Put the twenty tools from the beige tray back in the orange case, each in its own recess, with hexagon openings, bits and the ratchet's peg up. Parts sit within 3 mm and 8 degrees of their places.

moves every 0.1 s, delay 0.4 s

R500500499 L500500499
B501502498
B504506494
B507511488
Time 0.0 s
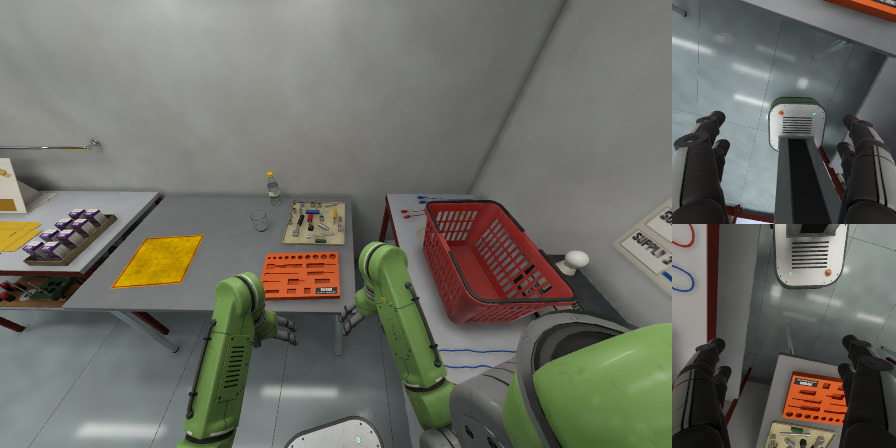C543 R523653316500600500403500478126t518426647i518574647m482574647r482426647e545618248 L452664306500600500597500523126t518574647i518426647m482426647r482574647e448620231 E486544

B511517482
B515523476
B520529471
B523534465
B526539460
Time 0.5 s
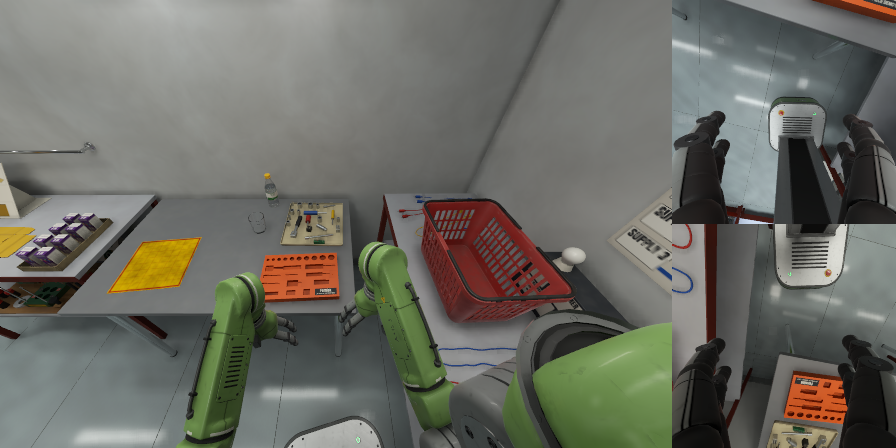C543 R522653316500600500403500478126t518426647i518574647m482574647r482426647e544618248 L451664306500600500597500523126t518574647i518426647m482426647r482574647e446620232 E486544

B529543455
B532546451
B535549447
L499500501 B537553444
R499500501 B539556442
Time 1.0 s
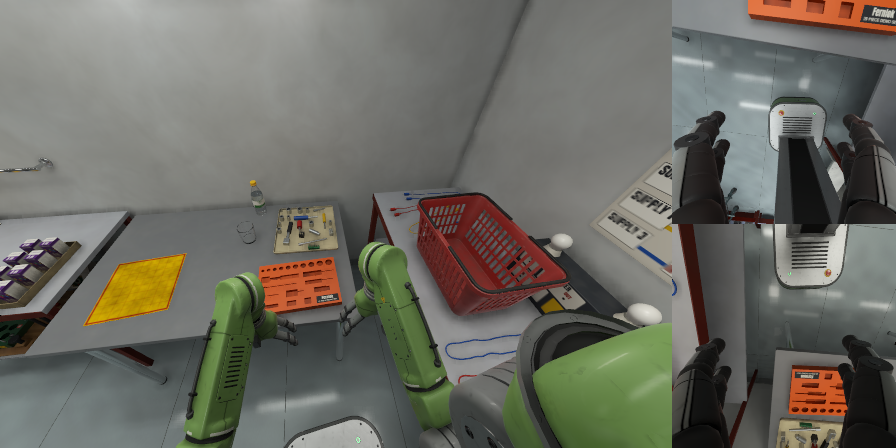C543 R522653316500600500403500478126t518426647i518574647m482574647r482426647e545618248 L452664306500600500597500523126t518574647i518426647m482426647r482574647e447620232 E486544

B541557440
B542558438
B542560436
B542560436
B543559437
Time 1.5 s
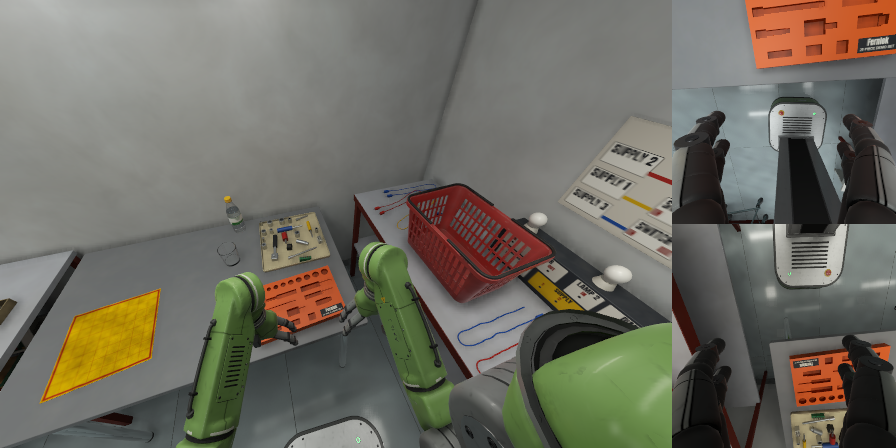C543 R523653316500600500403500478126t518426647i518574647m482574647r482426647e545618249 L452664306500600500597500523126t518574647i518426647m482426647r482574647e448620232 E486544

B542559438
B541558439
B540556440
B538553443
B535551446
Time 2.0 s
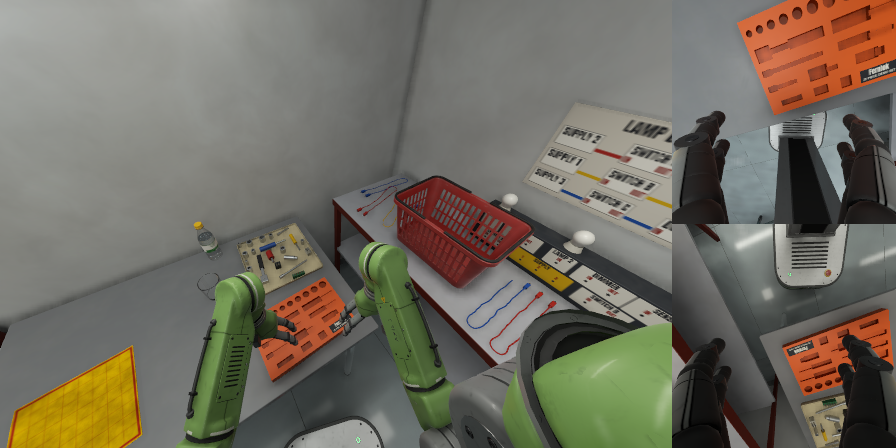C543 R523653316500600500403500478126t518426647i518574647m482574647r482426647e546618248 L452664306500600500597500523126t518574647i518426647m482426647r482574647e448620232 E486544

B533548450
B531544454
B527539459
B523535463
B520530468
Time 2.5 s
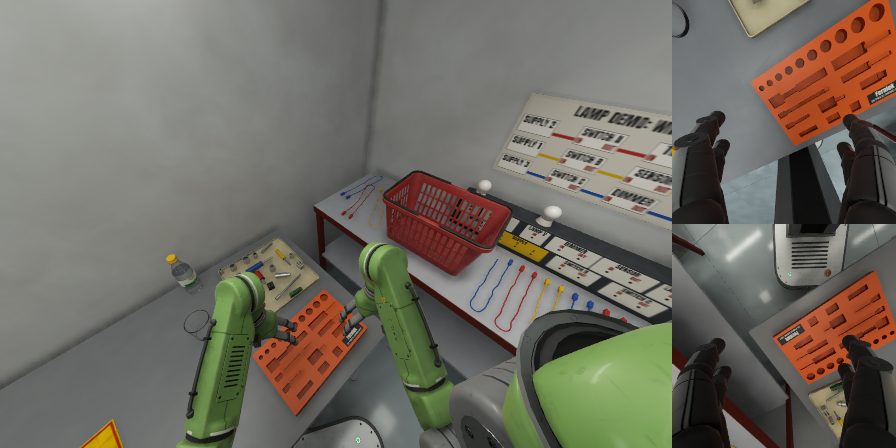C543 R523653316500600500403500478126t518426647i518574647m482574647r482426647e546618248 L452664306500600500597500523126t518574647i518426647m482426647r482574647e448620231 E486544

B517525474
B513519480
B509514486
B505508492
hold
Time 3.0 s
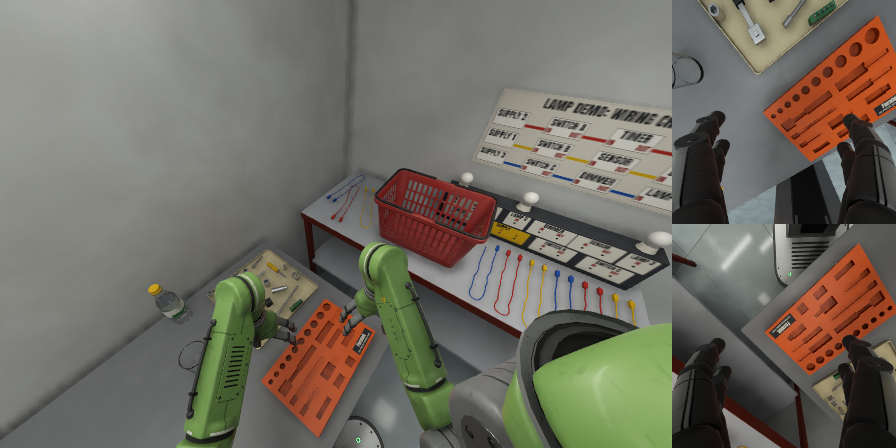C543 R523653316500600500403500478126t518426647i518574647m482574647r482426647e546618248 L452664305500600500597500523126t518574647i518426647m482426647r482574647e449620231 E486544

hold
R500499511500502500500 L497493507500498500500
R497499526500505500500 L491487518500496500500e500497522
R495499542500508500500 L484482530500492500500e499493533
R497499551500510500500 L479478539500489500500e497487540
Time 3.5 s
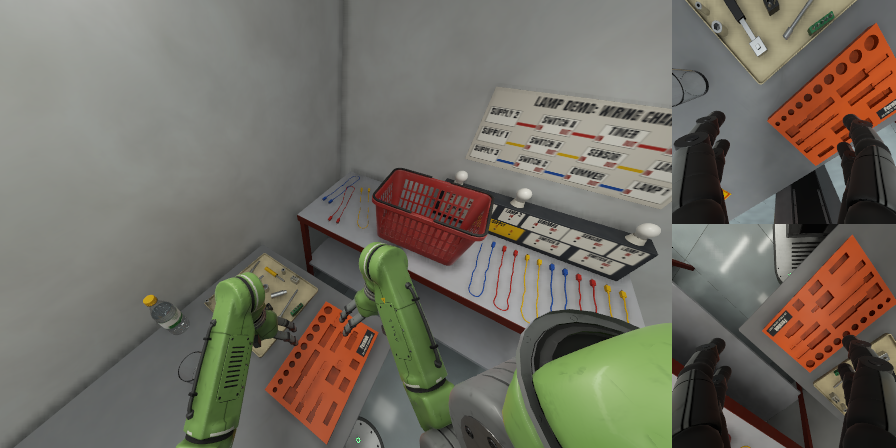C543 R523653316500600500403500478126t518426647i518574647m482574647r482426647e546618248 L452664305500600500597500523126t518574647i518426647m482426647r482574647e448620231 E486544

R514497550501513500500 L477474543500487500500e495482545
R535496542501515500500 L478472543500485500500
R550495530502516500500 L478470541501484501500
R557495520502517500500 L478469541501484501500
R560497511501518500500 L478470541501483500500
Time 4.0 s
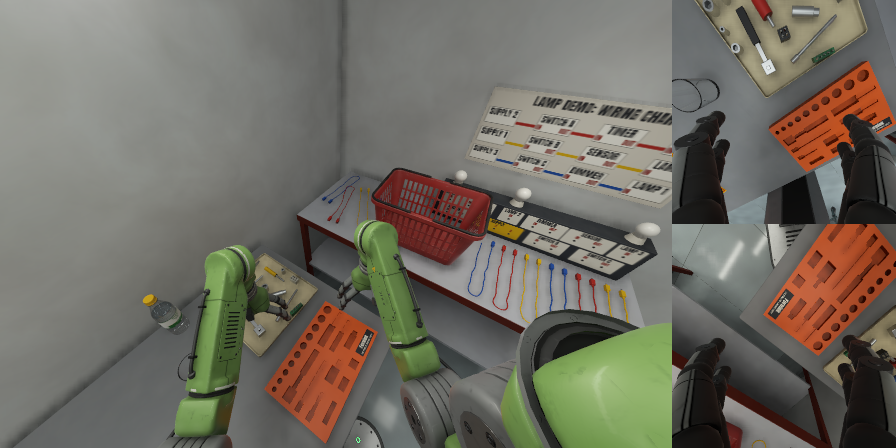C543 R524652337500600499400500493126t518426647i518574647m482574647r482426647e541617267 L444654322501600499592500538126t518574647i518426647m482426647r482574647e447615249 E486544

R561498505501518499500 L477471542501483500500
R560499498501518499500 L476472544501484501500
R560499492500519499500 L477472544502485501500
R560499487500519499500 L478472541502486501500
R559499482500518499500 L480474537502488500500
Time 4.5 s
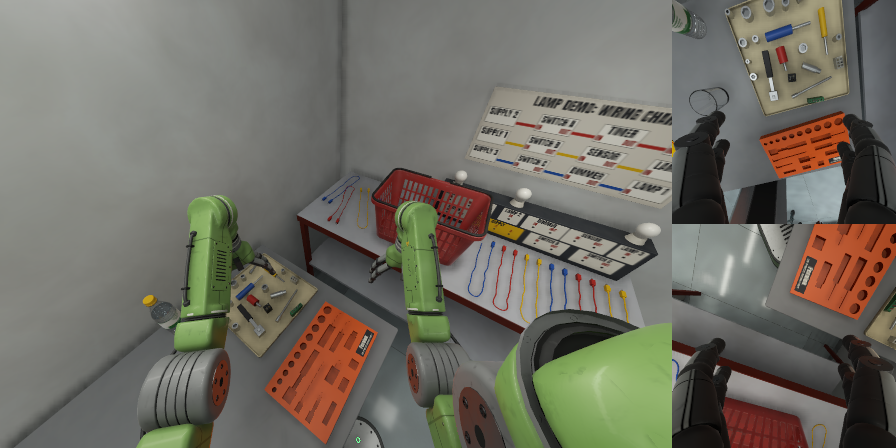C543 R552651347499600500403499524126t518426647i518574647m482574647r482426647e546616276 L431639345501600498577500564126t518574647i518426647m482426647r482574647e441601274 E486544

R556499476500517499500 L484479529502492500500
R553498470500517499500 L488485520502495501500
R546498461500517499500 L494492509502497501500
R537499453500515499500 L498497502
R524500447500513499500 L500499498501500500500
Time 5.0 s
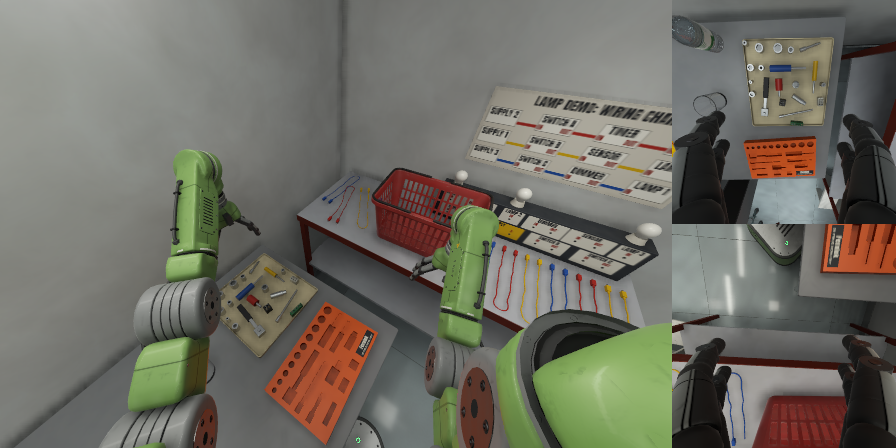C543 R584651339499600500417499555126t518426647i518574647m482574647r482426647e554616274 L420625366501600499560501580126t518574647i518426647m482426647r482574647e434587294 E486544

R513499446499512499500 L500500498
R506499455499509499500
R502500468499506499500
R500500483
hold
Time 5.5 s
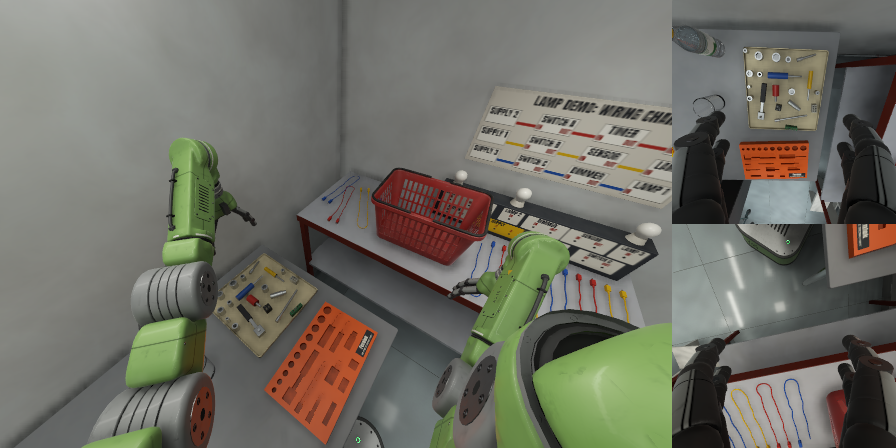C543 R601651315499600501434499575126t518426647i518574647m482574647r482426647e553616262 L419623369500600500558500582126t518574647i518426647m482426647r482574647e433585297 E486544

hold
hold
hold
hold
R499499497 L499499498
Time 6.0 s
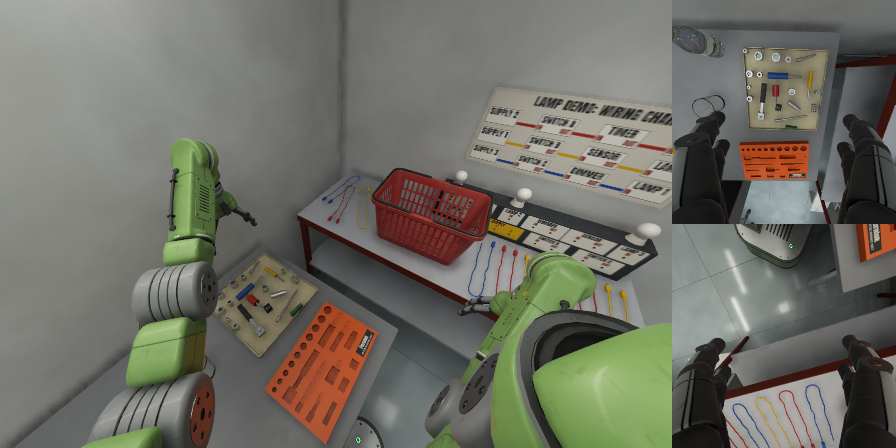C543 R602651307500600500438500579126t518426647i518574647m482574647r482426647e550616257 L419624369500600500558500582126t518574647i518426647m482426647r482574647e434586297 E486544

R499499497 L499499497
hold
hold
hold
R500501499 L500501499
R500506498e500505500 L500506499e500506501
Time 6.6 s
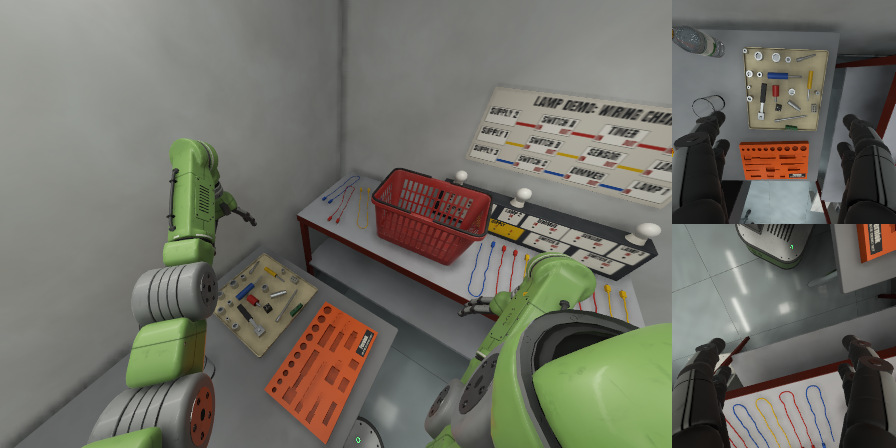C543 R601651307500600500438500579126t518426647i518574647m482574647r482426647e549616257 L419623369500600500558500582126t518574647i518426647m482426647r482574647e433586297 E486544

R500513498e500512500 L500513499e500513501
R499520499e500519501 L499520498e500520501
R499523500e501523501 L499523499e500524501
R500524499e501524501 L500524499e500525501
R500523499e501524501 L500523499e500523501
R500523499e501523501 L500522498e500523500
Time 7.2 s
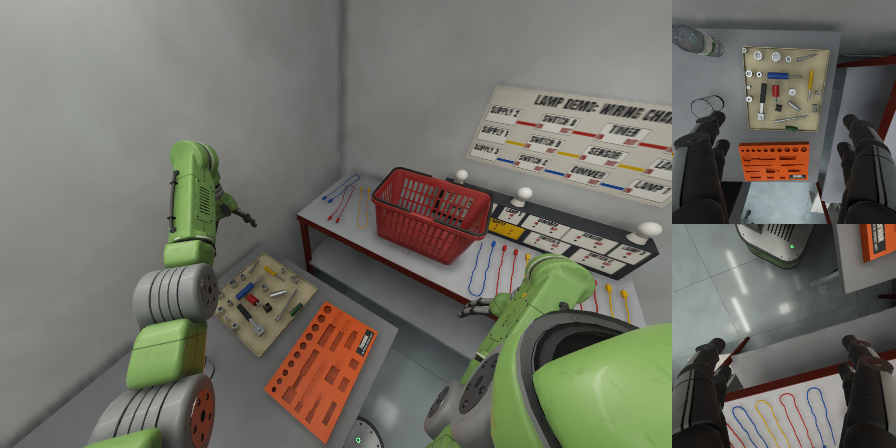C543 R602652306500600500438500579126t518426647i518574647m482574647r482426647e549618257 L419625369500600500558500582126t518574647i518426647m482426647r482574647e433588297 E486544

R500521499e501522501 L500520498e500522501
R500521498e501521501 L500521498e500522501
R500521499e501522501 L500521499e500522501
R499521499e501522501 L500522499e500522501
R499520499e501521501 L500520499e500521501
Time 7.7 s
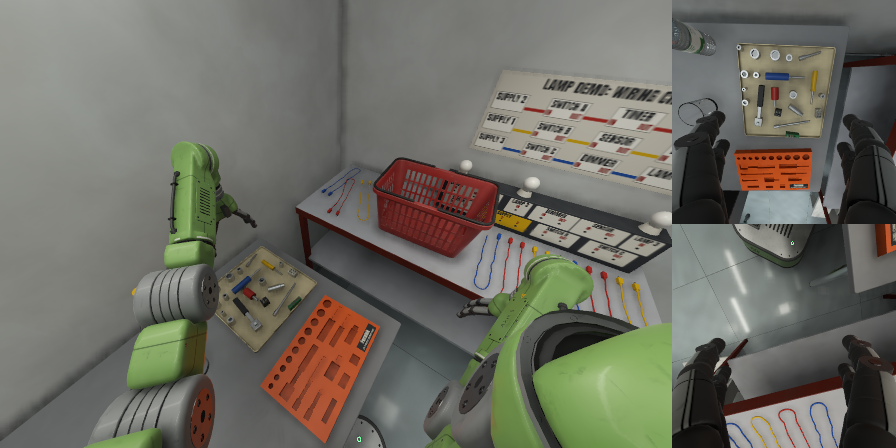C543 R602653307500600500438500579126t518426647i518574647m482574647r482426647e549618257 L419625369500600500558500582126t518574647i518426647m482426647r482574647e433588297 E486544

R500519499e501519501 L500519498e500520501
R500515499e501516501 L499515498e499517501
R500509499e502511502 L499509498e499511502
L500502499e500503501
hold
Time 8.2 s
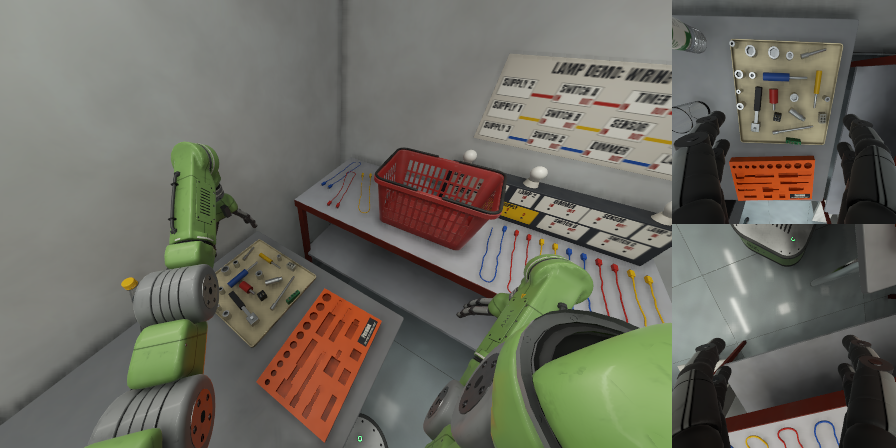C543 R601652306500600500438500579126t518426647i518574647m482574647r482426647e549618257 L419625369500600500558500582126t518574647i518426647m482426647r482574647e433588297 E486544

hold
hold
hold
E507505
E529522
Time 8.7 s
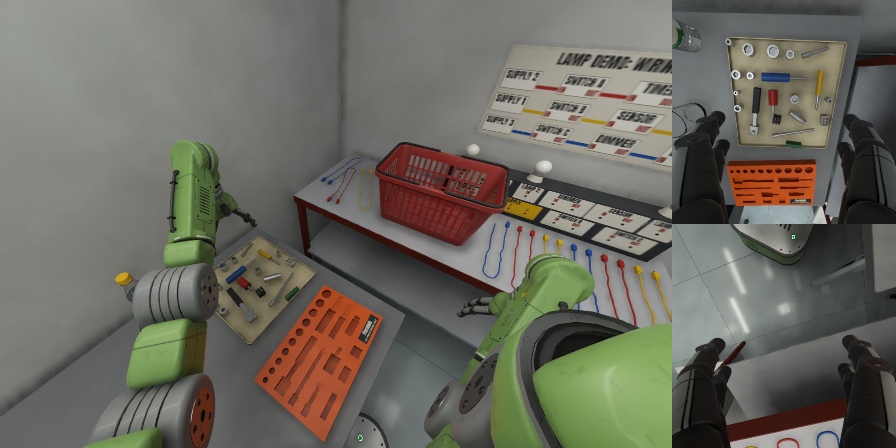C543 R601652307500600500438500579126t518426647i518574647m482574647r482426647e549617257 L419624369500600500558500582126t518574647i518426647m482426647r482574647e433587297 E486544

E556543
E576558
E574556
E551538
hold
hold
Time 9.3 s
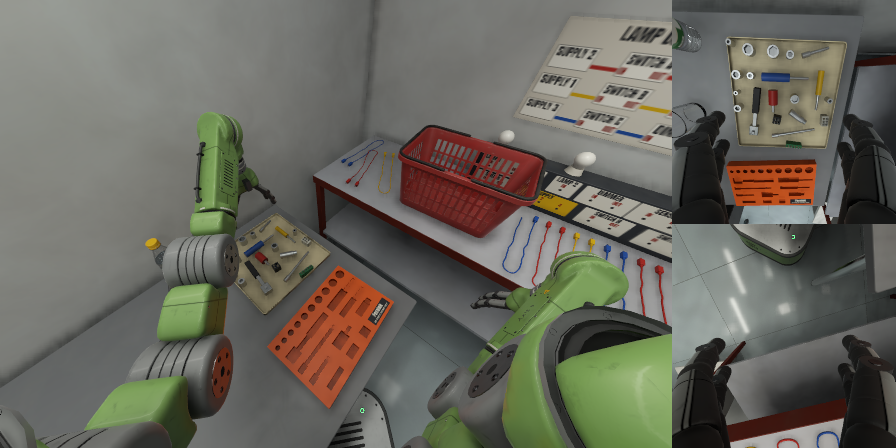C551 R614649288500600500454500589126t518426647i518574647m482574647r482426647e554614249 L446622383500600500572500570126t518574647i518426647m482426647r482574647e447584310 E497552

hold
hold
hold
hold
L499502497t500497500i500503500m500503500r500497500
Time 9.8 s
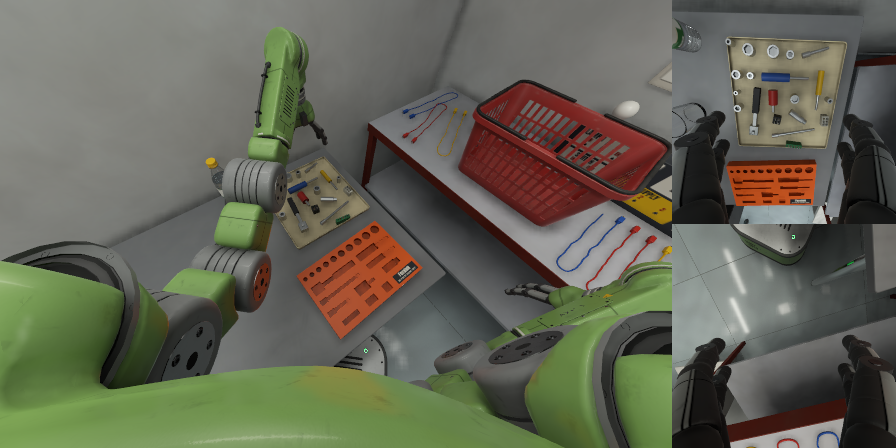C559 R622647269500600500470500595126t518426647i518574647m482574647r482426647e556612241 L473619392500600500583500556126t518574647i518426647m482426647r482574647e462581320 E507559

L500506496t500492500i500509500m500509500r500491500
L501509495500501500500t500488500i500512500m500512500r500488500
L502511494t500489500i500511500m500511500r500489500e501506495
L502514492500502500500t500492500i500511500m500511500r500489500e500506492
L502516491t500495500i500511500m500511500r500489500e500508491
L502519490500502500500t500495500i500511500m500511500r500489500e501513491
R499499499 L502520490500502500500t500494500i500511500m500511500r500489500e500517492
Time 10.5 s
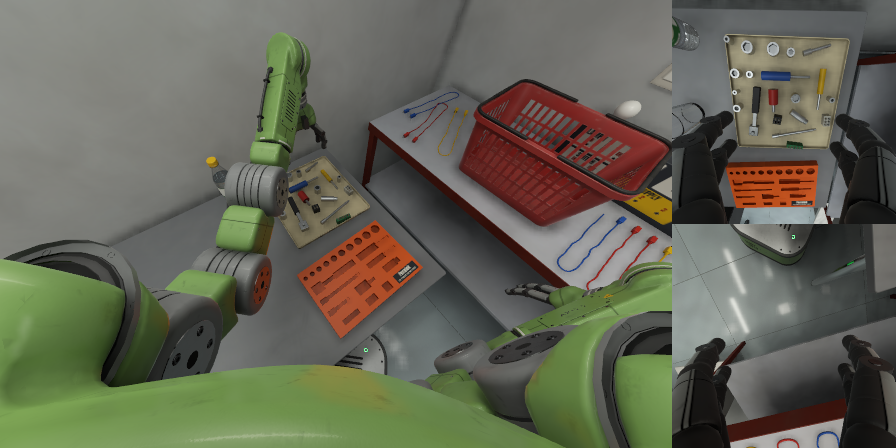C559 R622647269500600500470500595126t518426647i518574647m482574647r482426647e556612241 L474623390500600500583500555108t518562647i518438647m482438647r482562647e462585318 E507559

L503521490500503500500t500493500i500511500m500511500r500489500e500518492
L503521490500503500500t500492500i500511500m500511500r500489500e501517490
L503521489500503500500t500491500i500512500m500512500r500488500
L503521489500503500500t500491500i500512500m500512500r500488500
L503522489500503500500t500491500i500512500m500512500r500488500
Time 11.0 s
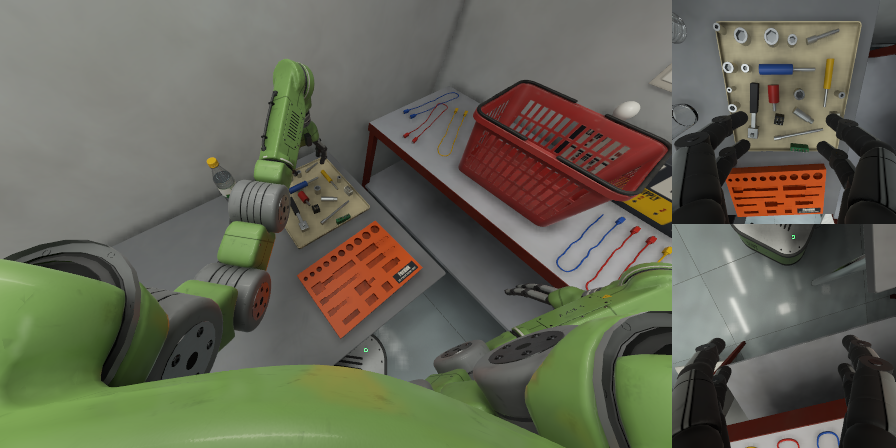C559 R622647269500600500470500595126t518426647i518574647m482574647r482426647e556612241 L475634386500600500586500552082t518552647i518455647m482455647r482545647e462592313 E507559

L503522489500503500500t500491500i500505500m500505500r500495500
L503522489500503500500t500488500i500506500m500506500r500494500
L502522489500503500500t500488500
L503522489500503499500t500496499i500508498m500508498r500492498
L503521490500503499500t500487496i500522493m500522493r500478493
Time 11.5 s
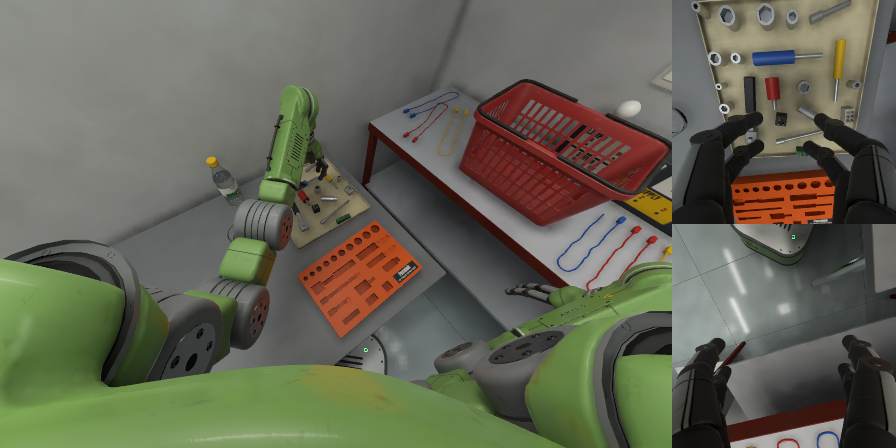C559 R622647269500600500470500595126t518426647i518574647m482574647r482426647e556612241 L477645381500600500588500547051t518538647i518471647m482471647r482529647e462601307 E507559

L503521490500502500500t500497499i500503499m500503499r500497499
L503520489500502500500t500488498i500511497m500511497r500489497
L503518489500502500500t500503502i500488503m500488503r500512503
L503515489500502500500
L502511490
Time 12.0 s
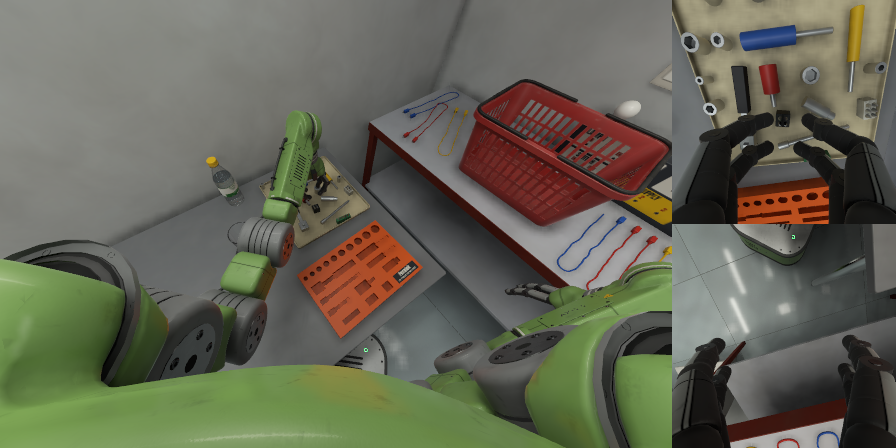C559 R622647269500600500470500595126t518426647i518574647m482574647r482426647e556612241 L479657375500600500591500542020t518522645i518486643m482486643r482514643e462609302 E507559

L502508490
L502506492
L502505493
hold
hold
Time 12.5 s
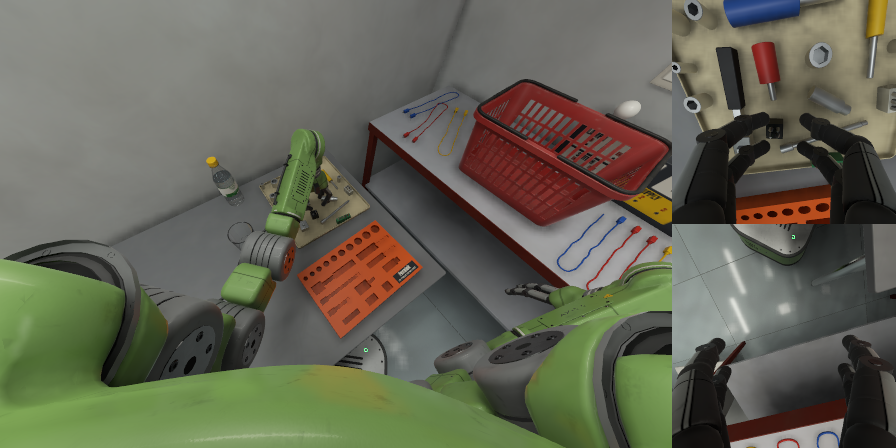C559 R622647269500600500470500595126t518426647i518574647m482574647r482426647e556612241 L481665370500600500592500540034t518525647i518475646m482475646r482525646e462614296 E507559

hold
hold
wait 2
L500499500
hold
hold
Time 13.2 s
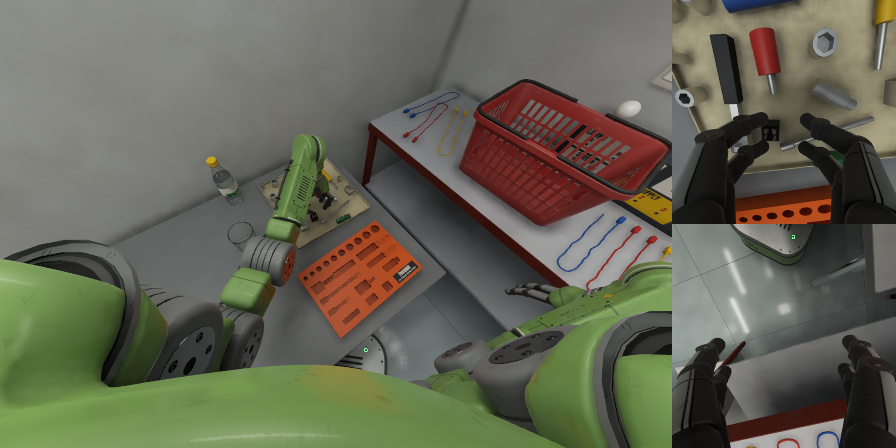C559 R622647269500600500470500595126t518426647i518574647m482574647r482426647e556612241 L481666369500600500592500540034t518525647i518475646m482475646r482525646e462615295 E507559

hold
L503493505501489500500t500499500i500501500m500501500r500499500
L506487511501475500500t500493498i500509498m500509498r500491498
L509489516500463500500t500499500i500501500m500501500r500499500
L511496518500456500500t500495499i500507499m500507499r500493499
L512500519500452500500t500502501i500497501m500497501r500503501
L511502519500453500500i500498501m500498501r500502501
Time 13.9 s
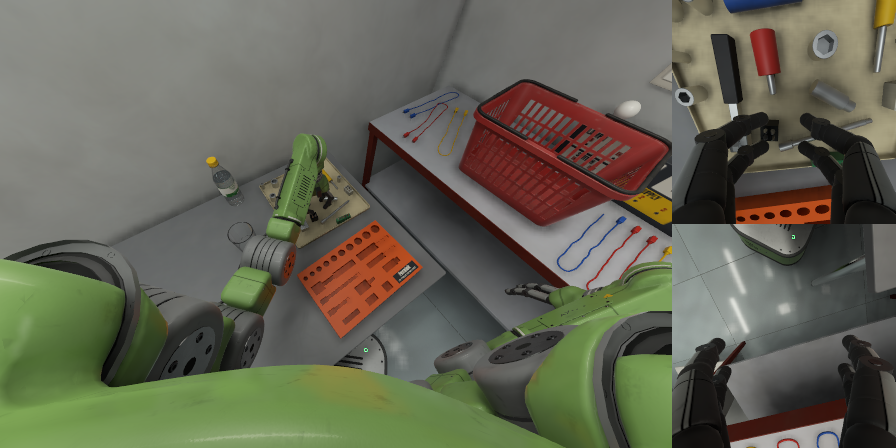C559 R622647269500600500470500595126t518426647i518574647m482574647r482426647e556612241 L483664371500600500587500550033t518524647i518475646m482475646r482525646e463614298 E507559

L511506519501461500500t500503501
L510509517501471500500
L506507510501484500500
L502502503
hold
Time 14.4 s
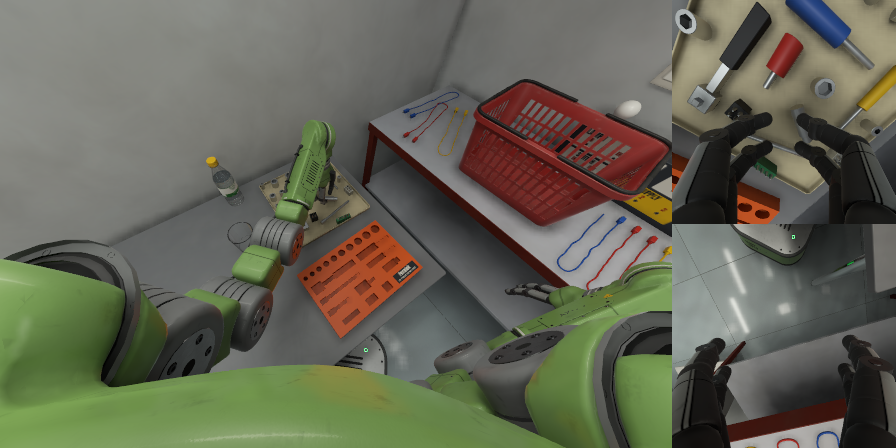C559 R622647269500600500470500595126t518426647i518574647m482574647r482426647e556612241 L489664381500600499524501597029t518522646i518478646m482478646r482522646e468611309 E507559

hold
L499505499501500499500
L499511499501499499500
L499515499500499500500
L500515499
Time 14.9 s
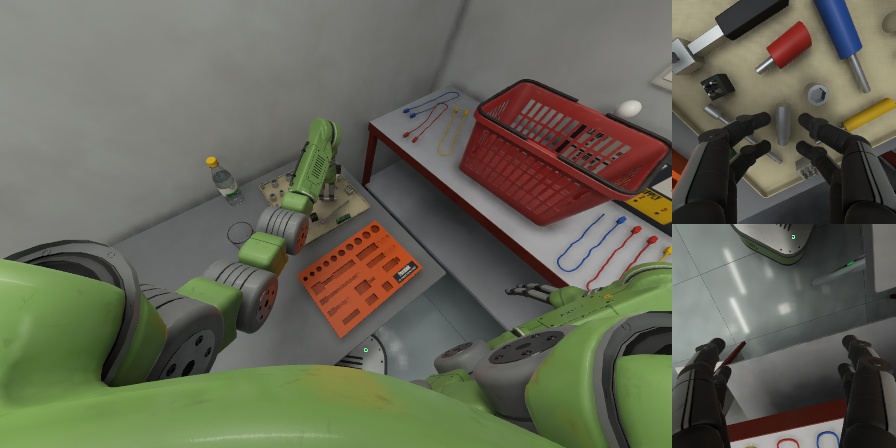C559 R622647269500600500470500595126t518426647i518574647m482574647r482426647e556612241 L491666384499600500504500600030t518523647i518477646m482477646r482523646e469610311 E507559

L500513499
L499509498
L499504499
L499501499
hold
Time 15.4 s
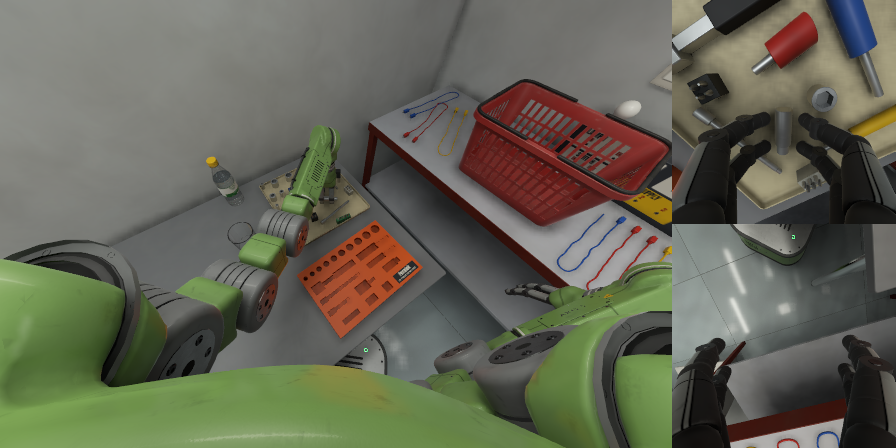C559 R622647269500600500470500595126t518426647i518574647m482574647r482426647e556612241 L491673384500600500503500600030t518523647i518477646m482477646r482523646e469613311 E507559

hold
Lt500494500i500505500m500505500r500495500
Lt500489500i500511500m500511500r500489500
Lt500497499i500504499m500504499r500496499
Lt500493497i500511496m500511496r500489496
Lt500489495i500517493m500517493r500484493
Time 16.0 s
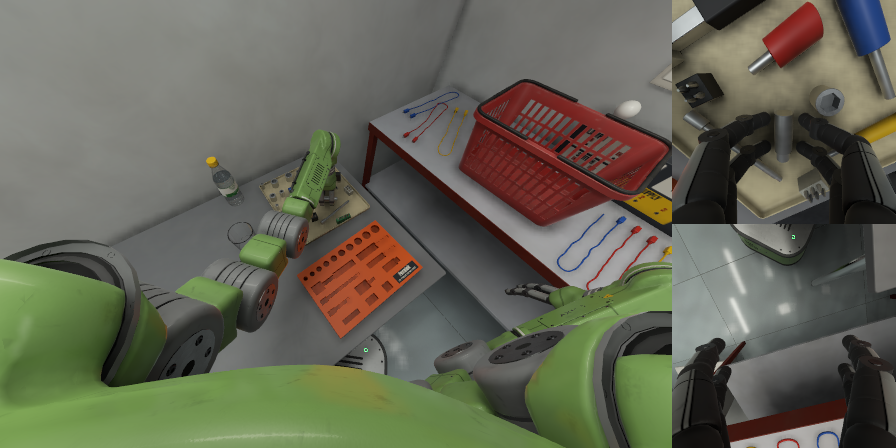C559 R622647269500600500470500595126t518426647i518574647m482574647r482426647e556612241 L491675384500600500503500600030t518523647i518477646m482477646r482523646e469613310 E507559

Lt500486495i500519493m500519493r500481493
L499493499r500482493
L499485499i500517493m500517493
L503475495500499500500
L510467486500496500500
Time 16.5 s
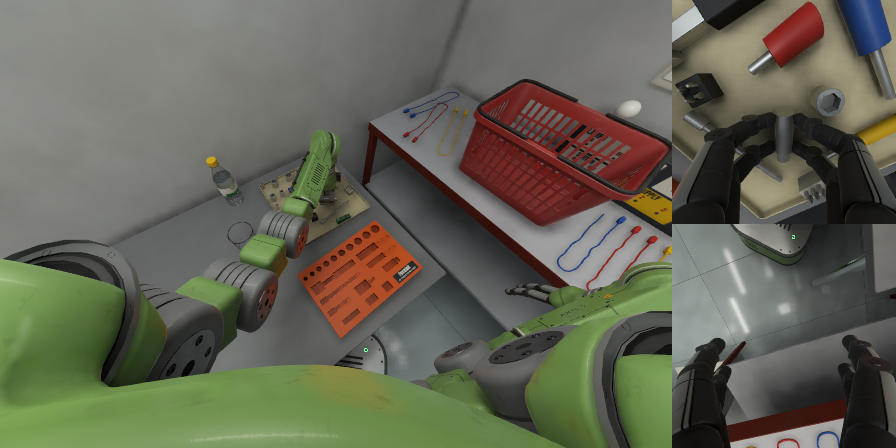C559 R622647269500600500470500595126t518426647i518574647m482574647r482426647e556612241 L491675384500600500503500600016t518516646i518484646m482484646r482516646e469613310 E507559

L519471473500493500500
L529484461500491500500
L534495453499488500500
L536498451499486500500
L537499451499486500500
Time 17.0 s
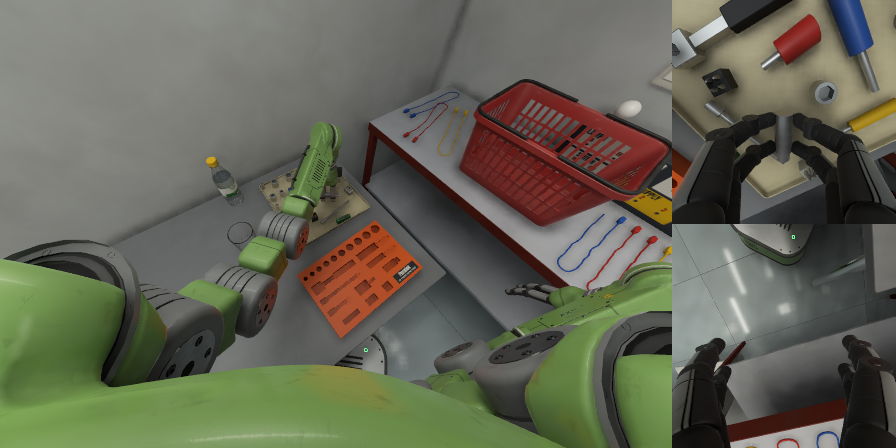C559 R622647269500600500470500595126t518426647i518574647m482574647r482426647e556612241 L494664380500600501499499600016t518516646i518484646m482484646r482516646e470613306 E507559

L536500451499485500500
L536500450499484500500
L536500450499485500500
L536501451499485500500e509504478
L536502451499486500500e509502480
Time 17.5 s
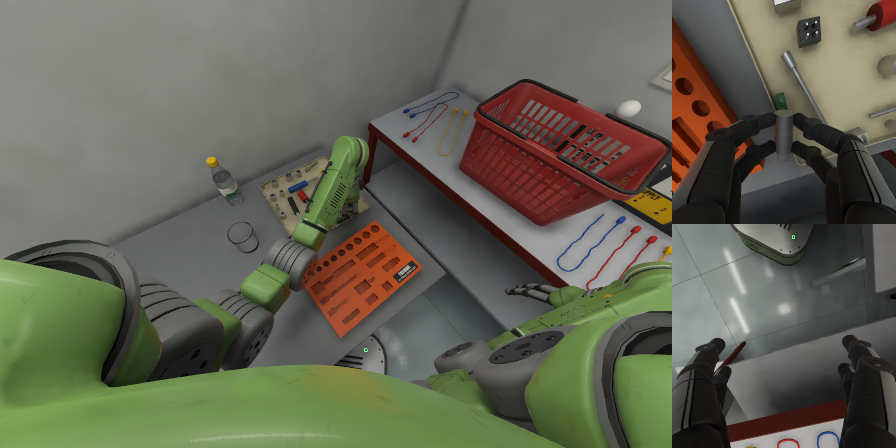C559 R622647269500600500470500595126t518426647i518574647m482574647r482426647e556612241 L512661356500600501476499597016t518516646i518484646m482484646r482516646e475620290 E507559

L535502452499487499500
L533503453499489499500
L529502460499491499500
L522501469499495500500
L513500480499497500500
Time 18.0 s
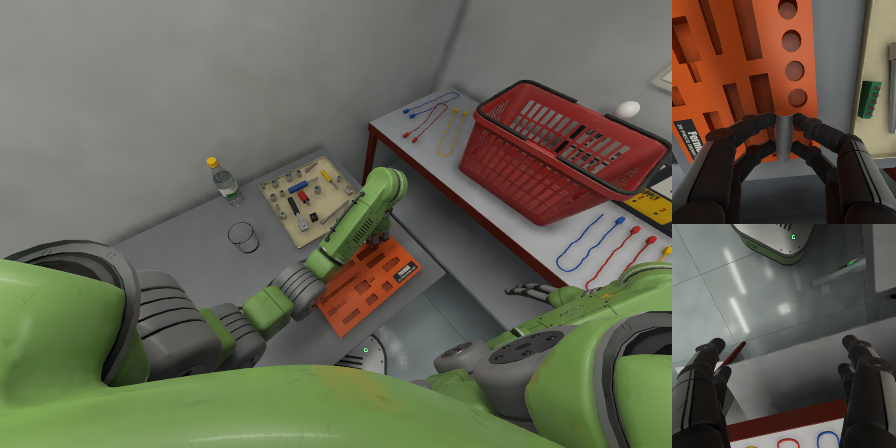C559 R622647269500600500470500595126t518426647i518574647m482574647r482426647e556612241 L532663330499600501450499587016t518516646i518484646m482484646r482516646e480624278 E507559

L505500492
L500499498500500499500
hold
hold
L499504500
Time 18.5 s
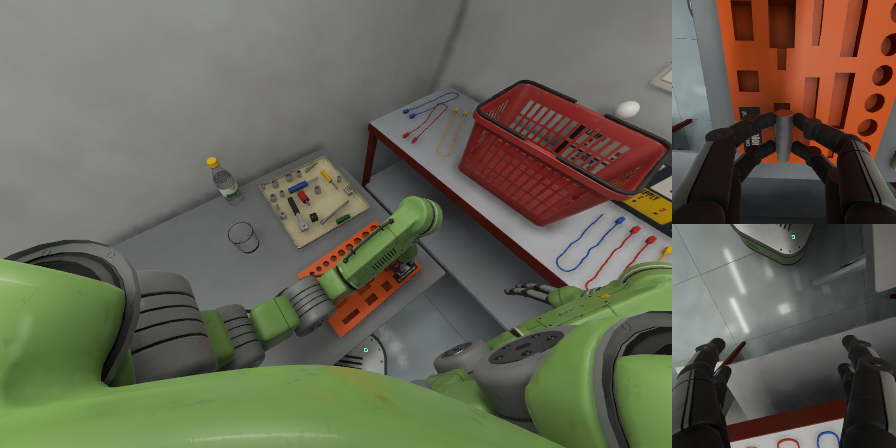C559 R622647270500600500470500595126t518426647i518574647m482574647r482426647e555612242 L543664314499600500440499580016t518516646i518484646m482484646r482516646e483626273 E507559

L498509500500499500500
L498511500
L499509500
L499508499
L499507499
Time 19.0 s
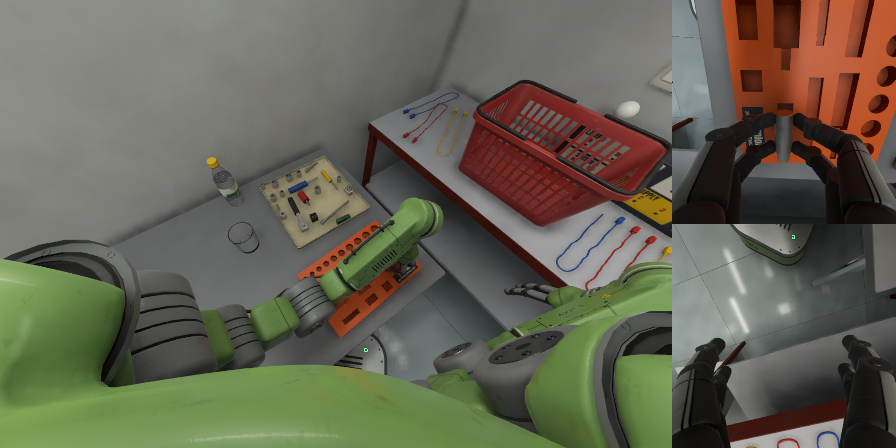C559 R622647270500600500470500595126t518426647i518574647m482574647r482426647e556612242 L543665314500600500440500580016t518516646i518484646m482484646r482516646e483627273 E507559

L499505499
L499504499
hold
hold
hold
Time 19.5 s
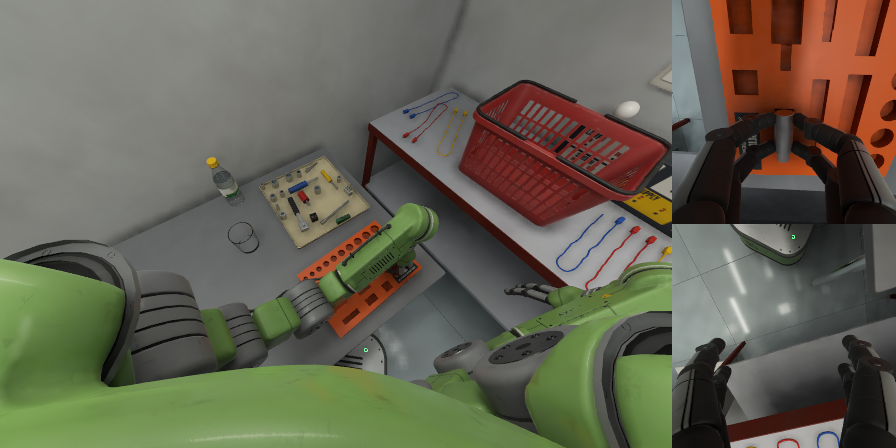C559 R622647270500600500470500595126t518426647i518574647m482574647r482426647e556612241 L543670314500600500440500580016t518516646i518484646m482484646r482516646e482629273 E507559

Lt500494498i500509497m500509497r500491497
Lt499500500i500501500m500501500r500499500
Lt500501500i500499500m500499500r500501500
Lt500502500i500498500m500498500r500501500
L499500499t500502500i500498500m500498500r500502500
L498496499i500497500m500497500r500503500
L496486501500499500500t500502500
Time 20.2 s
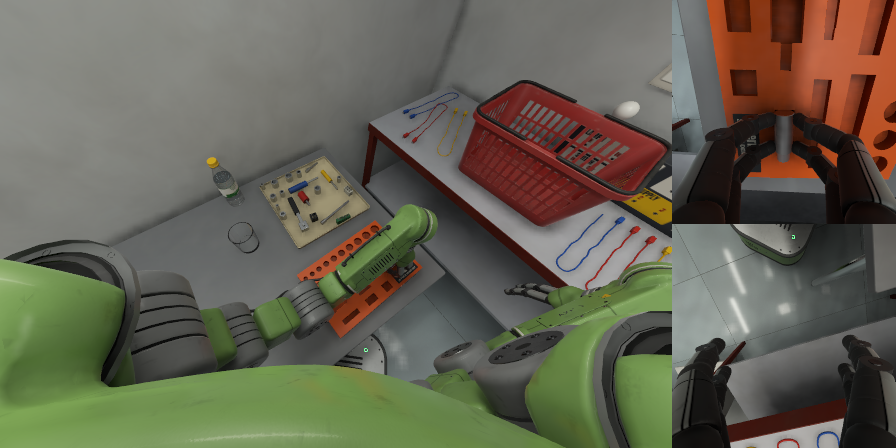C559 R622647270500600500470500595126t518426647i518574647m482574647r482426647e556612242 L543671314500600500440500580018t518517646i518483646m482483646r482517646e482629273 E507559

L492478504500496500500t500502500m500498500
L475481512500486500500i500499500r500501500
L458489522500476500500m500499500r500501500
L448494527500468500500t500501500i500499500
L446496529500462500500
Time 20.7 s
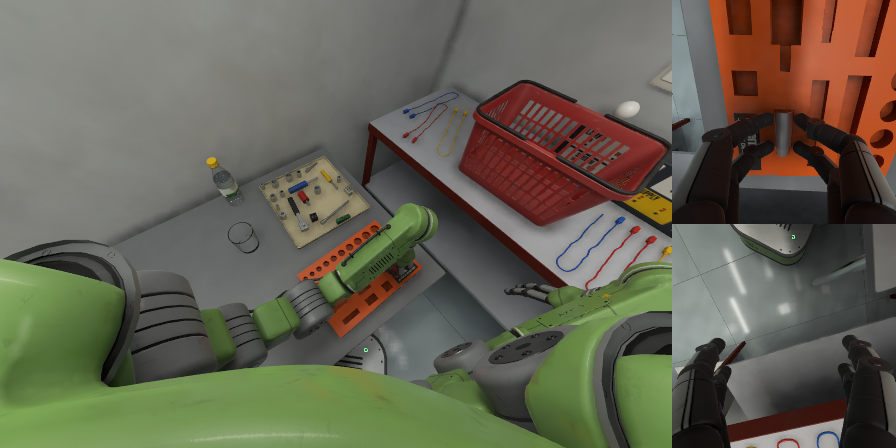C559 R622647270500600500470500595126t518426647i518574647m482574647r482426647e556612241 L542667315500600500439500579023t518519646i518480646m482480646r482520646e482627273 E507559

L445498530500458501500
L446499529500456501500
L447499528500454501500
L448499527500454501500
L449499527500454501500
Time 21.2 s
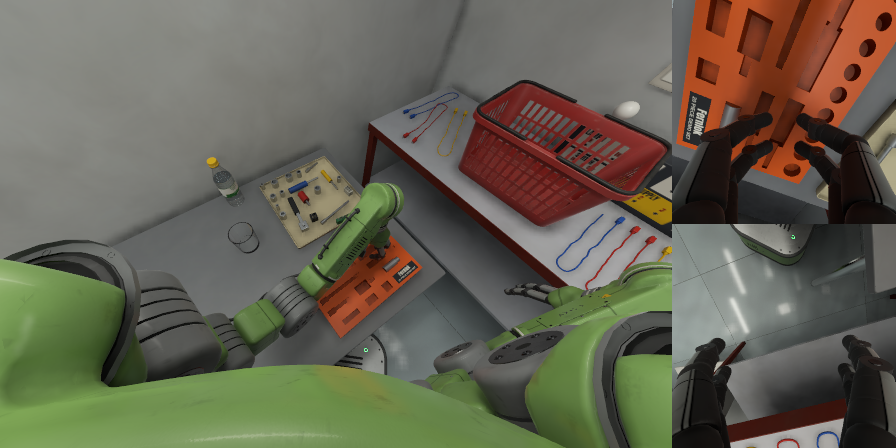C559 R622647270500600500470500595126t518426647i518574647m482574647r482426647e556612242 L519662328501600500407501537026t518521646i518479646m482479646r482521646e470628274 E507559

L450500527500454501500
L450500527501454501500
L450500527501454501500
L449500527500455500500
L448501528500455500500
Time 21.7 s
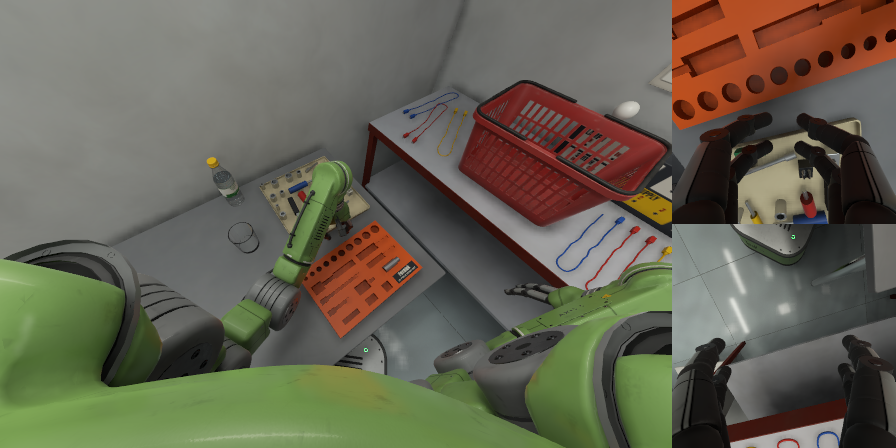C559 R622647270500600500470500595126t518426647i518574647m482574647r482426647e556612242 L492662343500600499411500455026t518521646i518479646m482479646r482521646e462627278 E507559

L447502528501457501500
L446502529501459501500
L447502528501464501500
L451503526501469501500
L462507520501479501500
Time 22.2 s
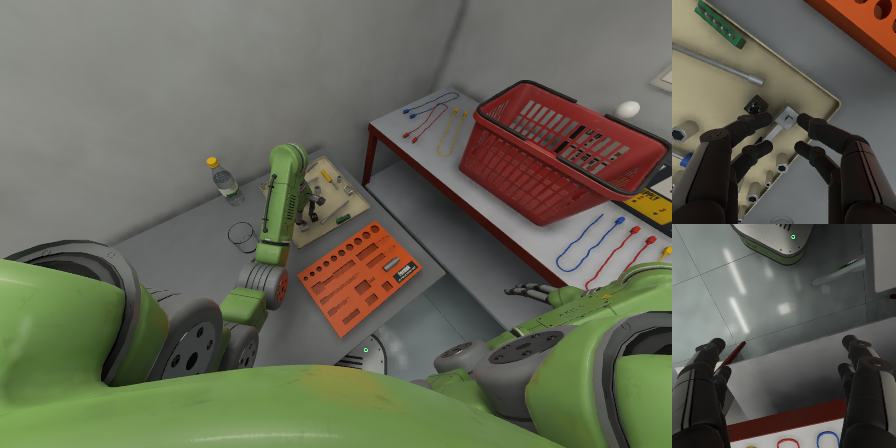C559 R622647270500600500470500595126t518426647i518574647m482574647r482426647e556612241 L465663358501600499475499403026t518521646i518479646m482479646r482521646e455628289 E507559

L474509513501488501500
L487506506501495501500
hold
hold
hold
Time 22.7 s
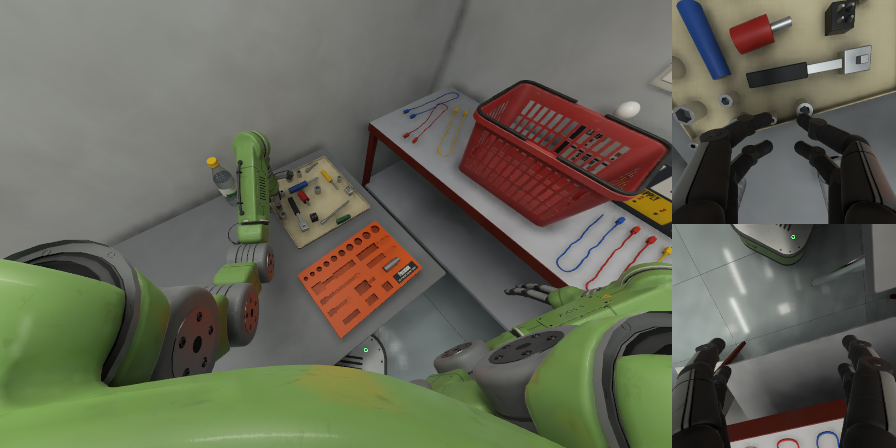C559 R622647269500600500470500595126t518426647i518574647m482574647r482426647e556612241 L441666371500600499530499405026t518521646i518479646m482479646r482521646e447627299 E507559

hold
hold
L501500499
hold
hold
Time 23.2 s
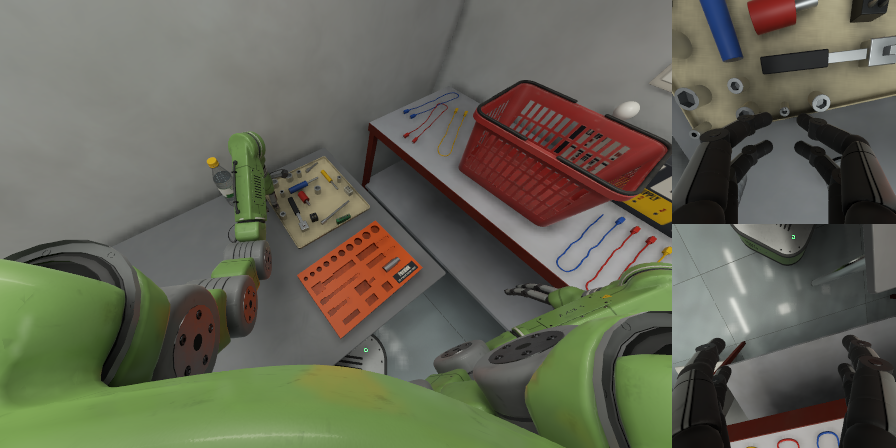C559 R622647269500600500470500595126t518426647i518574647m482574647r482426647e556612241 L439667373500600500532500405026t518521646i518479646m482479646r482521646e446628300 E507559

hold
L501507500e500507501
L501513500t500496499i500506499m500506499r500494499
L501514500t500498500i500501500m500501500r500499500
L500510500t500497499i500504499m500504499r500496499
L500507499t500493498i500510497m500510497r500490497
Lt500499500i500502500m500502500r500498500
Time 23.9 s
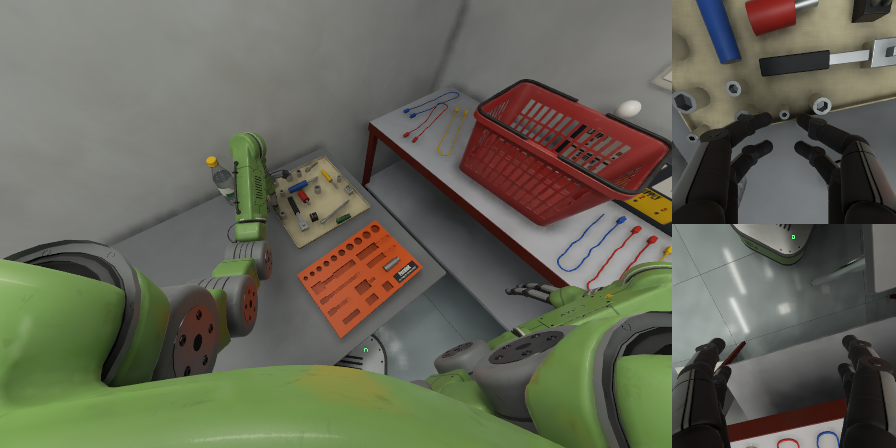C559 R622645269500600500470500595126t518426647i518574647m482574647r482426647e556611241 L439668373500600499532499405025t518521646i518480646m482480646r482520646e447628300 E507559

Lt500495499i500507498m500507498r500493498
Lt500504502i500494502m500493502r500506502
Lm500494502r500506502
Li500493502
L499499499i500497501
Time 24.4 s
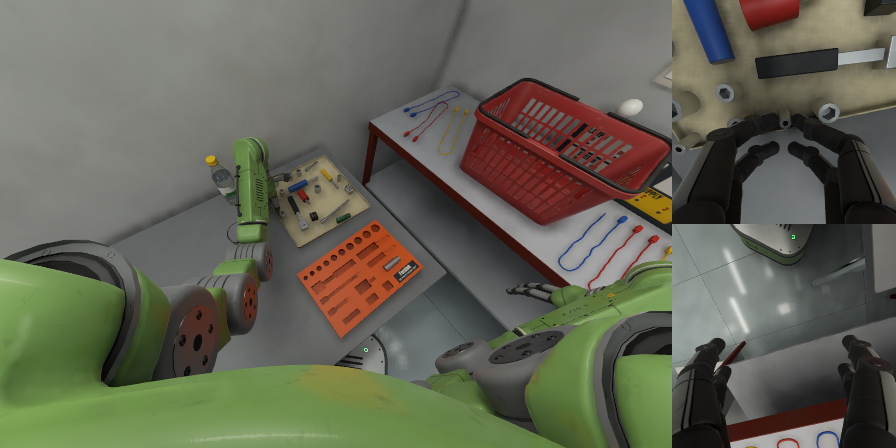C559 R622645269500600500470500595126t518426647i518574647m482574647r482426647e556611241 L440672373500600500532500405013t518515645i518487645m482487645r482513645e447629299 E507559

hold
hold
hold
Lt500495500i500505500m500505500r500495500
hold
Lt500495500i500505500m500505500r500495500
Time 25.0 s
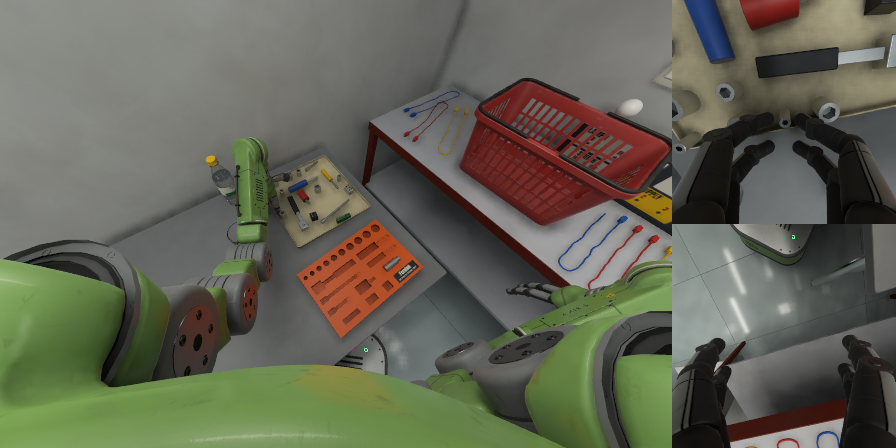C559 R622645269500600500470500595126t518426647i518574647m482574647r482426647e556611241 L439671373500600500532500405022t518519647i518481647m482481646r482519647e447629299 E507559

Lt500495500i500505500m500505500r500495500
Lt500495500i500505500m500505500r500495500
Lt500499500i500501500m500505500r500495500
Lm500505500r500495500
Li500500499m500505500r500495500
Lt500497499i500503499m500501499r500499499
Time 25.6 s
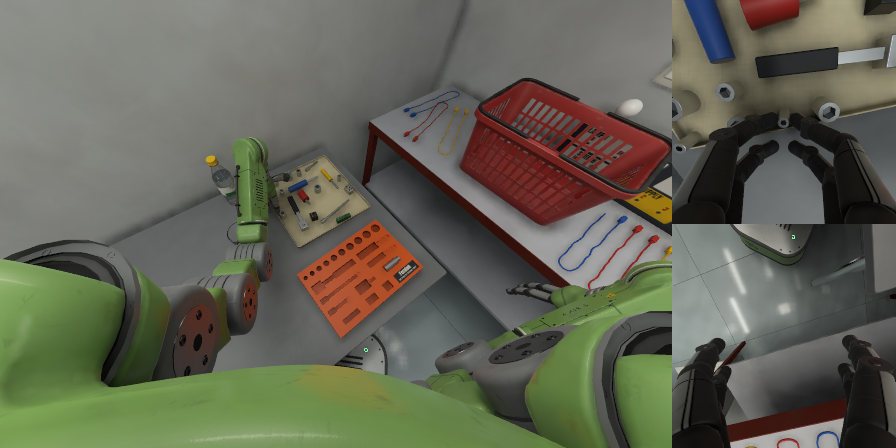C559 R622645269500600500470500595126t518426647i518574647m482574647r482426647e556611241 L439671373500600500532500405010t518512647i518486647m482488647r482512647e447629299 E507559

Lt500492497i500510496m500507496r500493496
Lt500490496i500514495m500510495r500490495
hold
L500494499m500509496r500491496
L500485499t500491496i500513495
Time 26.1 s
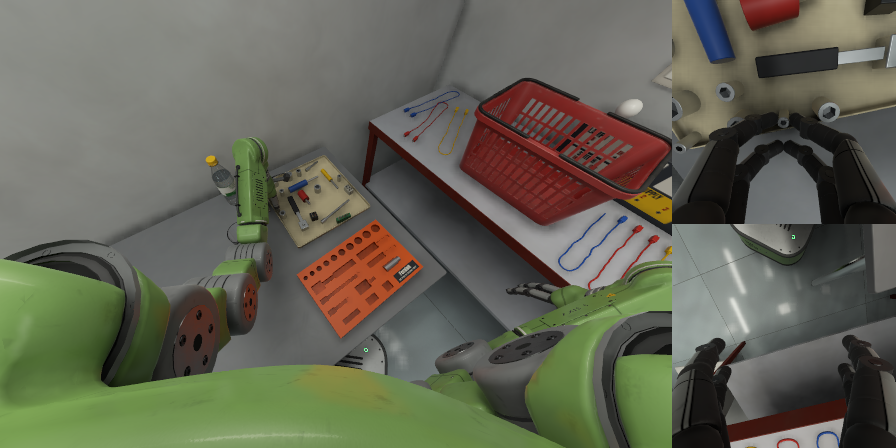C559 R622645269500600500470500595126t518426647i518574647m482574647r482426647e556611241 L439671373500600500532500405009t518512647i518486647m482493646r482507646e447629299 E507559

L504476496500502499500m500510496r500490496
L512471489500508499500t500490496i500514494m500510495r500490495
L522474481500514500500t500489495i500516493m500512494r500488494
L533484470500522500500t500488494i500518492m500513493r500486493
L540493460499529500500t500487494i500519491m500515492r500485492
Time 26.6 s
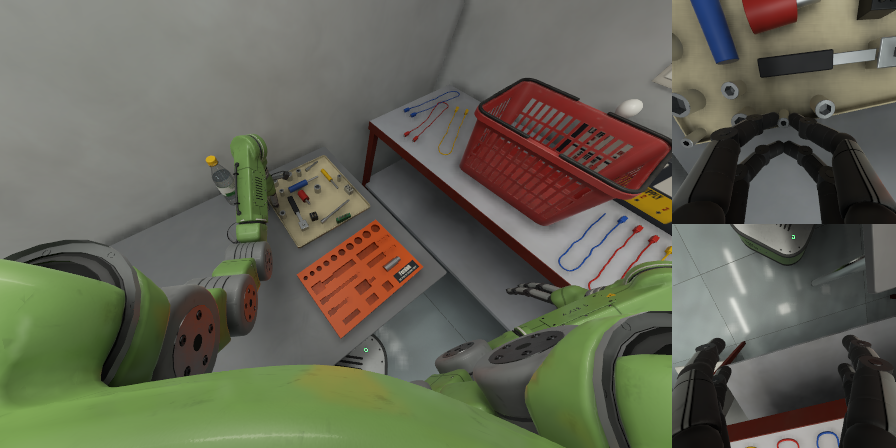C559 R622645269500600500470500595126t518426647i518574647m482574647r482426647e556611241 L440666372500600500531500405008t518511647i518487647m482494645r482506645e447628299 E507559

L541498454499534500500t500486493i500521490m500516491r500483491
L538500451499537500500t500486494
L533501448499539500500
L528501445499539500500m500516492
L522502442498538500500
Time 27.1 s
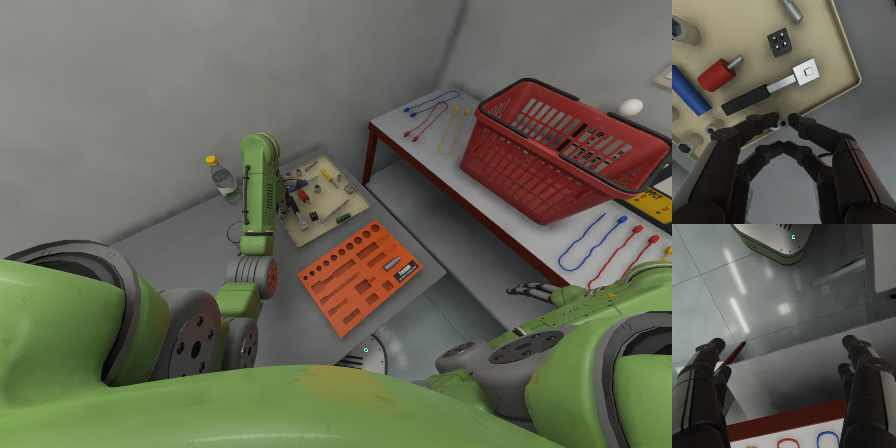C559 R622645269500600500470500595126t518426647i518574647m482574647r482426647e556611241 L457658356500600501488501401007t518511646i518488646m482495645r482505645e453624284 E507559

L517502441498535500500
L511503442499531499500
L507503446499526499500
L503503456498518500500
L501503470498509500500
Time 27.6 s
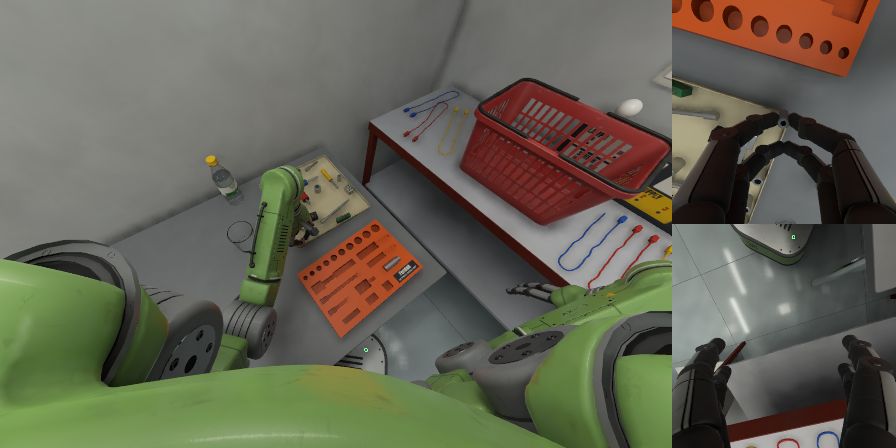C559 R622645270500600500470500595126t518426647i518574647m482574647r482426647e556611242 L471659327499600501427500431007t518510647i518488646m482495645r482505645e452624257 E507559

L500502485
L500501495499501500500
hold
hold
hold
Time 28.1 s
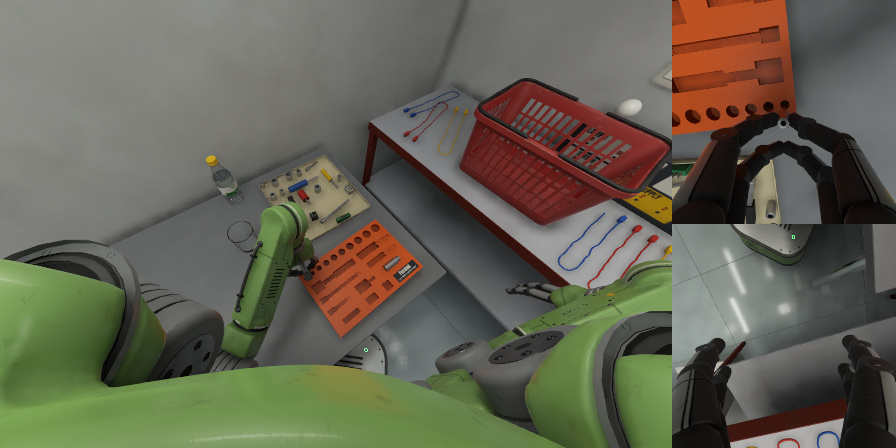C559 R622645270500600500470500595126t518426647i518574647m482574647r482426647e556611242 L473660308500600501411500454007t518510647i518488646m482495645r482505645e447624240 E507559

hold
hold
L500501500
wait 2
L499505499
L499511499e499504497
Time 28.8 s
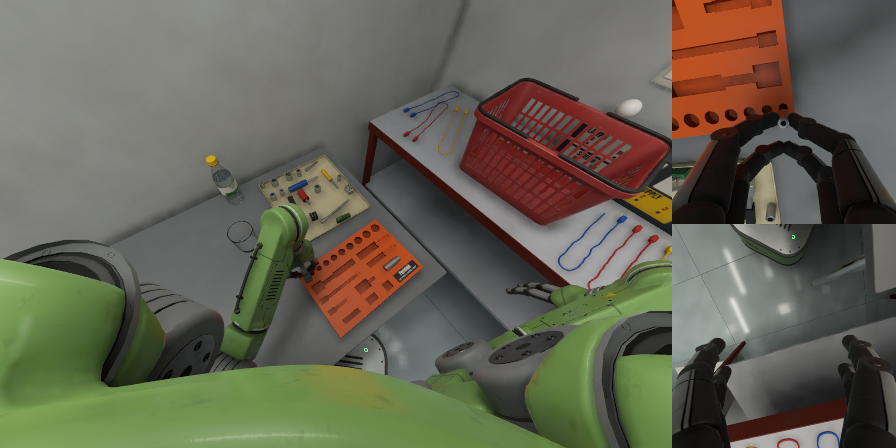C559 R622645270500600500470500595126t518426647i518574647m482574647r482426647e556611242 L473660307500600500411500454007t518510647i518488646m482495645r482505645e447624240 E507559

L500514499e499504497
L500513500
L500511500
L500508500
L499507499
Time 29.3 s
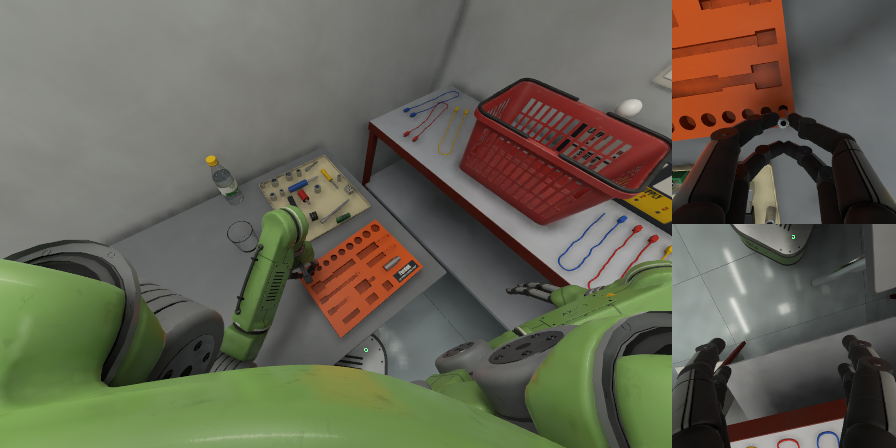C559 R622645270500600500470500595126t518426647i518574647m482574647r482426647e556611242 L473663307500600500411500454007t518510647i518488646m482495645r482505645e446625239 E507559

L499505499
L499503500
hold
hold
L500500499t500489495i500516494m500512494r500487494
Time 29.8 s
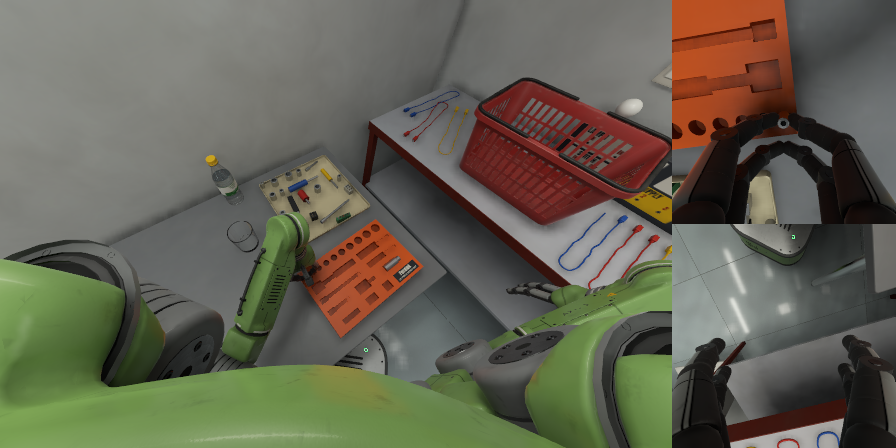C559 R622645270500600500470500595126t518426647i518574647m482574647r482426647e556611242 L473668307500600500411500454007t518510647i518488646m482495645r482505645e446628239 E507559

L500501499t500496498i500505498m500504498r500496498
Lt500501500i500499500m500499500r500501500
L500500499t500501500i500499500m500499500r500501500
L499498500t500502500i500498500m500499500r500502500
L499496500t500502500i500498500m500498500r500502500
L500487503500499500500t500506500i500495500m500493500r500507500
L499479510500497500500t500507500i500493500m500489501r500510501
L498482528500491500500i500496500m500490501r500510501e511486526
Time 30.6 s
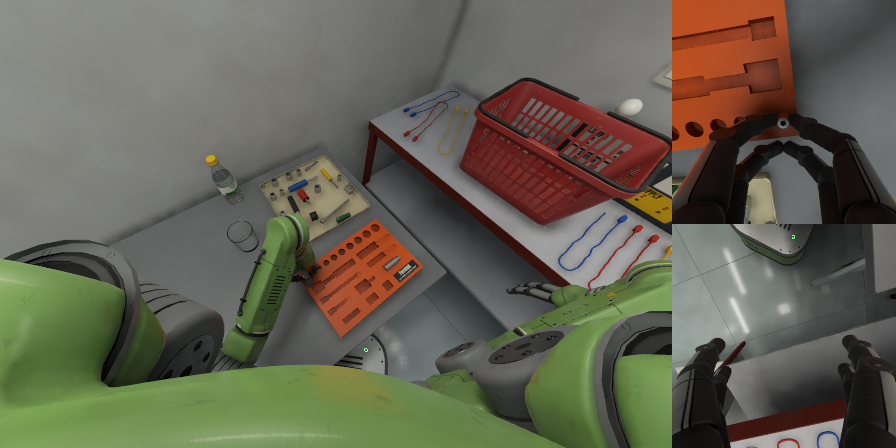C559 R622645270500600500470500595126t518426647i518574647m482574647r482426647e556611242 L473669307500600500411500454011t518512647i518486647m482493646r482507646e446628239 E507559

L496490547500485500500
L493495558500480500500m500497500
L490497561501476500500
L486497560501473500500m500499500r500501500
L481497558501472500500
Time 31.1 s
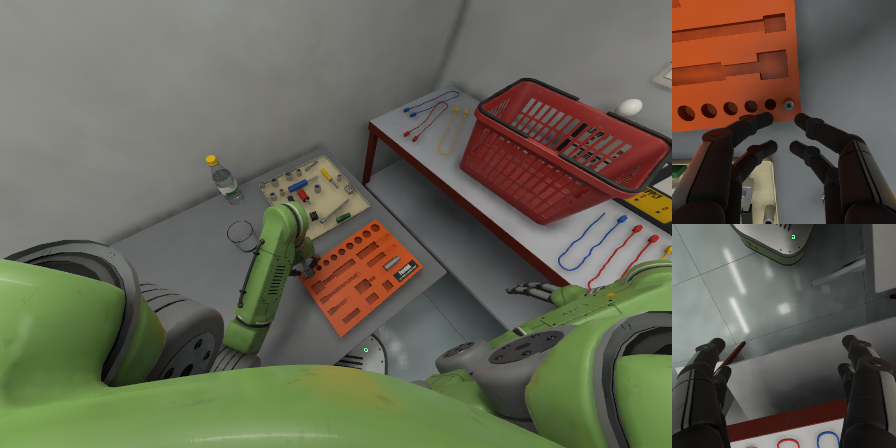C559 R622646270500600500470500595126t518426647i518574647m482574647r482426647e556612242 L472663316500600500416500446024t518520647i518480647m482482646r482518646e451624250 E507559

L477498556502471500500
L473498555502470500500
L468499553501469500500
L465499550501469501500
L461500547502469501500
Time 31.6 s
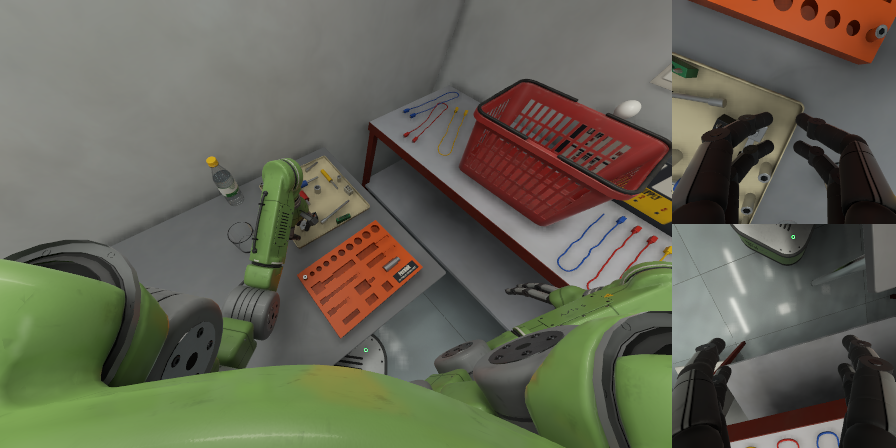C559 R622646270500600500470500595126t518426647i518574647m482574647r482426647e556612241 L465662347500600498449499414025t518520647i518480647m482480646r482520647e455624279 E507559

L458500544502470501500
L454501541502472500500
L452501538502474500500
L451502535502477501500
L454504531502480501500
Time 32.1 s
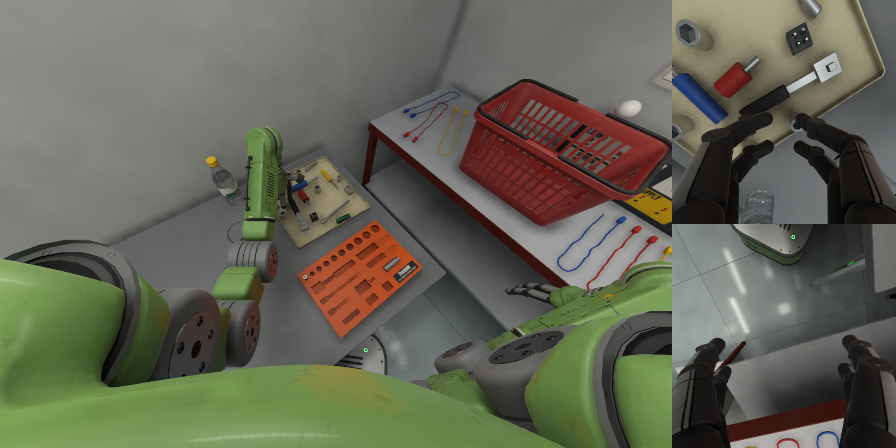C559 R622646269500600500470500595126t518426647i518574647m482574647r482426647e556612241 L448662374500600498503498400025t518520647i518480647m482480646r482520647e449619303 E507559

L466507526502486500500
L479509520502492500500
L491506511
hold
L500500499
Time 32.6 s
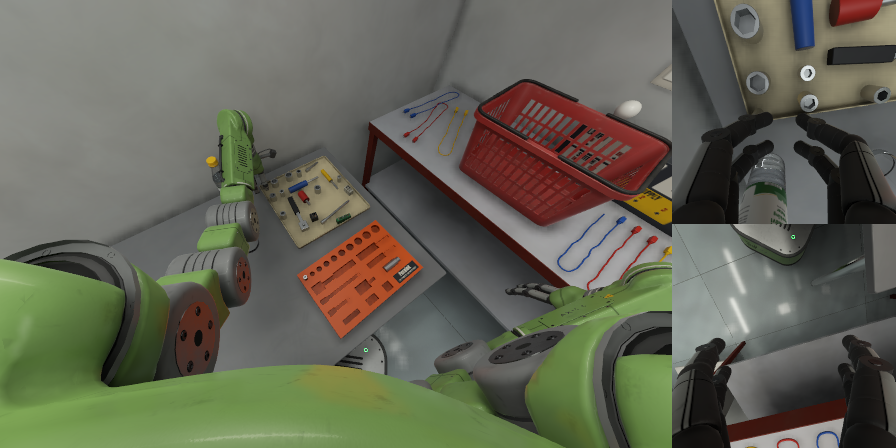C559 R622646269500600500470500595126t518426647i518574647m482574647r482426647e556612241 L424664393500600498544498410025t518520647i518480647m482480646r482520647e437606320 E507559

hold
hold
hold
hold
L501499499
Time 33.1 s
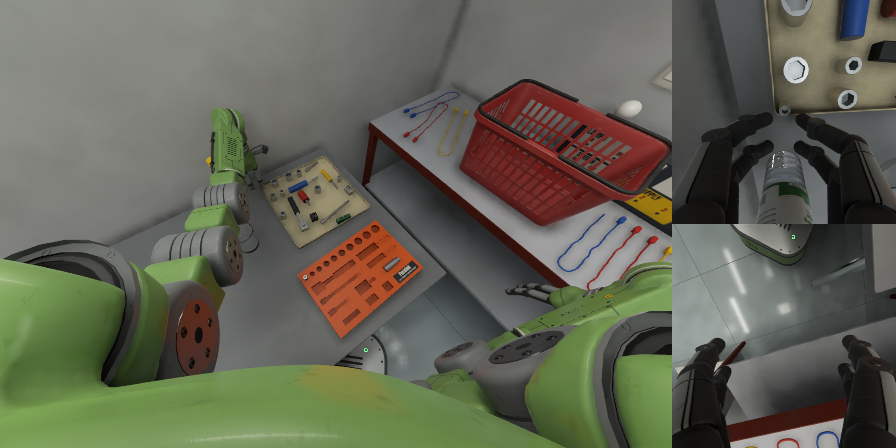C559 R622646269500600500470500595126t518426647i518574647m482574647r482426647e556612241 L420666398500600499548499412025t518520647i518480647m482480646r482520647e436603322 E507559

hold
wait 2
L502506500
L503512501
L502514500
L501511499
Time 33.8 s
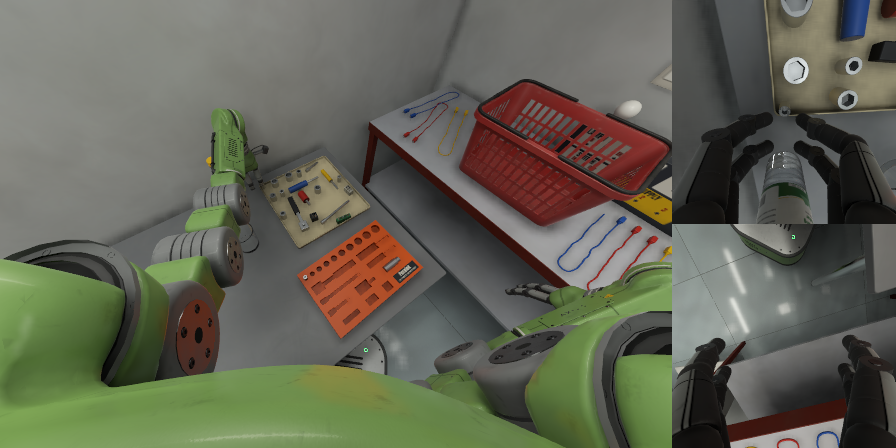C559 R622646269500600500470500595126t518426647i518574647m482574647r482426647e556612241 L420666398500600500548500412025t518520647i518480647m482480646r482520647e436603322 E507559

hold
L500500499
hold
hold
L500499499t500495500i500505500m500504500r500495500
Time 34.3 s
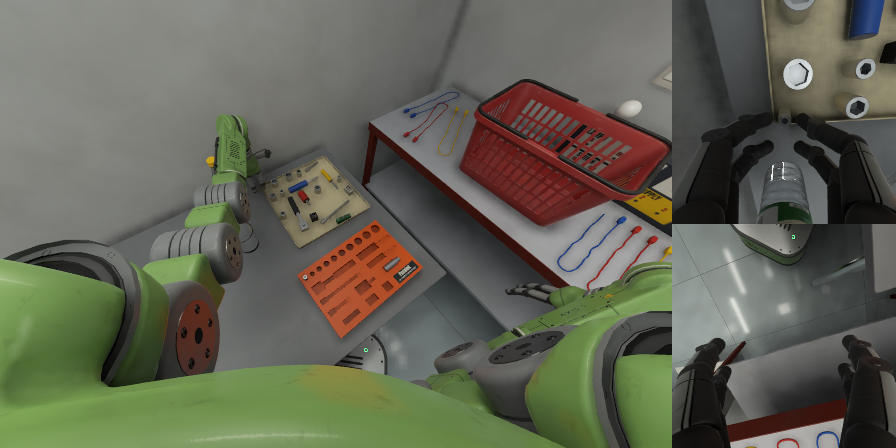C559 R622646269500600500470500595126t518426647i518574647m482574647r482426647e556612241 L421673398500600499548499412025t518520647i518480647m482480646r482520647e436602323 E507559

hold
Lt500495500i500505500m500504500r500495500
Lt500495500i500505500m500504500r500495500
Lt500495500i500505500m500504500r500495500
Lt500499500i500502500m500504500r500495500
Li500500499m500505500r500495500
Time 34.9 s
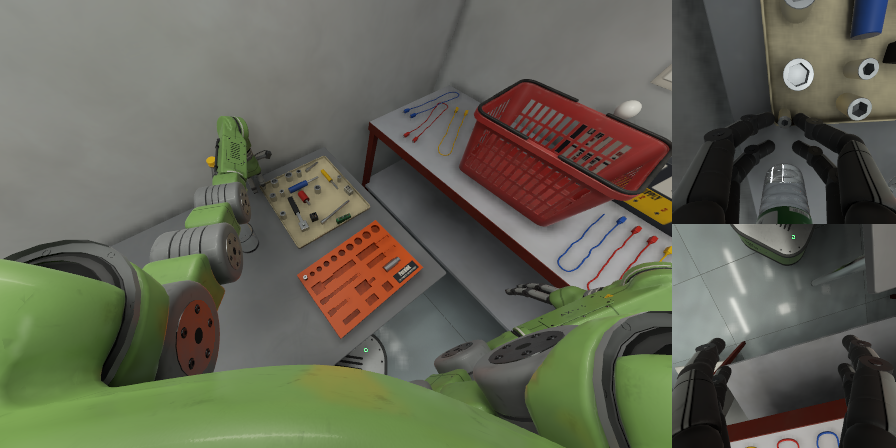C559 R622646269500600500470500595126t518426647i518574647m482574647r482426647e556612241 L421672398500600500548500412016t518516647i518483647m482483646r482516647e436602323 E507559

Lr500495500
Lm500505500r500494500
Lm500505500
L500499499m500505500
Lt500496498i500505498m500504498r500495497
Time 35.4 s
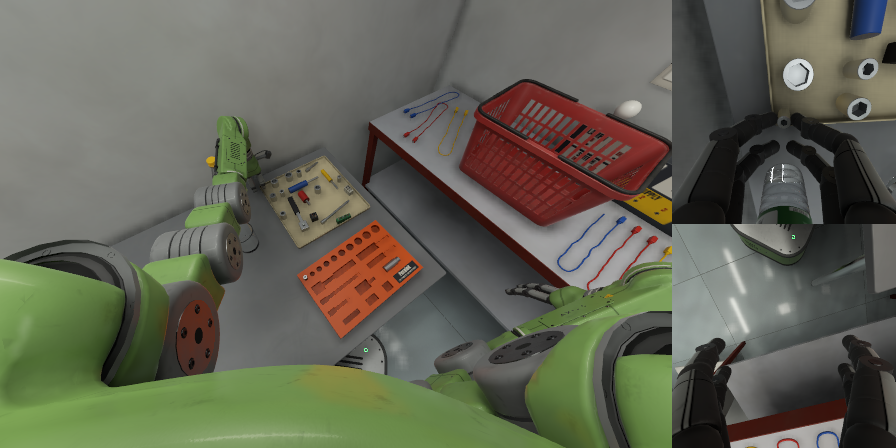C559 R622646269500600500470500595126t518426647i518574647m482574647r482426647e556612241 L421672398500600500548500412013t518514647i518485647m482489646r482509647e436602323 E507559

Lt500490496i500512495m500511494r500487493
Lt500489495i500515494m500513492r500485492
L500493499t500490496m500513493
L500484499r500486493
L505475494501504500500i500515494m500513494
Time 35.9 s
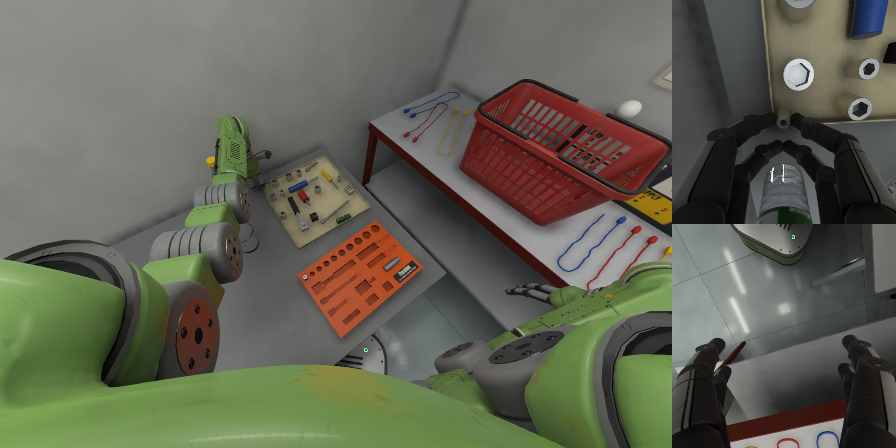C559 R622646269500600500470500595126t518426647i518574647m482574647r482426647e556612241 L421673398500600500548500412012t518513646i518485646m482493647r482506647e436602323 E507559

L514469484500511500500t500490496r500485492
L526473472500520500500t500489495i500517493m500515492r500483491
L536485461499528500500t500487494i500518492m500517491r500482490
L542496454499535500500i500519492r500481490
L543498453499539500500
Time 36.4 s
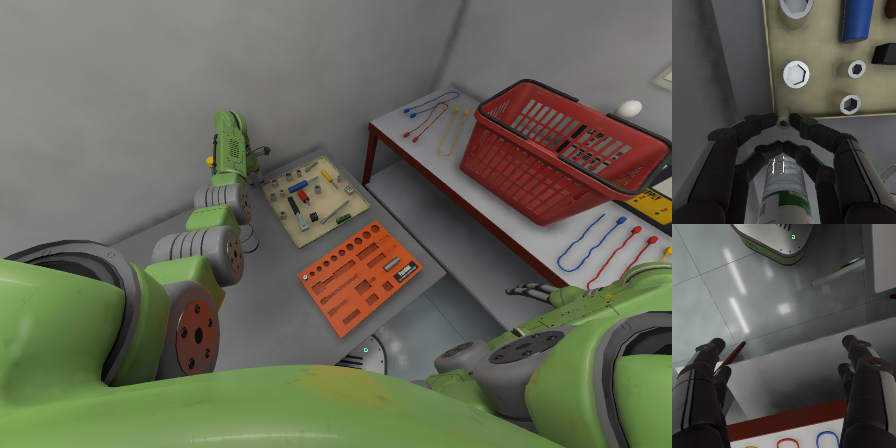C559 R622646269500600500470500595126t518426647i518574647m482574647r482426647e556612241 L423665397500600501544500410010t518512646i518486646m482494646r482505646e438607319 E507559

L541499451498543500500
L539500450498545500500
L538501449498546500500
L537501448498547500500
L536501448498547500500
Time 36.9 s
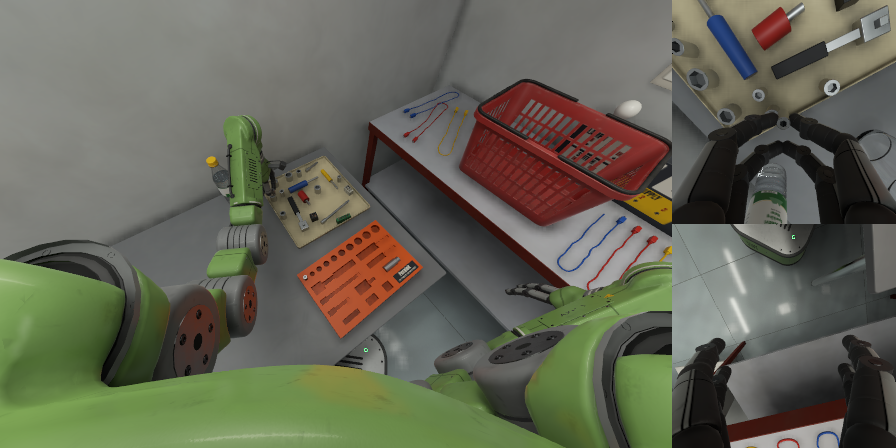C559 R622646269500600500470500595126t518426647i518574647m482574647r482426647e556612241 L442659375500600502487502401009t518512646i518486646m482494646r482504646e448621299 E507559

L535502447498546500500
L533502446498544500500
L532503445499542500500
L530503445499538500500
L528503446498534500500
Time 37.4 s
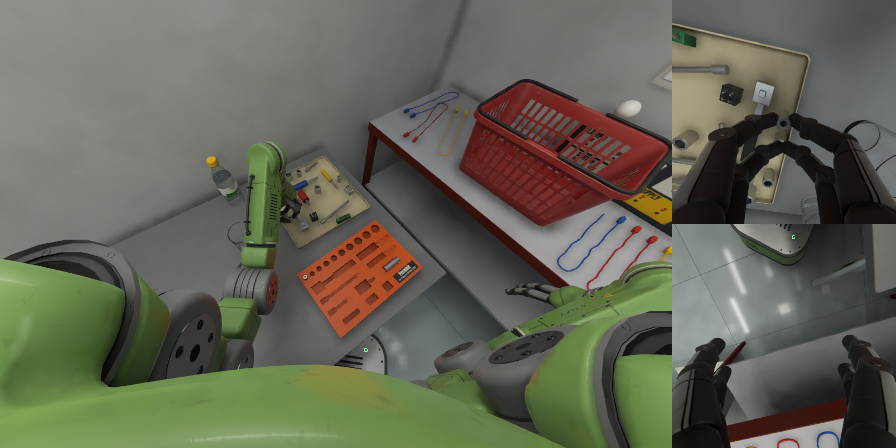C559 R622646270500600500470500595126t518426647i518574647m482574647r482426647e556612242 L461659349500600501417501444009t518512646i518486646m482494646r482504646e454623273 E507559

L523503452498526500500
L517503463499517499500
L510502476499509499500
L504501489
L501501497
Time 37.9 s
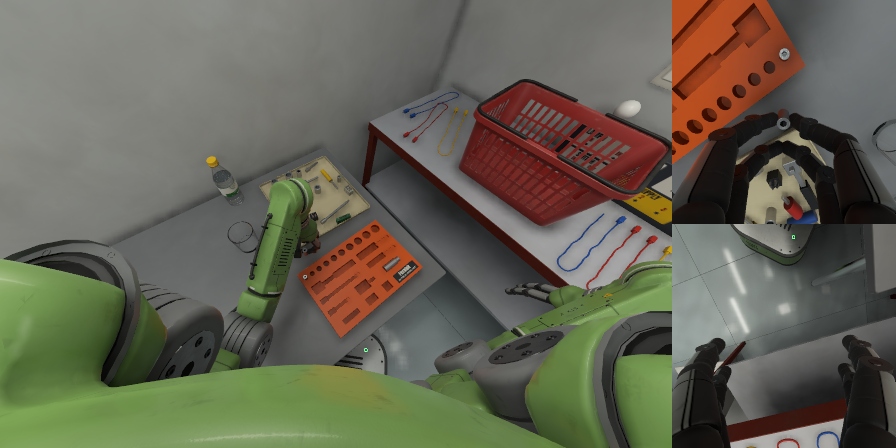C559 R622646270500600500470500595126t518426647i518574647m482574647r482426647e556612242 L477660320500600501401499510009t518512646i518486646m482494646r482504646e451623251 E507559

hold
L500500500499500500500
hold
hold
L498506498
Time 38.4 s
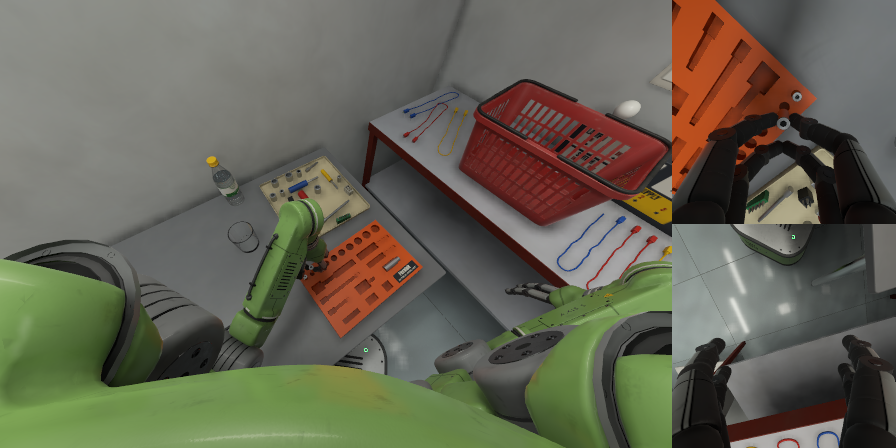C559 R622646270500600500470500595126t518426647i518574647m482574647r482426647e556612242 L481661312500600500402500522009t518512646i518486646m482494646r482504646e449623247 E507559

L498512498500501500500e497504495
L498514498e498503495
L499513499
L499511499
L500509500
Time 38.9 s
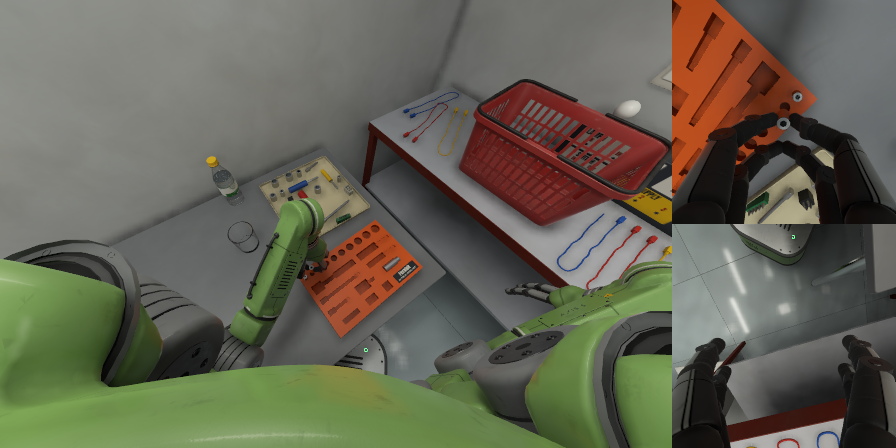C559 R622646270500600500470500595126t518426647i518574647m482574647r482426647e556612242 L481663312500600500402500522009t518512646i518486646m482494646r482504646e448624246 E507559

L500508499
L500505499
L499502500
hold
hold
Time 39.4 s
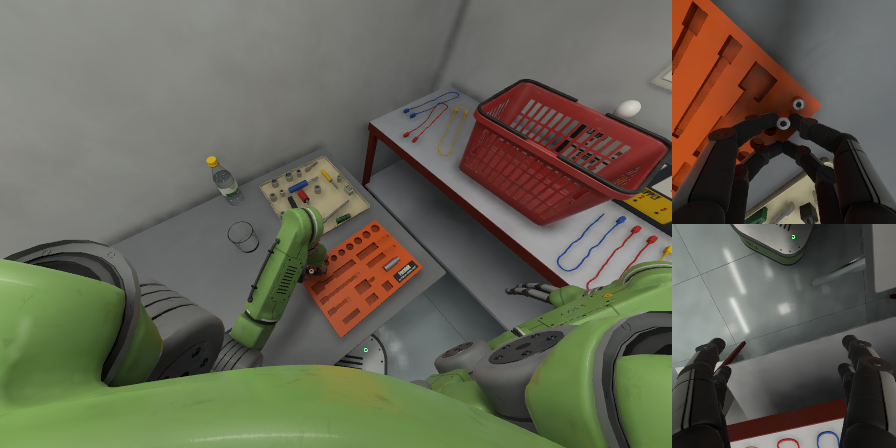C559 R622646270500600500470500595126t518426647i518574647m482574647r482426647e556612242 L481669312500600499403500522009t518512646i518486646m482494646r482504646e448626245 E507559

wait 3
L499500499
hold
hold
Lt500491496i500514494m500513494r500486493
L499500500t500497499i500505498m500505498r500495498
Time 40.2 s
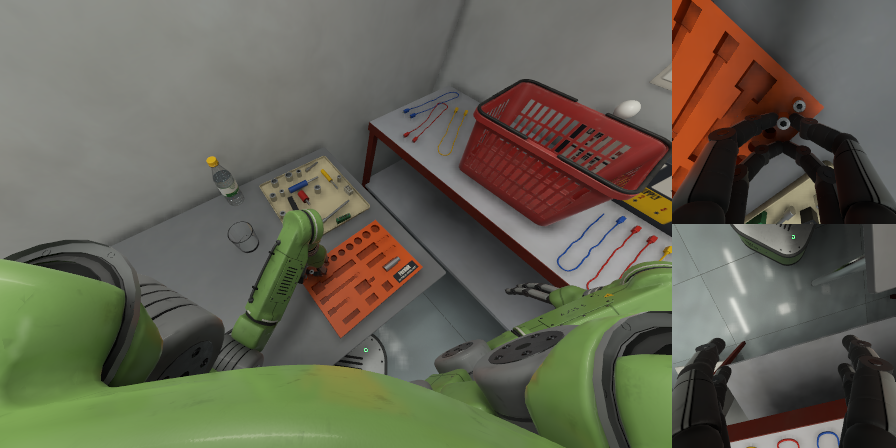C559 R622646270500600500470500595126t518426647i518574647m482574647r482426647e556612242 L481670312500600500403500523009t518512646i518487646m482494646r482504646e448627245 E507559

Lt500501500i500499500m500499500r500501500
Lt500501500i500499500m500499500r500501500
L499498499t500502500i500499500m500499500r500502500
L499495500t500502500i500498500m500498500r500502500
L500486503501499500500t500506500i500495500m500493500r500507500
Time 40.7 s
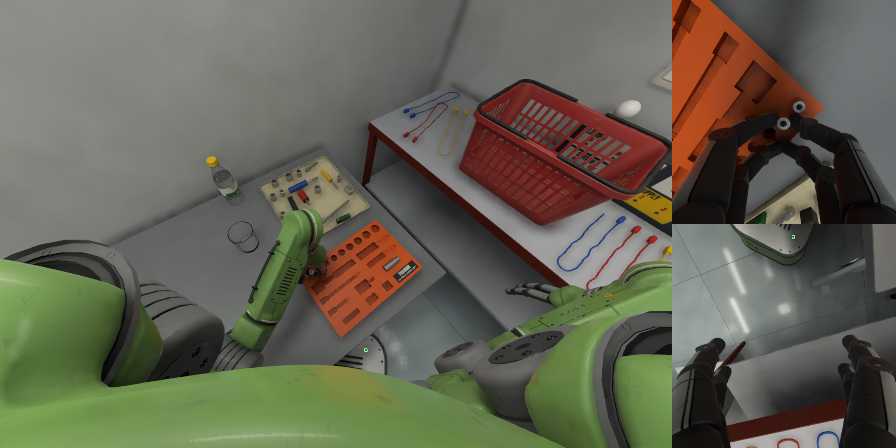C559 R622646270500600500470500595126t518426647i518574647m482574647r482426647e556612242 L480670312500600500403500523010t518512646i518486646m482493646r482505646e448627245 E507559

L499479509501498500500t500511500i500489500m500486500r500517500
L498482526500493500500i500489500m500486500r500517500
Re500501500 L497490545499487500500i500494500e516489538
L496495557500482500500i500499500m500495500
L495497560501479500500
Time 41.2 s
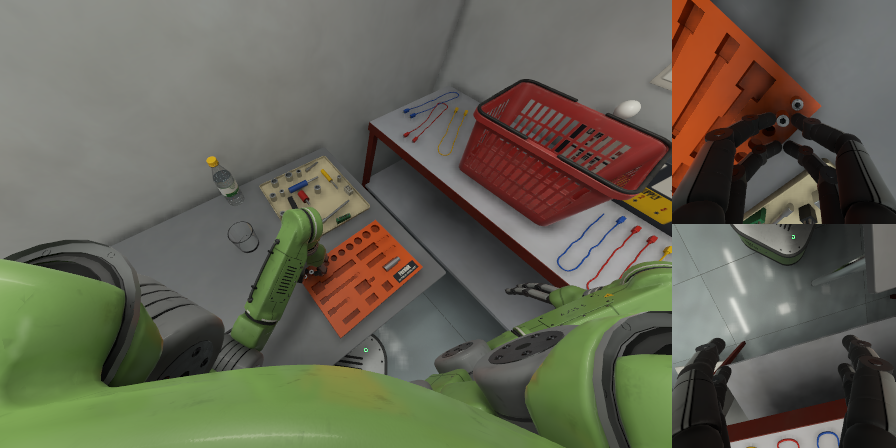C559 R622646270500600500470500595126t518426647i518574647m482574647r482426647e556612242 L480666313500600500402500522020t518517646i518481646m482488646r482510646e449624247 E507559

L495500560501477500500
L495500559501477500500m500499500
L495502557501480500500
L495504553502483500500
L496507541502488500500
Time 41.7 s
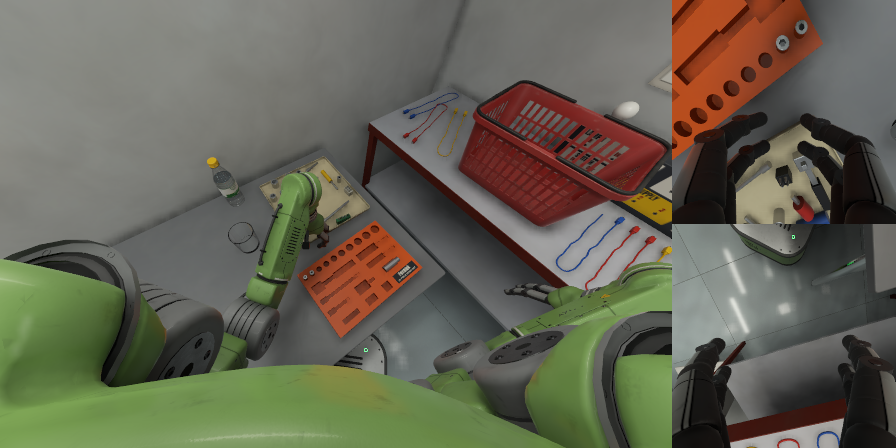C559 R622647270500600500470500595126t518426647i518574647m482574647r482426647e556613242 L479663338500600499400500493035t518525646i518474646m482476646r482525646e457622271 E507559

L498509528502493500500
L499507513
hold
hold
hold
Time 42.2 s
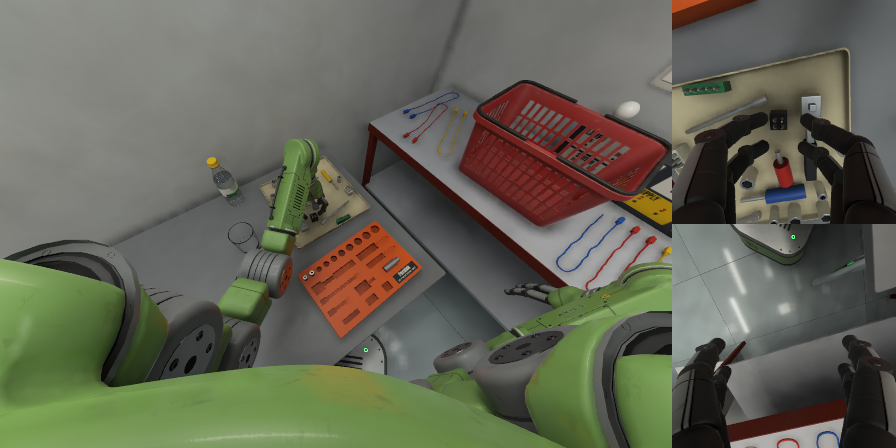C559 R622647269500600500470500595126t518426647i518574647m482574647r482426647e556613241 L477666365499600498407499463035t518525646i518474646m482475646r482525646e460620293 E507559

hold
hold
L501507500500499499500e500508503
L502514500e501510501
L501515500
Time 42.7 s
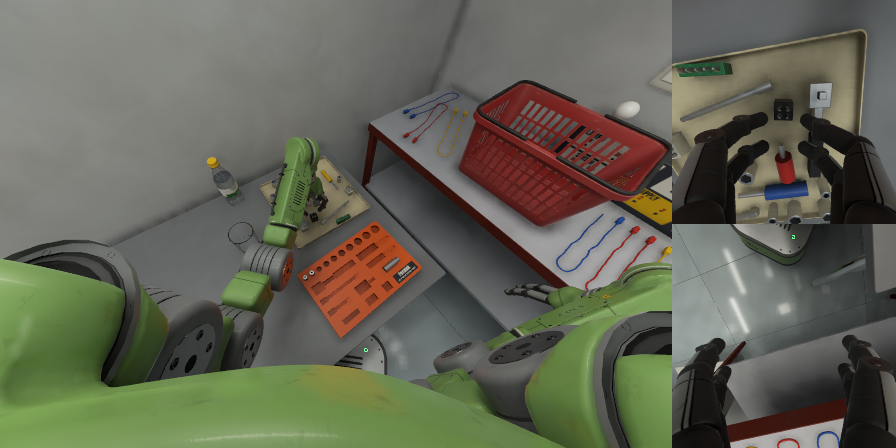C559 R622647269500600500470500595126t518426647i518574647m482574647r482426647e556613241 L477667367500600500408500462035t518525646i518474646m482475646r482525646e460621294 E507559

L501512500
L501509499
L502506500
L503504501
L504503501
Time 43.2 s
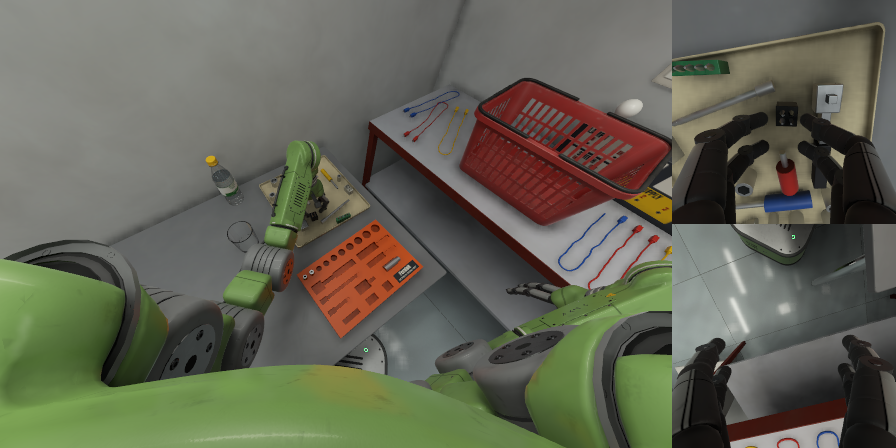C559 R622646269500600500470500595126t518426647i518574647m482574647r482426647e556611241 L477671368500600500408500461035t518525646i518474646m482475646r482525646e461623294 E507559

hold
hold
L499499500
hold
Lt500498500i500502500m500502500r500498500
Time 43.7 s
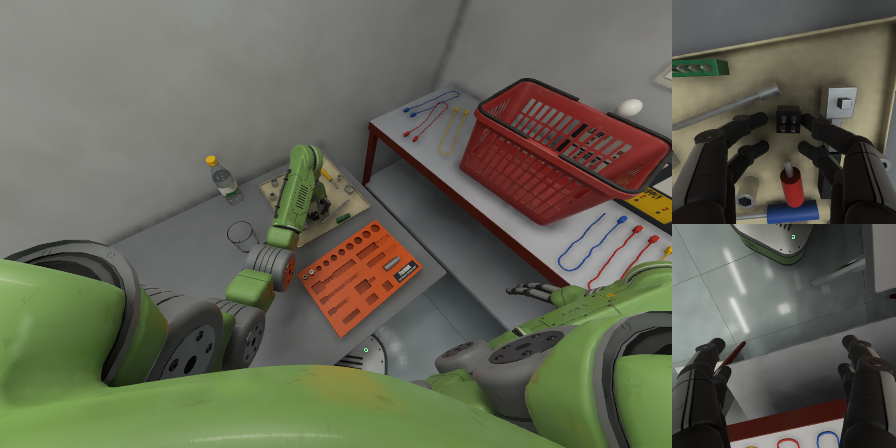C559 R622646269500600500470500595126t518426647i518574647m482574647r482426647e556611241 L479674368500600500408500461035t518525646i518474646m482475646r482525646e461623294 E507559

Lt500492500i500508500m500508500r500493500
Lt500489500i500511500m500511500r500489500
Lt500499500i500503500m500502500r500497500
Lt500495498i500508497m500507497r500492497
Lt500490495i500516493m500513494r500487494
Lt500486495i500518493m500516493r500484493
Lm500511496r500489496
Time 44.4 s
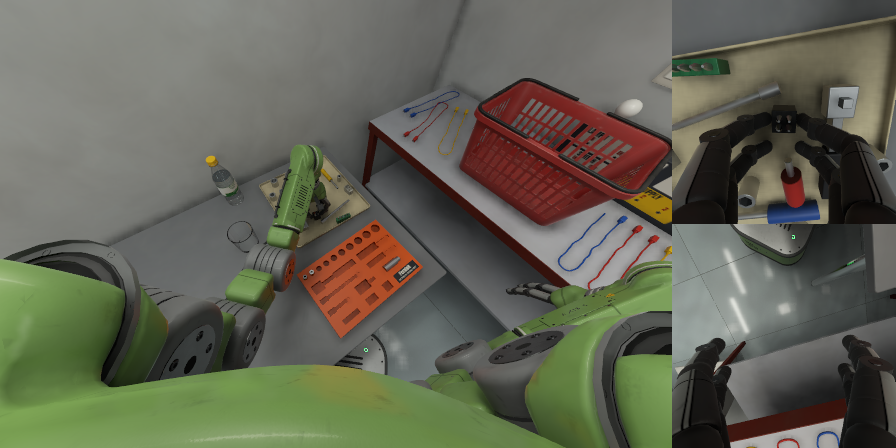C559 R622646269500600500470500595126t518426647i518574647m482574647r482426647e556611241 L479674368500600500408500461023t518519647i518480647m482482646r482518646e461623294 E507559

Lt500486495i500519493m500507498r500493498
hold
hold
L500489499
L501478497
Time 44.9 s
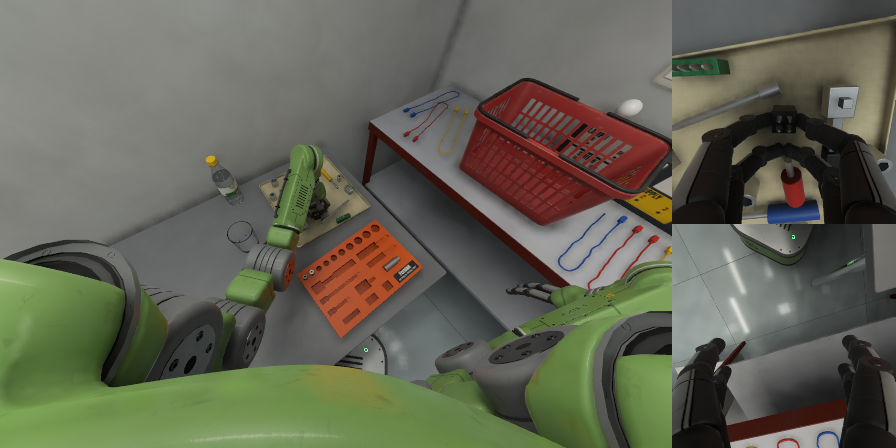C559 R622646269500600500470500595126t518426647i518574647m482574647r482426647e556611241 L479674368500600500408500461020t518518646i518481646m482494642r482506642e461623294 E507559

L509471489500505500500
L519470479500511500500
L531479467500517500500
L539491458499522501500
L542498453499526501500
L543499453499528500500
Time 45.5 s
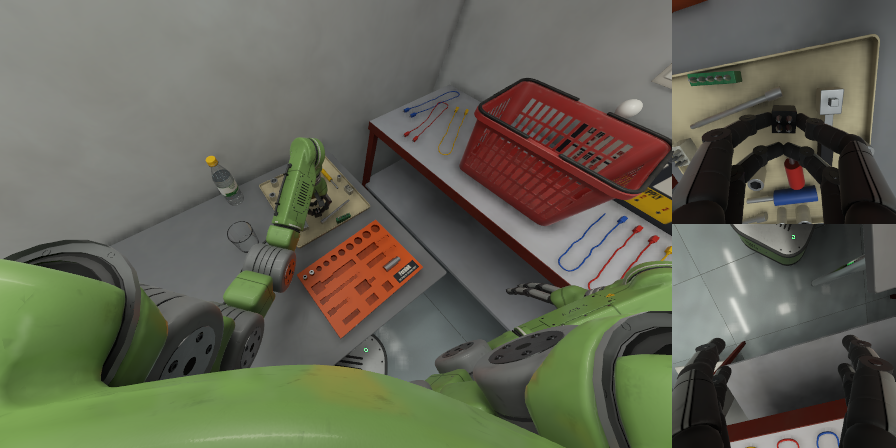C559 R622646269500600500470500595126t518426647i518574647m482574647r482426647e556611241 L483663364501600501405501468020t518518646i518481646m482494642r482506642e463620292 E507559

L543500453499529500500
L543500453499531500500
L543501453499531499500
L543501453499530499500
L543501453499529500500
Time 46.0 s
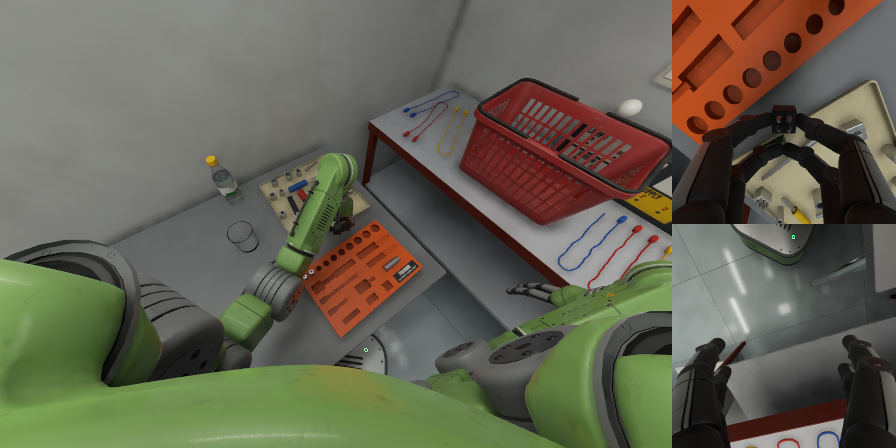C559 R622646270500600500470500595126t518426647i518574647m482574647r482426647e556611242 L505660341500600501401499514020t518518646i518481646m482494642r482506642e467621277 E507559

L542502453499528500500
L541503454499525499500
L539503457499521499500
L531501465499514499500e512498494
L521501475499508499500e509498495
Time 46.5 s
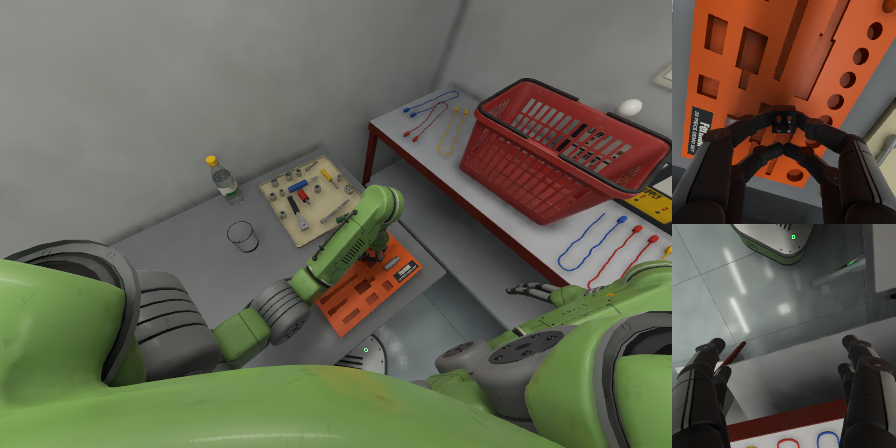C559 R622646270500600500470500595126t518426647i518574647m482574647r482426647e556611242 L528661316499600501423499563020t518518646i518481646m482494642r482506642e471621269 E507559

L511500486e505499498
L503500495e502500499
hold
hold
L499505499500501500500
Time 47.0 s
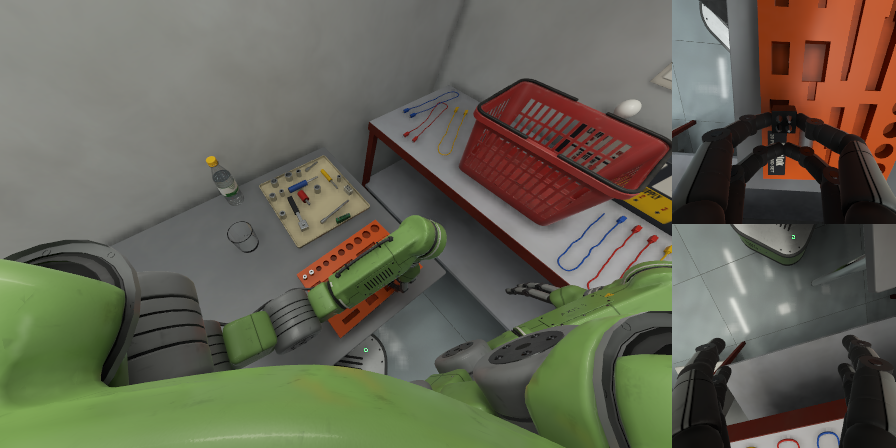C559 R622646270500600500470500595126t518426647i518574647m482574647r482426647e556612242 L542663300500600500439500580020t518518646i518481646m482494642r482506642e477621265 E507559

L499510498
L499511498
L499509499
L499508499
L499507500
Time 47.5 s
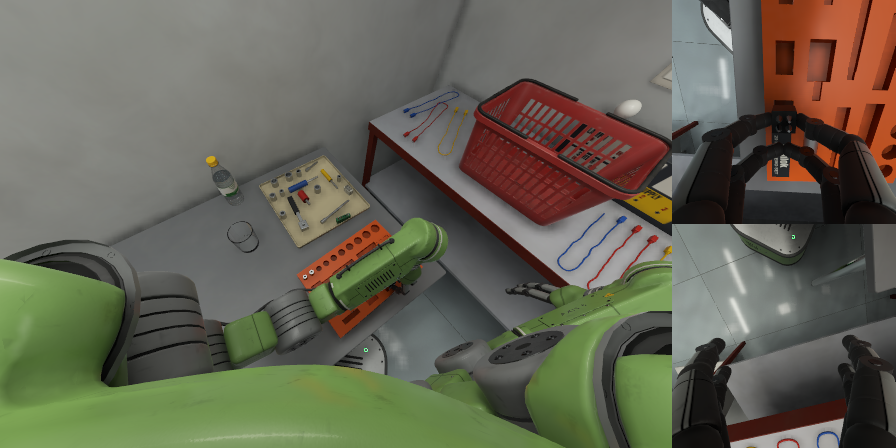C559 R622646270500600500470500595126t518426647i518574647m482574647r482426647e556612242 L542665300500600500440500580020t518518646i518481646m482494642r482506642e476622265 E507559

L499506500
L499504500
L499502499
hold
hold
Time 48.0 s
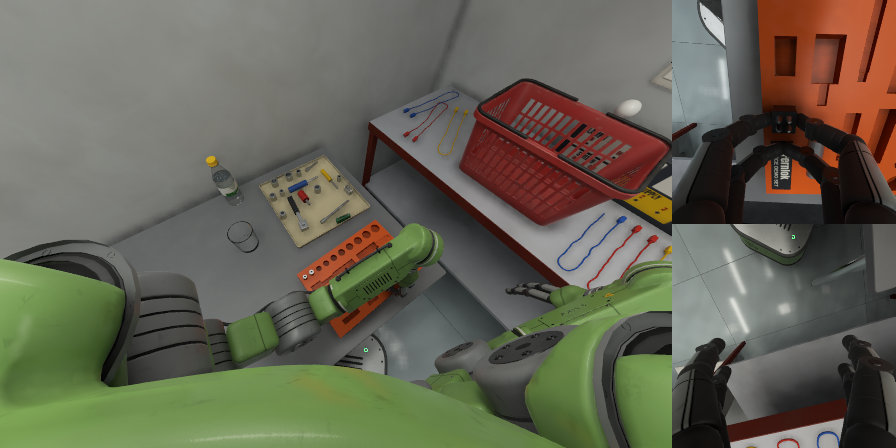C559 R622646270500600500470500595126t518426647i518574647m482574647r482426647e556612242 L542670300500600500440500580020t518518646i518481646m482494642r482506642e476624265 E507559

L499502499t500493498i500510497m500503499r500497499
Lt500499500i500501500m500501500r500499500
Lt500501500i500499500m500499500r500501500
L498501499t500502500i500498500m500498500r500502500
L498500499t500503500i500498500m500498500r500502500
L498497500t500503500i500497500m500497500r500503500
L497486502t500505500i500496500m500496500r500504500
L492477507t500503500m500493501r500507501
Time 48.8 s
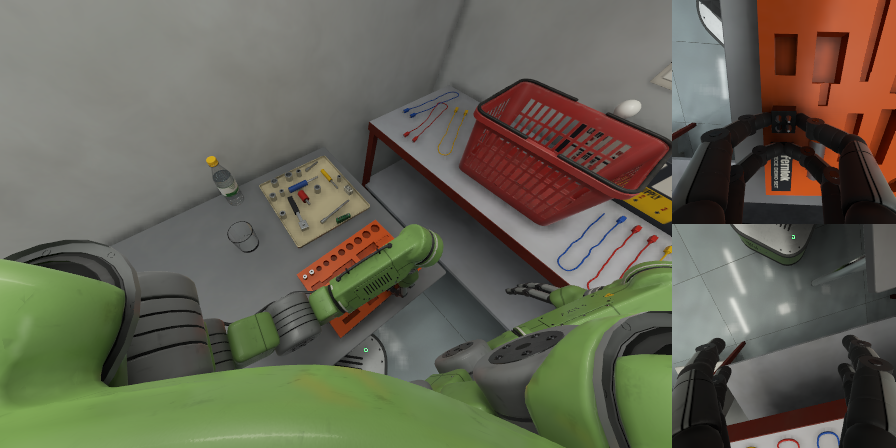C559 R622646270500600500470500595126t518426647i518574647m482574647r482426647e556612242 L542670300500600500440500580023t518519646i518479646m482492643r482507642e476624265 E507559

L480480522i500499500m500490502r500510502
L467490537500501500500m500490503r500510503
L460495546i500501501m500492503r500508503
L458497548m500495502r500505502
L457498548500501501500r500503501
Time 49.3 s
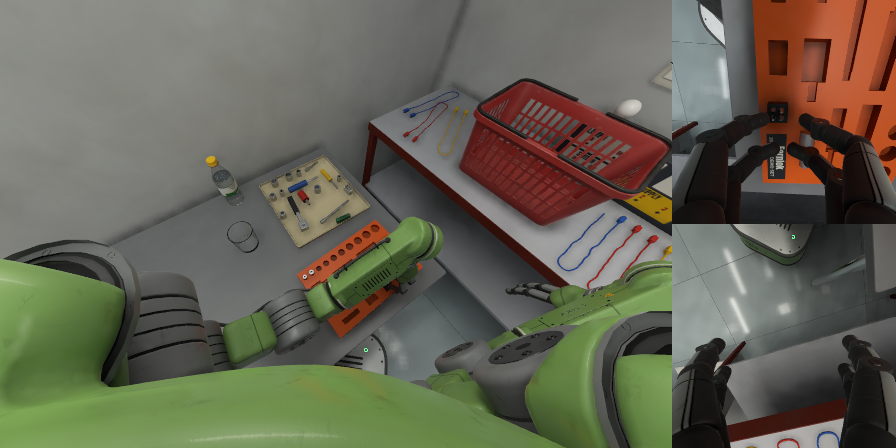C559 R622646270500600500470500595126t518426647i518574647m482574647r482426647e556612242 L538663305500600500440500580032t518524646i518476646m482485643r482515643e474621266 E507559

L457498548t500500501
L458498548501501501500
L458498549m500499500r500501500
L457499549
L457500548501501500500
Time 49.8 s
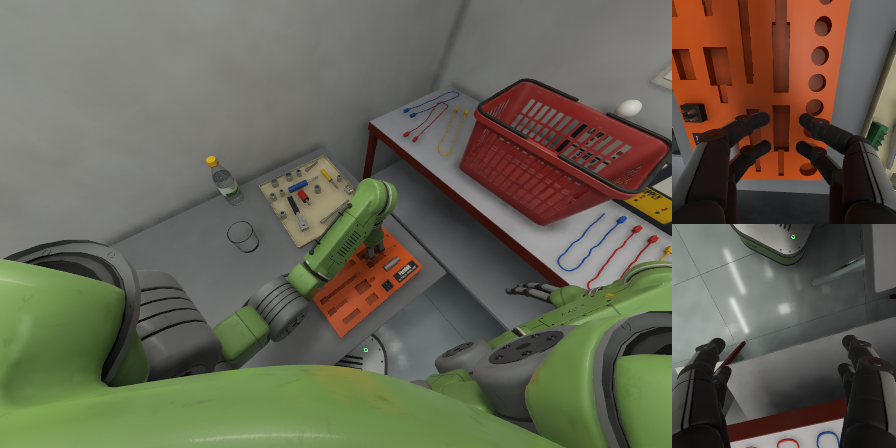C559 R622646270500600500470500595126t518426647i518574647m482574647r482426647e556612242 L517661330501600499441501581032t518524646i518476647m482477646r482523646e469618273 E507559

L457500548
L458500548501501501500i500499500
L458500548501501501500
L458500549
L458501549502501500500e488484537
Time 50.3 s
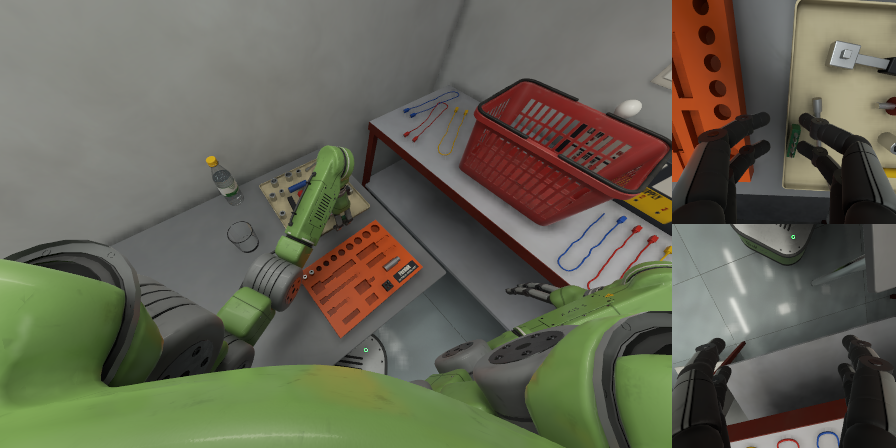C559 R622646270500600500470500595126t518426647i518574647m482574647r482426647e556612241 L495661356501600499443501582031t518524647i518476647m482476646r482524646e466615287 E507559

L458501549e487480538
L459502547
L461503544
L470506534502501500500
L479509524
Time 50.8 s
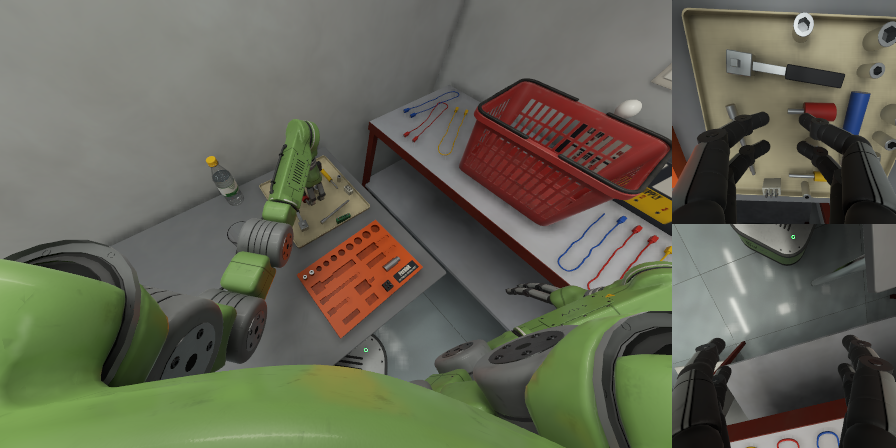C559 R622646269500600500470500595126t518426647i518574647m482574647r482426647e556611241 L473662382500600499444501583032t518524647i518476647m482476646r482524646e460606307 E507559

L489507512
hold
hold
hold
hold
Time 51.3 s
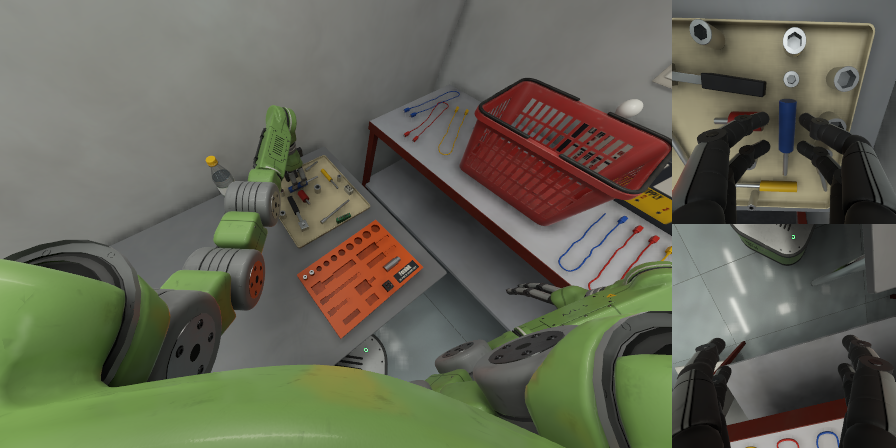C559 R622645269500600500470500595126t518426647i518574647m482574647r482426647e556611241 L459666398500600499445501583032t518524647i518476647m482476646r482524646e455597321 E507559

hold
hold
L501499500
hold
L500499499
hold
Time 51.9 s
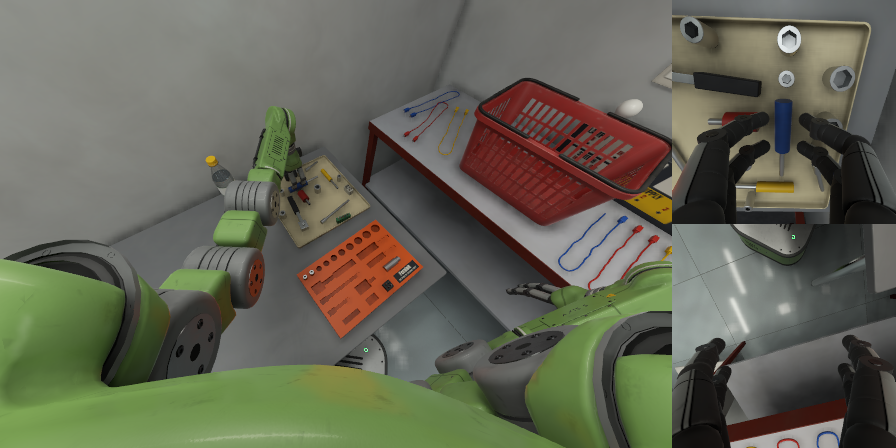C559 R622646269500600500470500595126t518426647i518574647m482574647r482426647e556611241 L459666398500600500445500583032t518524647i518476647m482476646r482524646e455598321 E507559

hold
L500505498t500501499r500501500
L500510498
L499514498t500501500
L499514499
L499512499500500500500
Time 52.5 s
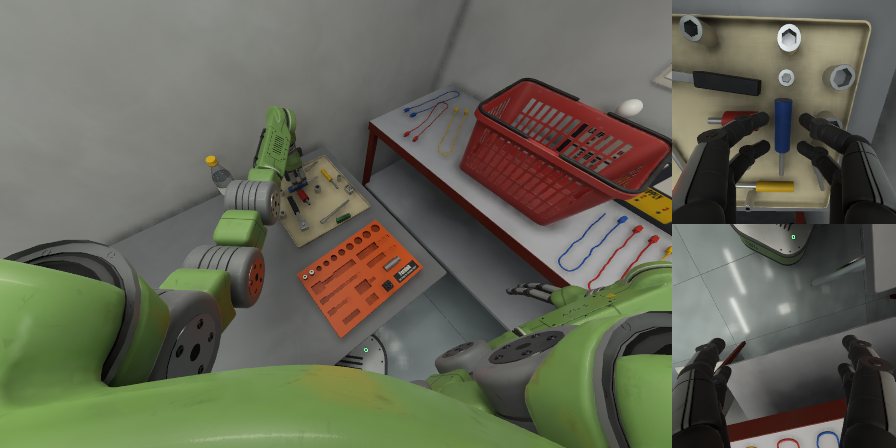C559 R622646269500600500470500595126t518426647i518574647m482574647r482426647e556611241 L459666399500600500445500583032t518524647i518476647m482476646r482524646e455598321 E507559

L500508499
L500505498
L500501498
Lm500499500
hold
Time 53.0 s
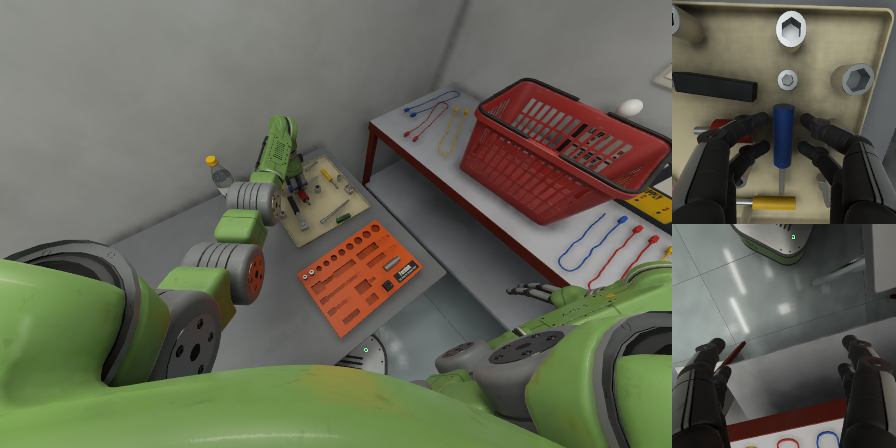C559 R622646269500600500470500595126t518426647i518574647m482574647r482426647e556611241 L459673398500600500445500583033t518525647i518476647m482476646r482525646e455600322 E507559

hold
hold
hold
L499499498
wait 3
Lt500494500i500506500m500505500r500495500
Lt500488500i500511500m500511500r500489500
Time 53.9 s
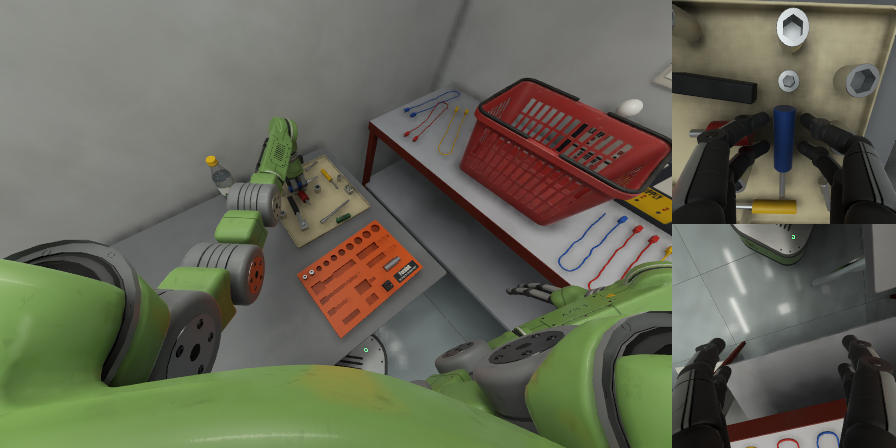C559 R622646269500600500470500595126t518426647i518574647m482574647r482426647e556611241 L459674398500600500445500583033t518525647i518476647m482475646r482525646e455601321 E507559

Lt500496500i500502500m500503500r500497500
Lt500495498i500508497m500507498r500493498
Lt500491496i500515494m500513495r500487495
Lt500486494i500521491m500519492r500481492
L500494499t500487495i500519492m500518493r500482493
L500485499
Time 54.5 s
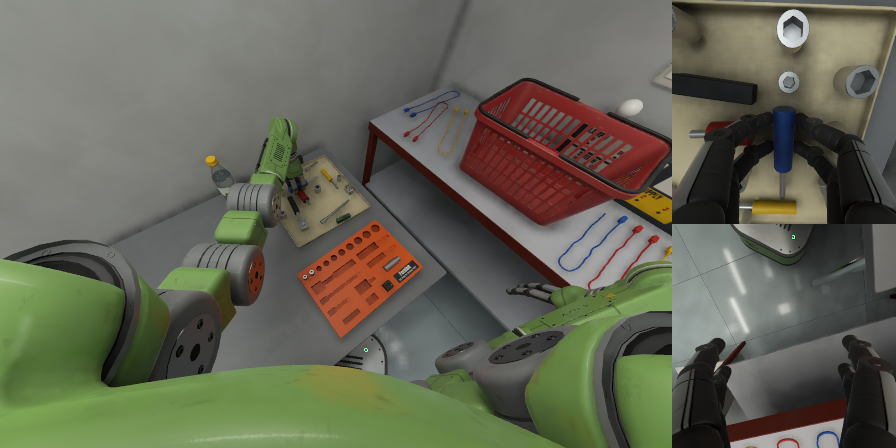C559 R622646269500600500470500595126t518426647i518574647m482574647r482426647e556611241 L459674398500600500445500583022t518519647i518480647m482480647r482519647e455601321 E507559

L503475495i500518493
L510468487
L520473476
L531484464499499500500
L538495457
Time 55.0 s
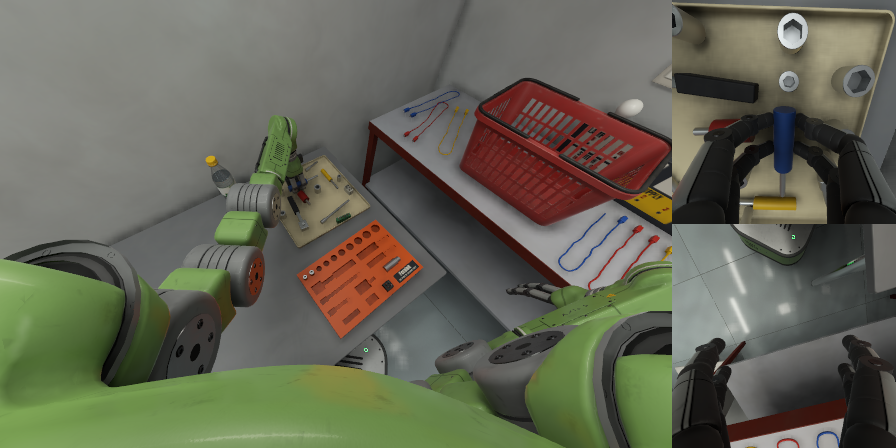C559 R622646269500600500470500595126t518426647i518574647m482574647r482426647e556611241 L459670398500600500445500583019t518517646i518483646m482483646r482518646e455600320 E507559

L540499455499499500500
L539499455499498500500
L539499455
L539500455
L539501455499499500500
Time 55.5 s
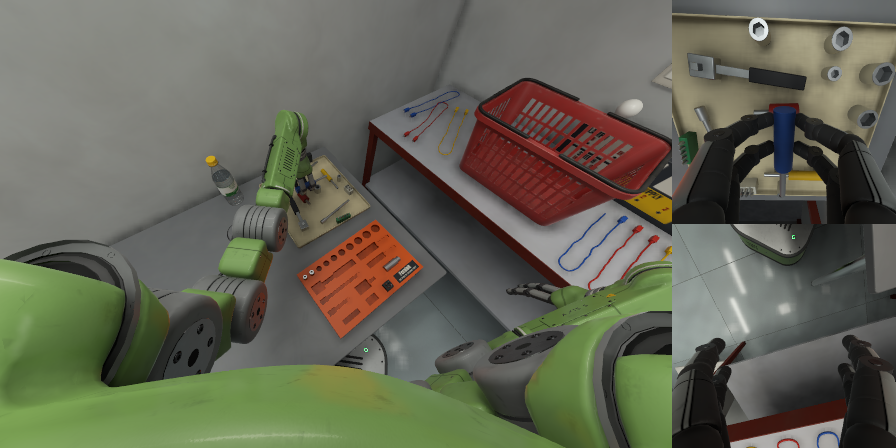C559 R622646269500600500470500595126t518426647i518574647m482574647r482426647e556611241 L473661382500600501444499583019t518517646i518483646m482483646r482518646e461608304 E507559

L539501455499498500500
L539501454
L539502455
L539502455499499499500e507504478
L538502456e506503480
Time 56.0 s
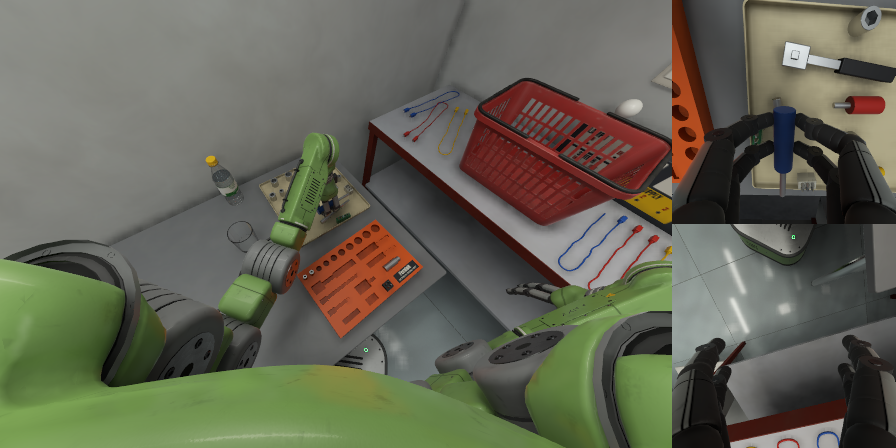C559 R622646269500600500470500595126t518426647i518574647m482574647r482426647e556611241 L494660359500600501442499581019t518517646i518483646m482483646r482518646e466615286 E507559

L537502457499499500500
L532503463
L524502472499499499500
L514501482
L505500492
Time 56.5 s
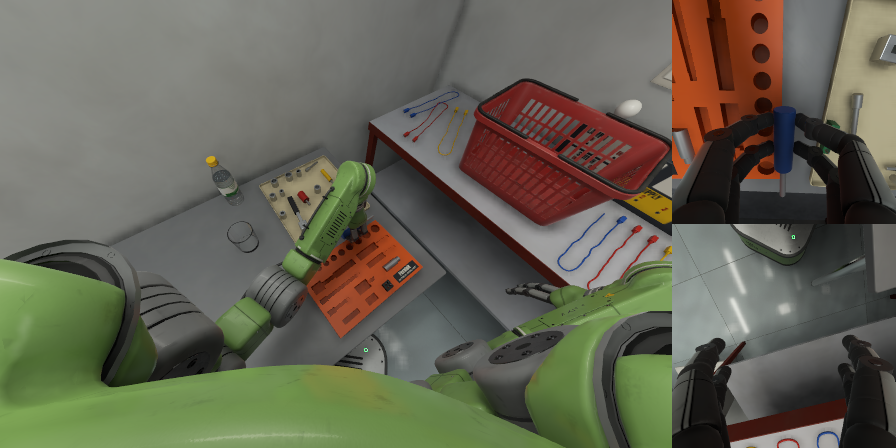C559 R622646270500600500470500595126t518426647i518574647m482574647r482426647e556612242 L514662335500600501440499580019t518517646i518483646m482483646r482518646e470618274 E507559

R499499499
hold
L499499499
L499502499
L500507499500501500500
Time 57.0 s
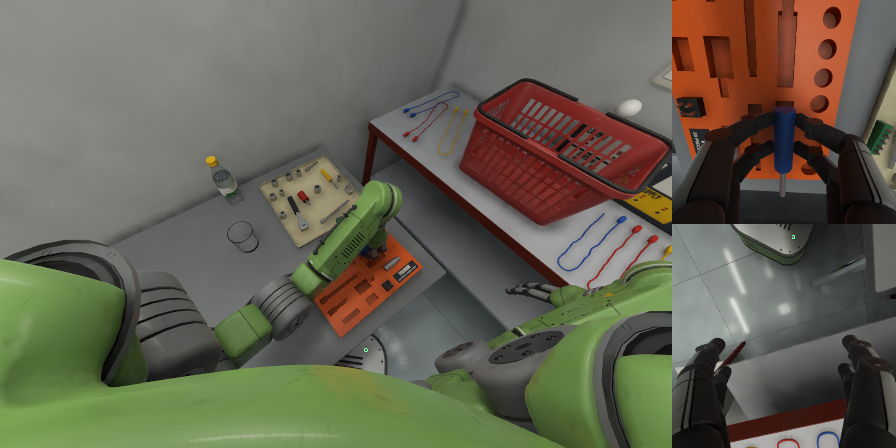C559 R622646270500600500470500595126t518426647i518574647m482574647r482426647e556612242 L524663325500600500439500579019t518517646i518483646m482483646r482518646e471619272 E507559

L500510499
L499509499
L499508500
L499507499
L499506499
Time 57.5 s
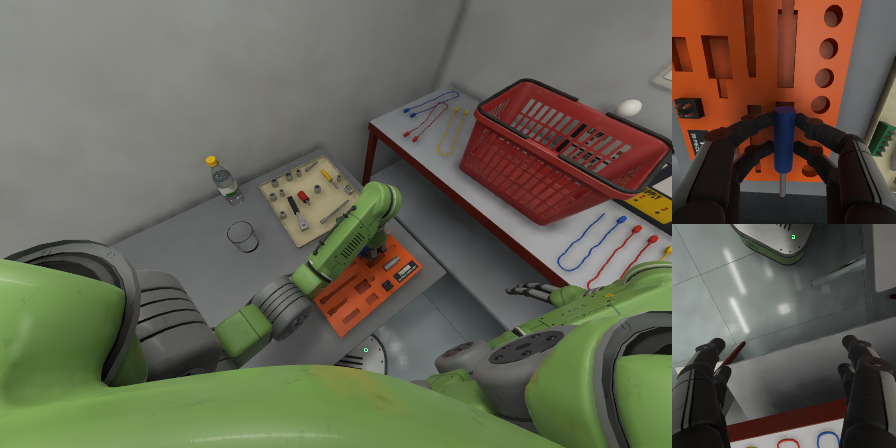C559 R622646270500600500470500595126t518426647i518574647m482574647r482426647e556612242 L524665325500600500440500580019t518517646i518483646m482483646r482518646e471621272 E507559

L499504499
L499502499
L499501499
hold
hold
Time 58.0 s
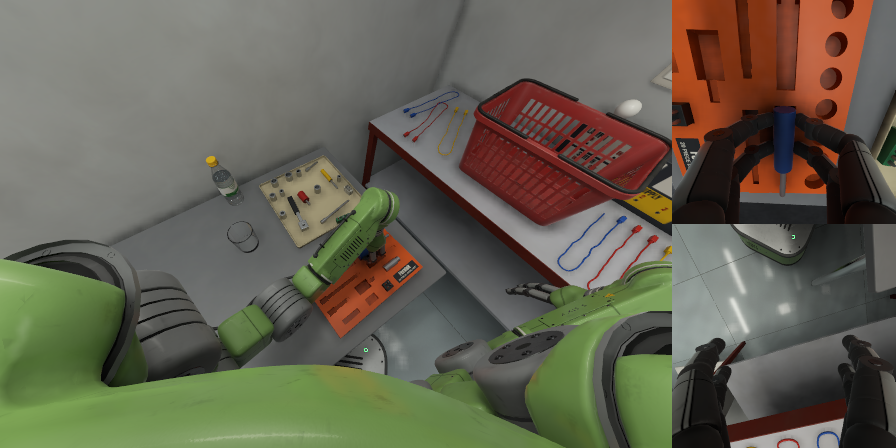C559 R622646270500600500470500595126t518426647i518574647m482574647r482426647e556612242 L524669325500600500440500580019t518517646i518483646m482483646r482518646e471623271 E507559

Lt500494498i500509497m500509497r500491497
Lt500499500i500501500m500501500r500499500
L499500500t500501500i500499500m500499500r500501500
Lt500502500i500499500m500499500r500502500
L499499500t500502500i500498500m500498500r500502500
L498496500500501500500t500503500i500497500m500497500r500503500
L497486501t500506500i500493500m500494500r500506500
L493478505500503500500
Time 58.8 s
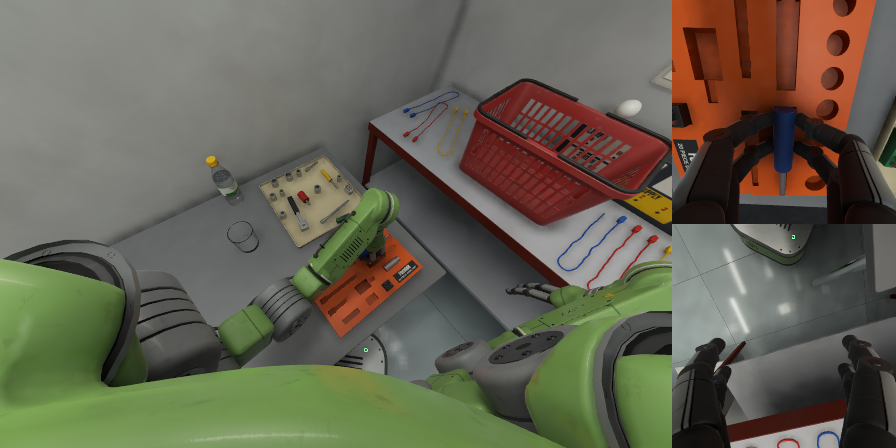C559 R622646270500600500470500595126t518426647i518574647m482574647r482426647e556612242 L524670325500600500440500580022t518519646i518481646m482481646r482519646e471623272 E507559

L481481519500512500500t500504500m500496500
L467488534500522500500
L460494542500529500500
L458496543500534500500
L458498543500537500500
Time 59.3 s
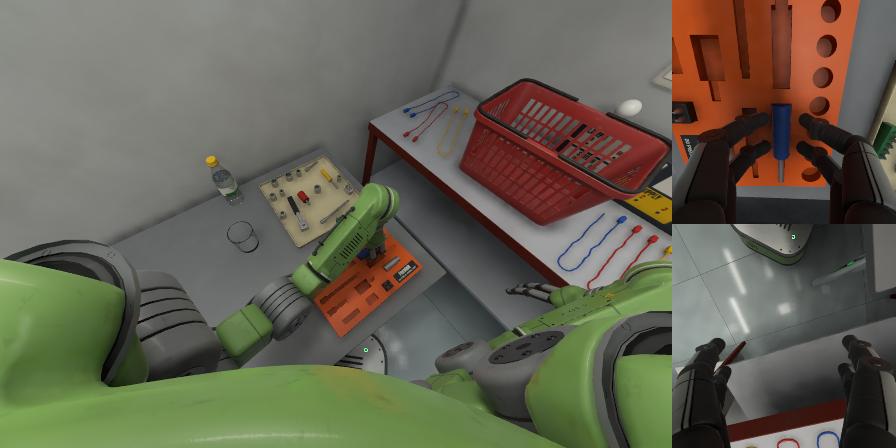C559 R622646270500600500470500595126t518426647i518574647m482574647r482426647e556612242 L521663327500600500444500583035t518525646i518475646m482475646r482525646e470619273 E507559

L458498544501539500500
L457499544501541500500r500501500
L457500544501541500500
L458501544502539500500
L458501544502537500500
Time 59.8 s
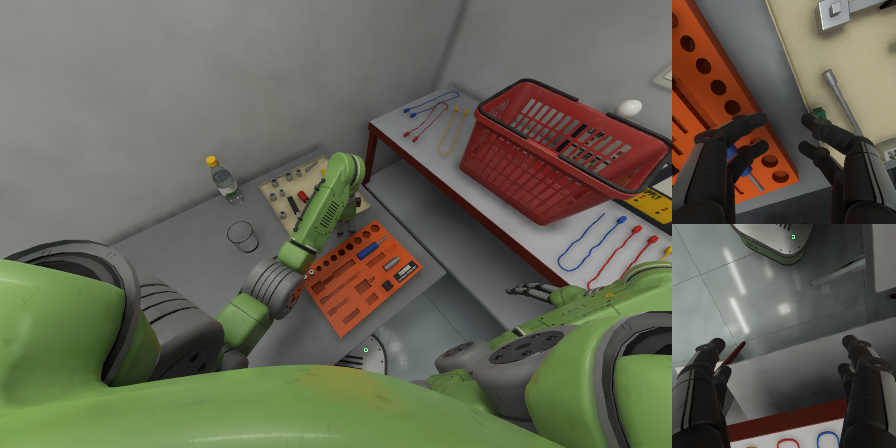C559 R622646270500600500470500595126t518426647i518574647m482574647r482426647e556612241 L501661350500600499500501600037t518526646i518474646m482474646r482526646e466612284 E507559

L459503542501533500500
L462505539501528500500
L471508531502519500500
L480509521502511500500
L490506509
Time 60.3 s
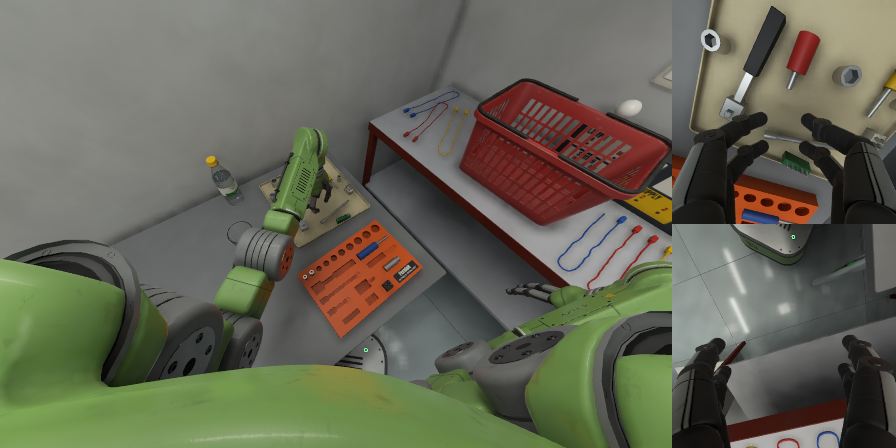C559 R622646269500600500470500595126t518426647i518574647m482574647r482426647e556612241 L478662374500600499566501575037t518526646i518474646m482474646r482527646e461604301 E507559

L497502502
hold
hold
hold
hold
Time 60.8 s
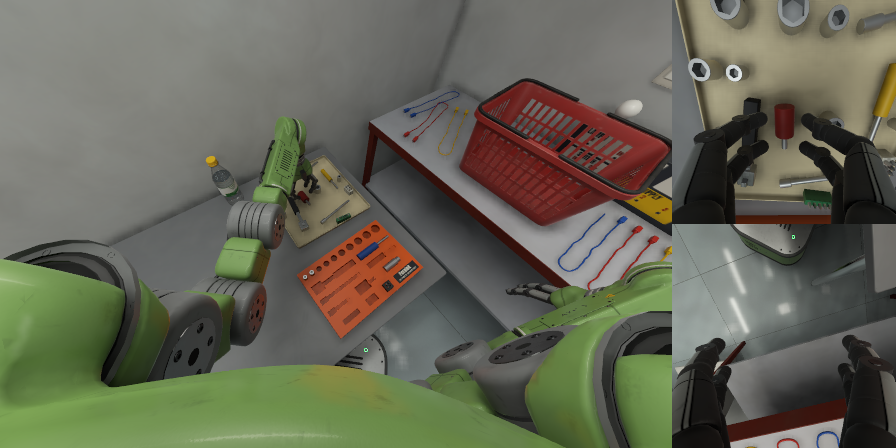C559 R622646269500600500470500595126t518426647i518574647m482574647r482426647e556611241 L467666385500600499582500557037t518526646i518474646m482474646r482527646e458601309 E507559

L500500500
hold
L500499500
hold
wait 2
L500508500500499500500
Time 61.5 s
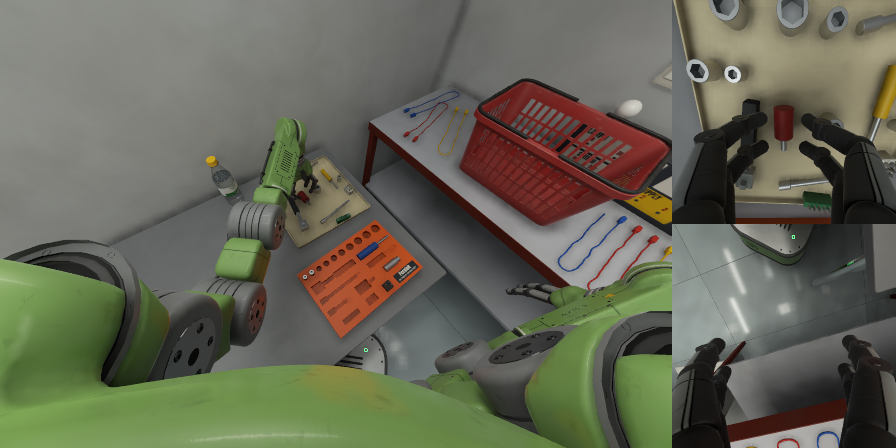C559 R622646269500600500470500595126t518426647i518574647m482574647r482426647e556612241 L467666386500600500582500557037t518526646i518474646m482474646r482527646e458601309 E507559

L501516500500497500500
L501518500
L500514500
L500508499
hold
hold
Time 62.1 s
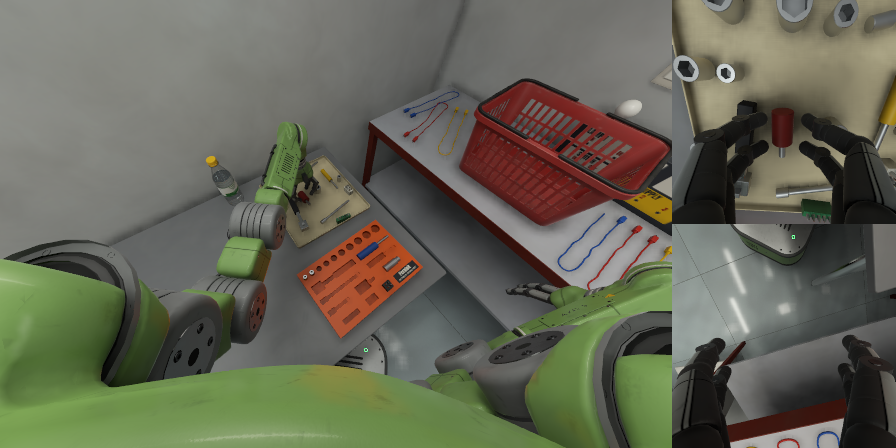C559 R622646269500600500470500595126t518426647i518574647m482574647r482426647e556612241 L468672386500600499580500559037t518526646i518474646m482474646r482527646e458603310 E507559

hold
Li500499501
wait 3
L498500498
hold
L499499499
hold
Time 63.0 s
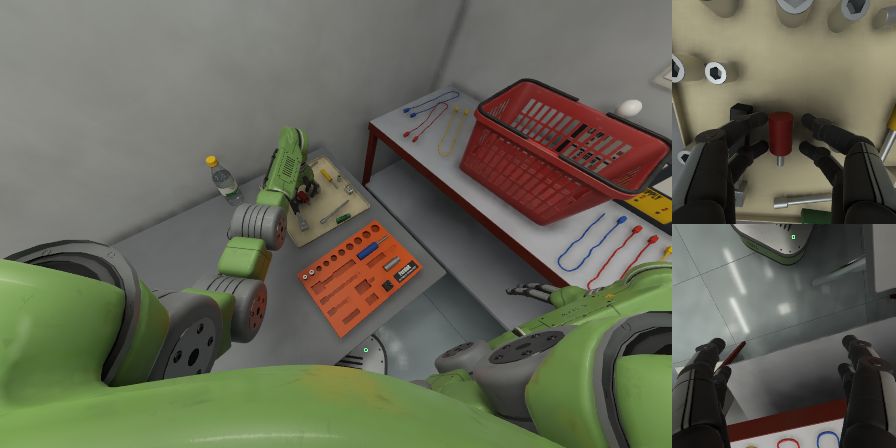C559 R622646269500600500470500595126t518426647i518574647m482574647r482426647e556612241 L468674386500600500581500559036t518526646i518474647m482474646r482527646e458604310 E507559

Lt500495500i500506500m500505500r500495500
Lt500489500i500511499m500510500r500490500
Lt500492500i500508499m500507500r500492500
Lt500497499i500507498m500505499r500495499
Lt500493497i500513495m500512496r500489496
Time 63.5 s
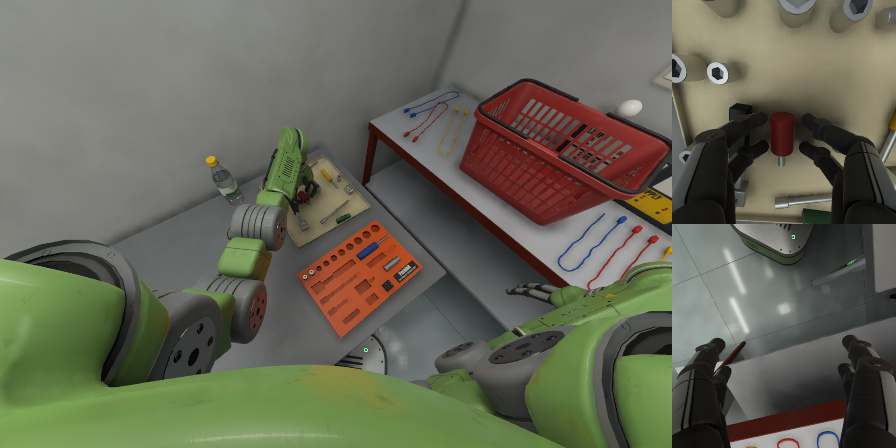C559 R622646269500600500470500595126t518426647i518574647m482574647r482426647e556612241 L468674386500600500581500559035t518525646i518474647m482475646r482526646e458604310 E507559

Lt500487495i500520492m500519493r500482493
Lt500487495m500518493
Lm500517493
Li500518493
hold
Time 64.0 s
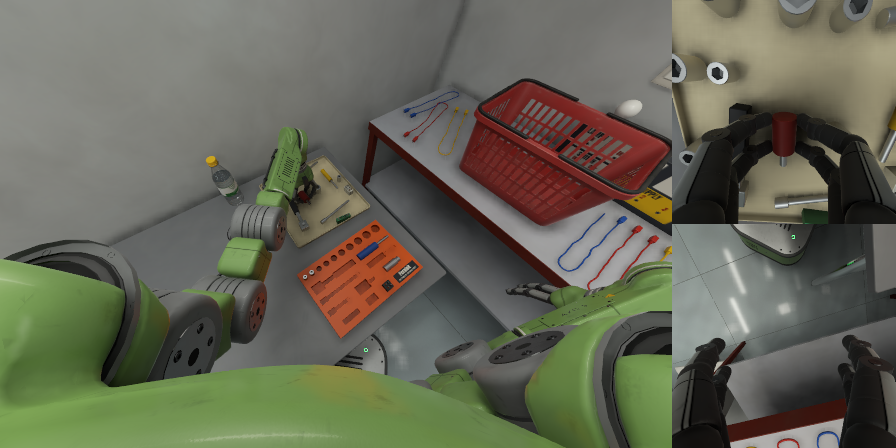C559 R622646269500600500470500595126t518426647i518574647m482574647r482426647e556611241 L468674386500600500581500559023t518520646i518481646m482481646r482520646e458604310 E507559

hold
L500490499
L501479497500499500500
L506471488500495500500
L513470476500490500500
L522479462500483500500
L528491451499478500500
L531498446499474500500
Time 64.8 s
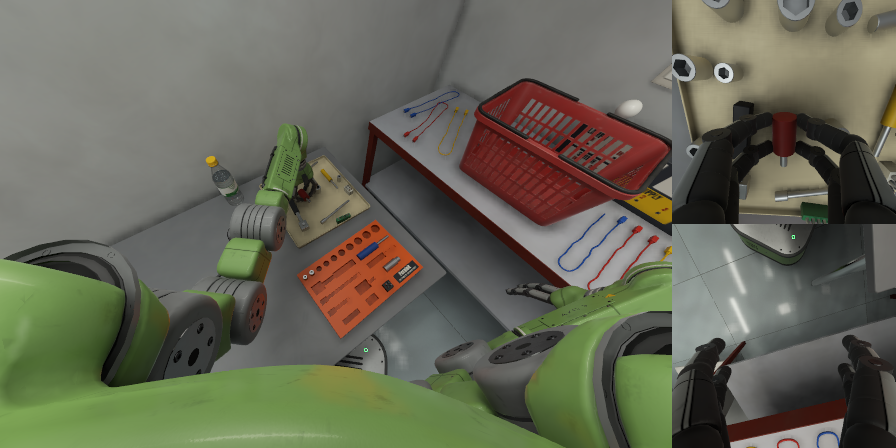C559 R622646269500600500470500595126t518426647i518574647m482574647r482426647e556611241 L468668385500600500580500560023t518520646i518481646m482481646r482520646e458603307 E507559

L531499445499471500500
L531500446498470500500
L531500446498469500500
L531500446499468500500
L531501446499467500500
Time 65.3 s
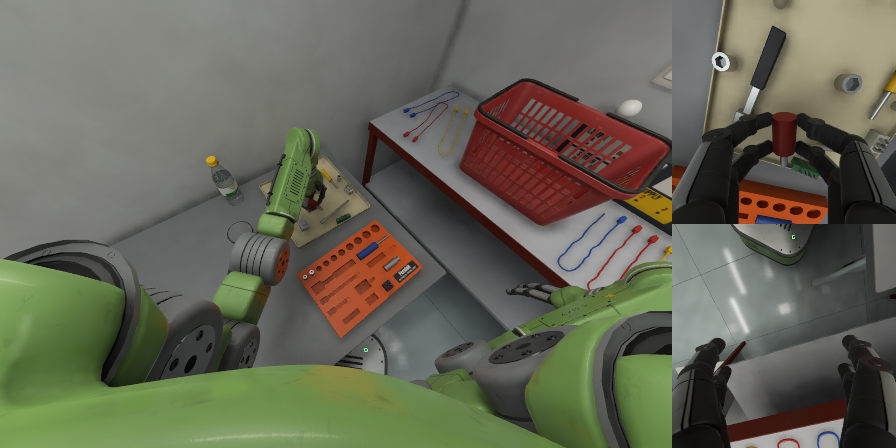C559 R622646269500600500470500595126t518426647i518574647m482574647r482426647e556611241 L481660363500600502552499585023t518520646i518481646m482481646r482520646e461610286 E507559

L531502446498468499500
L531502446498469499500
L531502445499470500500
L530502446499472500500
L530503447499475499500
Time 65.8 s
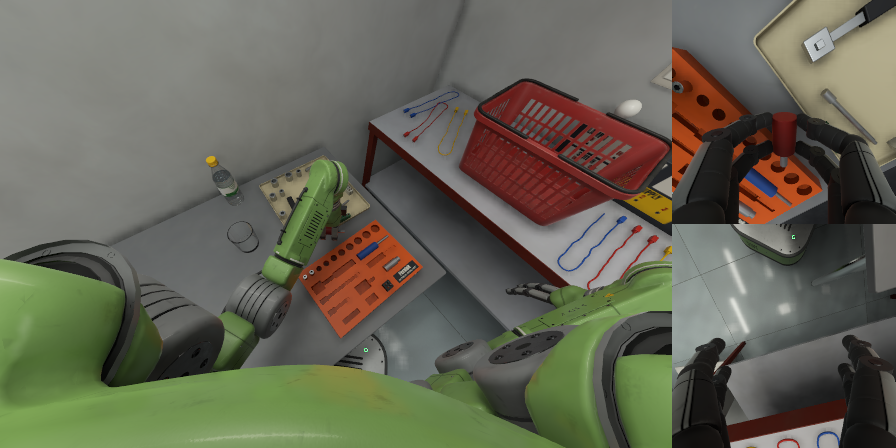C559 R622646270500600500470500595126t518426647i518574647m482574647r482426647e556612242 L498660335499600501497499600023t518520646i518481646m482481646r482520646e461617267 E507559

L528503450499479499500
L522503459498485500500
L516502471498492500500
L508501485499496499500
L502500494
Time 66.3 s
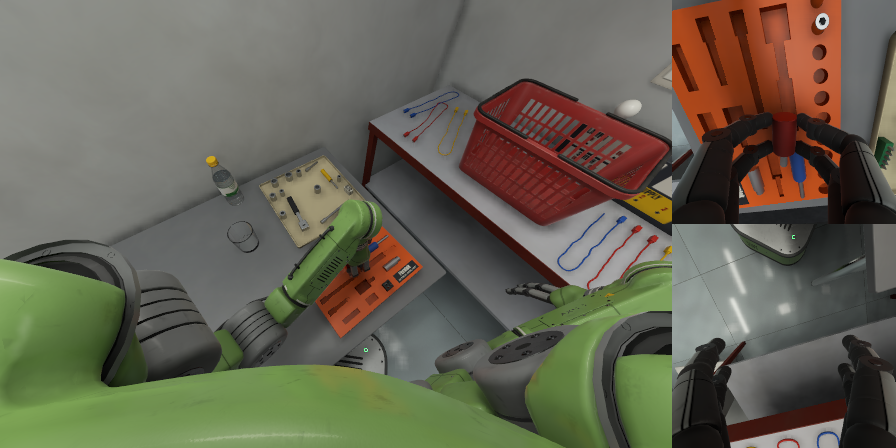C559 R622646270500600500470500595126t518426647i518574647m482574647r482426647e556612242 L514661307500600501449499586023t518520646i518481646m482481646r482520646e458623258 E507559

hold
Le499491500
Le499491500
hold
hold
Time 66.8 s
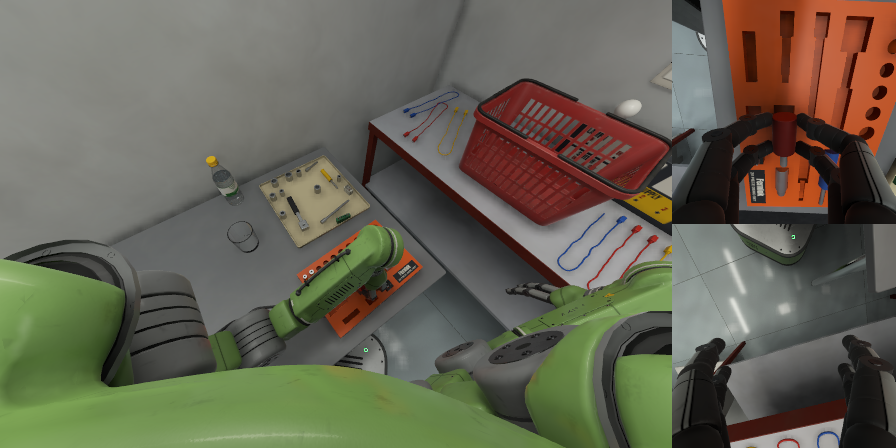C559 R622646270500600500470500595126t518426647i518574647m482574647r482426647e556612242 L520662296500600500439500579023t518520646i518481646m482481646r482520646e458624256 E507559

L500504500500501500500
L500510499500502500500i500517494r500482493
L500511499
L499510499
L499509499
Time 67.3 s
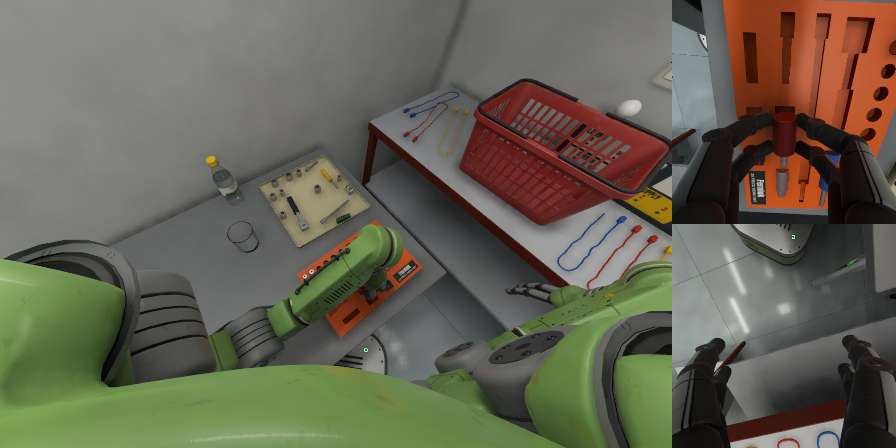C559 R622646270500600500470500595126t518426647i518574647m482574647r482426647e556612242 L520662296500600500439500580023t518520646i518481646m482481646r482520646e458623256 E507559

L499508500
L499506500
L499504499
L499502499
hold
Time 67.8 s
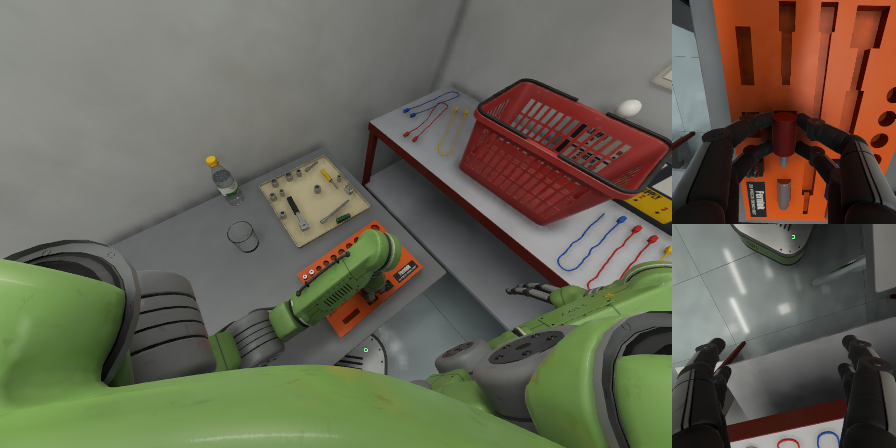C559 R622646270500600500470500595126t518426647i518574647m482574647r482426647e556612242 L520668296500600500441500581023t518519646i518481646m482481646r482520646e458626256 E507559

hold
Lt500494498i500509497m500508497r500491497
L498500499t500500501i500501500m500501500r500499500
L498501499t500501500i500499500m500499500r500501500
Lt500502500i500499500m500499500r500502500
L499500500t500503500i500498500m500498500r500502500
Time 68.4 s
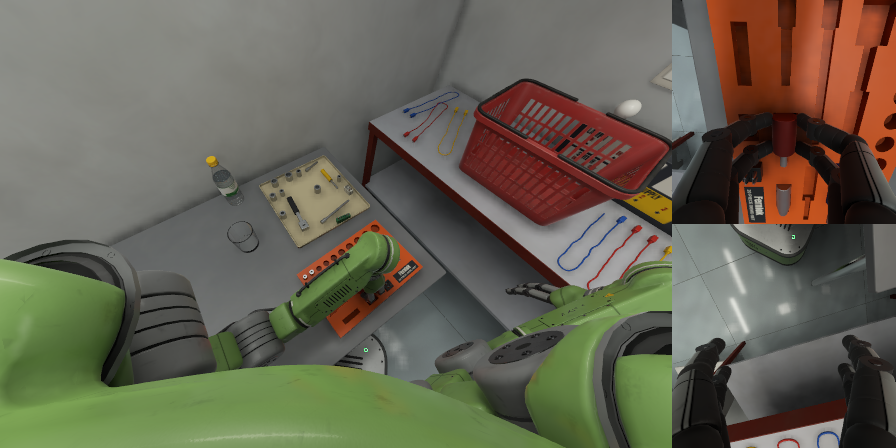C559 R622646270500600500470500595126t518426647i518574647m482574647r482426647e556612242 L520670296500600500441500580023t518520646i518481646m482481646r482520646e457627256 E507559

L499497500t500503500i500497500m500497500r500503500
L499491500t500504500i500495500m500496500r500504500
L499485500m500496500
L499482499
L499483499t500501500
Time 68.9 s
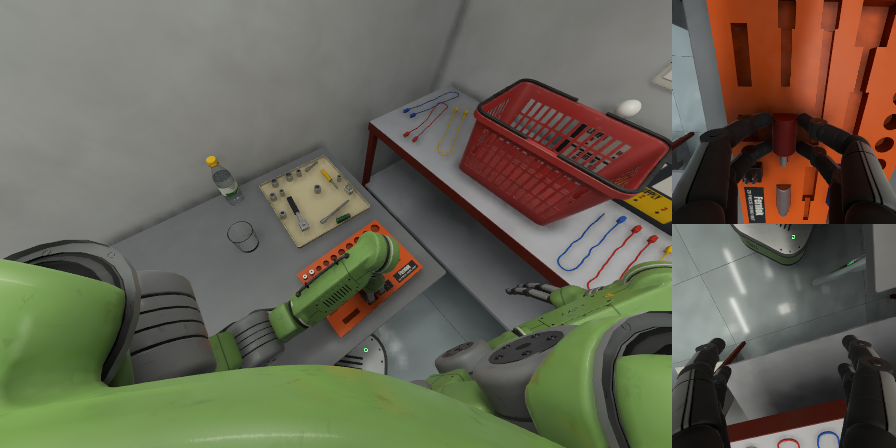C559 R622646270500600500470500595126t518426647i518574647m482574647r482426647e556612242 L520669296500600500441500580029t518523647i518478646m482478646r482523646e457626256 E507559

L500489500
L500496500
hold
hold
Lt500503501i500497501m500497501r500503501
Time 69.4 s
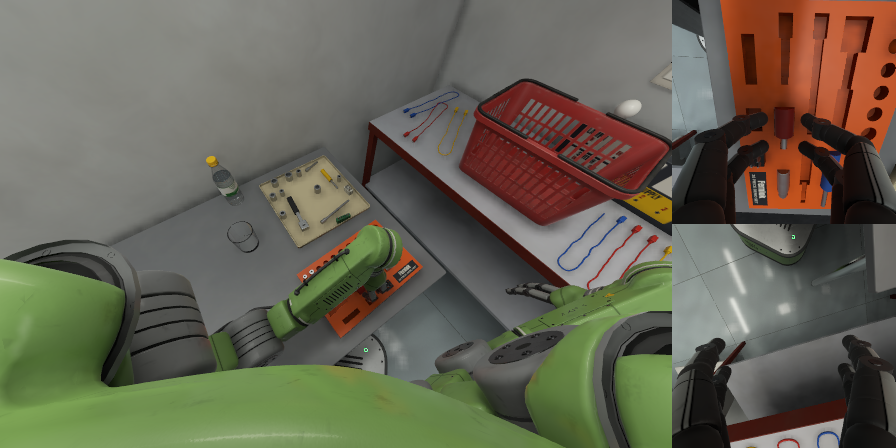C559 R622646270500600500470500595126t518426647i518574647m482574647r482426647e556612242 L520662296500600500441500580036t518526646i518474646m482474646r482526646e458622256 E507559

Lt500514504i500486504m500486504r500514504
Lt500530504i500469504m500469504r500531504
Lt500538500i500460500m500460500r500539500
Lt500530496i500466496m500466496r500534496
Lt500519496
Lt500510498
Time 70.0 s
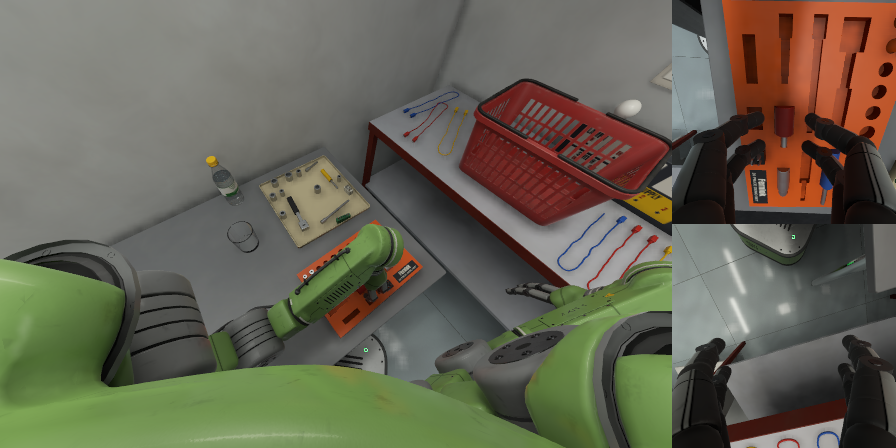C559 R622646270500600500470500595126t518426647i518574647m482574647r482426647e556612242 L520662296500600500441500580065t518541651i518460650m482460650r482540650e458622256 E507559

Lt500505499
hold
L499499500t500495500i500503500m500503500r500497500
L497499505t500490500i500509500m500509500r500491500
L495500512t500488500i500512500m500512500r500488500
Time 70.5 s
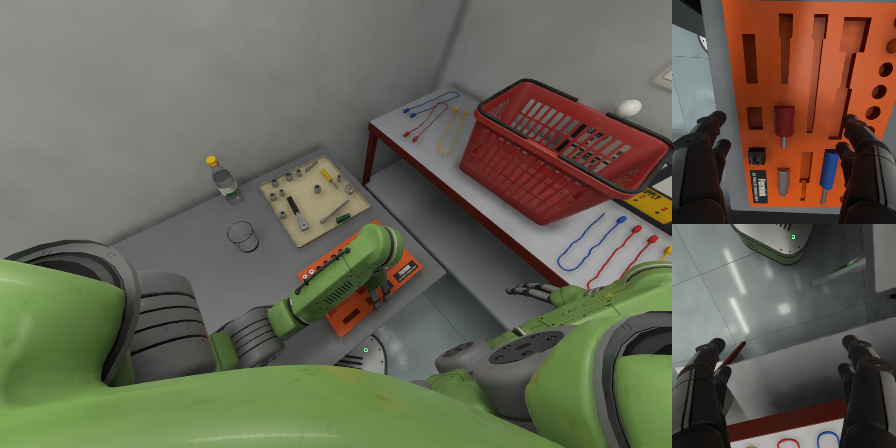C559 R622646270500600500470500595126t518426647i518574647m482574647r482426647e556612242 L520662296500600500441500580126t518575647i518427647m482427647r482573646e458622256 E507559

L492499519500499500500t500490500i500511500m500512500r500488500
L490499524500498500500t500493500i500511500m500511500r500488500
L488499529t500494500i500511500m500512500r500488500
L487499533501498500500t500495500i500511500m500512500r500488500
L487498535501497500500t500494499i500511499m500512498r500488497
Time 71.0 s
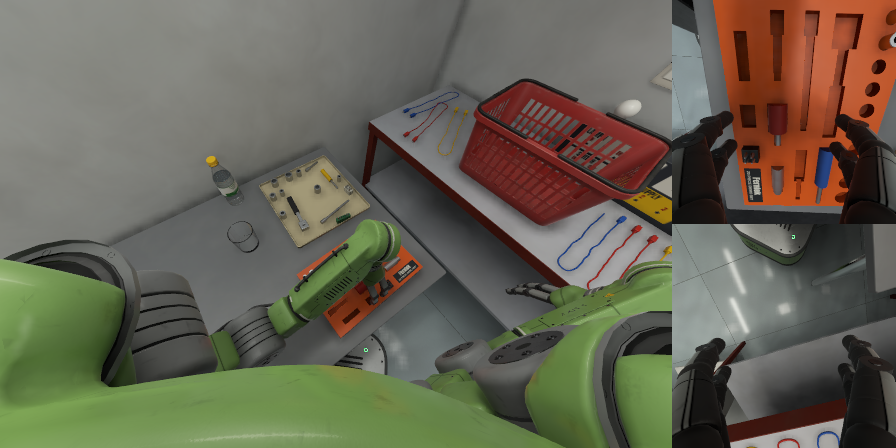C559 R622646270500600500470500595126t518426647i518574647m482574647r482426647e556612242 L518662301500600499440500580107t518562647i518439647m482439647r482561647e459622258 E507559

L487499535501497500500t500493500i500512495m500512493r500488493
L486499535501498500500t500492500i500512490m500513488r500487487
Re500501500 L486500535501497500500t500491499i500513486m500512487r500488487e506494517
L486500535501497500500t500490495i500511489m500510491r500490491
L487499535501497500500t500490491i500510493m500510495r500490496
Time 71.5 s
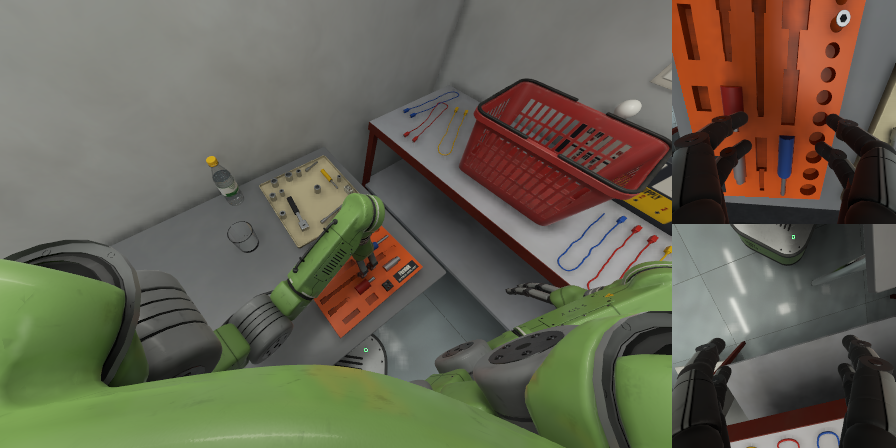C559 R622646270500600500470500595126t518426647i518574647m482574647r482426647e556612242 L512661319500600499437501577080t518552647i518456645m482458644r482542644e462620264 E507559

L487500535501497500500t500490488i500509498m500509498r500491499
L486500535501497500500t500489488i500510499m500506499r500495499
L486501535t500491493i500505500m500505500r500495500
L487501535501498500500t500492497i500505500m500505500r500495500
L487501534501497500500t500493499i500503500
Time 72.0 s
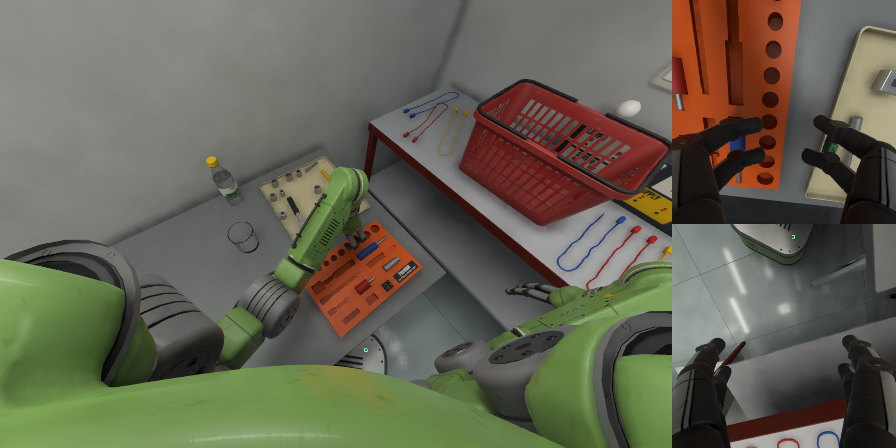C559 R622647270500600500470500595126t518426647i518574647m482574647r482426647e556612242 L505662338500600499433501574046t518536638i518474631m482475631r482524631e466618275 E507559

L487501533t500494500i500503500m500503500
L488503529501498500500t500495500
L490506524t500496500
L493507517t500500499i500502499m500502499r500498499
L496507511t500498499i500506498m500506498r500494498
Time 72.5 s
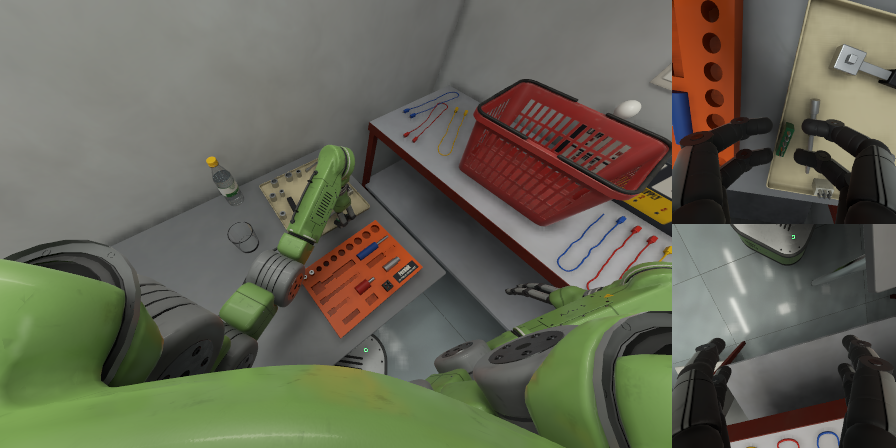C559 R622646269500600500470500595126t518426647i518574647m482574647r482426647e556612241 L498663357500600499430501571025t518523631i518482631m482482631r482518631e467616289 E507559

L498504505t500499500i500501500m500501500r500499500
Lt500495499i500504498m500504498r500496498
L499499499t500498500i500497501m500497501r500503501
hold
L499500500t500501501
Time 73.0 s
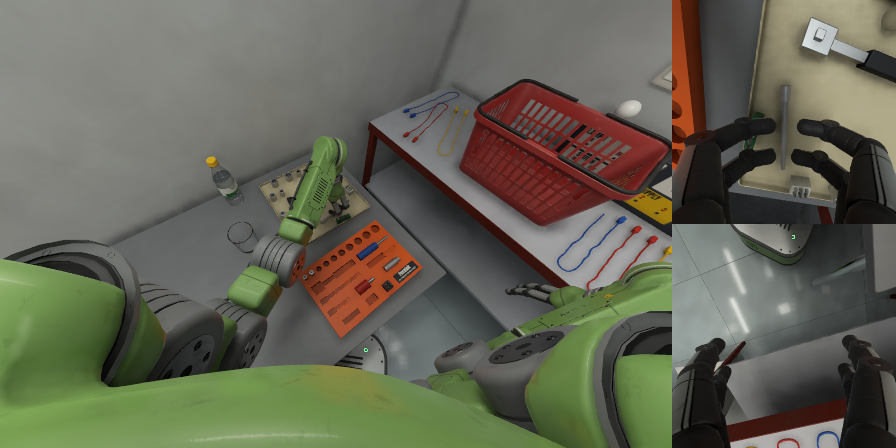C559 R622646269500600500470500595126t518426647i518574647m482574647r482426647e556612241 L495666366500600499429500570017t518519630i518486629m482486630r482514629e468615295 E507559

L497505502
L496511504
L497518503
L498521501
L499518499
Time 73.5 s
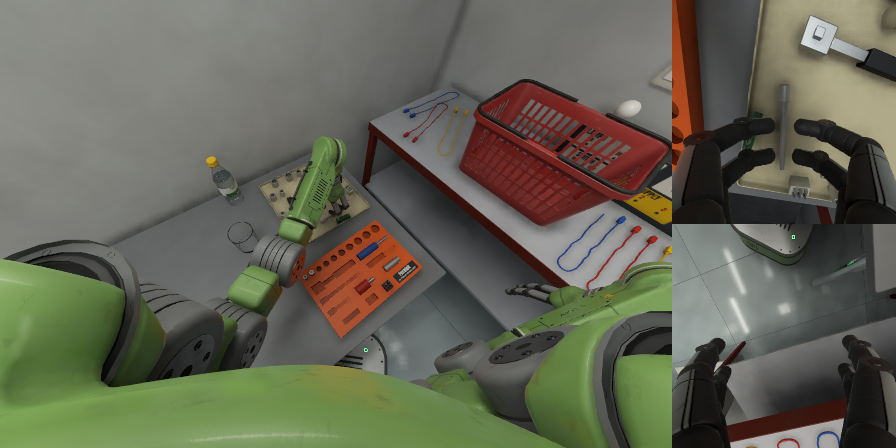C559 R622646269500600500470500595126t518426647i518574647m482574647r482426647e556612241 L494667367500600500429500570018t518517630i518483630m482483630r482517630e467615295 E507559

L499513499
L499509500
L498507501
L496506501
L496505502
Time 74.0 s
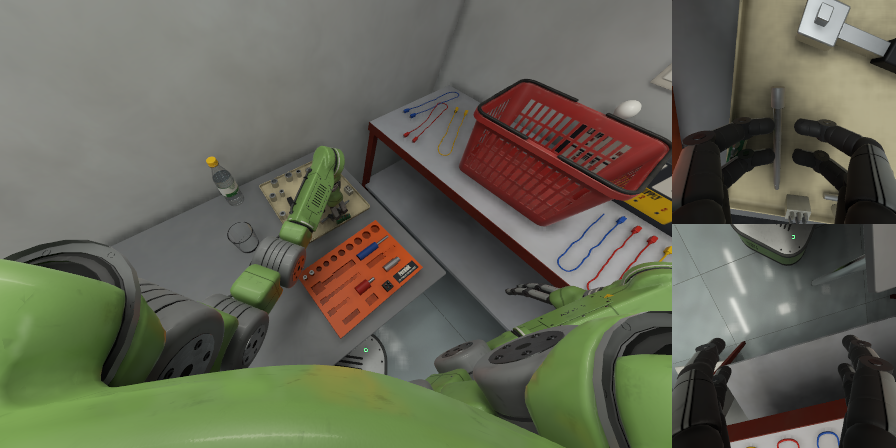C559 R622646269500600500470500595126t518426647i518574647m482574647r482426647e556612241 L494677368500600499429500570018t518517631i518483630m482483630r482517630e467619295 E507559

L496504503
L496503503
hold
hold
hold
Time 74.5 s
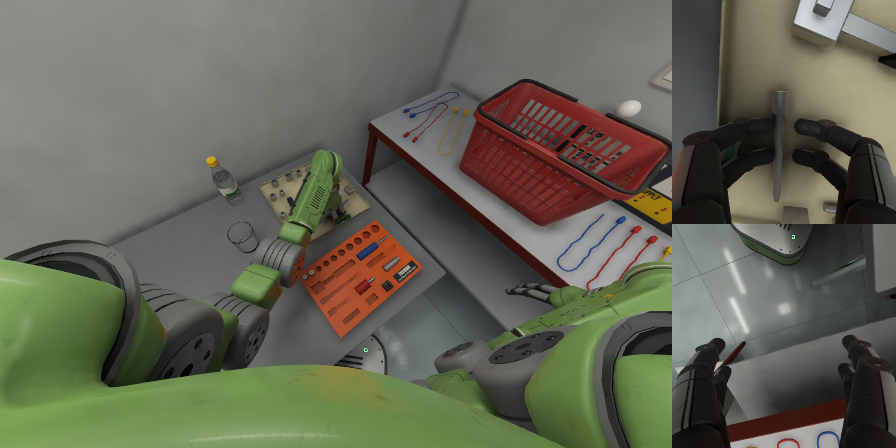C559 R622646269500600500470500595126t518426647i518574647m482574647r482426647e556612241 L492680369500600500429500570018t518517631i518483630m482483630r482517630e467619296 E507559

Lt500494500i500505500m500505500r500495500
hold
Li500505500
Lt500497500i500505500m500505500r500495500
Lt500502500i500505500m500505500
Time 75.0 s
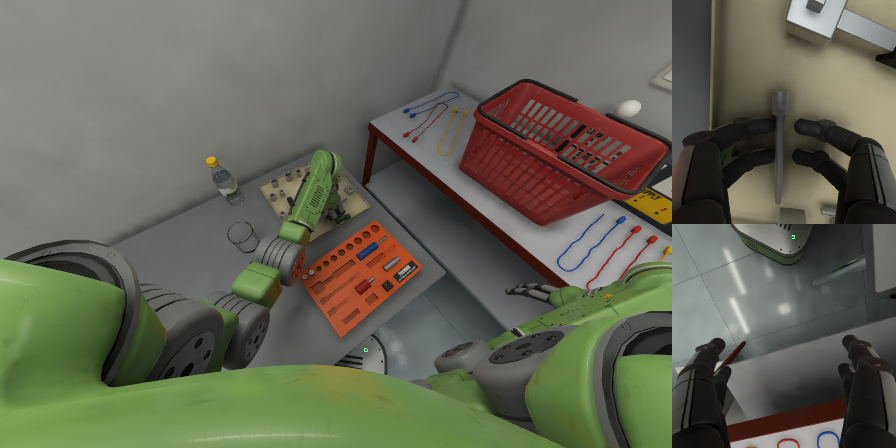C559 R622647269500600500470500595126t518426647i518574647m482574647r482426647e556612241 L492680370500600500429500570016t518516630i518484630m482483630r482516630e467619297 E507559

Li500499500m500502500r500495500
Lt500500499i500502499m500501499r500498499
Lt500496498i500505497m500504497r500495497
Lt500494497i500508495m500508495r500493495
hold
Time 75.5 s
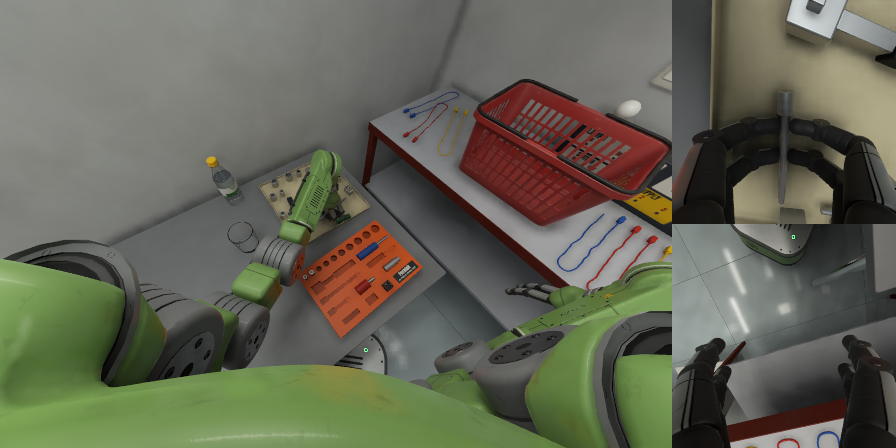C559 R622647269500600500470500595126t518426647i518574647m482574647r482426647e556612242 L492680370500600500429500570008t518513631i518489631m482489631r482511631e467619297 E507559

Lr500493496
Li500506497m500507497r500493497
hold
hold
L499490499
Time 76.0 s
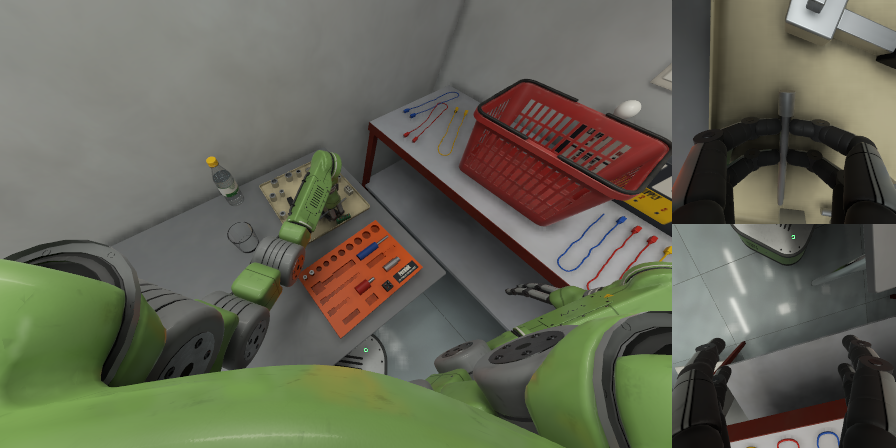C559 R622646269500600500470500595126t518426647i518574647m482574647r482426647e556612241 L492681369500600500429500570005t518511629i518490629m482489629r482510629e467619297 E507559

L499479497
L501470488500501500500
L502469474500502500500
L503478457500502500500
L505490444500503500500
L505498438499503500500
L505500438498503500500
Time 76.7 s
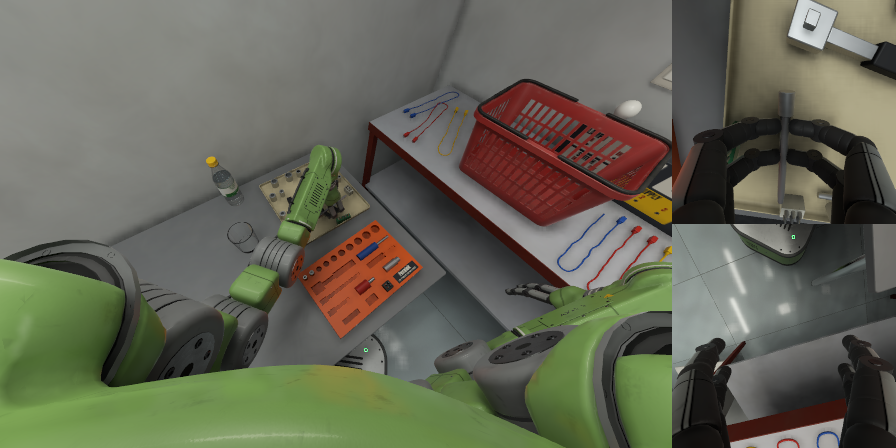C559 R622646269500600500470500595126t518426647i518574647m482574647r482426647e556612241 L492672366500600500430500571005t518511629i518490630m482489630r482510630e466618292 E507559

L506500439498504500500
L506501439499504500500
L505502437499504500500
L505502437499504500500
L505502439498503500500
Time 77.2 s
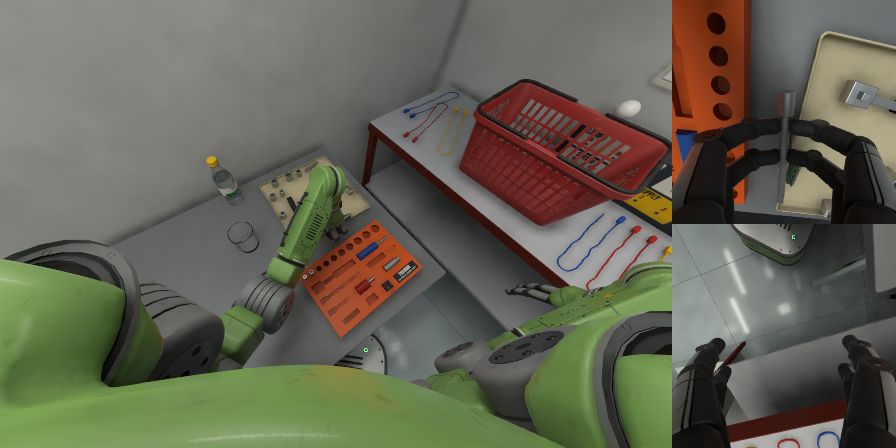C559 R622646270500600500470500595126t518426647i518574647m482574647r482426647e556612242 L495667337500600501433499574005t518511629i518490630m482489630r482510630e459623267 E507559

L504503443498502500500
L503503455499502500500
L502502467
L501501482
L500501494
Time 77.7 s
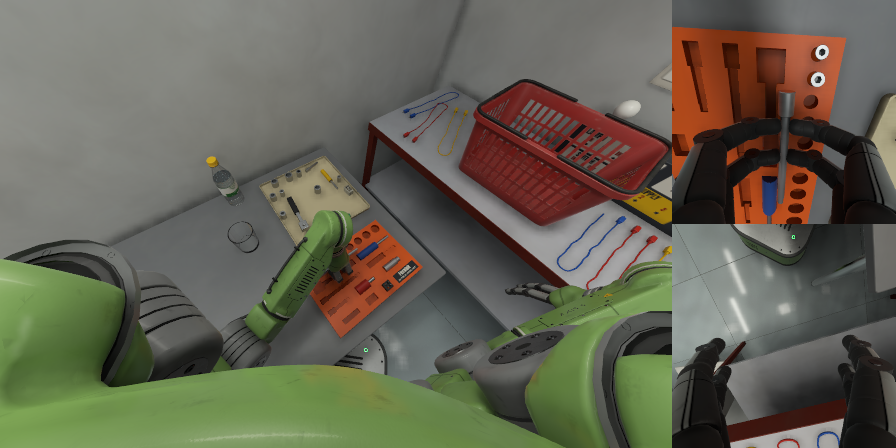C559 R622646270500600500470500595126t518426647i518574647m482574647r482426647e556612242 L498668305500600501438499579005t518511629i518490629m482489630r482510630e447626247 E507559

hold
L500500500499500500500
hold
hold
L499504498500499500500
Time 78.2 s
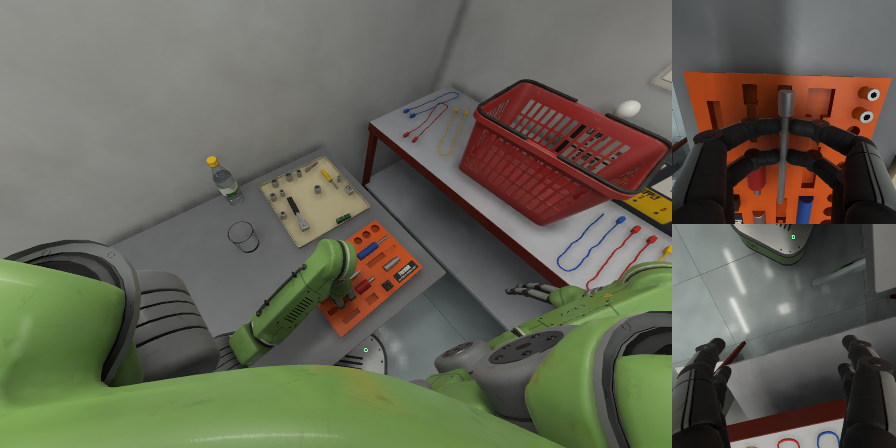C559 R622646270500600500470500595126t518426647i518574647m482574647r482426647e556612242 L498669293500600501439500579005t518511629i518490629m482489630r482510630e442626244 E507559

L499509498500498500500
L499510499
L499508499
L500506500
L500505500
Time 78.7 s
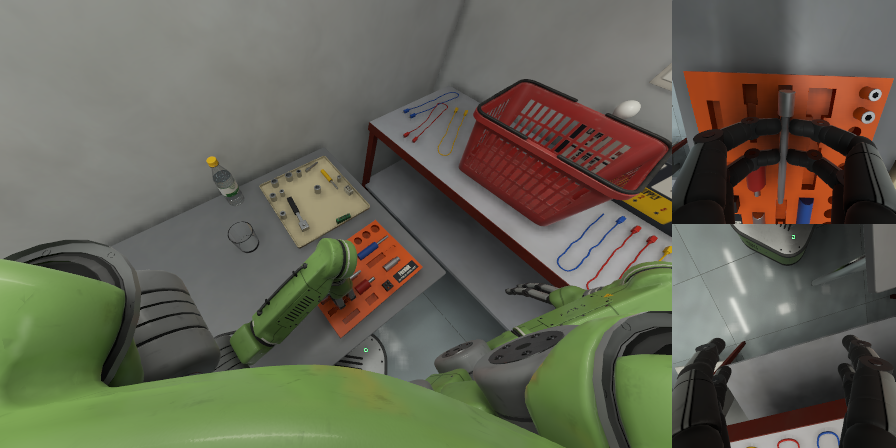C559 R622646270500600500470500595126t518426647i518574647m482574647r482426647e556612242 L498670293500600500438500579005t518511629i518490629m482489630r482510630e442627244 E507559

hold
hold
hold
Lt500498499i500503499m500504498r500496498
Lt500500501i500501500m500501500r500499500
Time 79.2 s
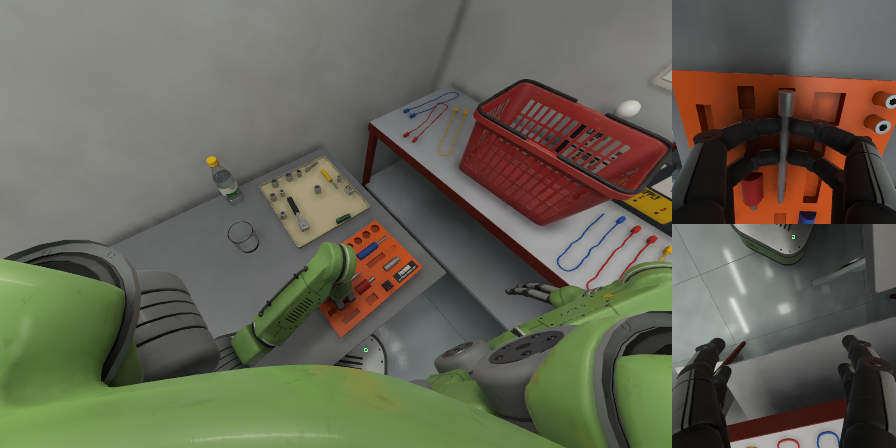C559 R622646270500600500470500595126t518426647i518574647m482574647r482426647e556612242 L498674293500600500438500578005t518511629i518490629m482489630r482510630e442629243 E507559

Lt500501500i500499500m500499500r500501500
Lt500502500i500498500m500498500r500502500
Lt500502499i500498499m500498499r500502499
L499496500t500504500i500495500m500496500r500505500
L499487500m500496500
L500478499
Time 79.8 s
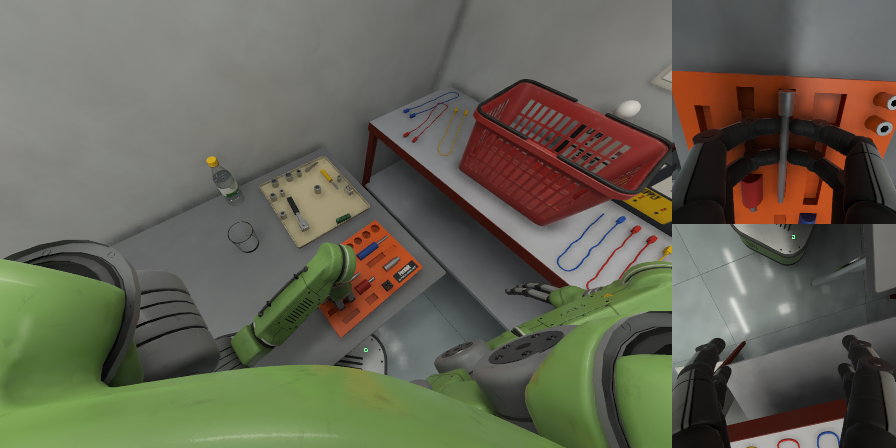C559 R622646270500600500470500595126t518426647i518574647m482574647r482426647e556612242 L498674293500600500438500578007t518512630i518489630m482488631r482511631e442629243 E507559

L500474499r500502500
L500475500i500499500
L500484500
hold
hold
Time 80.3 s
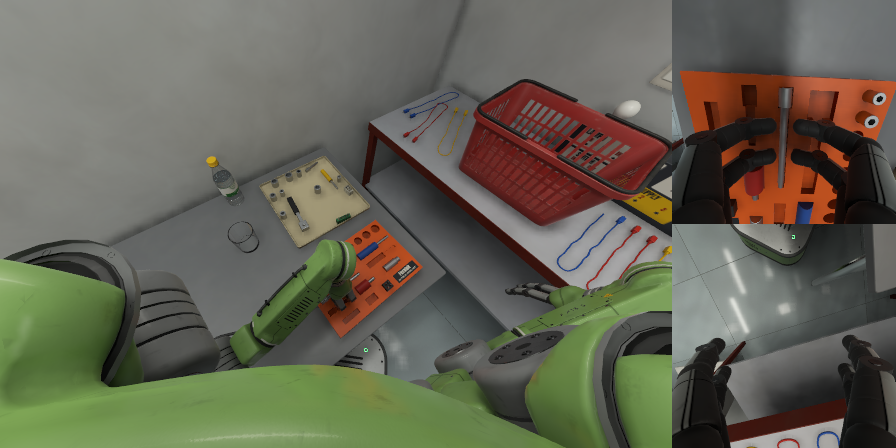C559 R622646270500600500470500595126t518426647i518574647m482574647r482426647e556612242 L498668293500600500438500578016t518516630i518484630m482484630r482516630e442625244 E507559

L499500500
Lt500501501i500499501m500499501r500500501
Lt500507507i500493507m500493507r500507507
Lt500522515i500476516m500476516r500524516
Lt500542516i500456516m500456516r500544516
Lt500547509i500452508m500452508r500548508
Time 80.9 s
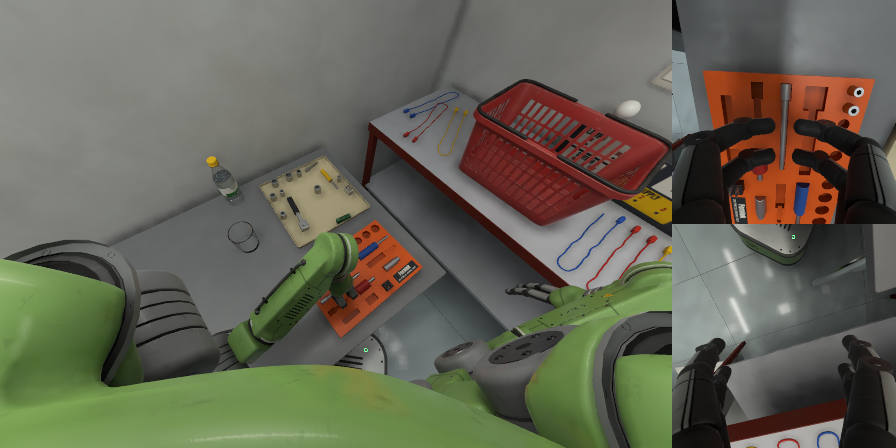C559 R622646270500600500470500595126t518426647i518574647m482574647r482426647e556612242 L498662293500600500438500578017t518517630i518483630m482483630r482517630e443623245 E507559

hold
Lt500517498i500483498m500483498r500516498
Li500494499m500494499
hold
L499499500t500495500i500503500m500503500r500498500
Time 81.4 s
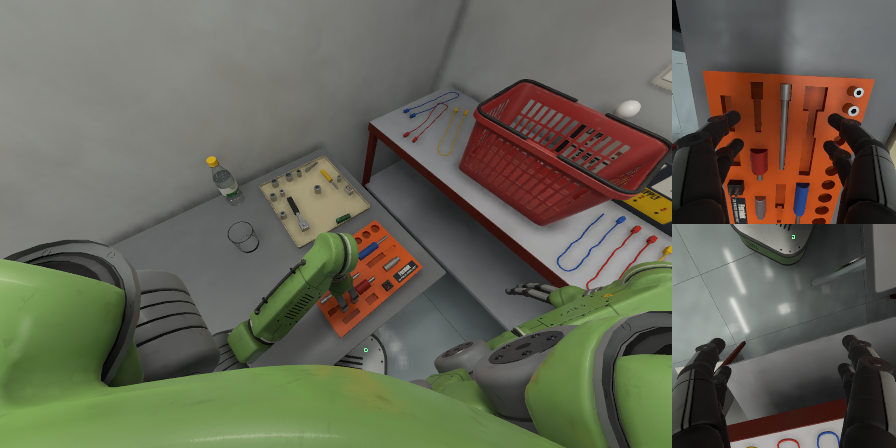C559 R622646270500600500470500595126t518426647i518574647m482574647r482426647e556612242 L498662293500600500438500578121t518568648i518432648m482432648r482569648e443623245 E507559

L497499505500498500500t500487500i500509500m500509500r500492500
L494499511500496500500i500512500m500512500r500489500
L491499517500494500500t500491499i500511499m500511499r500490499
L488499522500491500500t500494499i500511499m500511499r500490499
L486499527500488500500t500495500i500511500m500511500r500489500
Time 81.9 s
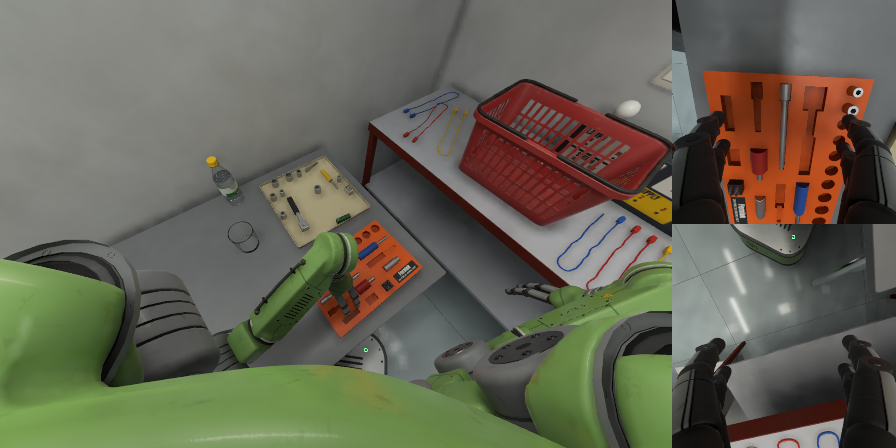C559 R622646270500600500470500595126t518426647i518574647m482574647r482426647e556612242 L498662294500600500437500578122t518568647i518430647m482430647r482570647e443622245 E507559

L484498531501486500500t500495500i500512500m500513500r500488500
L483499533501484500500t500495500i500513500m500513500r500488500
L483499533501483501500t500493500i500512500m500512500r500488500
L483499533500482501500t500492500i500512500m500512500r500488500
L483499533501481500500t500491500i500512500m500512500r500488500
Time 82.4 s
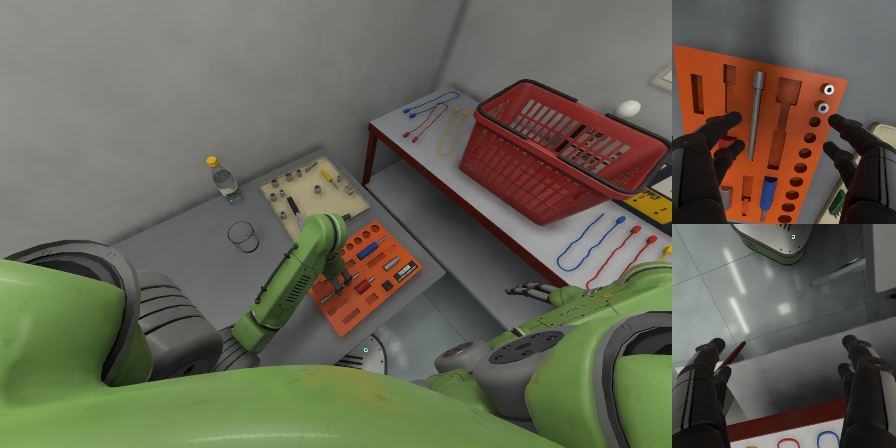C559 R622646270500600500470500595126t518426647i518574647m482574647r482426647e556612242 L492662307501600499424501565092t518556647i518448647m482449646r482553647e448622248 E507559

L483499533501480500500t500491500i500512500m500512500r500488500
L483500533501480501500t500491500i500512500m500512500r500488500
L483500533501480501500t500490500i500511500m500511500r500488500
L483500532501480500500t500488500i500505500m500505500r500495500
L483500533501479500500t500488500i500504500m500504500r500495500
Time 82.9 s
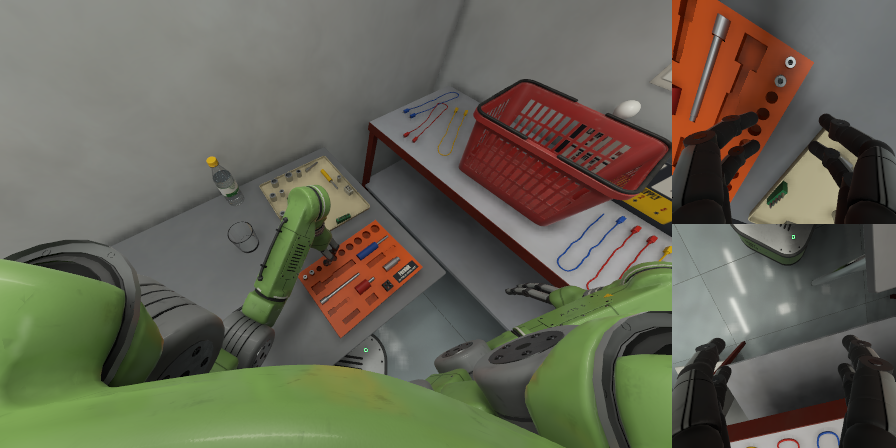C559 R622646270500600500470500595126t518426647i518574647m482574647r482426647e556612242 L483661325501600499406501535061t518544647i518467647m482467646r482535647e454623258 E507559

L483500533501480500500t500489500
L483500532501481500500t500498500i500507499m500507499r500492499
L483500532501481500500t500499500i500501500m500501500r500499500
L483501533501482500500t500498500i500501500m500501500r500498500
L483501533501483501500t500493498i500505498m500505498r500495498
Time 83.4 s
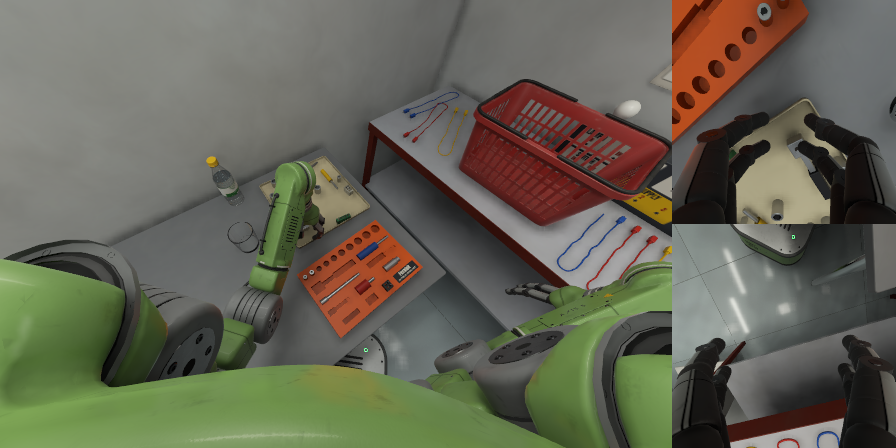C559 R622646270500600500470500595126t518426647i518574647m482574647r482426647e556612242 L474662343500600499400500498034t518526647i518477647m482477646r482524647e456624272 E507559

L484501531501484501500t501500500i500499500m500499500r500501500
L485502530501486500500t500500501m500497501
L486504527501489500500t500501501r500504501
L488506522501491500500i500498501
L492506516501495500500
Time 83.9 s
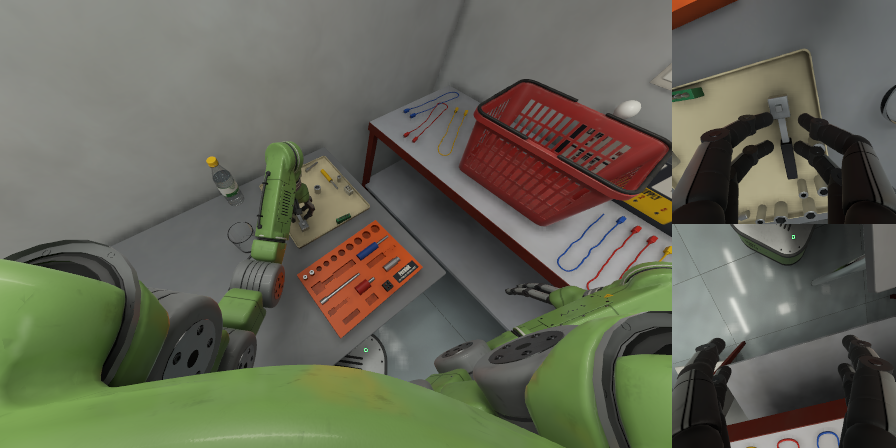C559 R622646269500600500470500595126t518426647i518574647m482574647r482426647e556612241 L465663361500600499406499466024t518522646i518482645m482482645r482518646e456623288 E507559

L495506510501498500500
L497504504
hold
L500499499501500500500
hold
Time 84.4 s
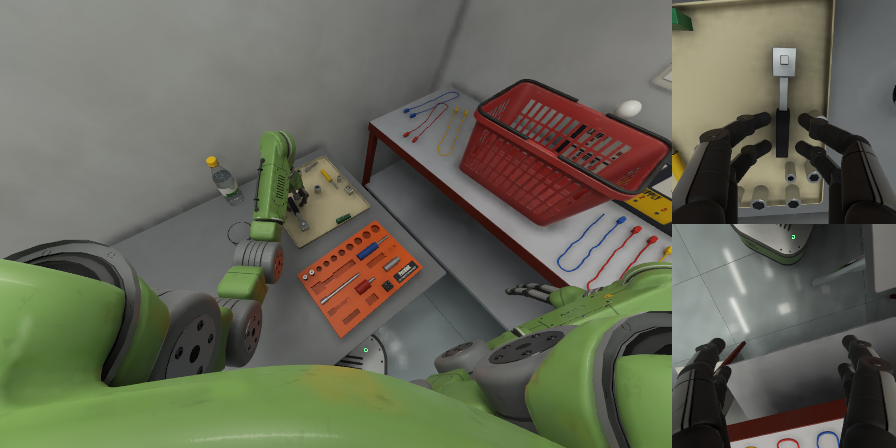C559 R622646269500600500470500595126t518426647i518574647m482574647r482426647e556612241 L460666372500600499412500453029t518523647i518478647m482478647r482522646e454622298 E507559

L500500499
L501505500
L503510502
L502513501
L501514500
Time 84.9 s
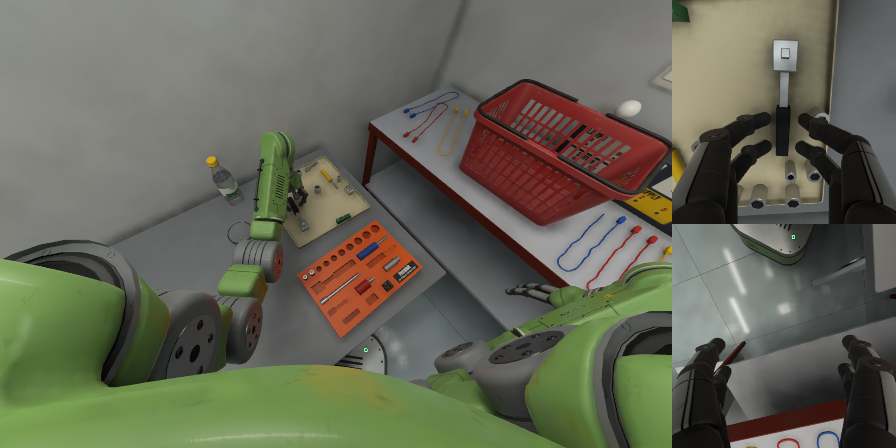C559 R622646269500600500470500595126t518426647i518574647m482574647r482426647e556612241 L460666372500600500412500453029t518523647i518478647m482478647r482522646e454622298 E507559

L500512499501499500500
L500509499
L501506500
L503502501
hold
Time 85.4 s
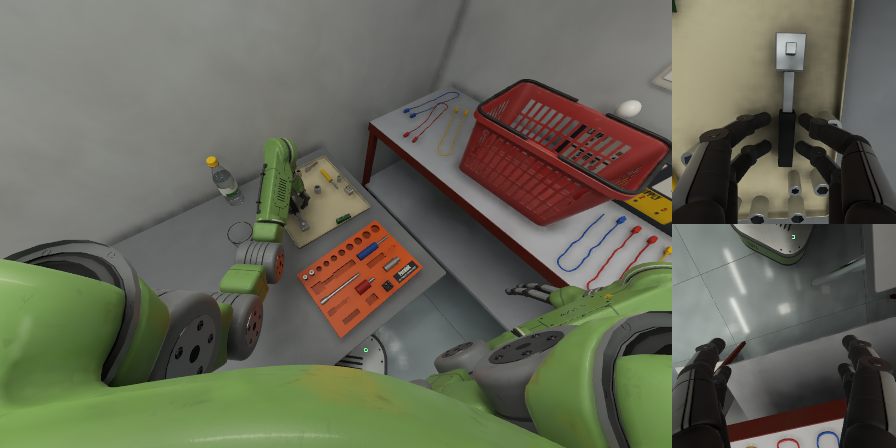C559 R622646269500600500470500595126t518426647i518574647m482574647r482426647e556612241 L461673373500600500412500452029t518523647i518478647m482478647r482522646e455625297 E507559

hold
L500500499t500499500
hold
hold
hold
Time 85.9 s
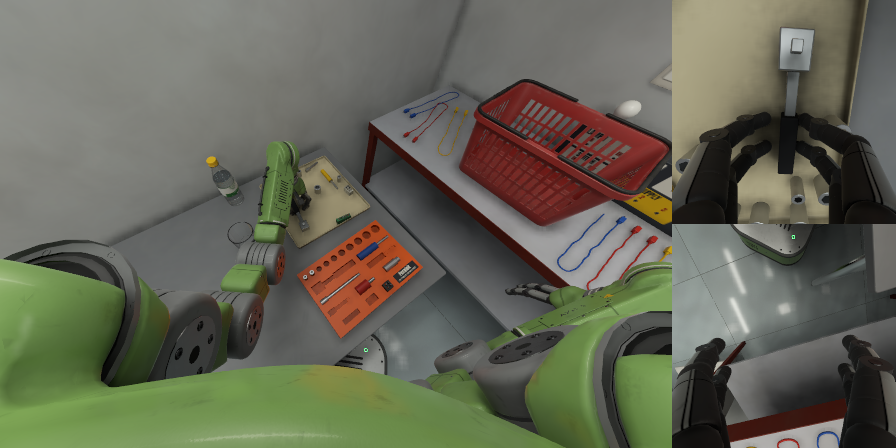C559 R622646269500600500470500595126t518426647i518574647m482574647r482426647e556612241 L461675373500600500412500452029t518523647i518478647m482478647r482522646e455625297 E507559

Li500506500m500506500r500495500
Li500511500m500511500r500489500
Lt500496499i500505499m500505499r500496499
Lt500491497i500509496m500509496r500491496
Lt500487495i500513492m500515492r500485492
Li500513493m500516492r500485493
Lm500515493
Li500512495m500514494
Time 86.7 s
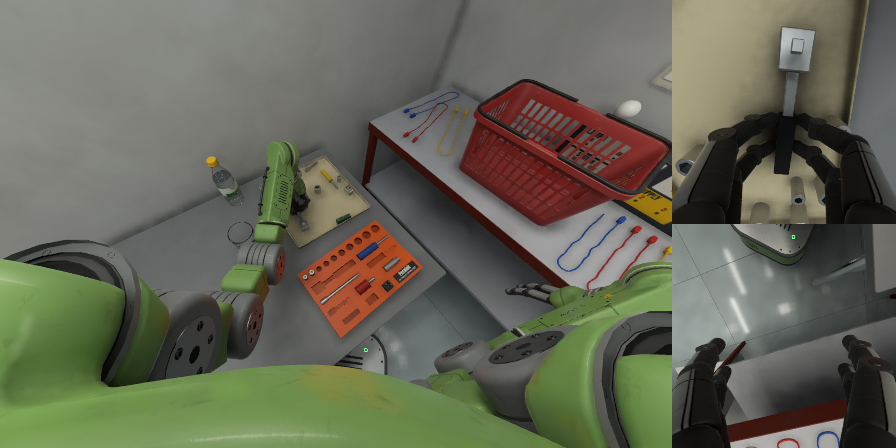C559 R622646269500600500470500595126t518426647i518574647m482574647r482426647e556612241 L462675373500600500412500452018t518520646i518486646m482484646r482517646e455625297 E507559

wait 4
L500498500
hold
hold
hold
L500489499
L501478497500501500500
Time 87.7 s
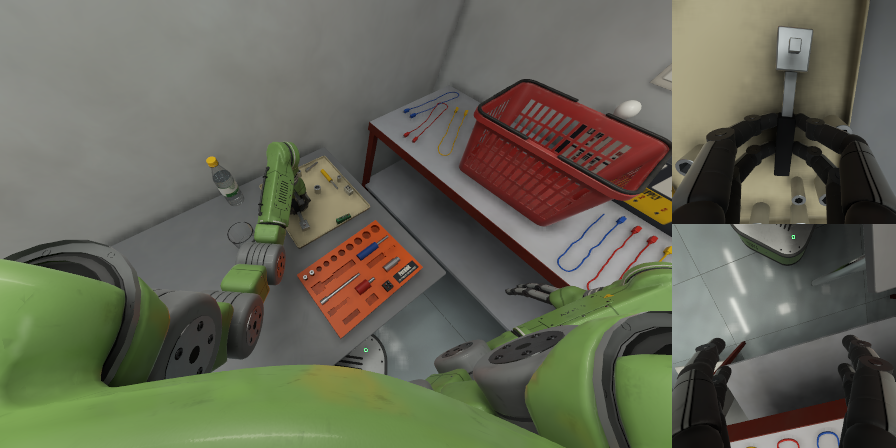C559 R622646269500600500470500595126t518426647i518574647m482574647r482426647e556612241 L462675373500600500412500452015t518518645i518487644m482485645r482516645e455625297 E507559

L506470489500506500500
L513468478500513500500
L522477464499522500500
L529490453499528500500
L532497448499533500500
L533498447499537500500
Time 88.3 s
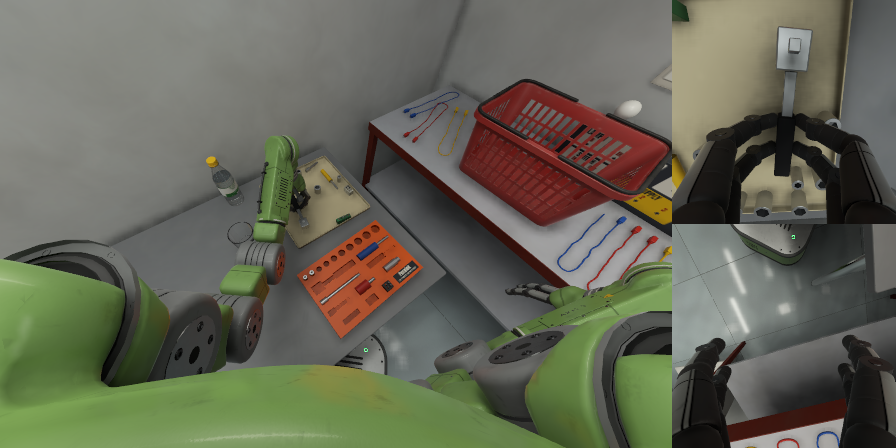C559 R622646269500600500470500595126t518426647i518574647m482574647r482426647e556612241 L463666370500600501409500458015t518518645i518487644m482485645r482516645e456623294 E507559

L533500448498538500500
L533501448498539500500
L532501448499538500500
L532501448499536500500
L531502449498532500500
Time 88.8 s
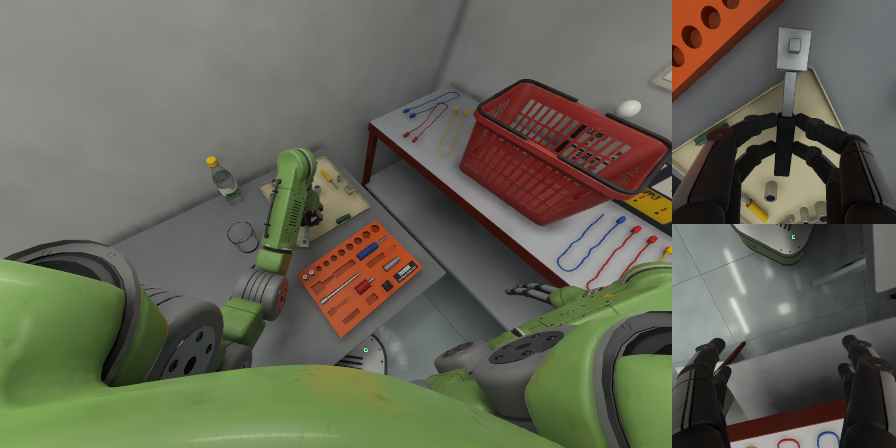C559 R622646269500600500470500595126t518426647i518574647m482574647r482426647e556612242 L479661346500600502401500513015t518518645i518487644m482485645r482516645e458624273 E507559

L529503452498527500500
L524502461499519499500
L516502472499511499500
L508501484
hold
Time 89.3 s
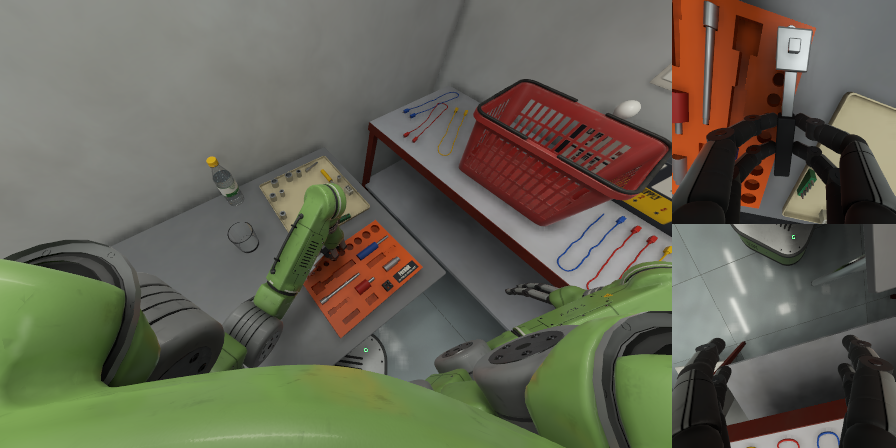C559 R622646270500600500470500595126t518426647i518574647m482574647r482426647e556612242 L496662319500600501429499570015t518518645i518487644m482485645r482516645e455624257 E507559

hold
hold
hold
hold
L500500499
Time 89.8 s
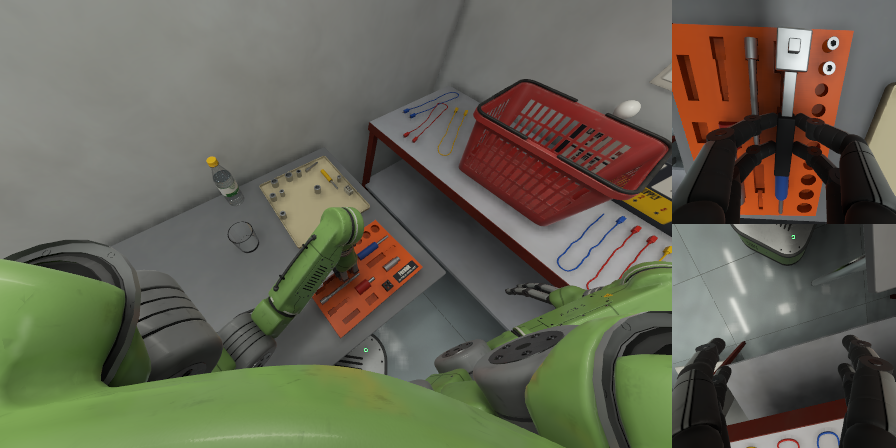C559 R622646270500600500470500595126t518426647i518574647m482574647r482426647e556612242 L502663309500600500439500579015t518518645i518487644m482485645r482516645e453625254 E507559

hold
hold
hold
L500504499500498501500t500489496r500487495
L500508499500496501500
L500510499
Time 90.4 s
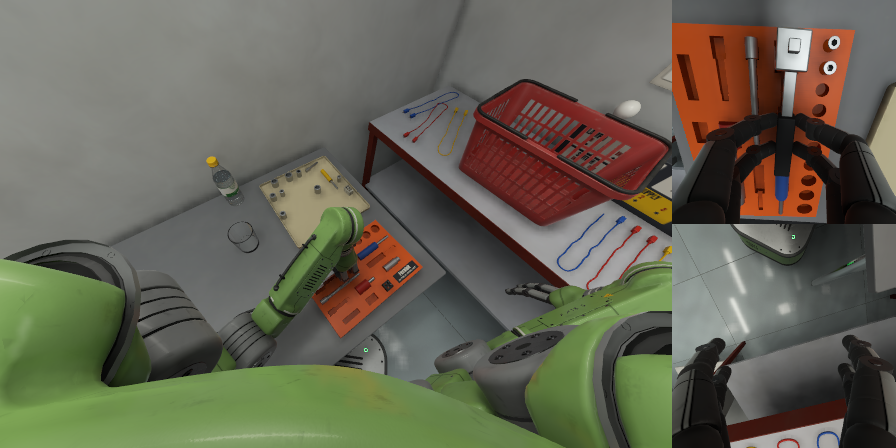C559 R622646270500600500470500595126t518426647i518574647m482574647r482426647e556612242 L502663309501600500439500579015t518518645i518487644m482485645r482516645e453625254 E507559

L500509499
L500508499
L499506499
L499505499
L499504500
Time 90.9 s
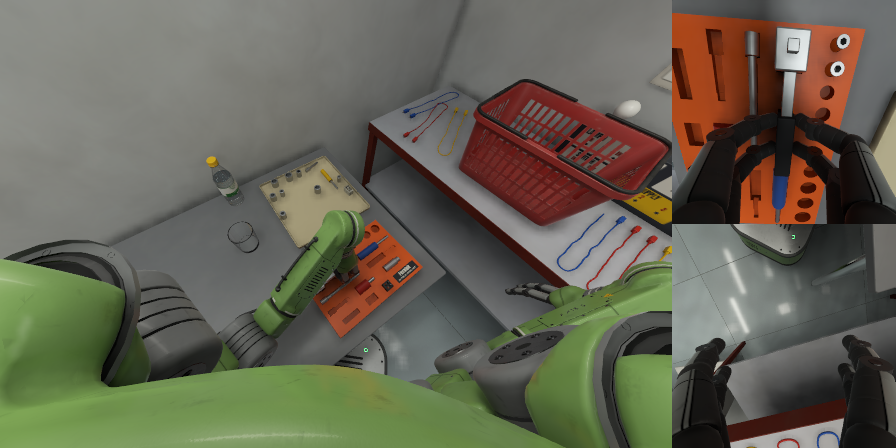C559 R622646270500600500470500595126t518426647i518574647m482574647r482426647e556612242 L502667309500600500436500577015t518517645i518486645m482485645r482516645e453627254 E507559

hold
Le496486496
hold
hold
Lt500495498i500506498m500507498r500493498
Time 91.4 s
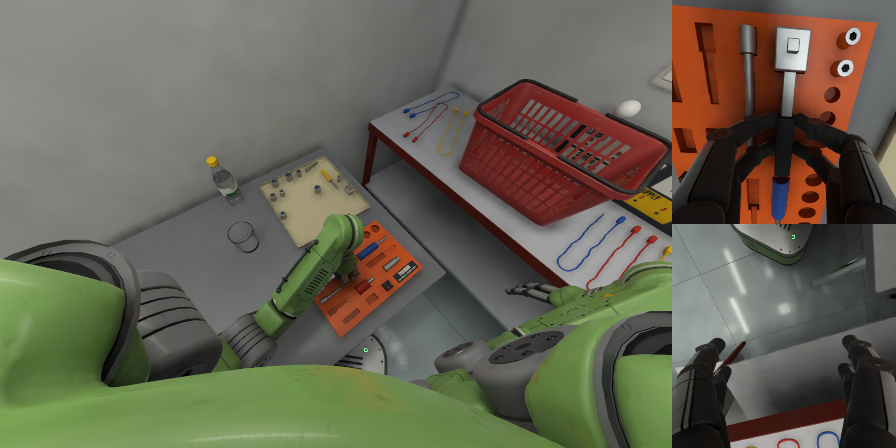C559 R622647270500600500470500595126t518426647i518574647m482574647r482426647e556612242 L502670309500600500436500577015t518517645i518486645m482485645r482516645e453629254 E507559

Lt500501500i500501500m500501500r500499500
Li500499500m500499500r500501500
L500500500
L500499500
L500496500m500501500r500499500
L500487501i500501500
L500479506t500499500
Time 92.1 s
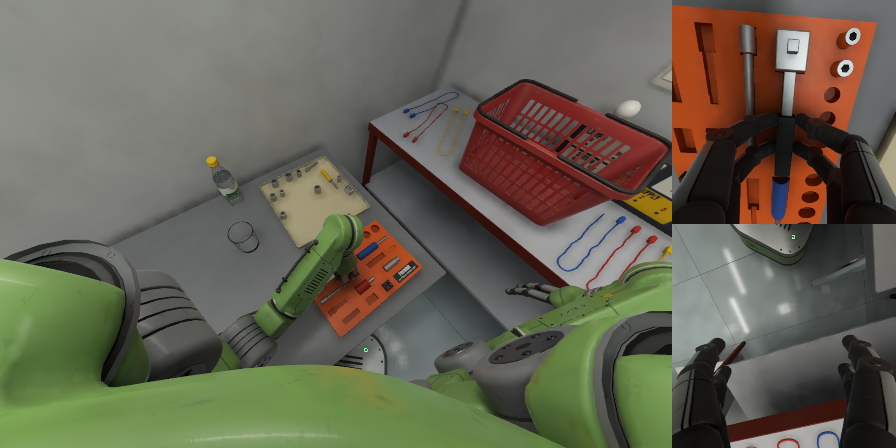C559 R622646270500600500470500595126t518426647i518574647m482574647r482426647e556612242 L502670309500600500436500577018t518519646i518485645m482484645r482517645e453629254 E507559

L501482524500502500500i500498500m500498500r500501500
L502489542500505500500t500501501i500496501m500497501r500502501
L503494553500507500500i500495501m500496501r500503501
L503497557500508500500
L503499558501508499500i500498501
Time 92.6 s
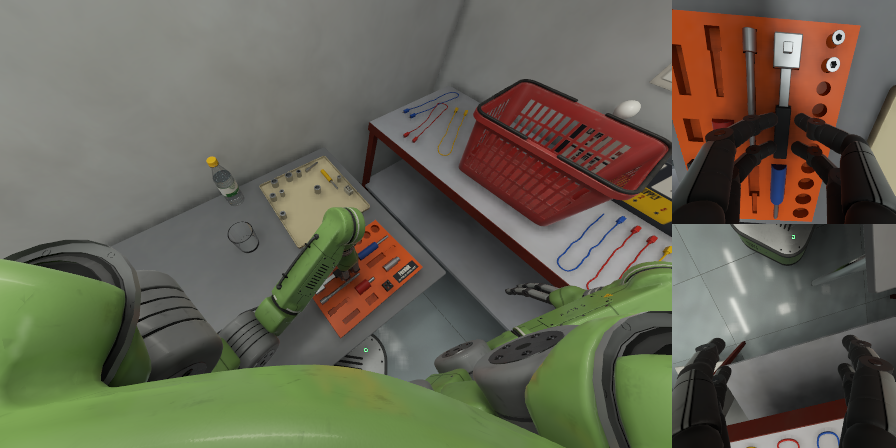C559 R622646270500600500470500595126t518426647i518574647m482574647r482426647e556612242 L503664314500600500437500578017t518518645i518485645m482484645r482517645e456625258 E507559

L503500557502508499500t500501500
L503502554502507500500
L503504550501506500500
L502507539501504499500
L501509526502502499500r500501500
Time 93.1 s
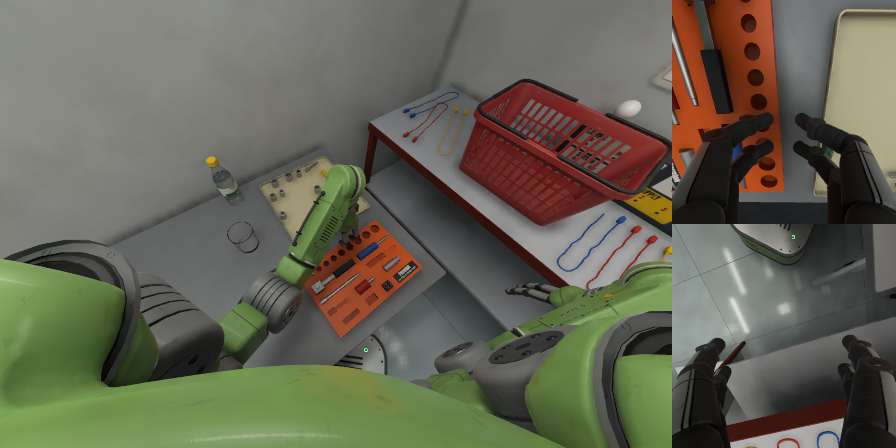C559 R622647270500600500470500595126t518426647i518574647m482574647r482426647e556612241 L505663343500600499449501586024t518520646i518480646m482480646r482519646e467620279 E507559

L500507513
hold
hold
hold
L498507500t500499500r500499500
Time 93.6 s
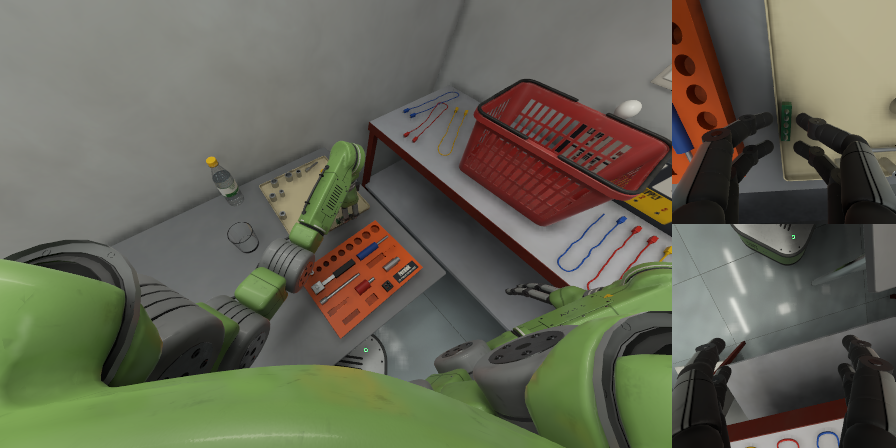C559 R622647269500600500470500595126t518426647i518574647m482574647r482426647e556612241 L506666361500600499454501589024t518520646i518480647m482480646r482520646e472617293 E507559

L497514500t500497499i500506498m500505499r500495499
L498515500t500499500i500501500m500500501r500499500
L499512500t500497499i500506498m500506498r500495498
L498506502t500501501i500498501m500498501r500502501
L496502503r500502501
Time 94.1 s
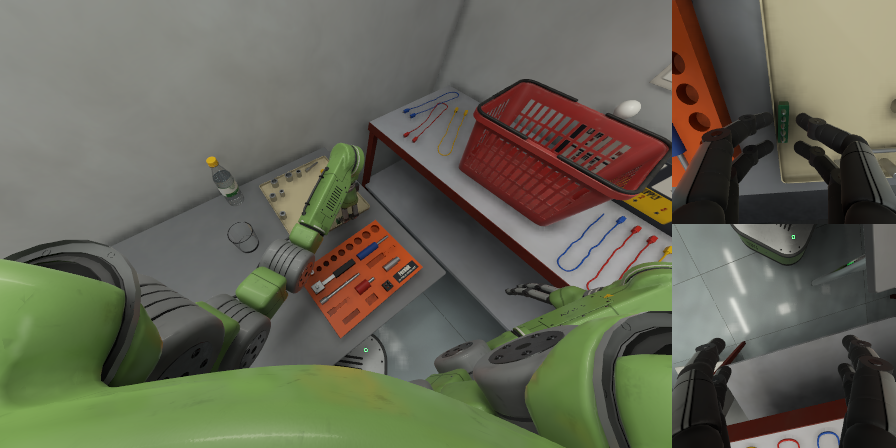C559 R622647269500600500470500595126t518426647i518574647m482574647r482426647e556612241 L506669361500600500454500589022t518519646i518481646m482481646r482519646e472619293 E507559

L496500504m500497501
L496501505
L496502505i500499500
L497503504
L497503503
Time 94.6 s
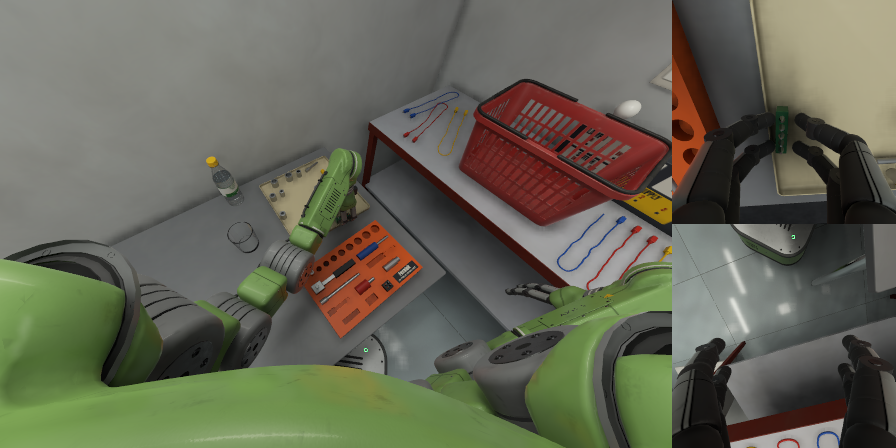C559 R622647269500600500470500595126t518426647i518574647m482574647r482426647e556612241 L505673363500600500454500589022t518519647i518482647m482481647r482519646e472620294 E507559

L497502503
L498501502
hold
hold
hold
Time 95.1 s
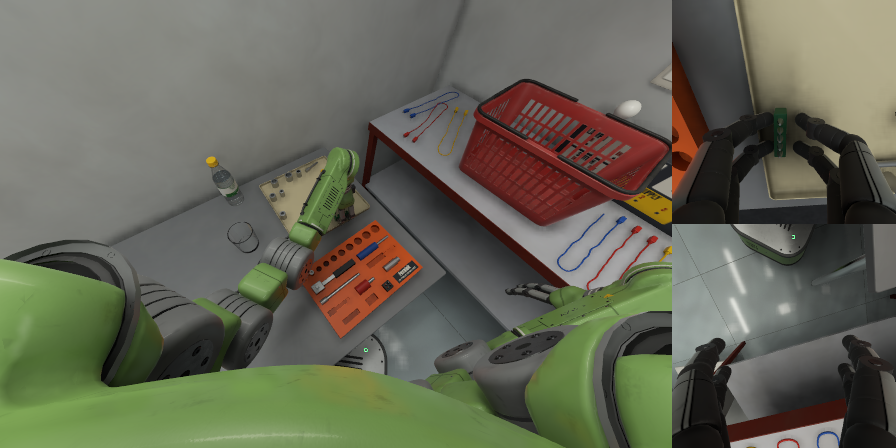C559 R622647269500600500470500595126t518426647i518574647m482574647r482426647e556612241 L504675365500600500454500589023t518520647i518481647m482481647r482519647e471619296 E507559

Lt500495500i500505500m500505500r500495500
hold
Lt500495500i500505500m500505500r500495500
Lt500495500i500505500m500505500r500495500
Lt500495500i500505500m500505500r500495500
Lt500499499i500502499m500502499r500499499
Lt500494497i500509496m500509496r500492496
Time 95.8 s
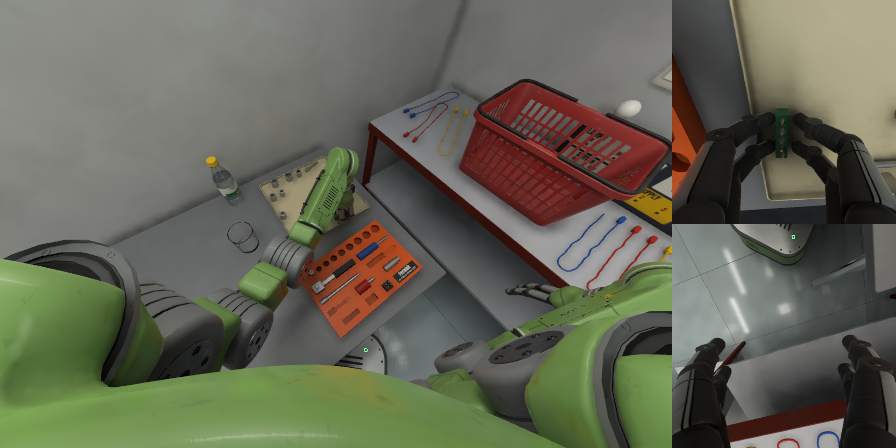C559 R622646269500600500470500595126t518426647i518574647m482574647r482426647e556612241 L504675366500600500454500589015t518515647i518484647m482485647r482515647e471619296 E507559

Lt500489495i500516493m500516493r500484493
Lt500486494i500520491m500520491r500480491
hold
hold
hold
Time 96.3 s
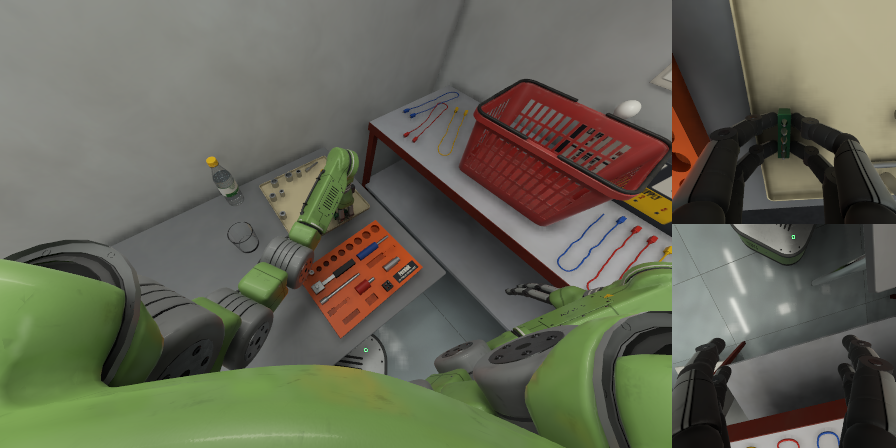C559 R622647269500600500470500595126t518426647i518574647m482574647r482426647e556612241 L504675366500600500454500589009t518512646i518487646m482488646r482512646e471619296 E507559

L499489499
L499479497
L500471487
L502470472500499500500
L503479456500498500500
L504491444499497500500
L504498438499496500500
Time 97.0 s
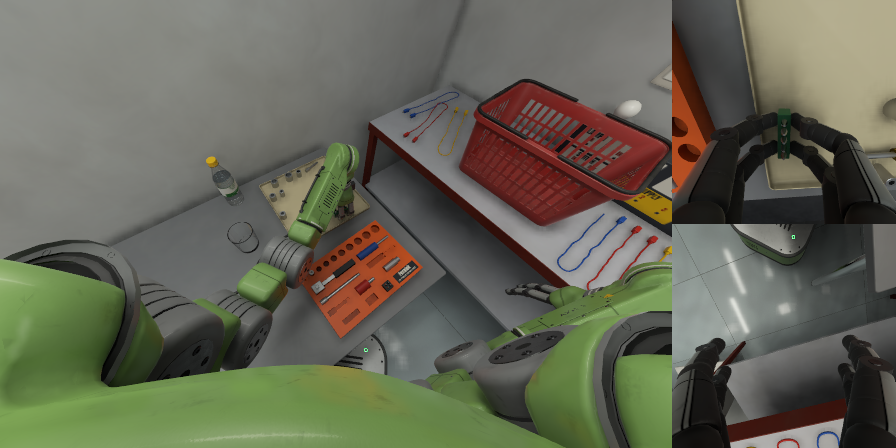C559 R622647269500600500470500595126t518426647i518574647m482574647r482426647e556612241 L503667363500600500454500589008t518512646i518488646m482488646r482512646e471618294 E507559

L504499437499496501500
L504500438498496501500
L504501438498496500500
L504502438498496500500
L504502437499496500500
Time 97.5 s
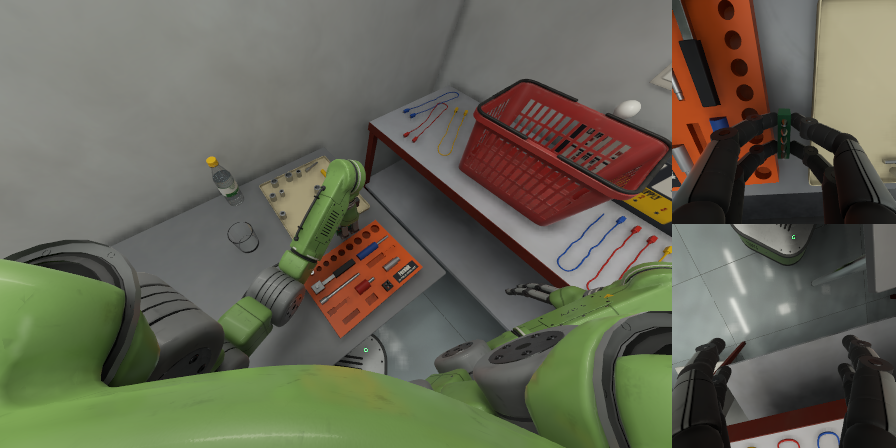C559 R622647269500600500470500595126t518426647i518574647m482574647r482426647e556612242 L506661336500600502449499586008t518512646i518488646m482488646r482512646e465622273 E507559

L504502437499496500500
L504503437498497500500
L504503439498497501500
L504503443498497500500
L503503454499498500500
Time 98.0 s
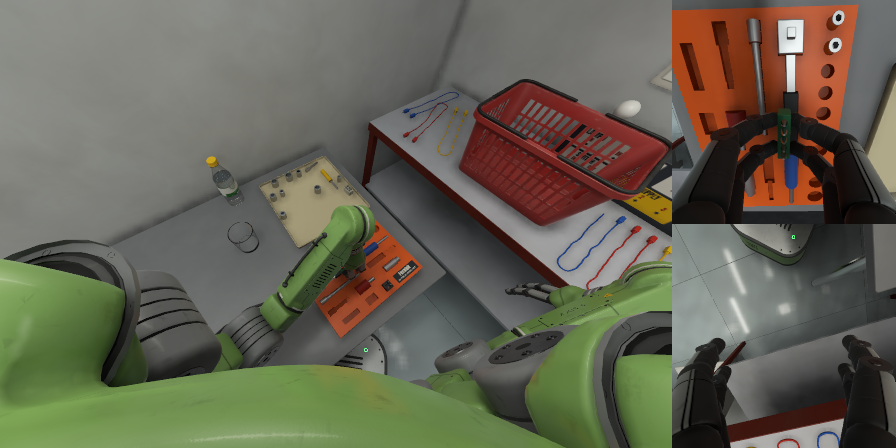C559 R622647270500600500470500595126t518426647i518574647m482574647r482426647e556612242 L508662303501600502443499582008t518512646i518488646m482488646r482512646e454626254 E507559

L501503467
L500502482
hold
hold
L500500499499500500500
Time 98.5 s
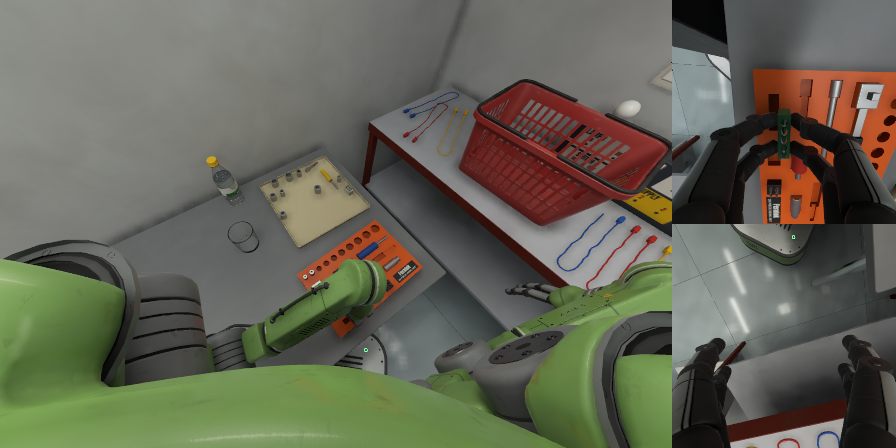C559 R622646270500600500470500595126t518426647i518574647m482574647r482426647e556612242 L510663277500600502440499580008t518512646i518488646m482488646r482512646e444628249 E507559

Le493481497
hold
hold
L498505499
L498509499500501500500
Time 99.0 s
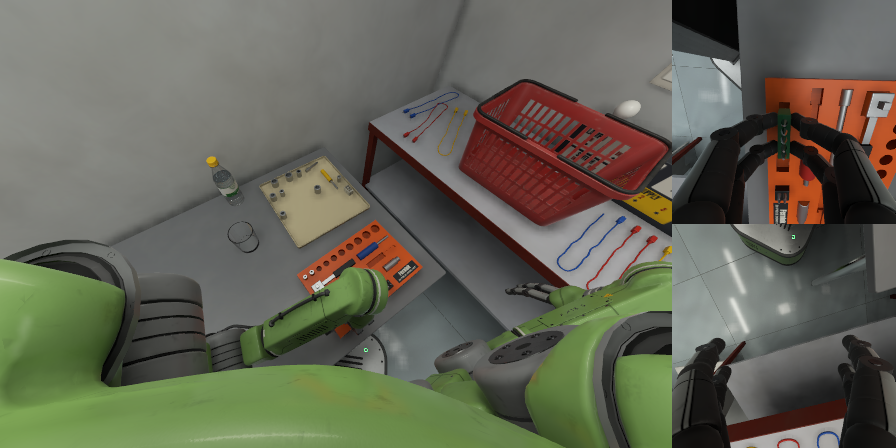C559 R622646270500600500470500595126t518426647i518574647m482574647r482426647e556612242 L510663275500600500440500580008t518512646i518488646m482488646r482512646e443628249 E507559

L499510500
L499510500e497504499
L499509499e496501498
L499507499e497500499
L499505499e498501499
L499504500e498500499
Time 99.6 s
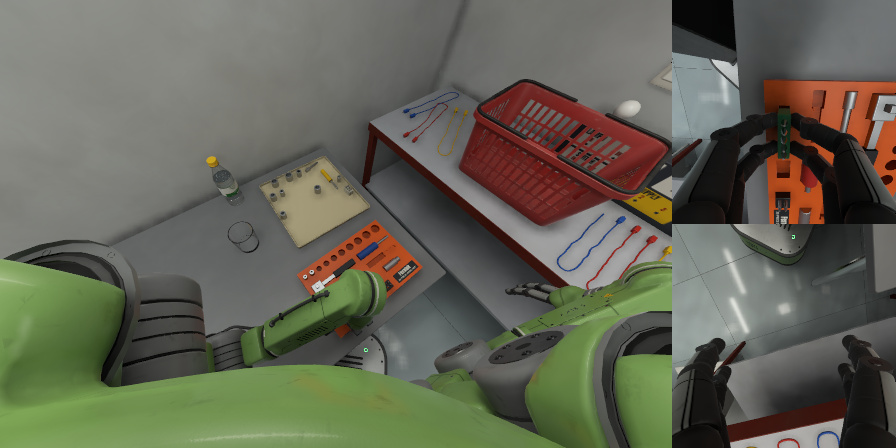C559 R622646270500600500470500595126t518426647i518574647m482574647r482426647e556612242 L510667275500600500441500580008t518512646i518488646m482488646r482512646e443631248 E507559

L499504500
hold
hold
Lt500493497i500510496m500510496r500490496
L499502499t500501500i500501500m500501500r500499500
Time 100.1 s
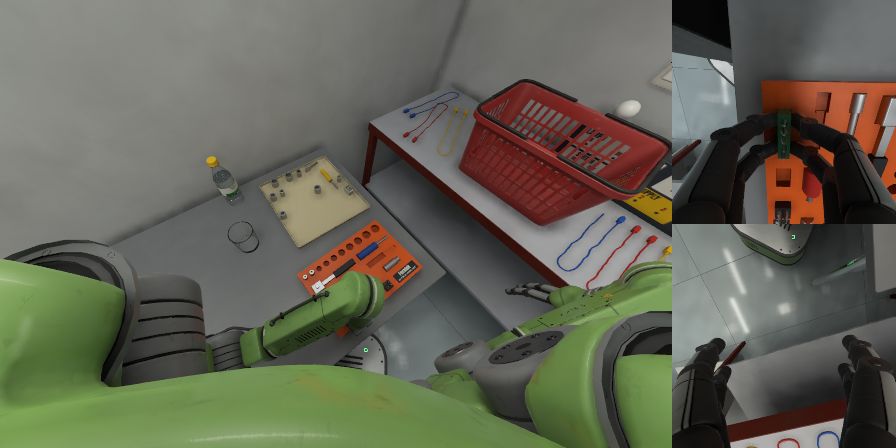C559 R622647270500600500470500595126t518426647i518574647m482574647r482426647e556612242 L510670275500600500441500580008t518512646i518488646m482488646r482512646e442631248 E507559

Li500499500m500499500r500501500
L499501499t500502500i500498500m500498500r500501500
L499500500t500502500i500497500m500498500r500502500
L499497500t500503500i500497500m500497500r500503500
L499487502500501500500t500507500i500493500m500492500r500507500
L498479508500502499500m500493500
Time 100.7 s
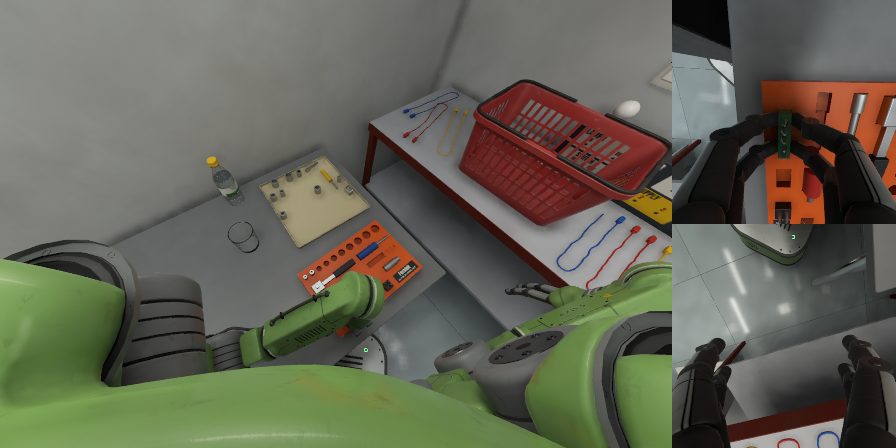C559 R622647270500600500470500595126t518426647i518574647m482574647r482426647e556612242 L510670275500600500440500580012t518514646i518486646m482487646r482514646e442631248 E507559

L494482526500508500500t500503500i500496500m500496500r500504500
L491489544500514500500
L490494554500519500500
L489497558501522500500
L489498559501524500500
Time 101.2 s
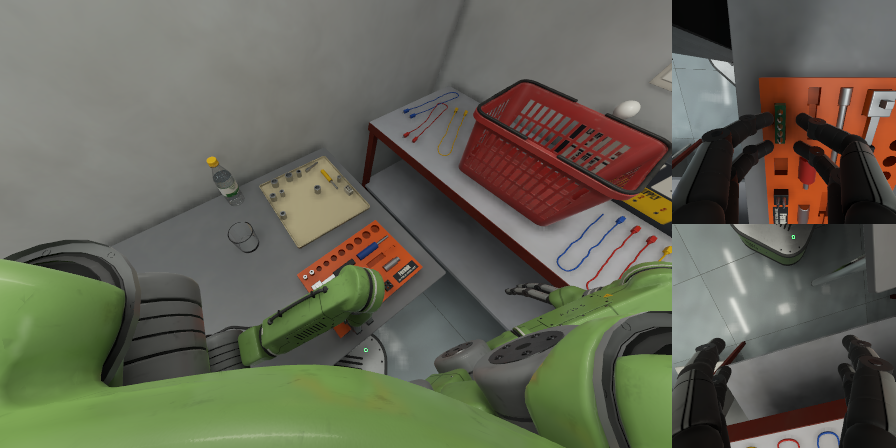C559 R622647270500600500470500595126t518426647i518574647m482574647r482426647e556612242 L509664280500600500445500584026t518521646i518479646m482479646r482521646e444626248 E507559

L488498559501526500500
L488498559502528500500
L488498559502529500500
L489498559502529500500
L489499559502530500500
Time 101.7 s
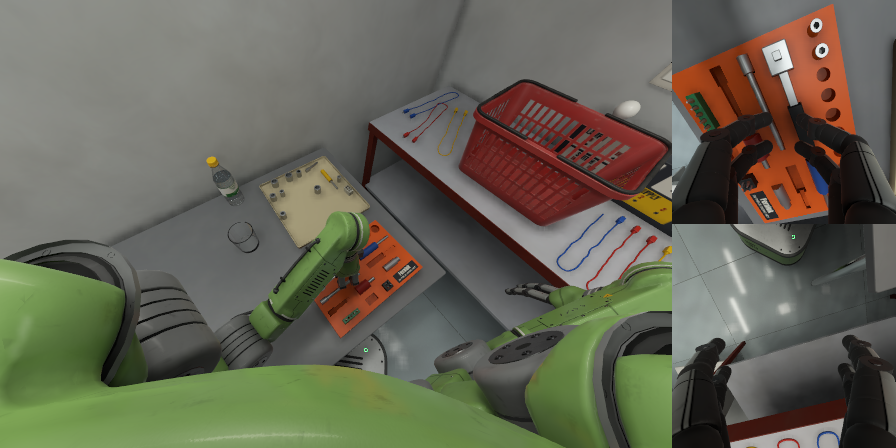C559 R622647270500600500470500595126t518426647i518574647m482574647r482426647e556612242 L503662310500600498483502598025t518521646i518479646m482479646r482521646e455621256 E507559

L489500558502530500500
L488499559501529499500
L488500559501528499500e509481544
L489500559502528500500e507483545
L489501558503526500500e506484546
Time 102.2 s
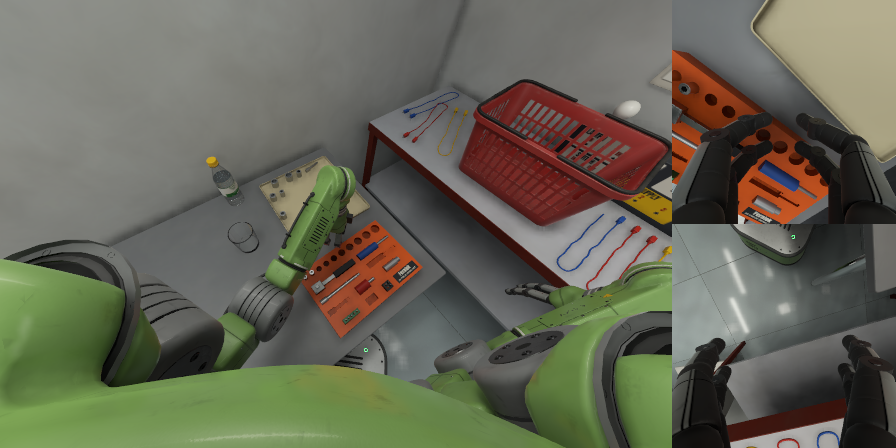C559 R622647270500600500470500595126t518426647i518574647m482574647r482426647e556612242 L498662342500600499536501593025t518520646i518479646m482479646r482521646e463615275 E507559

L489501558502524499500
L489501557502522499500
L490502553502518499500
L492503542502512499500
L495503529502507500500
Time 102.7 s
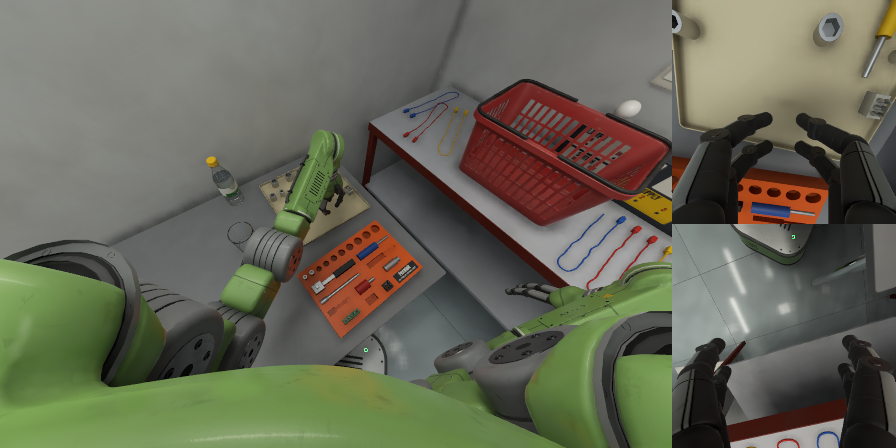C559 R622646269500600500470500595126t518426647i518574647m482574647r482426647e556612241 L492663373500600498576502565025t518520646i518479646m482479646r482521646e468604301 E507559

L497502515502504500500
hold
hold
hold
B501500499
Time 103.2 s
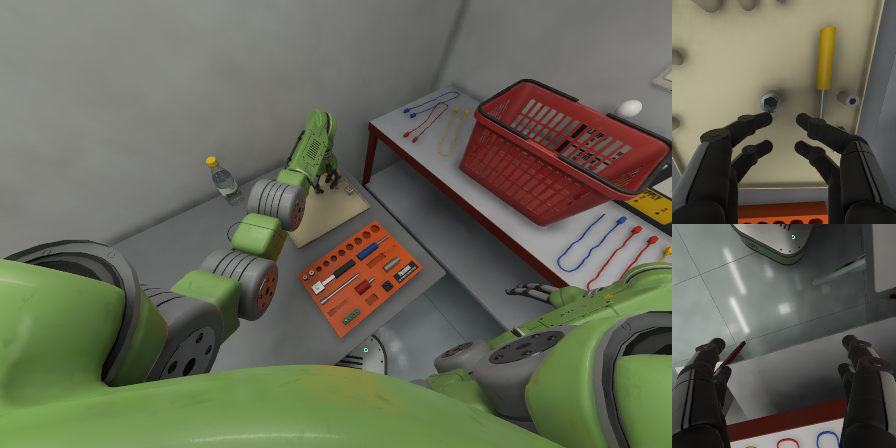C559 R622646269500600500470500595126t518426647i518574647m482574647r482426647e556612241 L488665392500600498588501548025t518520646i518479646m482479646r482521646e469594319 E507559

B507494500
B518483500
B527473500
B531469500
B528472500
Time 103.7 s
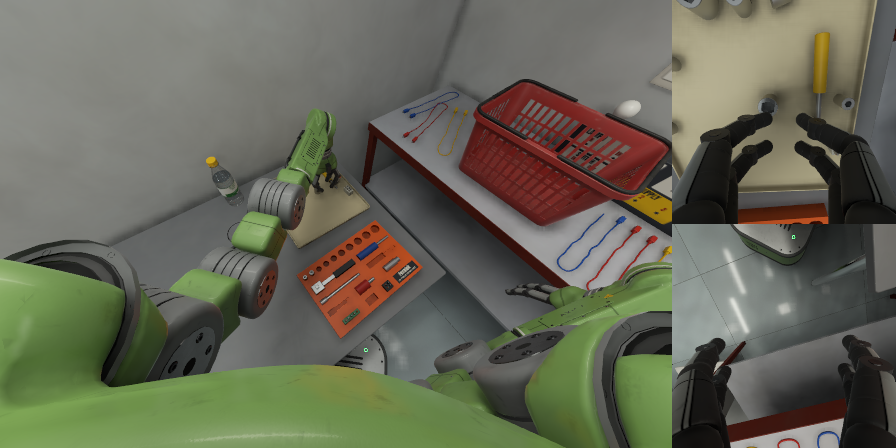C559 R623646270500600500470500595126t518426647i518574647m482574647r482426647e557612242 L489665393500600500588500548025t518520646i518479646m482479646r482521646e470595319 E507559

B519481500
hold
hold
hold
hold
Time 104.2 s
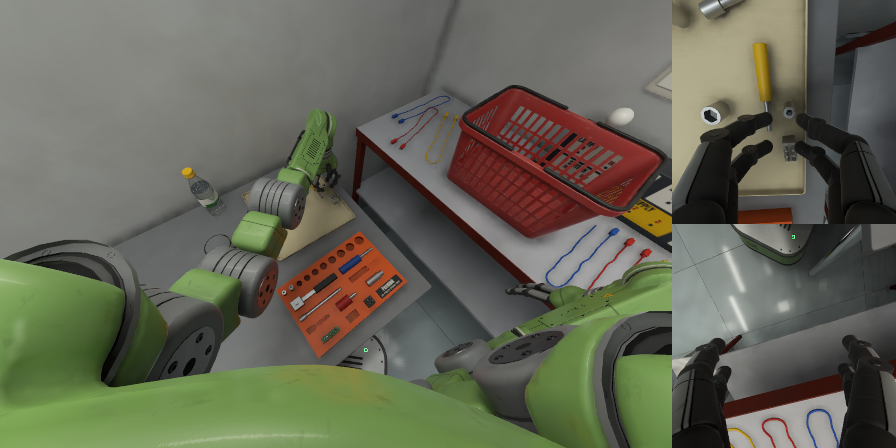C559 R621648268499600499470500595126t518426647i518574647m482574647r482426647e553612239 L487665391499600499588502548025t518520646i518479646m482479646r482521646e466595316 E507559

hold
hold
hold
hold
hold
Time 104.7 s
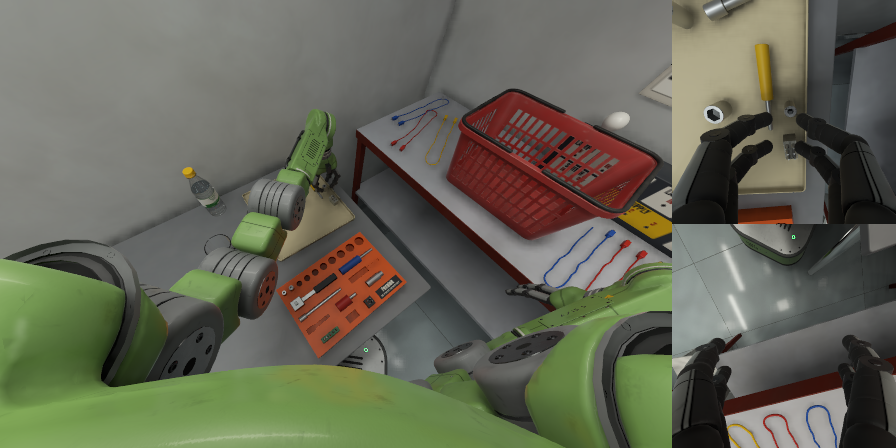C559 R623646270500600500470500595126t518426647i518574647m482574647r482426647e557612242 L489665393500600500588500548025t518520646i518479646m482479646r482521646e470595319 E507559

hold
L500505499
L500510500
L500513499
L499514499501499499500
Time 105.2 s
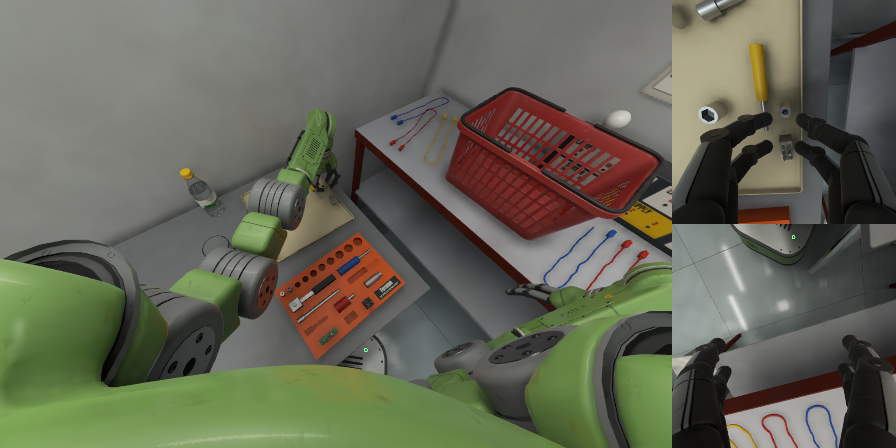C559 R622646269500600500470500595126t518426647i518574647m482574647r482426647e556612241 L489665393500600500588500548025t518520646i518479646m482479646r482521646e469595319 E507559

L499512498
L498508498
L499504499
hold
hold
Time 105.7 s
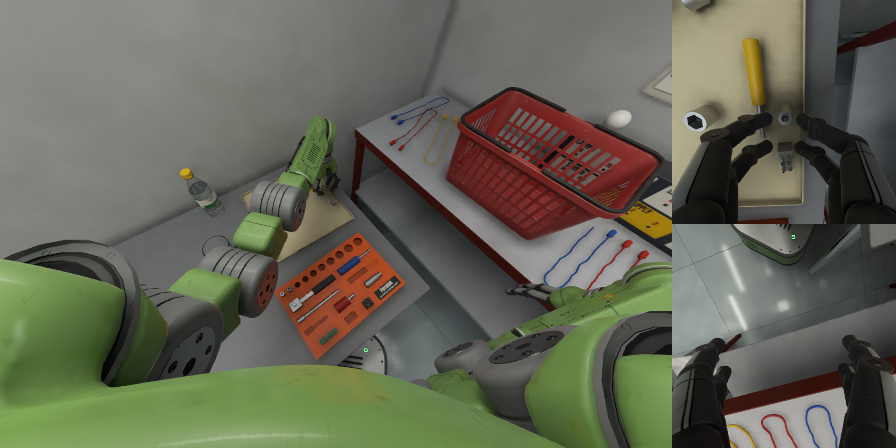C559 R622646269500600500470500595126t518426647i518574647m482574647r482426647e556612241 L488671392500600500587500549025t518520646i518479646m482479646r482521646e469598318 E507559

hold
hold
hold
L500498498
hold
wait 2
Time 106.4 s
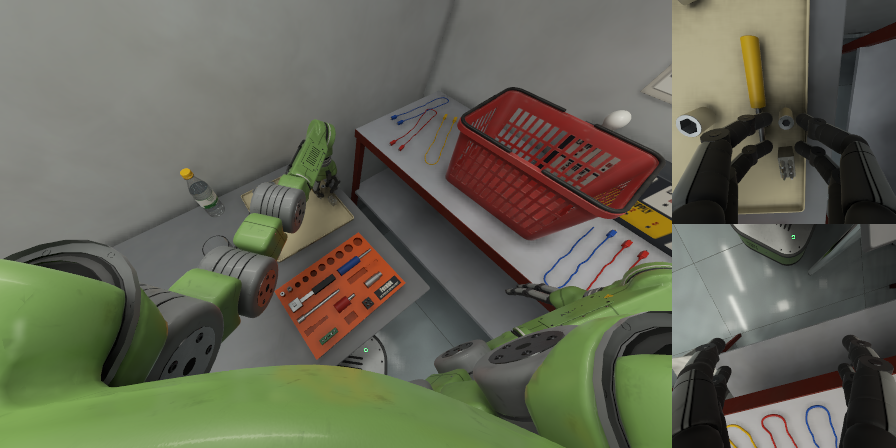C559 R622646269500600500470500595126t518426647i518574647m482574647r482426647e556612241 L488673392501600500587500549025t518520646i518479646m482479646r482521646e469598318 E507559

Lt500495500i500504500m500504500r500496500
hold
Lt500495500i500504500m500504500r500496500
Lt500495500i500504500m500504500r500496500
Lt500495500i500504500m500504500r500496500
Lt500501500i500501500m500504500r500496500
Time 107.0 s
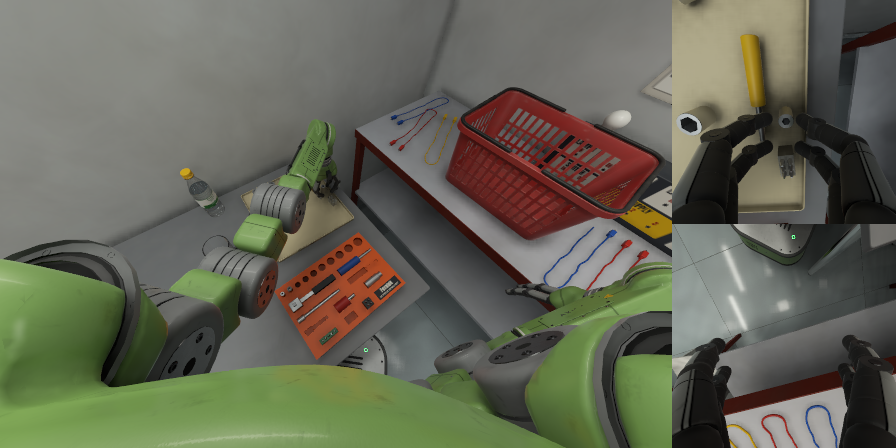C559 R622646269500600500470500595126t518426647i518574647m482574647r482426647e556612241 L488672392501600500587500549021t518518646i518481646m482481646r482519646e469598318 E507559

Lt500501500i500499500m500504500r500496500
Lm500504500r500496500
Lt500495498i500506498m500504498r500496498
Lt500489496i500514495m500510495r500490495
Lt500485494i500521492m500516492r500484492
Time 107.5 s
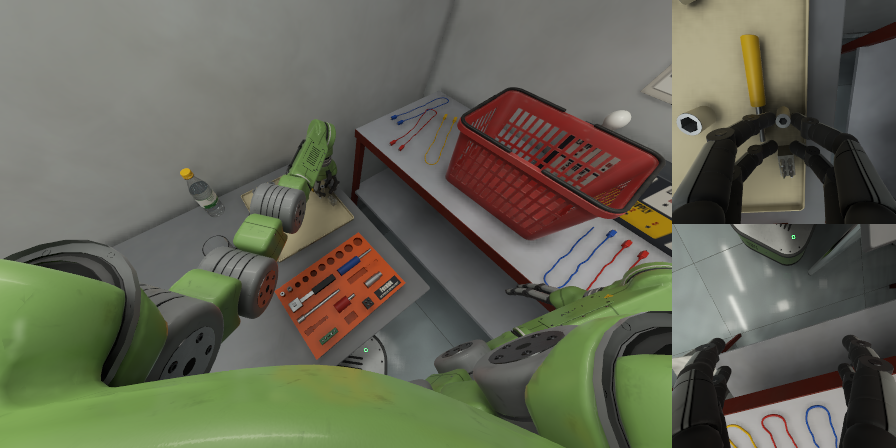C559 R622646269500600500470500595126t518426647i518574647m482574647r482426647e556612241 L488672392501600500587500549015t518515647i518483647m482487646r482514646e469598318 E507559

L499499499i500521491
L499494499
L499484499
L498474492500496500500t500486494
L496467480500489500500
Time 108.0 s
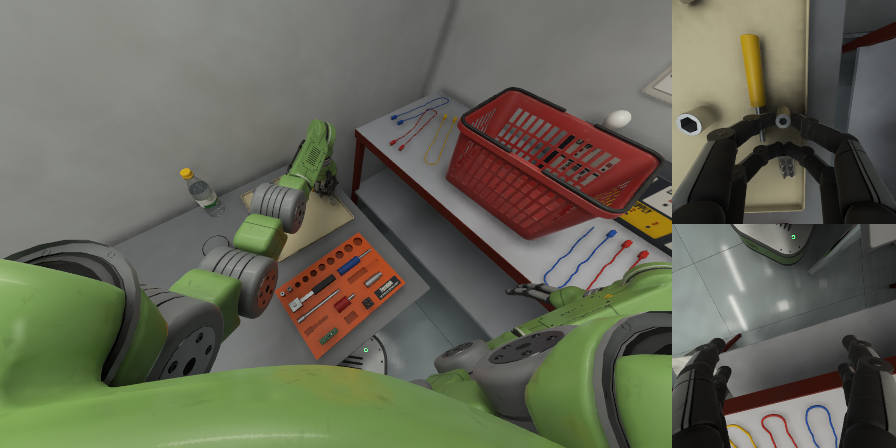C559 R622646269500600500470500595126t518426647i518574647m482574647r482426647e556612241 L488672392501600500587500549011t518512646i518485646m482494643r482506643e469598318 E507559

L493472464500480500500
L490484451499471501500
L489496442498464500500
L488499439498459500500
L488500437498455500500
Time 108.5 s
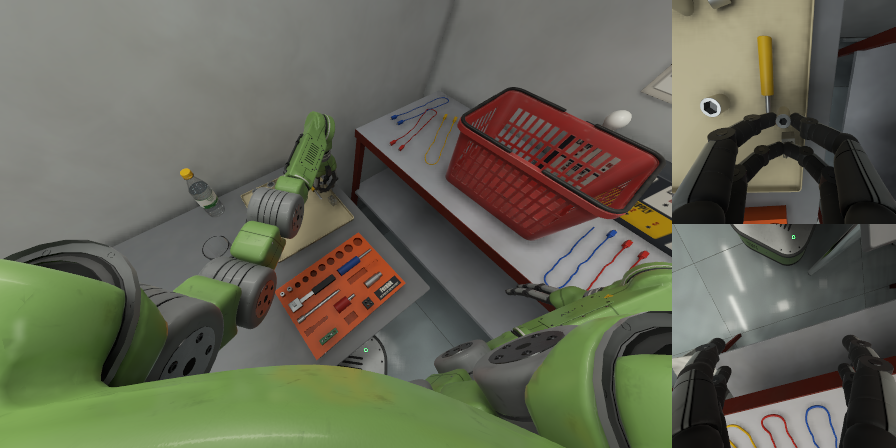C559 R622647269500600500470500595126t518426647i518574647m482574647r482426647e556612241 L487661387501600501581499558011t518512646i518485646m482495643r482506643e466600308 E507559

L489500438498453500500
L489501439498453501500
L488502439498453501500
L488502438498453500500
L488502437498455500500
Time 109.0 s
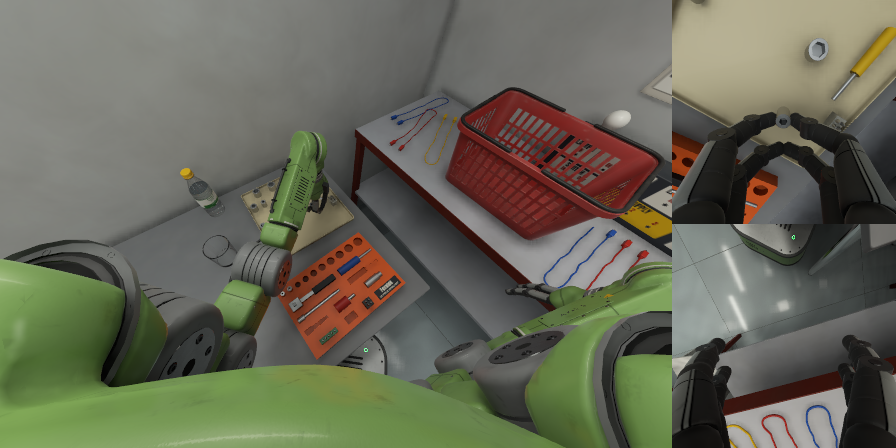C559 R622646269500600500470500595126t518426647i518574647m482574647r482426647e556612241 L481658356501600502523498597011t518512646i518485646m482495643r482506643e459613280 E507559

L488503438498459500500
L489504440498463500500
L490504446498470500500
L492504458498481500500
L494503472498490500500
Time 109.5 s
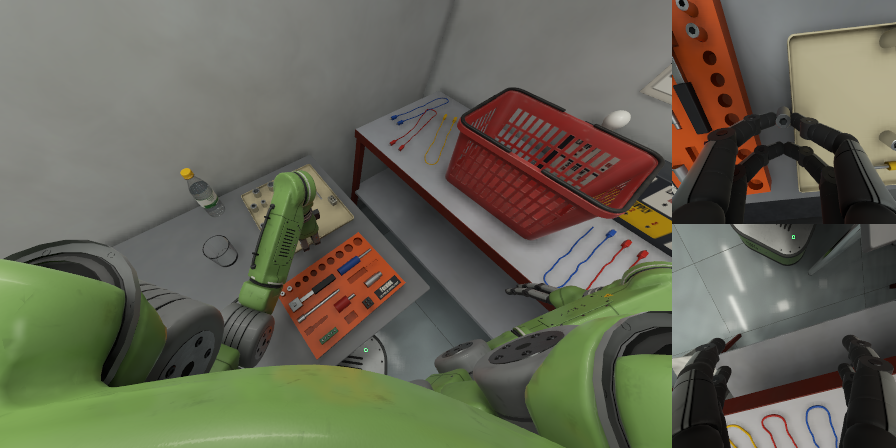C559 R622646270500600500470500595126t518426647i518574647m482574647r482426647e556612242 L475659324500600502443499582011t518512646i518485646m482495643r482506643e451620251 E507559

L497502487
hold
hold
hold
hold
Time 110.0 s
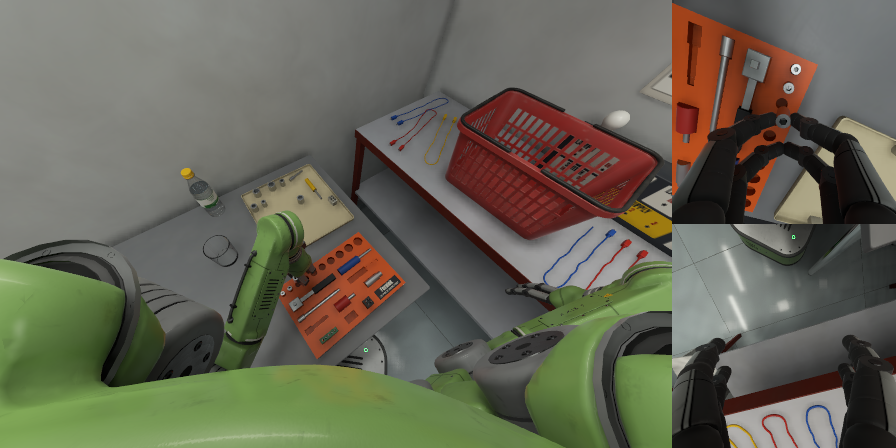C559 R622646270500600500470500595126t518426647i518574647m482574647r482426647e556612242 L471660303500600501416500554011t518512646i518485646m482495643r482506643e444622234 E507559

hold
L500501500
hold
hold
hold
L500506500
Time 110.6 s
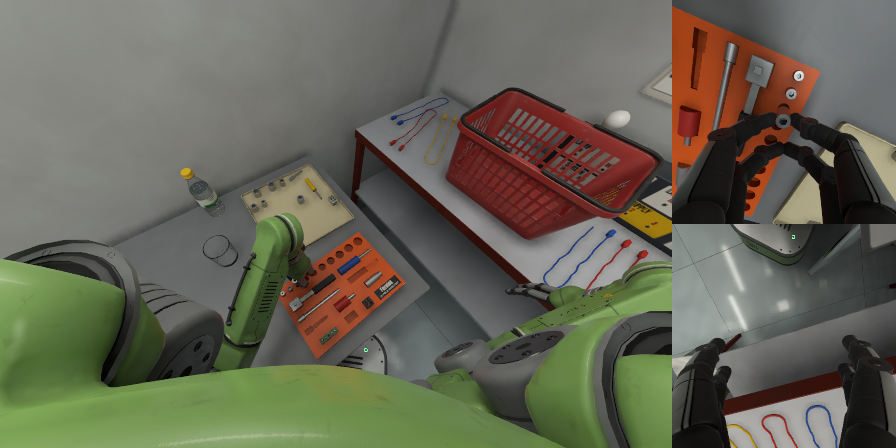C559 R622646270500600500470500595126t518426647i518574647m482574647r482426647e556612242 L471661302500600500416500554011t518512646i518485646m482495643r482506643e444622234 E507559

L500511501
L500513501
L499512500e499504498
L499511500e499502498
L499510499
L500507499
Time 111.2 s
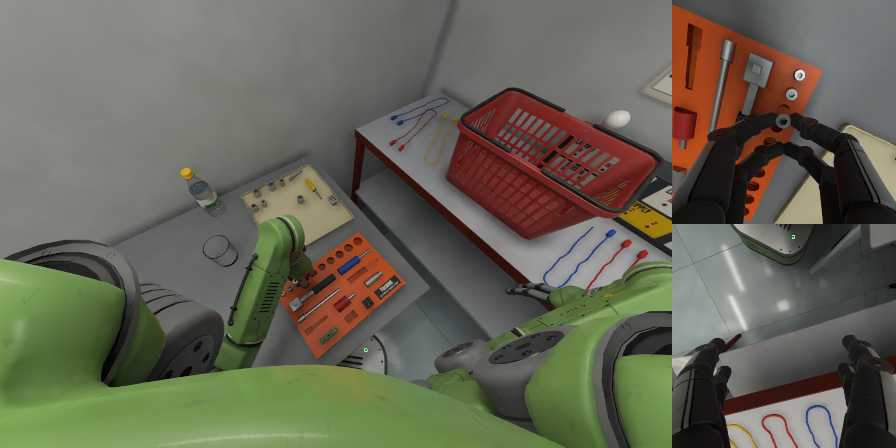C559 R622646270500600500470500595126t518426647i518574647m482574647r482426647e556612242 L471664303500600500416500554011t518512646i518485646m482495643r482506643e444625235 E507559

L500505500
hold
hold
hold
hold
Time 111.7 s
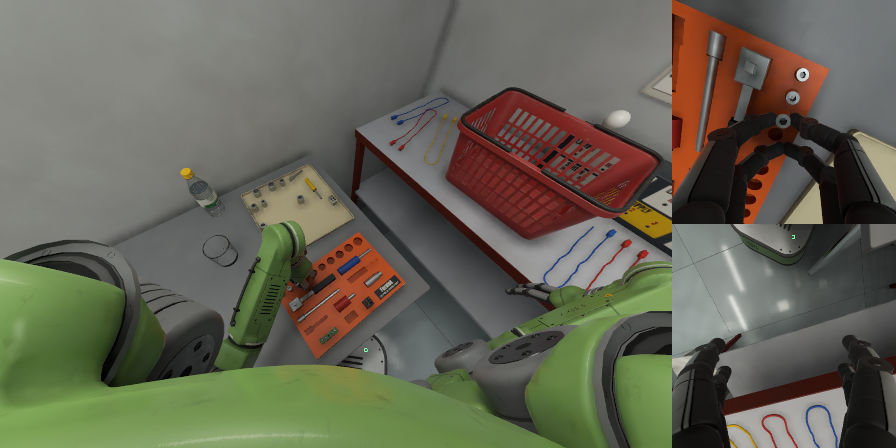C559 R622646270500600500470500595126t518426647i518574647m482574647r482426647e556612242 L471669303500600500416500554011t518512646i518485646m482495643r482506643e444626234 E507559

L500501499t500490496i500516494m500509496r500491496
Lt500497499i500505498m500503499r500497499
L499500500t500501500i500499500m500499500r500501500
L499499500i500499500m500499500r500501500
L499498499t500501500i500498500m500498500r500502500
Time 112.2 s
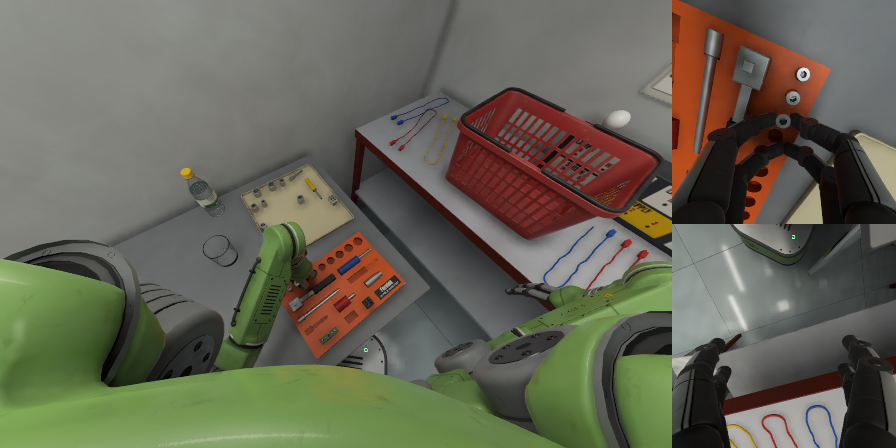C559 R622646270500600500470500595126t518426647i518574647m482574647r482426647e556612242 L471670303500600500416500554011t518512646i518485646m482495643r482506643e444626234 E507559

L500495500t500502500i500498500m500498500r500502500
L500486505500501500500t500506500i500495500m500493501r500507501
L501479513500503500500t500507500i500494500m500489502r500511502
L502483532500510500500i500497500m500489502r500510502
L503491551500517500500r500508502
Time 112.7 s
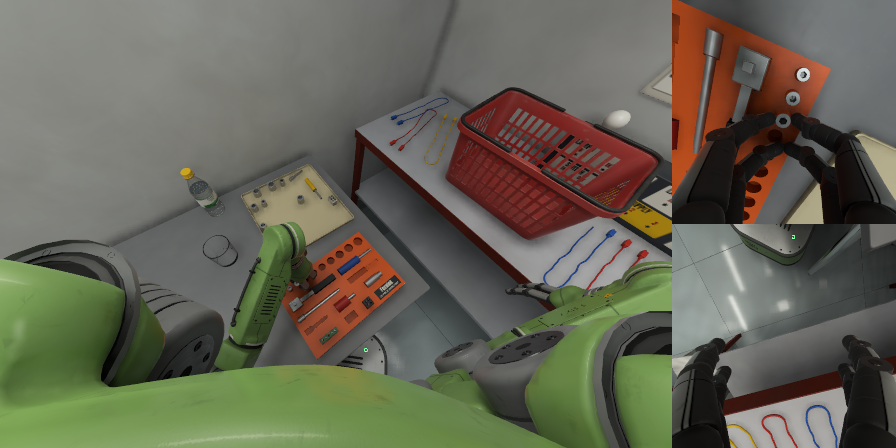C559 R622646270500600500470500595126t518426647i518574647m482574647r482426647e556612242 L471669303500600500416500554016t518515647i518482647m482492644r482508644e444626234 E507559

L499496561500522500500m500495501
L493497563500525500500
L485497563501527500500
L478497561502529500500r500501500
L471499556502529500500
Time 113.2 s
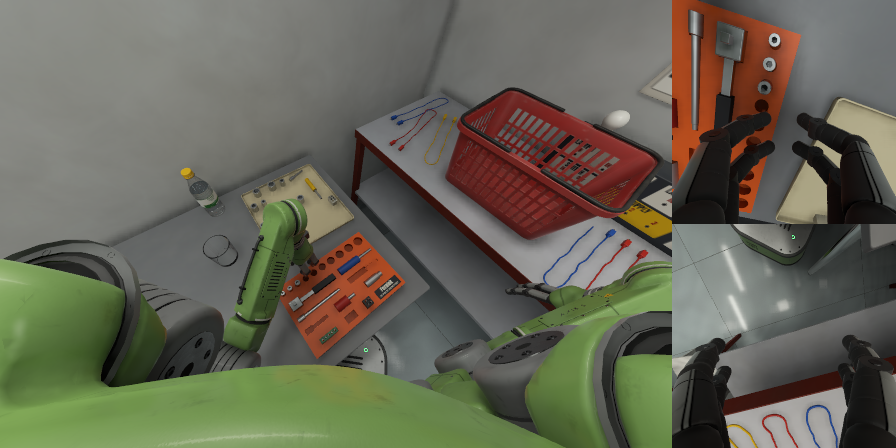C559 R622646270500600500470500595126t518426647i518574647m482574647r482426647e556612242 L472662319500600500427500569028t518522647i518478647m482480646r482520646e451622253 E507559

L464500552502529500500
L457501548502529500500
L452502544502528500500
L450503538502524500500
L451504533502520500500
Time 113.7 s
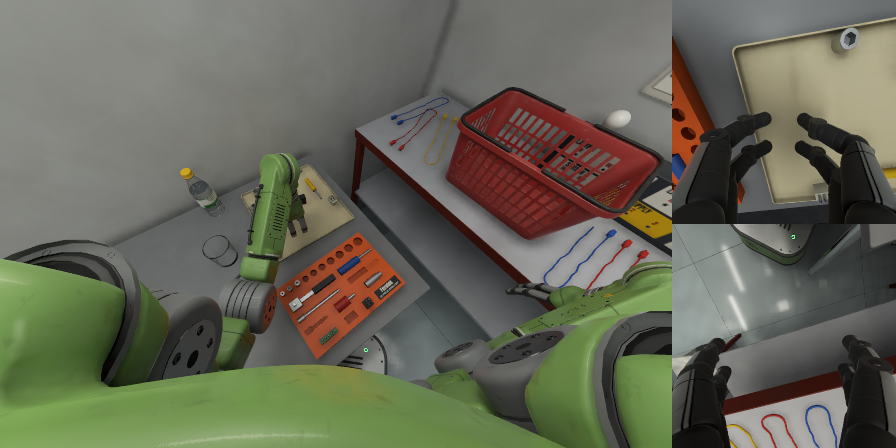C559 R622646270500600500470500595126t518426647i518574647m482574647r482426647e556612242 L462662351500600499470501595028t518522647i518478647m482478646r482522647e453615280 E507559

L462508527502514500500
L477511521502508500500
L489508511501504501500
L497502503
hold
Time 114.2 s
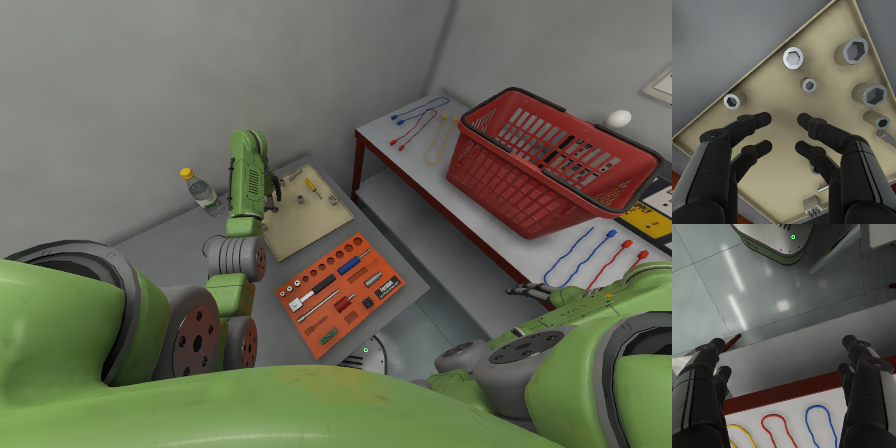C559 R622646269500600500470500595126t518426647i518574647m482574647r482426647e556612241 L438663372501600499514501599028t518522647i518478647m482478646r482522647e445609298 E507559

L500500499501500500500
hold
L500501500
L501506500
L502512500
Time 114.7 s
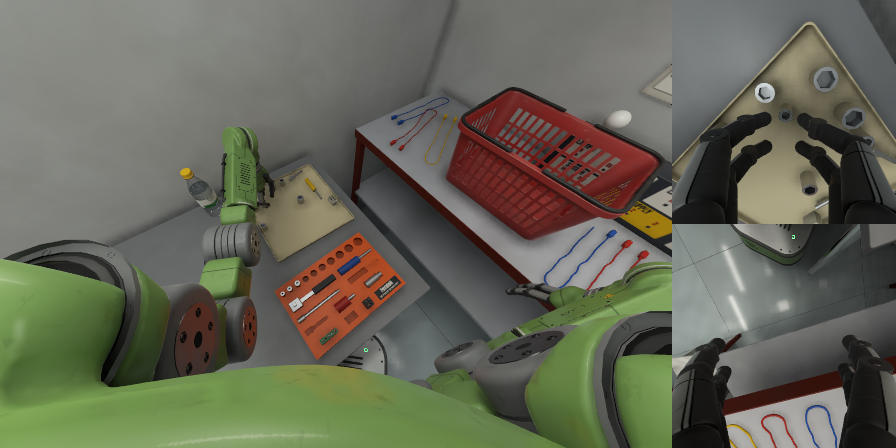C559 R622646269500600500470500595126t518426647i518574647m482574647r482426647e556612241 L433666377500600500519500598028t518522647i518478647m482478646r482522647e444609301 E507559

L501514499
L500512499501500500500
L500507499
hold
hold
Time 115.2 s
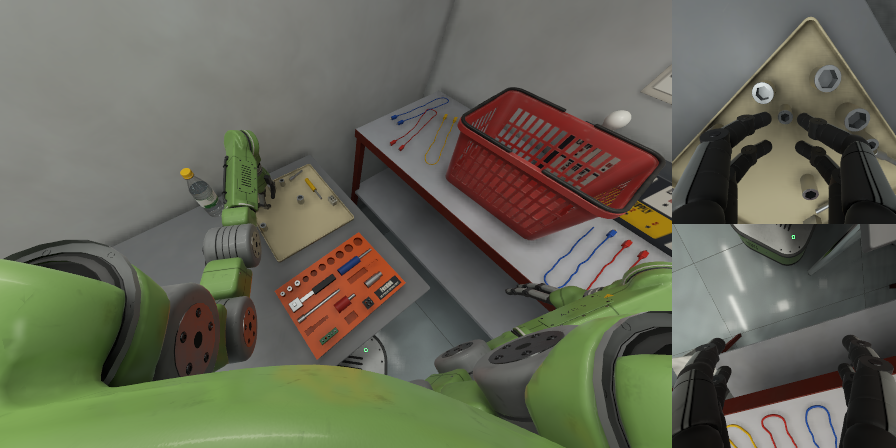C559 R622646269500600500470500595126t518426647i518574647m482574647r482426647e556612241 L434670377500600500519500598028t518522647i518478647m482478646r482522647e444611301 E507559

hold
hold
hold
L500498499
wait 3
Lt500494500i500506500m500505500r500494500
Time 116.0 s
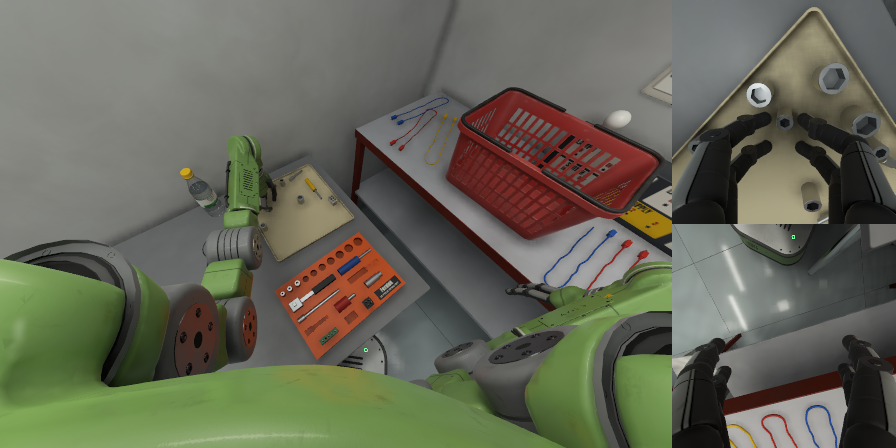C559 R622646269500600500470500595126t518426647i518574647m482574647r482426647e556612241 L434673377500600500519500598028t518522647i518478647m482478646r482522647e444612300 E507559

Lt500489500i500511500m500511500r500489500
Lt500497499i500505499m500504499r500496499
Lt500492497i500511496m500511496r500489496
Lt500488494i500518492m500515493r500484493
Lt500486494i500519492m500517493r500483493
L500495499t500486495i500519492
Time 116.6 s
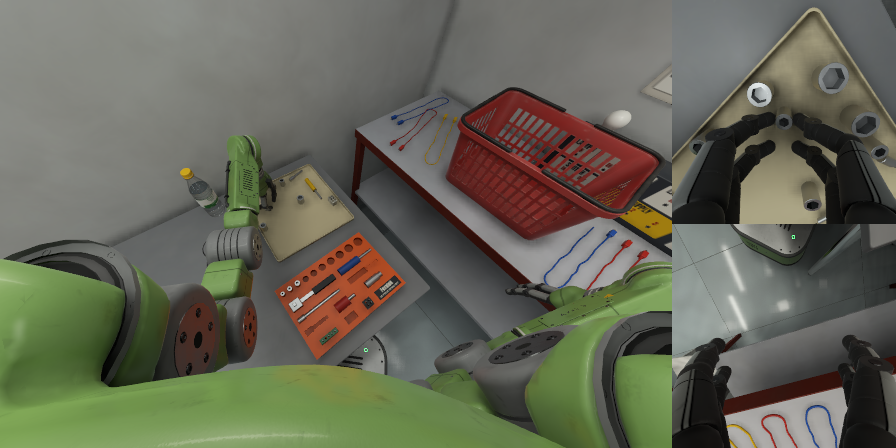C559 R622646269500600500470500595126t518426647i518574647m482574647r482426647e556612241 L434672377500600500519500598016t518516647i518484647m482485646r482514647e444612300 E507559

L500486499
L504476497500497500500i500519492
L511467491500493500500m500509496
L523470482500486500500
L536483472500478500500
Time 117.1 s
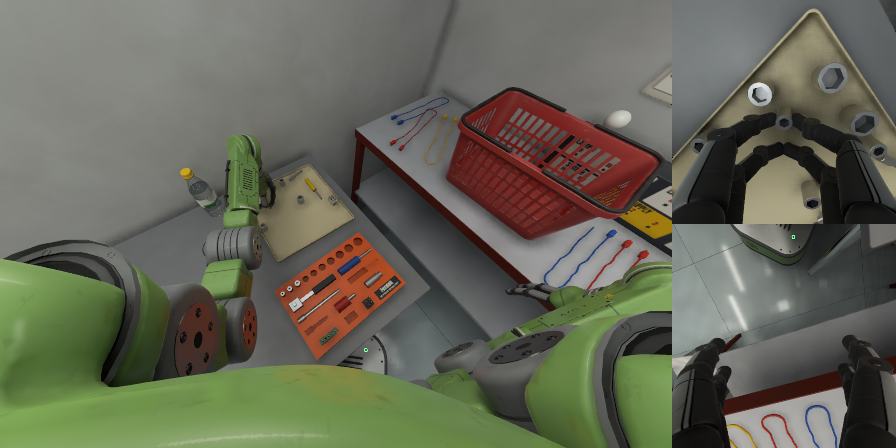C559 R622646269500600500470500595126t518426647i518574647m482574647r482426647e556612241 L434670377500600500519500598013t518514646i518485646m482494642r482506643e445611300 E507559

L543495463499472500500
L543499458499468499500
L539499456499466499500
L536500454499464499500
L533501451498464500500
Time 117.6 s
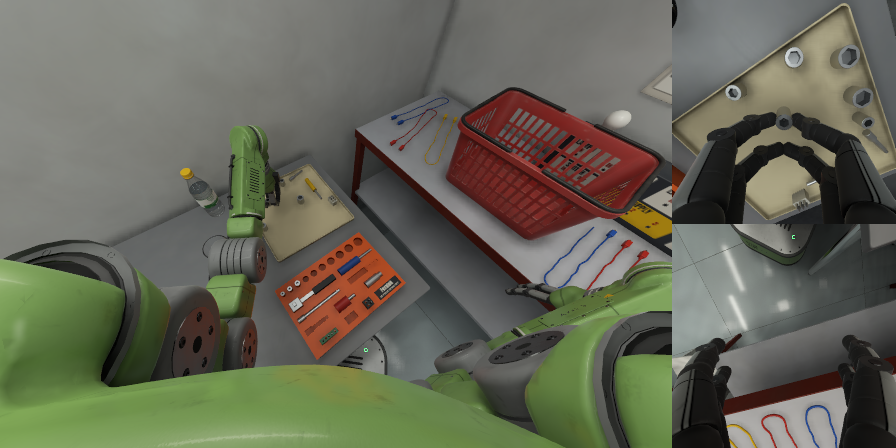C559 R622646269500600500470500595126t518426647i518574647m482574647r482426647e556612241 L448659366499600502488498599013t518514646i518485646m482494642r482506643e450612289 E507559

L530501448498463500500e502506458
L526501447499464499500e498502455
L521502445499466499500e494501454
L517503444498469499500e490503456
L513503445498473499500e487504458
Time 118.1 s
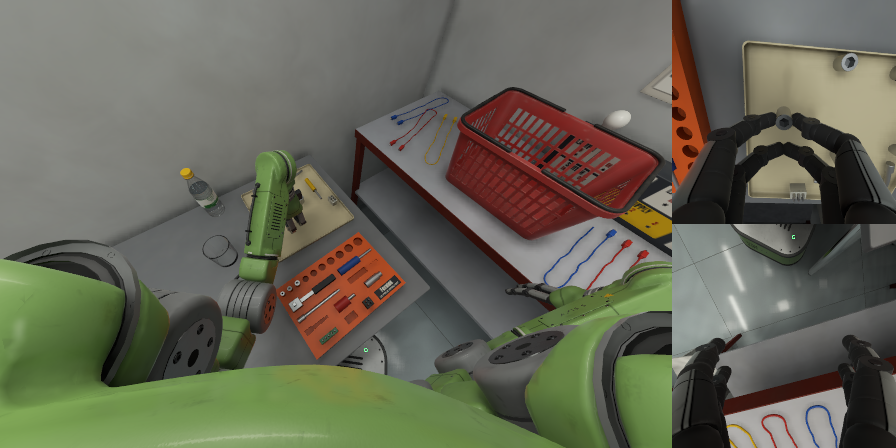C559 R622647269500600500470500595126t518426647i518574647m482574647r482426647e556612241 L466659341499600501430498572013t518514646i518485646m482494642r482506643e454619268 E507559

L509503452499480499500e486503464
L506503463499487500500
L503502477498493500500
L501501489
L500501497
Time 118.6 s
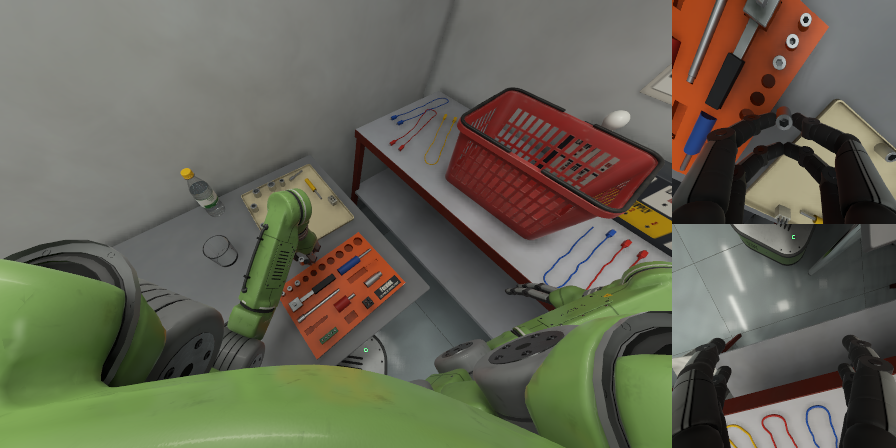C559 R622646270500600500470500595126t518426647i518574647m482574647r482426647e556612242 L475659314500600501404499528013t518514646i518485646m482494642r482506643e448620245 E507559

hold
hold
hold
hold
L499501499
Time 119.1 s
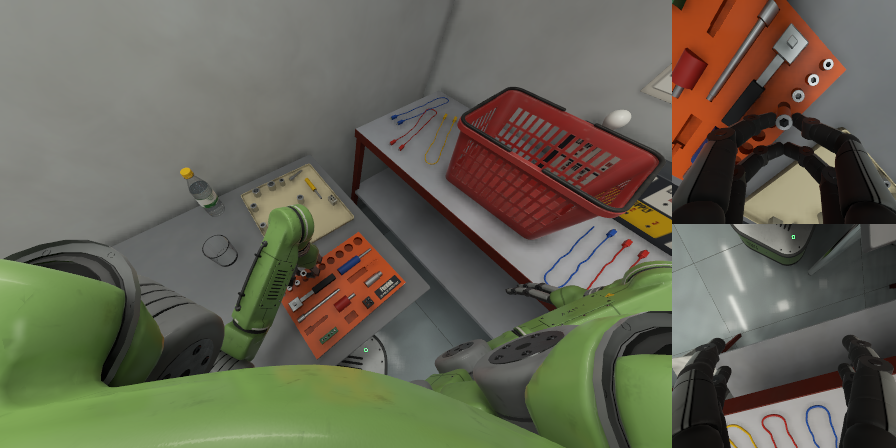C559 R622646270500600500470500595126t518426647i518574647m482574647r482426647e556612242 L476660307499600500402499522013t518514646i518485646m482494642r482506643e446621241 E507559

hold
L500500500
hold
hold
L499506499
L499512500
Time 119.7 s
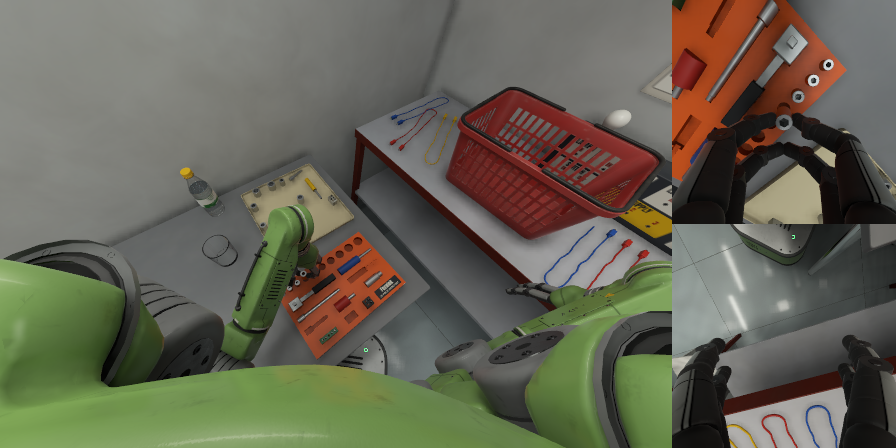C559 R622646270500600500470500595126t518426647i518574647m482574647r482426647e556612242 L476660307500600500402500522013t518514646i518485646m482494642r482506643e446621241 E507559

L499513500
L500512500
L500510500
L500509499
L500507499
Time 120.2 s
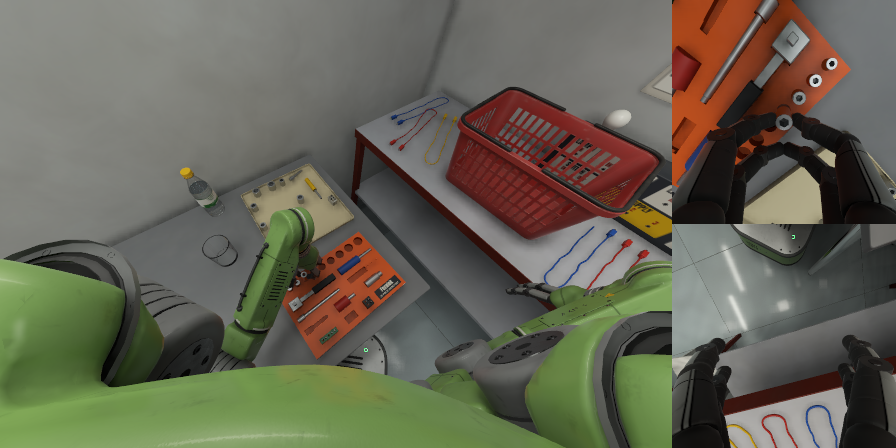C559 R622646270500600500470500595126t518426647i518574647m482574647r482426647e556612242 L476664307499600499402500522013t518514646i518485646m482494642r482506643e446623240 E507559

L499506500
L499503500
hold
hold
L500500499t500493497i500510497m500505498r500495498
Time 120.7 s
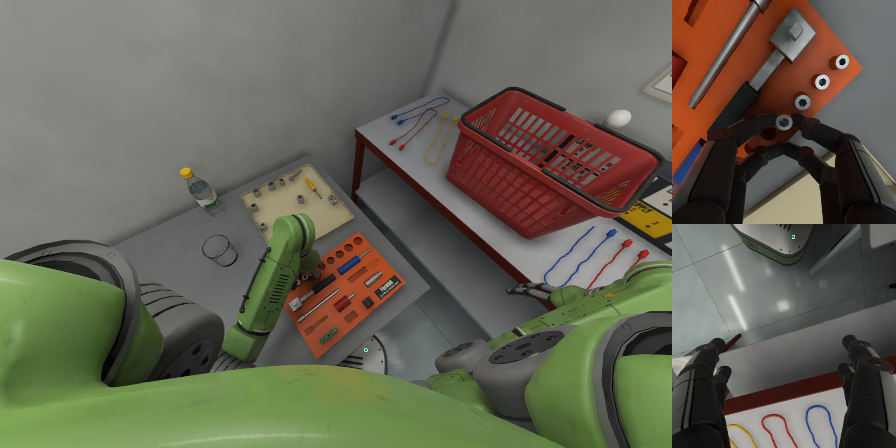C559 R622646270500600500470500595126t518426647i518574647m482574647r482426647e556612242 L476669308499600500402500522013t518514646i518485646m482494642r482506643e446626240 E507559

Lt500501500i500501500m500501500r500499500
Li500499500m500499500r500501500
Lt500501500i500499500m500498500r500502500
L499498500t500501500i500498500m500498500r500502500
L499495500t500502500i500498500m500497500r500503500
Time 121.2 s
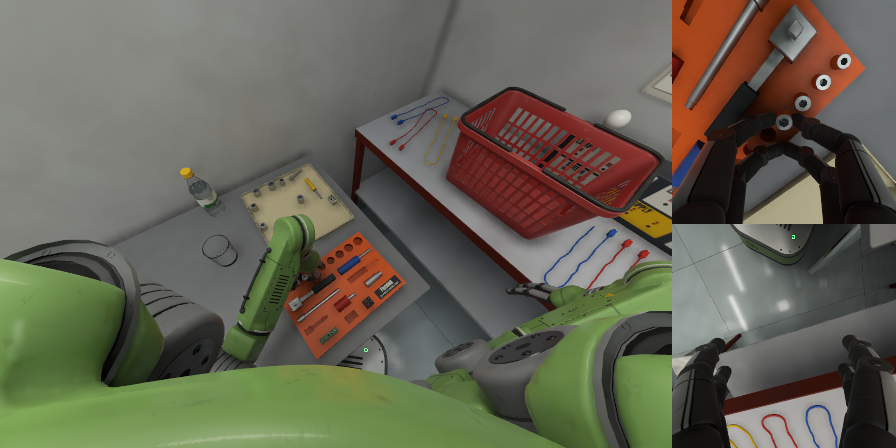C559 R622646270500600500470500595126t518426647i518574647m482574647r482426647e556612242 L476669307499600500402500522015t518515647i518484647m482494643r482506643e446626240 E507559

L499486503501502500500t500507500i500493500m500490502r500510502
L497480510500504500500t500506500i500494500m500489503r500512503
L491483529500511500500i500497500m500490503r500511503
L486490547500520500500i500499500m500493502
L483495557500527500500
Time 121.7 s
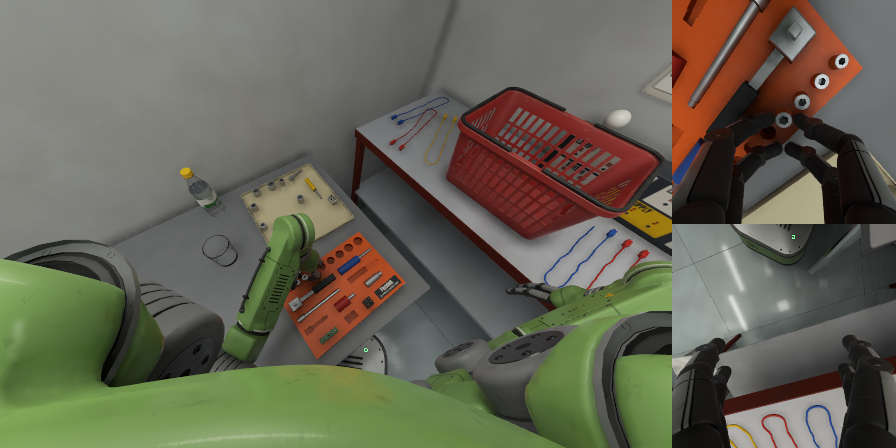C559 R622646270500600500470500595126t518426647i518574647m482574647r482426647e556612242 L476667308500600500403499523022t518519647i518481647m482489643r482511644e446625240 E507559

L481497560501530500500r500502500
L481497560501533500500
L481497559501535500500m500499500
L482498559502537500500
L482499560502538500500
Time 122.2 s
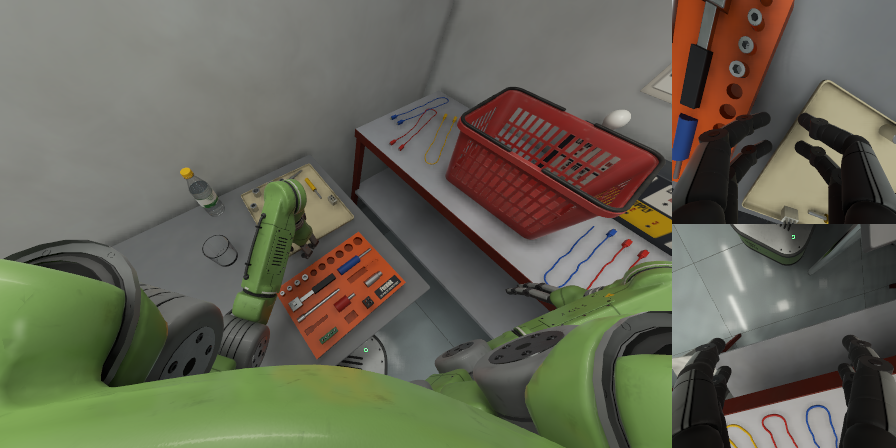C559 R622646270500600500470500595126t518426647i518574647m482574647r482426647e556612242 L469662332500600499418500557030t518523647i518477647m482478647r482522647e453619260 E507559

L482500560502537500500
L482500560502536500500
L482501559502535500500
L482501559502533500500
L483502556502528499500
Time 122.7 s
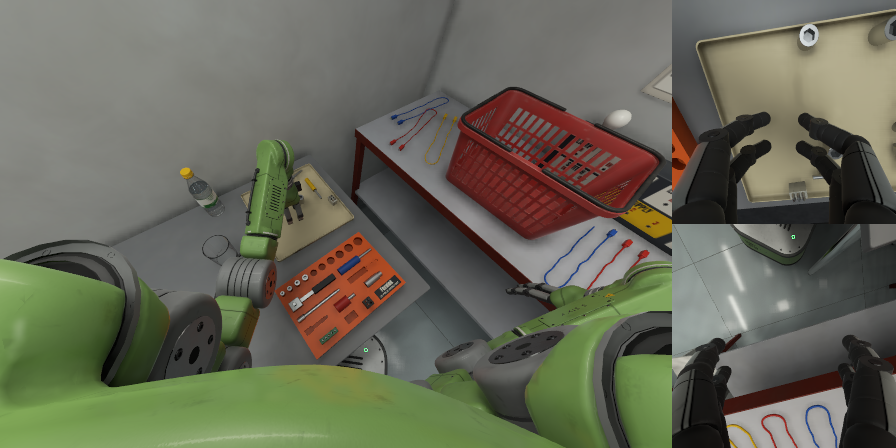C559 R622646270500600500470500595126t518426647i518574647m482574647r482426647e556612242 L459661364500600498471501596030t518523647i518477647m482477647r482523646e454611289 E507559

L485503552503524499500
L488506542503518500500
L491509531503511500500
L495507517
L499503506502501500500
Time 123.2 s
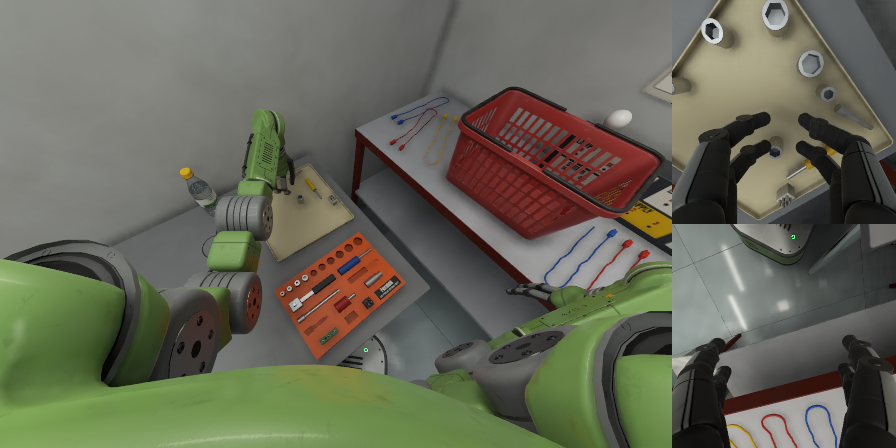C559 R622646269500600500470500595126t518426647i518574647m482574647r482426647e556612241 L450663394500600498526502596030t518523647i518477647m482477647r482523646e451597318 E507559

hold
hold
hold
hold
L500506499
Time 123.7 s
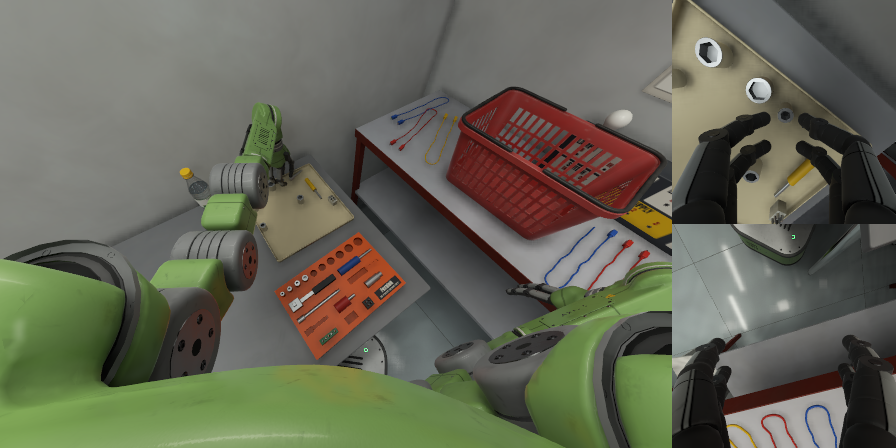C559 R622646269500600500470500595126t518426647i518574647m482574647r482426647e556612241 L448666402500600499536500593030t518523647i518477647m482477647r482523646e450590326 E507559

L500513499
L500514499
L501511499
hold
L500501498
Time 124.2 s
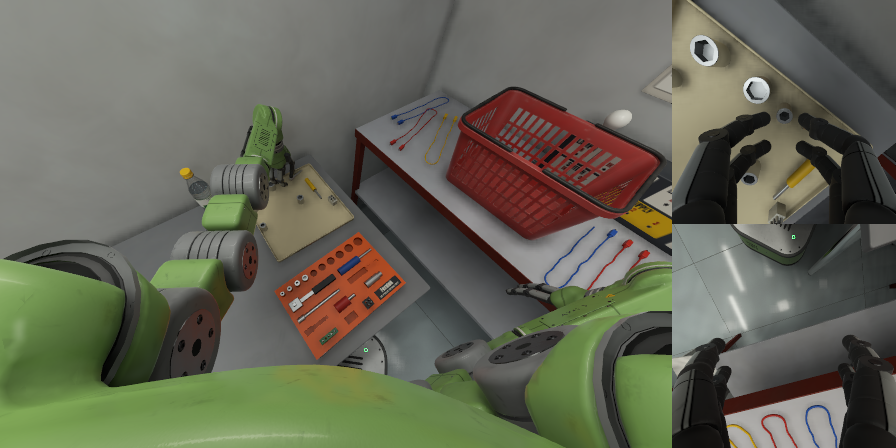C559 R622646269500600500470500595126t518426647i518574647m482574647r482426647e556611241 L448669403500600500536500593030t518523647i518477647m482477647r482523646e450591327 E507559

hold
hold
hold
hold
hold
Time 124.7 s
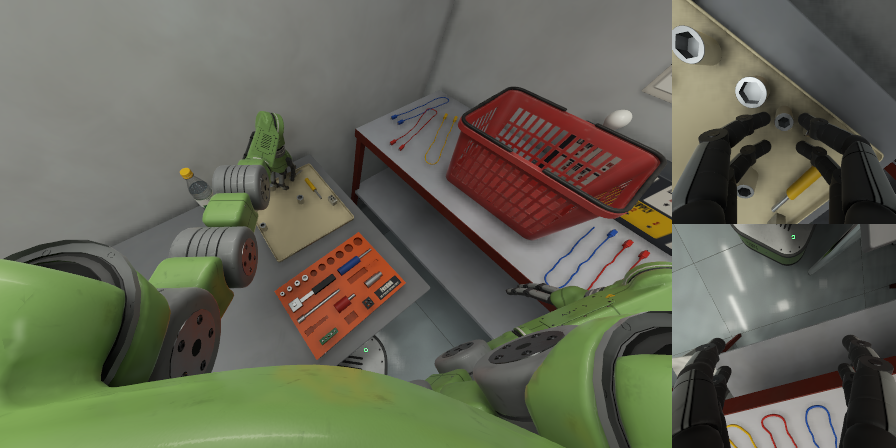C559 R622646269500600500470500595126t518426647i518574647m482574647r482426647e556611241 L448672402500600500536500593030t518523647i518477647m482477647r482523646e450592327 E507559

L499498499
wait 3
Lt500494500i500506500m500505500r500495500
Lt500488500i500512500m500511500r500489500
Lt500497499i500505499m500504499r500496499
Lt500493497i500511496m500511496r500489496
Lt500489494i500517492m500515493r500485493
Lt500486494i500519492m500517493r500483493
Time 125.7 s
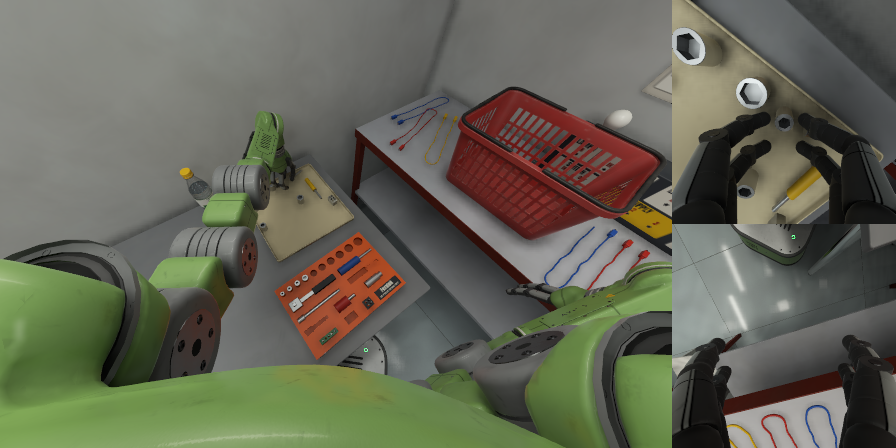C559 R622646269500600500470500595126t518426647i518574647m482574647r482426647e556611241 L448672403500600500536500593024t518520647i518479647m482479647r482520647e450592327 E507559

L500494499
L500485498t500487495m500508497r500492497
L502476493501498500500
L505468485500493500500e503510482
L510471472499487500500
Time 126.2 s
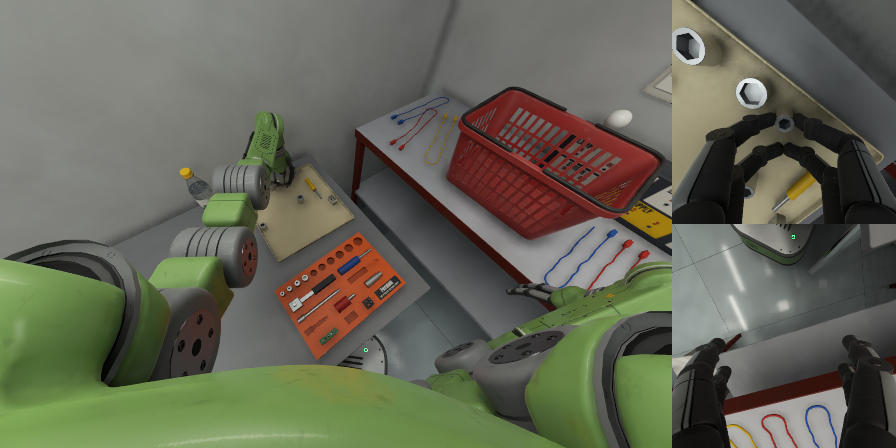C559 R622646269500600500470500595126t518426647i518574647m482574647r482426647e556611241 L448672403500600500536500593015t518516646i518485646m482494642r482506642e450592327 E507559

L516483458499480500500
L520496448499475500500
L520499445499471500500
L520499444499468500500
L521500444498467500500
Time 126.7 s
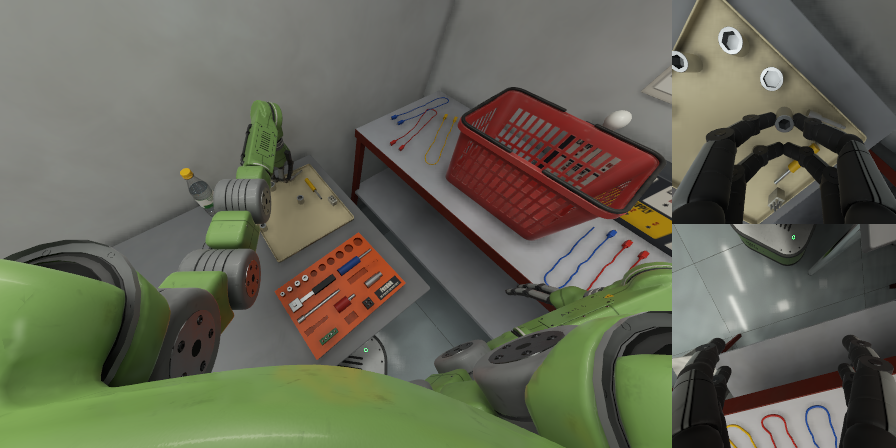C559 R622646269500600500470500595126t518426647i518574647m482574647r482426647e556612241 L451659395500600501522499597015t518515646i518485646m482494642r482506642e452601314 E507559

L521501444498465499500
L521501445498464499500
L521501444498465500500
L521502444498465500500
L521503444498466499500e498506455
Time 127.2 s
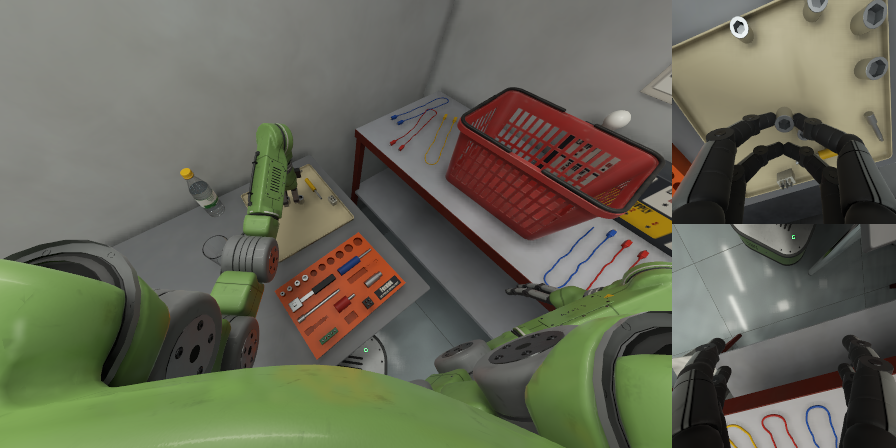C559 R622646269500600500470500595126t518426647i518574647m482574647r482426647e556612241 L462659366499600502467498594015t518515646i518485646m482494642r482506642e455614287 E507559

L521503444498468499500
L520503445498471500500
L519504447498474500500
L517503453499480499500
L513503464499487499500
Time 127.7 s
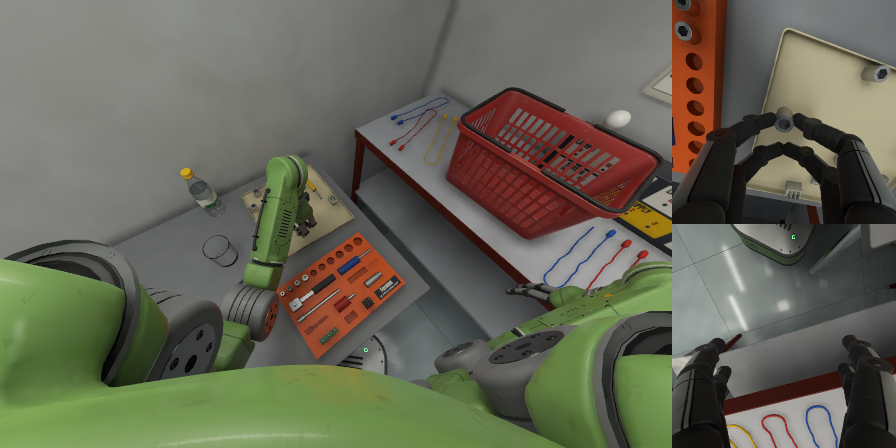C559 R622647270500600500470500595126t518426647i518574647m482574647r482426647e556612242 L473660337500600502417499556015t518515646i518485646m482494642r482506642e454621262 E507559

L508503476498493500500
Le494485490
L500501497
Le497485495
hold
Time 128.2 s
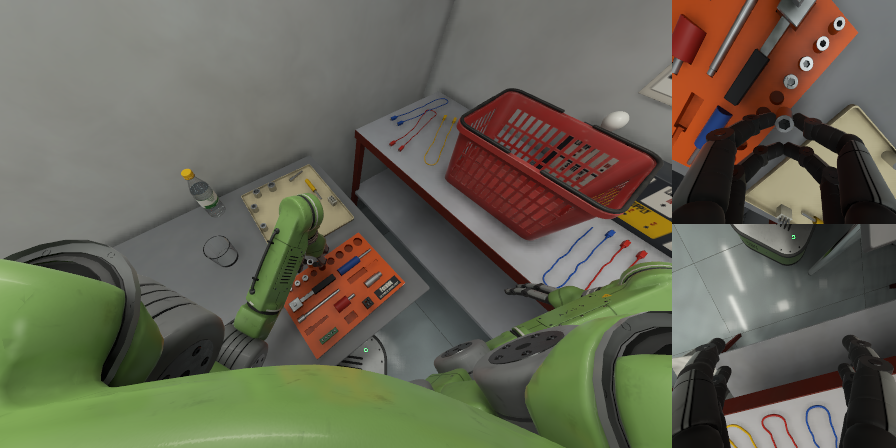C559 R622647270500600500470500595126t518426647i518574647m482574647r482426647e556613242 L482661314500600502403499523015t518515646i518485646m482494642r482506642e449624248 E507559

hold
hold
L500500500
Le497486495
Le497487495
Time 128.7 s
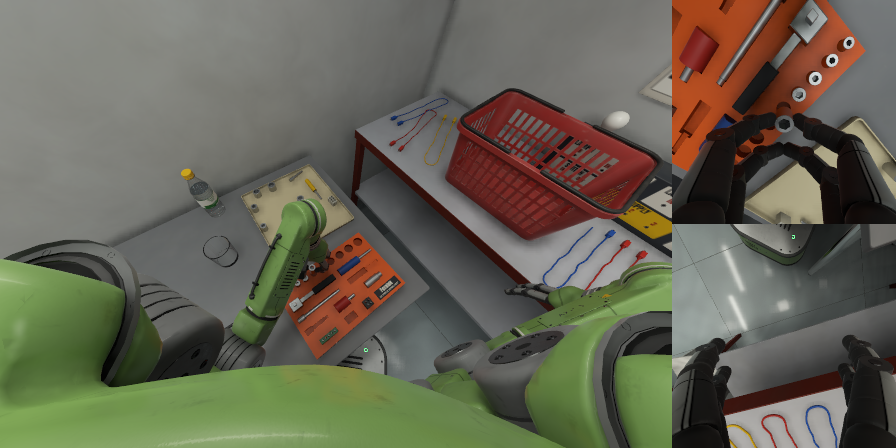C559 R622647270500600500470500595126t518426647i518574647m482574647r482426647e556613242 L482661312499600500402499522015t518515646i518485646m482494642r482506642e449624247 E507559

L500500499
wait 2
L499505499
L500511499
L500513499e498507497
L500513500e498505496
L499511499e498503496
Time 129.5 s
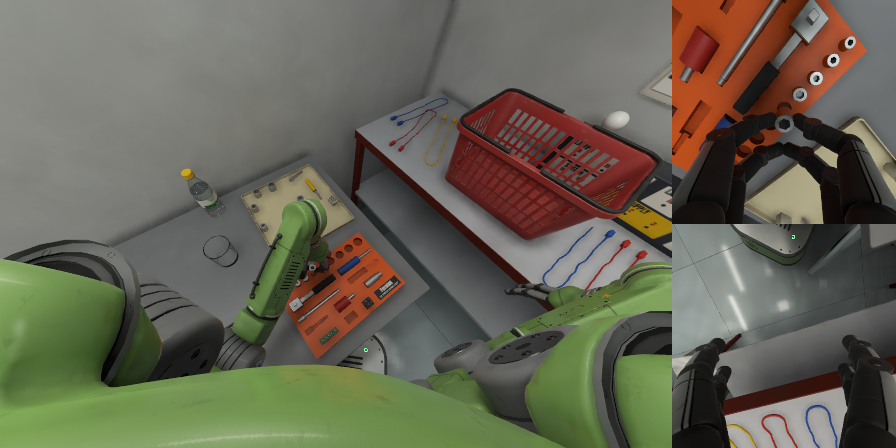C559 R622647270500600500470500595126t518426647i518574647m482574647r482426647e556613242 L482663312499600500402499522015t518515646i518485646m482494642r482506642e449625248 E507559

L499509499e498503497
L500508499e499503497
L500506500e499503498
Le499502499
hold
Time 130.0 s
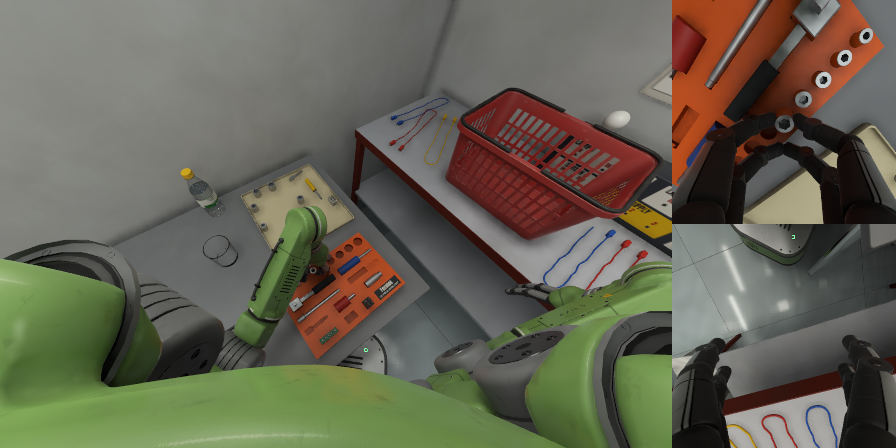C559 R622647270500600500470500595126t518426647i518574647m482574647r482426647e556612242 L482668312499600500402499522015t518515646i518485646m482494642r482506642e448627246 E507559

hold
L499500499t500490496i500515494m500507497r500494497
L499501499t500496499i500506498m500503499r500498499
Lt500501500i500499500m500499500r500501500
L500499500t500501500r500501500
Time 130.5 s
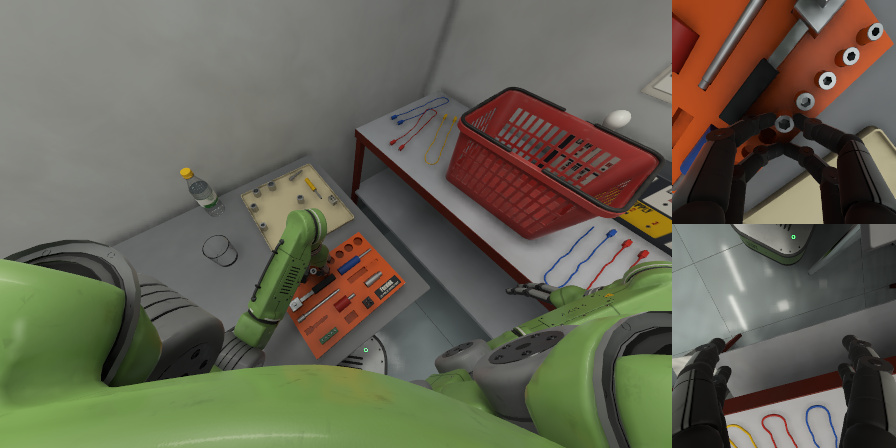C559 R622646270500600500470500595126t518426647i518574647m482574647r482426647e556612242 L482670312499600500402499522015t518515646i518485646m482494642r482506642e448627246 E507559

L500498500t500502500i500498500m500498500r500501500
L500495500t500502500i500498500m500498500r500502500
L499487501500501500500t500505500i500495500m500493501r500507501
L497480506501503500500t500505500i500495500m500488502r500512502
L492483522500512500500m500488503r500512503
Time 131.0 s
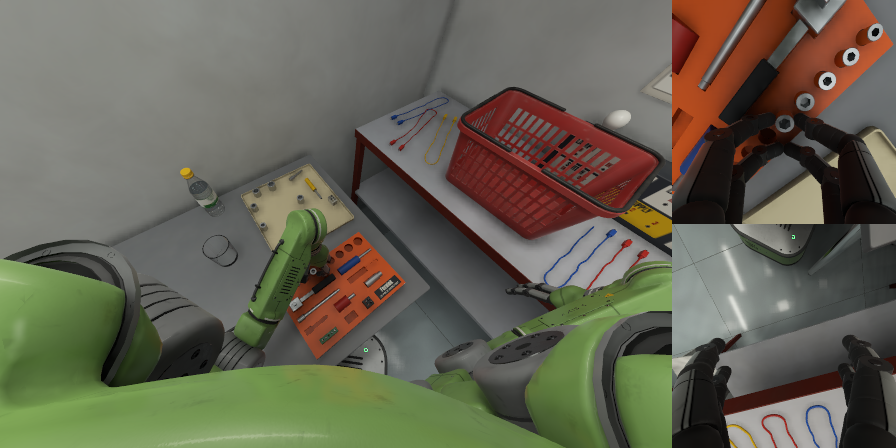C559 R622646270500600500470500595126t518426647i518574647m482574647r482426647e556612242 L482670312499600500402499522019t518518646i518483646m482492643r482508643e448627246 E507559

L486490539500522500500i500497500m500491502r500509502
L479494548500531500500m500494502r500506502
L473497547500537500500
L466498543501540500500
L460499538501541500500
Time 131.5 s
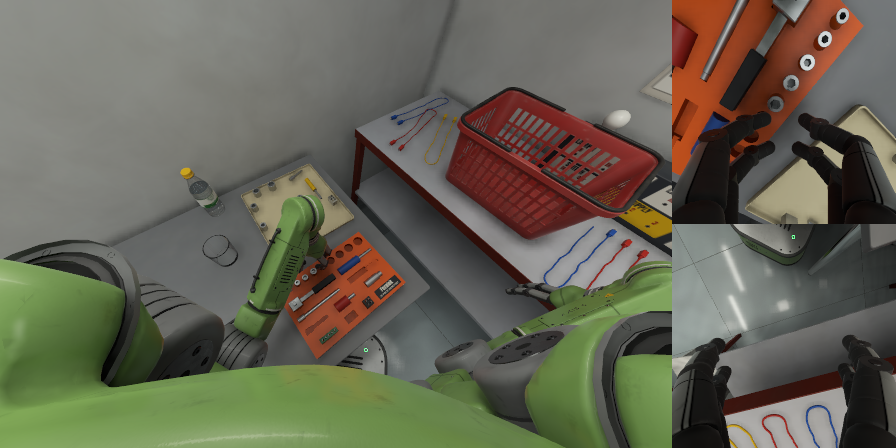C559 R622646270500600500470500595126t518426647i518574647m482574647r482426647e556612242 L479662321500600500408500538030t518523646i518477646m482480646r482520645e452622253 E507559

L454500531501541500500r500501500
L450501525501540500500
L449503519502536500500
L453505515502530500500
L465508512501520501500
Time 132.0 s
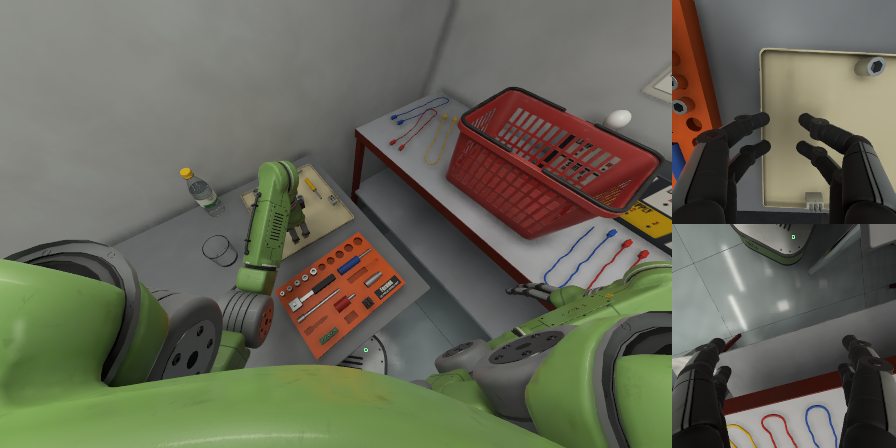C559 R622646270500600500470500595126t518426647i518574647m482574647r482426647e556612242 L461662343500600499456501590031t518523646i518476646m482477647r482523647e453616269 E507559

L477510511501511501500
L489507507
hold
hold
hold
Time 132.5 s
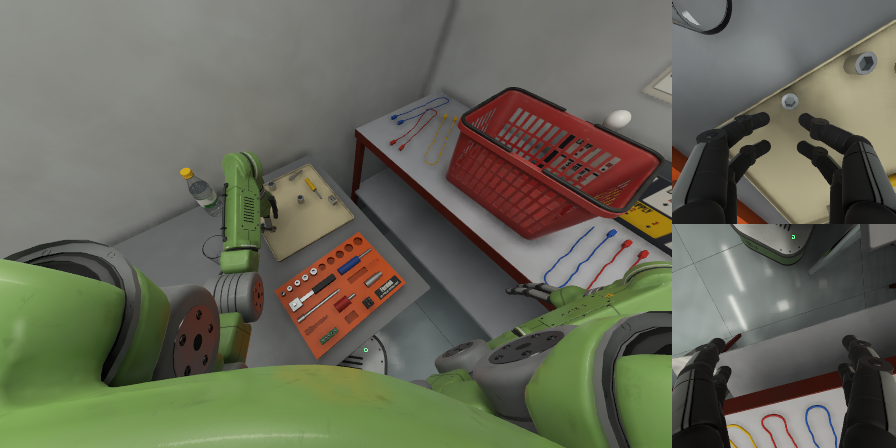C559 R622646270500600500470500595126t518426647i518574647m482574647r482426647e556612242 L440665352501600499501501600031t518523646i518476646m482477647r482524647e448613276 E507559

hold
L498507498
L497514497
L497515497
L498511499
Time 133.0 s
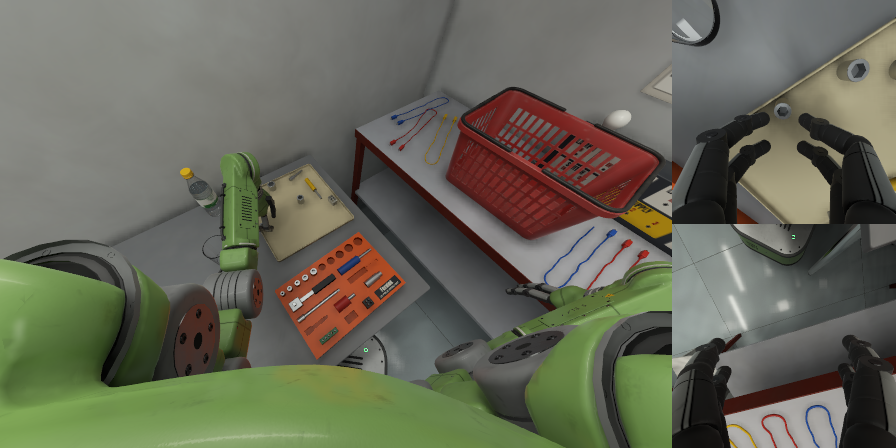C559 R622646270500600500470500595126t518426647i518574647m482574647r482426647e556612242 L439666352500600500502500600031t518523646i518476646m482477647r482524647e448614276 E507559

L500507499
hold
hold
hold
Lt500495500i500504500m500506500r500495500
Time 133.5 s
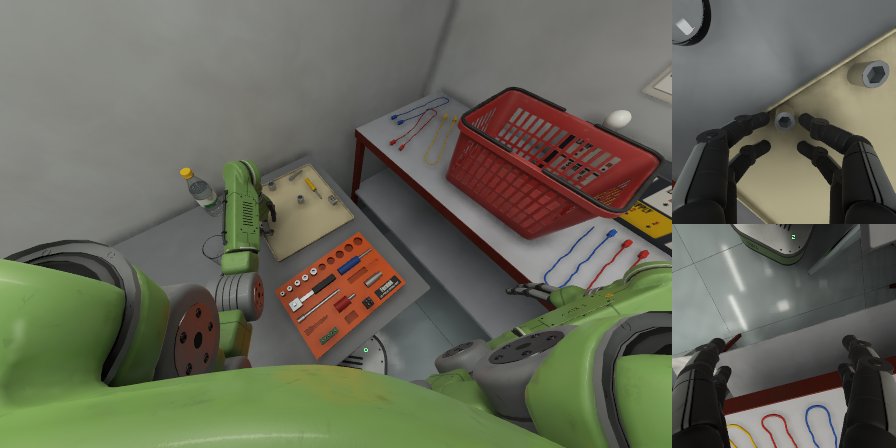C559 R622646270500600500470500595126t518426647i518574647m482574647r482426647e556612242 L438672352500600500502500600031t518523646i518476646m482477647r482524647e448617276 E507559

Lt500490500i500510500m500511500r500489500
Lt500490500i500511500m500507500r500489500
Lt500501500i500504500m500505500r500495500
Lt500498499i500503499m500503499r500498499
Lt500492497i500511496m500510496r500492496
Lt500485495i500517493m500517493r500485493
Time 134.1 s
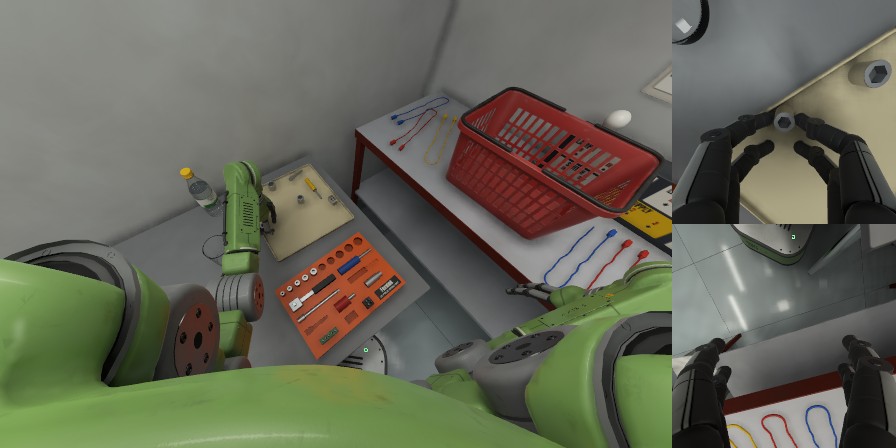C559 R622646270500600500470500595126t518426647i518574647m482574647r482426647e556612242 L438672352500600500502500600019t518517647i518481647m482484647r482516647e448617275 E507559

Lt500485494i500519492m500517492r500484493
L499494499t500485494i500521492
L499484499m500510495
L507475499500496500500
L520469497500489500500i500521491
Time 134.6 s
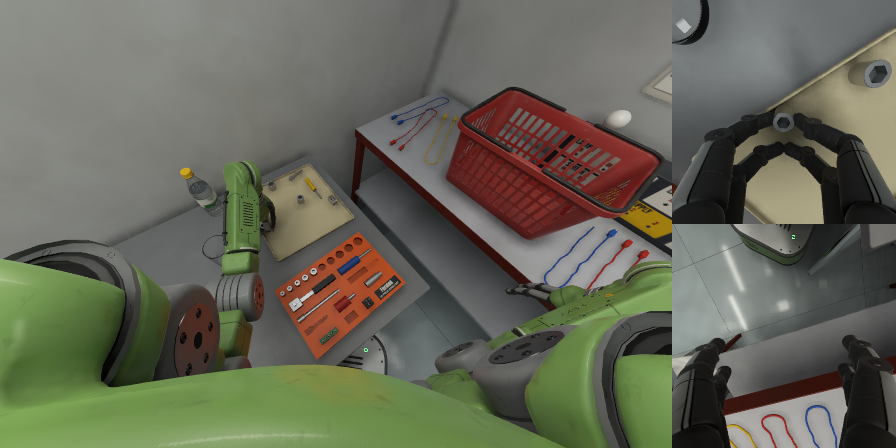C559 R622646270500600500470500595126t518426647i518574647m482574647r482426647e556612241 L438672352500600500502500600017t518516646i518482646m482495643r482506643e448617275 E507559

L535473494500479500500
L549486490500469500500e512498493
L557496484499462500500e513504489
L557499476499458499500e511508485
L553500469500456499500
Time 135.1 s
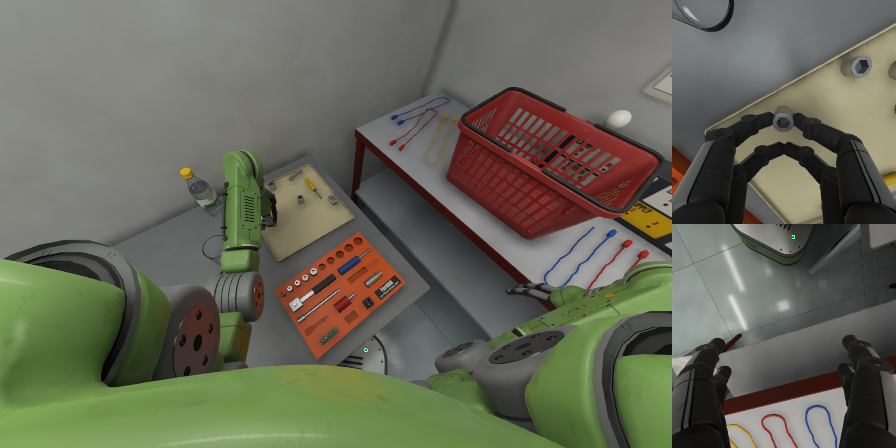C559 R622646269500600500470500595126t518426647i518574647m482574647r482426647e556612241 L446661350500600501485499599017t518515646i518482647m482495643r482506643e450613274 E507559

L549501463500457499500
L543502457499459499500
L536502453499464499500e496508472
L528502456499472499500e493503474
L519502465499483499500e492500479
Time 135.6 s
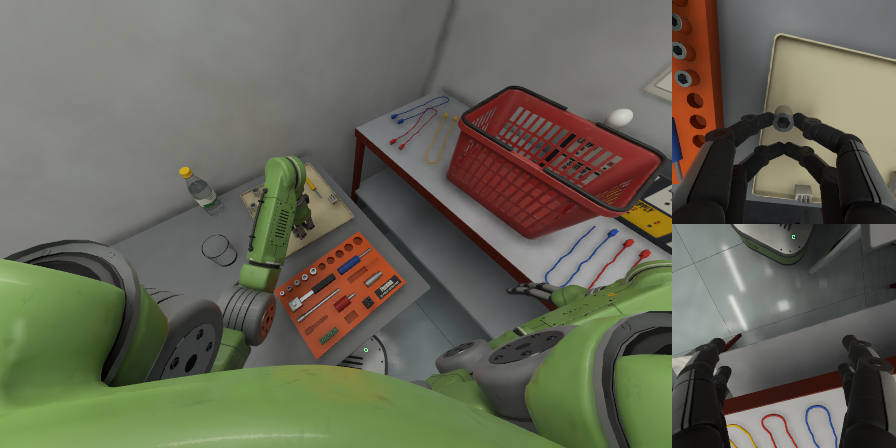C559 R622645270500600500470500595126t518426647i518574647m482574647r482426647e556611242 L475659337499600501421499562017t518515646i518482647m482495643r482506643e455617265 E507559

L511502478499492499500e494498488
L504501490499497499500
hold
hold
L500506500
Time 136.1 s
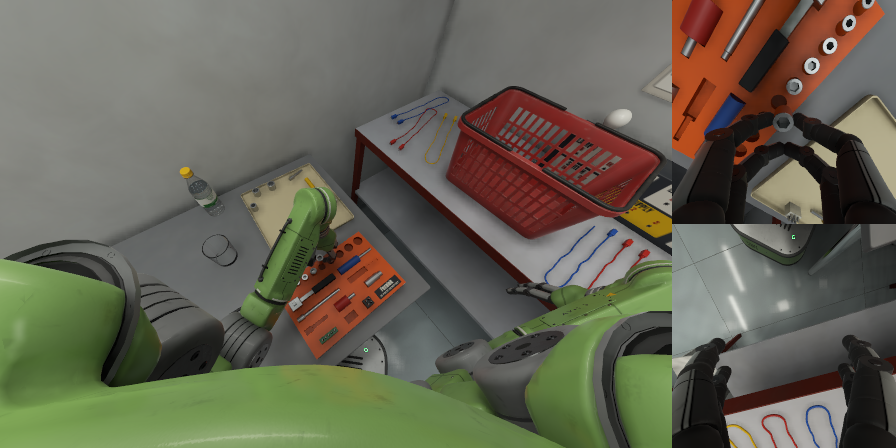C559 R622646270500600500470500595126t518426647i518574647m482574647r482426647e556611242 L488660318499600501403499523017t518515646i518482647m482495643r482506643e452619253 E507559

L500512500
L499514500
L499512500
L499510500
L500509500
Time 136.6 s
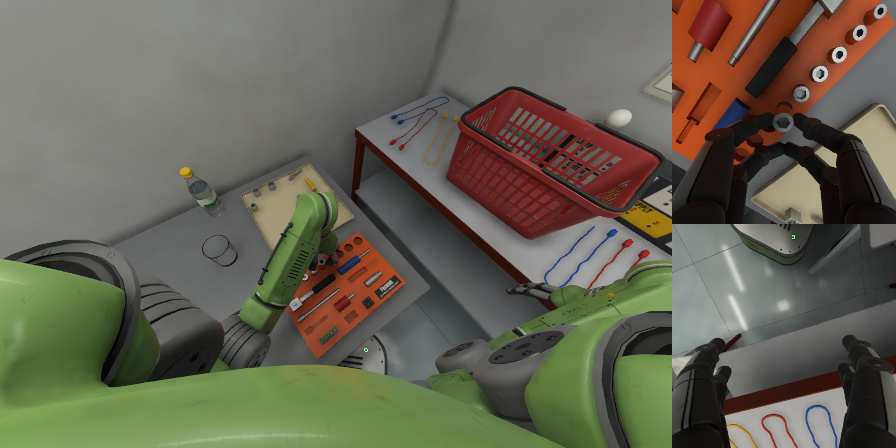C559 R622646270500600500470500595126t518426647i518574647m482574647r482426647e556611242 L489663317500600500402500522017t518515646i518482647m482495643r482506643e452621253 E507559

L500507499
L499505499
hold
L500501499
hold
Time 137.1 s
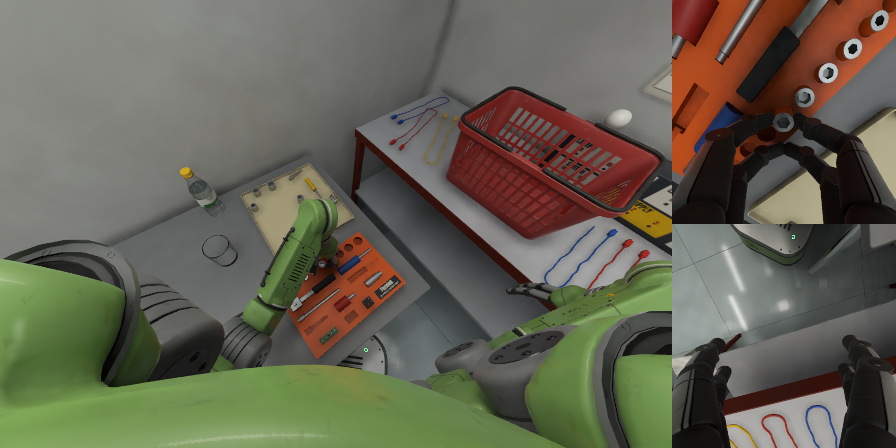C559 R622646270500600500470500595126t518426647i518574647m482574647r482426647e556611242 L489669317500600500402500522017t518516646i518483646m482495643r482506643e452624252 E507559

hold
Lt500493498i500511497m500505498r500495498
L499502499t500501500i500501500m500501500r500499500
Li500499500m500499500r500501500
L499501499t500502500i500498500m500499500r500502500
L499500499t500502500i500497500m500498500r500502500
L499497500t500503500i500497500m500497500r500503500
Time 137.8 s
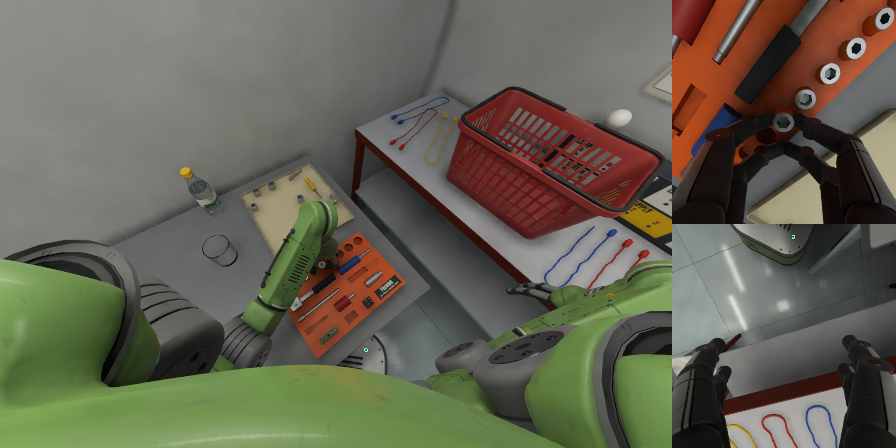C559 R622646270500600500470500595126t518426647i518574647m482574647r482426647e556611242 L489669317500600500402500522018t518516647i518482646m482494643r482507643e452624252 E507559

L498487502500501500500t500509500i500491500m500487501r500512501
L493478507500504500500t500506500i500494500m500486502r500513502
L481481522500515500500i500497500m500487502r500512502
L470489537500526500500m500492502r500507502
L462494544500535500500
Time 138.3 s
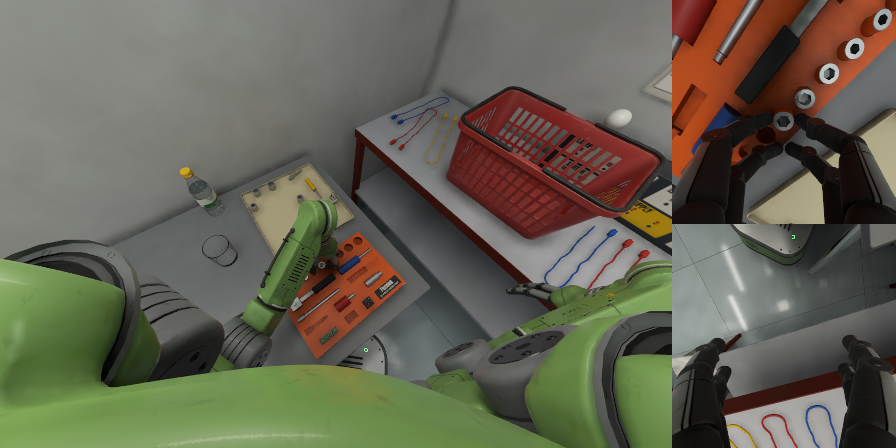C559 R622646270500600500470500595126t518426647i518574647m482574647r482426647e556611242 L488667318500600500403500523028t518521647i518478646m482489644r482512644e452623253 E507559

L458496545501540501500r500502501
L456498543501544501500
L455498540501546500500m500499500
L454499537501547500500r500501500
L452500536502546500500
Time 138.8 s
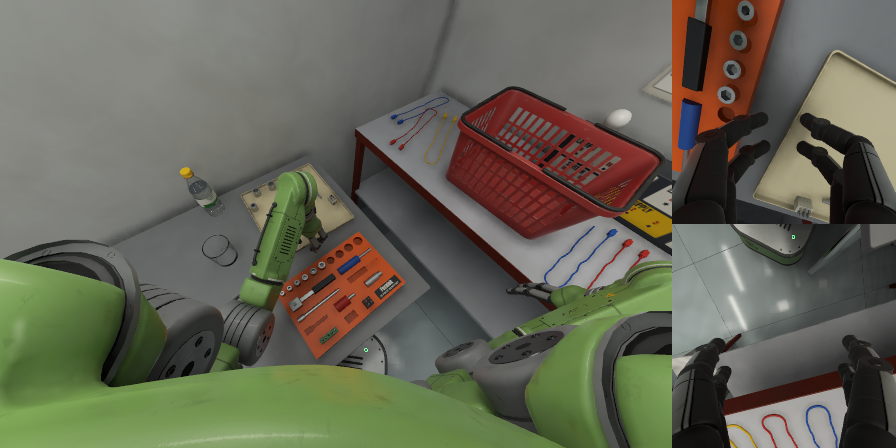C559 R622646270500600500470500595126t518426647i518574647m482574647r482426647e556611242 L473661336500600499425501566034t518525647i518475646m482476646r482524646e454616264 E507559

L450501535502545500500
L448501533502544501500
L448502530502540501500
L451505527501534501500
L461508522501523501500
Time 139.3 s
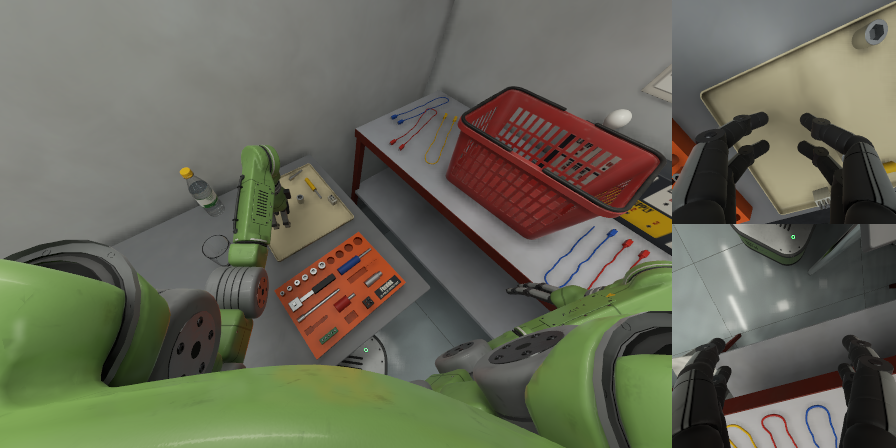C559 R622646270500600500470500595126t518426647i518574647m482574647r482426647e556611242 L448661356501600499500501600034t518525647i518475646m482475646r482525647e450609281 E507559

L475510516502513500500
L488507508502506500500
L496502502
L500499500501500501500
hold
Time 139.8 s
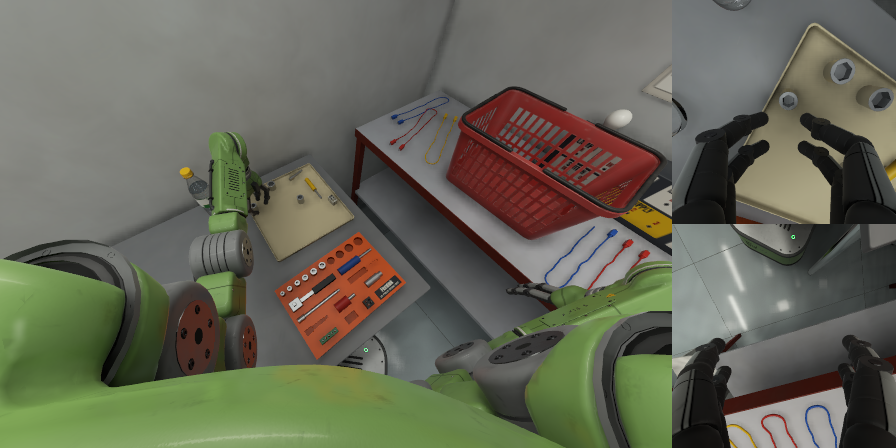C559 R622646269500600500470500595126t518426647i518574647m482574647r482426647e556611241 L426665369501600499550500586034t518525647i518475646m482475646r482525647e442604294 E507559

L501501500
L501507500
L500512500
L500514499
L500511499
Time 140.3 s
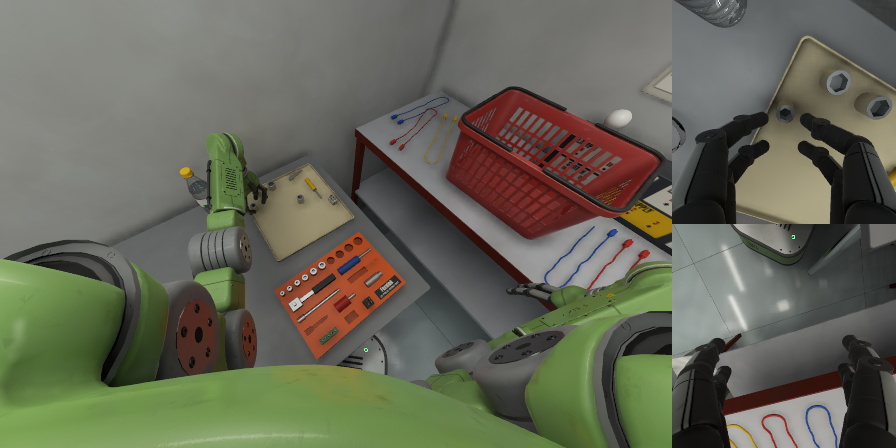C559 R622646269500600500470500595126t518426647i518574647m482574647r482426647e556611241 L425666371500600500552500586034t518525647i518475646m482475646r482525647e442604295 E507559

L501507499
hold
hold
hold
Lt500495500i500505500m500505500r500495500
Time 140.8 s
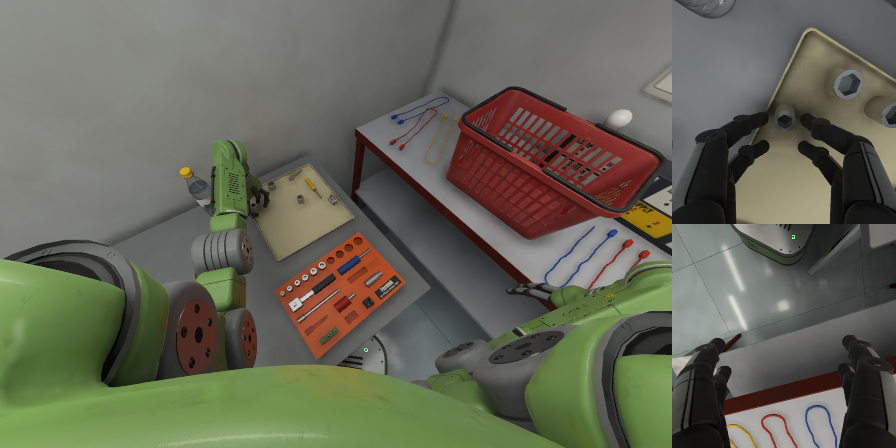C559 R622646269500600500470500595126t518426647i518574647m482574647r482426647e556611241 L425672371500600500552500586034t518525647i518475646m482475646r482525647e442607295 E507559

Lt500489500i500511500m500511500r500489500
Lt500499500i500502500m500502500r500498500
Lt500494498i500509497m500509497r500491497
Lt500490496i500515494m500514494r500486494
Lt500485494i500520492m500519492r500480492
L500494499t500487495m500514495r500486495
L500485499t500486495i500519493
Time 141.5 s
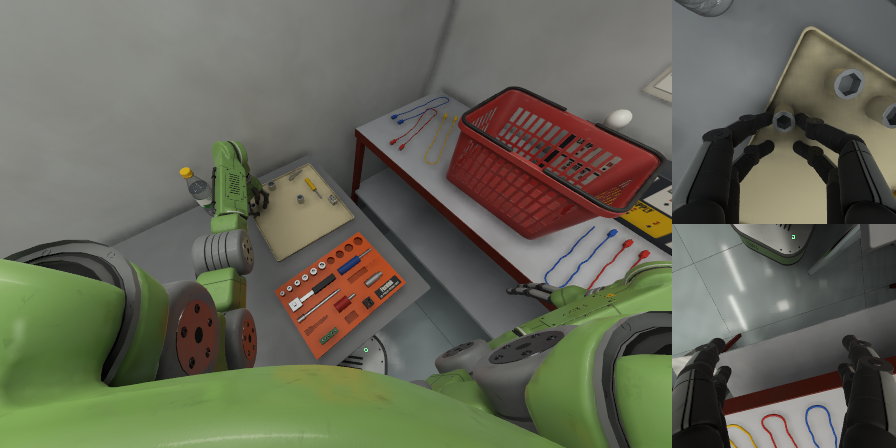C559 R622646269500600500470500595126t518426647i518574647m482574647r482426647e556611241 L426672371500600500552500586024t518520647i518480647m482481646r482519647e442607295 E507559

L504476496500497500500
L513468490500490500500
L526472482500482500500t500487495
L539484473500473500500
L547495467499466500500
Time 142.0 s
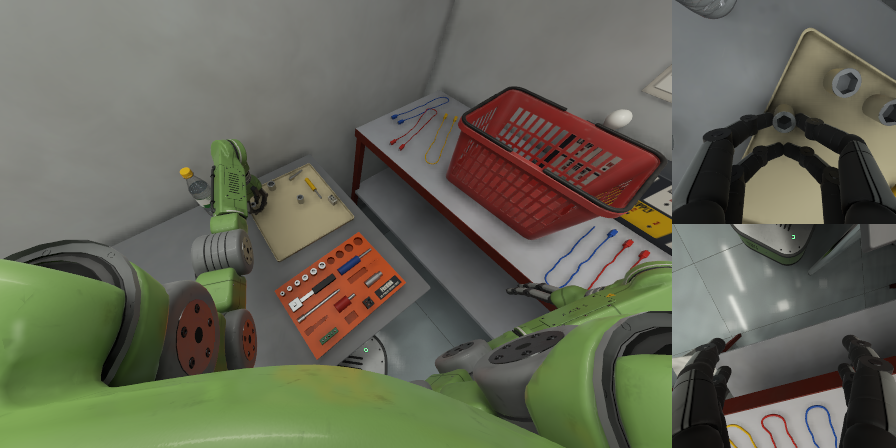C559 R622646269500600500470500595126t518426647i518574647m482574647r482426647e556611241 L426668370500600500551500586019t518517646i518482646m482494642r482506642e442605294 E507559

L549498466499461500500
L549499466499458500500
L548500466499456499500
L548501467499456499500
L548502467499456499500
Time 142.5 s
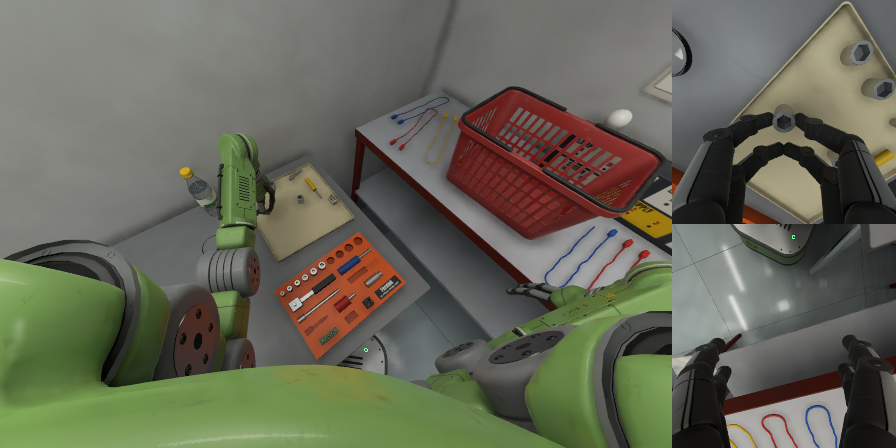C559 R622646269500600500470500595126t518426647i518574647m482574647r482426647e556611242 L443659358499600501508499600019t518517646i518482646m482494642r482506642e450608280 E507559

L549502466499457499500
L549502465499458499500
L548502466499462499500
L546503467499467499500e503508488
L540503471499475499500e503503491
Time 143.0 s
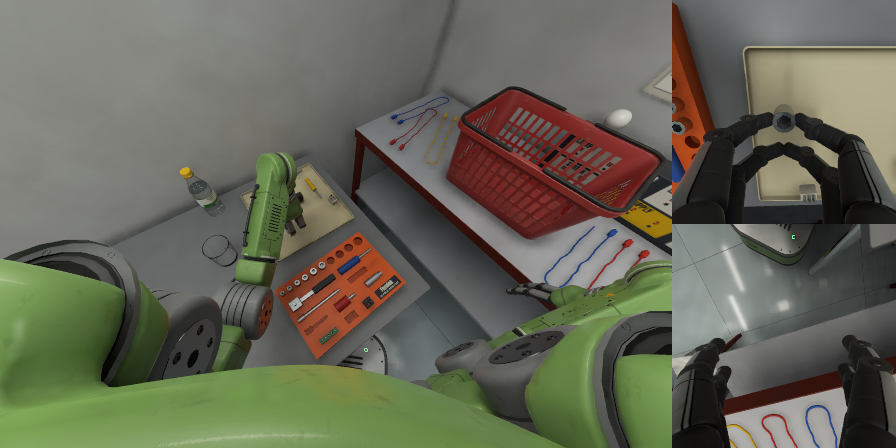C559 R622646270500600500470500595126t518426647i518574647m482574647r482426647e556611242 L469659341499600501434499575019t518517646i518482646m482494642r482506642e455616266 E507559

L530502478499484499500
L519501486499492499500
hold
hold
L499500499
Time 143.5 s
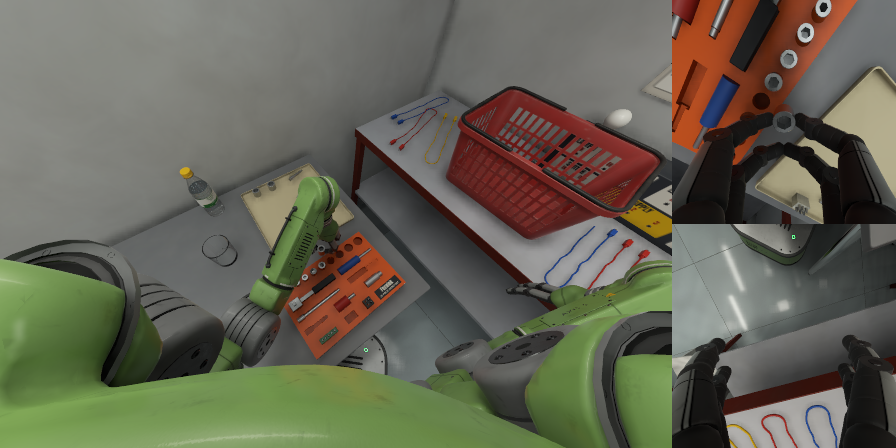C559 R622646270500600500470500595126t518426647i518574647m482574647r482426647e556611242 L492660325499600500404499527019t518517646i518482646m482494642r482506642e456620260 E507559

hold
L500503499
L500508500
L499512500
L499513500
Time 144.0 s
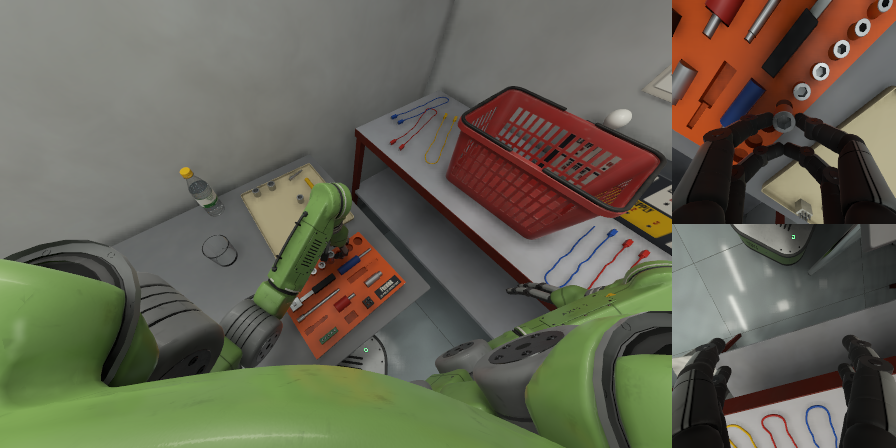C559 R622646270500600500470500595126t518426647i518574647m482574647r482426647e556611242 L496660322500600500403500522019t518517646i518482646m482494642r482506642e457620260 E507559

L499512499500499499500
L499510499
L499507499
L500506499
L500504499
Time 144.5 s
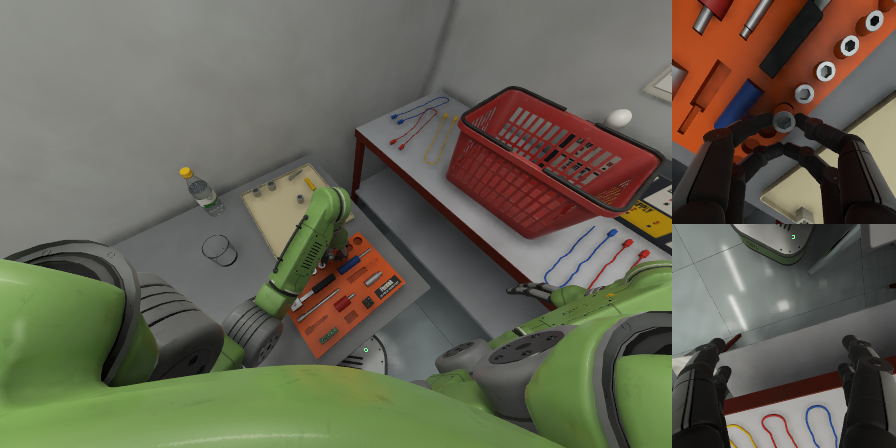C559 R622646270500600500470500595126t518426647i518574647m482574647r482426647e556611242 L496666323500600499403500522019t518517646i518482646m482494642r482506642e456624260 E507559

hold
hold
L499501499t500493498i500510497m500503499r500496499
L499502499t501500500i500501500m500501500r500499500
Lt500501500i500499500m500499500r500501500
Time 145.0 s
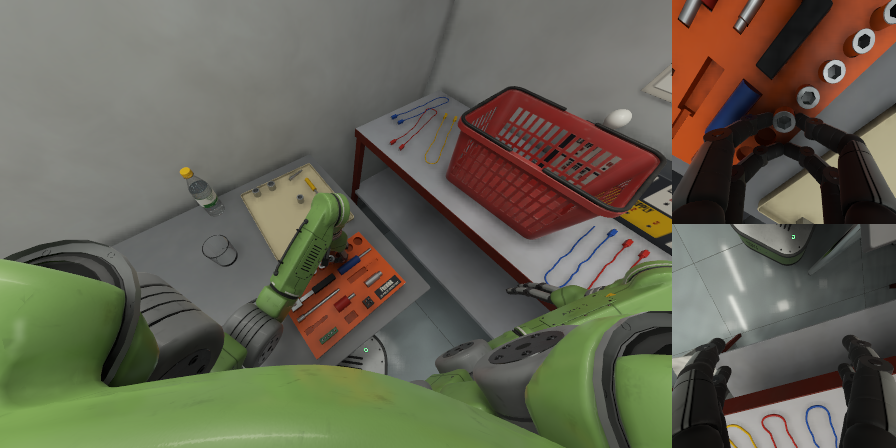C559 R622646270500600500470500595126t518426647i518574647m482574647r482426647e556611242 L496669323500600499402500522019t519517646i518482646m482494642r482506642e456625260 E507559

L499501499t500502500i500498500m500498500r500502500
L499500499t500503500i500498500m500498500r500502500
L499496500t500503500i500497500m500497500r500503500
L498487502501501500500t500508500i500492500m500488502r500512502
L496479507501504500500t500506500m500486503r500514503
L489482523500515500500i500497501m500487503r500513503
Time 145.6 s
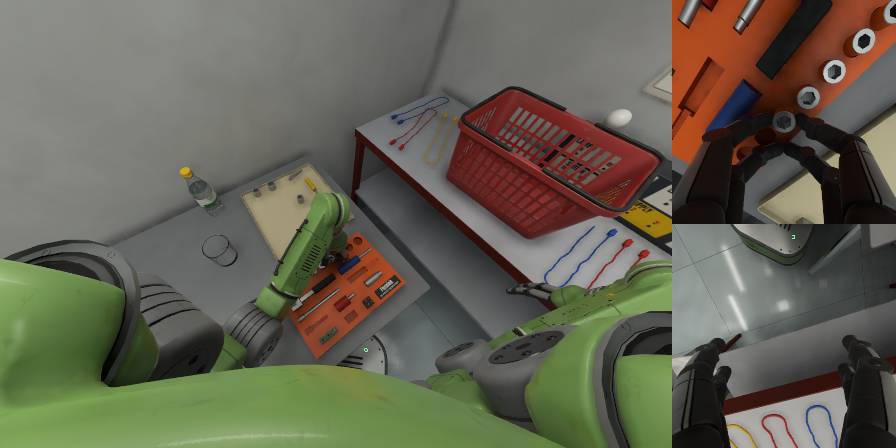C559 R622646270500600500470500595126t518426647i518574647m482574647r482426647e556611242 L496669323500600499402500522022t519519646i518480646m482492643r482508643e456625260 E507559

L481488540500526500500m500492502r500508502
L477494549500535501500m500495501r500505501
L476497552500541500500
L476498551501544500500
L476498549501544500500
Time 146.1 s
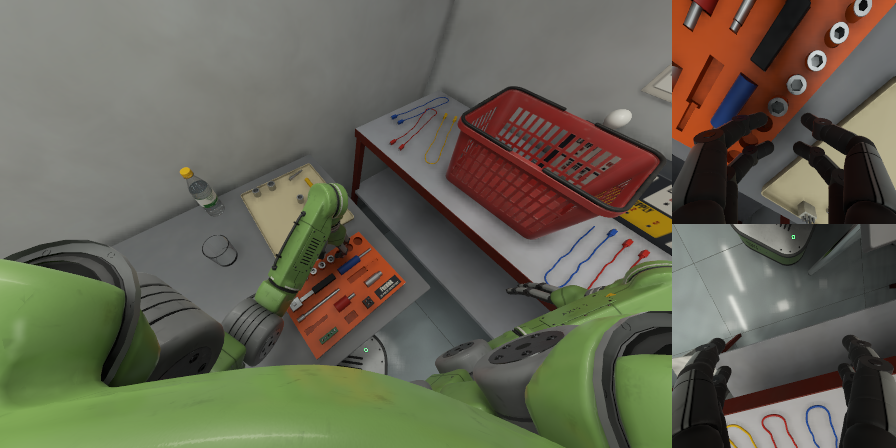C559 R622646270500600500470500595126t518426647i518574647m482574647r482426647e556611242 L493662330500600500407501536037t519526646i518473647m482478646r482522646e458620266 E507559

L477499549502544500500
L476501550502544500500
L476503550502540500500
L478504547502535500500
L483507537502524500500
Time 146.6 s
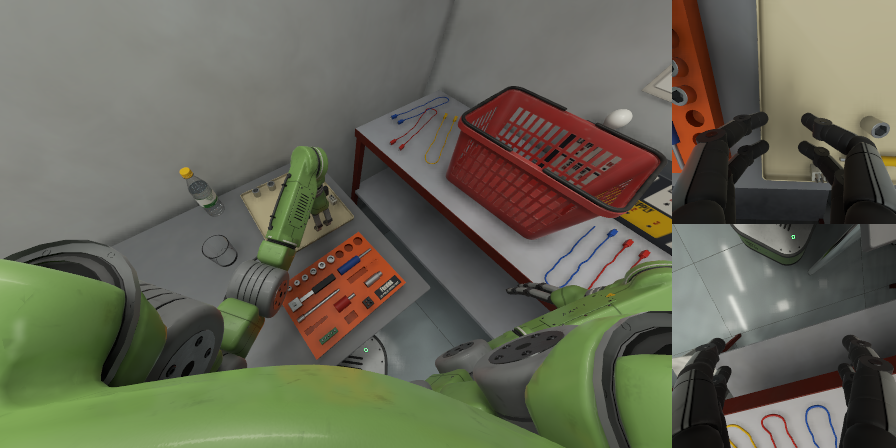C559 R622646269500600500470500595126t518426647i518574647m482574647r482426647e556611241 L480661357500600498458501591036t519526646i518474647m482475646r482526646e460611286 E507559

L488509525502513500500
L494507512
L498502503
L499500499501500500500
hold
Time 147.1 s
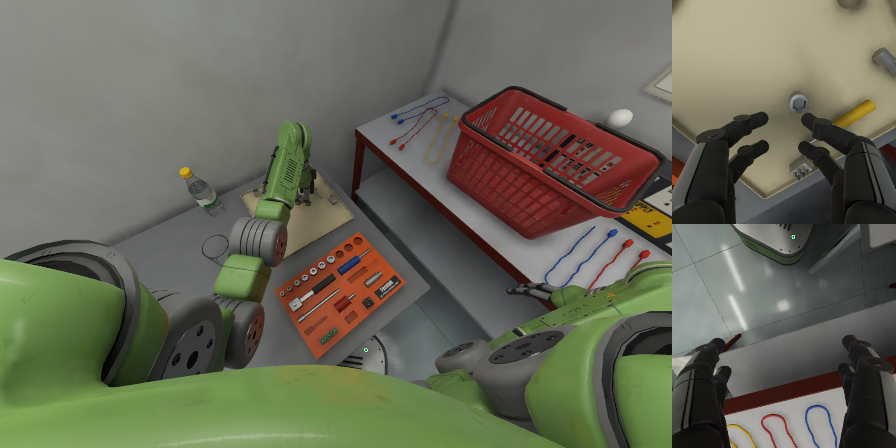C559 R622646269500600500470500595126t518426647i518574647m482574647r482426647e556611241 L470664380500600499517501599036t519526646i518474647m482474646r482526646e459604305 E507559

hold
L500507500
L500513499
L500514498
L500511499
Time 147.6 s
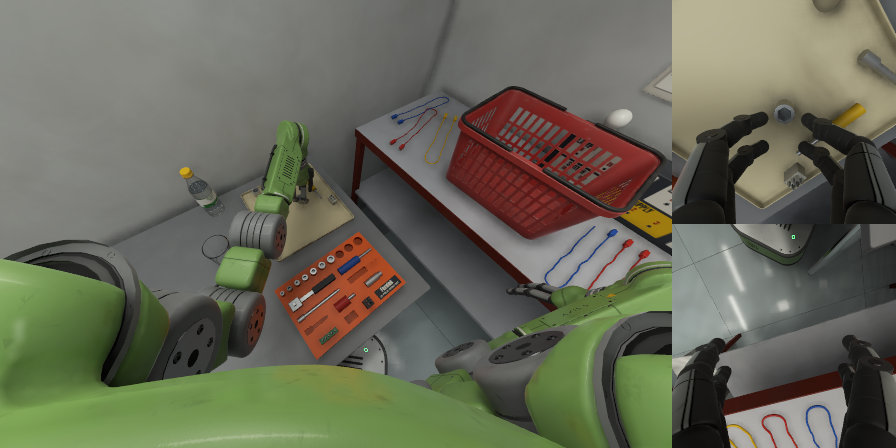C559 R622646269500600500470500595126t518426647i518574647m482574647r482426647e556611241 L469666382500600500519500598036t519526646i518474647m482474646r482526646e459604305 E507559

L500507499
hold
hold
hold
Lt500496500i500507499m500505500r500495500
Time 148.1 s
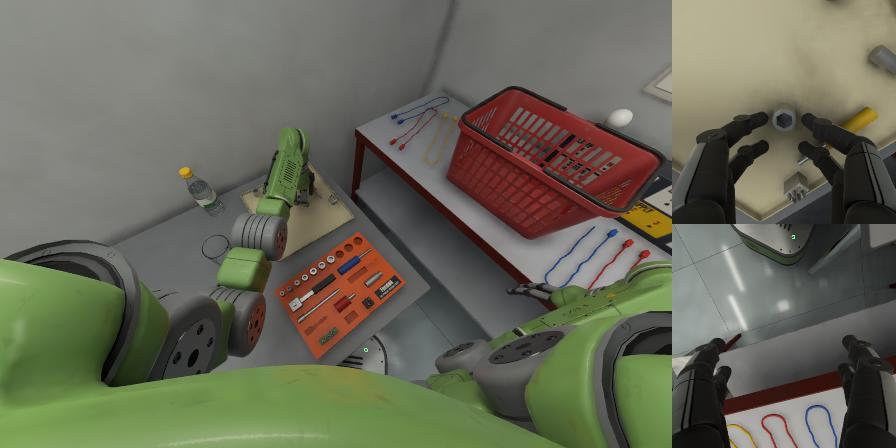C559 R622646269500600500470500595126t518426647i518574647m482574647r482426647e556611241 L469672382500600500519500598036t519526646i518474647m482474646r482526646e459607305 E507559

Lt500490500i500511499m500510500r500489500
Lt500489500i500506499m500510500
Lt500496500i500499500m500504500r500495500
Lt500499500i500502500
Lt500496498i500512496m500506497r500494497
Lt500490496i500520493m500514494r500486494
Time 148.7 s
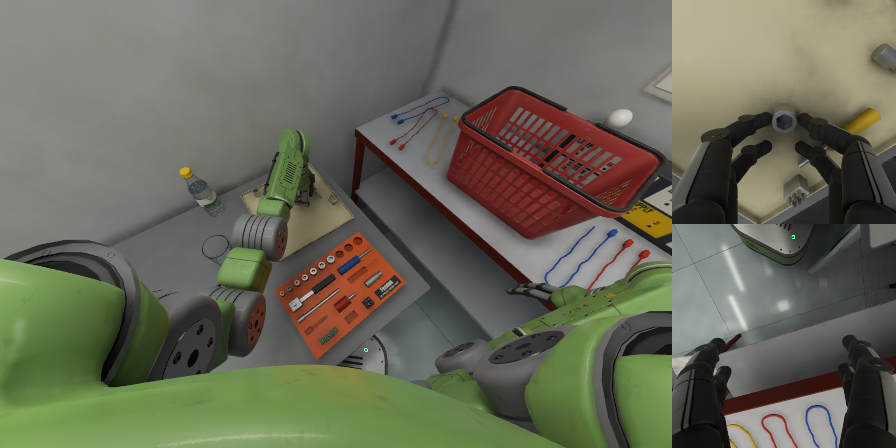C559 R622646269500600500470500595126t518426647i518574647m482574647r482426647e556611241 L469672382500600500519500598023t519520647i518480647m482482646r482518646e459607305 E507559

Lt500486494i500523491m500518492r500482492
L499494499i500520492m500512495r500488495e500495501
L499485499t500486495i500521492m500508497r500492497
L503475494500496500500
L510469483500489500500
L519472470500479500500
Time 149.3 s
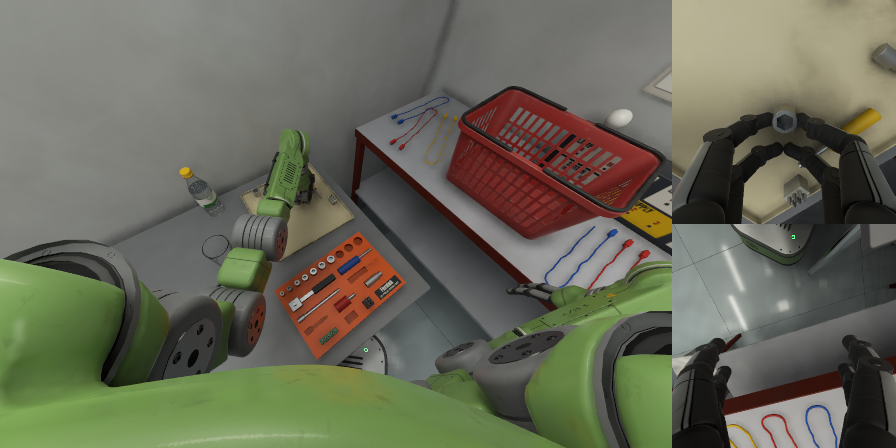C559 R622646269500600500470500595126t518426647i518574647m482574647r482426647e556611241 L469672382500600500519500598021t519519646i518482646m482494642r482506642e459607305 E507559

L528485457500470500500
L532496450499462500500
L533500447499457500500
L534500447499456500500
L534501448499456500500
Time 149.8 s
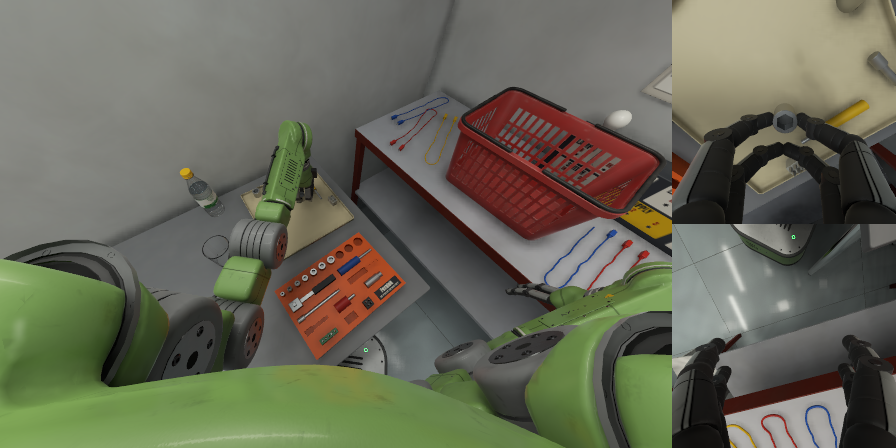C559 R622646269500600500470500595126t518426647i518574647m482574647r482426647e556612241 L475660373500600501497499600021t519519646i518482646m482494642r482505642e460607294 E507559

L533502448498459499500
L532503449498463499500e500511471
L528503456499472500500e499508477
L521502466499482500500e499506484
L513501479499491499500e499503491
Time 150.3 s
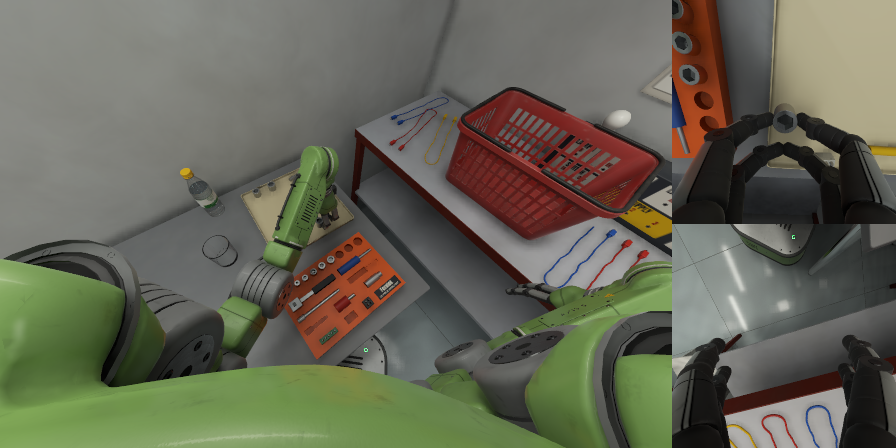C559 R622646269500600500470500595126t518426647i518574647m482574647r482426647e556612242 L492660346499600501428499569021t519519646i518482646m482494642r482505642e462617275 E507559

L505500490
hold
L499500499499500500500
hold
hold
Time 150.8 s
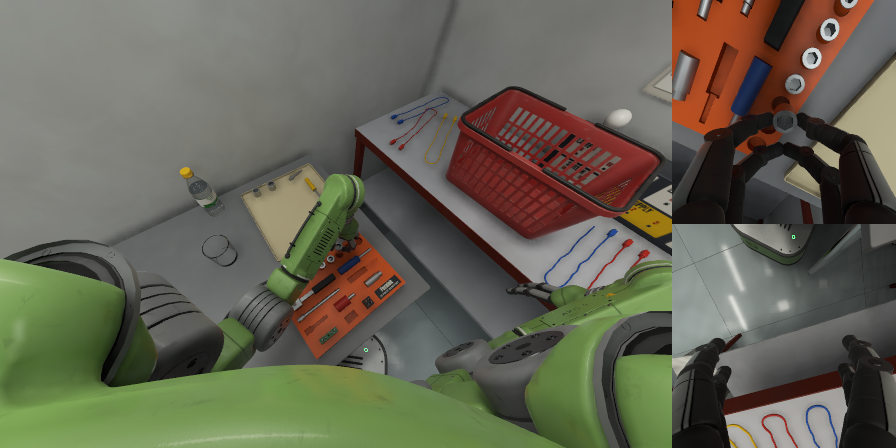C559 R622646270500600500470500595126t518426647i518574647m482574647r482426647e556611242 L504660328500600501408500538021t519519646i518482646m482494642r482505642e461619267 E507559

L500505500
L500511500
L499513499
L499512499
L499511499
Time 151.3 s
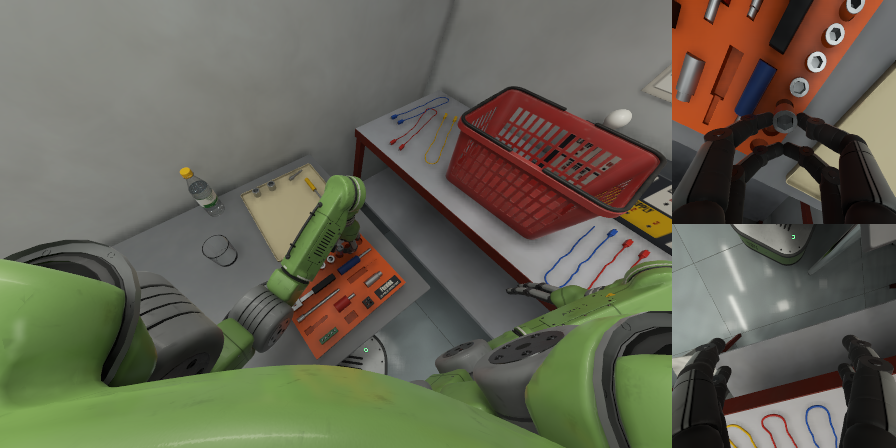C559 R622646270500600500470500595126t518426647i518574647m482574647r482426647e556611242 L504661328500600500408500538021t519519646i518482646m482494642r482505642e462619267 E507559

L499509499
L499507499
L500505499
hold
L499501499
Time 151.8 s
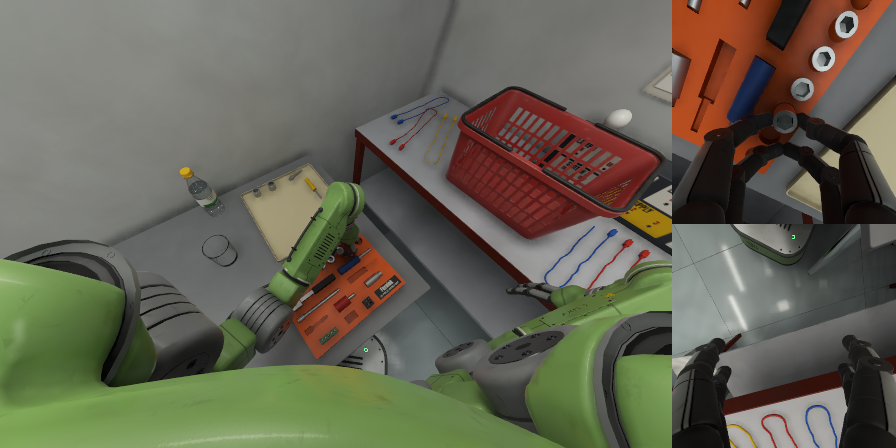C559 R622646270500600500470500595126t518426647i518574647m482574647r482426647e556611242 L504668328500600500408500538021t519519646i518482646m482494642r482505642e461623266 E507559

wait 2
L499502499t500492498i500510497m500504499r500496499
Lt500499500i500501500m500501500r500499500
Lt500501500i500499500m500499500r500501500
L499501499t500502500i500499500m500498500r500502500
L499500499t500503500i500498500r500502500
L499497500t500503500i500497500m500497500r500503500
L496487501500501500500t500509500i500491500m500487502r500514502
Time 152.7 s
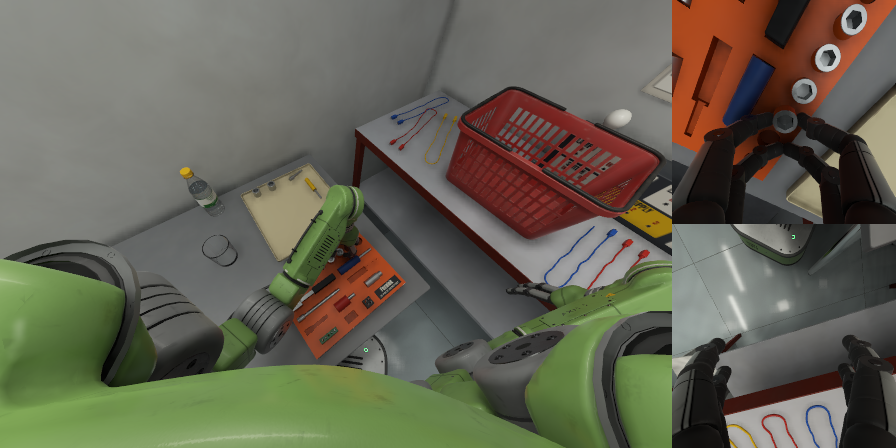C559 R622646270500600500470500595126t518426647i518574647m482574647r482426647e556611242 L504669328500600500408500538022t519520647i518481646m482493643r482506643e461624267 E507559

L491478505500504500500t500506500i500493500m500485503r500516503
L476480517500513500500t500502500m500487503r500514503
L460489529500522500500i500499500m500492502r500508502
L451495535500528500500m500495501r500504501
L449496537501533500500r500503500
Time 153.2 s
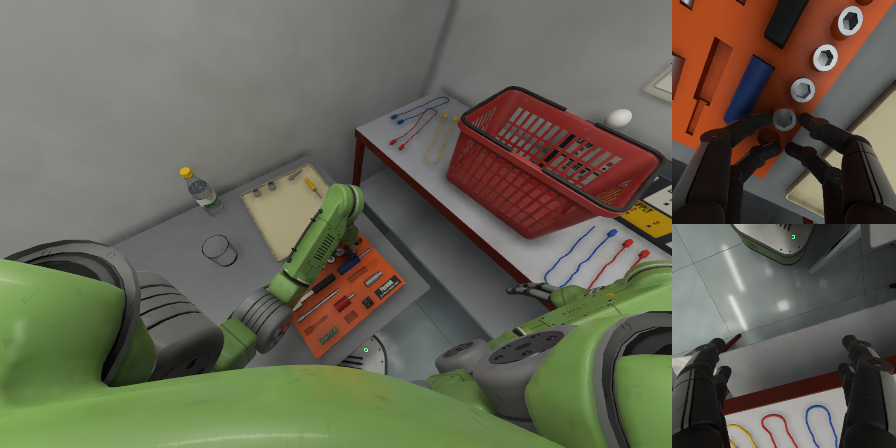C559 R622646270500600500470500595126t518426647i518574647m482574647r482426647e556611242 L503666329500600500408500540035t519527647i518476646m482485644r482515644e461621267 E507559

L449497537501536500500
L449498537501539501500
L448499536501541501500
L448499537501541501500
L448499537501541501500
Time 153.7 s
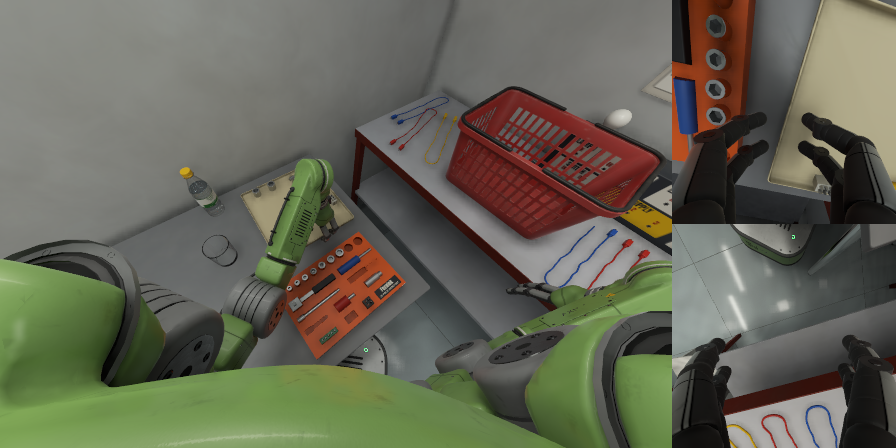C559 R622646270500600500470500595126t518426647i518574647m482574647r482426647e556611242 L481661345501600499436501577038t519527647i518473646m482474646r482526647e458614275 E507559

L449500537501540500500
L449501537501539500500
L449502537502537500500
L450503536502532501500
L454504534502527501500
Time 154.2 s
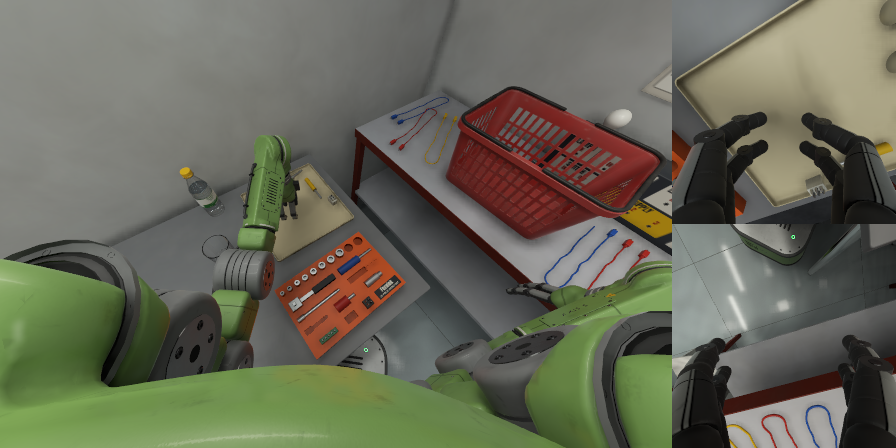C559 R622646269500600500470500595126t518426647i518574647m482574647r482426647e556611241 L454661365500600499506501600038t519527647i518473646m482473646r482527646e451607291 E507559

L464507527502519500500
L475509518502511500500
L487507509502505501500
hold
hold
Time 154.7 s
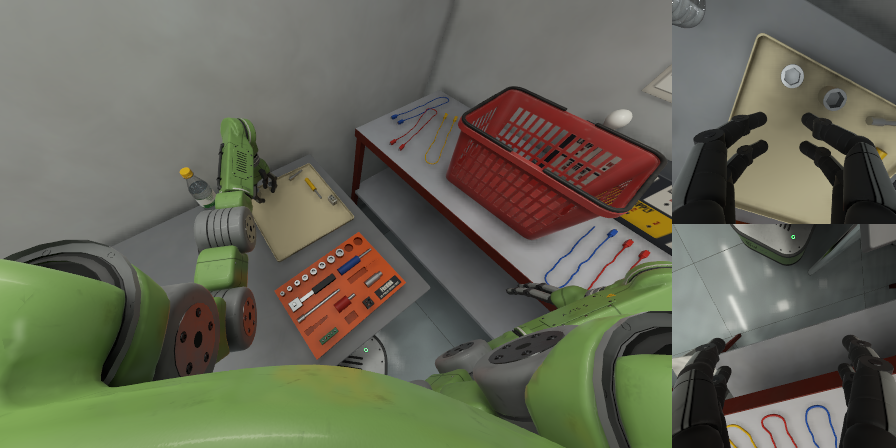C559 R622646269500600500470500595126t518426647i518574647m482574647r482426647e556611241 L429663384500600499561501580038t519527647i518473646m482473646r482527646e441598310 E507559

hold
L501499499500500500500
hold
L500503500
L500510501
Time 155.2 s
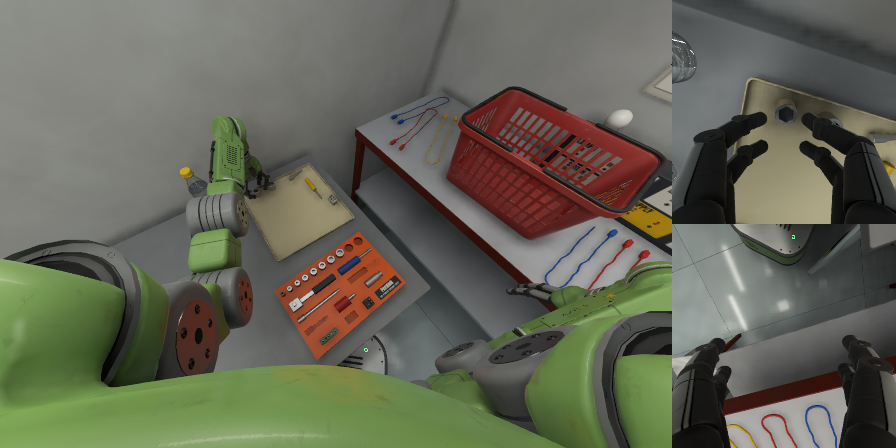C559 R622646269500600500470500595126t518426647i518574647m482574647r482426647e556611241 L424666388500600500566500575038t519527647i518473646m482473646r482527646e439598312 E507559

L501514500
L500513500
L500509499
hold
hold
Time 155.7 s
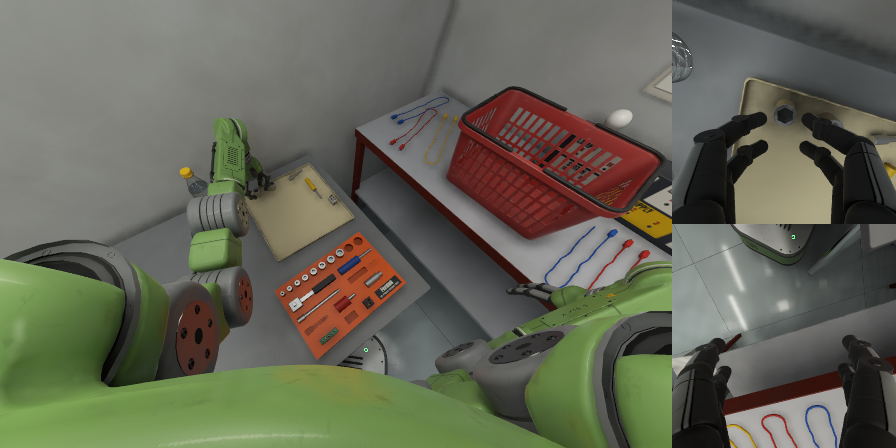C559 R622646269500600500470500595126t518426647i518574647m482574647r482426647e556611241 L424669388500600500566500575038t519527647i518473646m482473646r482527646e439599313 E507559

hold
hold
hold
hold
hold
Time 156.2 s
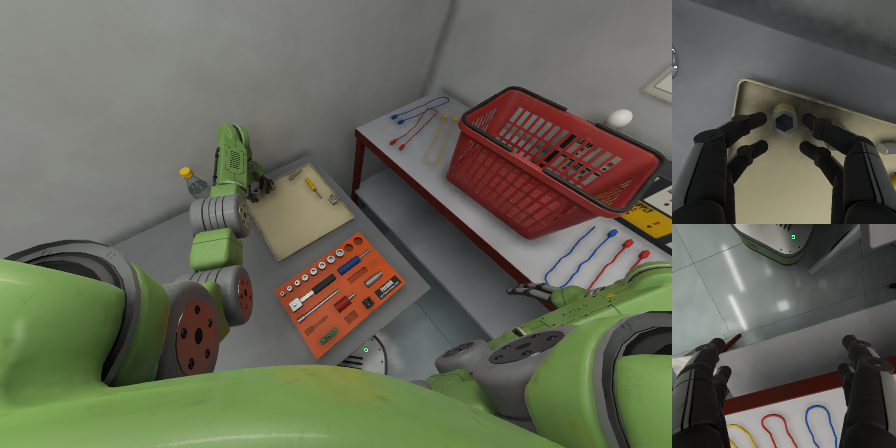C559 R622646269500600500470500595126t518426647i518574647m482574647r482426647e556611241 L424672388500600500566500575038t519527647i518473646m482473646r482527646e439600313 E507559

Lt500494500i500505500m500505500r500495500
Lt500489500i500511500m500511500r500489500
Lt500497499i500504499m500504499r500496499
Lt500494498i500510497m500510497r500490497
Lt500490496i500516494m500514495r500486495
Lt500487495i500518493m500517494r500483494
L500493499i500517494m500511496r500489496
L500484499t500485495i500519493m500508497r500493497
L506475496500497500500
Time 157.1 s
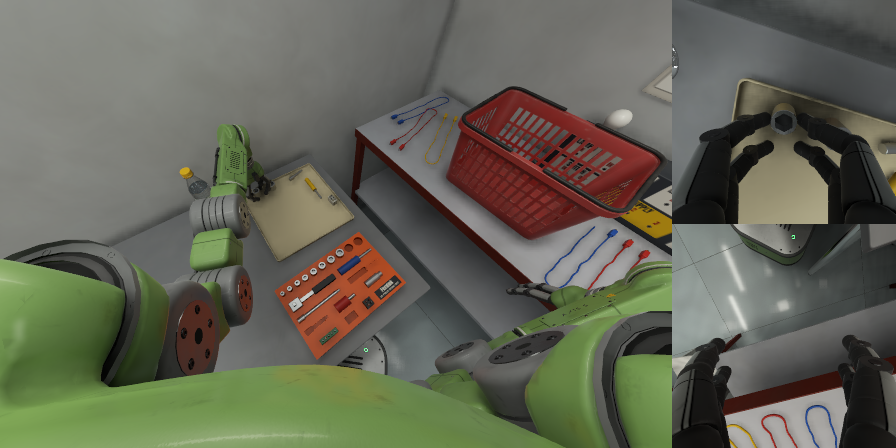C559 R622646269500600500470500595126t518426647i518574647m482574647r482426647e556611241 L424672388500600500566500575025t519520646i518480646m482483645r482517645e439600313 E507559

L516468490500490500500i500520493m500505498
L530472481500482500500
L542484473500475500500
L550495468499469500500
L553498467499464500500
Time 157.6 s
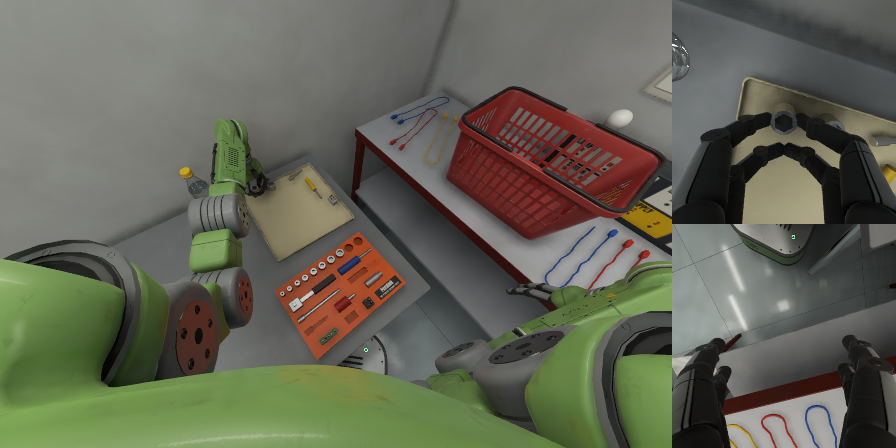C559 R622645269500600500470500595126t518426647i518574647m482574647r482426647e556611241 L426665387500600500563500578023t519519646i518480646m482494641r482507641e441598310 E507559

L553499467499461499500
L552500467499460499500
L552500467499459499500
L552500467499457499500
L552501467499457499500
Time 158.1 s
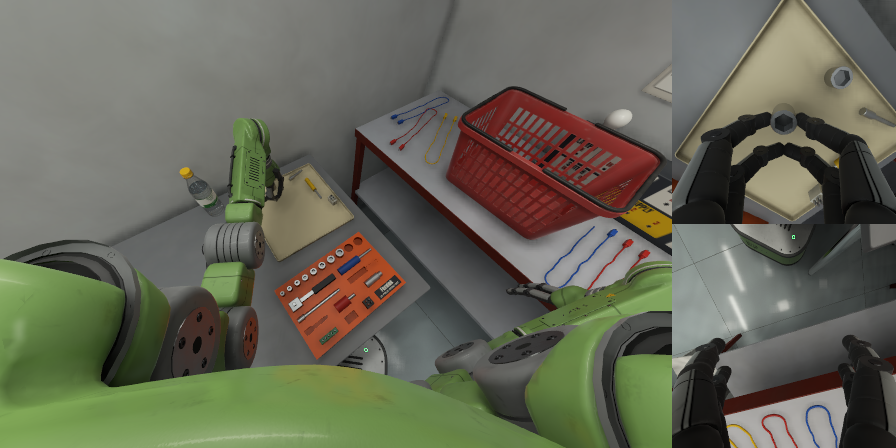C559 R622646269500600500470500595126t518426647i518574647m482574647r482426647e556611241 L449658373499600501514499599023t519519646i518480646m482494641r482507641e451606294 E507559

L552502467499458500500
L552502467499460500500
L552502467499463499500
L551502467499466499500
L549502468499470499500
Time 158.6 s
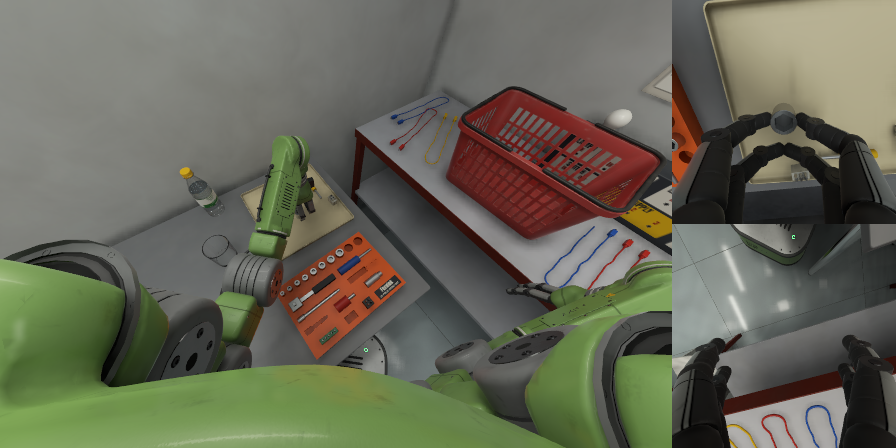C559 R622646269500600500470500595126t518426647i518574647m482574647r482426647e556611242 L477659355500600501441499581023t519519646i518480646m482494641r482507641e459614281 E507559

L542502472499476499500
L532502479499485499500e509502495
L520501487500493499500e505499497
L509500493500497499500
hold
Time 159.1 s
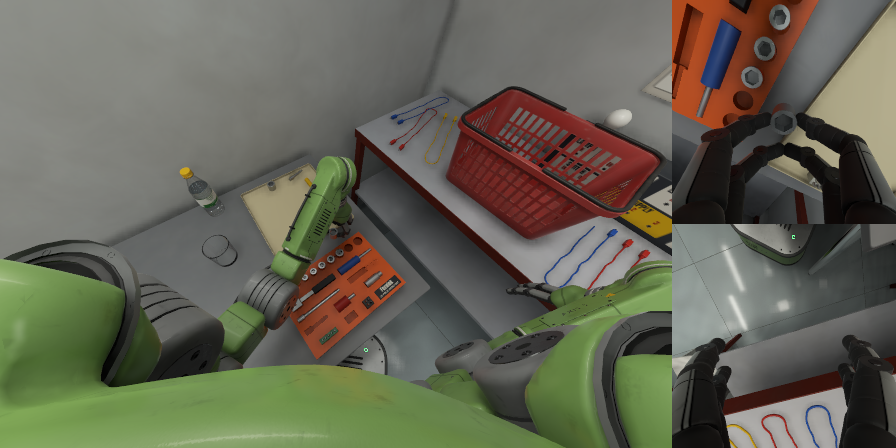C559 R622646270500600500470500595126t518426647i518574647m482574647r482426647e556611242 L504660338499600500405499532023t519519646i518480646m482494641r482507641e466620275 E507559

hold
hold
hold
hold
L498499500
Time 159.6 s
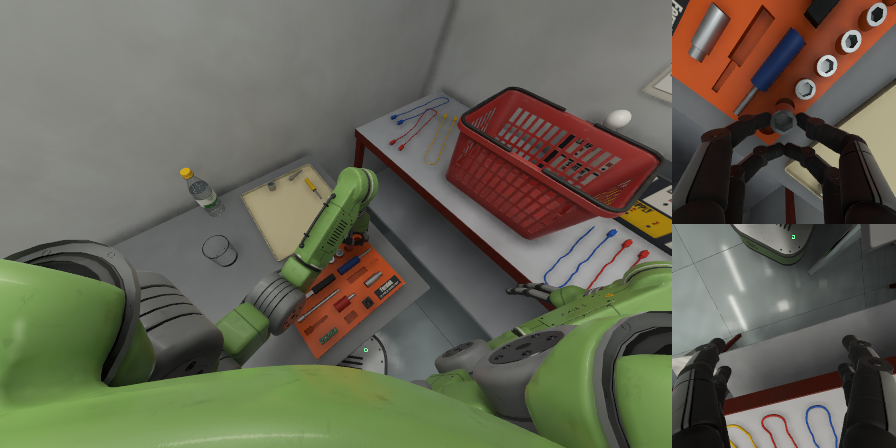C559 R622646270500600500470500595126t518426647i518574647m482574647r482426647e556612242 L511661334500600500402500522023t519519646i518480646m482494641r482507641e467620274 E507559

hold
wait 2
L499506499
L499512499
L499513499
L500511499
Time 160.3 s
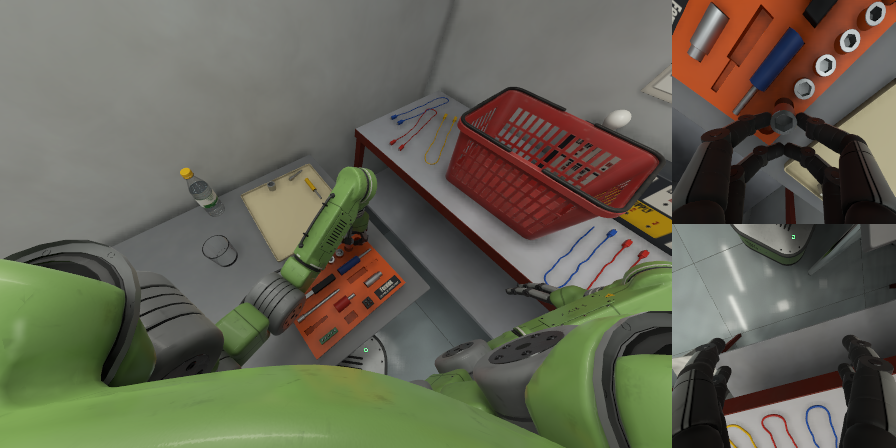C559 R622646270500600500470500595126t518426647i518574647m482574647r482426647e556612242 L511661334500600500402500522023t519519646i518480646m482494641r482507641e467620274 E507559

L500511499
L499509499
L499507499
L499505499
hold
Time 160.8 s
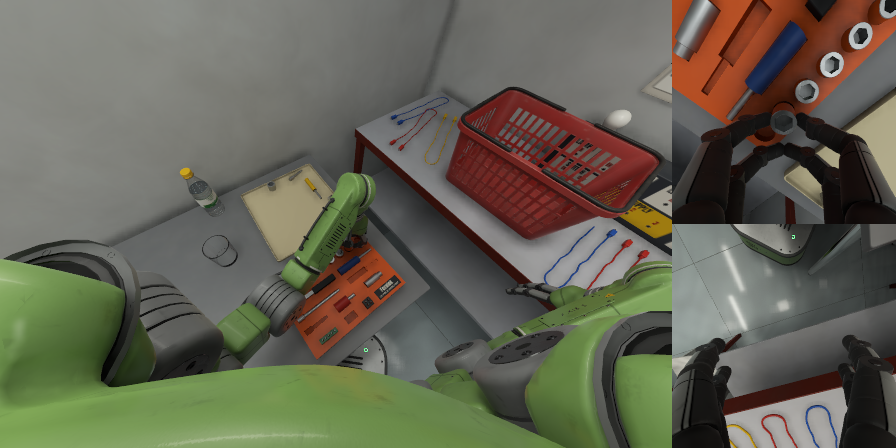C559 R622646270500600500470500595126t518426647i518574647m482574647r482426647e556612242 L511667334500600500402500522023t519519646i518480646m482494641r482507641e467624273 E507559

hold
L499501500t500490497i500516495m500504499r500496499
Lt500497499i500505499m500501500r500499500
Lt500501500i500499500m500499500r500501500
Lt500501500i500499500
L499499499t500502500i500498500m500498500r500502500
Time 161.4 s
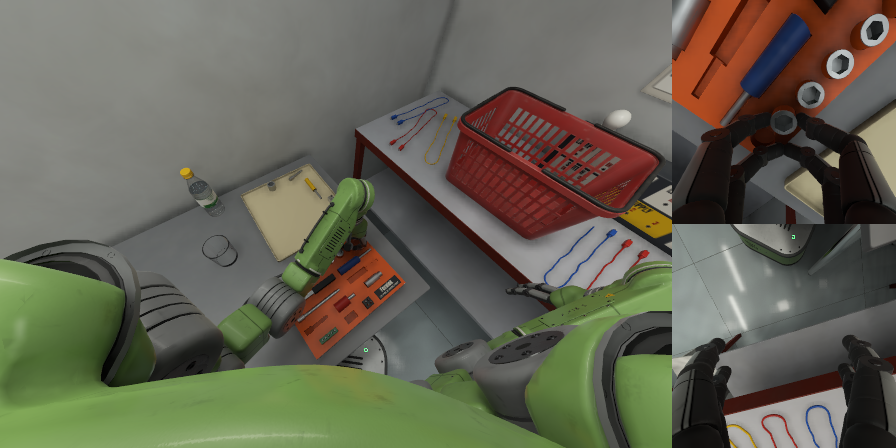C559 R622646270500600500470500595126t518426647i518574647m482574647r482426647e556612242 L511670334500600500402500522023t519519646i518480646m482494642r482507642e467625273 E507559

L498496499t500503500i500497500m500498500r500502500
L497486501500502500500t500506500i500494500m500491501r500509501
L492478505500504500500t500506500i500493500m500485503r500514503
L478481518500513500500m500484504r500515504
L463489530500523500500i500498500m500488503r500511503
L455494537500531500500t499501500i500501500m500493502r500507502
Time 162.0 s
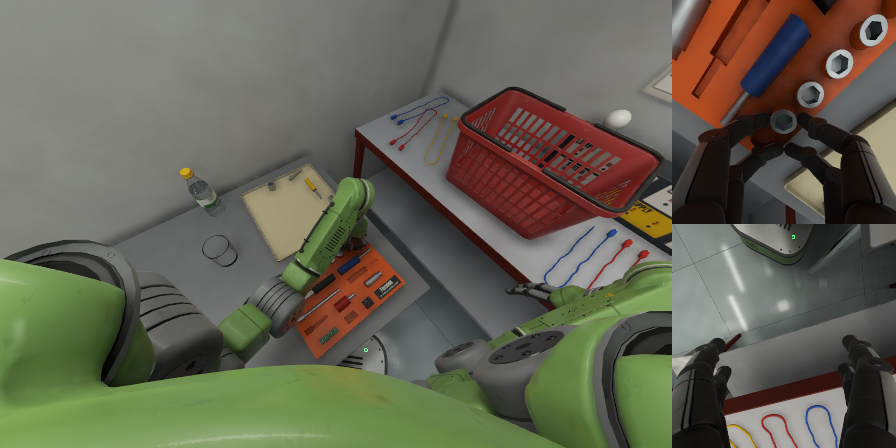C559 R622646270500600500470500595126t518426647i518574647m482574647r482426647e556612242 L510668334500600500402500522030t519522646i518476646m482492642r482509642e467624273 E507559

L453496539500536500500
L453497539500540500500
L453498539501543500500m500499500
L453499539501545501500m500499500
L453499539501545501500
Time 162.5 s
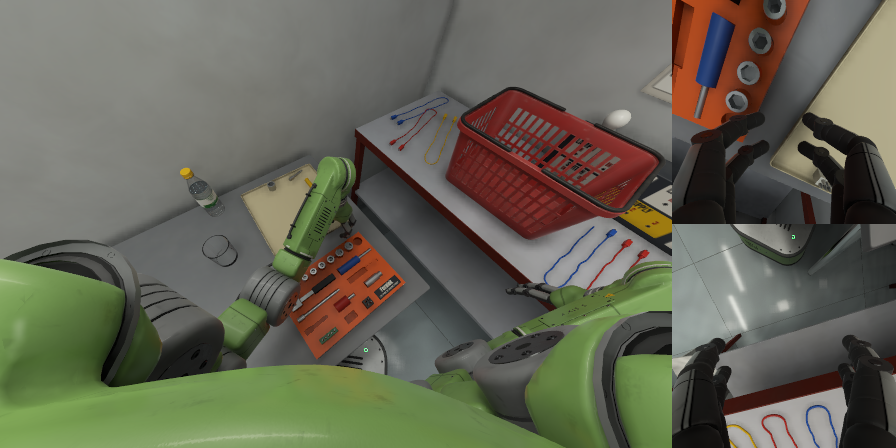C559 R622646270500600500470500595126t518426647i518574647m482574647r482426647e556612242 L495662348500600499418501557040t519528646i518471646m482474646r482526646e463617281 E507559

L453499539502545500500
L453500539502544500500
L453501539501542500500
L453502539501540500500
L455503538502535500500
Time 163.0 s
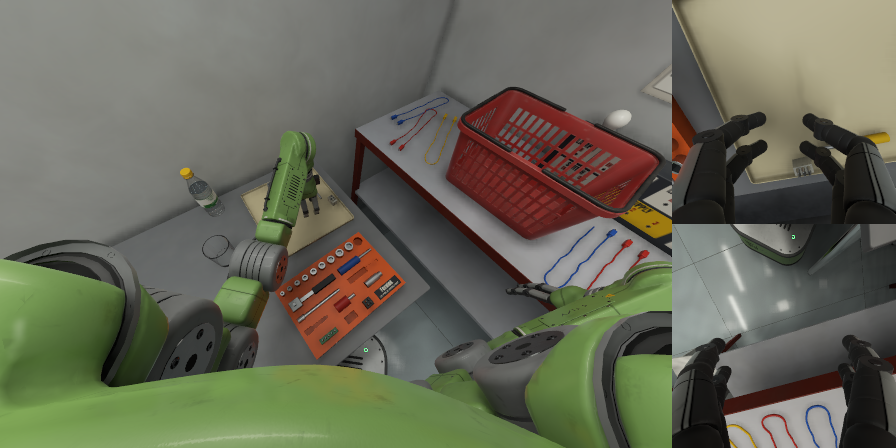C559 R622646269500600500470500595126t518426647i518574647m482574647r482426647e556612241 L470661369500600499484501599040t518528646i518472646m482472647r482527646e457608296 E507559

L458504535502530500500
L467507527502521500500e485488527
L478509519502512501500
L490507509
L497501503
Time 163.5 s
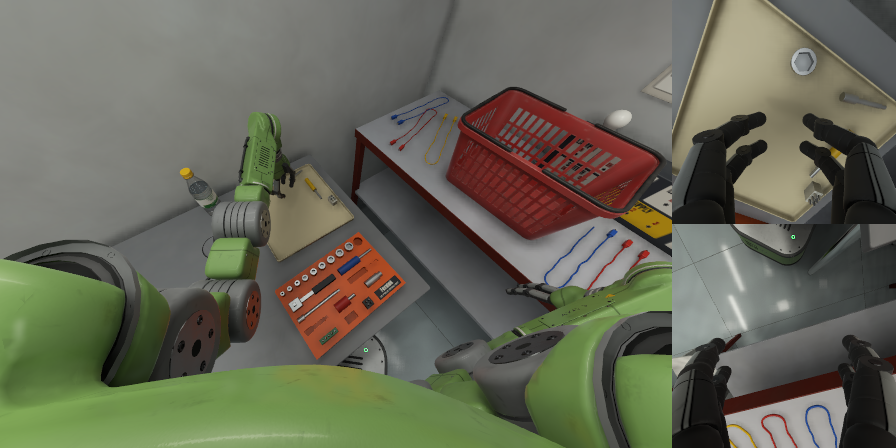C559 R622646269500600500470500595126t518426647i518574647m482574647r482426647e556612241 L445663390500600499553501585040t518528646i518472646m482472647r482527646e447597315 E507559

L501500499501500500500
L501499499
L501501499
L501507499
L501512498
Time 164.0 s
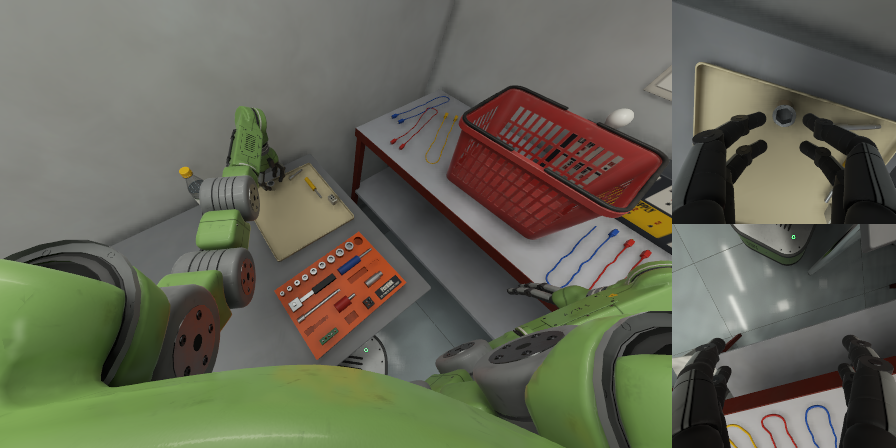C559 R622645269500600500470500595126t518426647i518574647m482574647r482426647e556610241 L437665397500600500566501575040t518528646i518472646m482472647r482527646e445594320 E507559

L501513498
L501512498
L500506499
hold
hold
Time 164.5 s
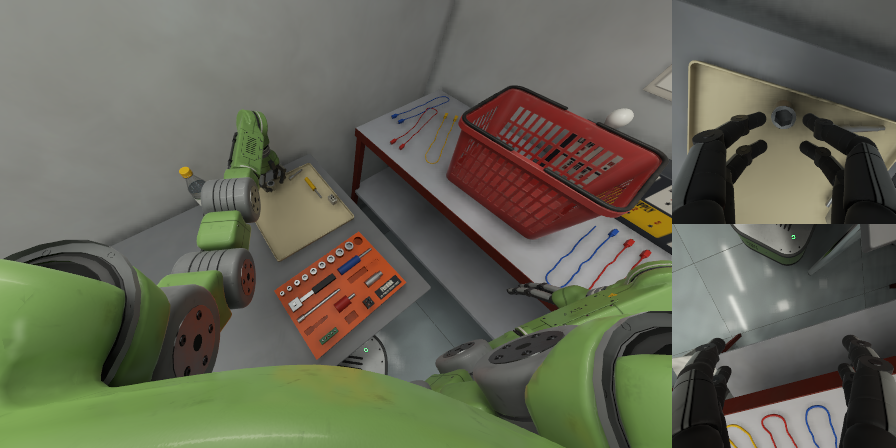C559 R622645269500600500470500595126t518426647i518574647m482574647r482426647e556611241 L438669397500600500566500575040t518528646i518472646m482472647r482527646e445596320 E507559

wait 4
L501500498
hold
L500499499
hold
Lt500498500i500502500m500503500r500497500
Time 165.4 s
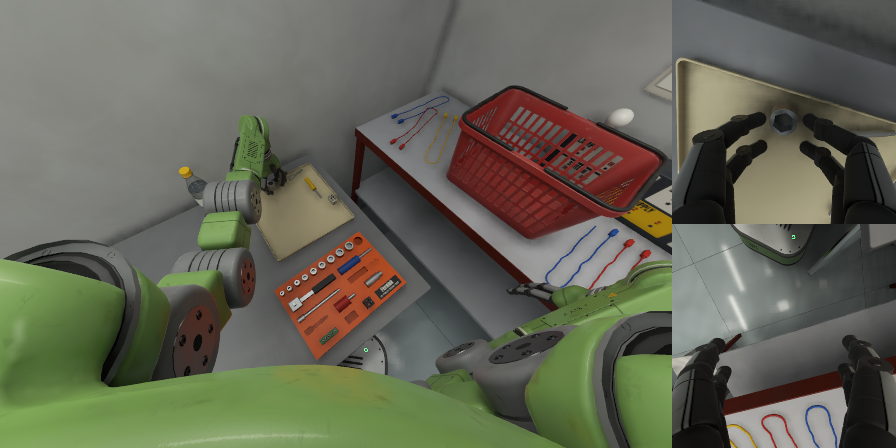C559 R622645269500600500470500595126t518426647i518574647m482574647r482426647e556611241 L438671397500600500566500575040t518528646i518472646m482472647r482527646e445597320 E507559

Lt500492500i500508500m500508500r500492500
Lt500496500i500502500m500502500r500498500
Lt500495499i500507498m500507498r500493498
Lt500491497i500514496m500514496r500486496
Lt500486495i500521493m500521493r500479493
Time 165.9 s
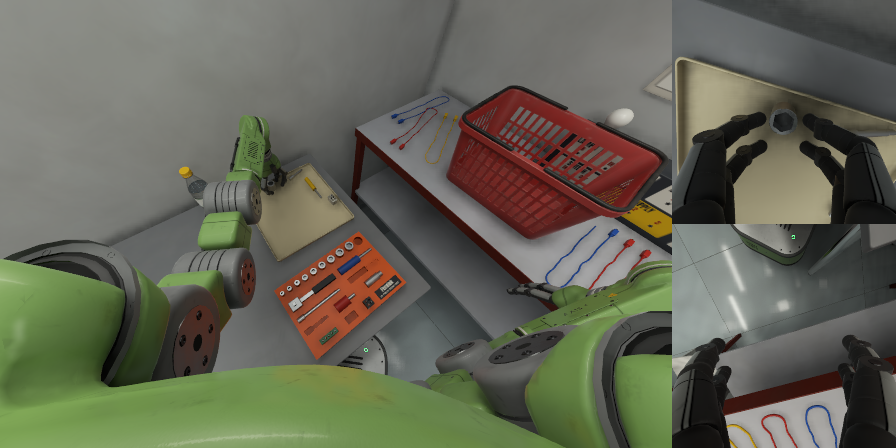C559 R622645269500600500470500595126t518426647i518574647m482574647r482426647e556611241 L438671397500600500566500575038t518527646i518473646m482474647r482526646e445597320 E507559

L500497499r500484494
L500490499t500486495i500519493m500510496r500490496
L502480498500499500500m500505498r500495498
L509471493500494500500i500519494
L519468486500487500500
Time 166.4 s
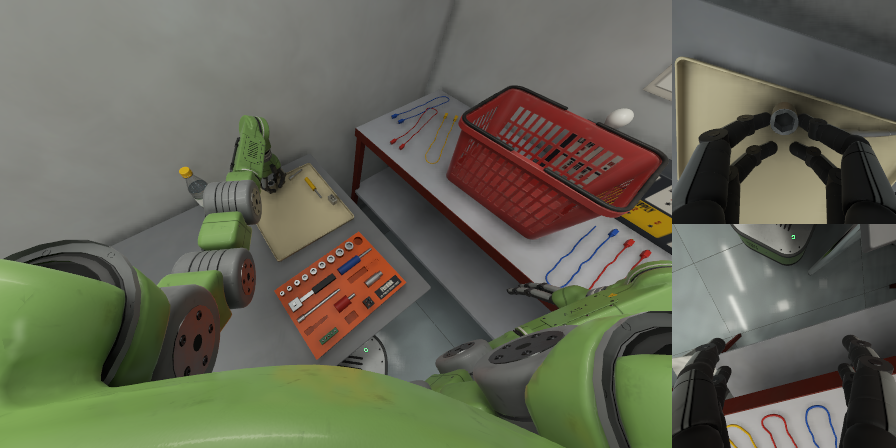C559 R622645269500600500470500595126t518426647i518574647m482574647r482426647e556610241 L438671396500600500566500575025t518521646i518480645m482492642r482507642e445597320 E507559

L532477476500478500500
L544489469500471500500
L549497465499466500500
L549499465499463500500
L549500466499461499500
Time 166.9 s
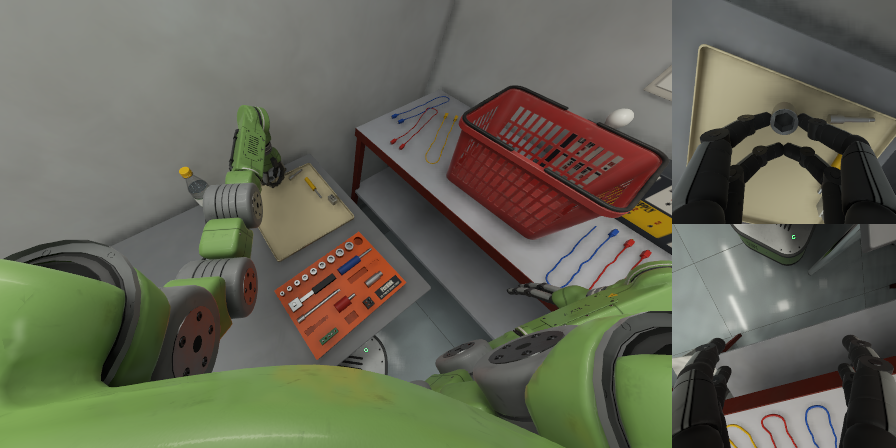C559 R622645269500600500470500595126t518426647i518574647m482574647r482426647e556610241 L443659393500600501555499583025t518521646i518479646m482494641r482506641e449597313 E507559

L550500466499459499500
L549500466499457500500
L549500465499457500500
L549500465499458499500
L549501465499459499500
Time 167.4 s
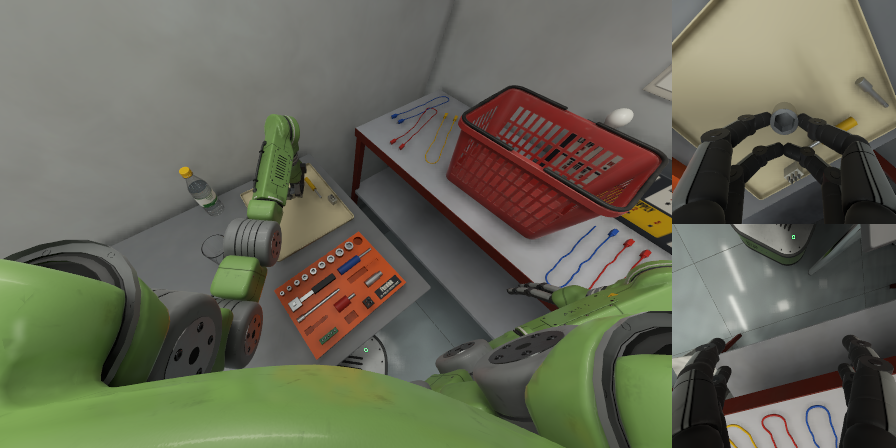C559 R622645269500600500470500595126t518426647i518574647m482574647r482426647e556610241 L469658375500600501493499600025t518521646i518479646m482494641r482506641e459608297 E507559

L549502466499461499500
L549502466499463499500
L547502467499467500500
L544502469499473500500
L535502475500482499500
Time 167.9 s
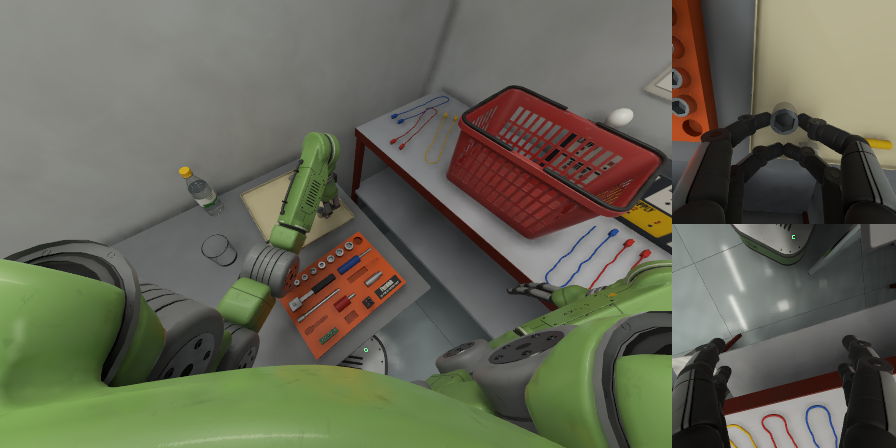C559 R622645269500600500470500595126t518426647i518574647m482574647r482426647e556611241 L495658357499600501425499567025t518521646i518479646m482494641r482506641e467616287 E507559

L524501482500490499500
L512500490
L503499496499499499500
Li500520492
hold
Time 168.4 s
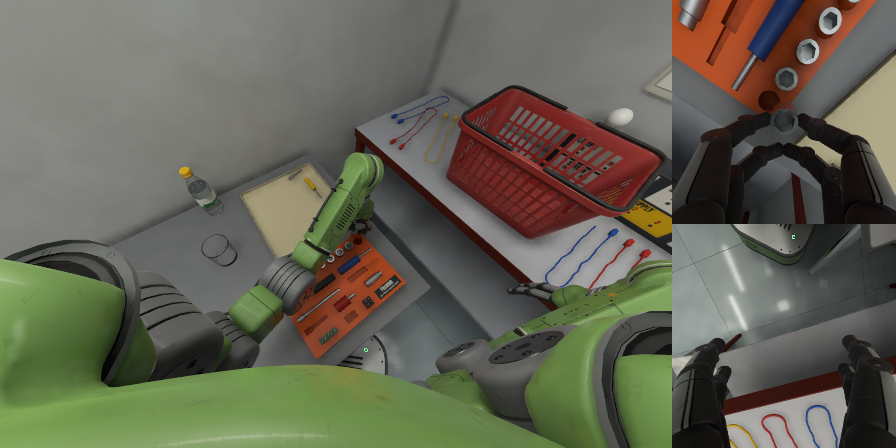C559 R622645269500600500470500595126t518426647i518574647m482574647r482426647e556611242 L517660342499600501403499524025t518521646i518479646m482494641r482506641e474620282 E507559

hold
hold
L499499500
hold
hold
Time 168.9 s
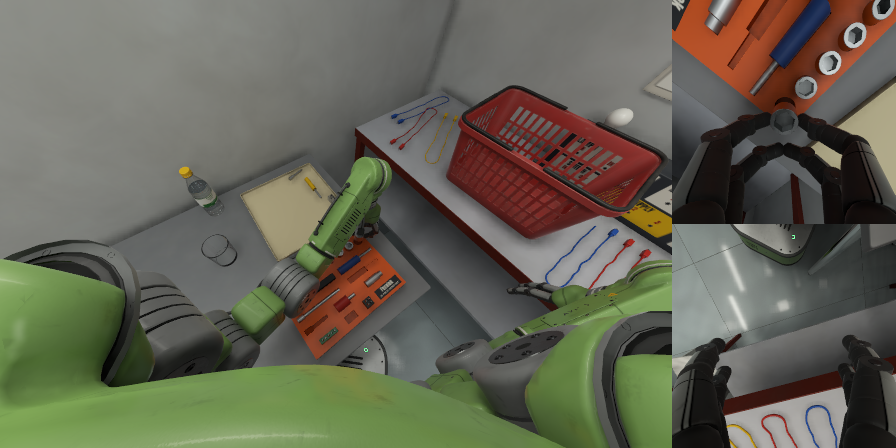C559 R622645269500600500470500595126t518426647i518574647m482574647r482426647e556611241 L519660340500600500402500522025t518521646i518480646m482494641r482506641e474620282 E507559

hold
L498505499
L498511498
L499513498
L499512499
L499511499
L499509499
L499506499
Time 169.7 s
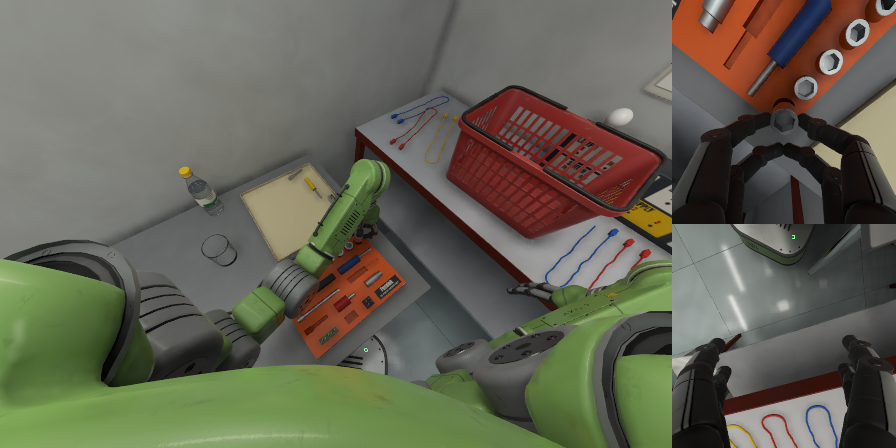C559 R622645269500600500470500595126t518426647i518574647m482574647r482426647e556611241 L519663340500600500402500522025t518521646i518480646m482494641r482506641e474622281 E507559

L499504499
L499503499
hold
hold
L499500500t500490497i500515495m500504499r500496499
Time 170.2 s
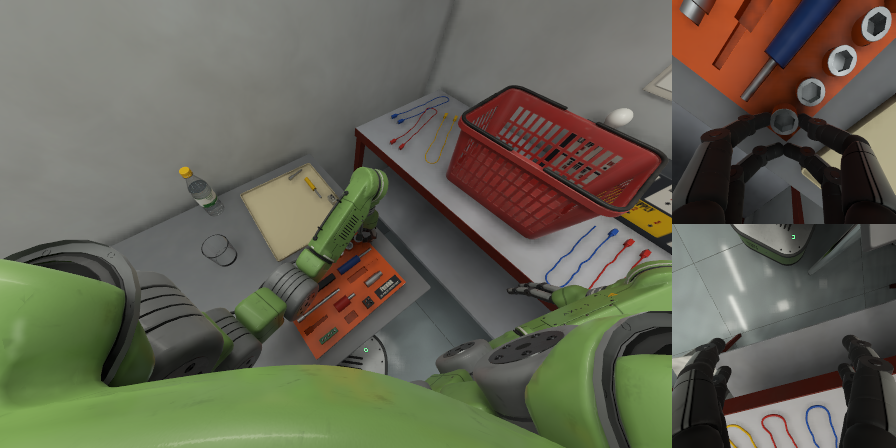C559 R622645269500600500470500595126t518426647i518574647m482574647r482426647e556611241 L519668340500600500402500522025t518521646i518480646m482494641r482506641e473625281 E507559

L499501500t500497500i500505499m500501500r500499500
L499500500t500501500i500499500m500499500r500501500
hold
L499499499t500502500i500498500m500498500r500502500
L499495500t500502500i500498500m500497500r500503500
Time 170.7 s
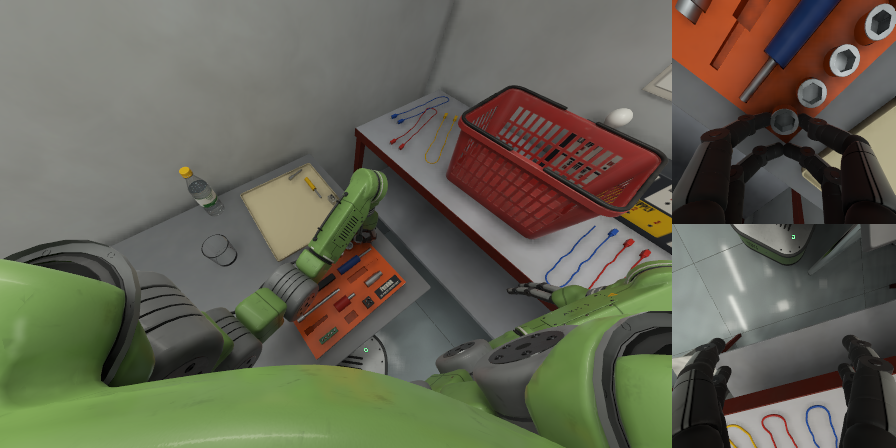C559 R622645270500600500470500595126t518426647i518574647m482574647r482426647e556611242 L519669340500600500402500522025t518521646i518480646m482493642r482506642e473625281 E507559

L497485503501501500500t500506500i500494500m500491501r500509501
L494477510501504500500t500508500i500492500m500483503r500517503
L486481529500512500500t500505500m500483504r500517504
L478490548499521500500i500497500m500487503r500513503
L474496558500528500500m500493502r500508502
L473499560501531500500m500496501
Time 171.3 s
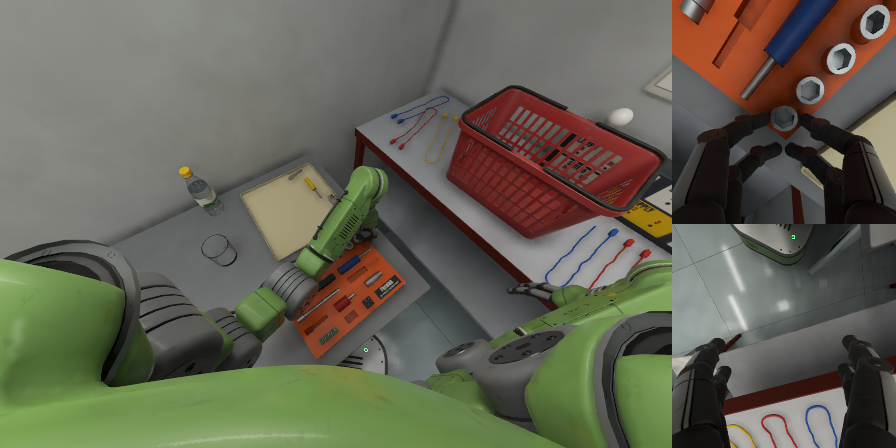C559 R622645269500600500470500595126t518426647i518574647m482574647r482426647e556611241 L518665341500600500403500523036t518527646i518475646m482487642r482513642e474622282 E507559

L473501559501530500500e498475541
L475503555501527499500e497472539
L480507543502519499500e496480531
L486510529502510500500
L493507514502504500500
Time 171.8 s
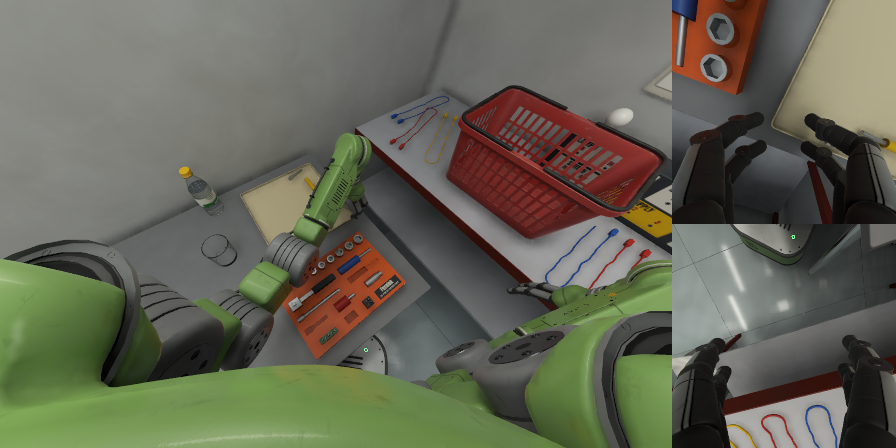C559 R622645269500600500470500595126t518426647i518574647m482574647r482426647e556611241 L507661368499600499422500563044t518530646i518470646m482471647r482529646e474610302 E507559

hold
L499500499
hold
L499498500500502500500t500498500i500502500m500503500r500498500
L500494499500510500500t500496500i500504500m500505500r500495500
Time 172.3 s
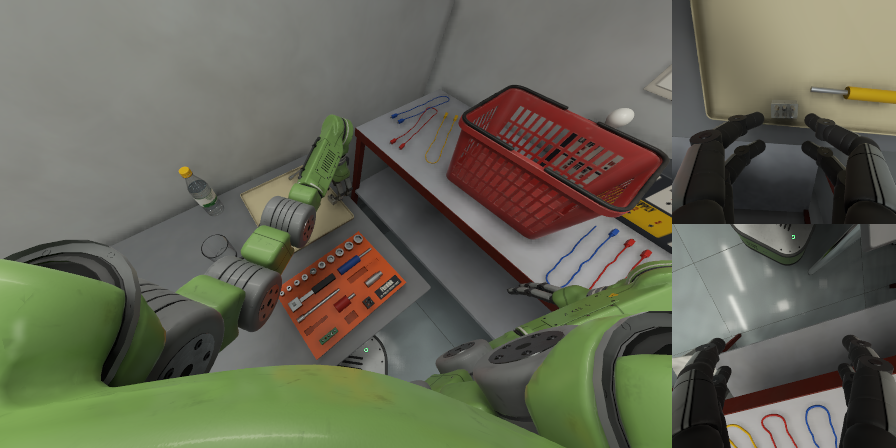C559 R622645269500600500470500595126t518426647i518574647m482574647r482426647e556610241 L500665385500600499440500580044t518530646i518470646m482470647r482530646e473604312 E507559

L500490498500520500500t500496500i500504500m500505500
L499491496500530500500t500496500i500504500m500505500r500495500
L498494494500538500500t500496500i500504500m500503500
L498498492500541500500t500497499i500505499m500506499r500495499
L499499493500542500500t500499500i500501500m500501500r500499500
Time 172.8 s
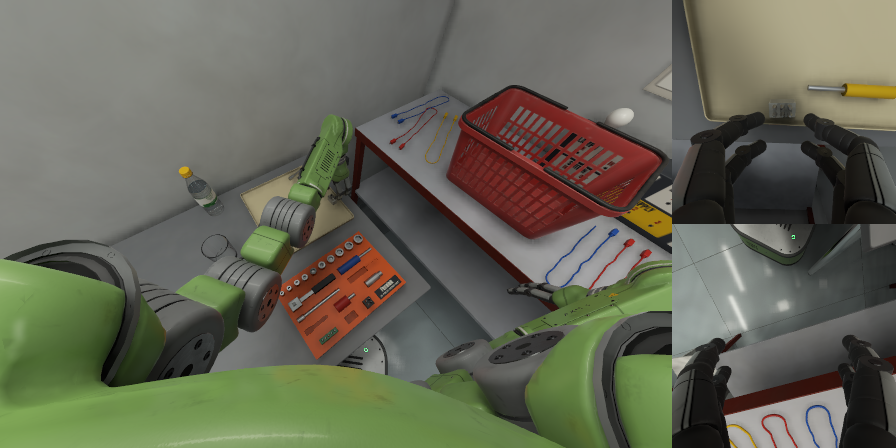C559 R622645269500600500470500595126t518426647i518574647m482574647r482426647e556610241 L500663385500600500448500586039t518527646i518472646m482473647r482527646e473603312 E507559

L499500494500542500500t500497500i500504500m500505499r500496499
L498500493500542500500t500493498i500510497m500511497r500489497
L498501493500542500500t500500501i500500501m500498501r500501501
L498503493499540500500m500495501
L498506493499533500500r500507502
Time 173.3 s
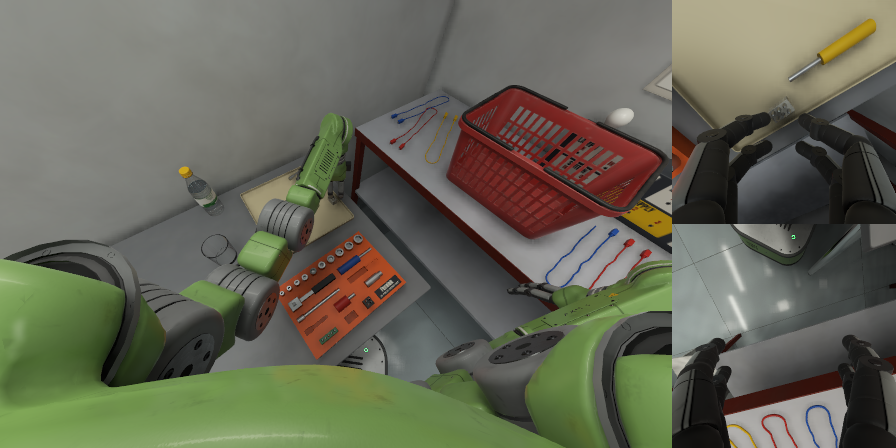C559 R622645269500600500470500595126t518426647i518574647m482574647r482426647e556610241 L499661382500600500517500598030t518523646i518477646m482479646r482522646e473602309 E507559

L498508493500523500500
L499506495500512500500t500501500i500499500
Lm500499500
hold
hold
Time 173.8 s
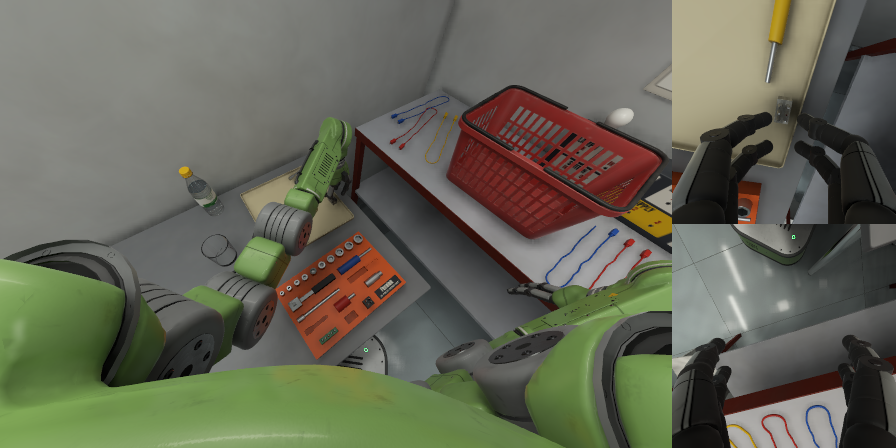C559 R622645269500600500470500595126t518426647i518574647m482574647r482426647e556610241 L499663379500600500576500565028t518522647i518478647m482478646r482522647e472602306 E507559

L498507499
L497514498501499499500
L497516498
L497514498500499500500
L497509498
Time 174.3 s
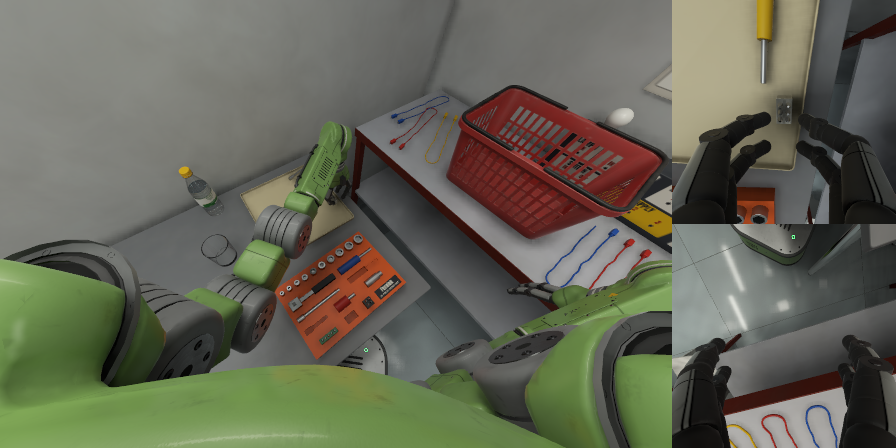C559 R622645269500600500470500595126t518426647i518574647m482574647r482426647e556610241 L499665378500600500580500560030t518523647i518477647m482477646r482523647e471603306 E507559

L496505496
L495502496
L494502496
hold
hold
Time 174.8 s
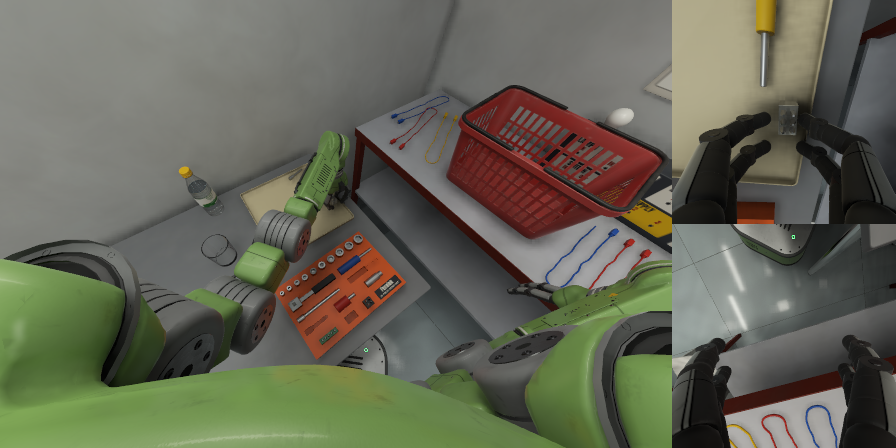C559 R622645269500600500470500595126t518426647i518574647m482574647r482426647e556610241 L497672378500600500579500561030t518523647i518477647m482477646r482523647e471607305 E507559

L500499499
hold
Lt500496500i500503500m500502500r500497500
Lt500491500i500509500m500508500r500492500
Lt500496500i500503500m500503500r500497500
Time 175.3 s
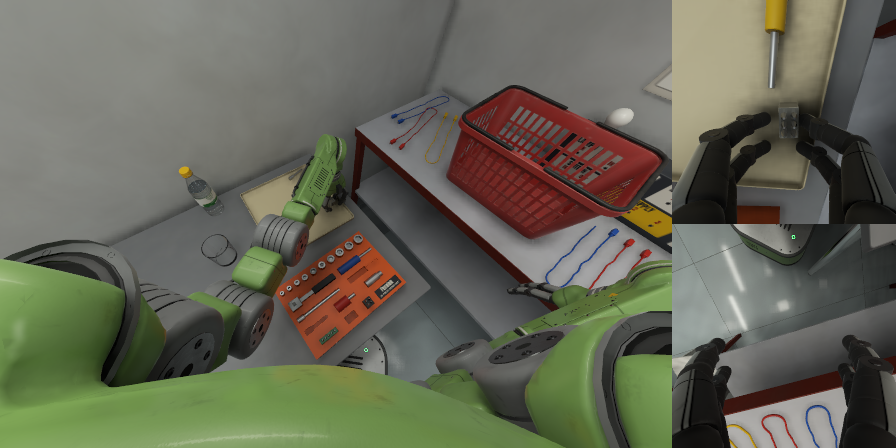C559 R622645269500600500470500595126t518426647i518574647m482574647r482426647e556610241 L496673376500600500579500561030t518523647i518477647m482477646r482523647e470607304 E507559

Lt500495498i500508498m500508498r500492498
Lt500490496i500514494m500514495r500486495
Lt500486494i500521491m500520492r500480492
Li500519492m500515494
Lt500486494i500520492
Lt500486495
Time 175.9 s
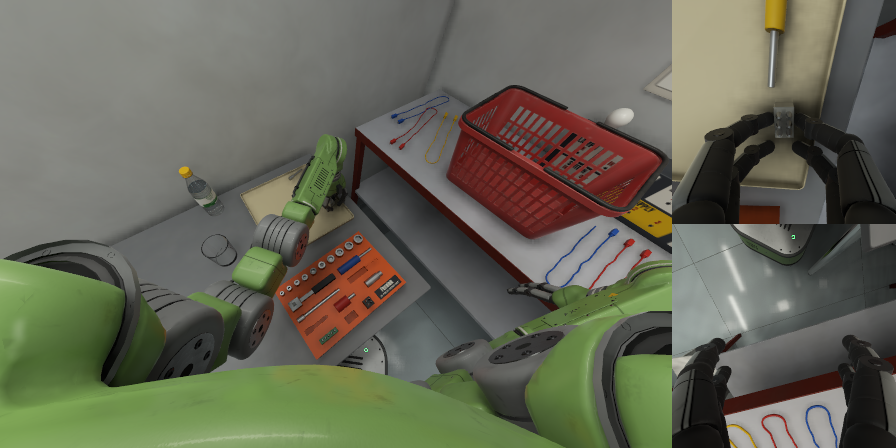C559 R622645269500600500470500595126t518426647i518574647m482574647r482426647e556610241 L496673376500600500579500561018t518517646i518483646m482484646r482515646e470607304 E507559

hold
hold
L499490499
L499479498
L501471488500495500500
L504469475500490500500
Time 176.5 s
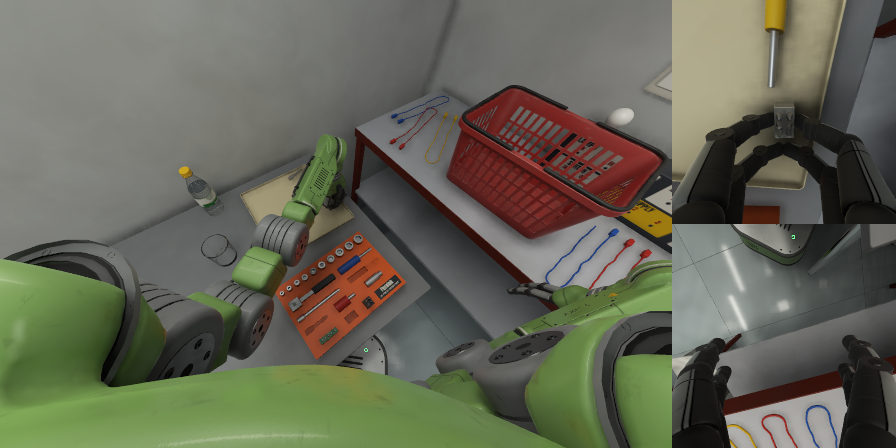C559 R622645269500600500470500595126t518426647i518574647m482574647r482426647e556610241 L496673376500600500579500561015t518516646i518484646m482494642r482506642e470607304 E507559

L507478459500484500500
L509490446499478500500
L510498440499474500500
L511499440499472500500
L511500440498470500500
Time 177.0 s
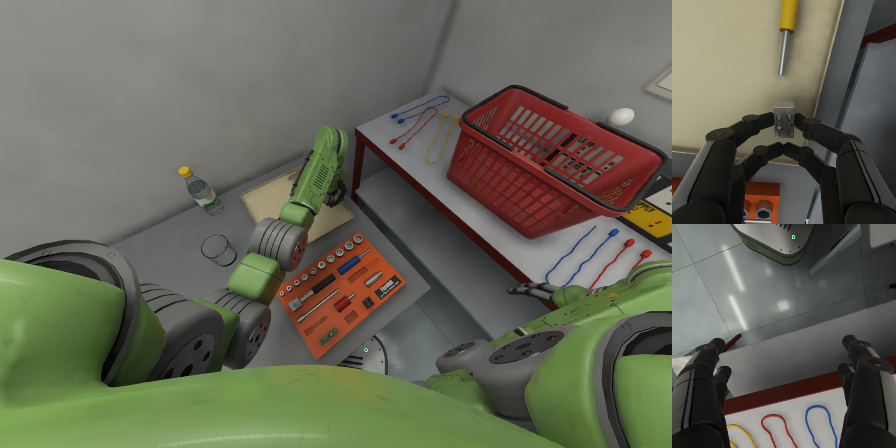C559 R622645269500600500470500595126t518426647i518574647m482574647r482426647e556610241 L497661370501600501573499569015t518515646i518484646m482494642r482506642e468607295 E507559

L510501440498469500500
L510501439498468500500
L511501439498468500500
L511502439498468500500
L510502440498469500500e482504471
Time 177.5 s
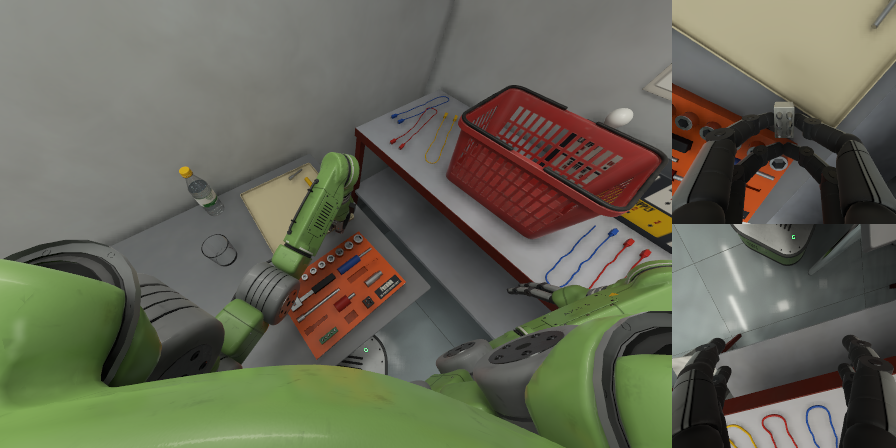C559 R622645270500600500470500595126t518426647i518574647m482574647r482426647e556610242 L503659339501600502531498595015t518515646i518484646m482494642r482506642e463615271 E507559

L510502440499470500500e480499474
L510502440499472500500e480499479
L509504441498476500500
L509504445498479500500
L507503456499485500500
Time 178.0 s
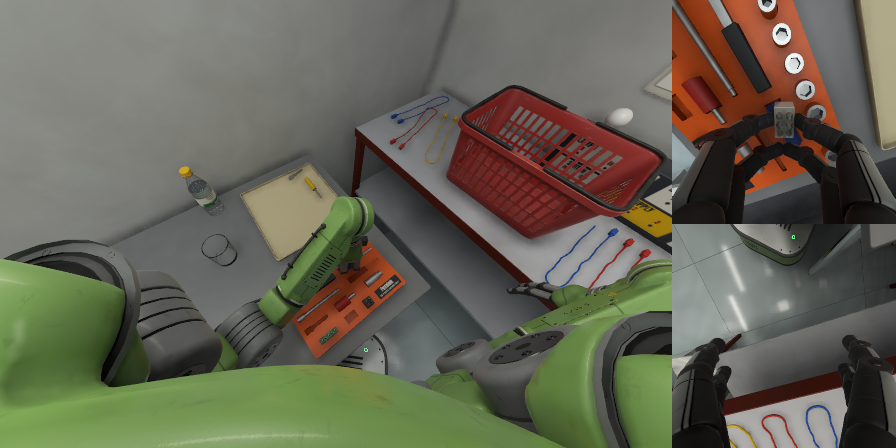C559 R622645270500600500470500595126t518426647i518574647m482574647r482426647e556611242 L508660307500600501474499596015t518515646i518484646m482494642r482506642e454620254 E507559

L505502468499492500500
L502501483
L500501494498499500500
hold
hold
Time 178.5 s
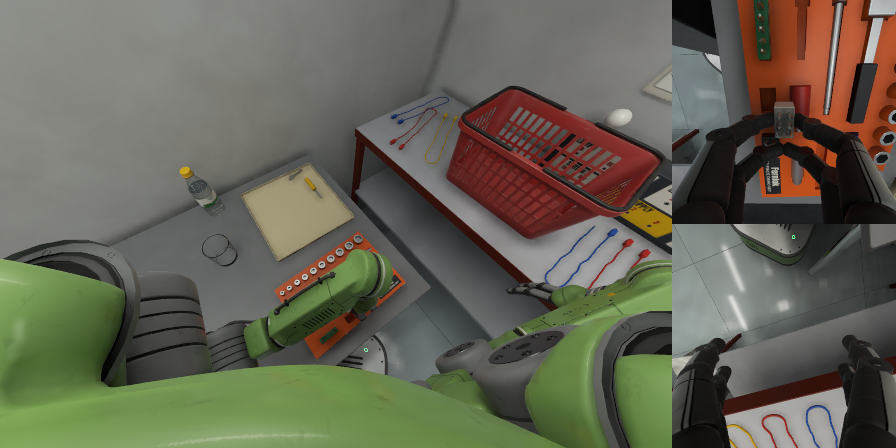C559 R622645270500600500470500595126t518426647i518574647m482574647r482426647e556611242 L513661280500600502441498581015t518515646i518484646m482494642r482506642e446623250 E507559

hold
hold
L499505499500502500500
L499510499500503500500
L499511499
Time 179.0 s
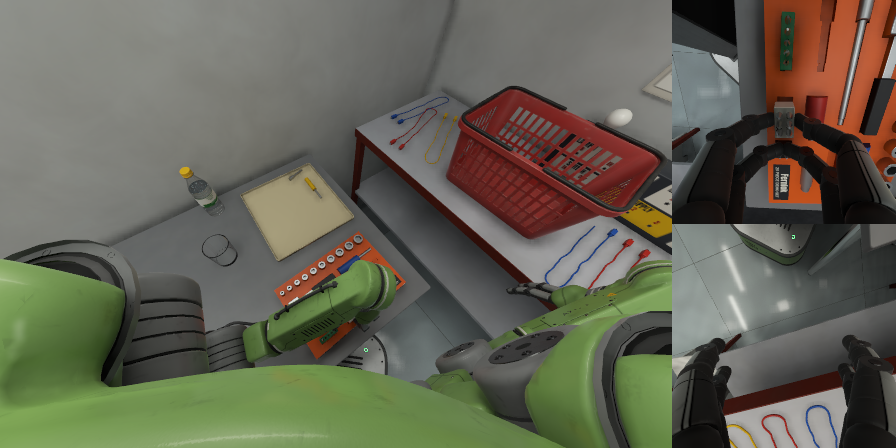C559 R622645270500600500470500595126t518426647i518574647m482574647r482426647e556611242 L513662277500600500439500580015t518515646i518484646m482494642r482506642e446623250 E507559

L500509500
L499509500
L499508500
L499506499
L500504499
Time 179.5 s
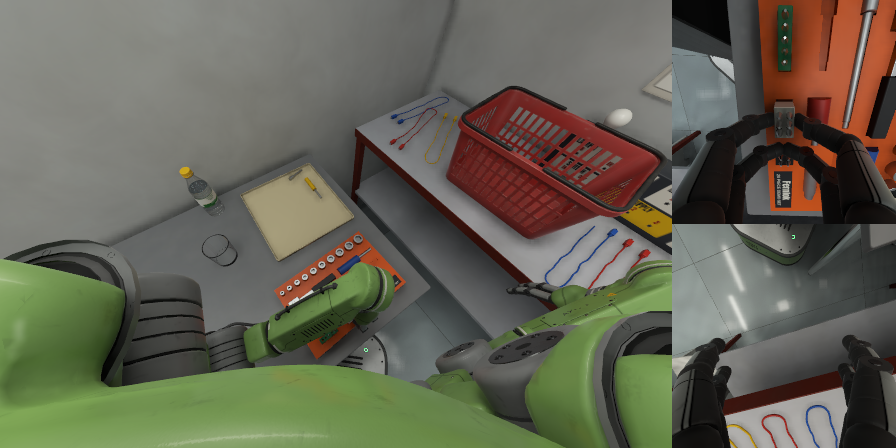C559 R622645270500600500470500595126t518426647i518574647m482574647r482426647e556611242 L513666277500600500442500581015t518515646i518484646m482494642r482506642e445625249 E507559

hold
hold
L499502500t500489496i500515495m500506498r500494498
Lt500496498i500505498m500502499r500498499
Lt500501500i500499500m500499500r500501500
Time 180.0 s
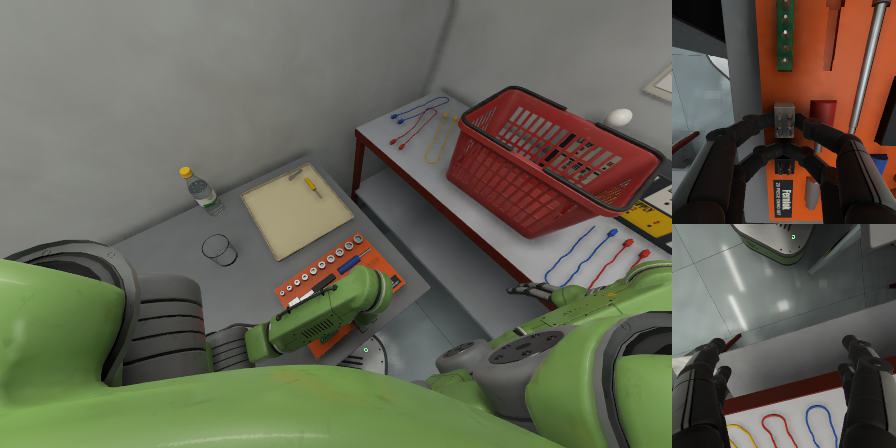C559 R622645270500600500470500595126t518426647i518574647m482574647r482426647e556611242 L514669277500600500442500581015t518516646i518484646m482494642r482506642e445627249 E507559

L499501500t500502500m500499500r500501500
L499499500t500502500i500498500m500498500r500502500
L499496500t500503500i500498500m500498500r500502500
L498486503501501500500t500504500i500497500m500497500r500503500
L496478509500503500500t500502500m500496500r500504500
L491482528500508500500i500499500m500493502r500507502
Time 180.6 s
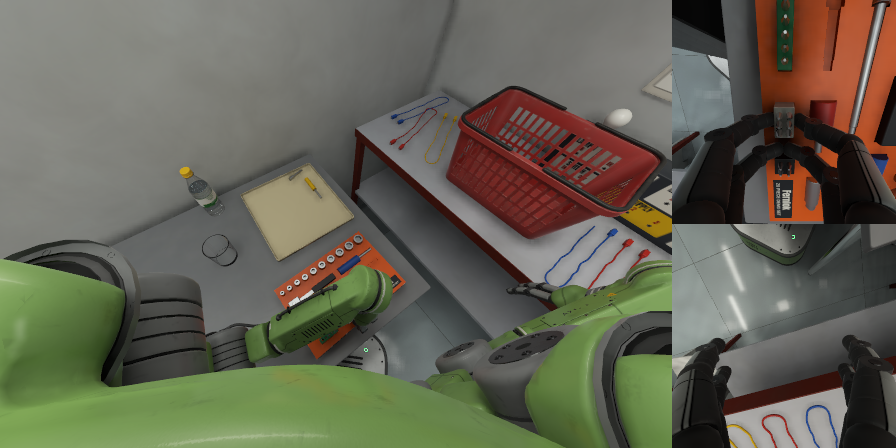C559 R622645270500600500470500595126t518426647i518574647m482574647r482426647e556611242 L513669277500600500442500581019t518517646i518483646m482492643r482507643e445627249 E507559

L485490547500514500500m500492503r500508503
L481495558500518500500m500493503r500508503
L480497560501521500500m500495502
L479498561501523500500m500497501r500504501
L480498561501524500500
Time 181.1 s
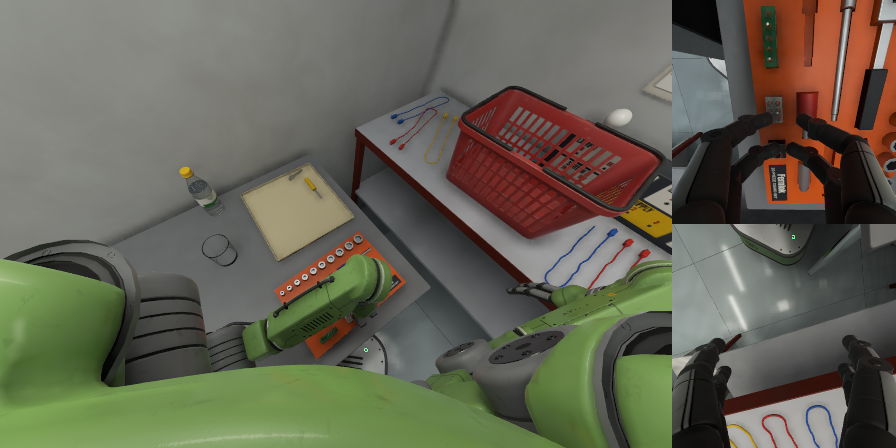C559 R622645270500600500470500595126t518426647i518574647m482574647r482426647e556611242 L511662286500600500449500586025t518521646i518480646m482486644r482513644e448621250 E507559

L480498561501525500500
L480498561502527500500
L480499560502528500500
L480499560502528500500
L480499561502527500500m500499500
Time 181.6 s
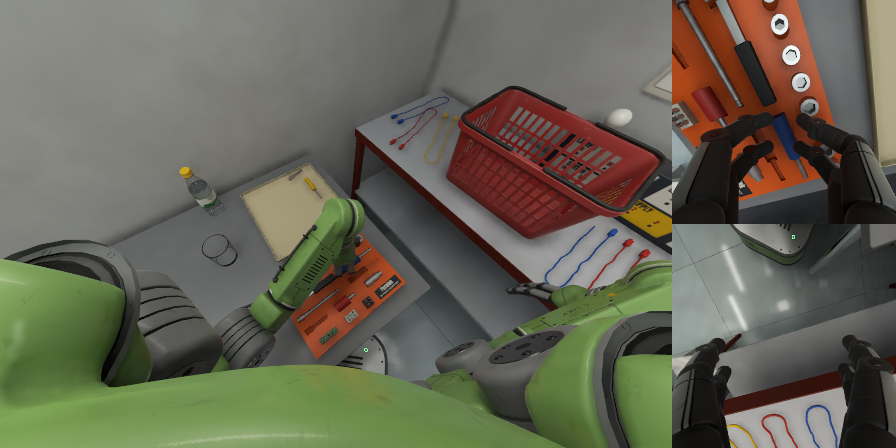C559 R622645270500600500470500595126t518426647i518574647m482574647r482426647e556611242 L501661318500600499487501599025t518521646i518480646m482480646r482520646e457616261 E507559

L480499561502527500500
L480500561502527500500
L480501561502526500500
L480501560502524499500
L480501560502522499500
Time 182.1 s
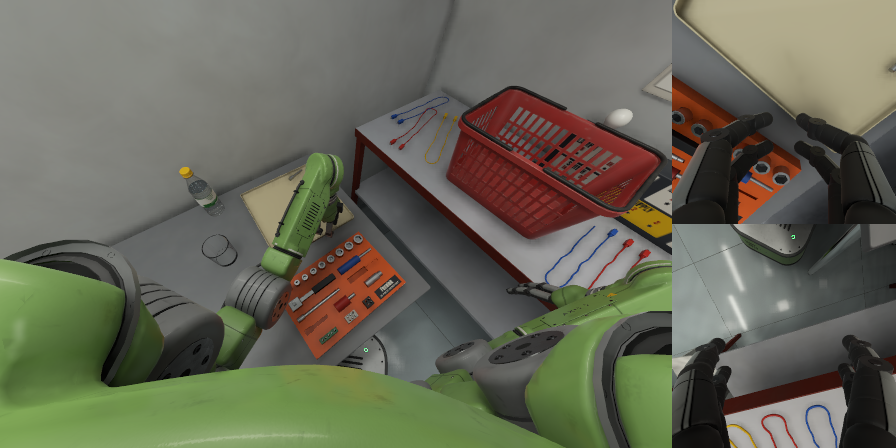C559 R622645270500600500470500595126t518426647i518574647m482574647r482426647e556611242 L490660350500600499536501593025t518520646i518480646m482480646r482521646e463610283 E507559

L481501557502519500500
L483502553502517500500
L486505543502513499500
L490509531503508499500
L495508517
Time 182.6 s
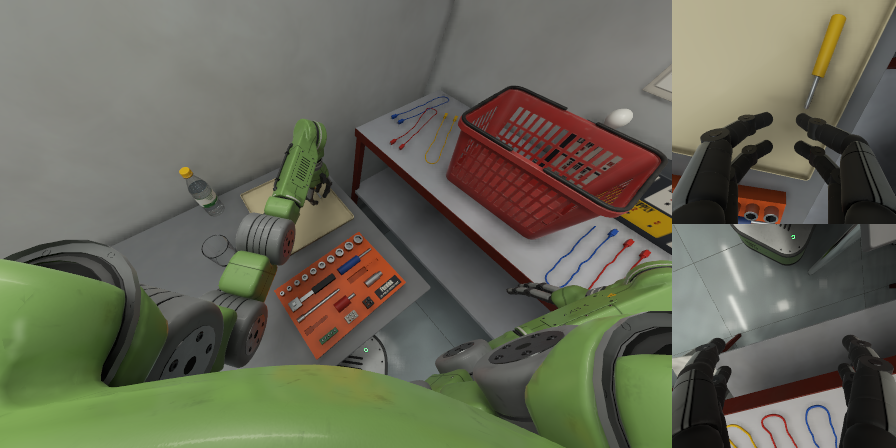C559 R622645269500600500470500595126t518426647i518574647m482574647r482426647e556611241 L480662382500600498573501568025t518520646i518480646m482479646r482521646e463598311 E507559

L499502506502501500500
hold
L500499499
hold
hold
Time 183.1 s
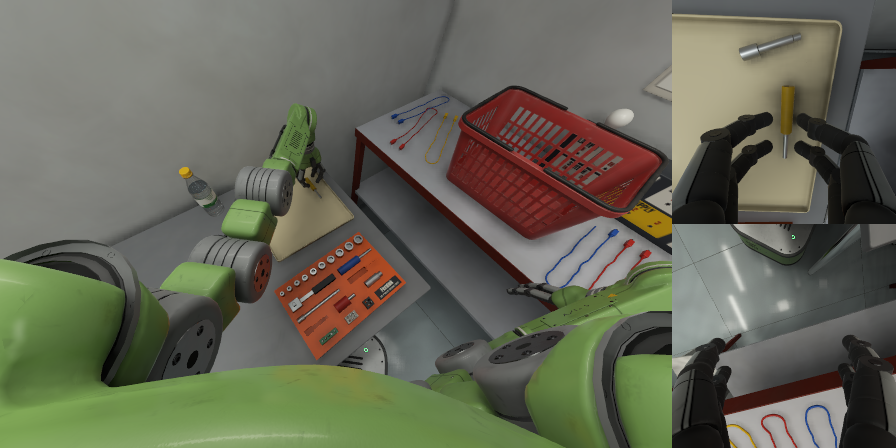C559 R622645269500600500470500595126t518426647i518574647m482574647r482426647e556611241 L474665399500600499583500556025t518520646i518480646m482479646r482521646e462591324 E507559

L500505500
L501512501
L501516500
L500517499
L499514499
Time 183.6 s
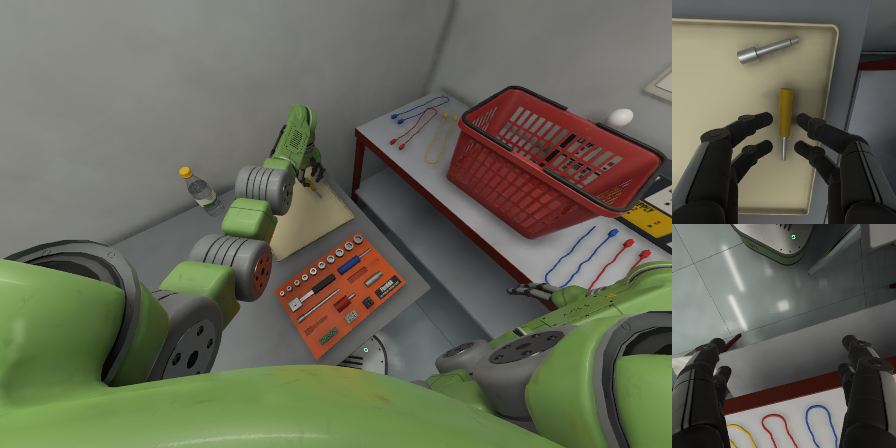C559 R622645269500600500470500595126t518426647i518574647m482574647r482426647e556611241 L475665400500600500583500555025t518520646i518480646m482479646r482521646e463591324 E507559

L499509499e500506500
L499505498
hold
hold
L500499499
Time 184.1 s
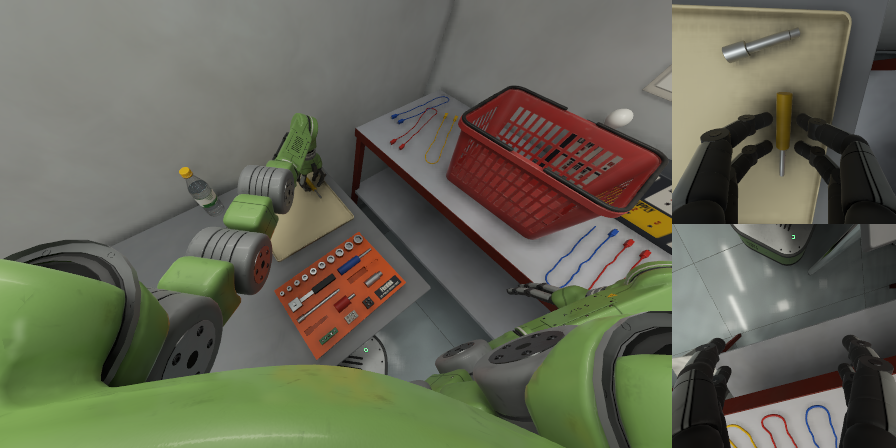C559 R622645269500600500470500595126t518426647i518574647m482574647r482426647e556611241 L475673400500600500583500555025t518520646i518480646m482479646r482521646e463593326 E507559

hold
hold
Lt500498500i500502500m500502500r500498500
Lt500496500i500504500m500504500r500496500
Lt500496500r500496500
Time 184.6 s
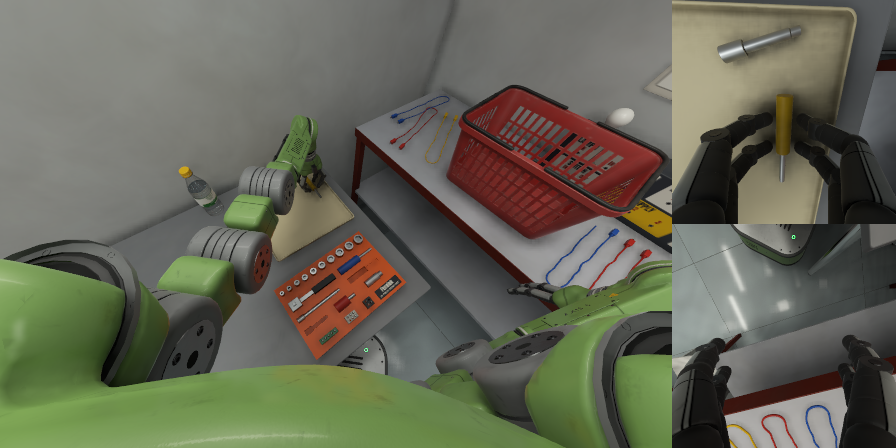C559 R622645269500600500470500595126t518426647i518574647m482574647r482426647e556610241 L475674400500600500583500555025t518520646i518480646m482479646r482521646e463593326 E507559

Lt500496500i500504500m500504500r500496500
Lt500496500i500504500m500504500r500496500
Lt500496500i500504500m500504500r500496500
Lt500501500i500499500m500499500r500495500
Lt500497498i500505498m500505498r500495498
Lt500491496i500513495m500513495r500489495
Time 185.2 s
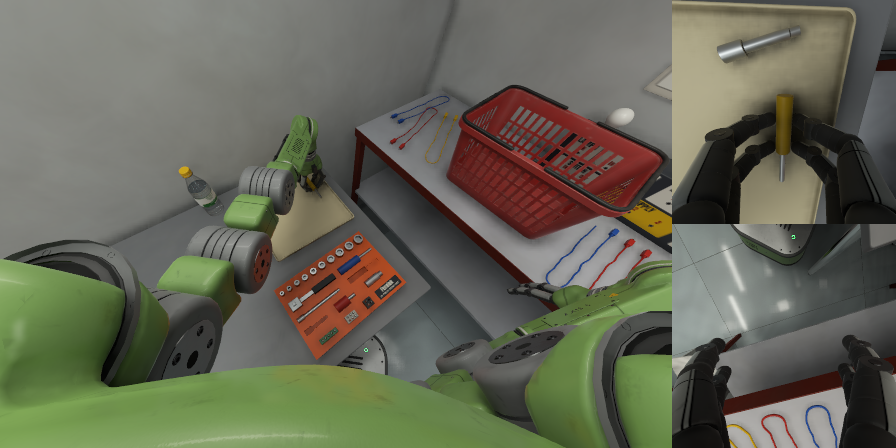C559 R622645269500600500470500595126t518426647i518574647m482574647r482426647e556610241 L475674400500600500583500555015t518515647i518484647m482484647r482516647e463593326 E507559

Lt500486495i500520492m500520492r500482492
L499497499t500487495i500519492m500520492r500481492
L499489499
L500480497
L505472487500495500500
L511469475500489500500e503515474
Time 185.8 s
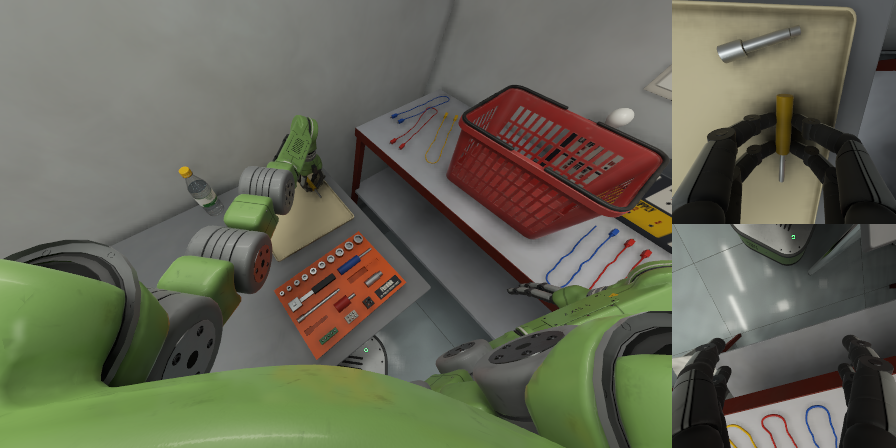C559 R622645269500600500470500595126t518426647i518574647m482574647r482426647e556610241 L475674400500600500583500555012t518514646i518486646m482485646r482513646e463593326 E507559

L518478460500483500500
L523491449499477500500
L525499443498473500500
L526499443498471500500
L526500444498469500500
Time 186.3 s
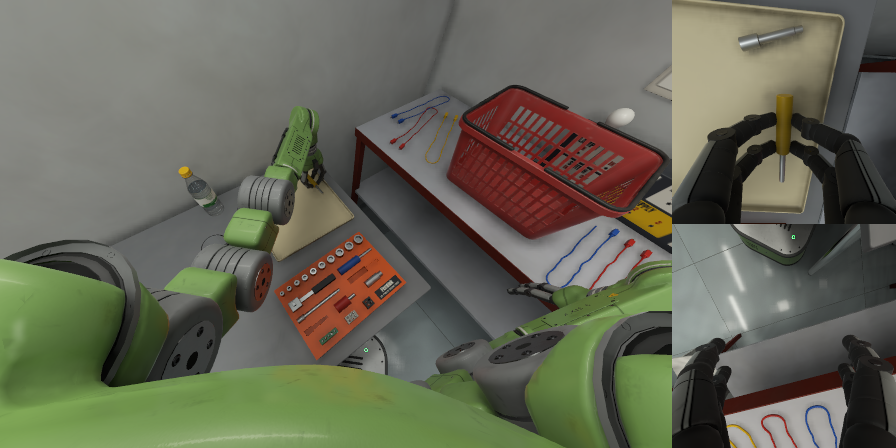C559 R622645269500600500470500595126t518426647i518574647m482574647r482426647e556611241 L478662394500600501577499564012t518514646i518486646m482485646r482513646e464600314 E507559

L526501444499467500500
L526501444499467500500
L525501444498467500500
L525501444498467500500
L526502444498467500500
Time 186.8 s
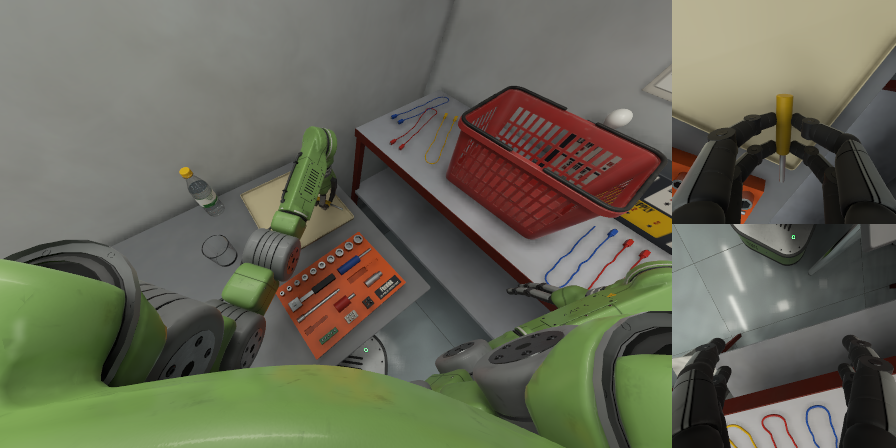C559 R622645269500600500470500595126t518426647i518574647m482574647r482426647e556611241 L491661365500600502535498594012t518514646i518486646m482485646r482513646e466613290 E507559

L526502444498469500500
L526503444498471500500e495507472
L525503445499474500500e494505474
L523503449499478500500e494503478
L518503459499485499500e495502484
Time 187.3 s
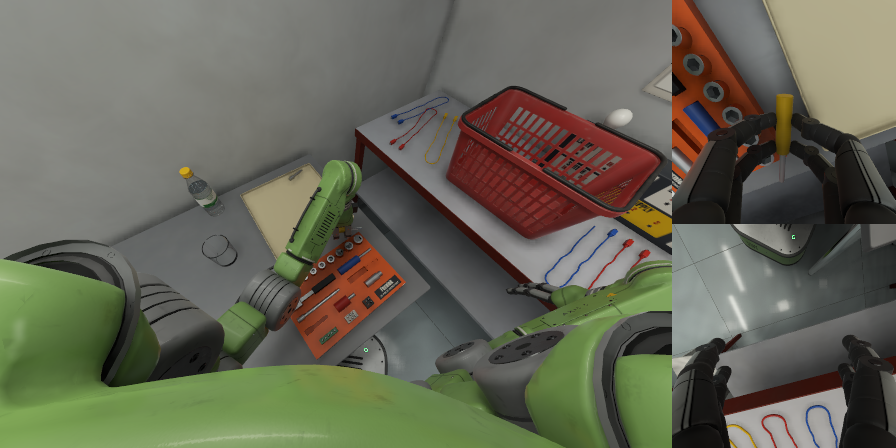C559 R622645270500600500470500595126t518426647i518574647m482574647r482426647e556611242 L505661335500600501475499597012t518514646i518486646m482485646r482513646e465621271 E507559

L513502470499492499500e496501490
L507502484
L502501494499499500500
hold
hold
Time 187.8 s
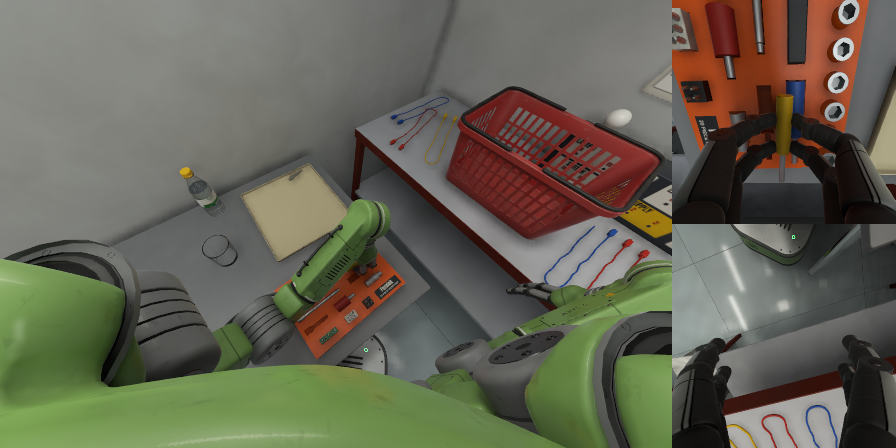C559 R622646270500600500470500595126t518426647i518574647m482574647r482426647e556611242 L517663310500600501441499581012t518514646i518486646m482485646r482513646e461623261 E507559

L499505499
L499510499
L499511500
L499510500
L499507500
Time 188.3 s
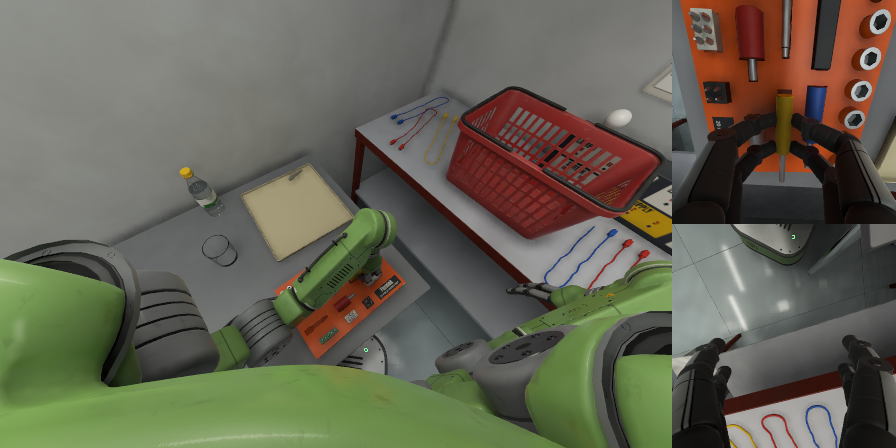C559 R622646270500600500470500595126t518426647i518574647m482574647r482426647e556611242 L518664308500600500439500580012t518514646i518486646m482485646r482513646e461624260 E507559

L499505499
L499503499
hold
hold
L499500499t500494497i500510496m500509496r500491496
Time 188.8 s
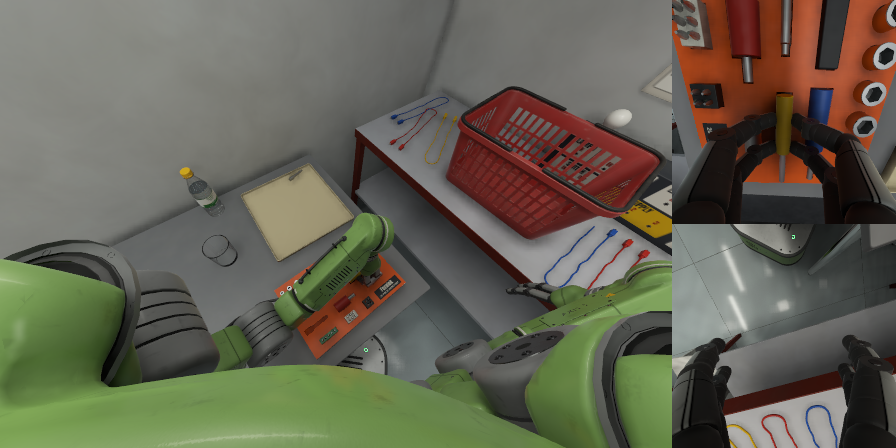C559 R622646270500600500470500595126t518426647i518574647m482574647r482426647e556611242 L518669308500600500439500580012t518514646i518486646m482485646r482513646e461626260 E507559

Lt500499500i500501500m500501500r500499500
Lt500501500i500499500m500499500r500501500
Lt500501500i500498500m500499500r500501500
L499500499t500502500i500498500m500498500r500502500
L498496500t500503500i500497500m500497500r500503500
L497486503i500497500m500497500r500503500
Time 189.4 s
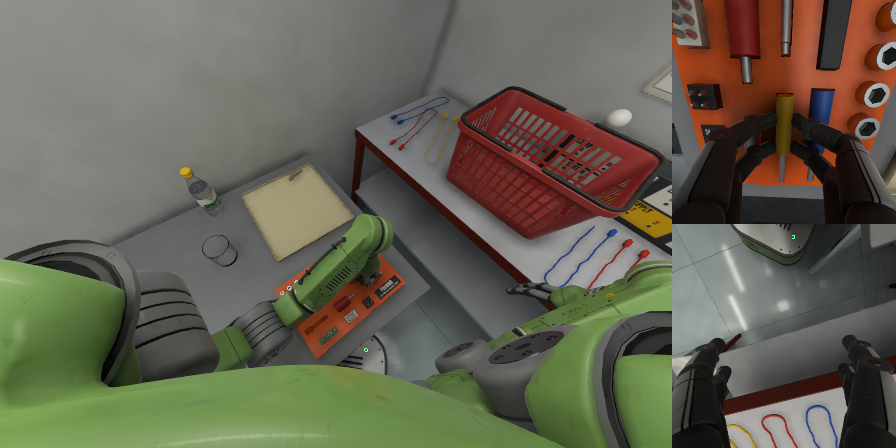C559 R622646270500600500470500595126t518426647i518574647m482574647r482426647e556611242 L518669308500600500439500580014t518515646i518485646m482484646r482514646e461626260 E507559

L493477509i500498500r500503500
L482481524500499500500t500501500
L470490540500497500500t500501500r500502500
L464495549500496500500
L462497551500496500500i500499500
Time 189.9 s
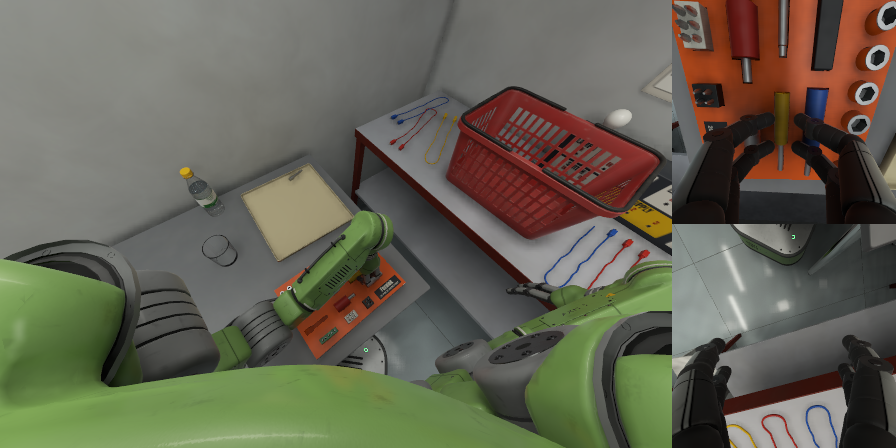C559 R622646270500600500470500595126t518426647i518574647m482574647r482426647e556611242 L517664309500600500440500580021t518518646i518481646m482481646r482518646e461624260 E507559

L462497552500496500500
L461498552501496501500
L462498552501496501500
L462498551501495501500
L462499552501495500500
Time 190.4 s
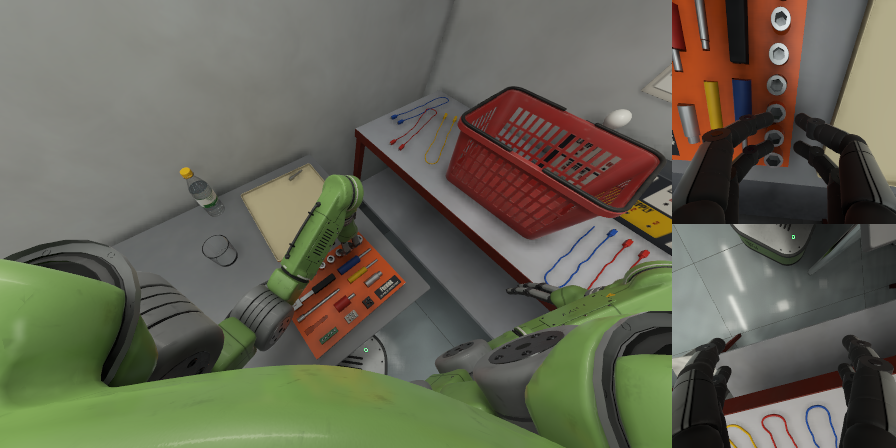C559 R622646270500600500470500595126t518426647i518574647m482574647r482426647e556611242 L499661334501600499435501576023t518519646i518480646m482481646r482520646e462620271 E507559

L462500552502495500500
L462500552502495500500
L462500551502496501500
L462501552502496501500
L462501552502496500500
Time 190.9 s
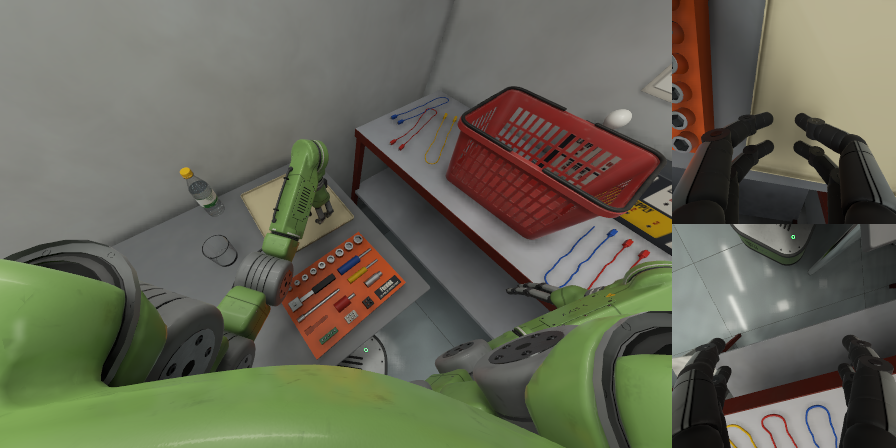C559 R622646269500600500470500595126t518426647i518574647m482574647r482426647e556611241 L479661362500600499428501570023t518519646i518480646m482481646r482520646e461615290 E507559

L463502550502496500500
L465503547502497500500
L473507537502498500500
L482509525502498500500
L491506513
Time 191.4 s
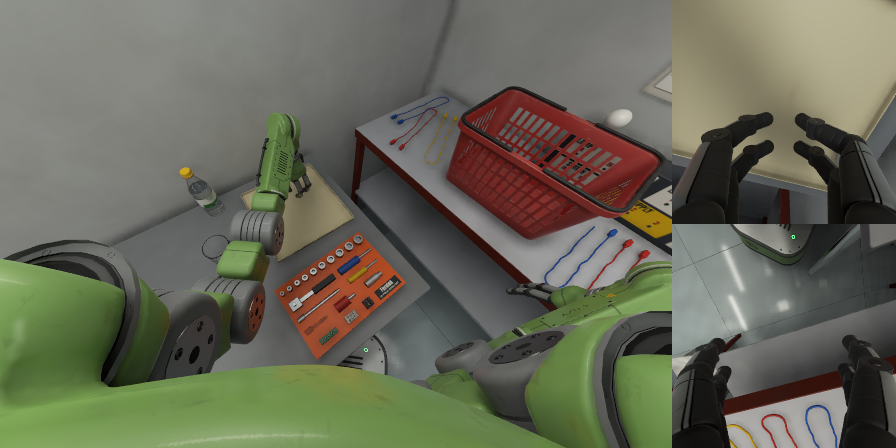C559 R622646269500600500470500595126t518426647i518574647m482574647r482426647e556611241 L459662389500600498423501564023t518519646i518480646m482481646r482520646e455606314 E507559

hold
hold
hold
L500500499
hold
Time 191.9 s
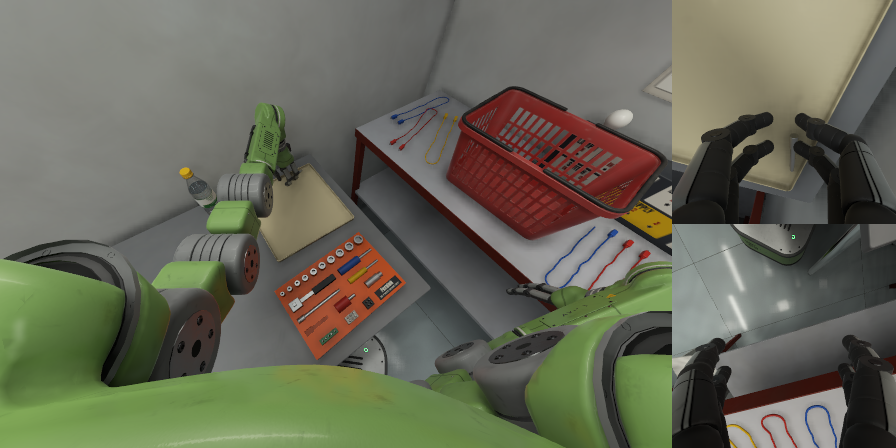C559 R622646269500600500470500595126t518426647i518574647m482574647r482426647e556611241 L451666401500600499422501562023t518519646i518480646m482481646r482520646e451596325 E507559

L500501499
hold
hold
L500499499
hold
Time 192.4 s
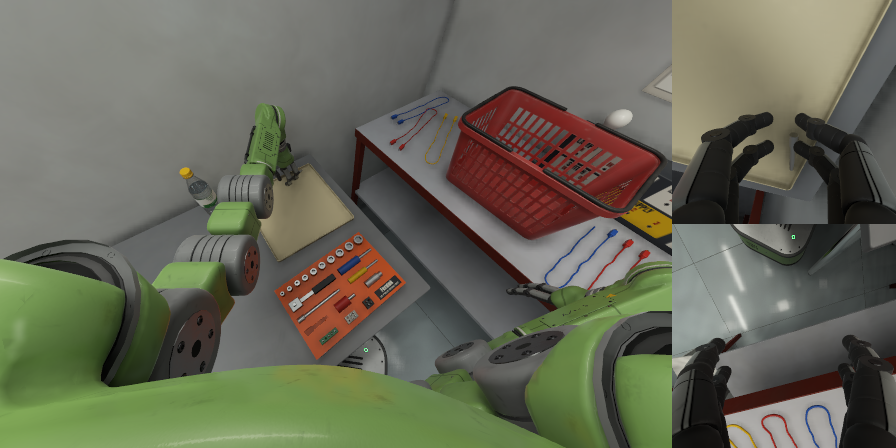C559 R622646269500600500470500595126t518426647i518574647m482574647r482426647e556611241 L451666402500600500422500562023t518519646i518480646m482481646r482520646e451597325 E507559

hold
L498499499
L495499498 B500499498
L491499497500499500500 B501498495
L487499495500498500500 B501496492
L483499495500498500500 B501495489
L479499494500497500500 B501495487
L476498493500497501500 B501494485
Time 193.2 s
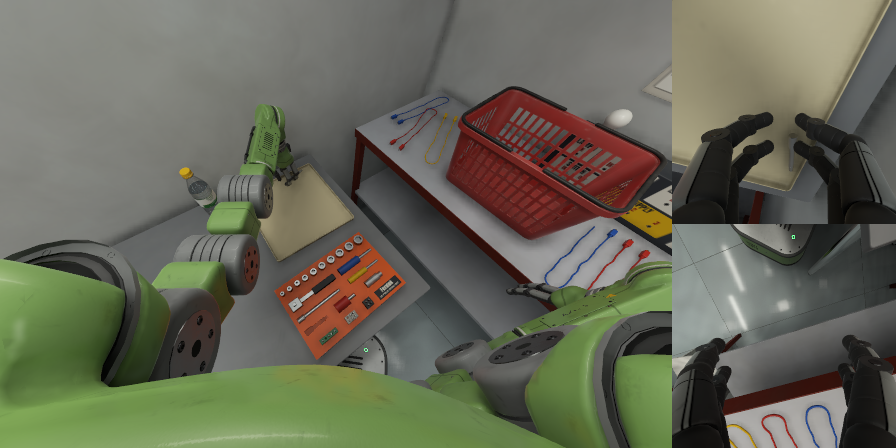C559 R622646269500600500470500595126t518426647i518574647m482574647r482426647e557611241 L450666401500600500422500562023t518519646i518480646m482481646r482520646e451597324 E507559

L472499491500497500500 B501493484
L469500490500496500500 B501492482
L467499489500496500500 B501492480
L466499488500496500500 B501491478
L464499487500495500500 B502490477
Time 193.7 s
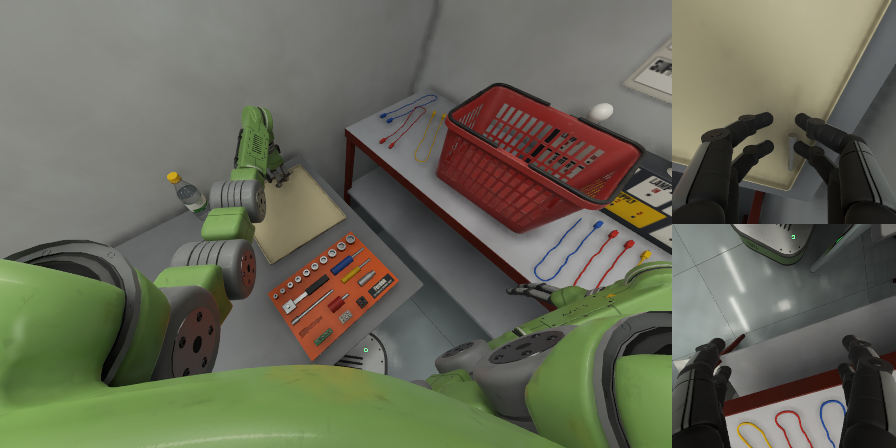C559 R622646269500600500470500595126t518426647i518574647m482574647r482426647e557611241 L439666399500600500419500558023t518519646i518480646m482481646r482520646e445600322 E507559

L463499486500495501500 B502490477
L463499485500495501500 B501490477
L463499484500496500500 B501490476
L463499483500496500500 B502490476
L464499484500495500500 B502491477
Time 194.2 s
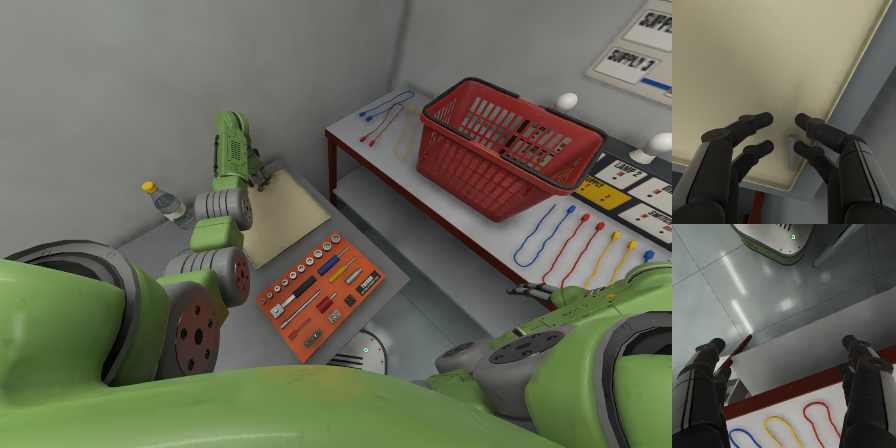C559 R622646269500600500470500595126t518426647i518574647m482574647r482426647e557611241 L420666393501600500414500551023t518519646i518480646m482481646r482520646e437603318 E507559

Re500501500 L466501484499495500500e485496494 B501491478
L468500484499496500500 B501491479
L470498484500496501500 B501491480
L473499485500496501500 B501492482
L476499487500497500500 B501493484
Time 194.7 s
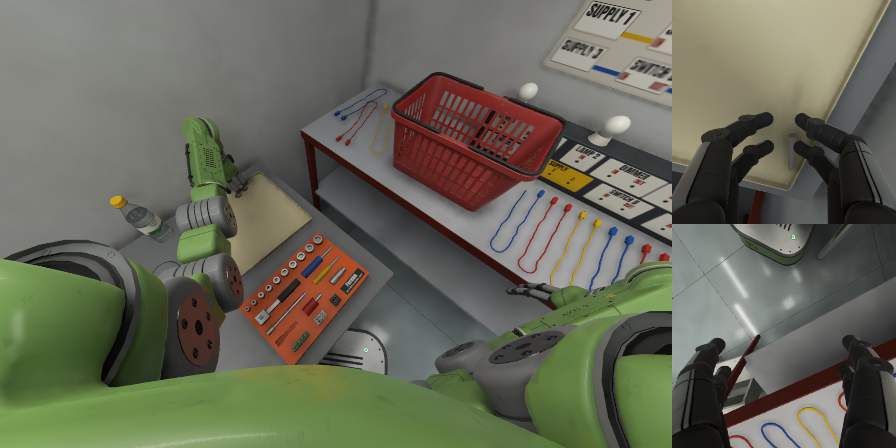C559 R622646269500600500470500595126t518426647i518574647m482574647r482426647e557611241 L400666385500600500410500544023t518519646i518480646m482481646r482520646e428604313 E507559

L480499488500498500500 B501494486
L483499490500498500500 B501495488
L486500491500498500500 B501496490
L490500493500498500500 B501497493
L494499496 B500498496
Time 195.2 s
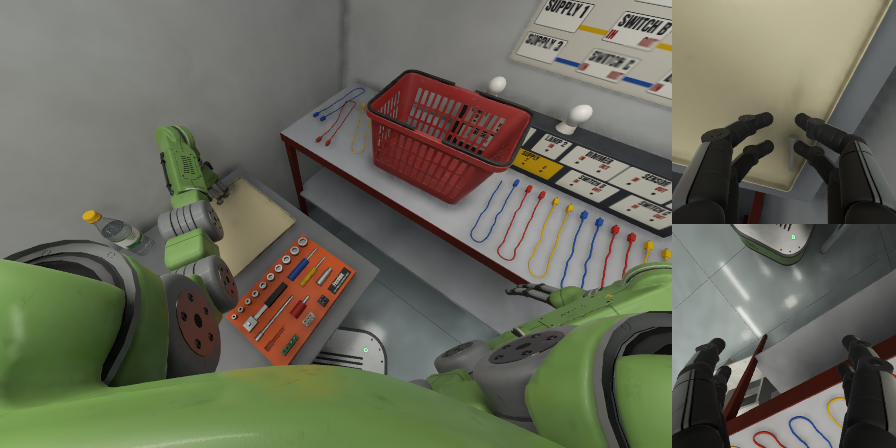C559 R622646269500600500470500595126t518426647i518574647m482574647r482426647e557612241 L385667378500600500407500538023t518519646i518480646m482481646r482520646e421604310 E507559

hold
L500499498
hold
hold
hold
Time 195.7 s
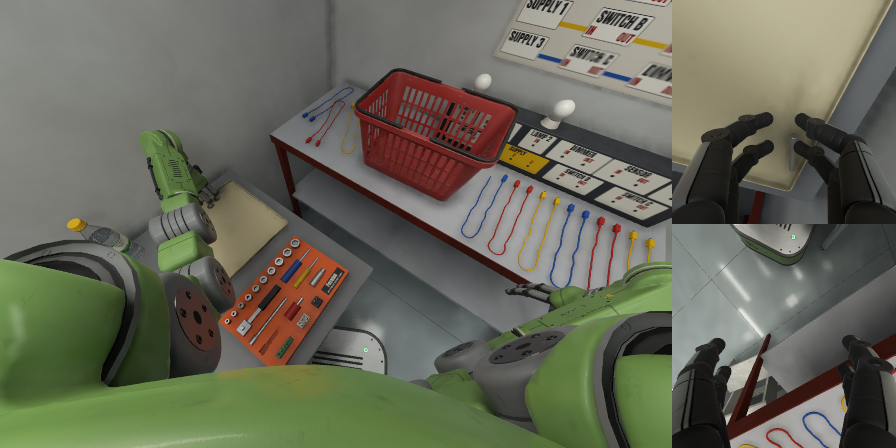C559 R622646269500600500470500595126t518426647i518574647m482574647r482426647e556612241 L380667375500600500406500535023t518519646i518480646m482481646r482520646e418604308 E507559

L500499506
L499500512
L498503515
L499509513501499500500
L499514508501499501500
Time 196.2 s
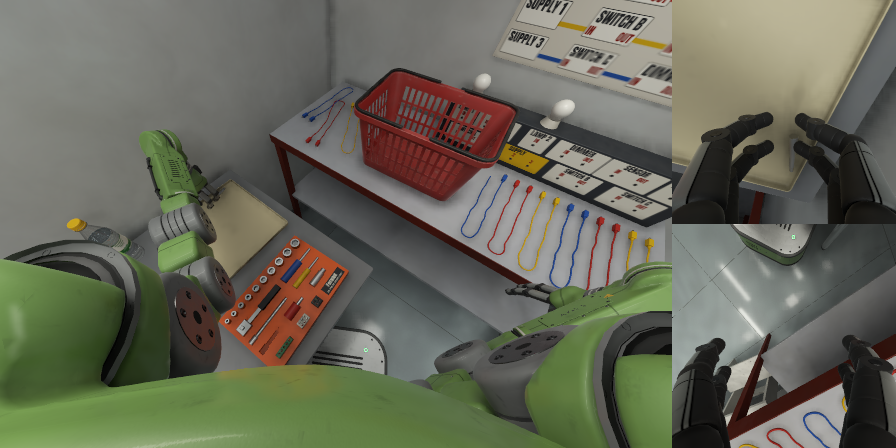C559 R622646269500600500470500595126t518426647i518574647m482574647r482426647e556612241 L380667376501600500406501535023t518519646i518480646m482481646r482520646e418603309 E507559

L500517502
L501515499
L501511499
L501506499
hold
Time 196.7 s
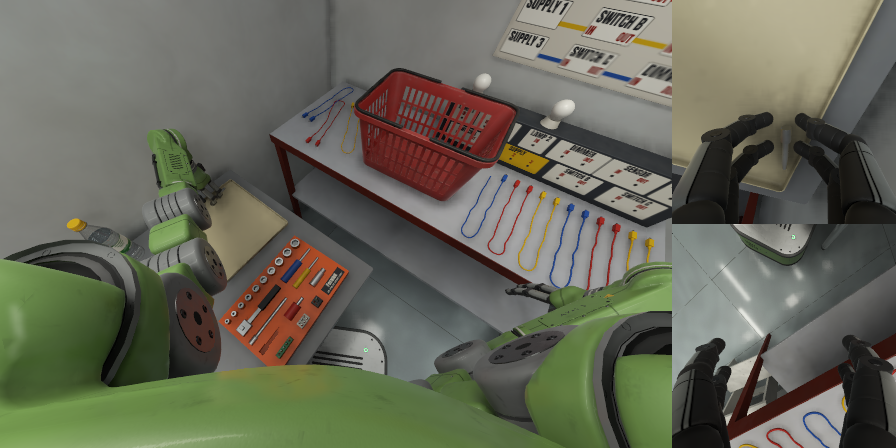C559 R622646269500600500470500595126t518426647i518574647m482574647r482426647e557612241 L379673381500600500406500534023t518519646i518480646m482481646r482520646e416599315 E507559

Lt500501500
L501501499
Li500500501
Lm500499501
Lt500498501i500502501m500501501r500498501
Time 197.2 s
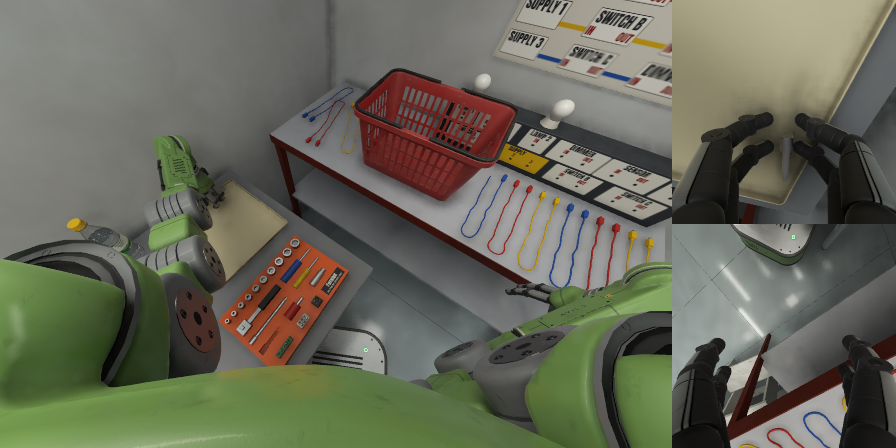C559 R622646269500600500470500595126t518426647i518574647m482574647r482426647e556612241 L379676382500600500406500534023t518519646i518480646m482481646r482520646e416600315 E507559

Lt500496500i500504500m500504500r500496500
Lt500495500i500505500m500505500r500495500
Lt500494500i500505500m500505500r500494500
Lt500495500i500505500m500505500r500495500
Lt500495500i500505500m500505500r500495500
Lt500495500i500505500m500501500r500499500
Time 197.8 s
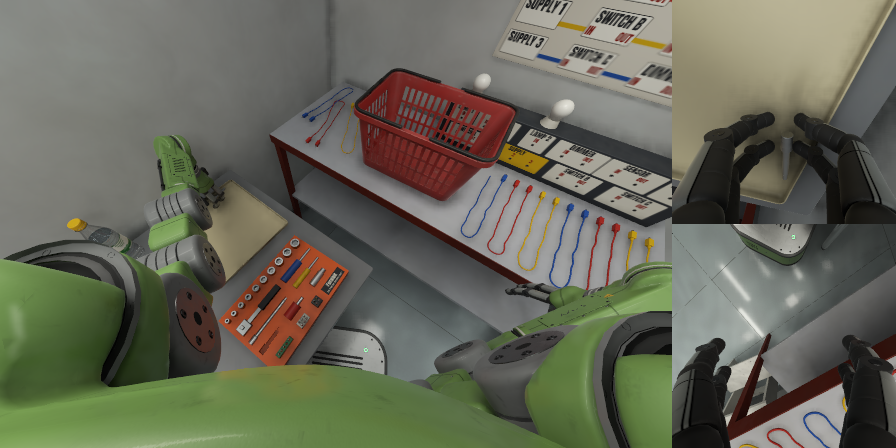C559 R622646269500600500470500595126t518426647i518574647m482574647r482426647e556612241 L379676382500600500406500534017t518517647i518483647m482483647r482517647e416600315 E507559

Lt500495500i500505500
Lt500495500i500505500
Lt500496500i500505500
Lt500498498i500504498m500505498r500495498
Lt500493496i500510495m500513495r500487495
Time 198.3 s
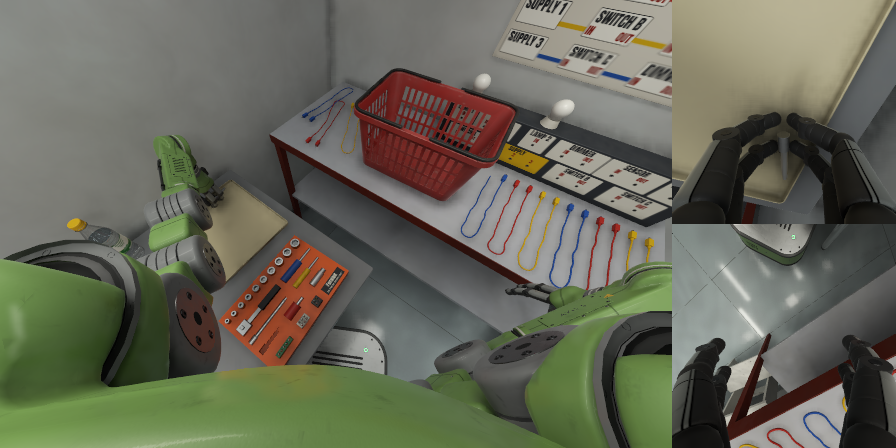C559 R622646269500600500470500595126t518426647i518574647m482574647r482426647e556612241 L379676382500600501406500534002t518508647i518490647m482486647r482514647e416600315 E507559

Lt500488493i500517490m500520491r500480491
Lt500488494i500518491m500520491r500479491
Li500517491r500480491
hold
hold
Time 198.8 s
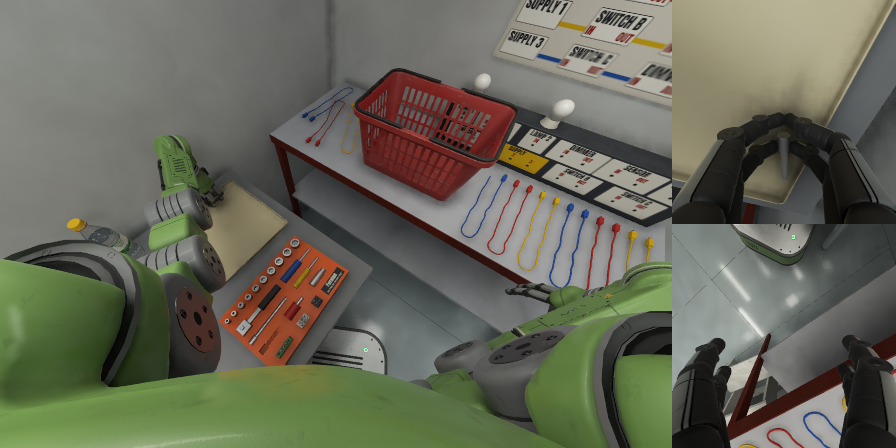C559 R622646269500600500470500595126t518426647i518574647m482574647r482426647e556612241 L379676382500600500406500534000t518505646i518494646m482487646r482513646e416600315 E507559

L501491498
L502480498
L507465501t500494498i500508497m500511496r500489496
L515460502500502500500t500500499i500501500m500505499r500495499
L533470506499503500500t500500499i500501499
L551486509499504499500m500505498
L560496508499505499500r500494498
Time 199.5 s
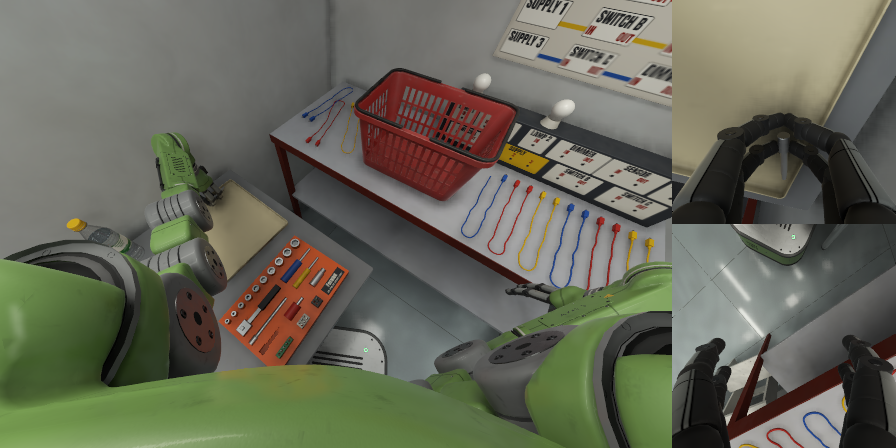C559 R623646269500600500470500595126t518426647i518574647m482574647r482426647e557612241 L380671381500600500406500534000t518505646i518494645m482488646r482513646e418600313 E507559

L560498504500505500500
L561498497500506500500
L560498491500506499500
L558499485499506499500
L557499480499507499500
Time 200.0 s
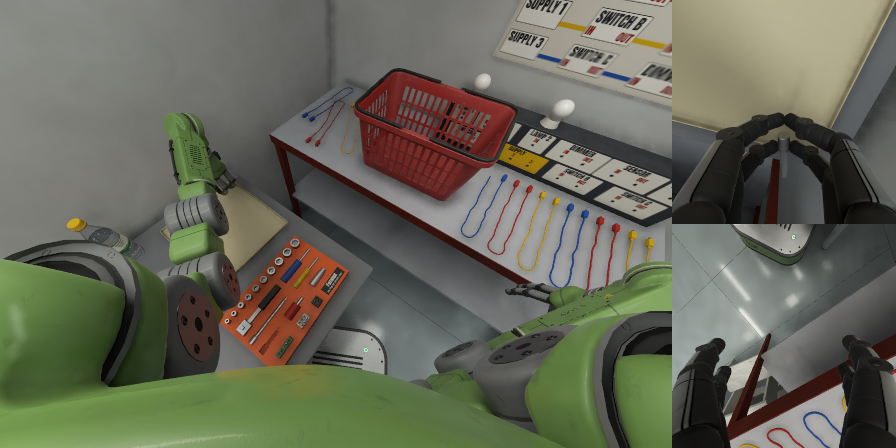C559 R622646269500600500470500595126t518426647i518574647m482574647r482426647e556612241 L402661385500600500409500541000t518507645i518493645m482487647r482514647e430604312 E507559

L555499475500507499500
L552500470500507500500t500498499
L549500465499507500500
L546500461499507499500t500497500i500503499
L542501456499507499500
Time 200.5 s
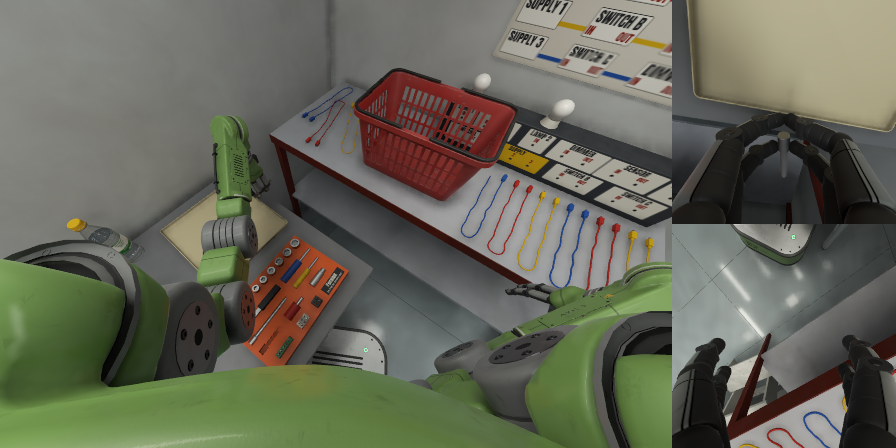C559 R622646269500600500470500595126t518426647i518574647m482574647r482426647e556612241 L434660379500600501414499551000t518507645i518493645m482487647r482514647e445613301 E507559

L538501453499508499500
L533501450498507499500
L528502447498507499500
L523502444499507500500
L519502442499506500500e495500449
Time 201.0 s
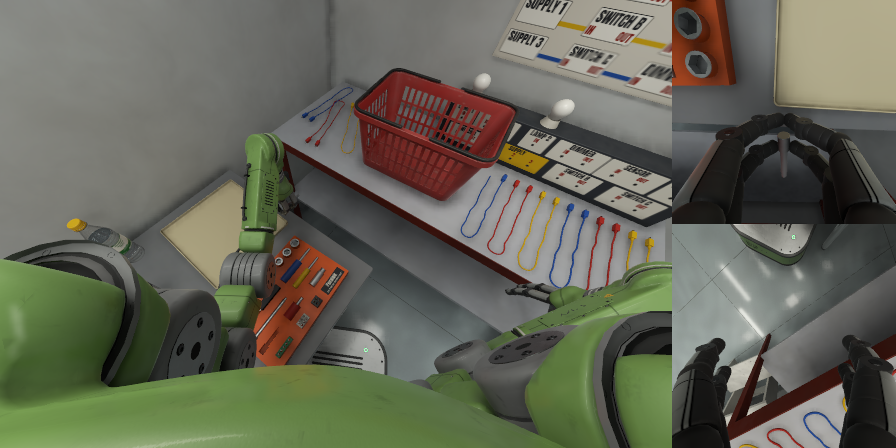C559 R622646269500600500470500595126t518426647i518574647m482574647r482426647e556612241 L458660358499600501421499562000t518506646i518493646m482487647r482514647e454619281 E507559

L514502441499506499500e490498449
L510502440498506499500
L504503441498505500500
L500502445499504500500
L498502455499503500500
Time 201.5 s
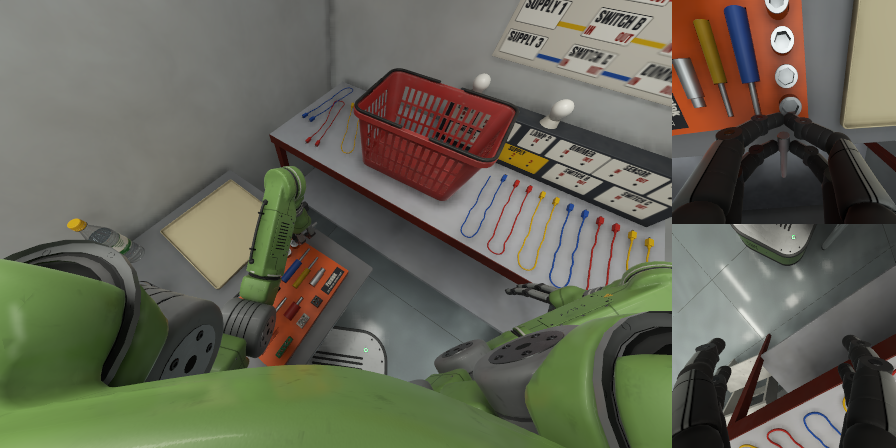C559 R622647270500600500470500595126t518426647i518574647m482574647r482426647e556613242 L471662329500600501429499571000t518506646i518493646m482487647r482514647e452622255 E507559

L498502468
L499502483
hold
hold
hold
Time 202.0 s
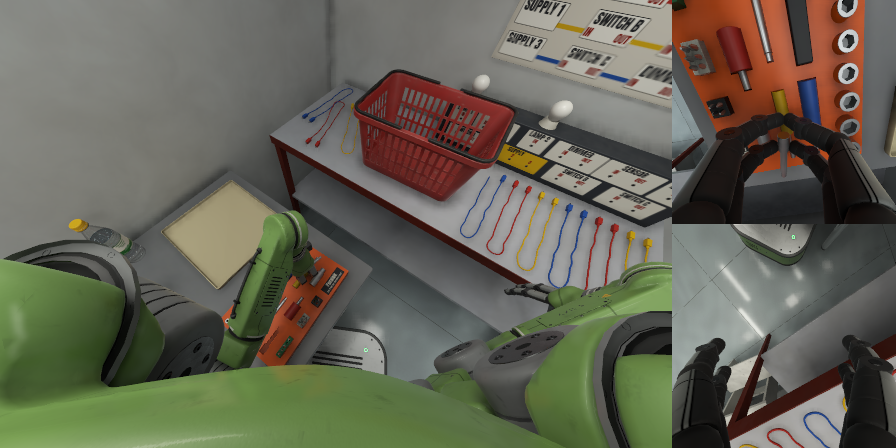C559 R622647270500600500470500595126t518426647i518574647m482574647r482426647e556613242 L473662302500600501435499576000t518506646i518493646m482487647r482514647e443622233 E507559

hold
hold
B494501506
B481503518
B466505533
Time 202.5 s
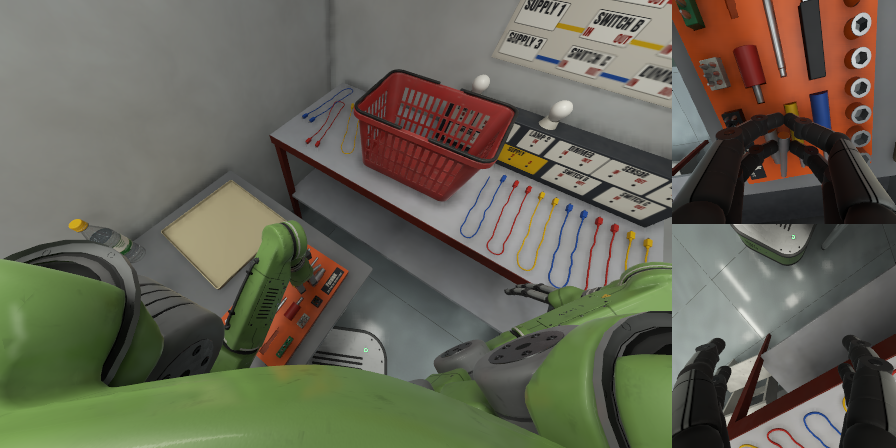C559 R622647270500600500470500595126t518426647i518574647m482574647r482426647e556613242 L473663300500600500435500576000t518506646i518493646m482487647r482514647e442621232 E507559

B454506544
L497498494 B446506551
B444506554
B448506551
B457506542
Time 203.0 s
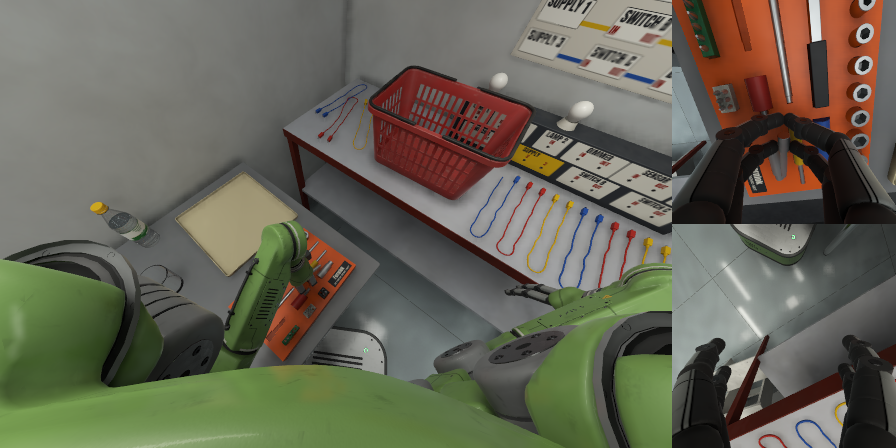C559 R622647268500600500470500595126t518426647i518574647m482574647r482426647e555612240 L473663298500600500435500576000t518506646i518493646m482487647r482514647e441621230 E507559

B470504530
B485502516
hold
hold
hold
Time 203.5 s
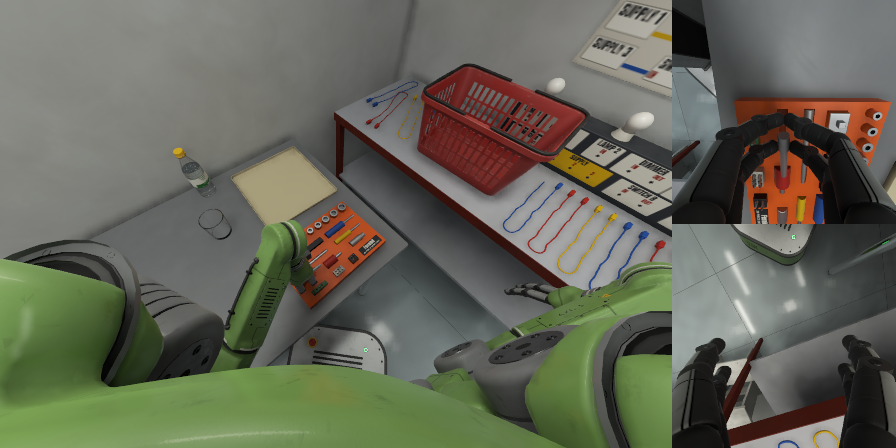C559 R623647271501600501470500595126t518426647i518574647m482574647r482426647e557613244 L473663301500600501435500576000t518506646i518493646m482487647r482514647e443621234 E507559

hold
hold
hold
hold
hold
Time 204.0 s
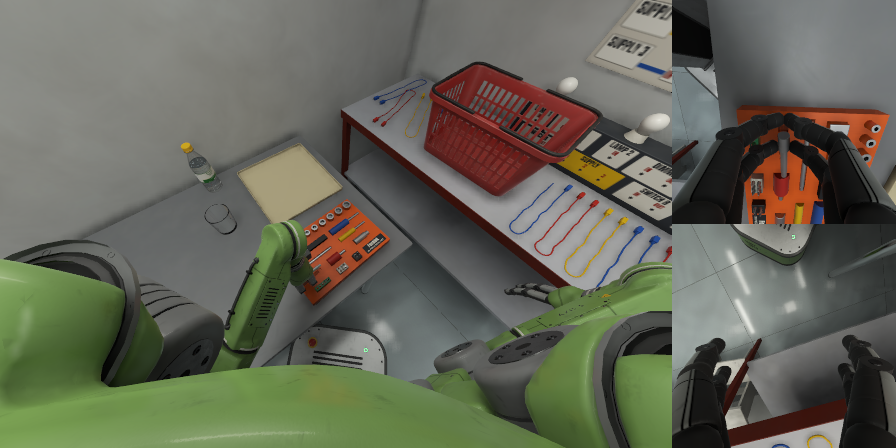C559 R622647269500600500470500595126t518426647i518574647m482574647r482426647e556613241 L473663299500600500435500576000t518506646i518493646m482487647r482514647e442621231 E507559

L500506502500502500500
L500511502500503500500
L499512500
L499511499
L500510500
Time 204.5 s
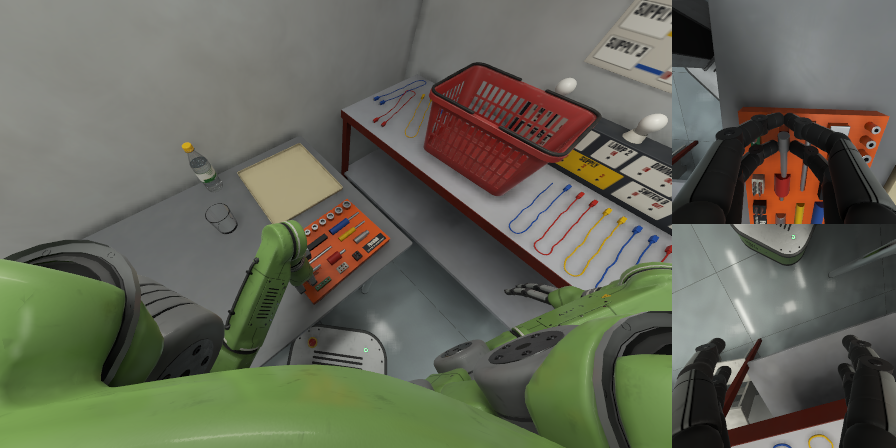C559 R622647270500600500470500595126t518426647i518574647m482574647r482426647e556613242 L473664300500600500436500577000t518506646i518493646m482487647r482514647e442622232 E507559

L500509500
L500507500
L499505500
hold
hold
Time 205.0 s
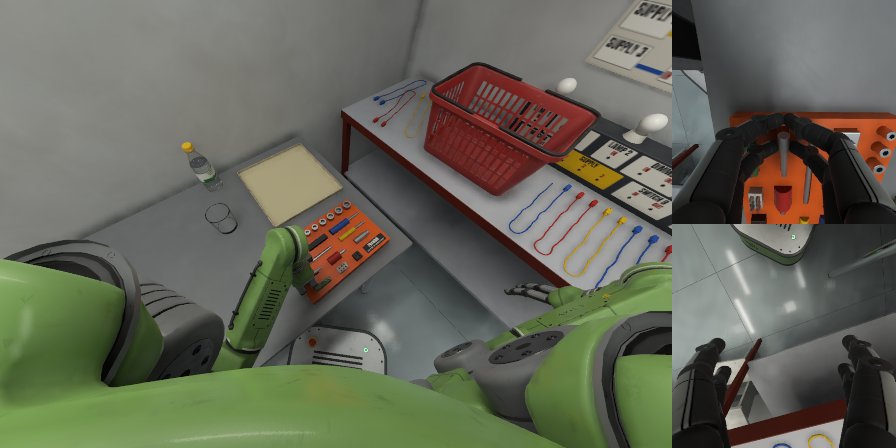C559 R622647270500600500470500595126t518426647i518574647m482574647r482426647e556613242 L473670300500600500437500578000t518506646i518493646m482487647r482514647e442625232 E507559

L500501499r500495498
L500501498t500503500i500499500m500502499r500499499
Lt500512501i500490501m500495500r500505500
Lt500517500i500484501m500490500r500510500
L499500499t500514500i500485500m500489500r500510500
L499496500i500491500m500489501r500511501
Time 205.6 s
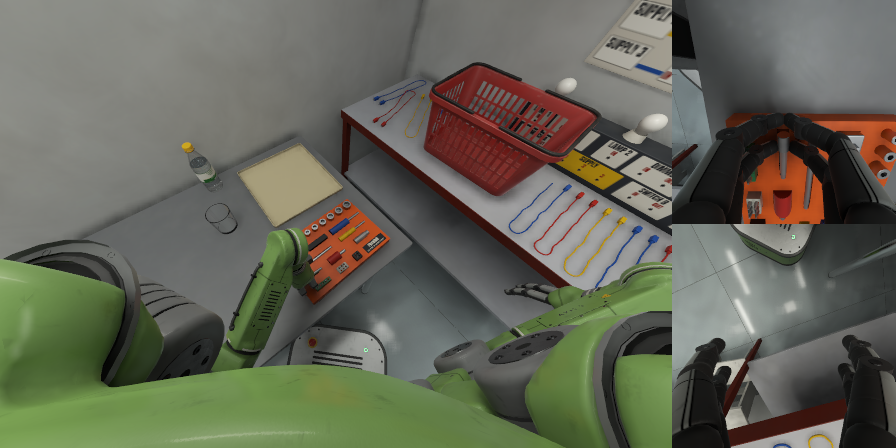C559 R622647270500600500470500595126t518426647i518574647m482574647r482426647e556613242 L473671300500600500437500578000t518506646i518493646m482487646r482514647e442625232 E507559

L499487500i500496500m500492500r500508500
L502478501500502500500m500498500r500502500
L511472509500510500500m500501500r500499500
L521471517499518500500r500498500
L529478523500527500500m500502500
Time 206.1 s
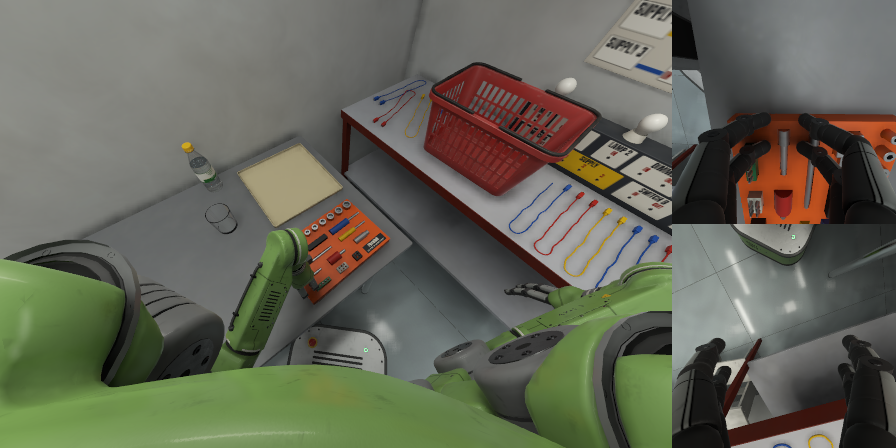C559 R622647270500600500470500595126t518426647i518574647m482574647r482426647e556613242 L473669300500600500437500578031t518524646i518477646m482474647r482526647e442624232 E507559

L532487526500533500500r500499500
L533491526500535499500
L532492525500535499500
L532492526501535499500e521494532
L532492526501533499500e522497532
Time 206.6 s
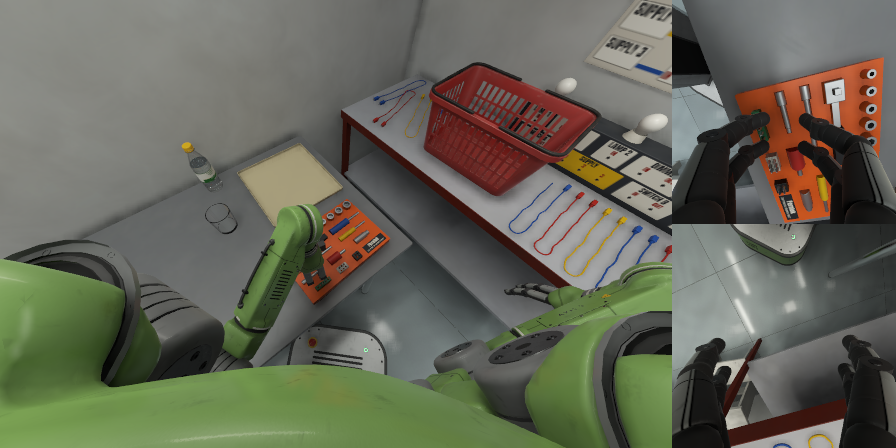C559 R622647270500600500470500595126t518426647i518574647m482574647r482426647e556613242 L484657309499600500470500596031t518524646i518476646m482475646r482525646e448617246 E507559

L527493522501526499500e520498527
L520495516501517499500e515498519
L511497508501509499500e508500510
hold
hold
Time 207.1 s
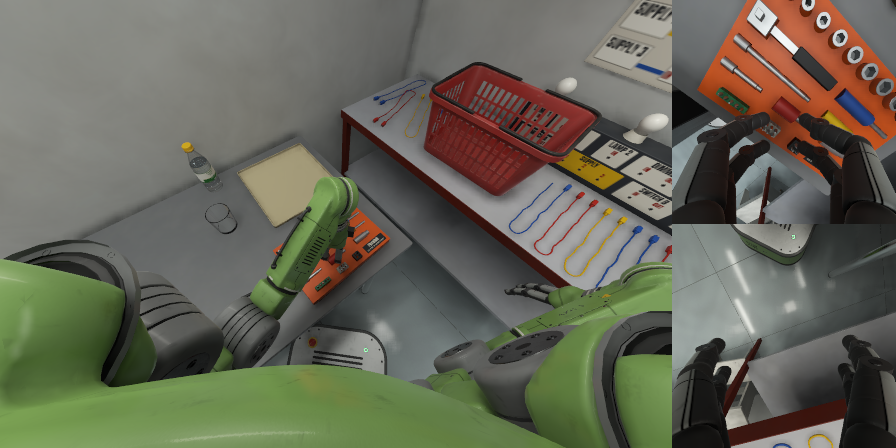C559 R622647270500600500470500595126t518426647i518574647m482574647r482426647e556613242 L501653322499600499529501596032t518524646i518476646m482476646r482524646e459613262 E507559

hold
L499500500
hold
hold
hold
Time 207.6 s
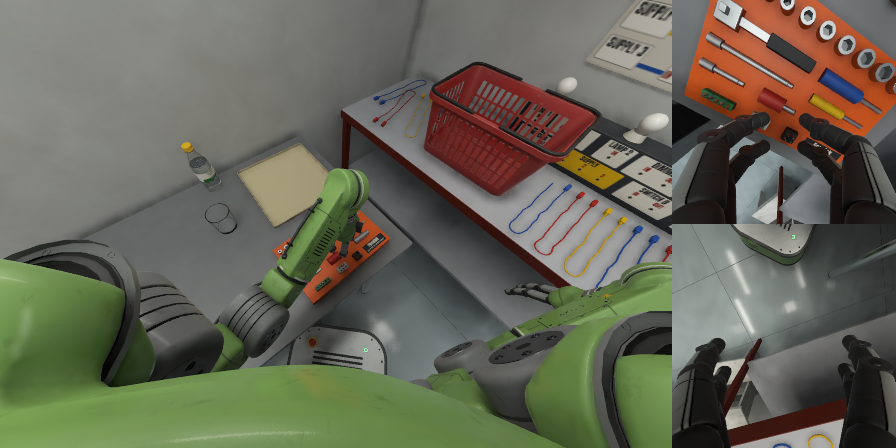C559 R622647270500600500470500595126t518426647i518574647m482574647r482426647e556613242 L504652324500600500537500593032t518524646i518476646m482476646r482524646e461613265 E507559

hold
hold
hold
hold
hold
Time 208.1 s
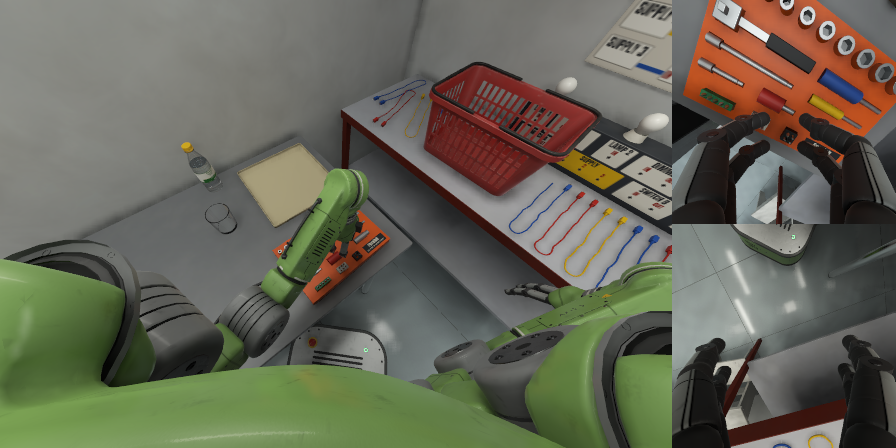C559 R622647270500600500470500595126t518426647i518574647m482574647r482426647e556613242 L504652324500600500536500593032t518524646i518476646m482476646r482524646e461613265 E507559

hold
hold
hold
hold
hold
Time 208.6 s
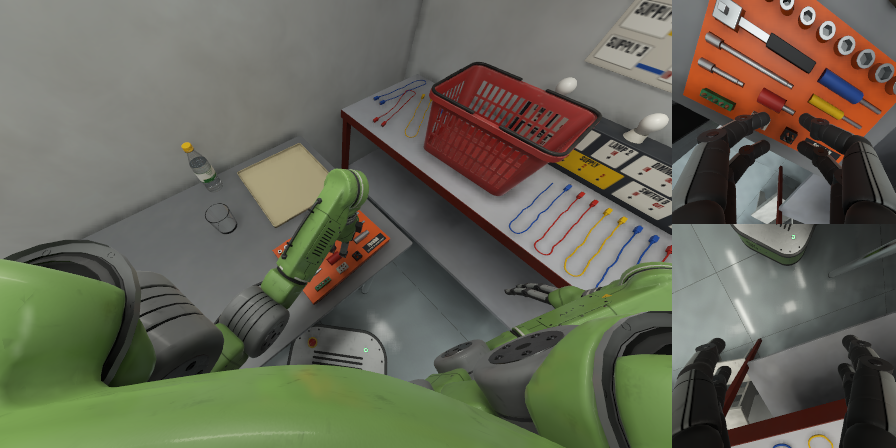C559 R622647270500600500470500595126t518426647i518574647m482574647r482426647e556613242 L504652324500600500536500593032t518524646i518476646m482476646r482524646e461613265 E507559

done
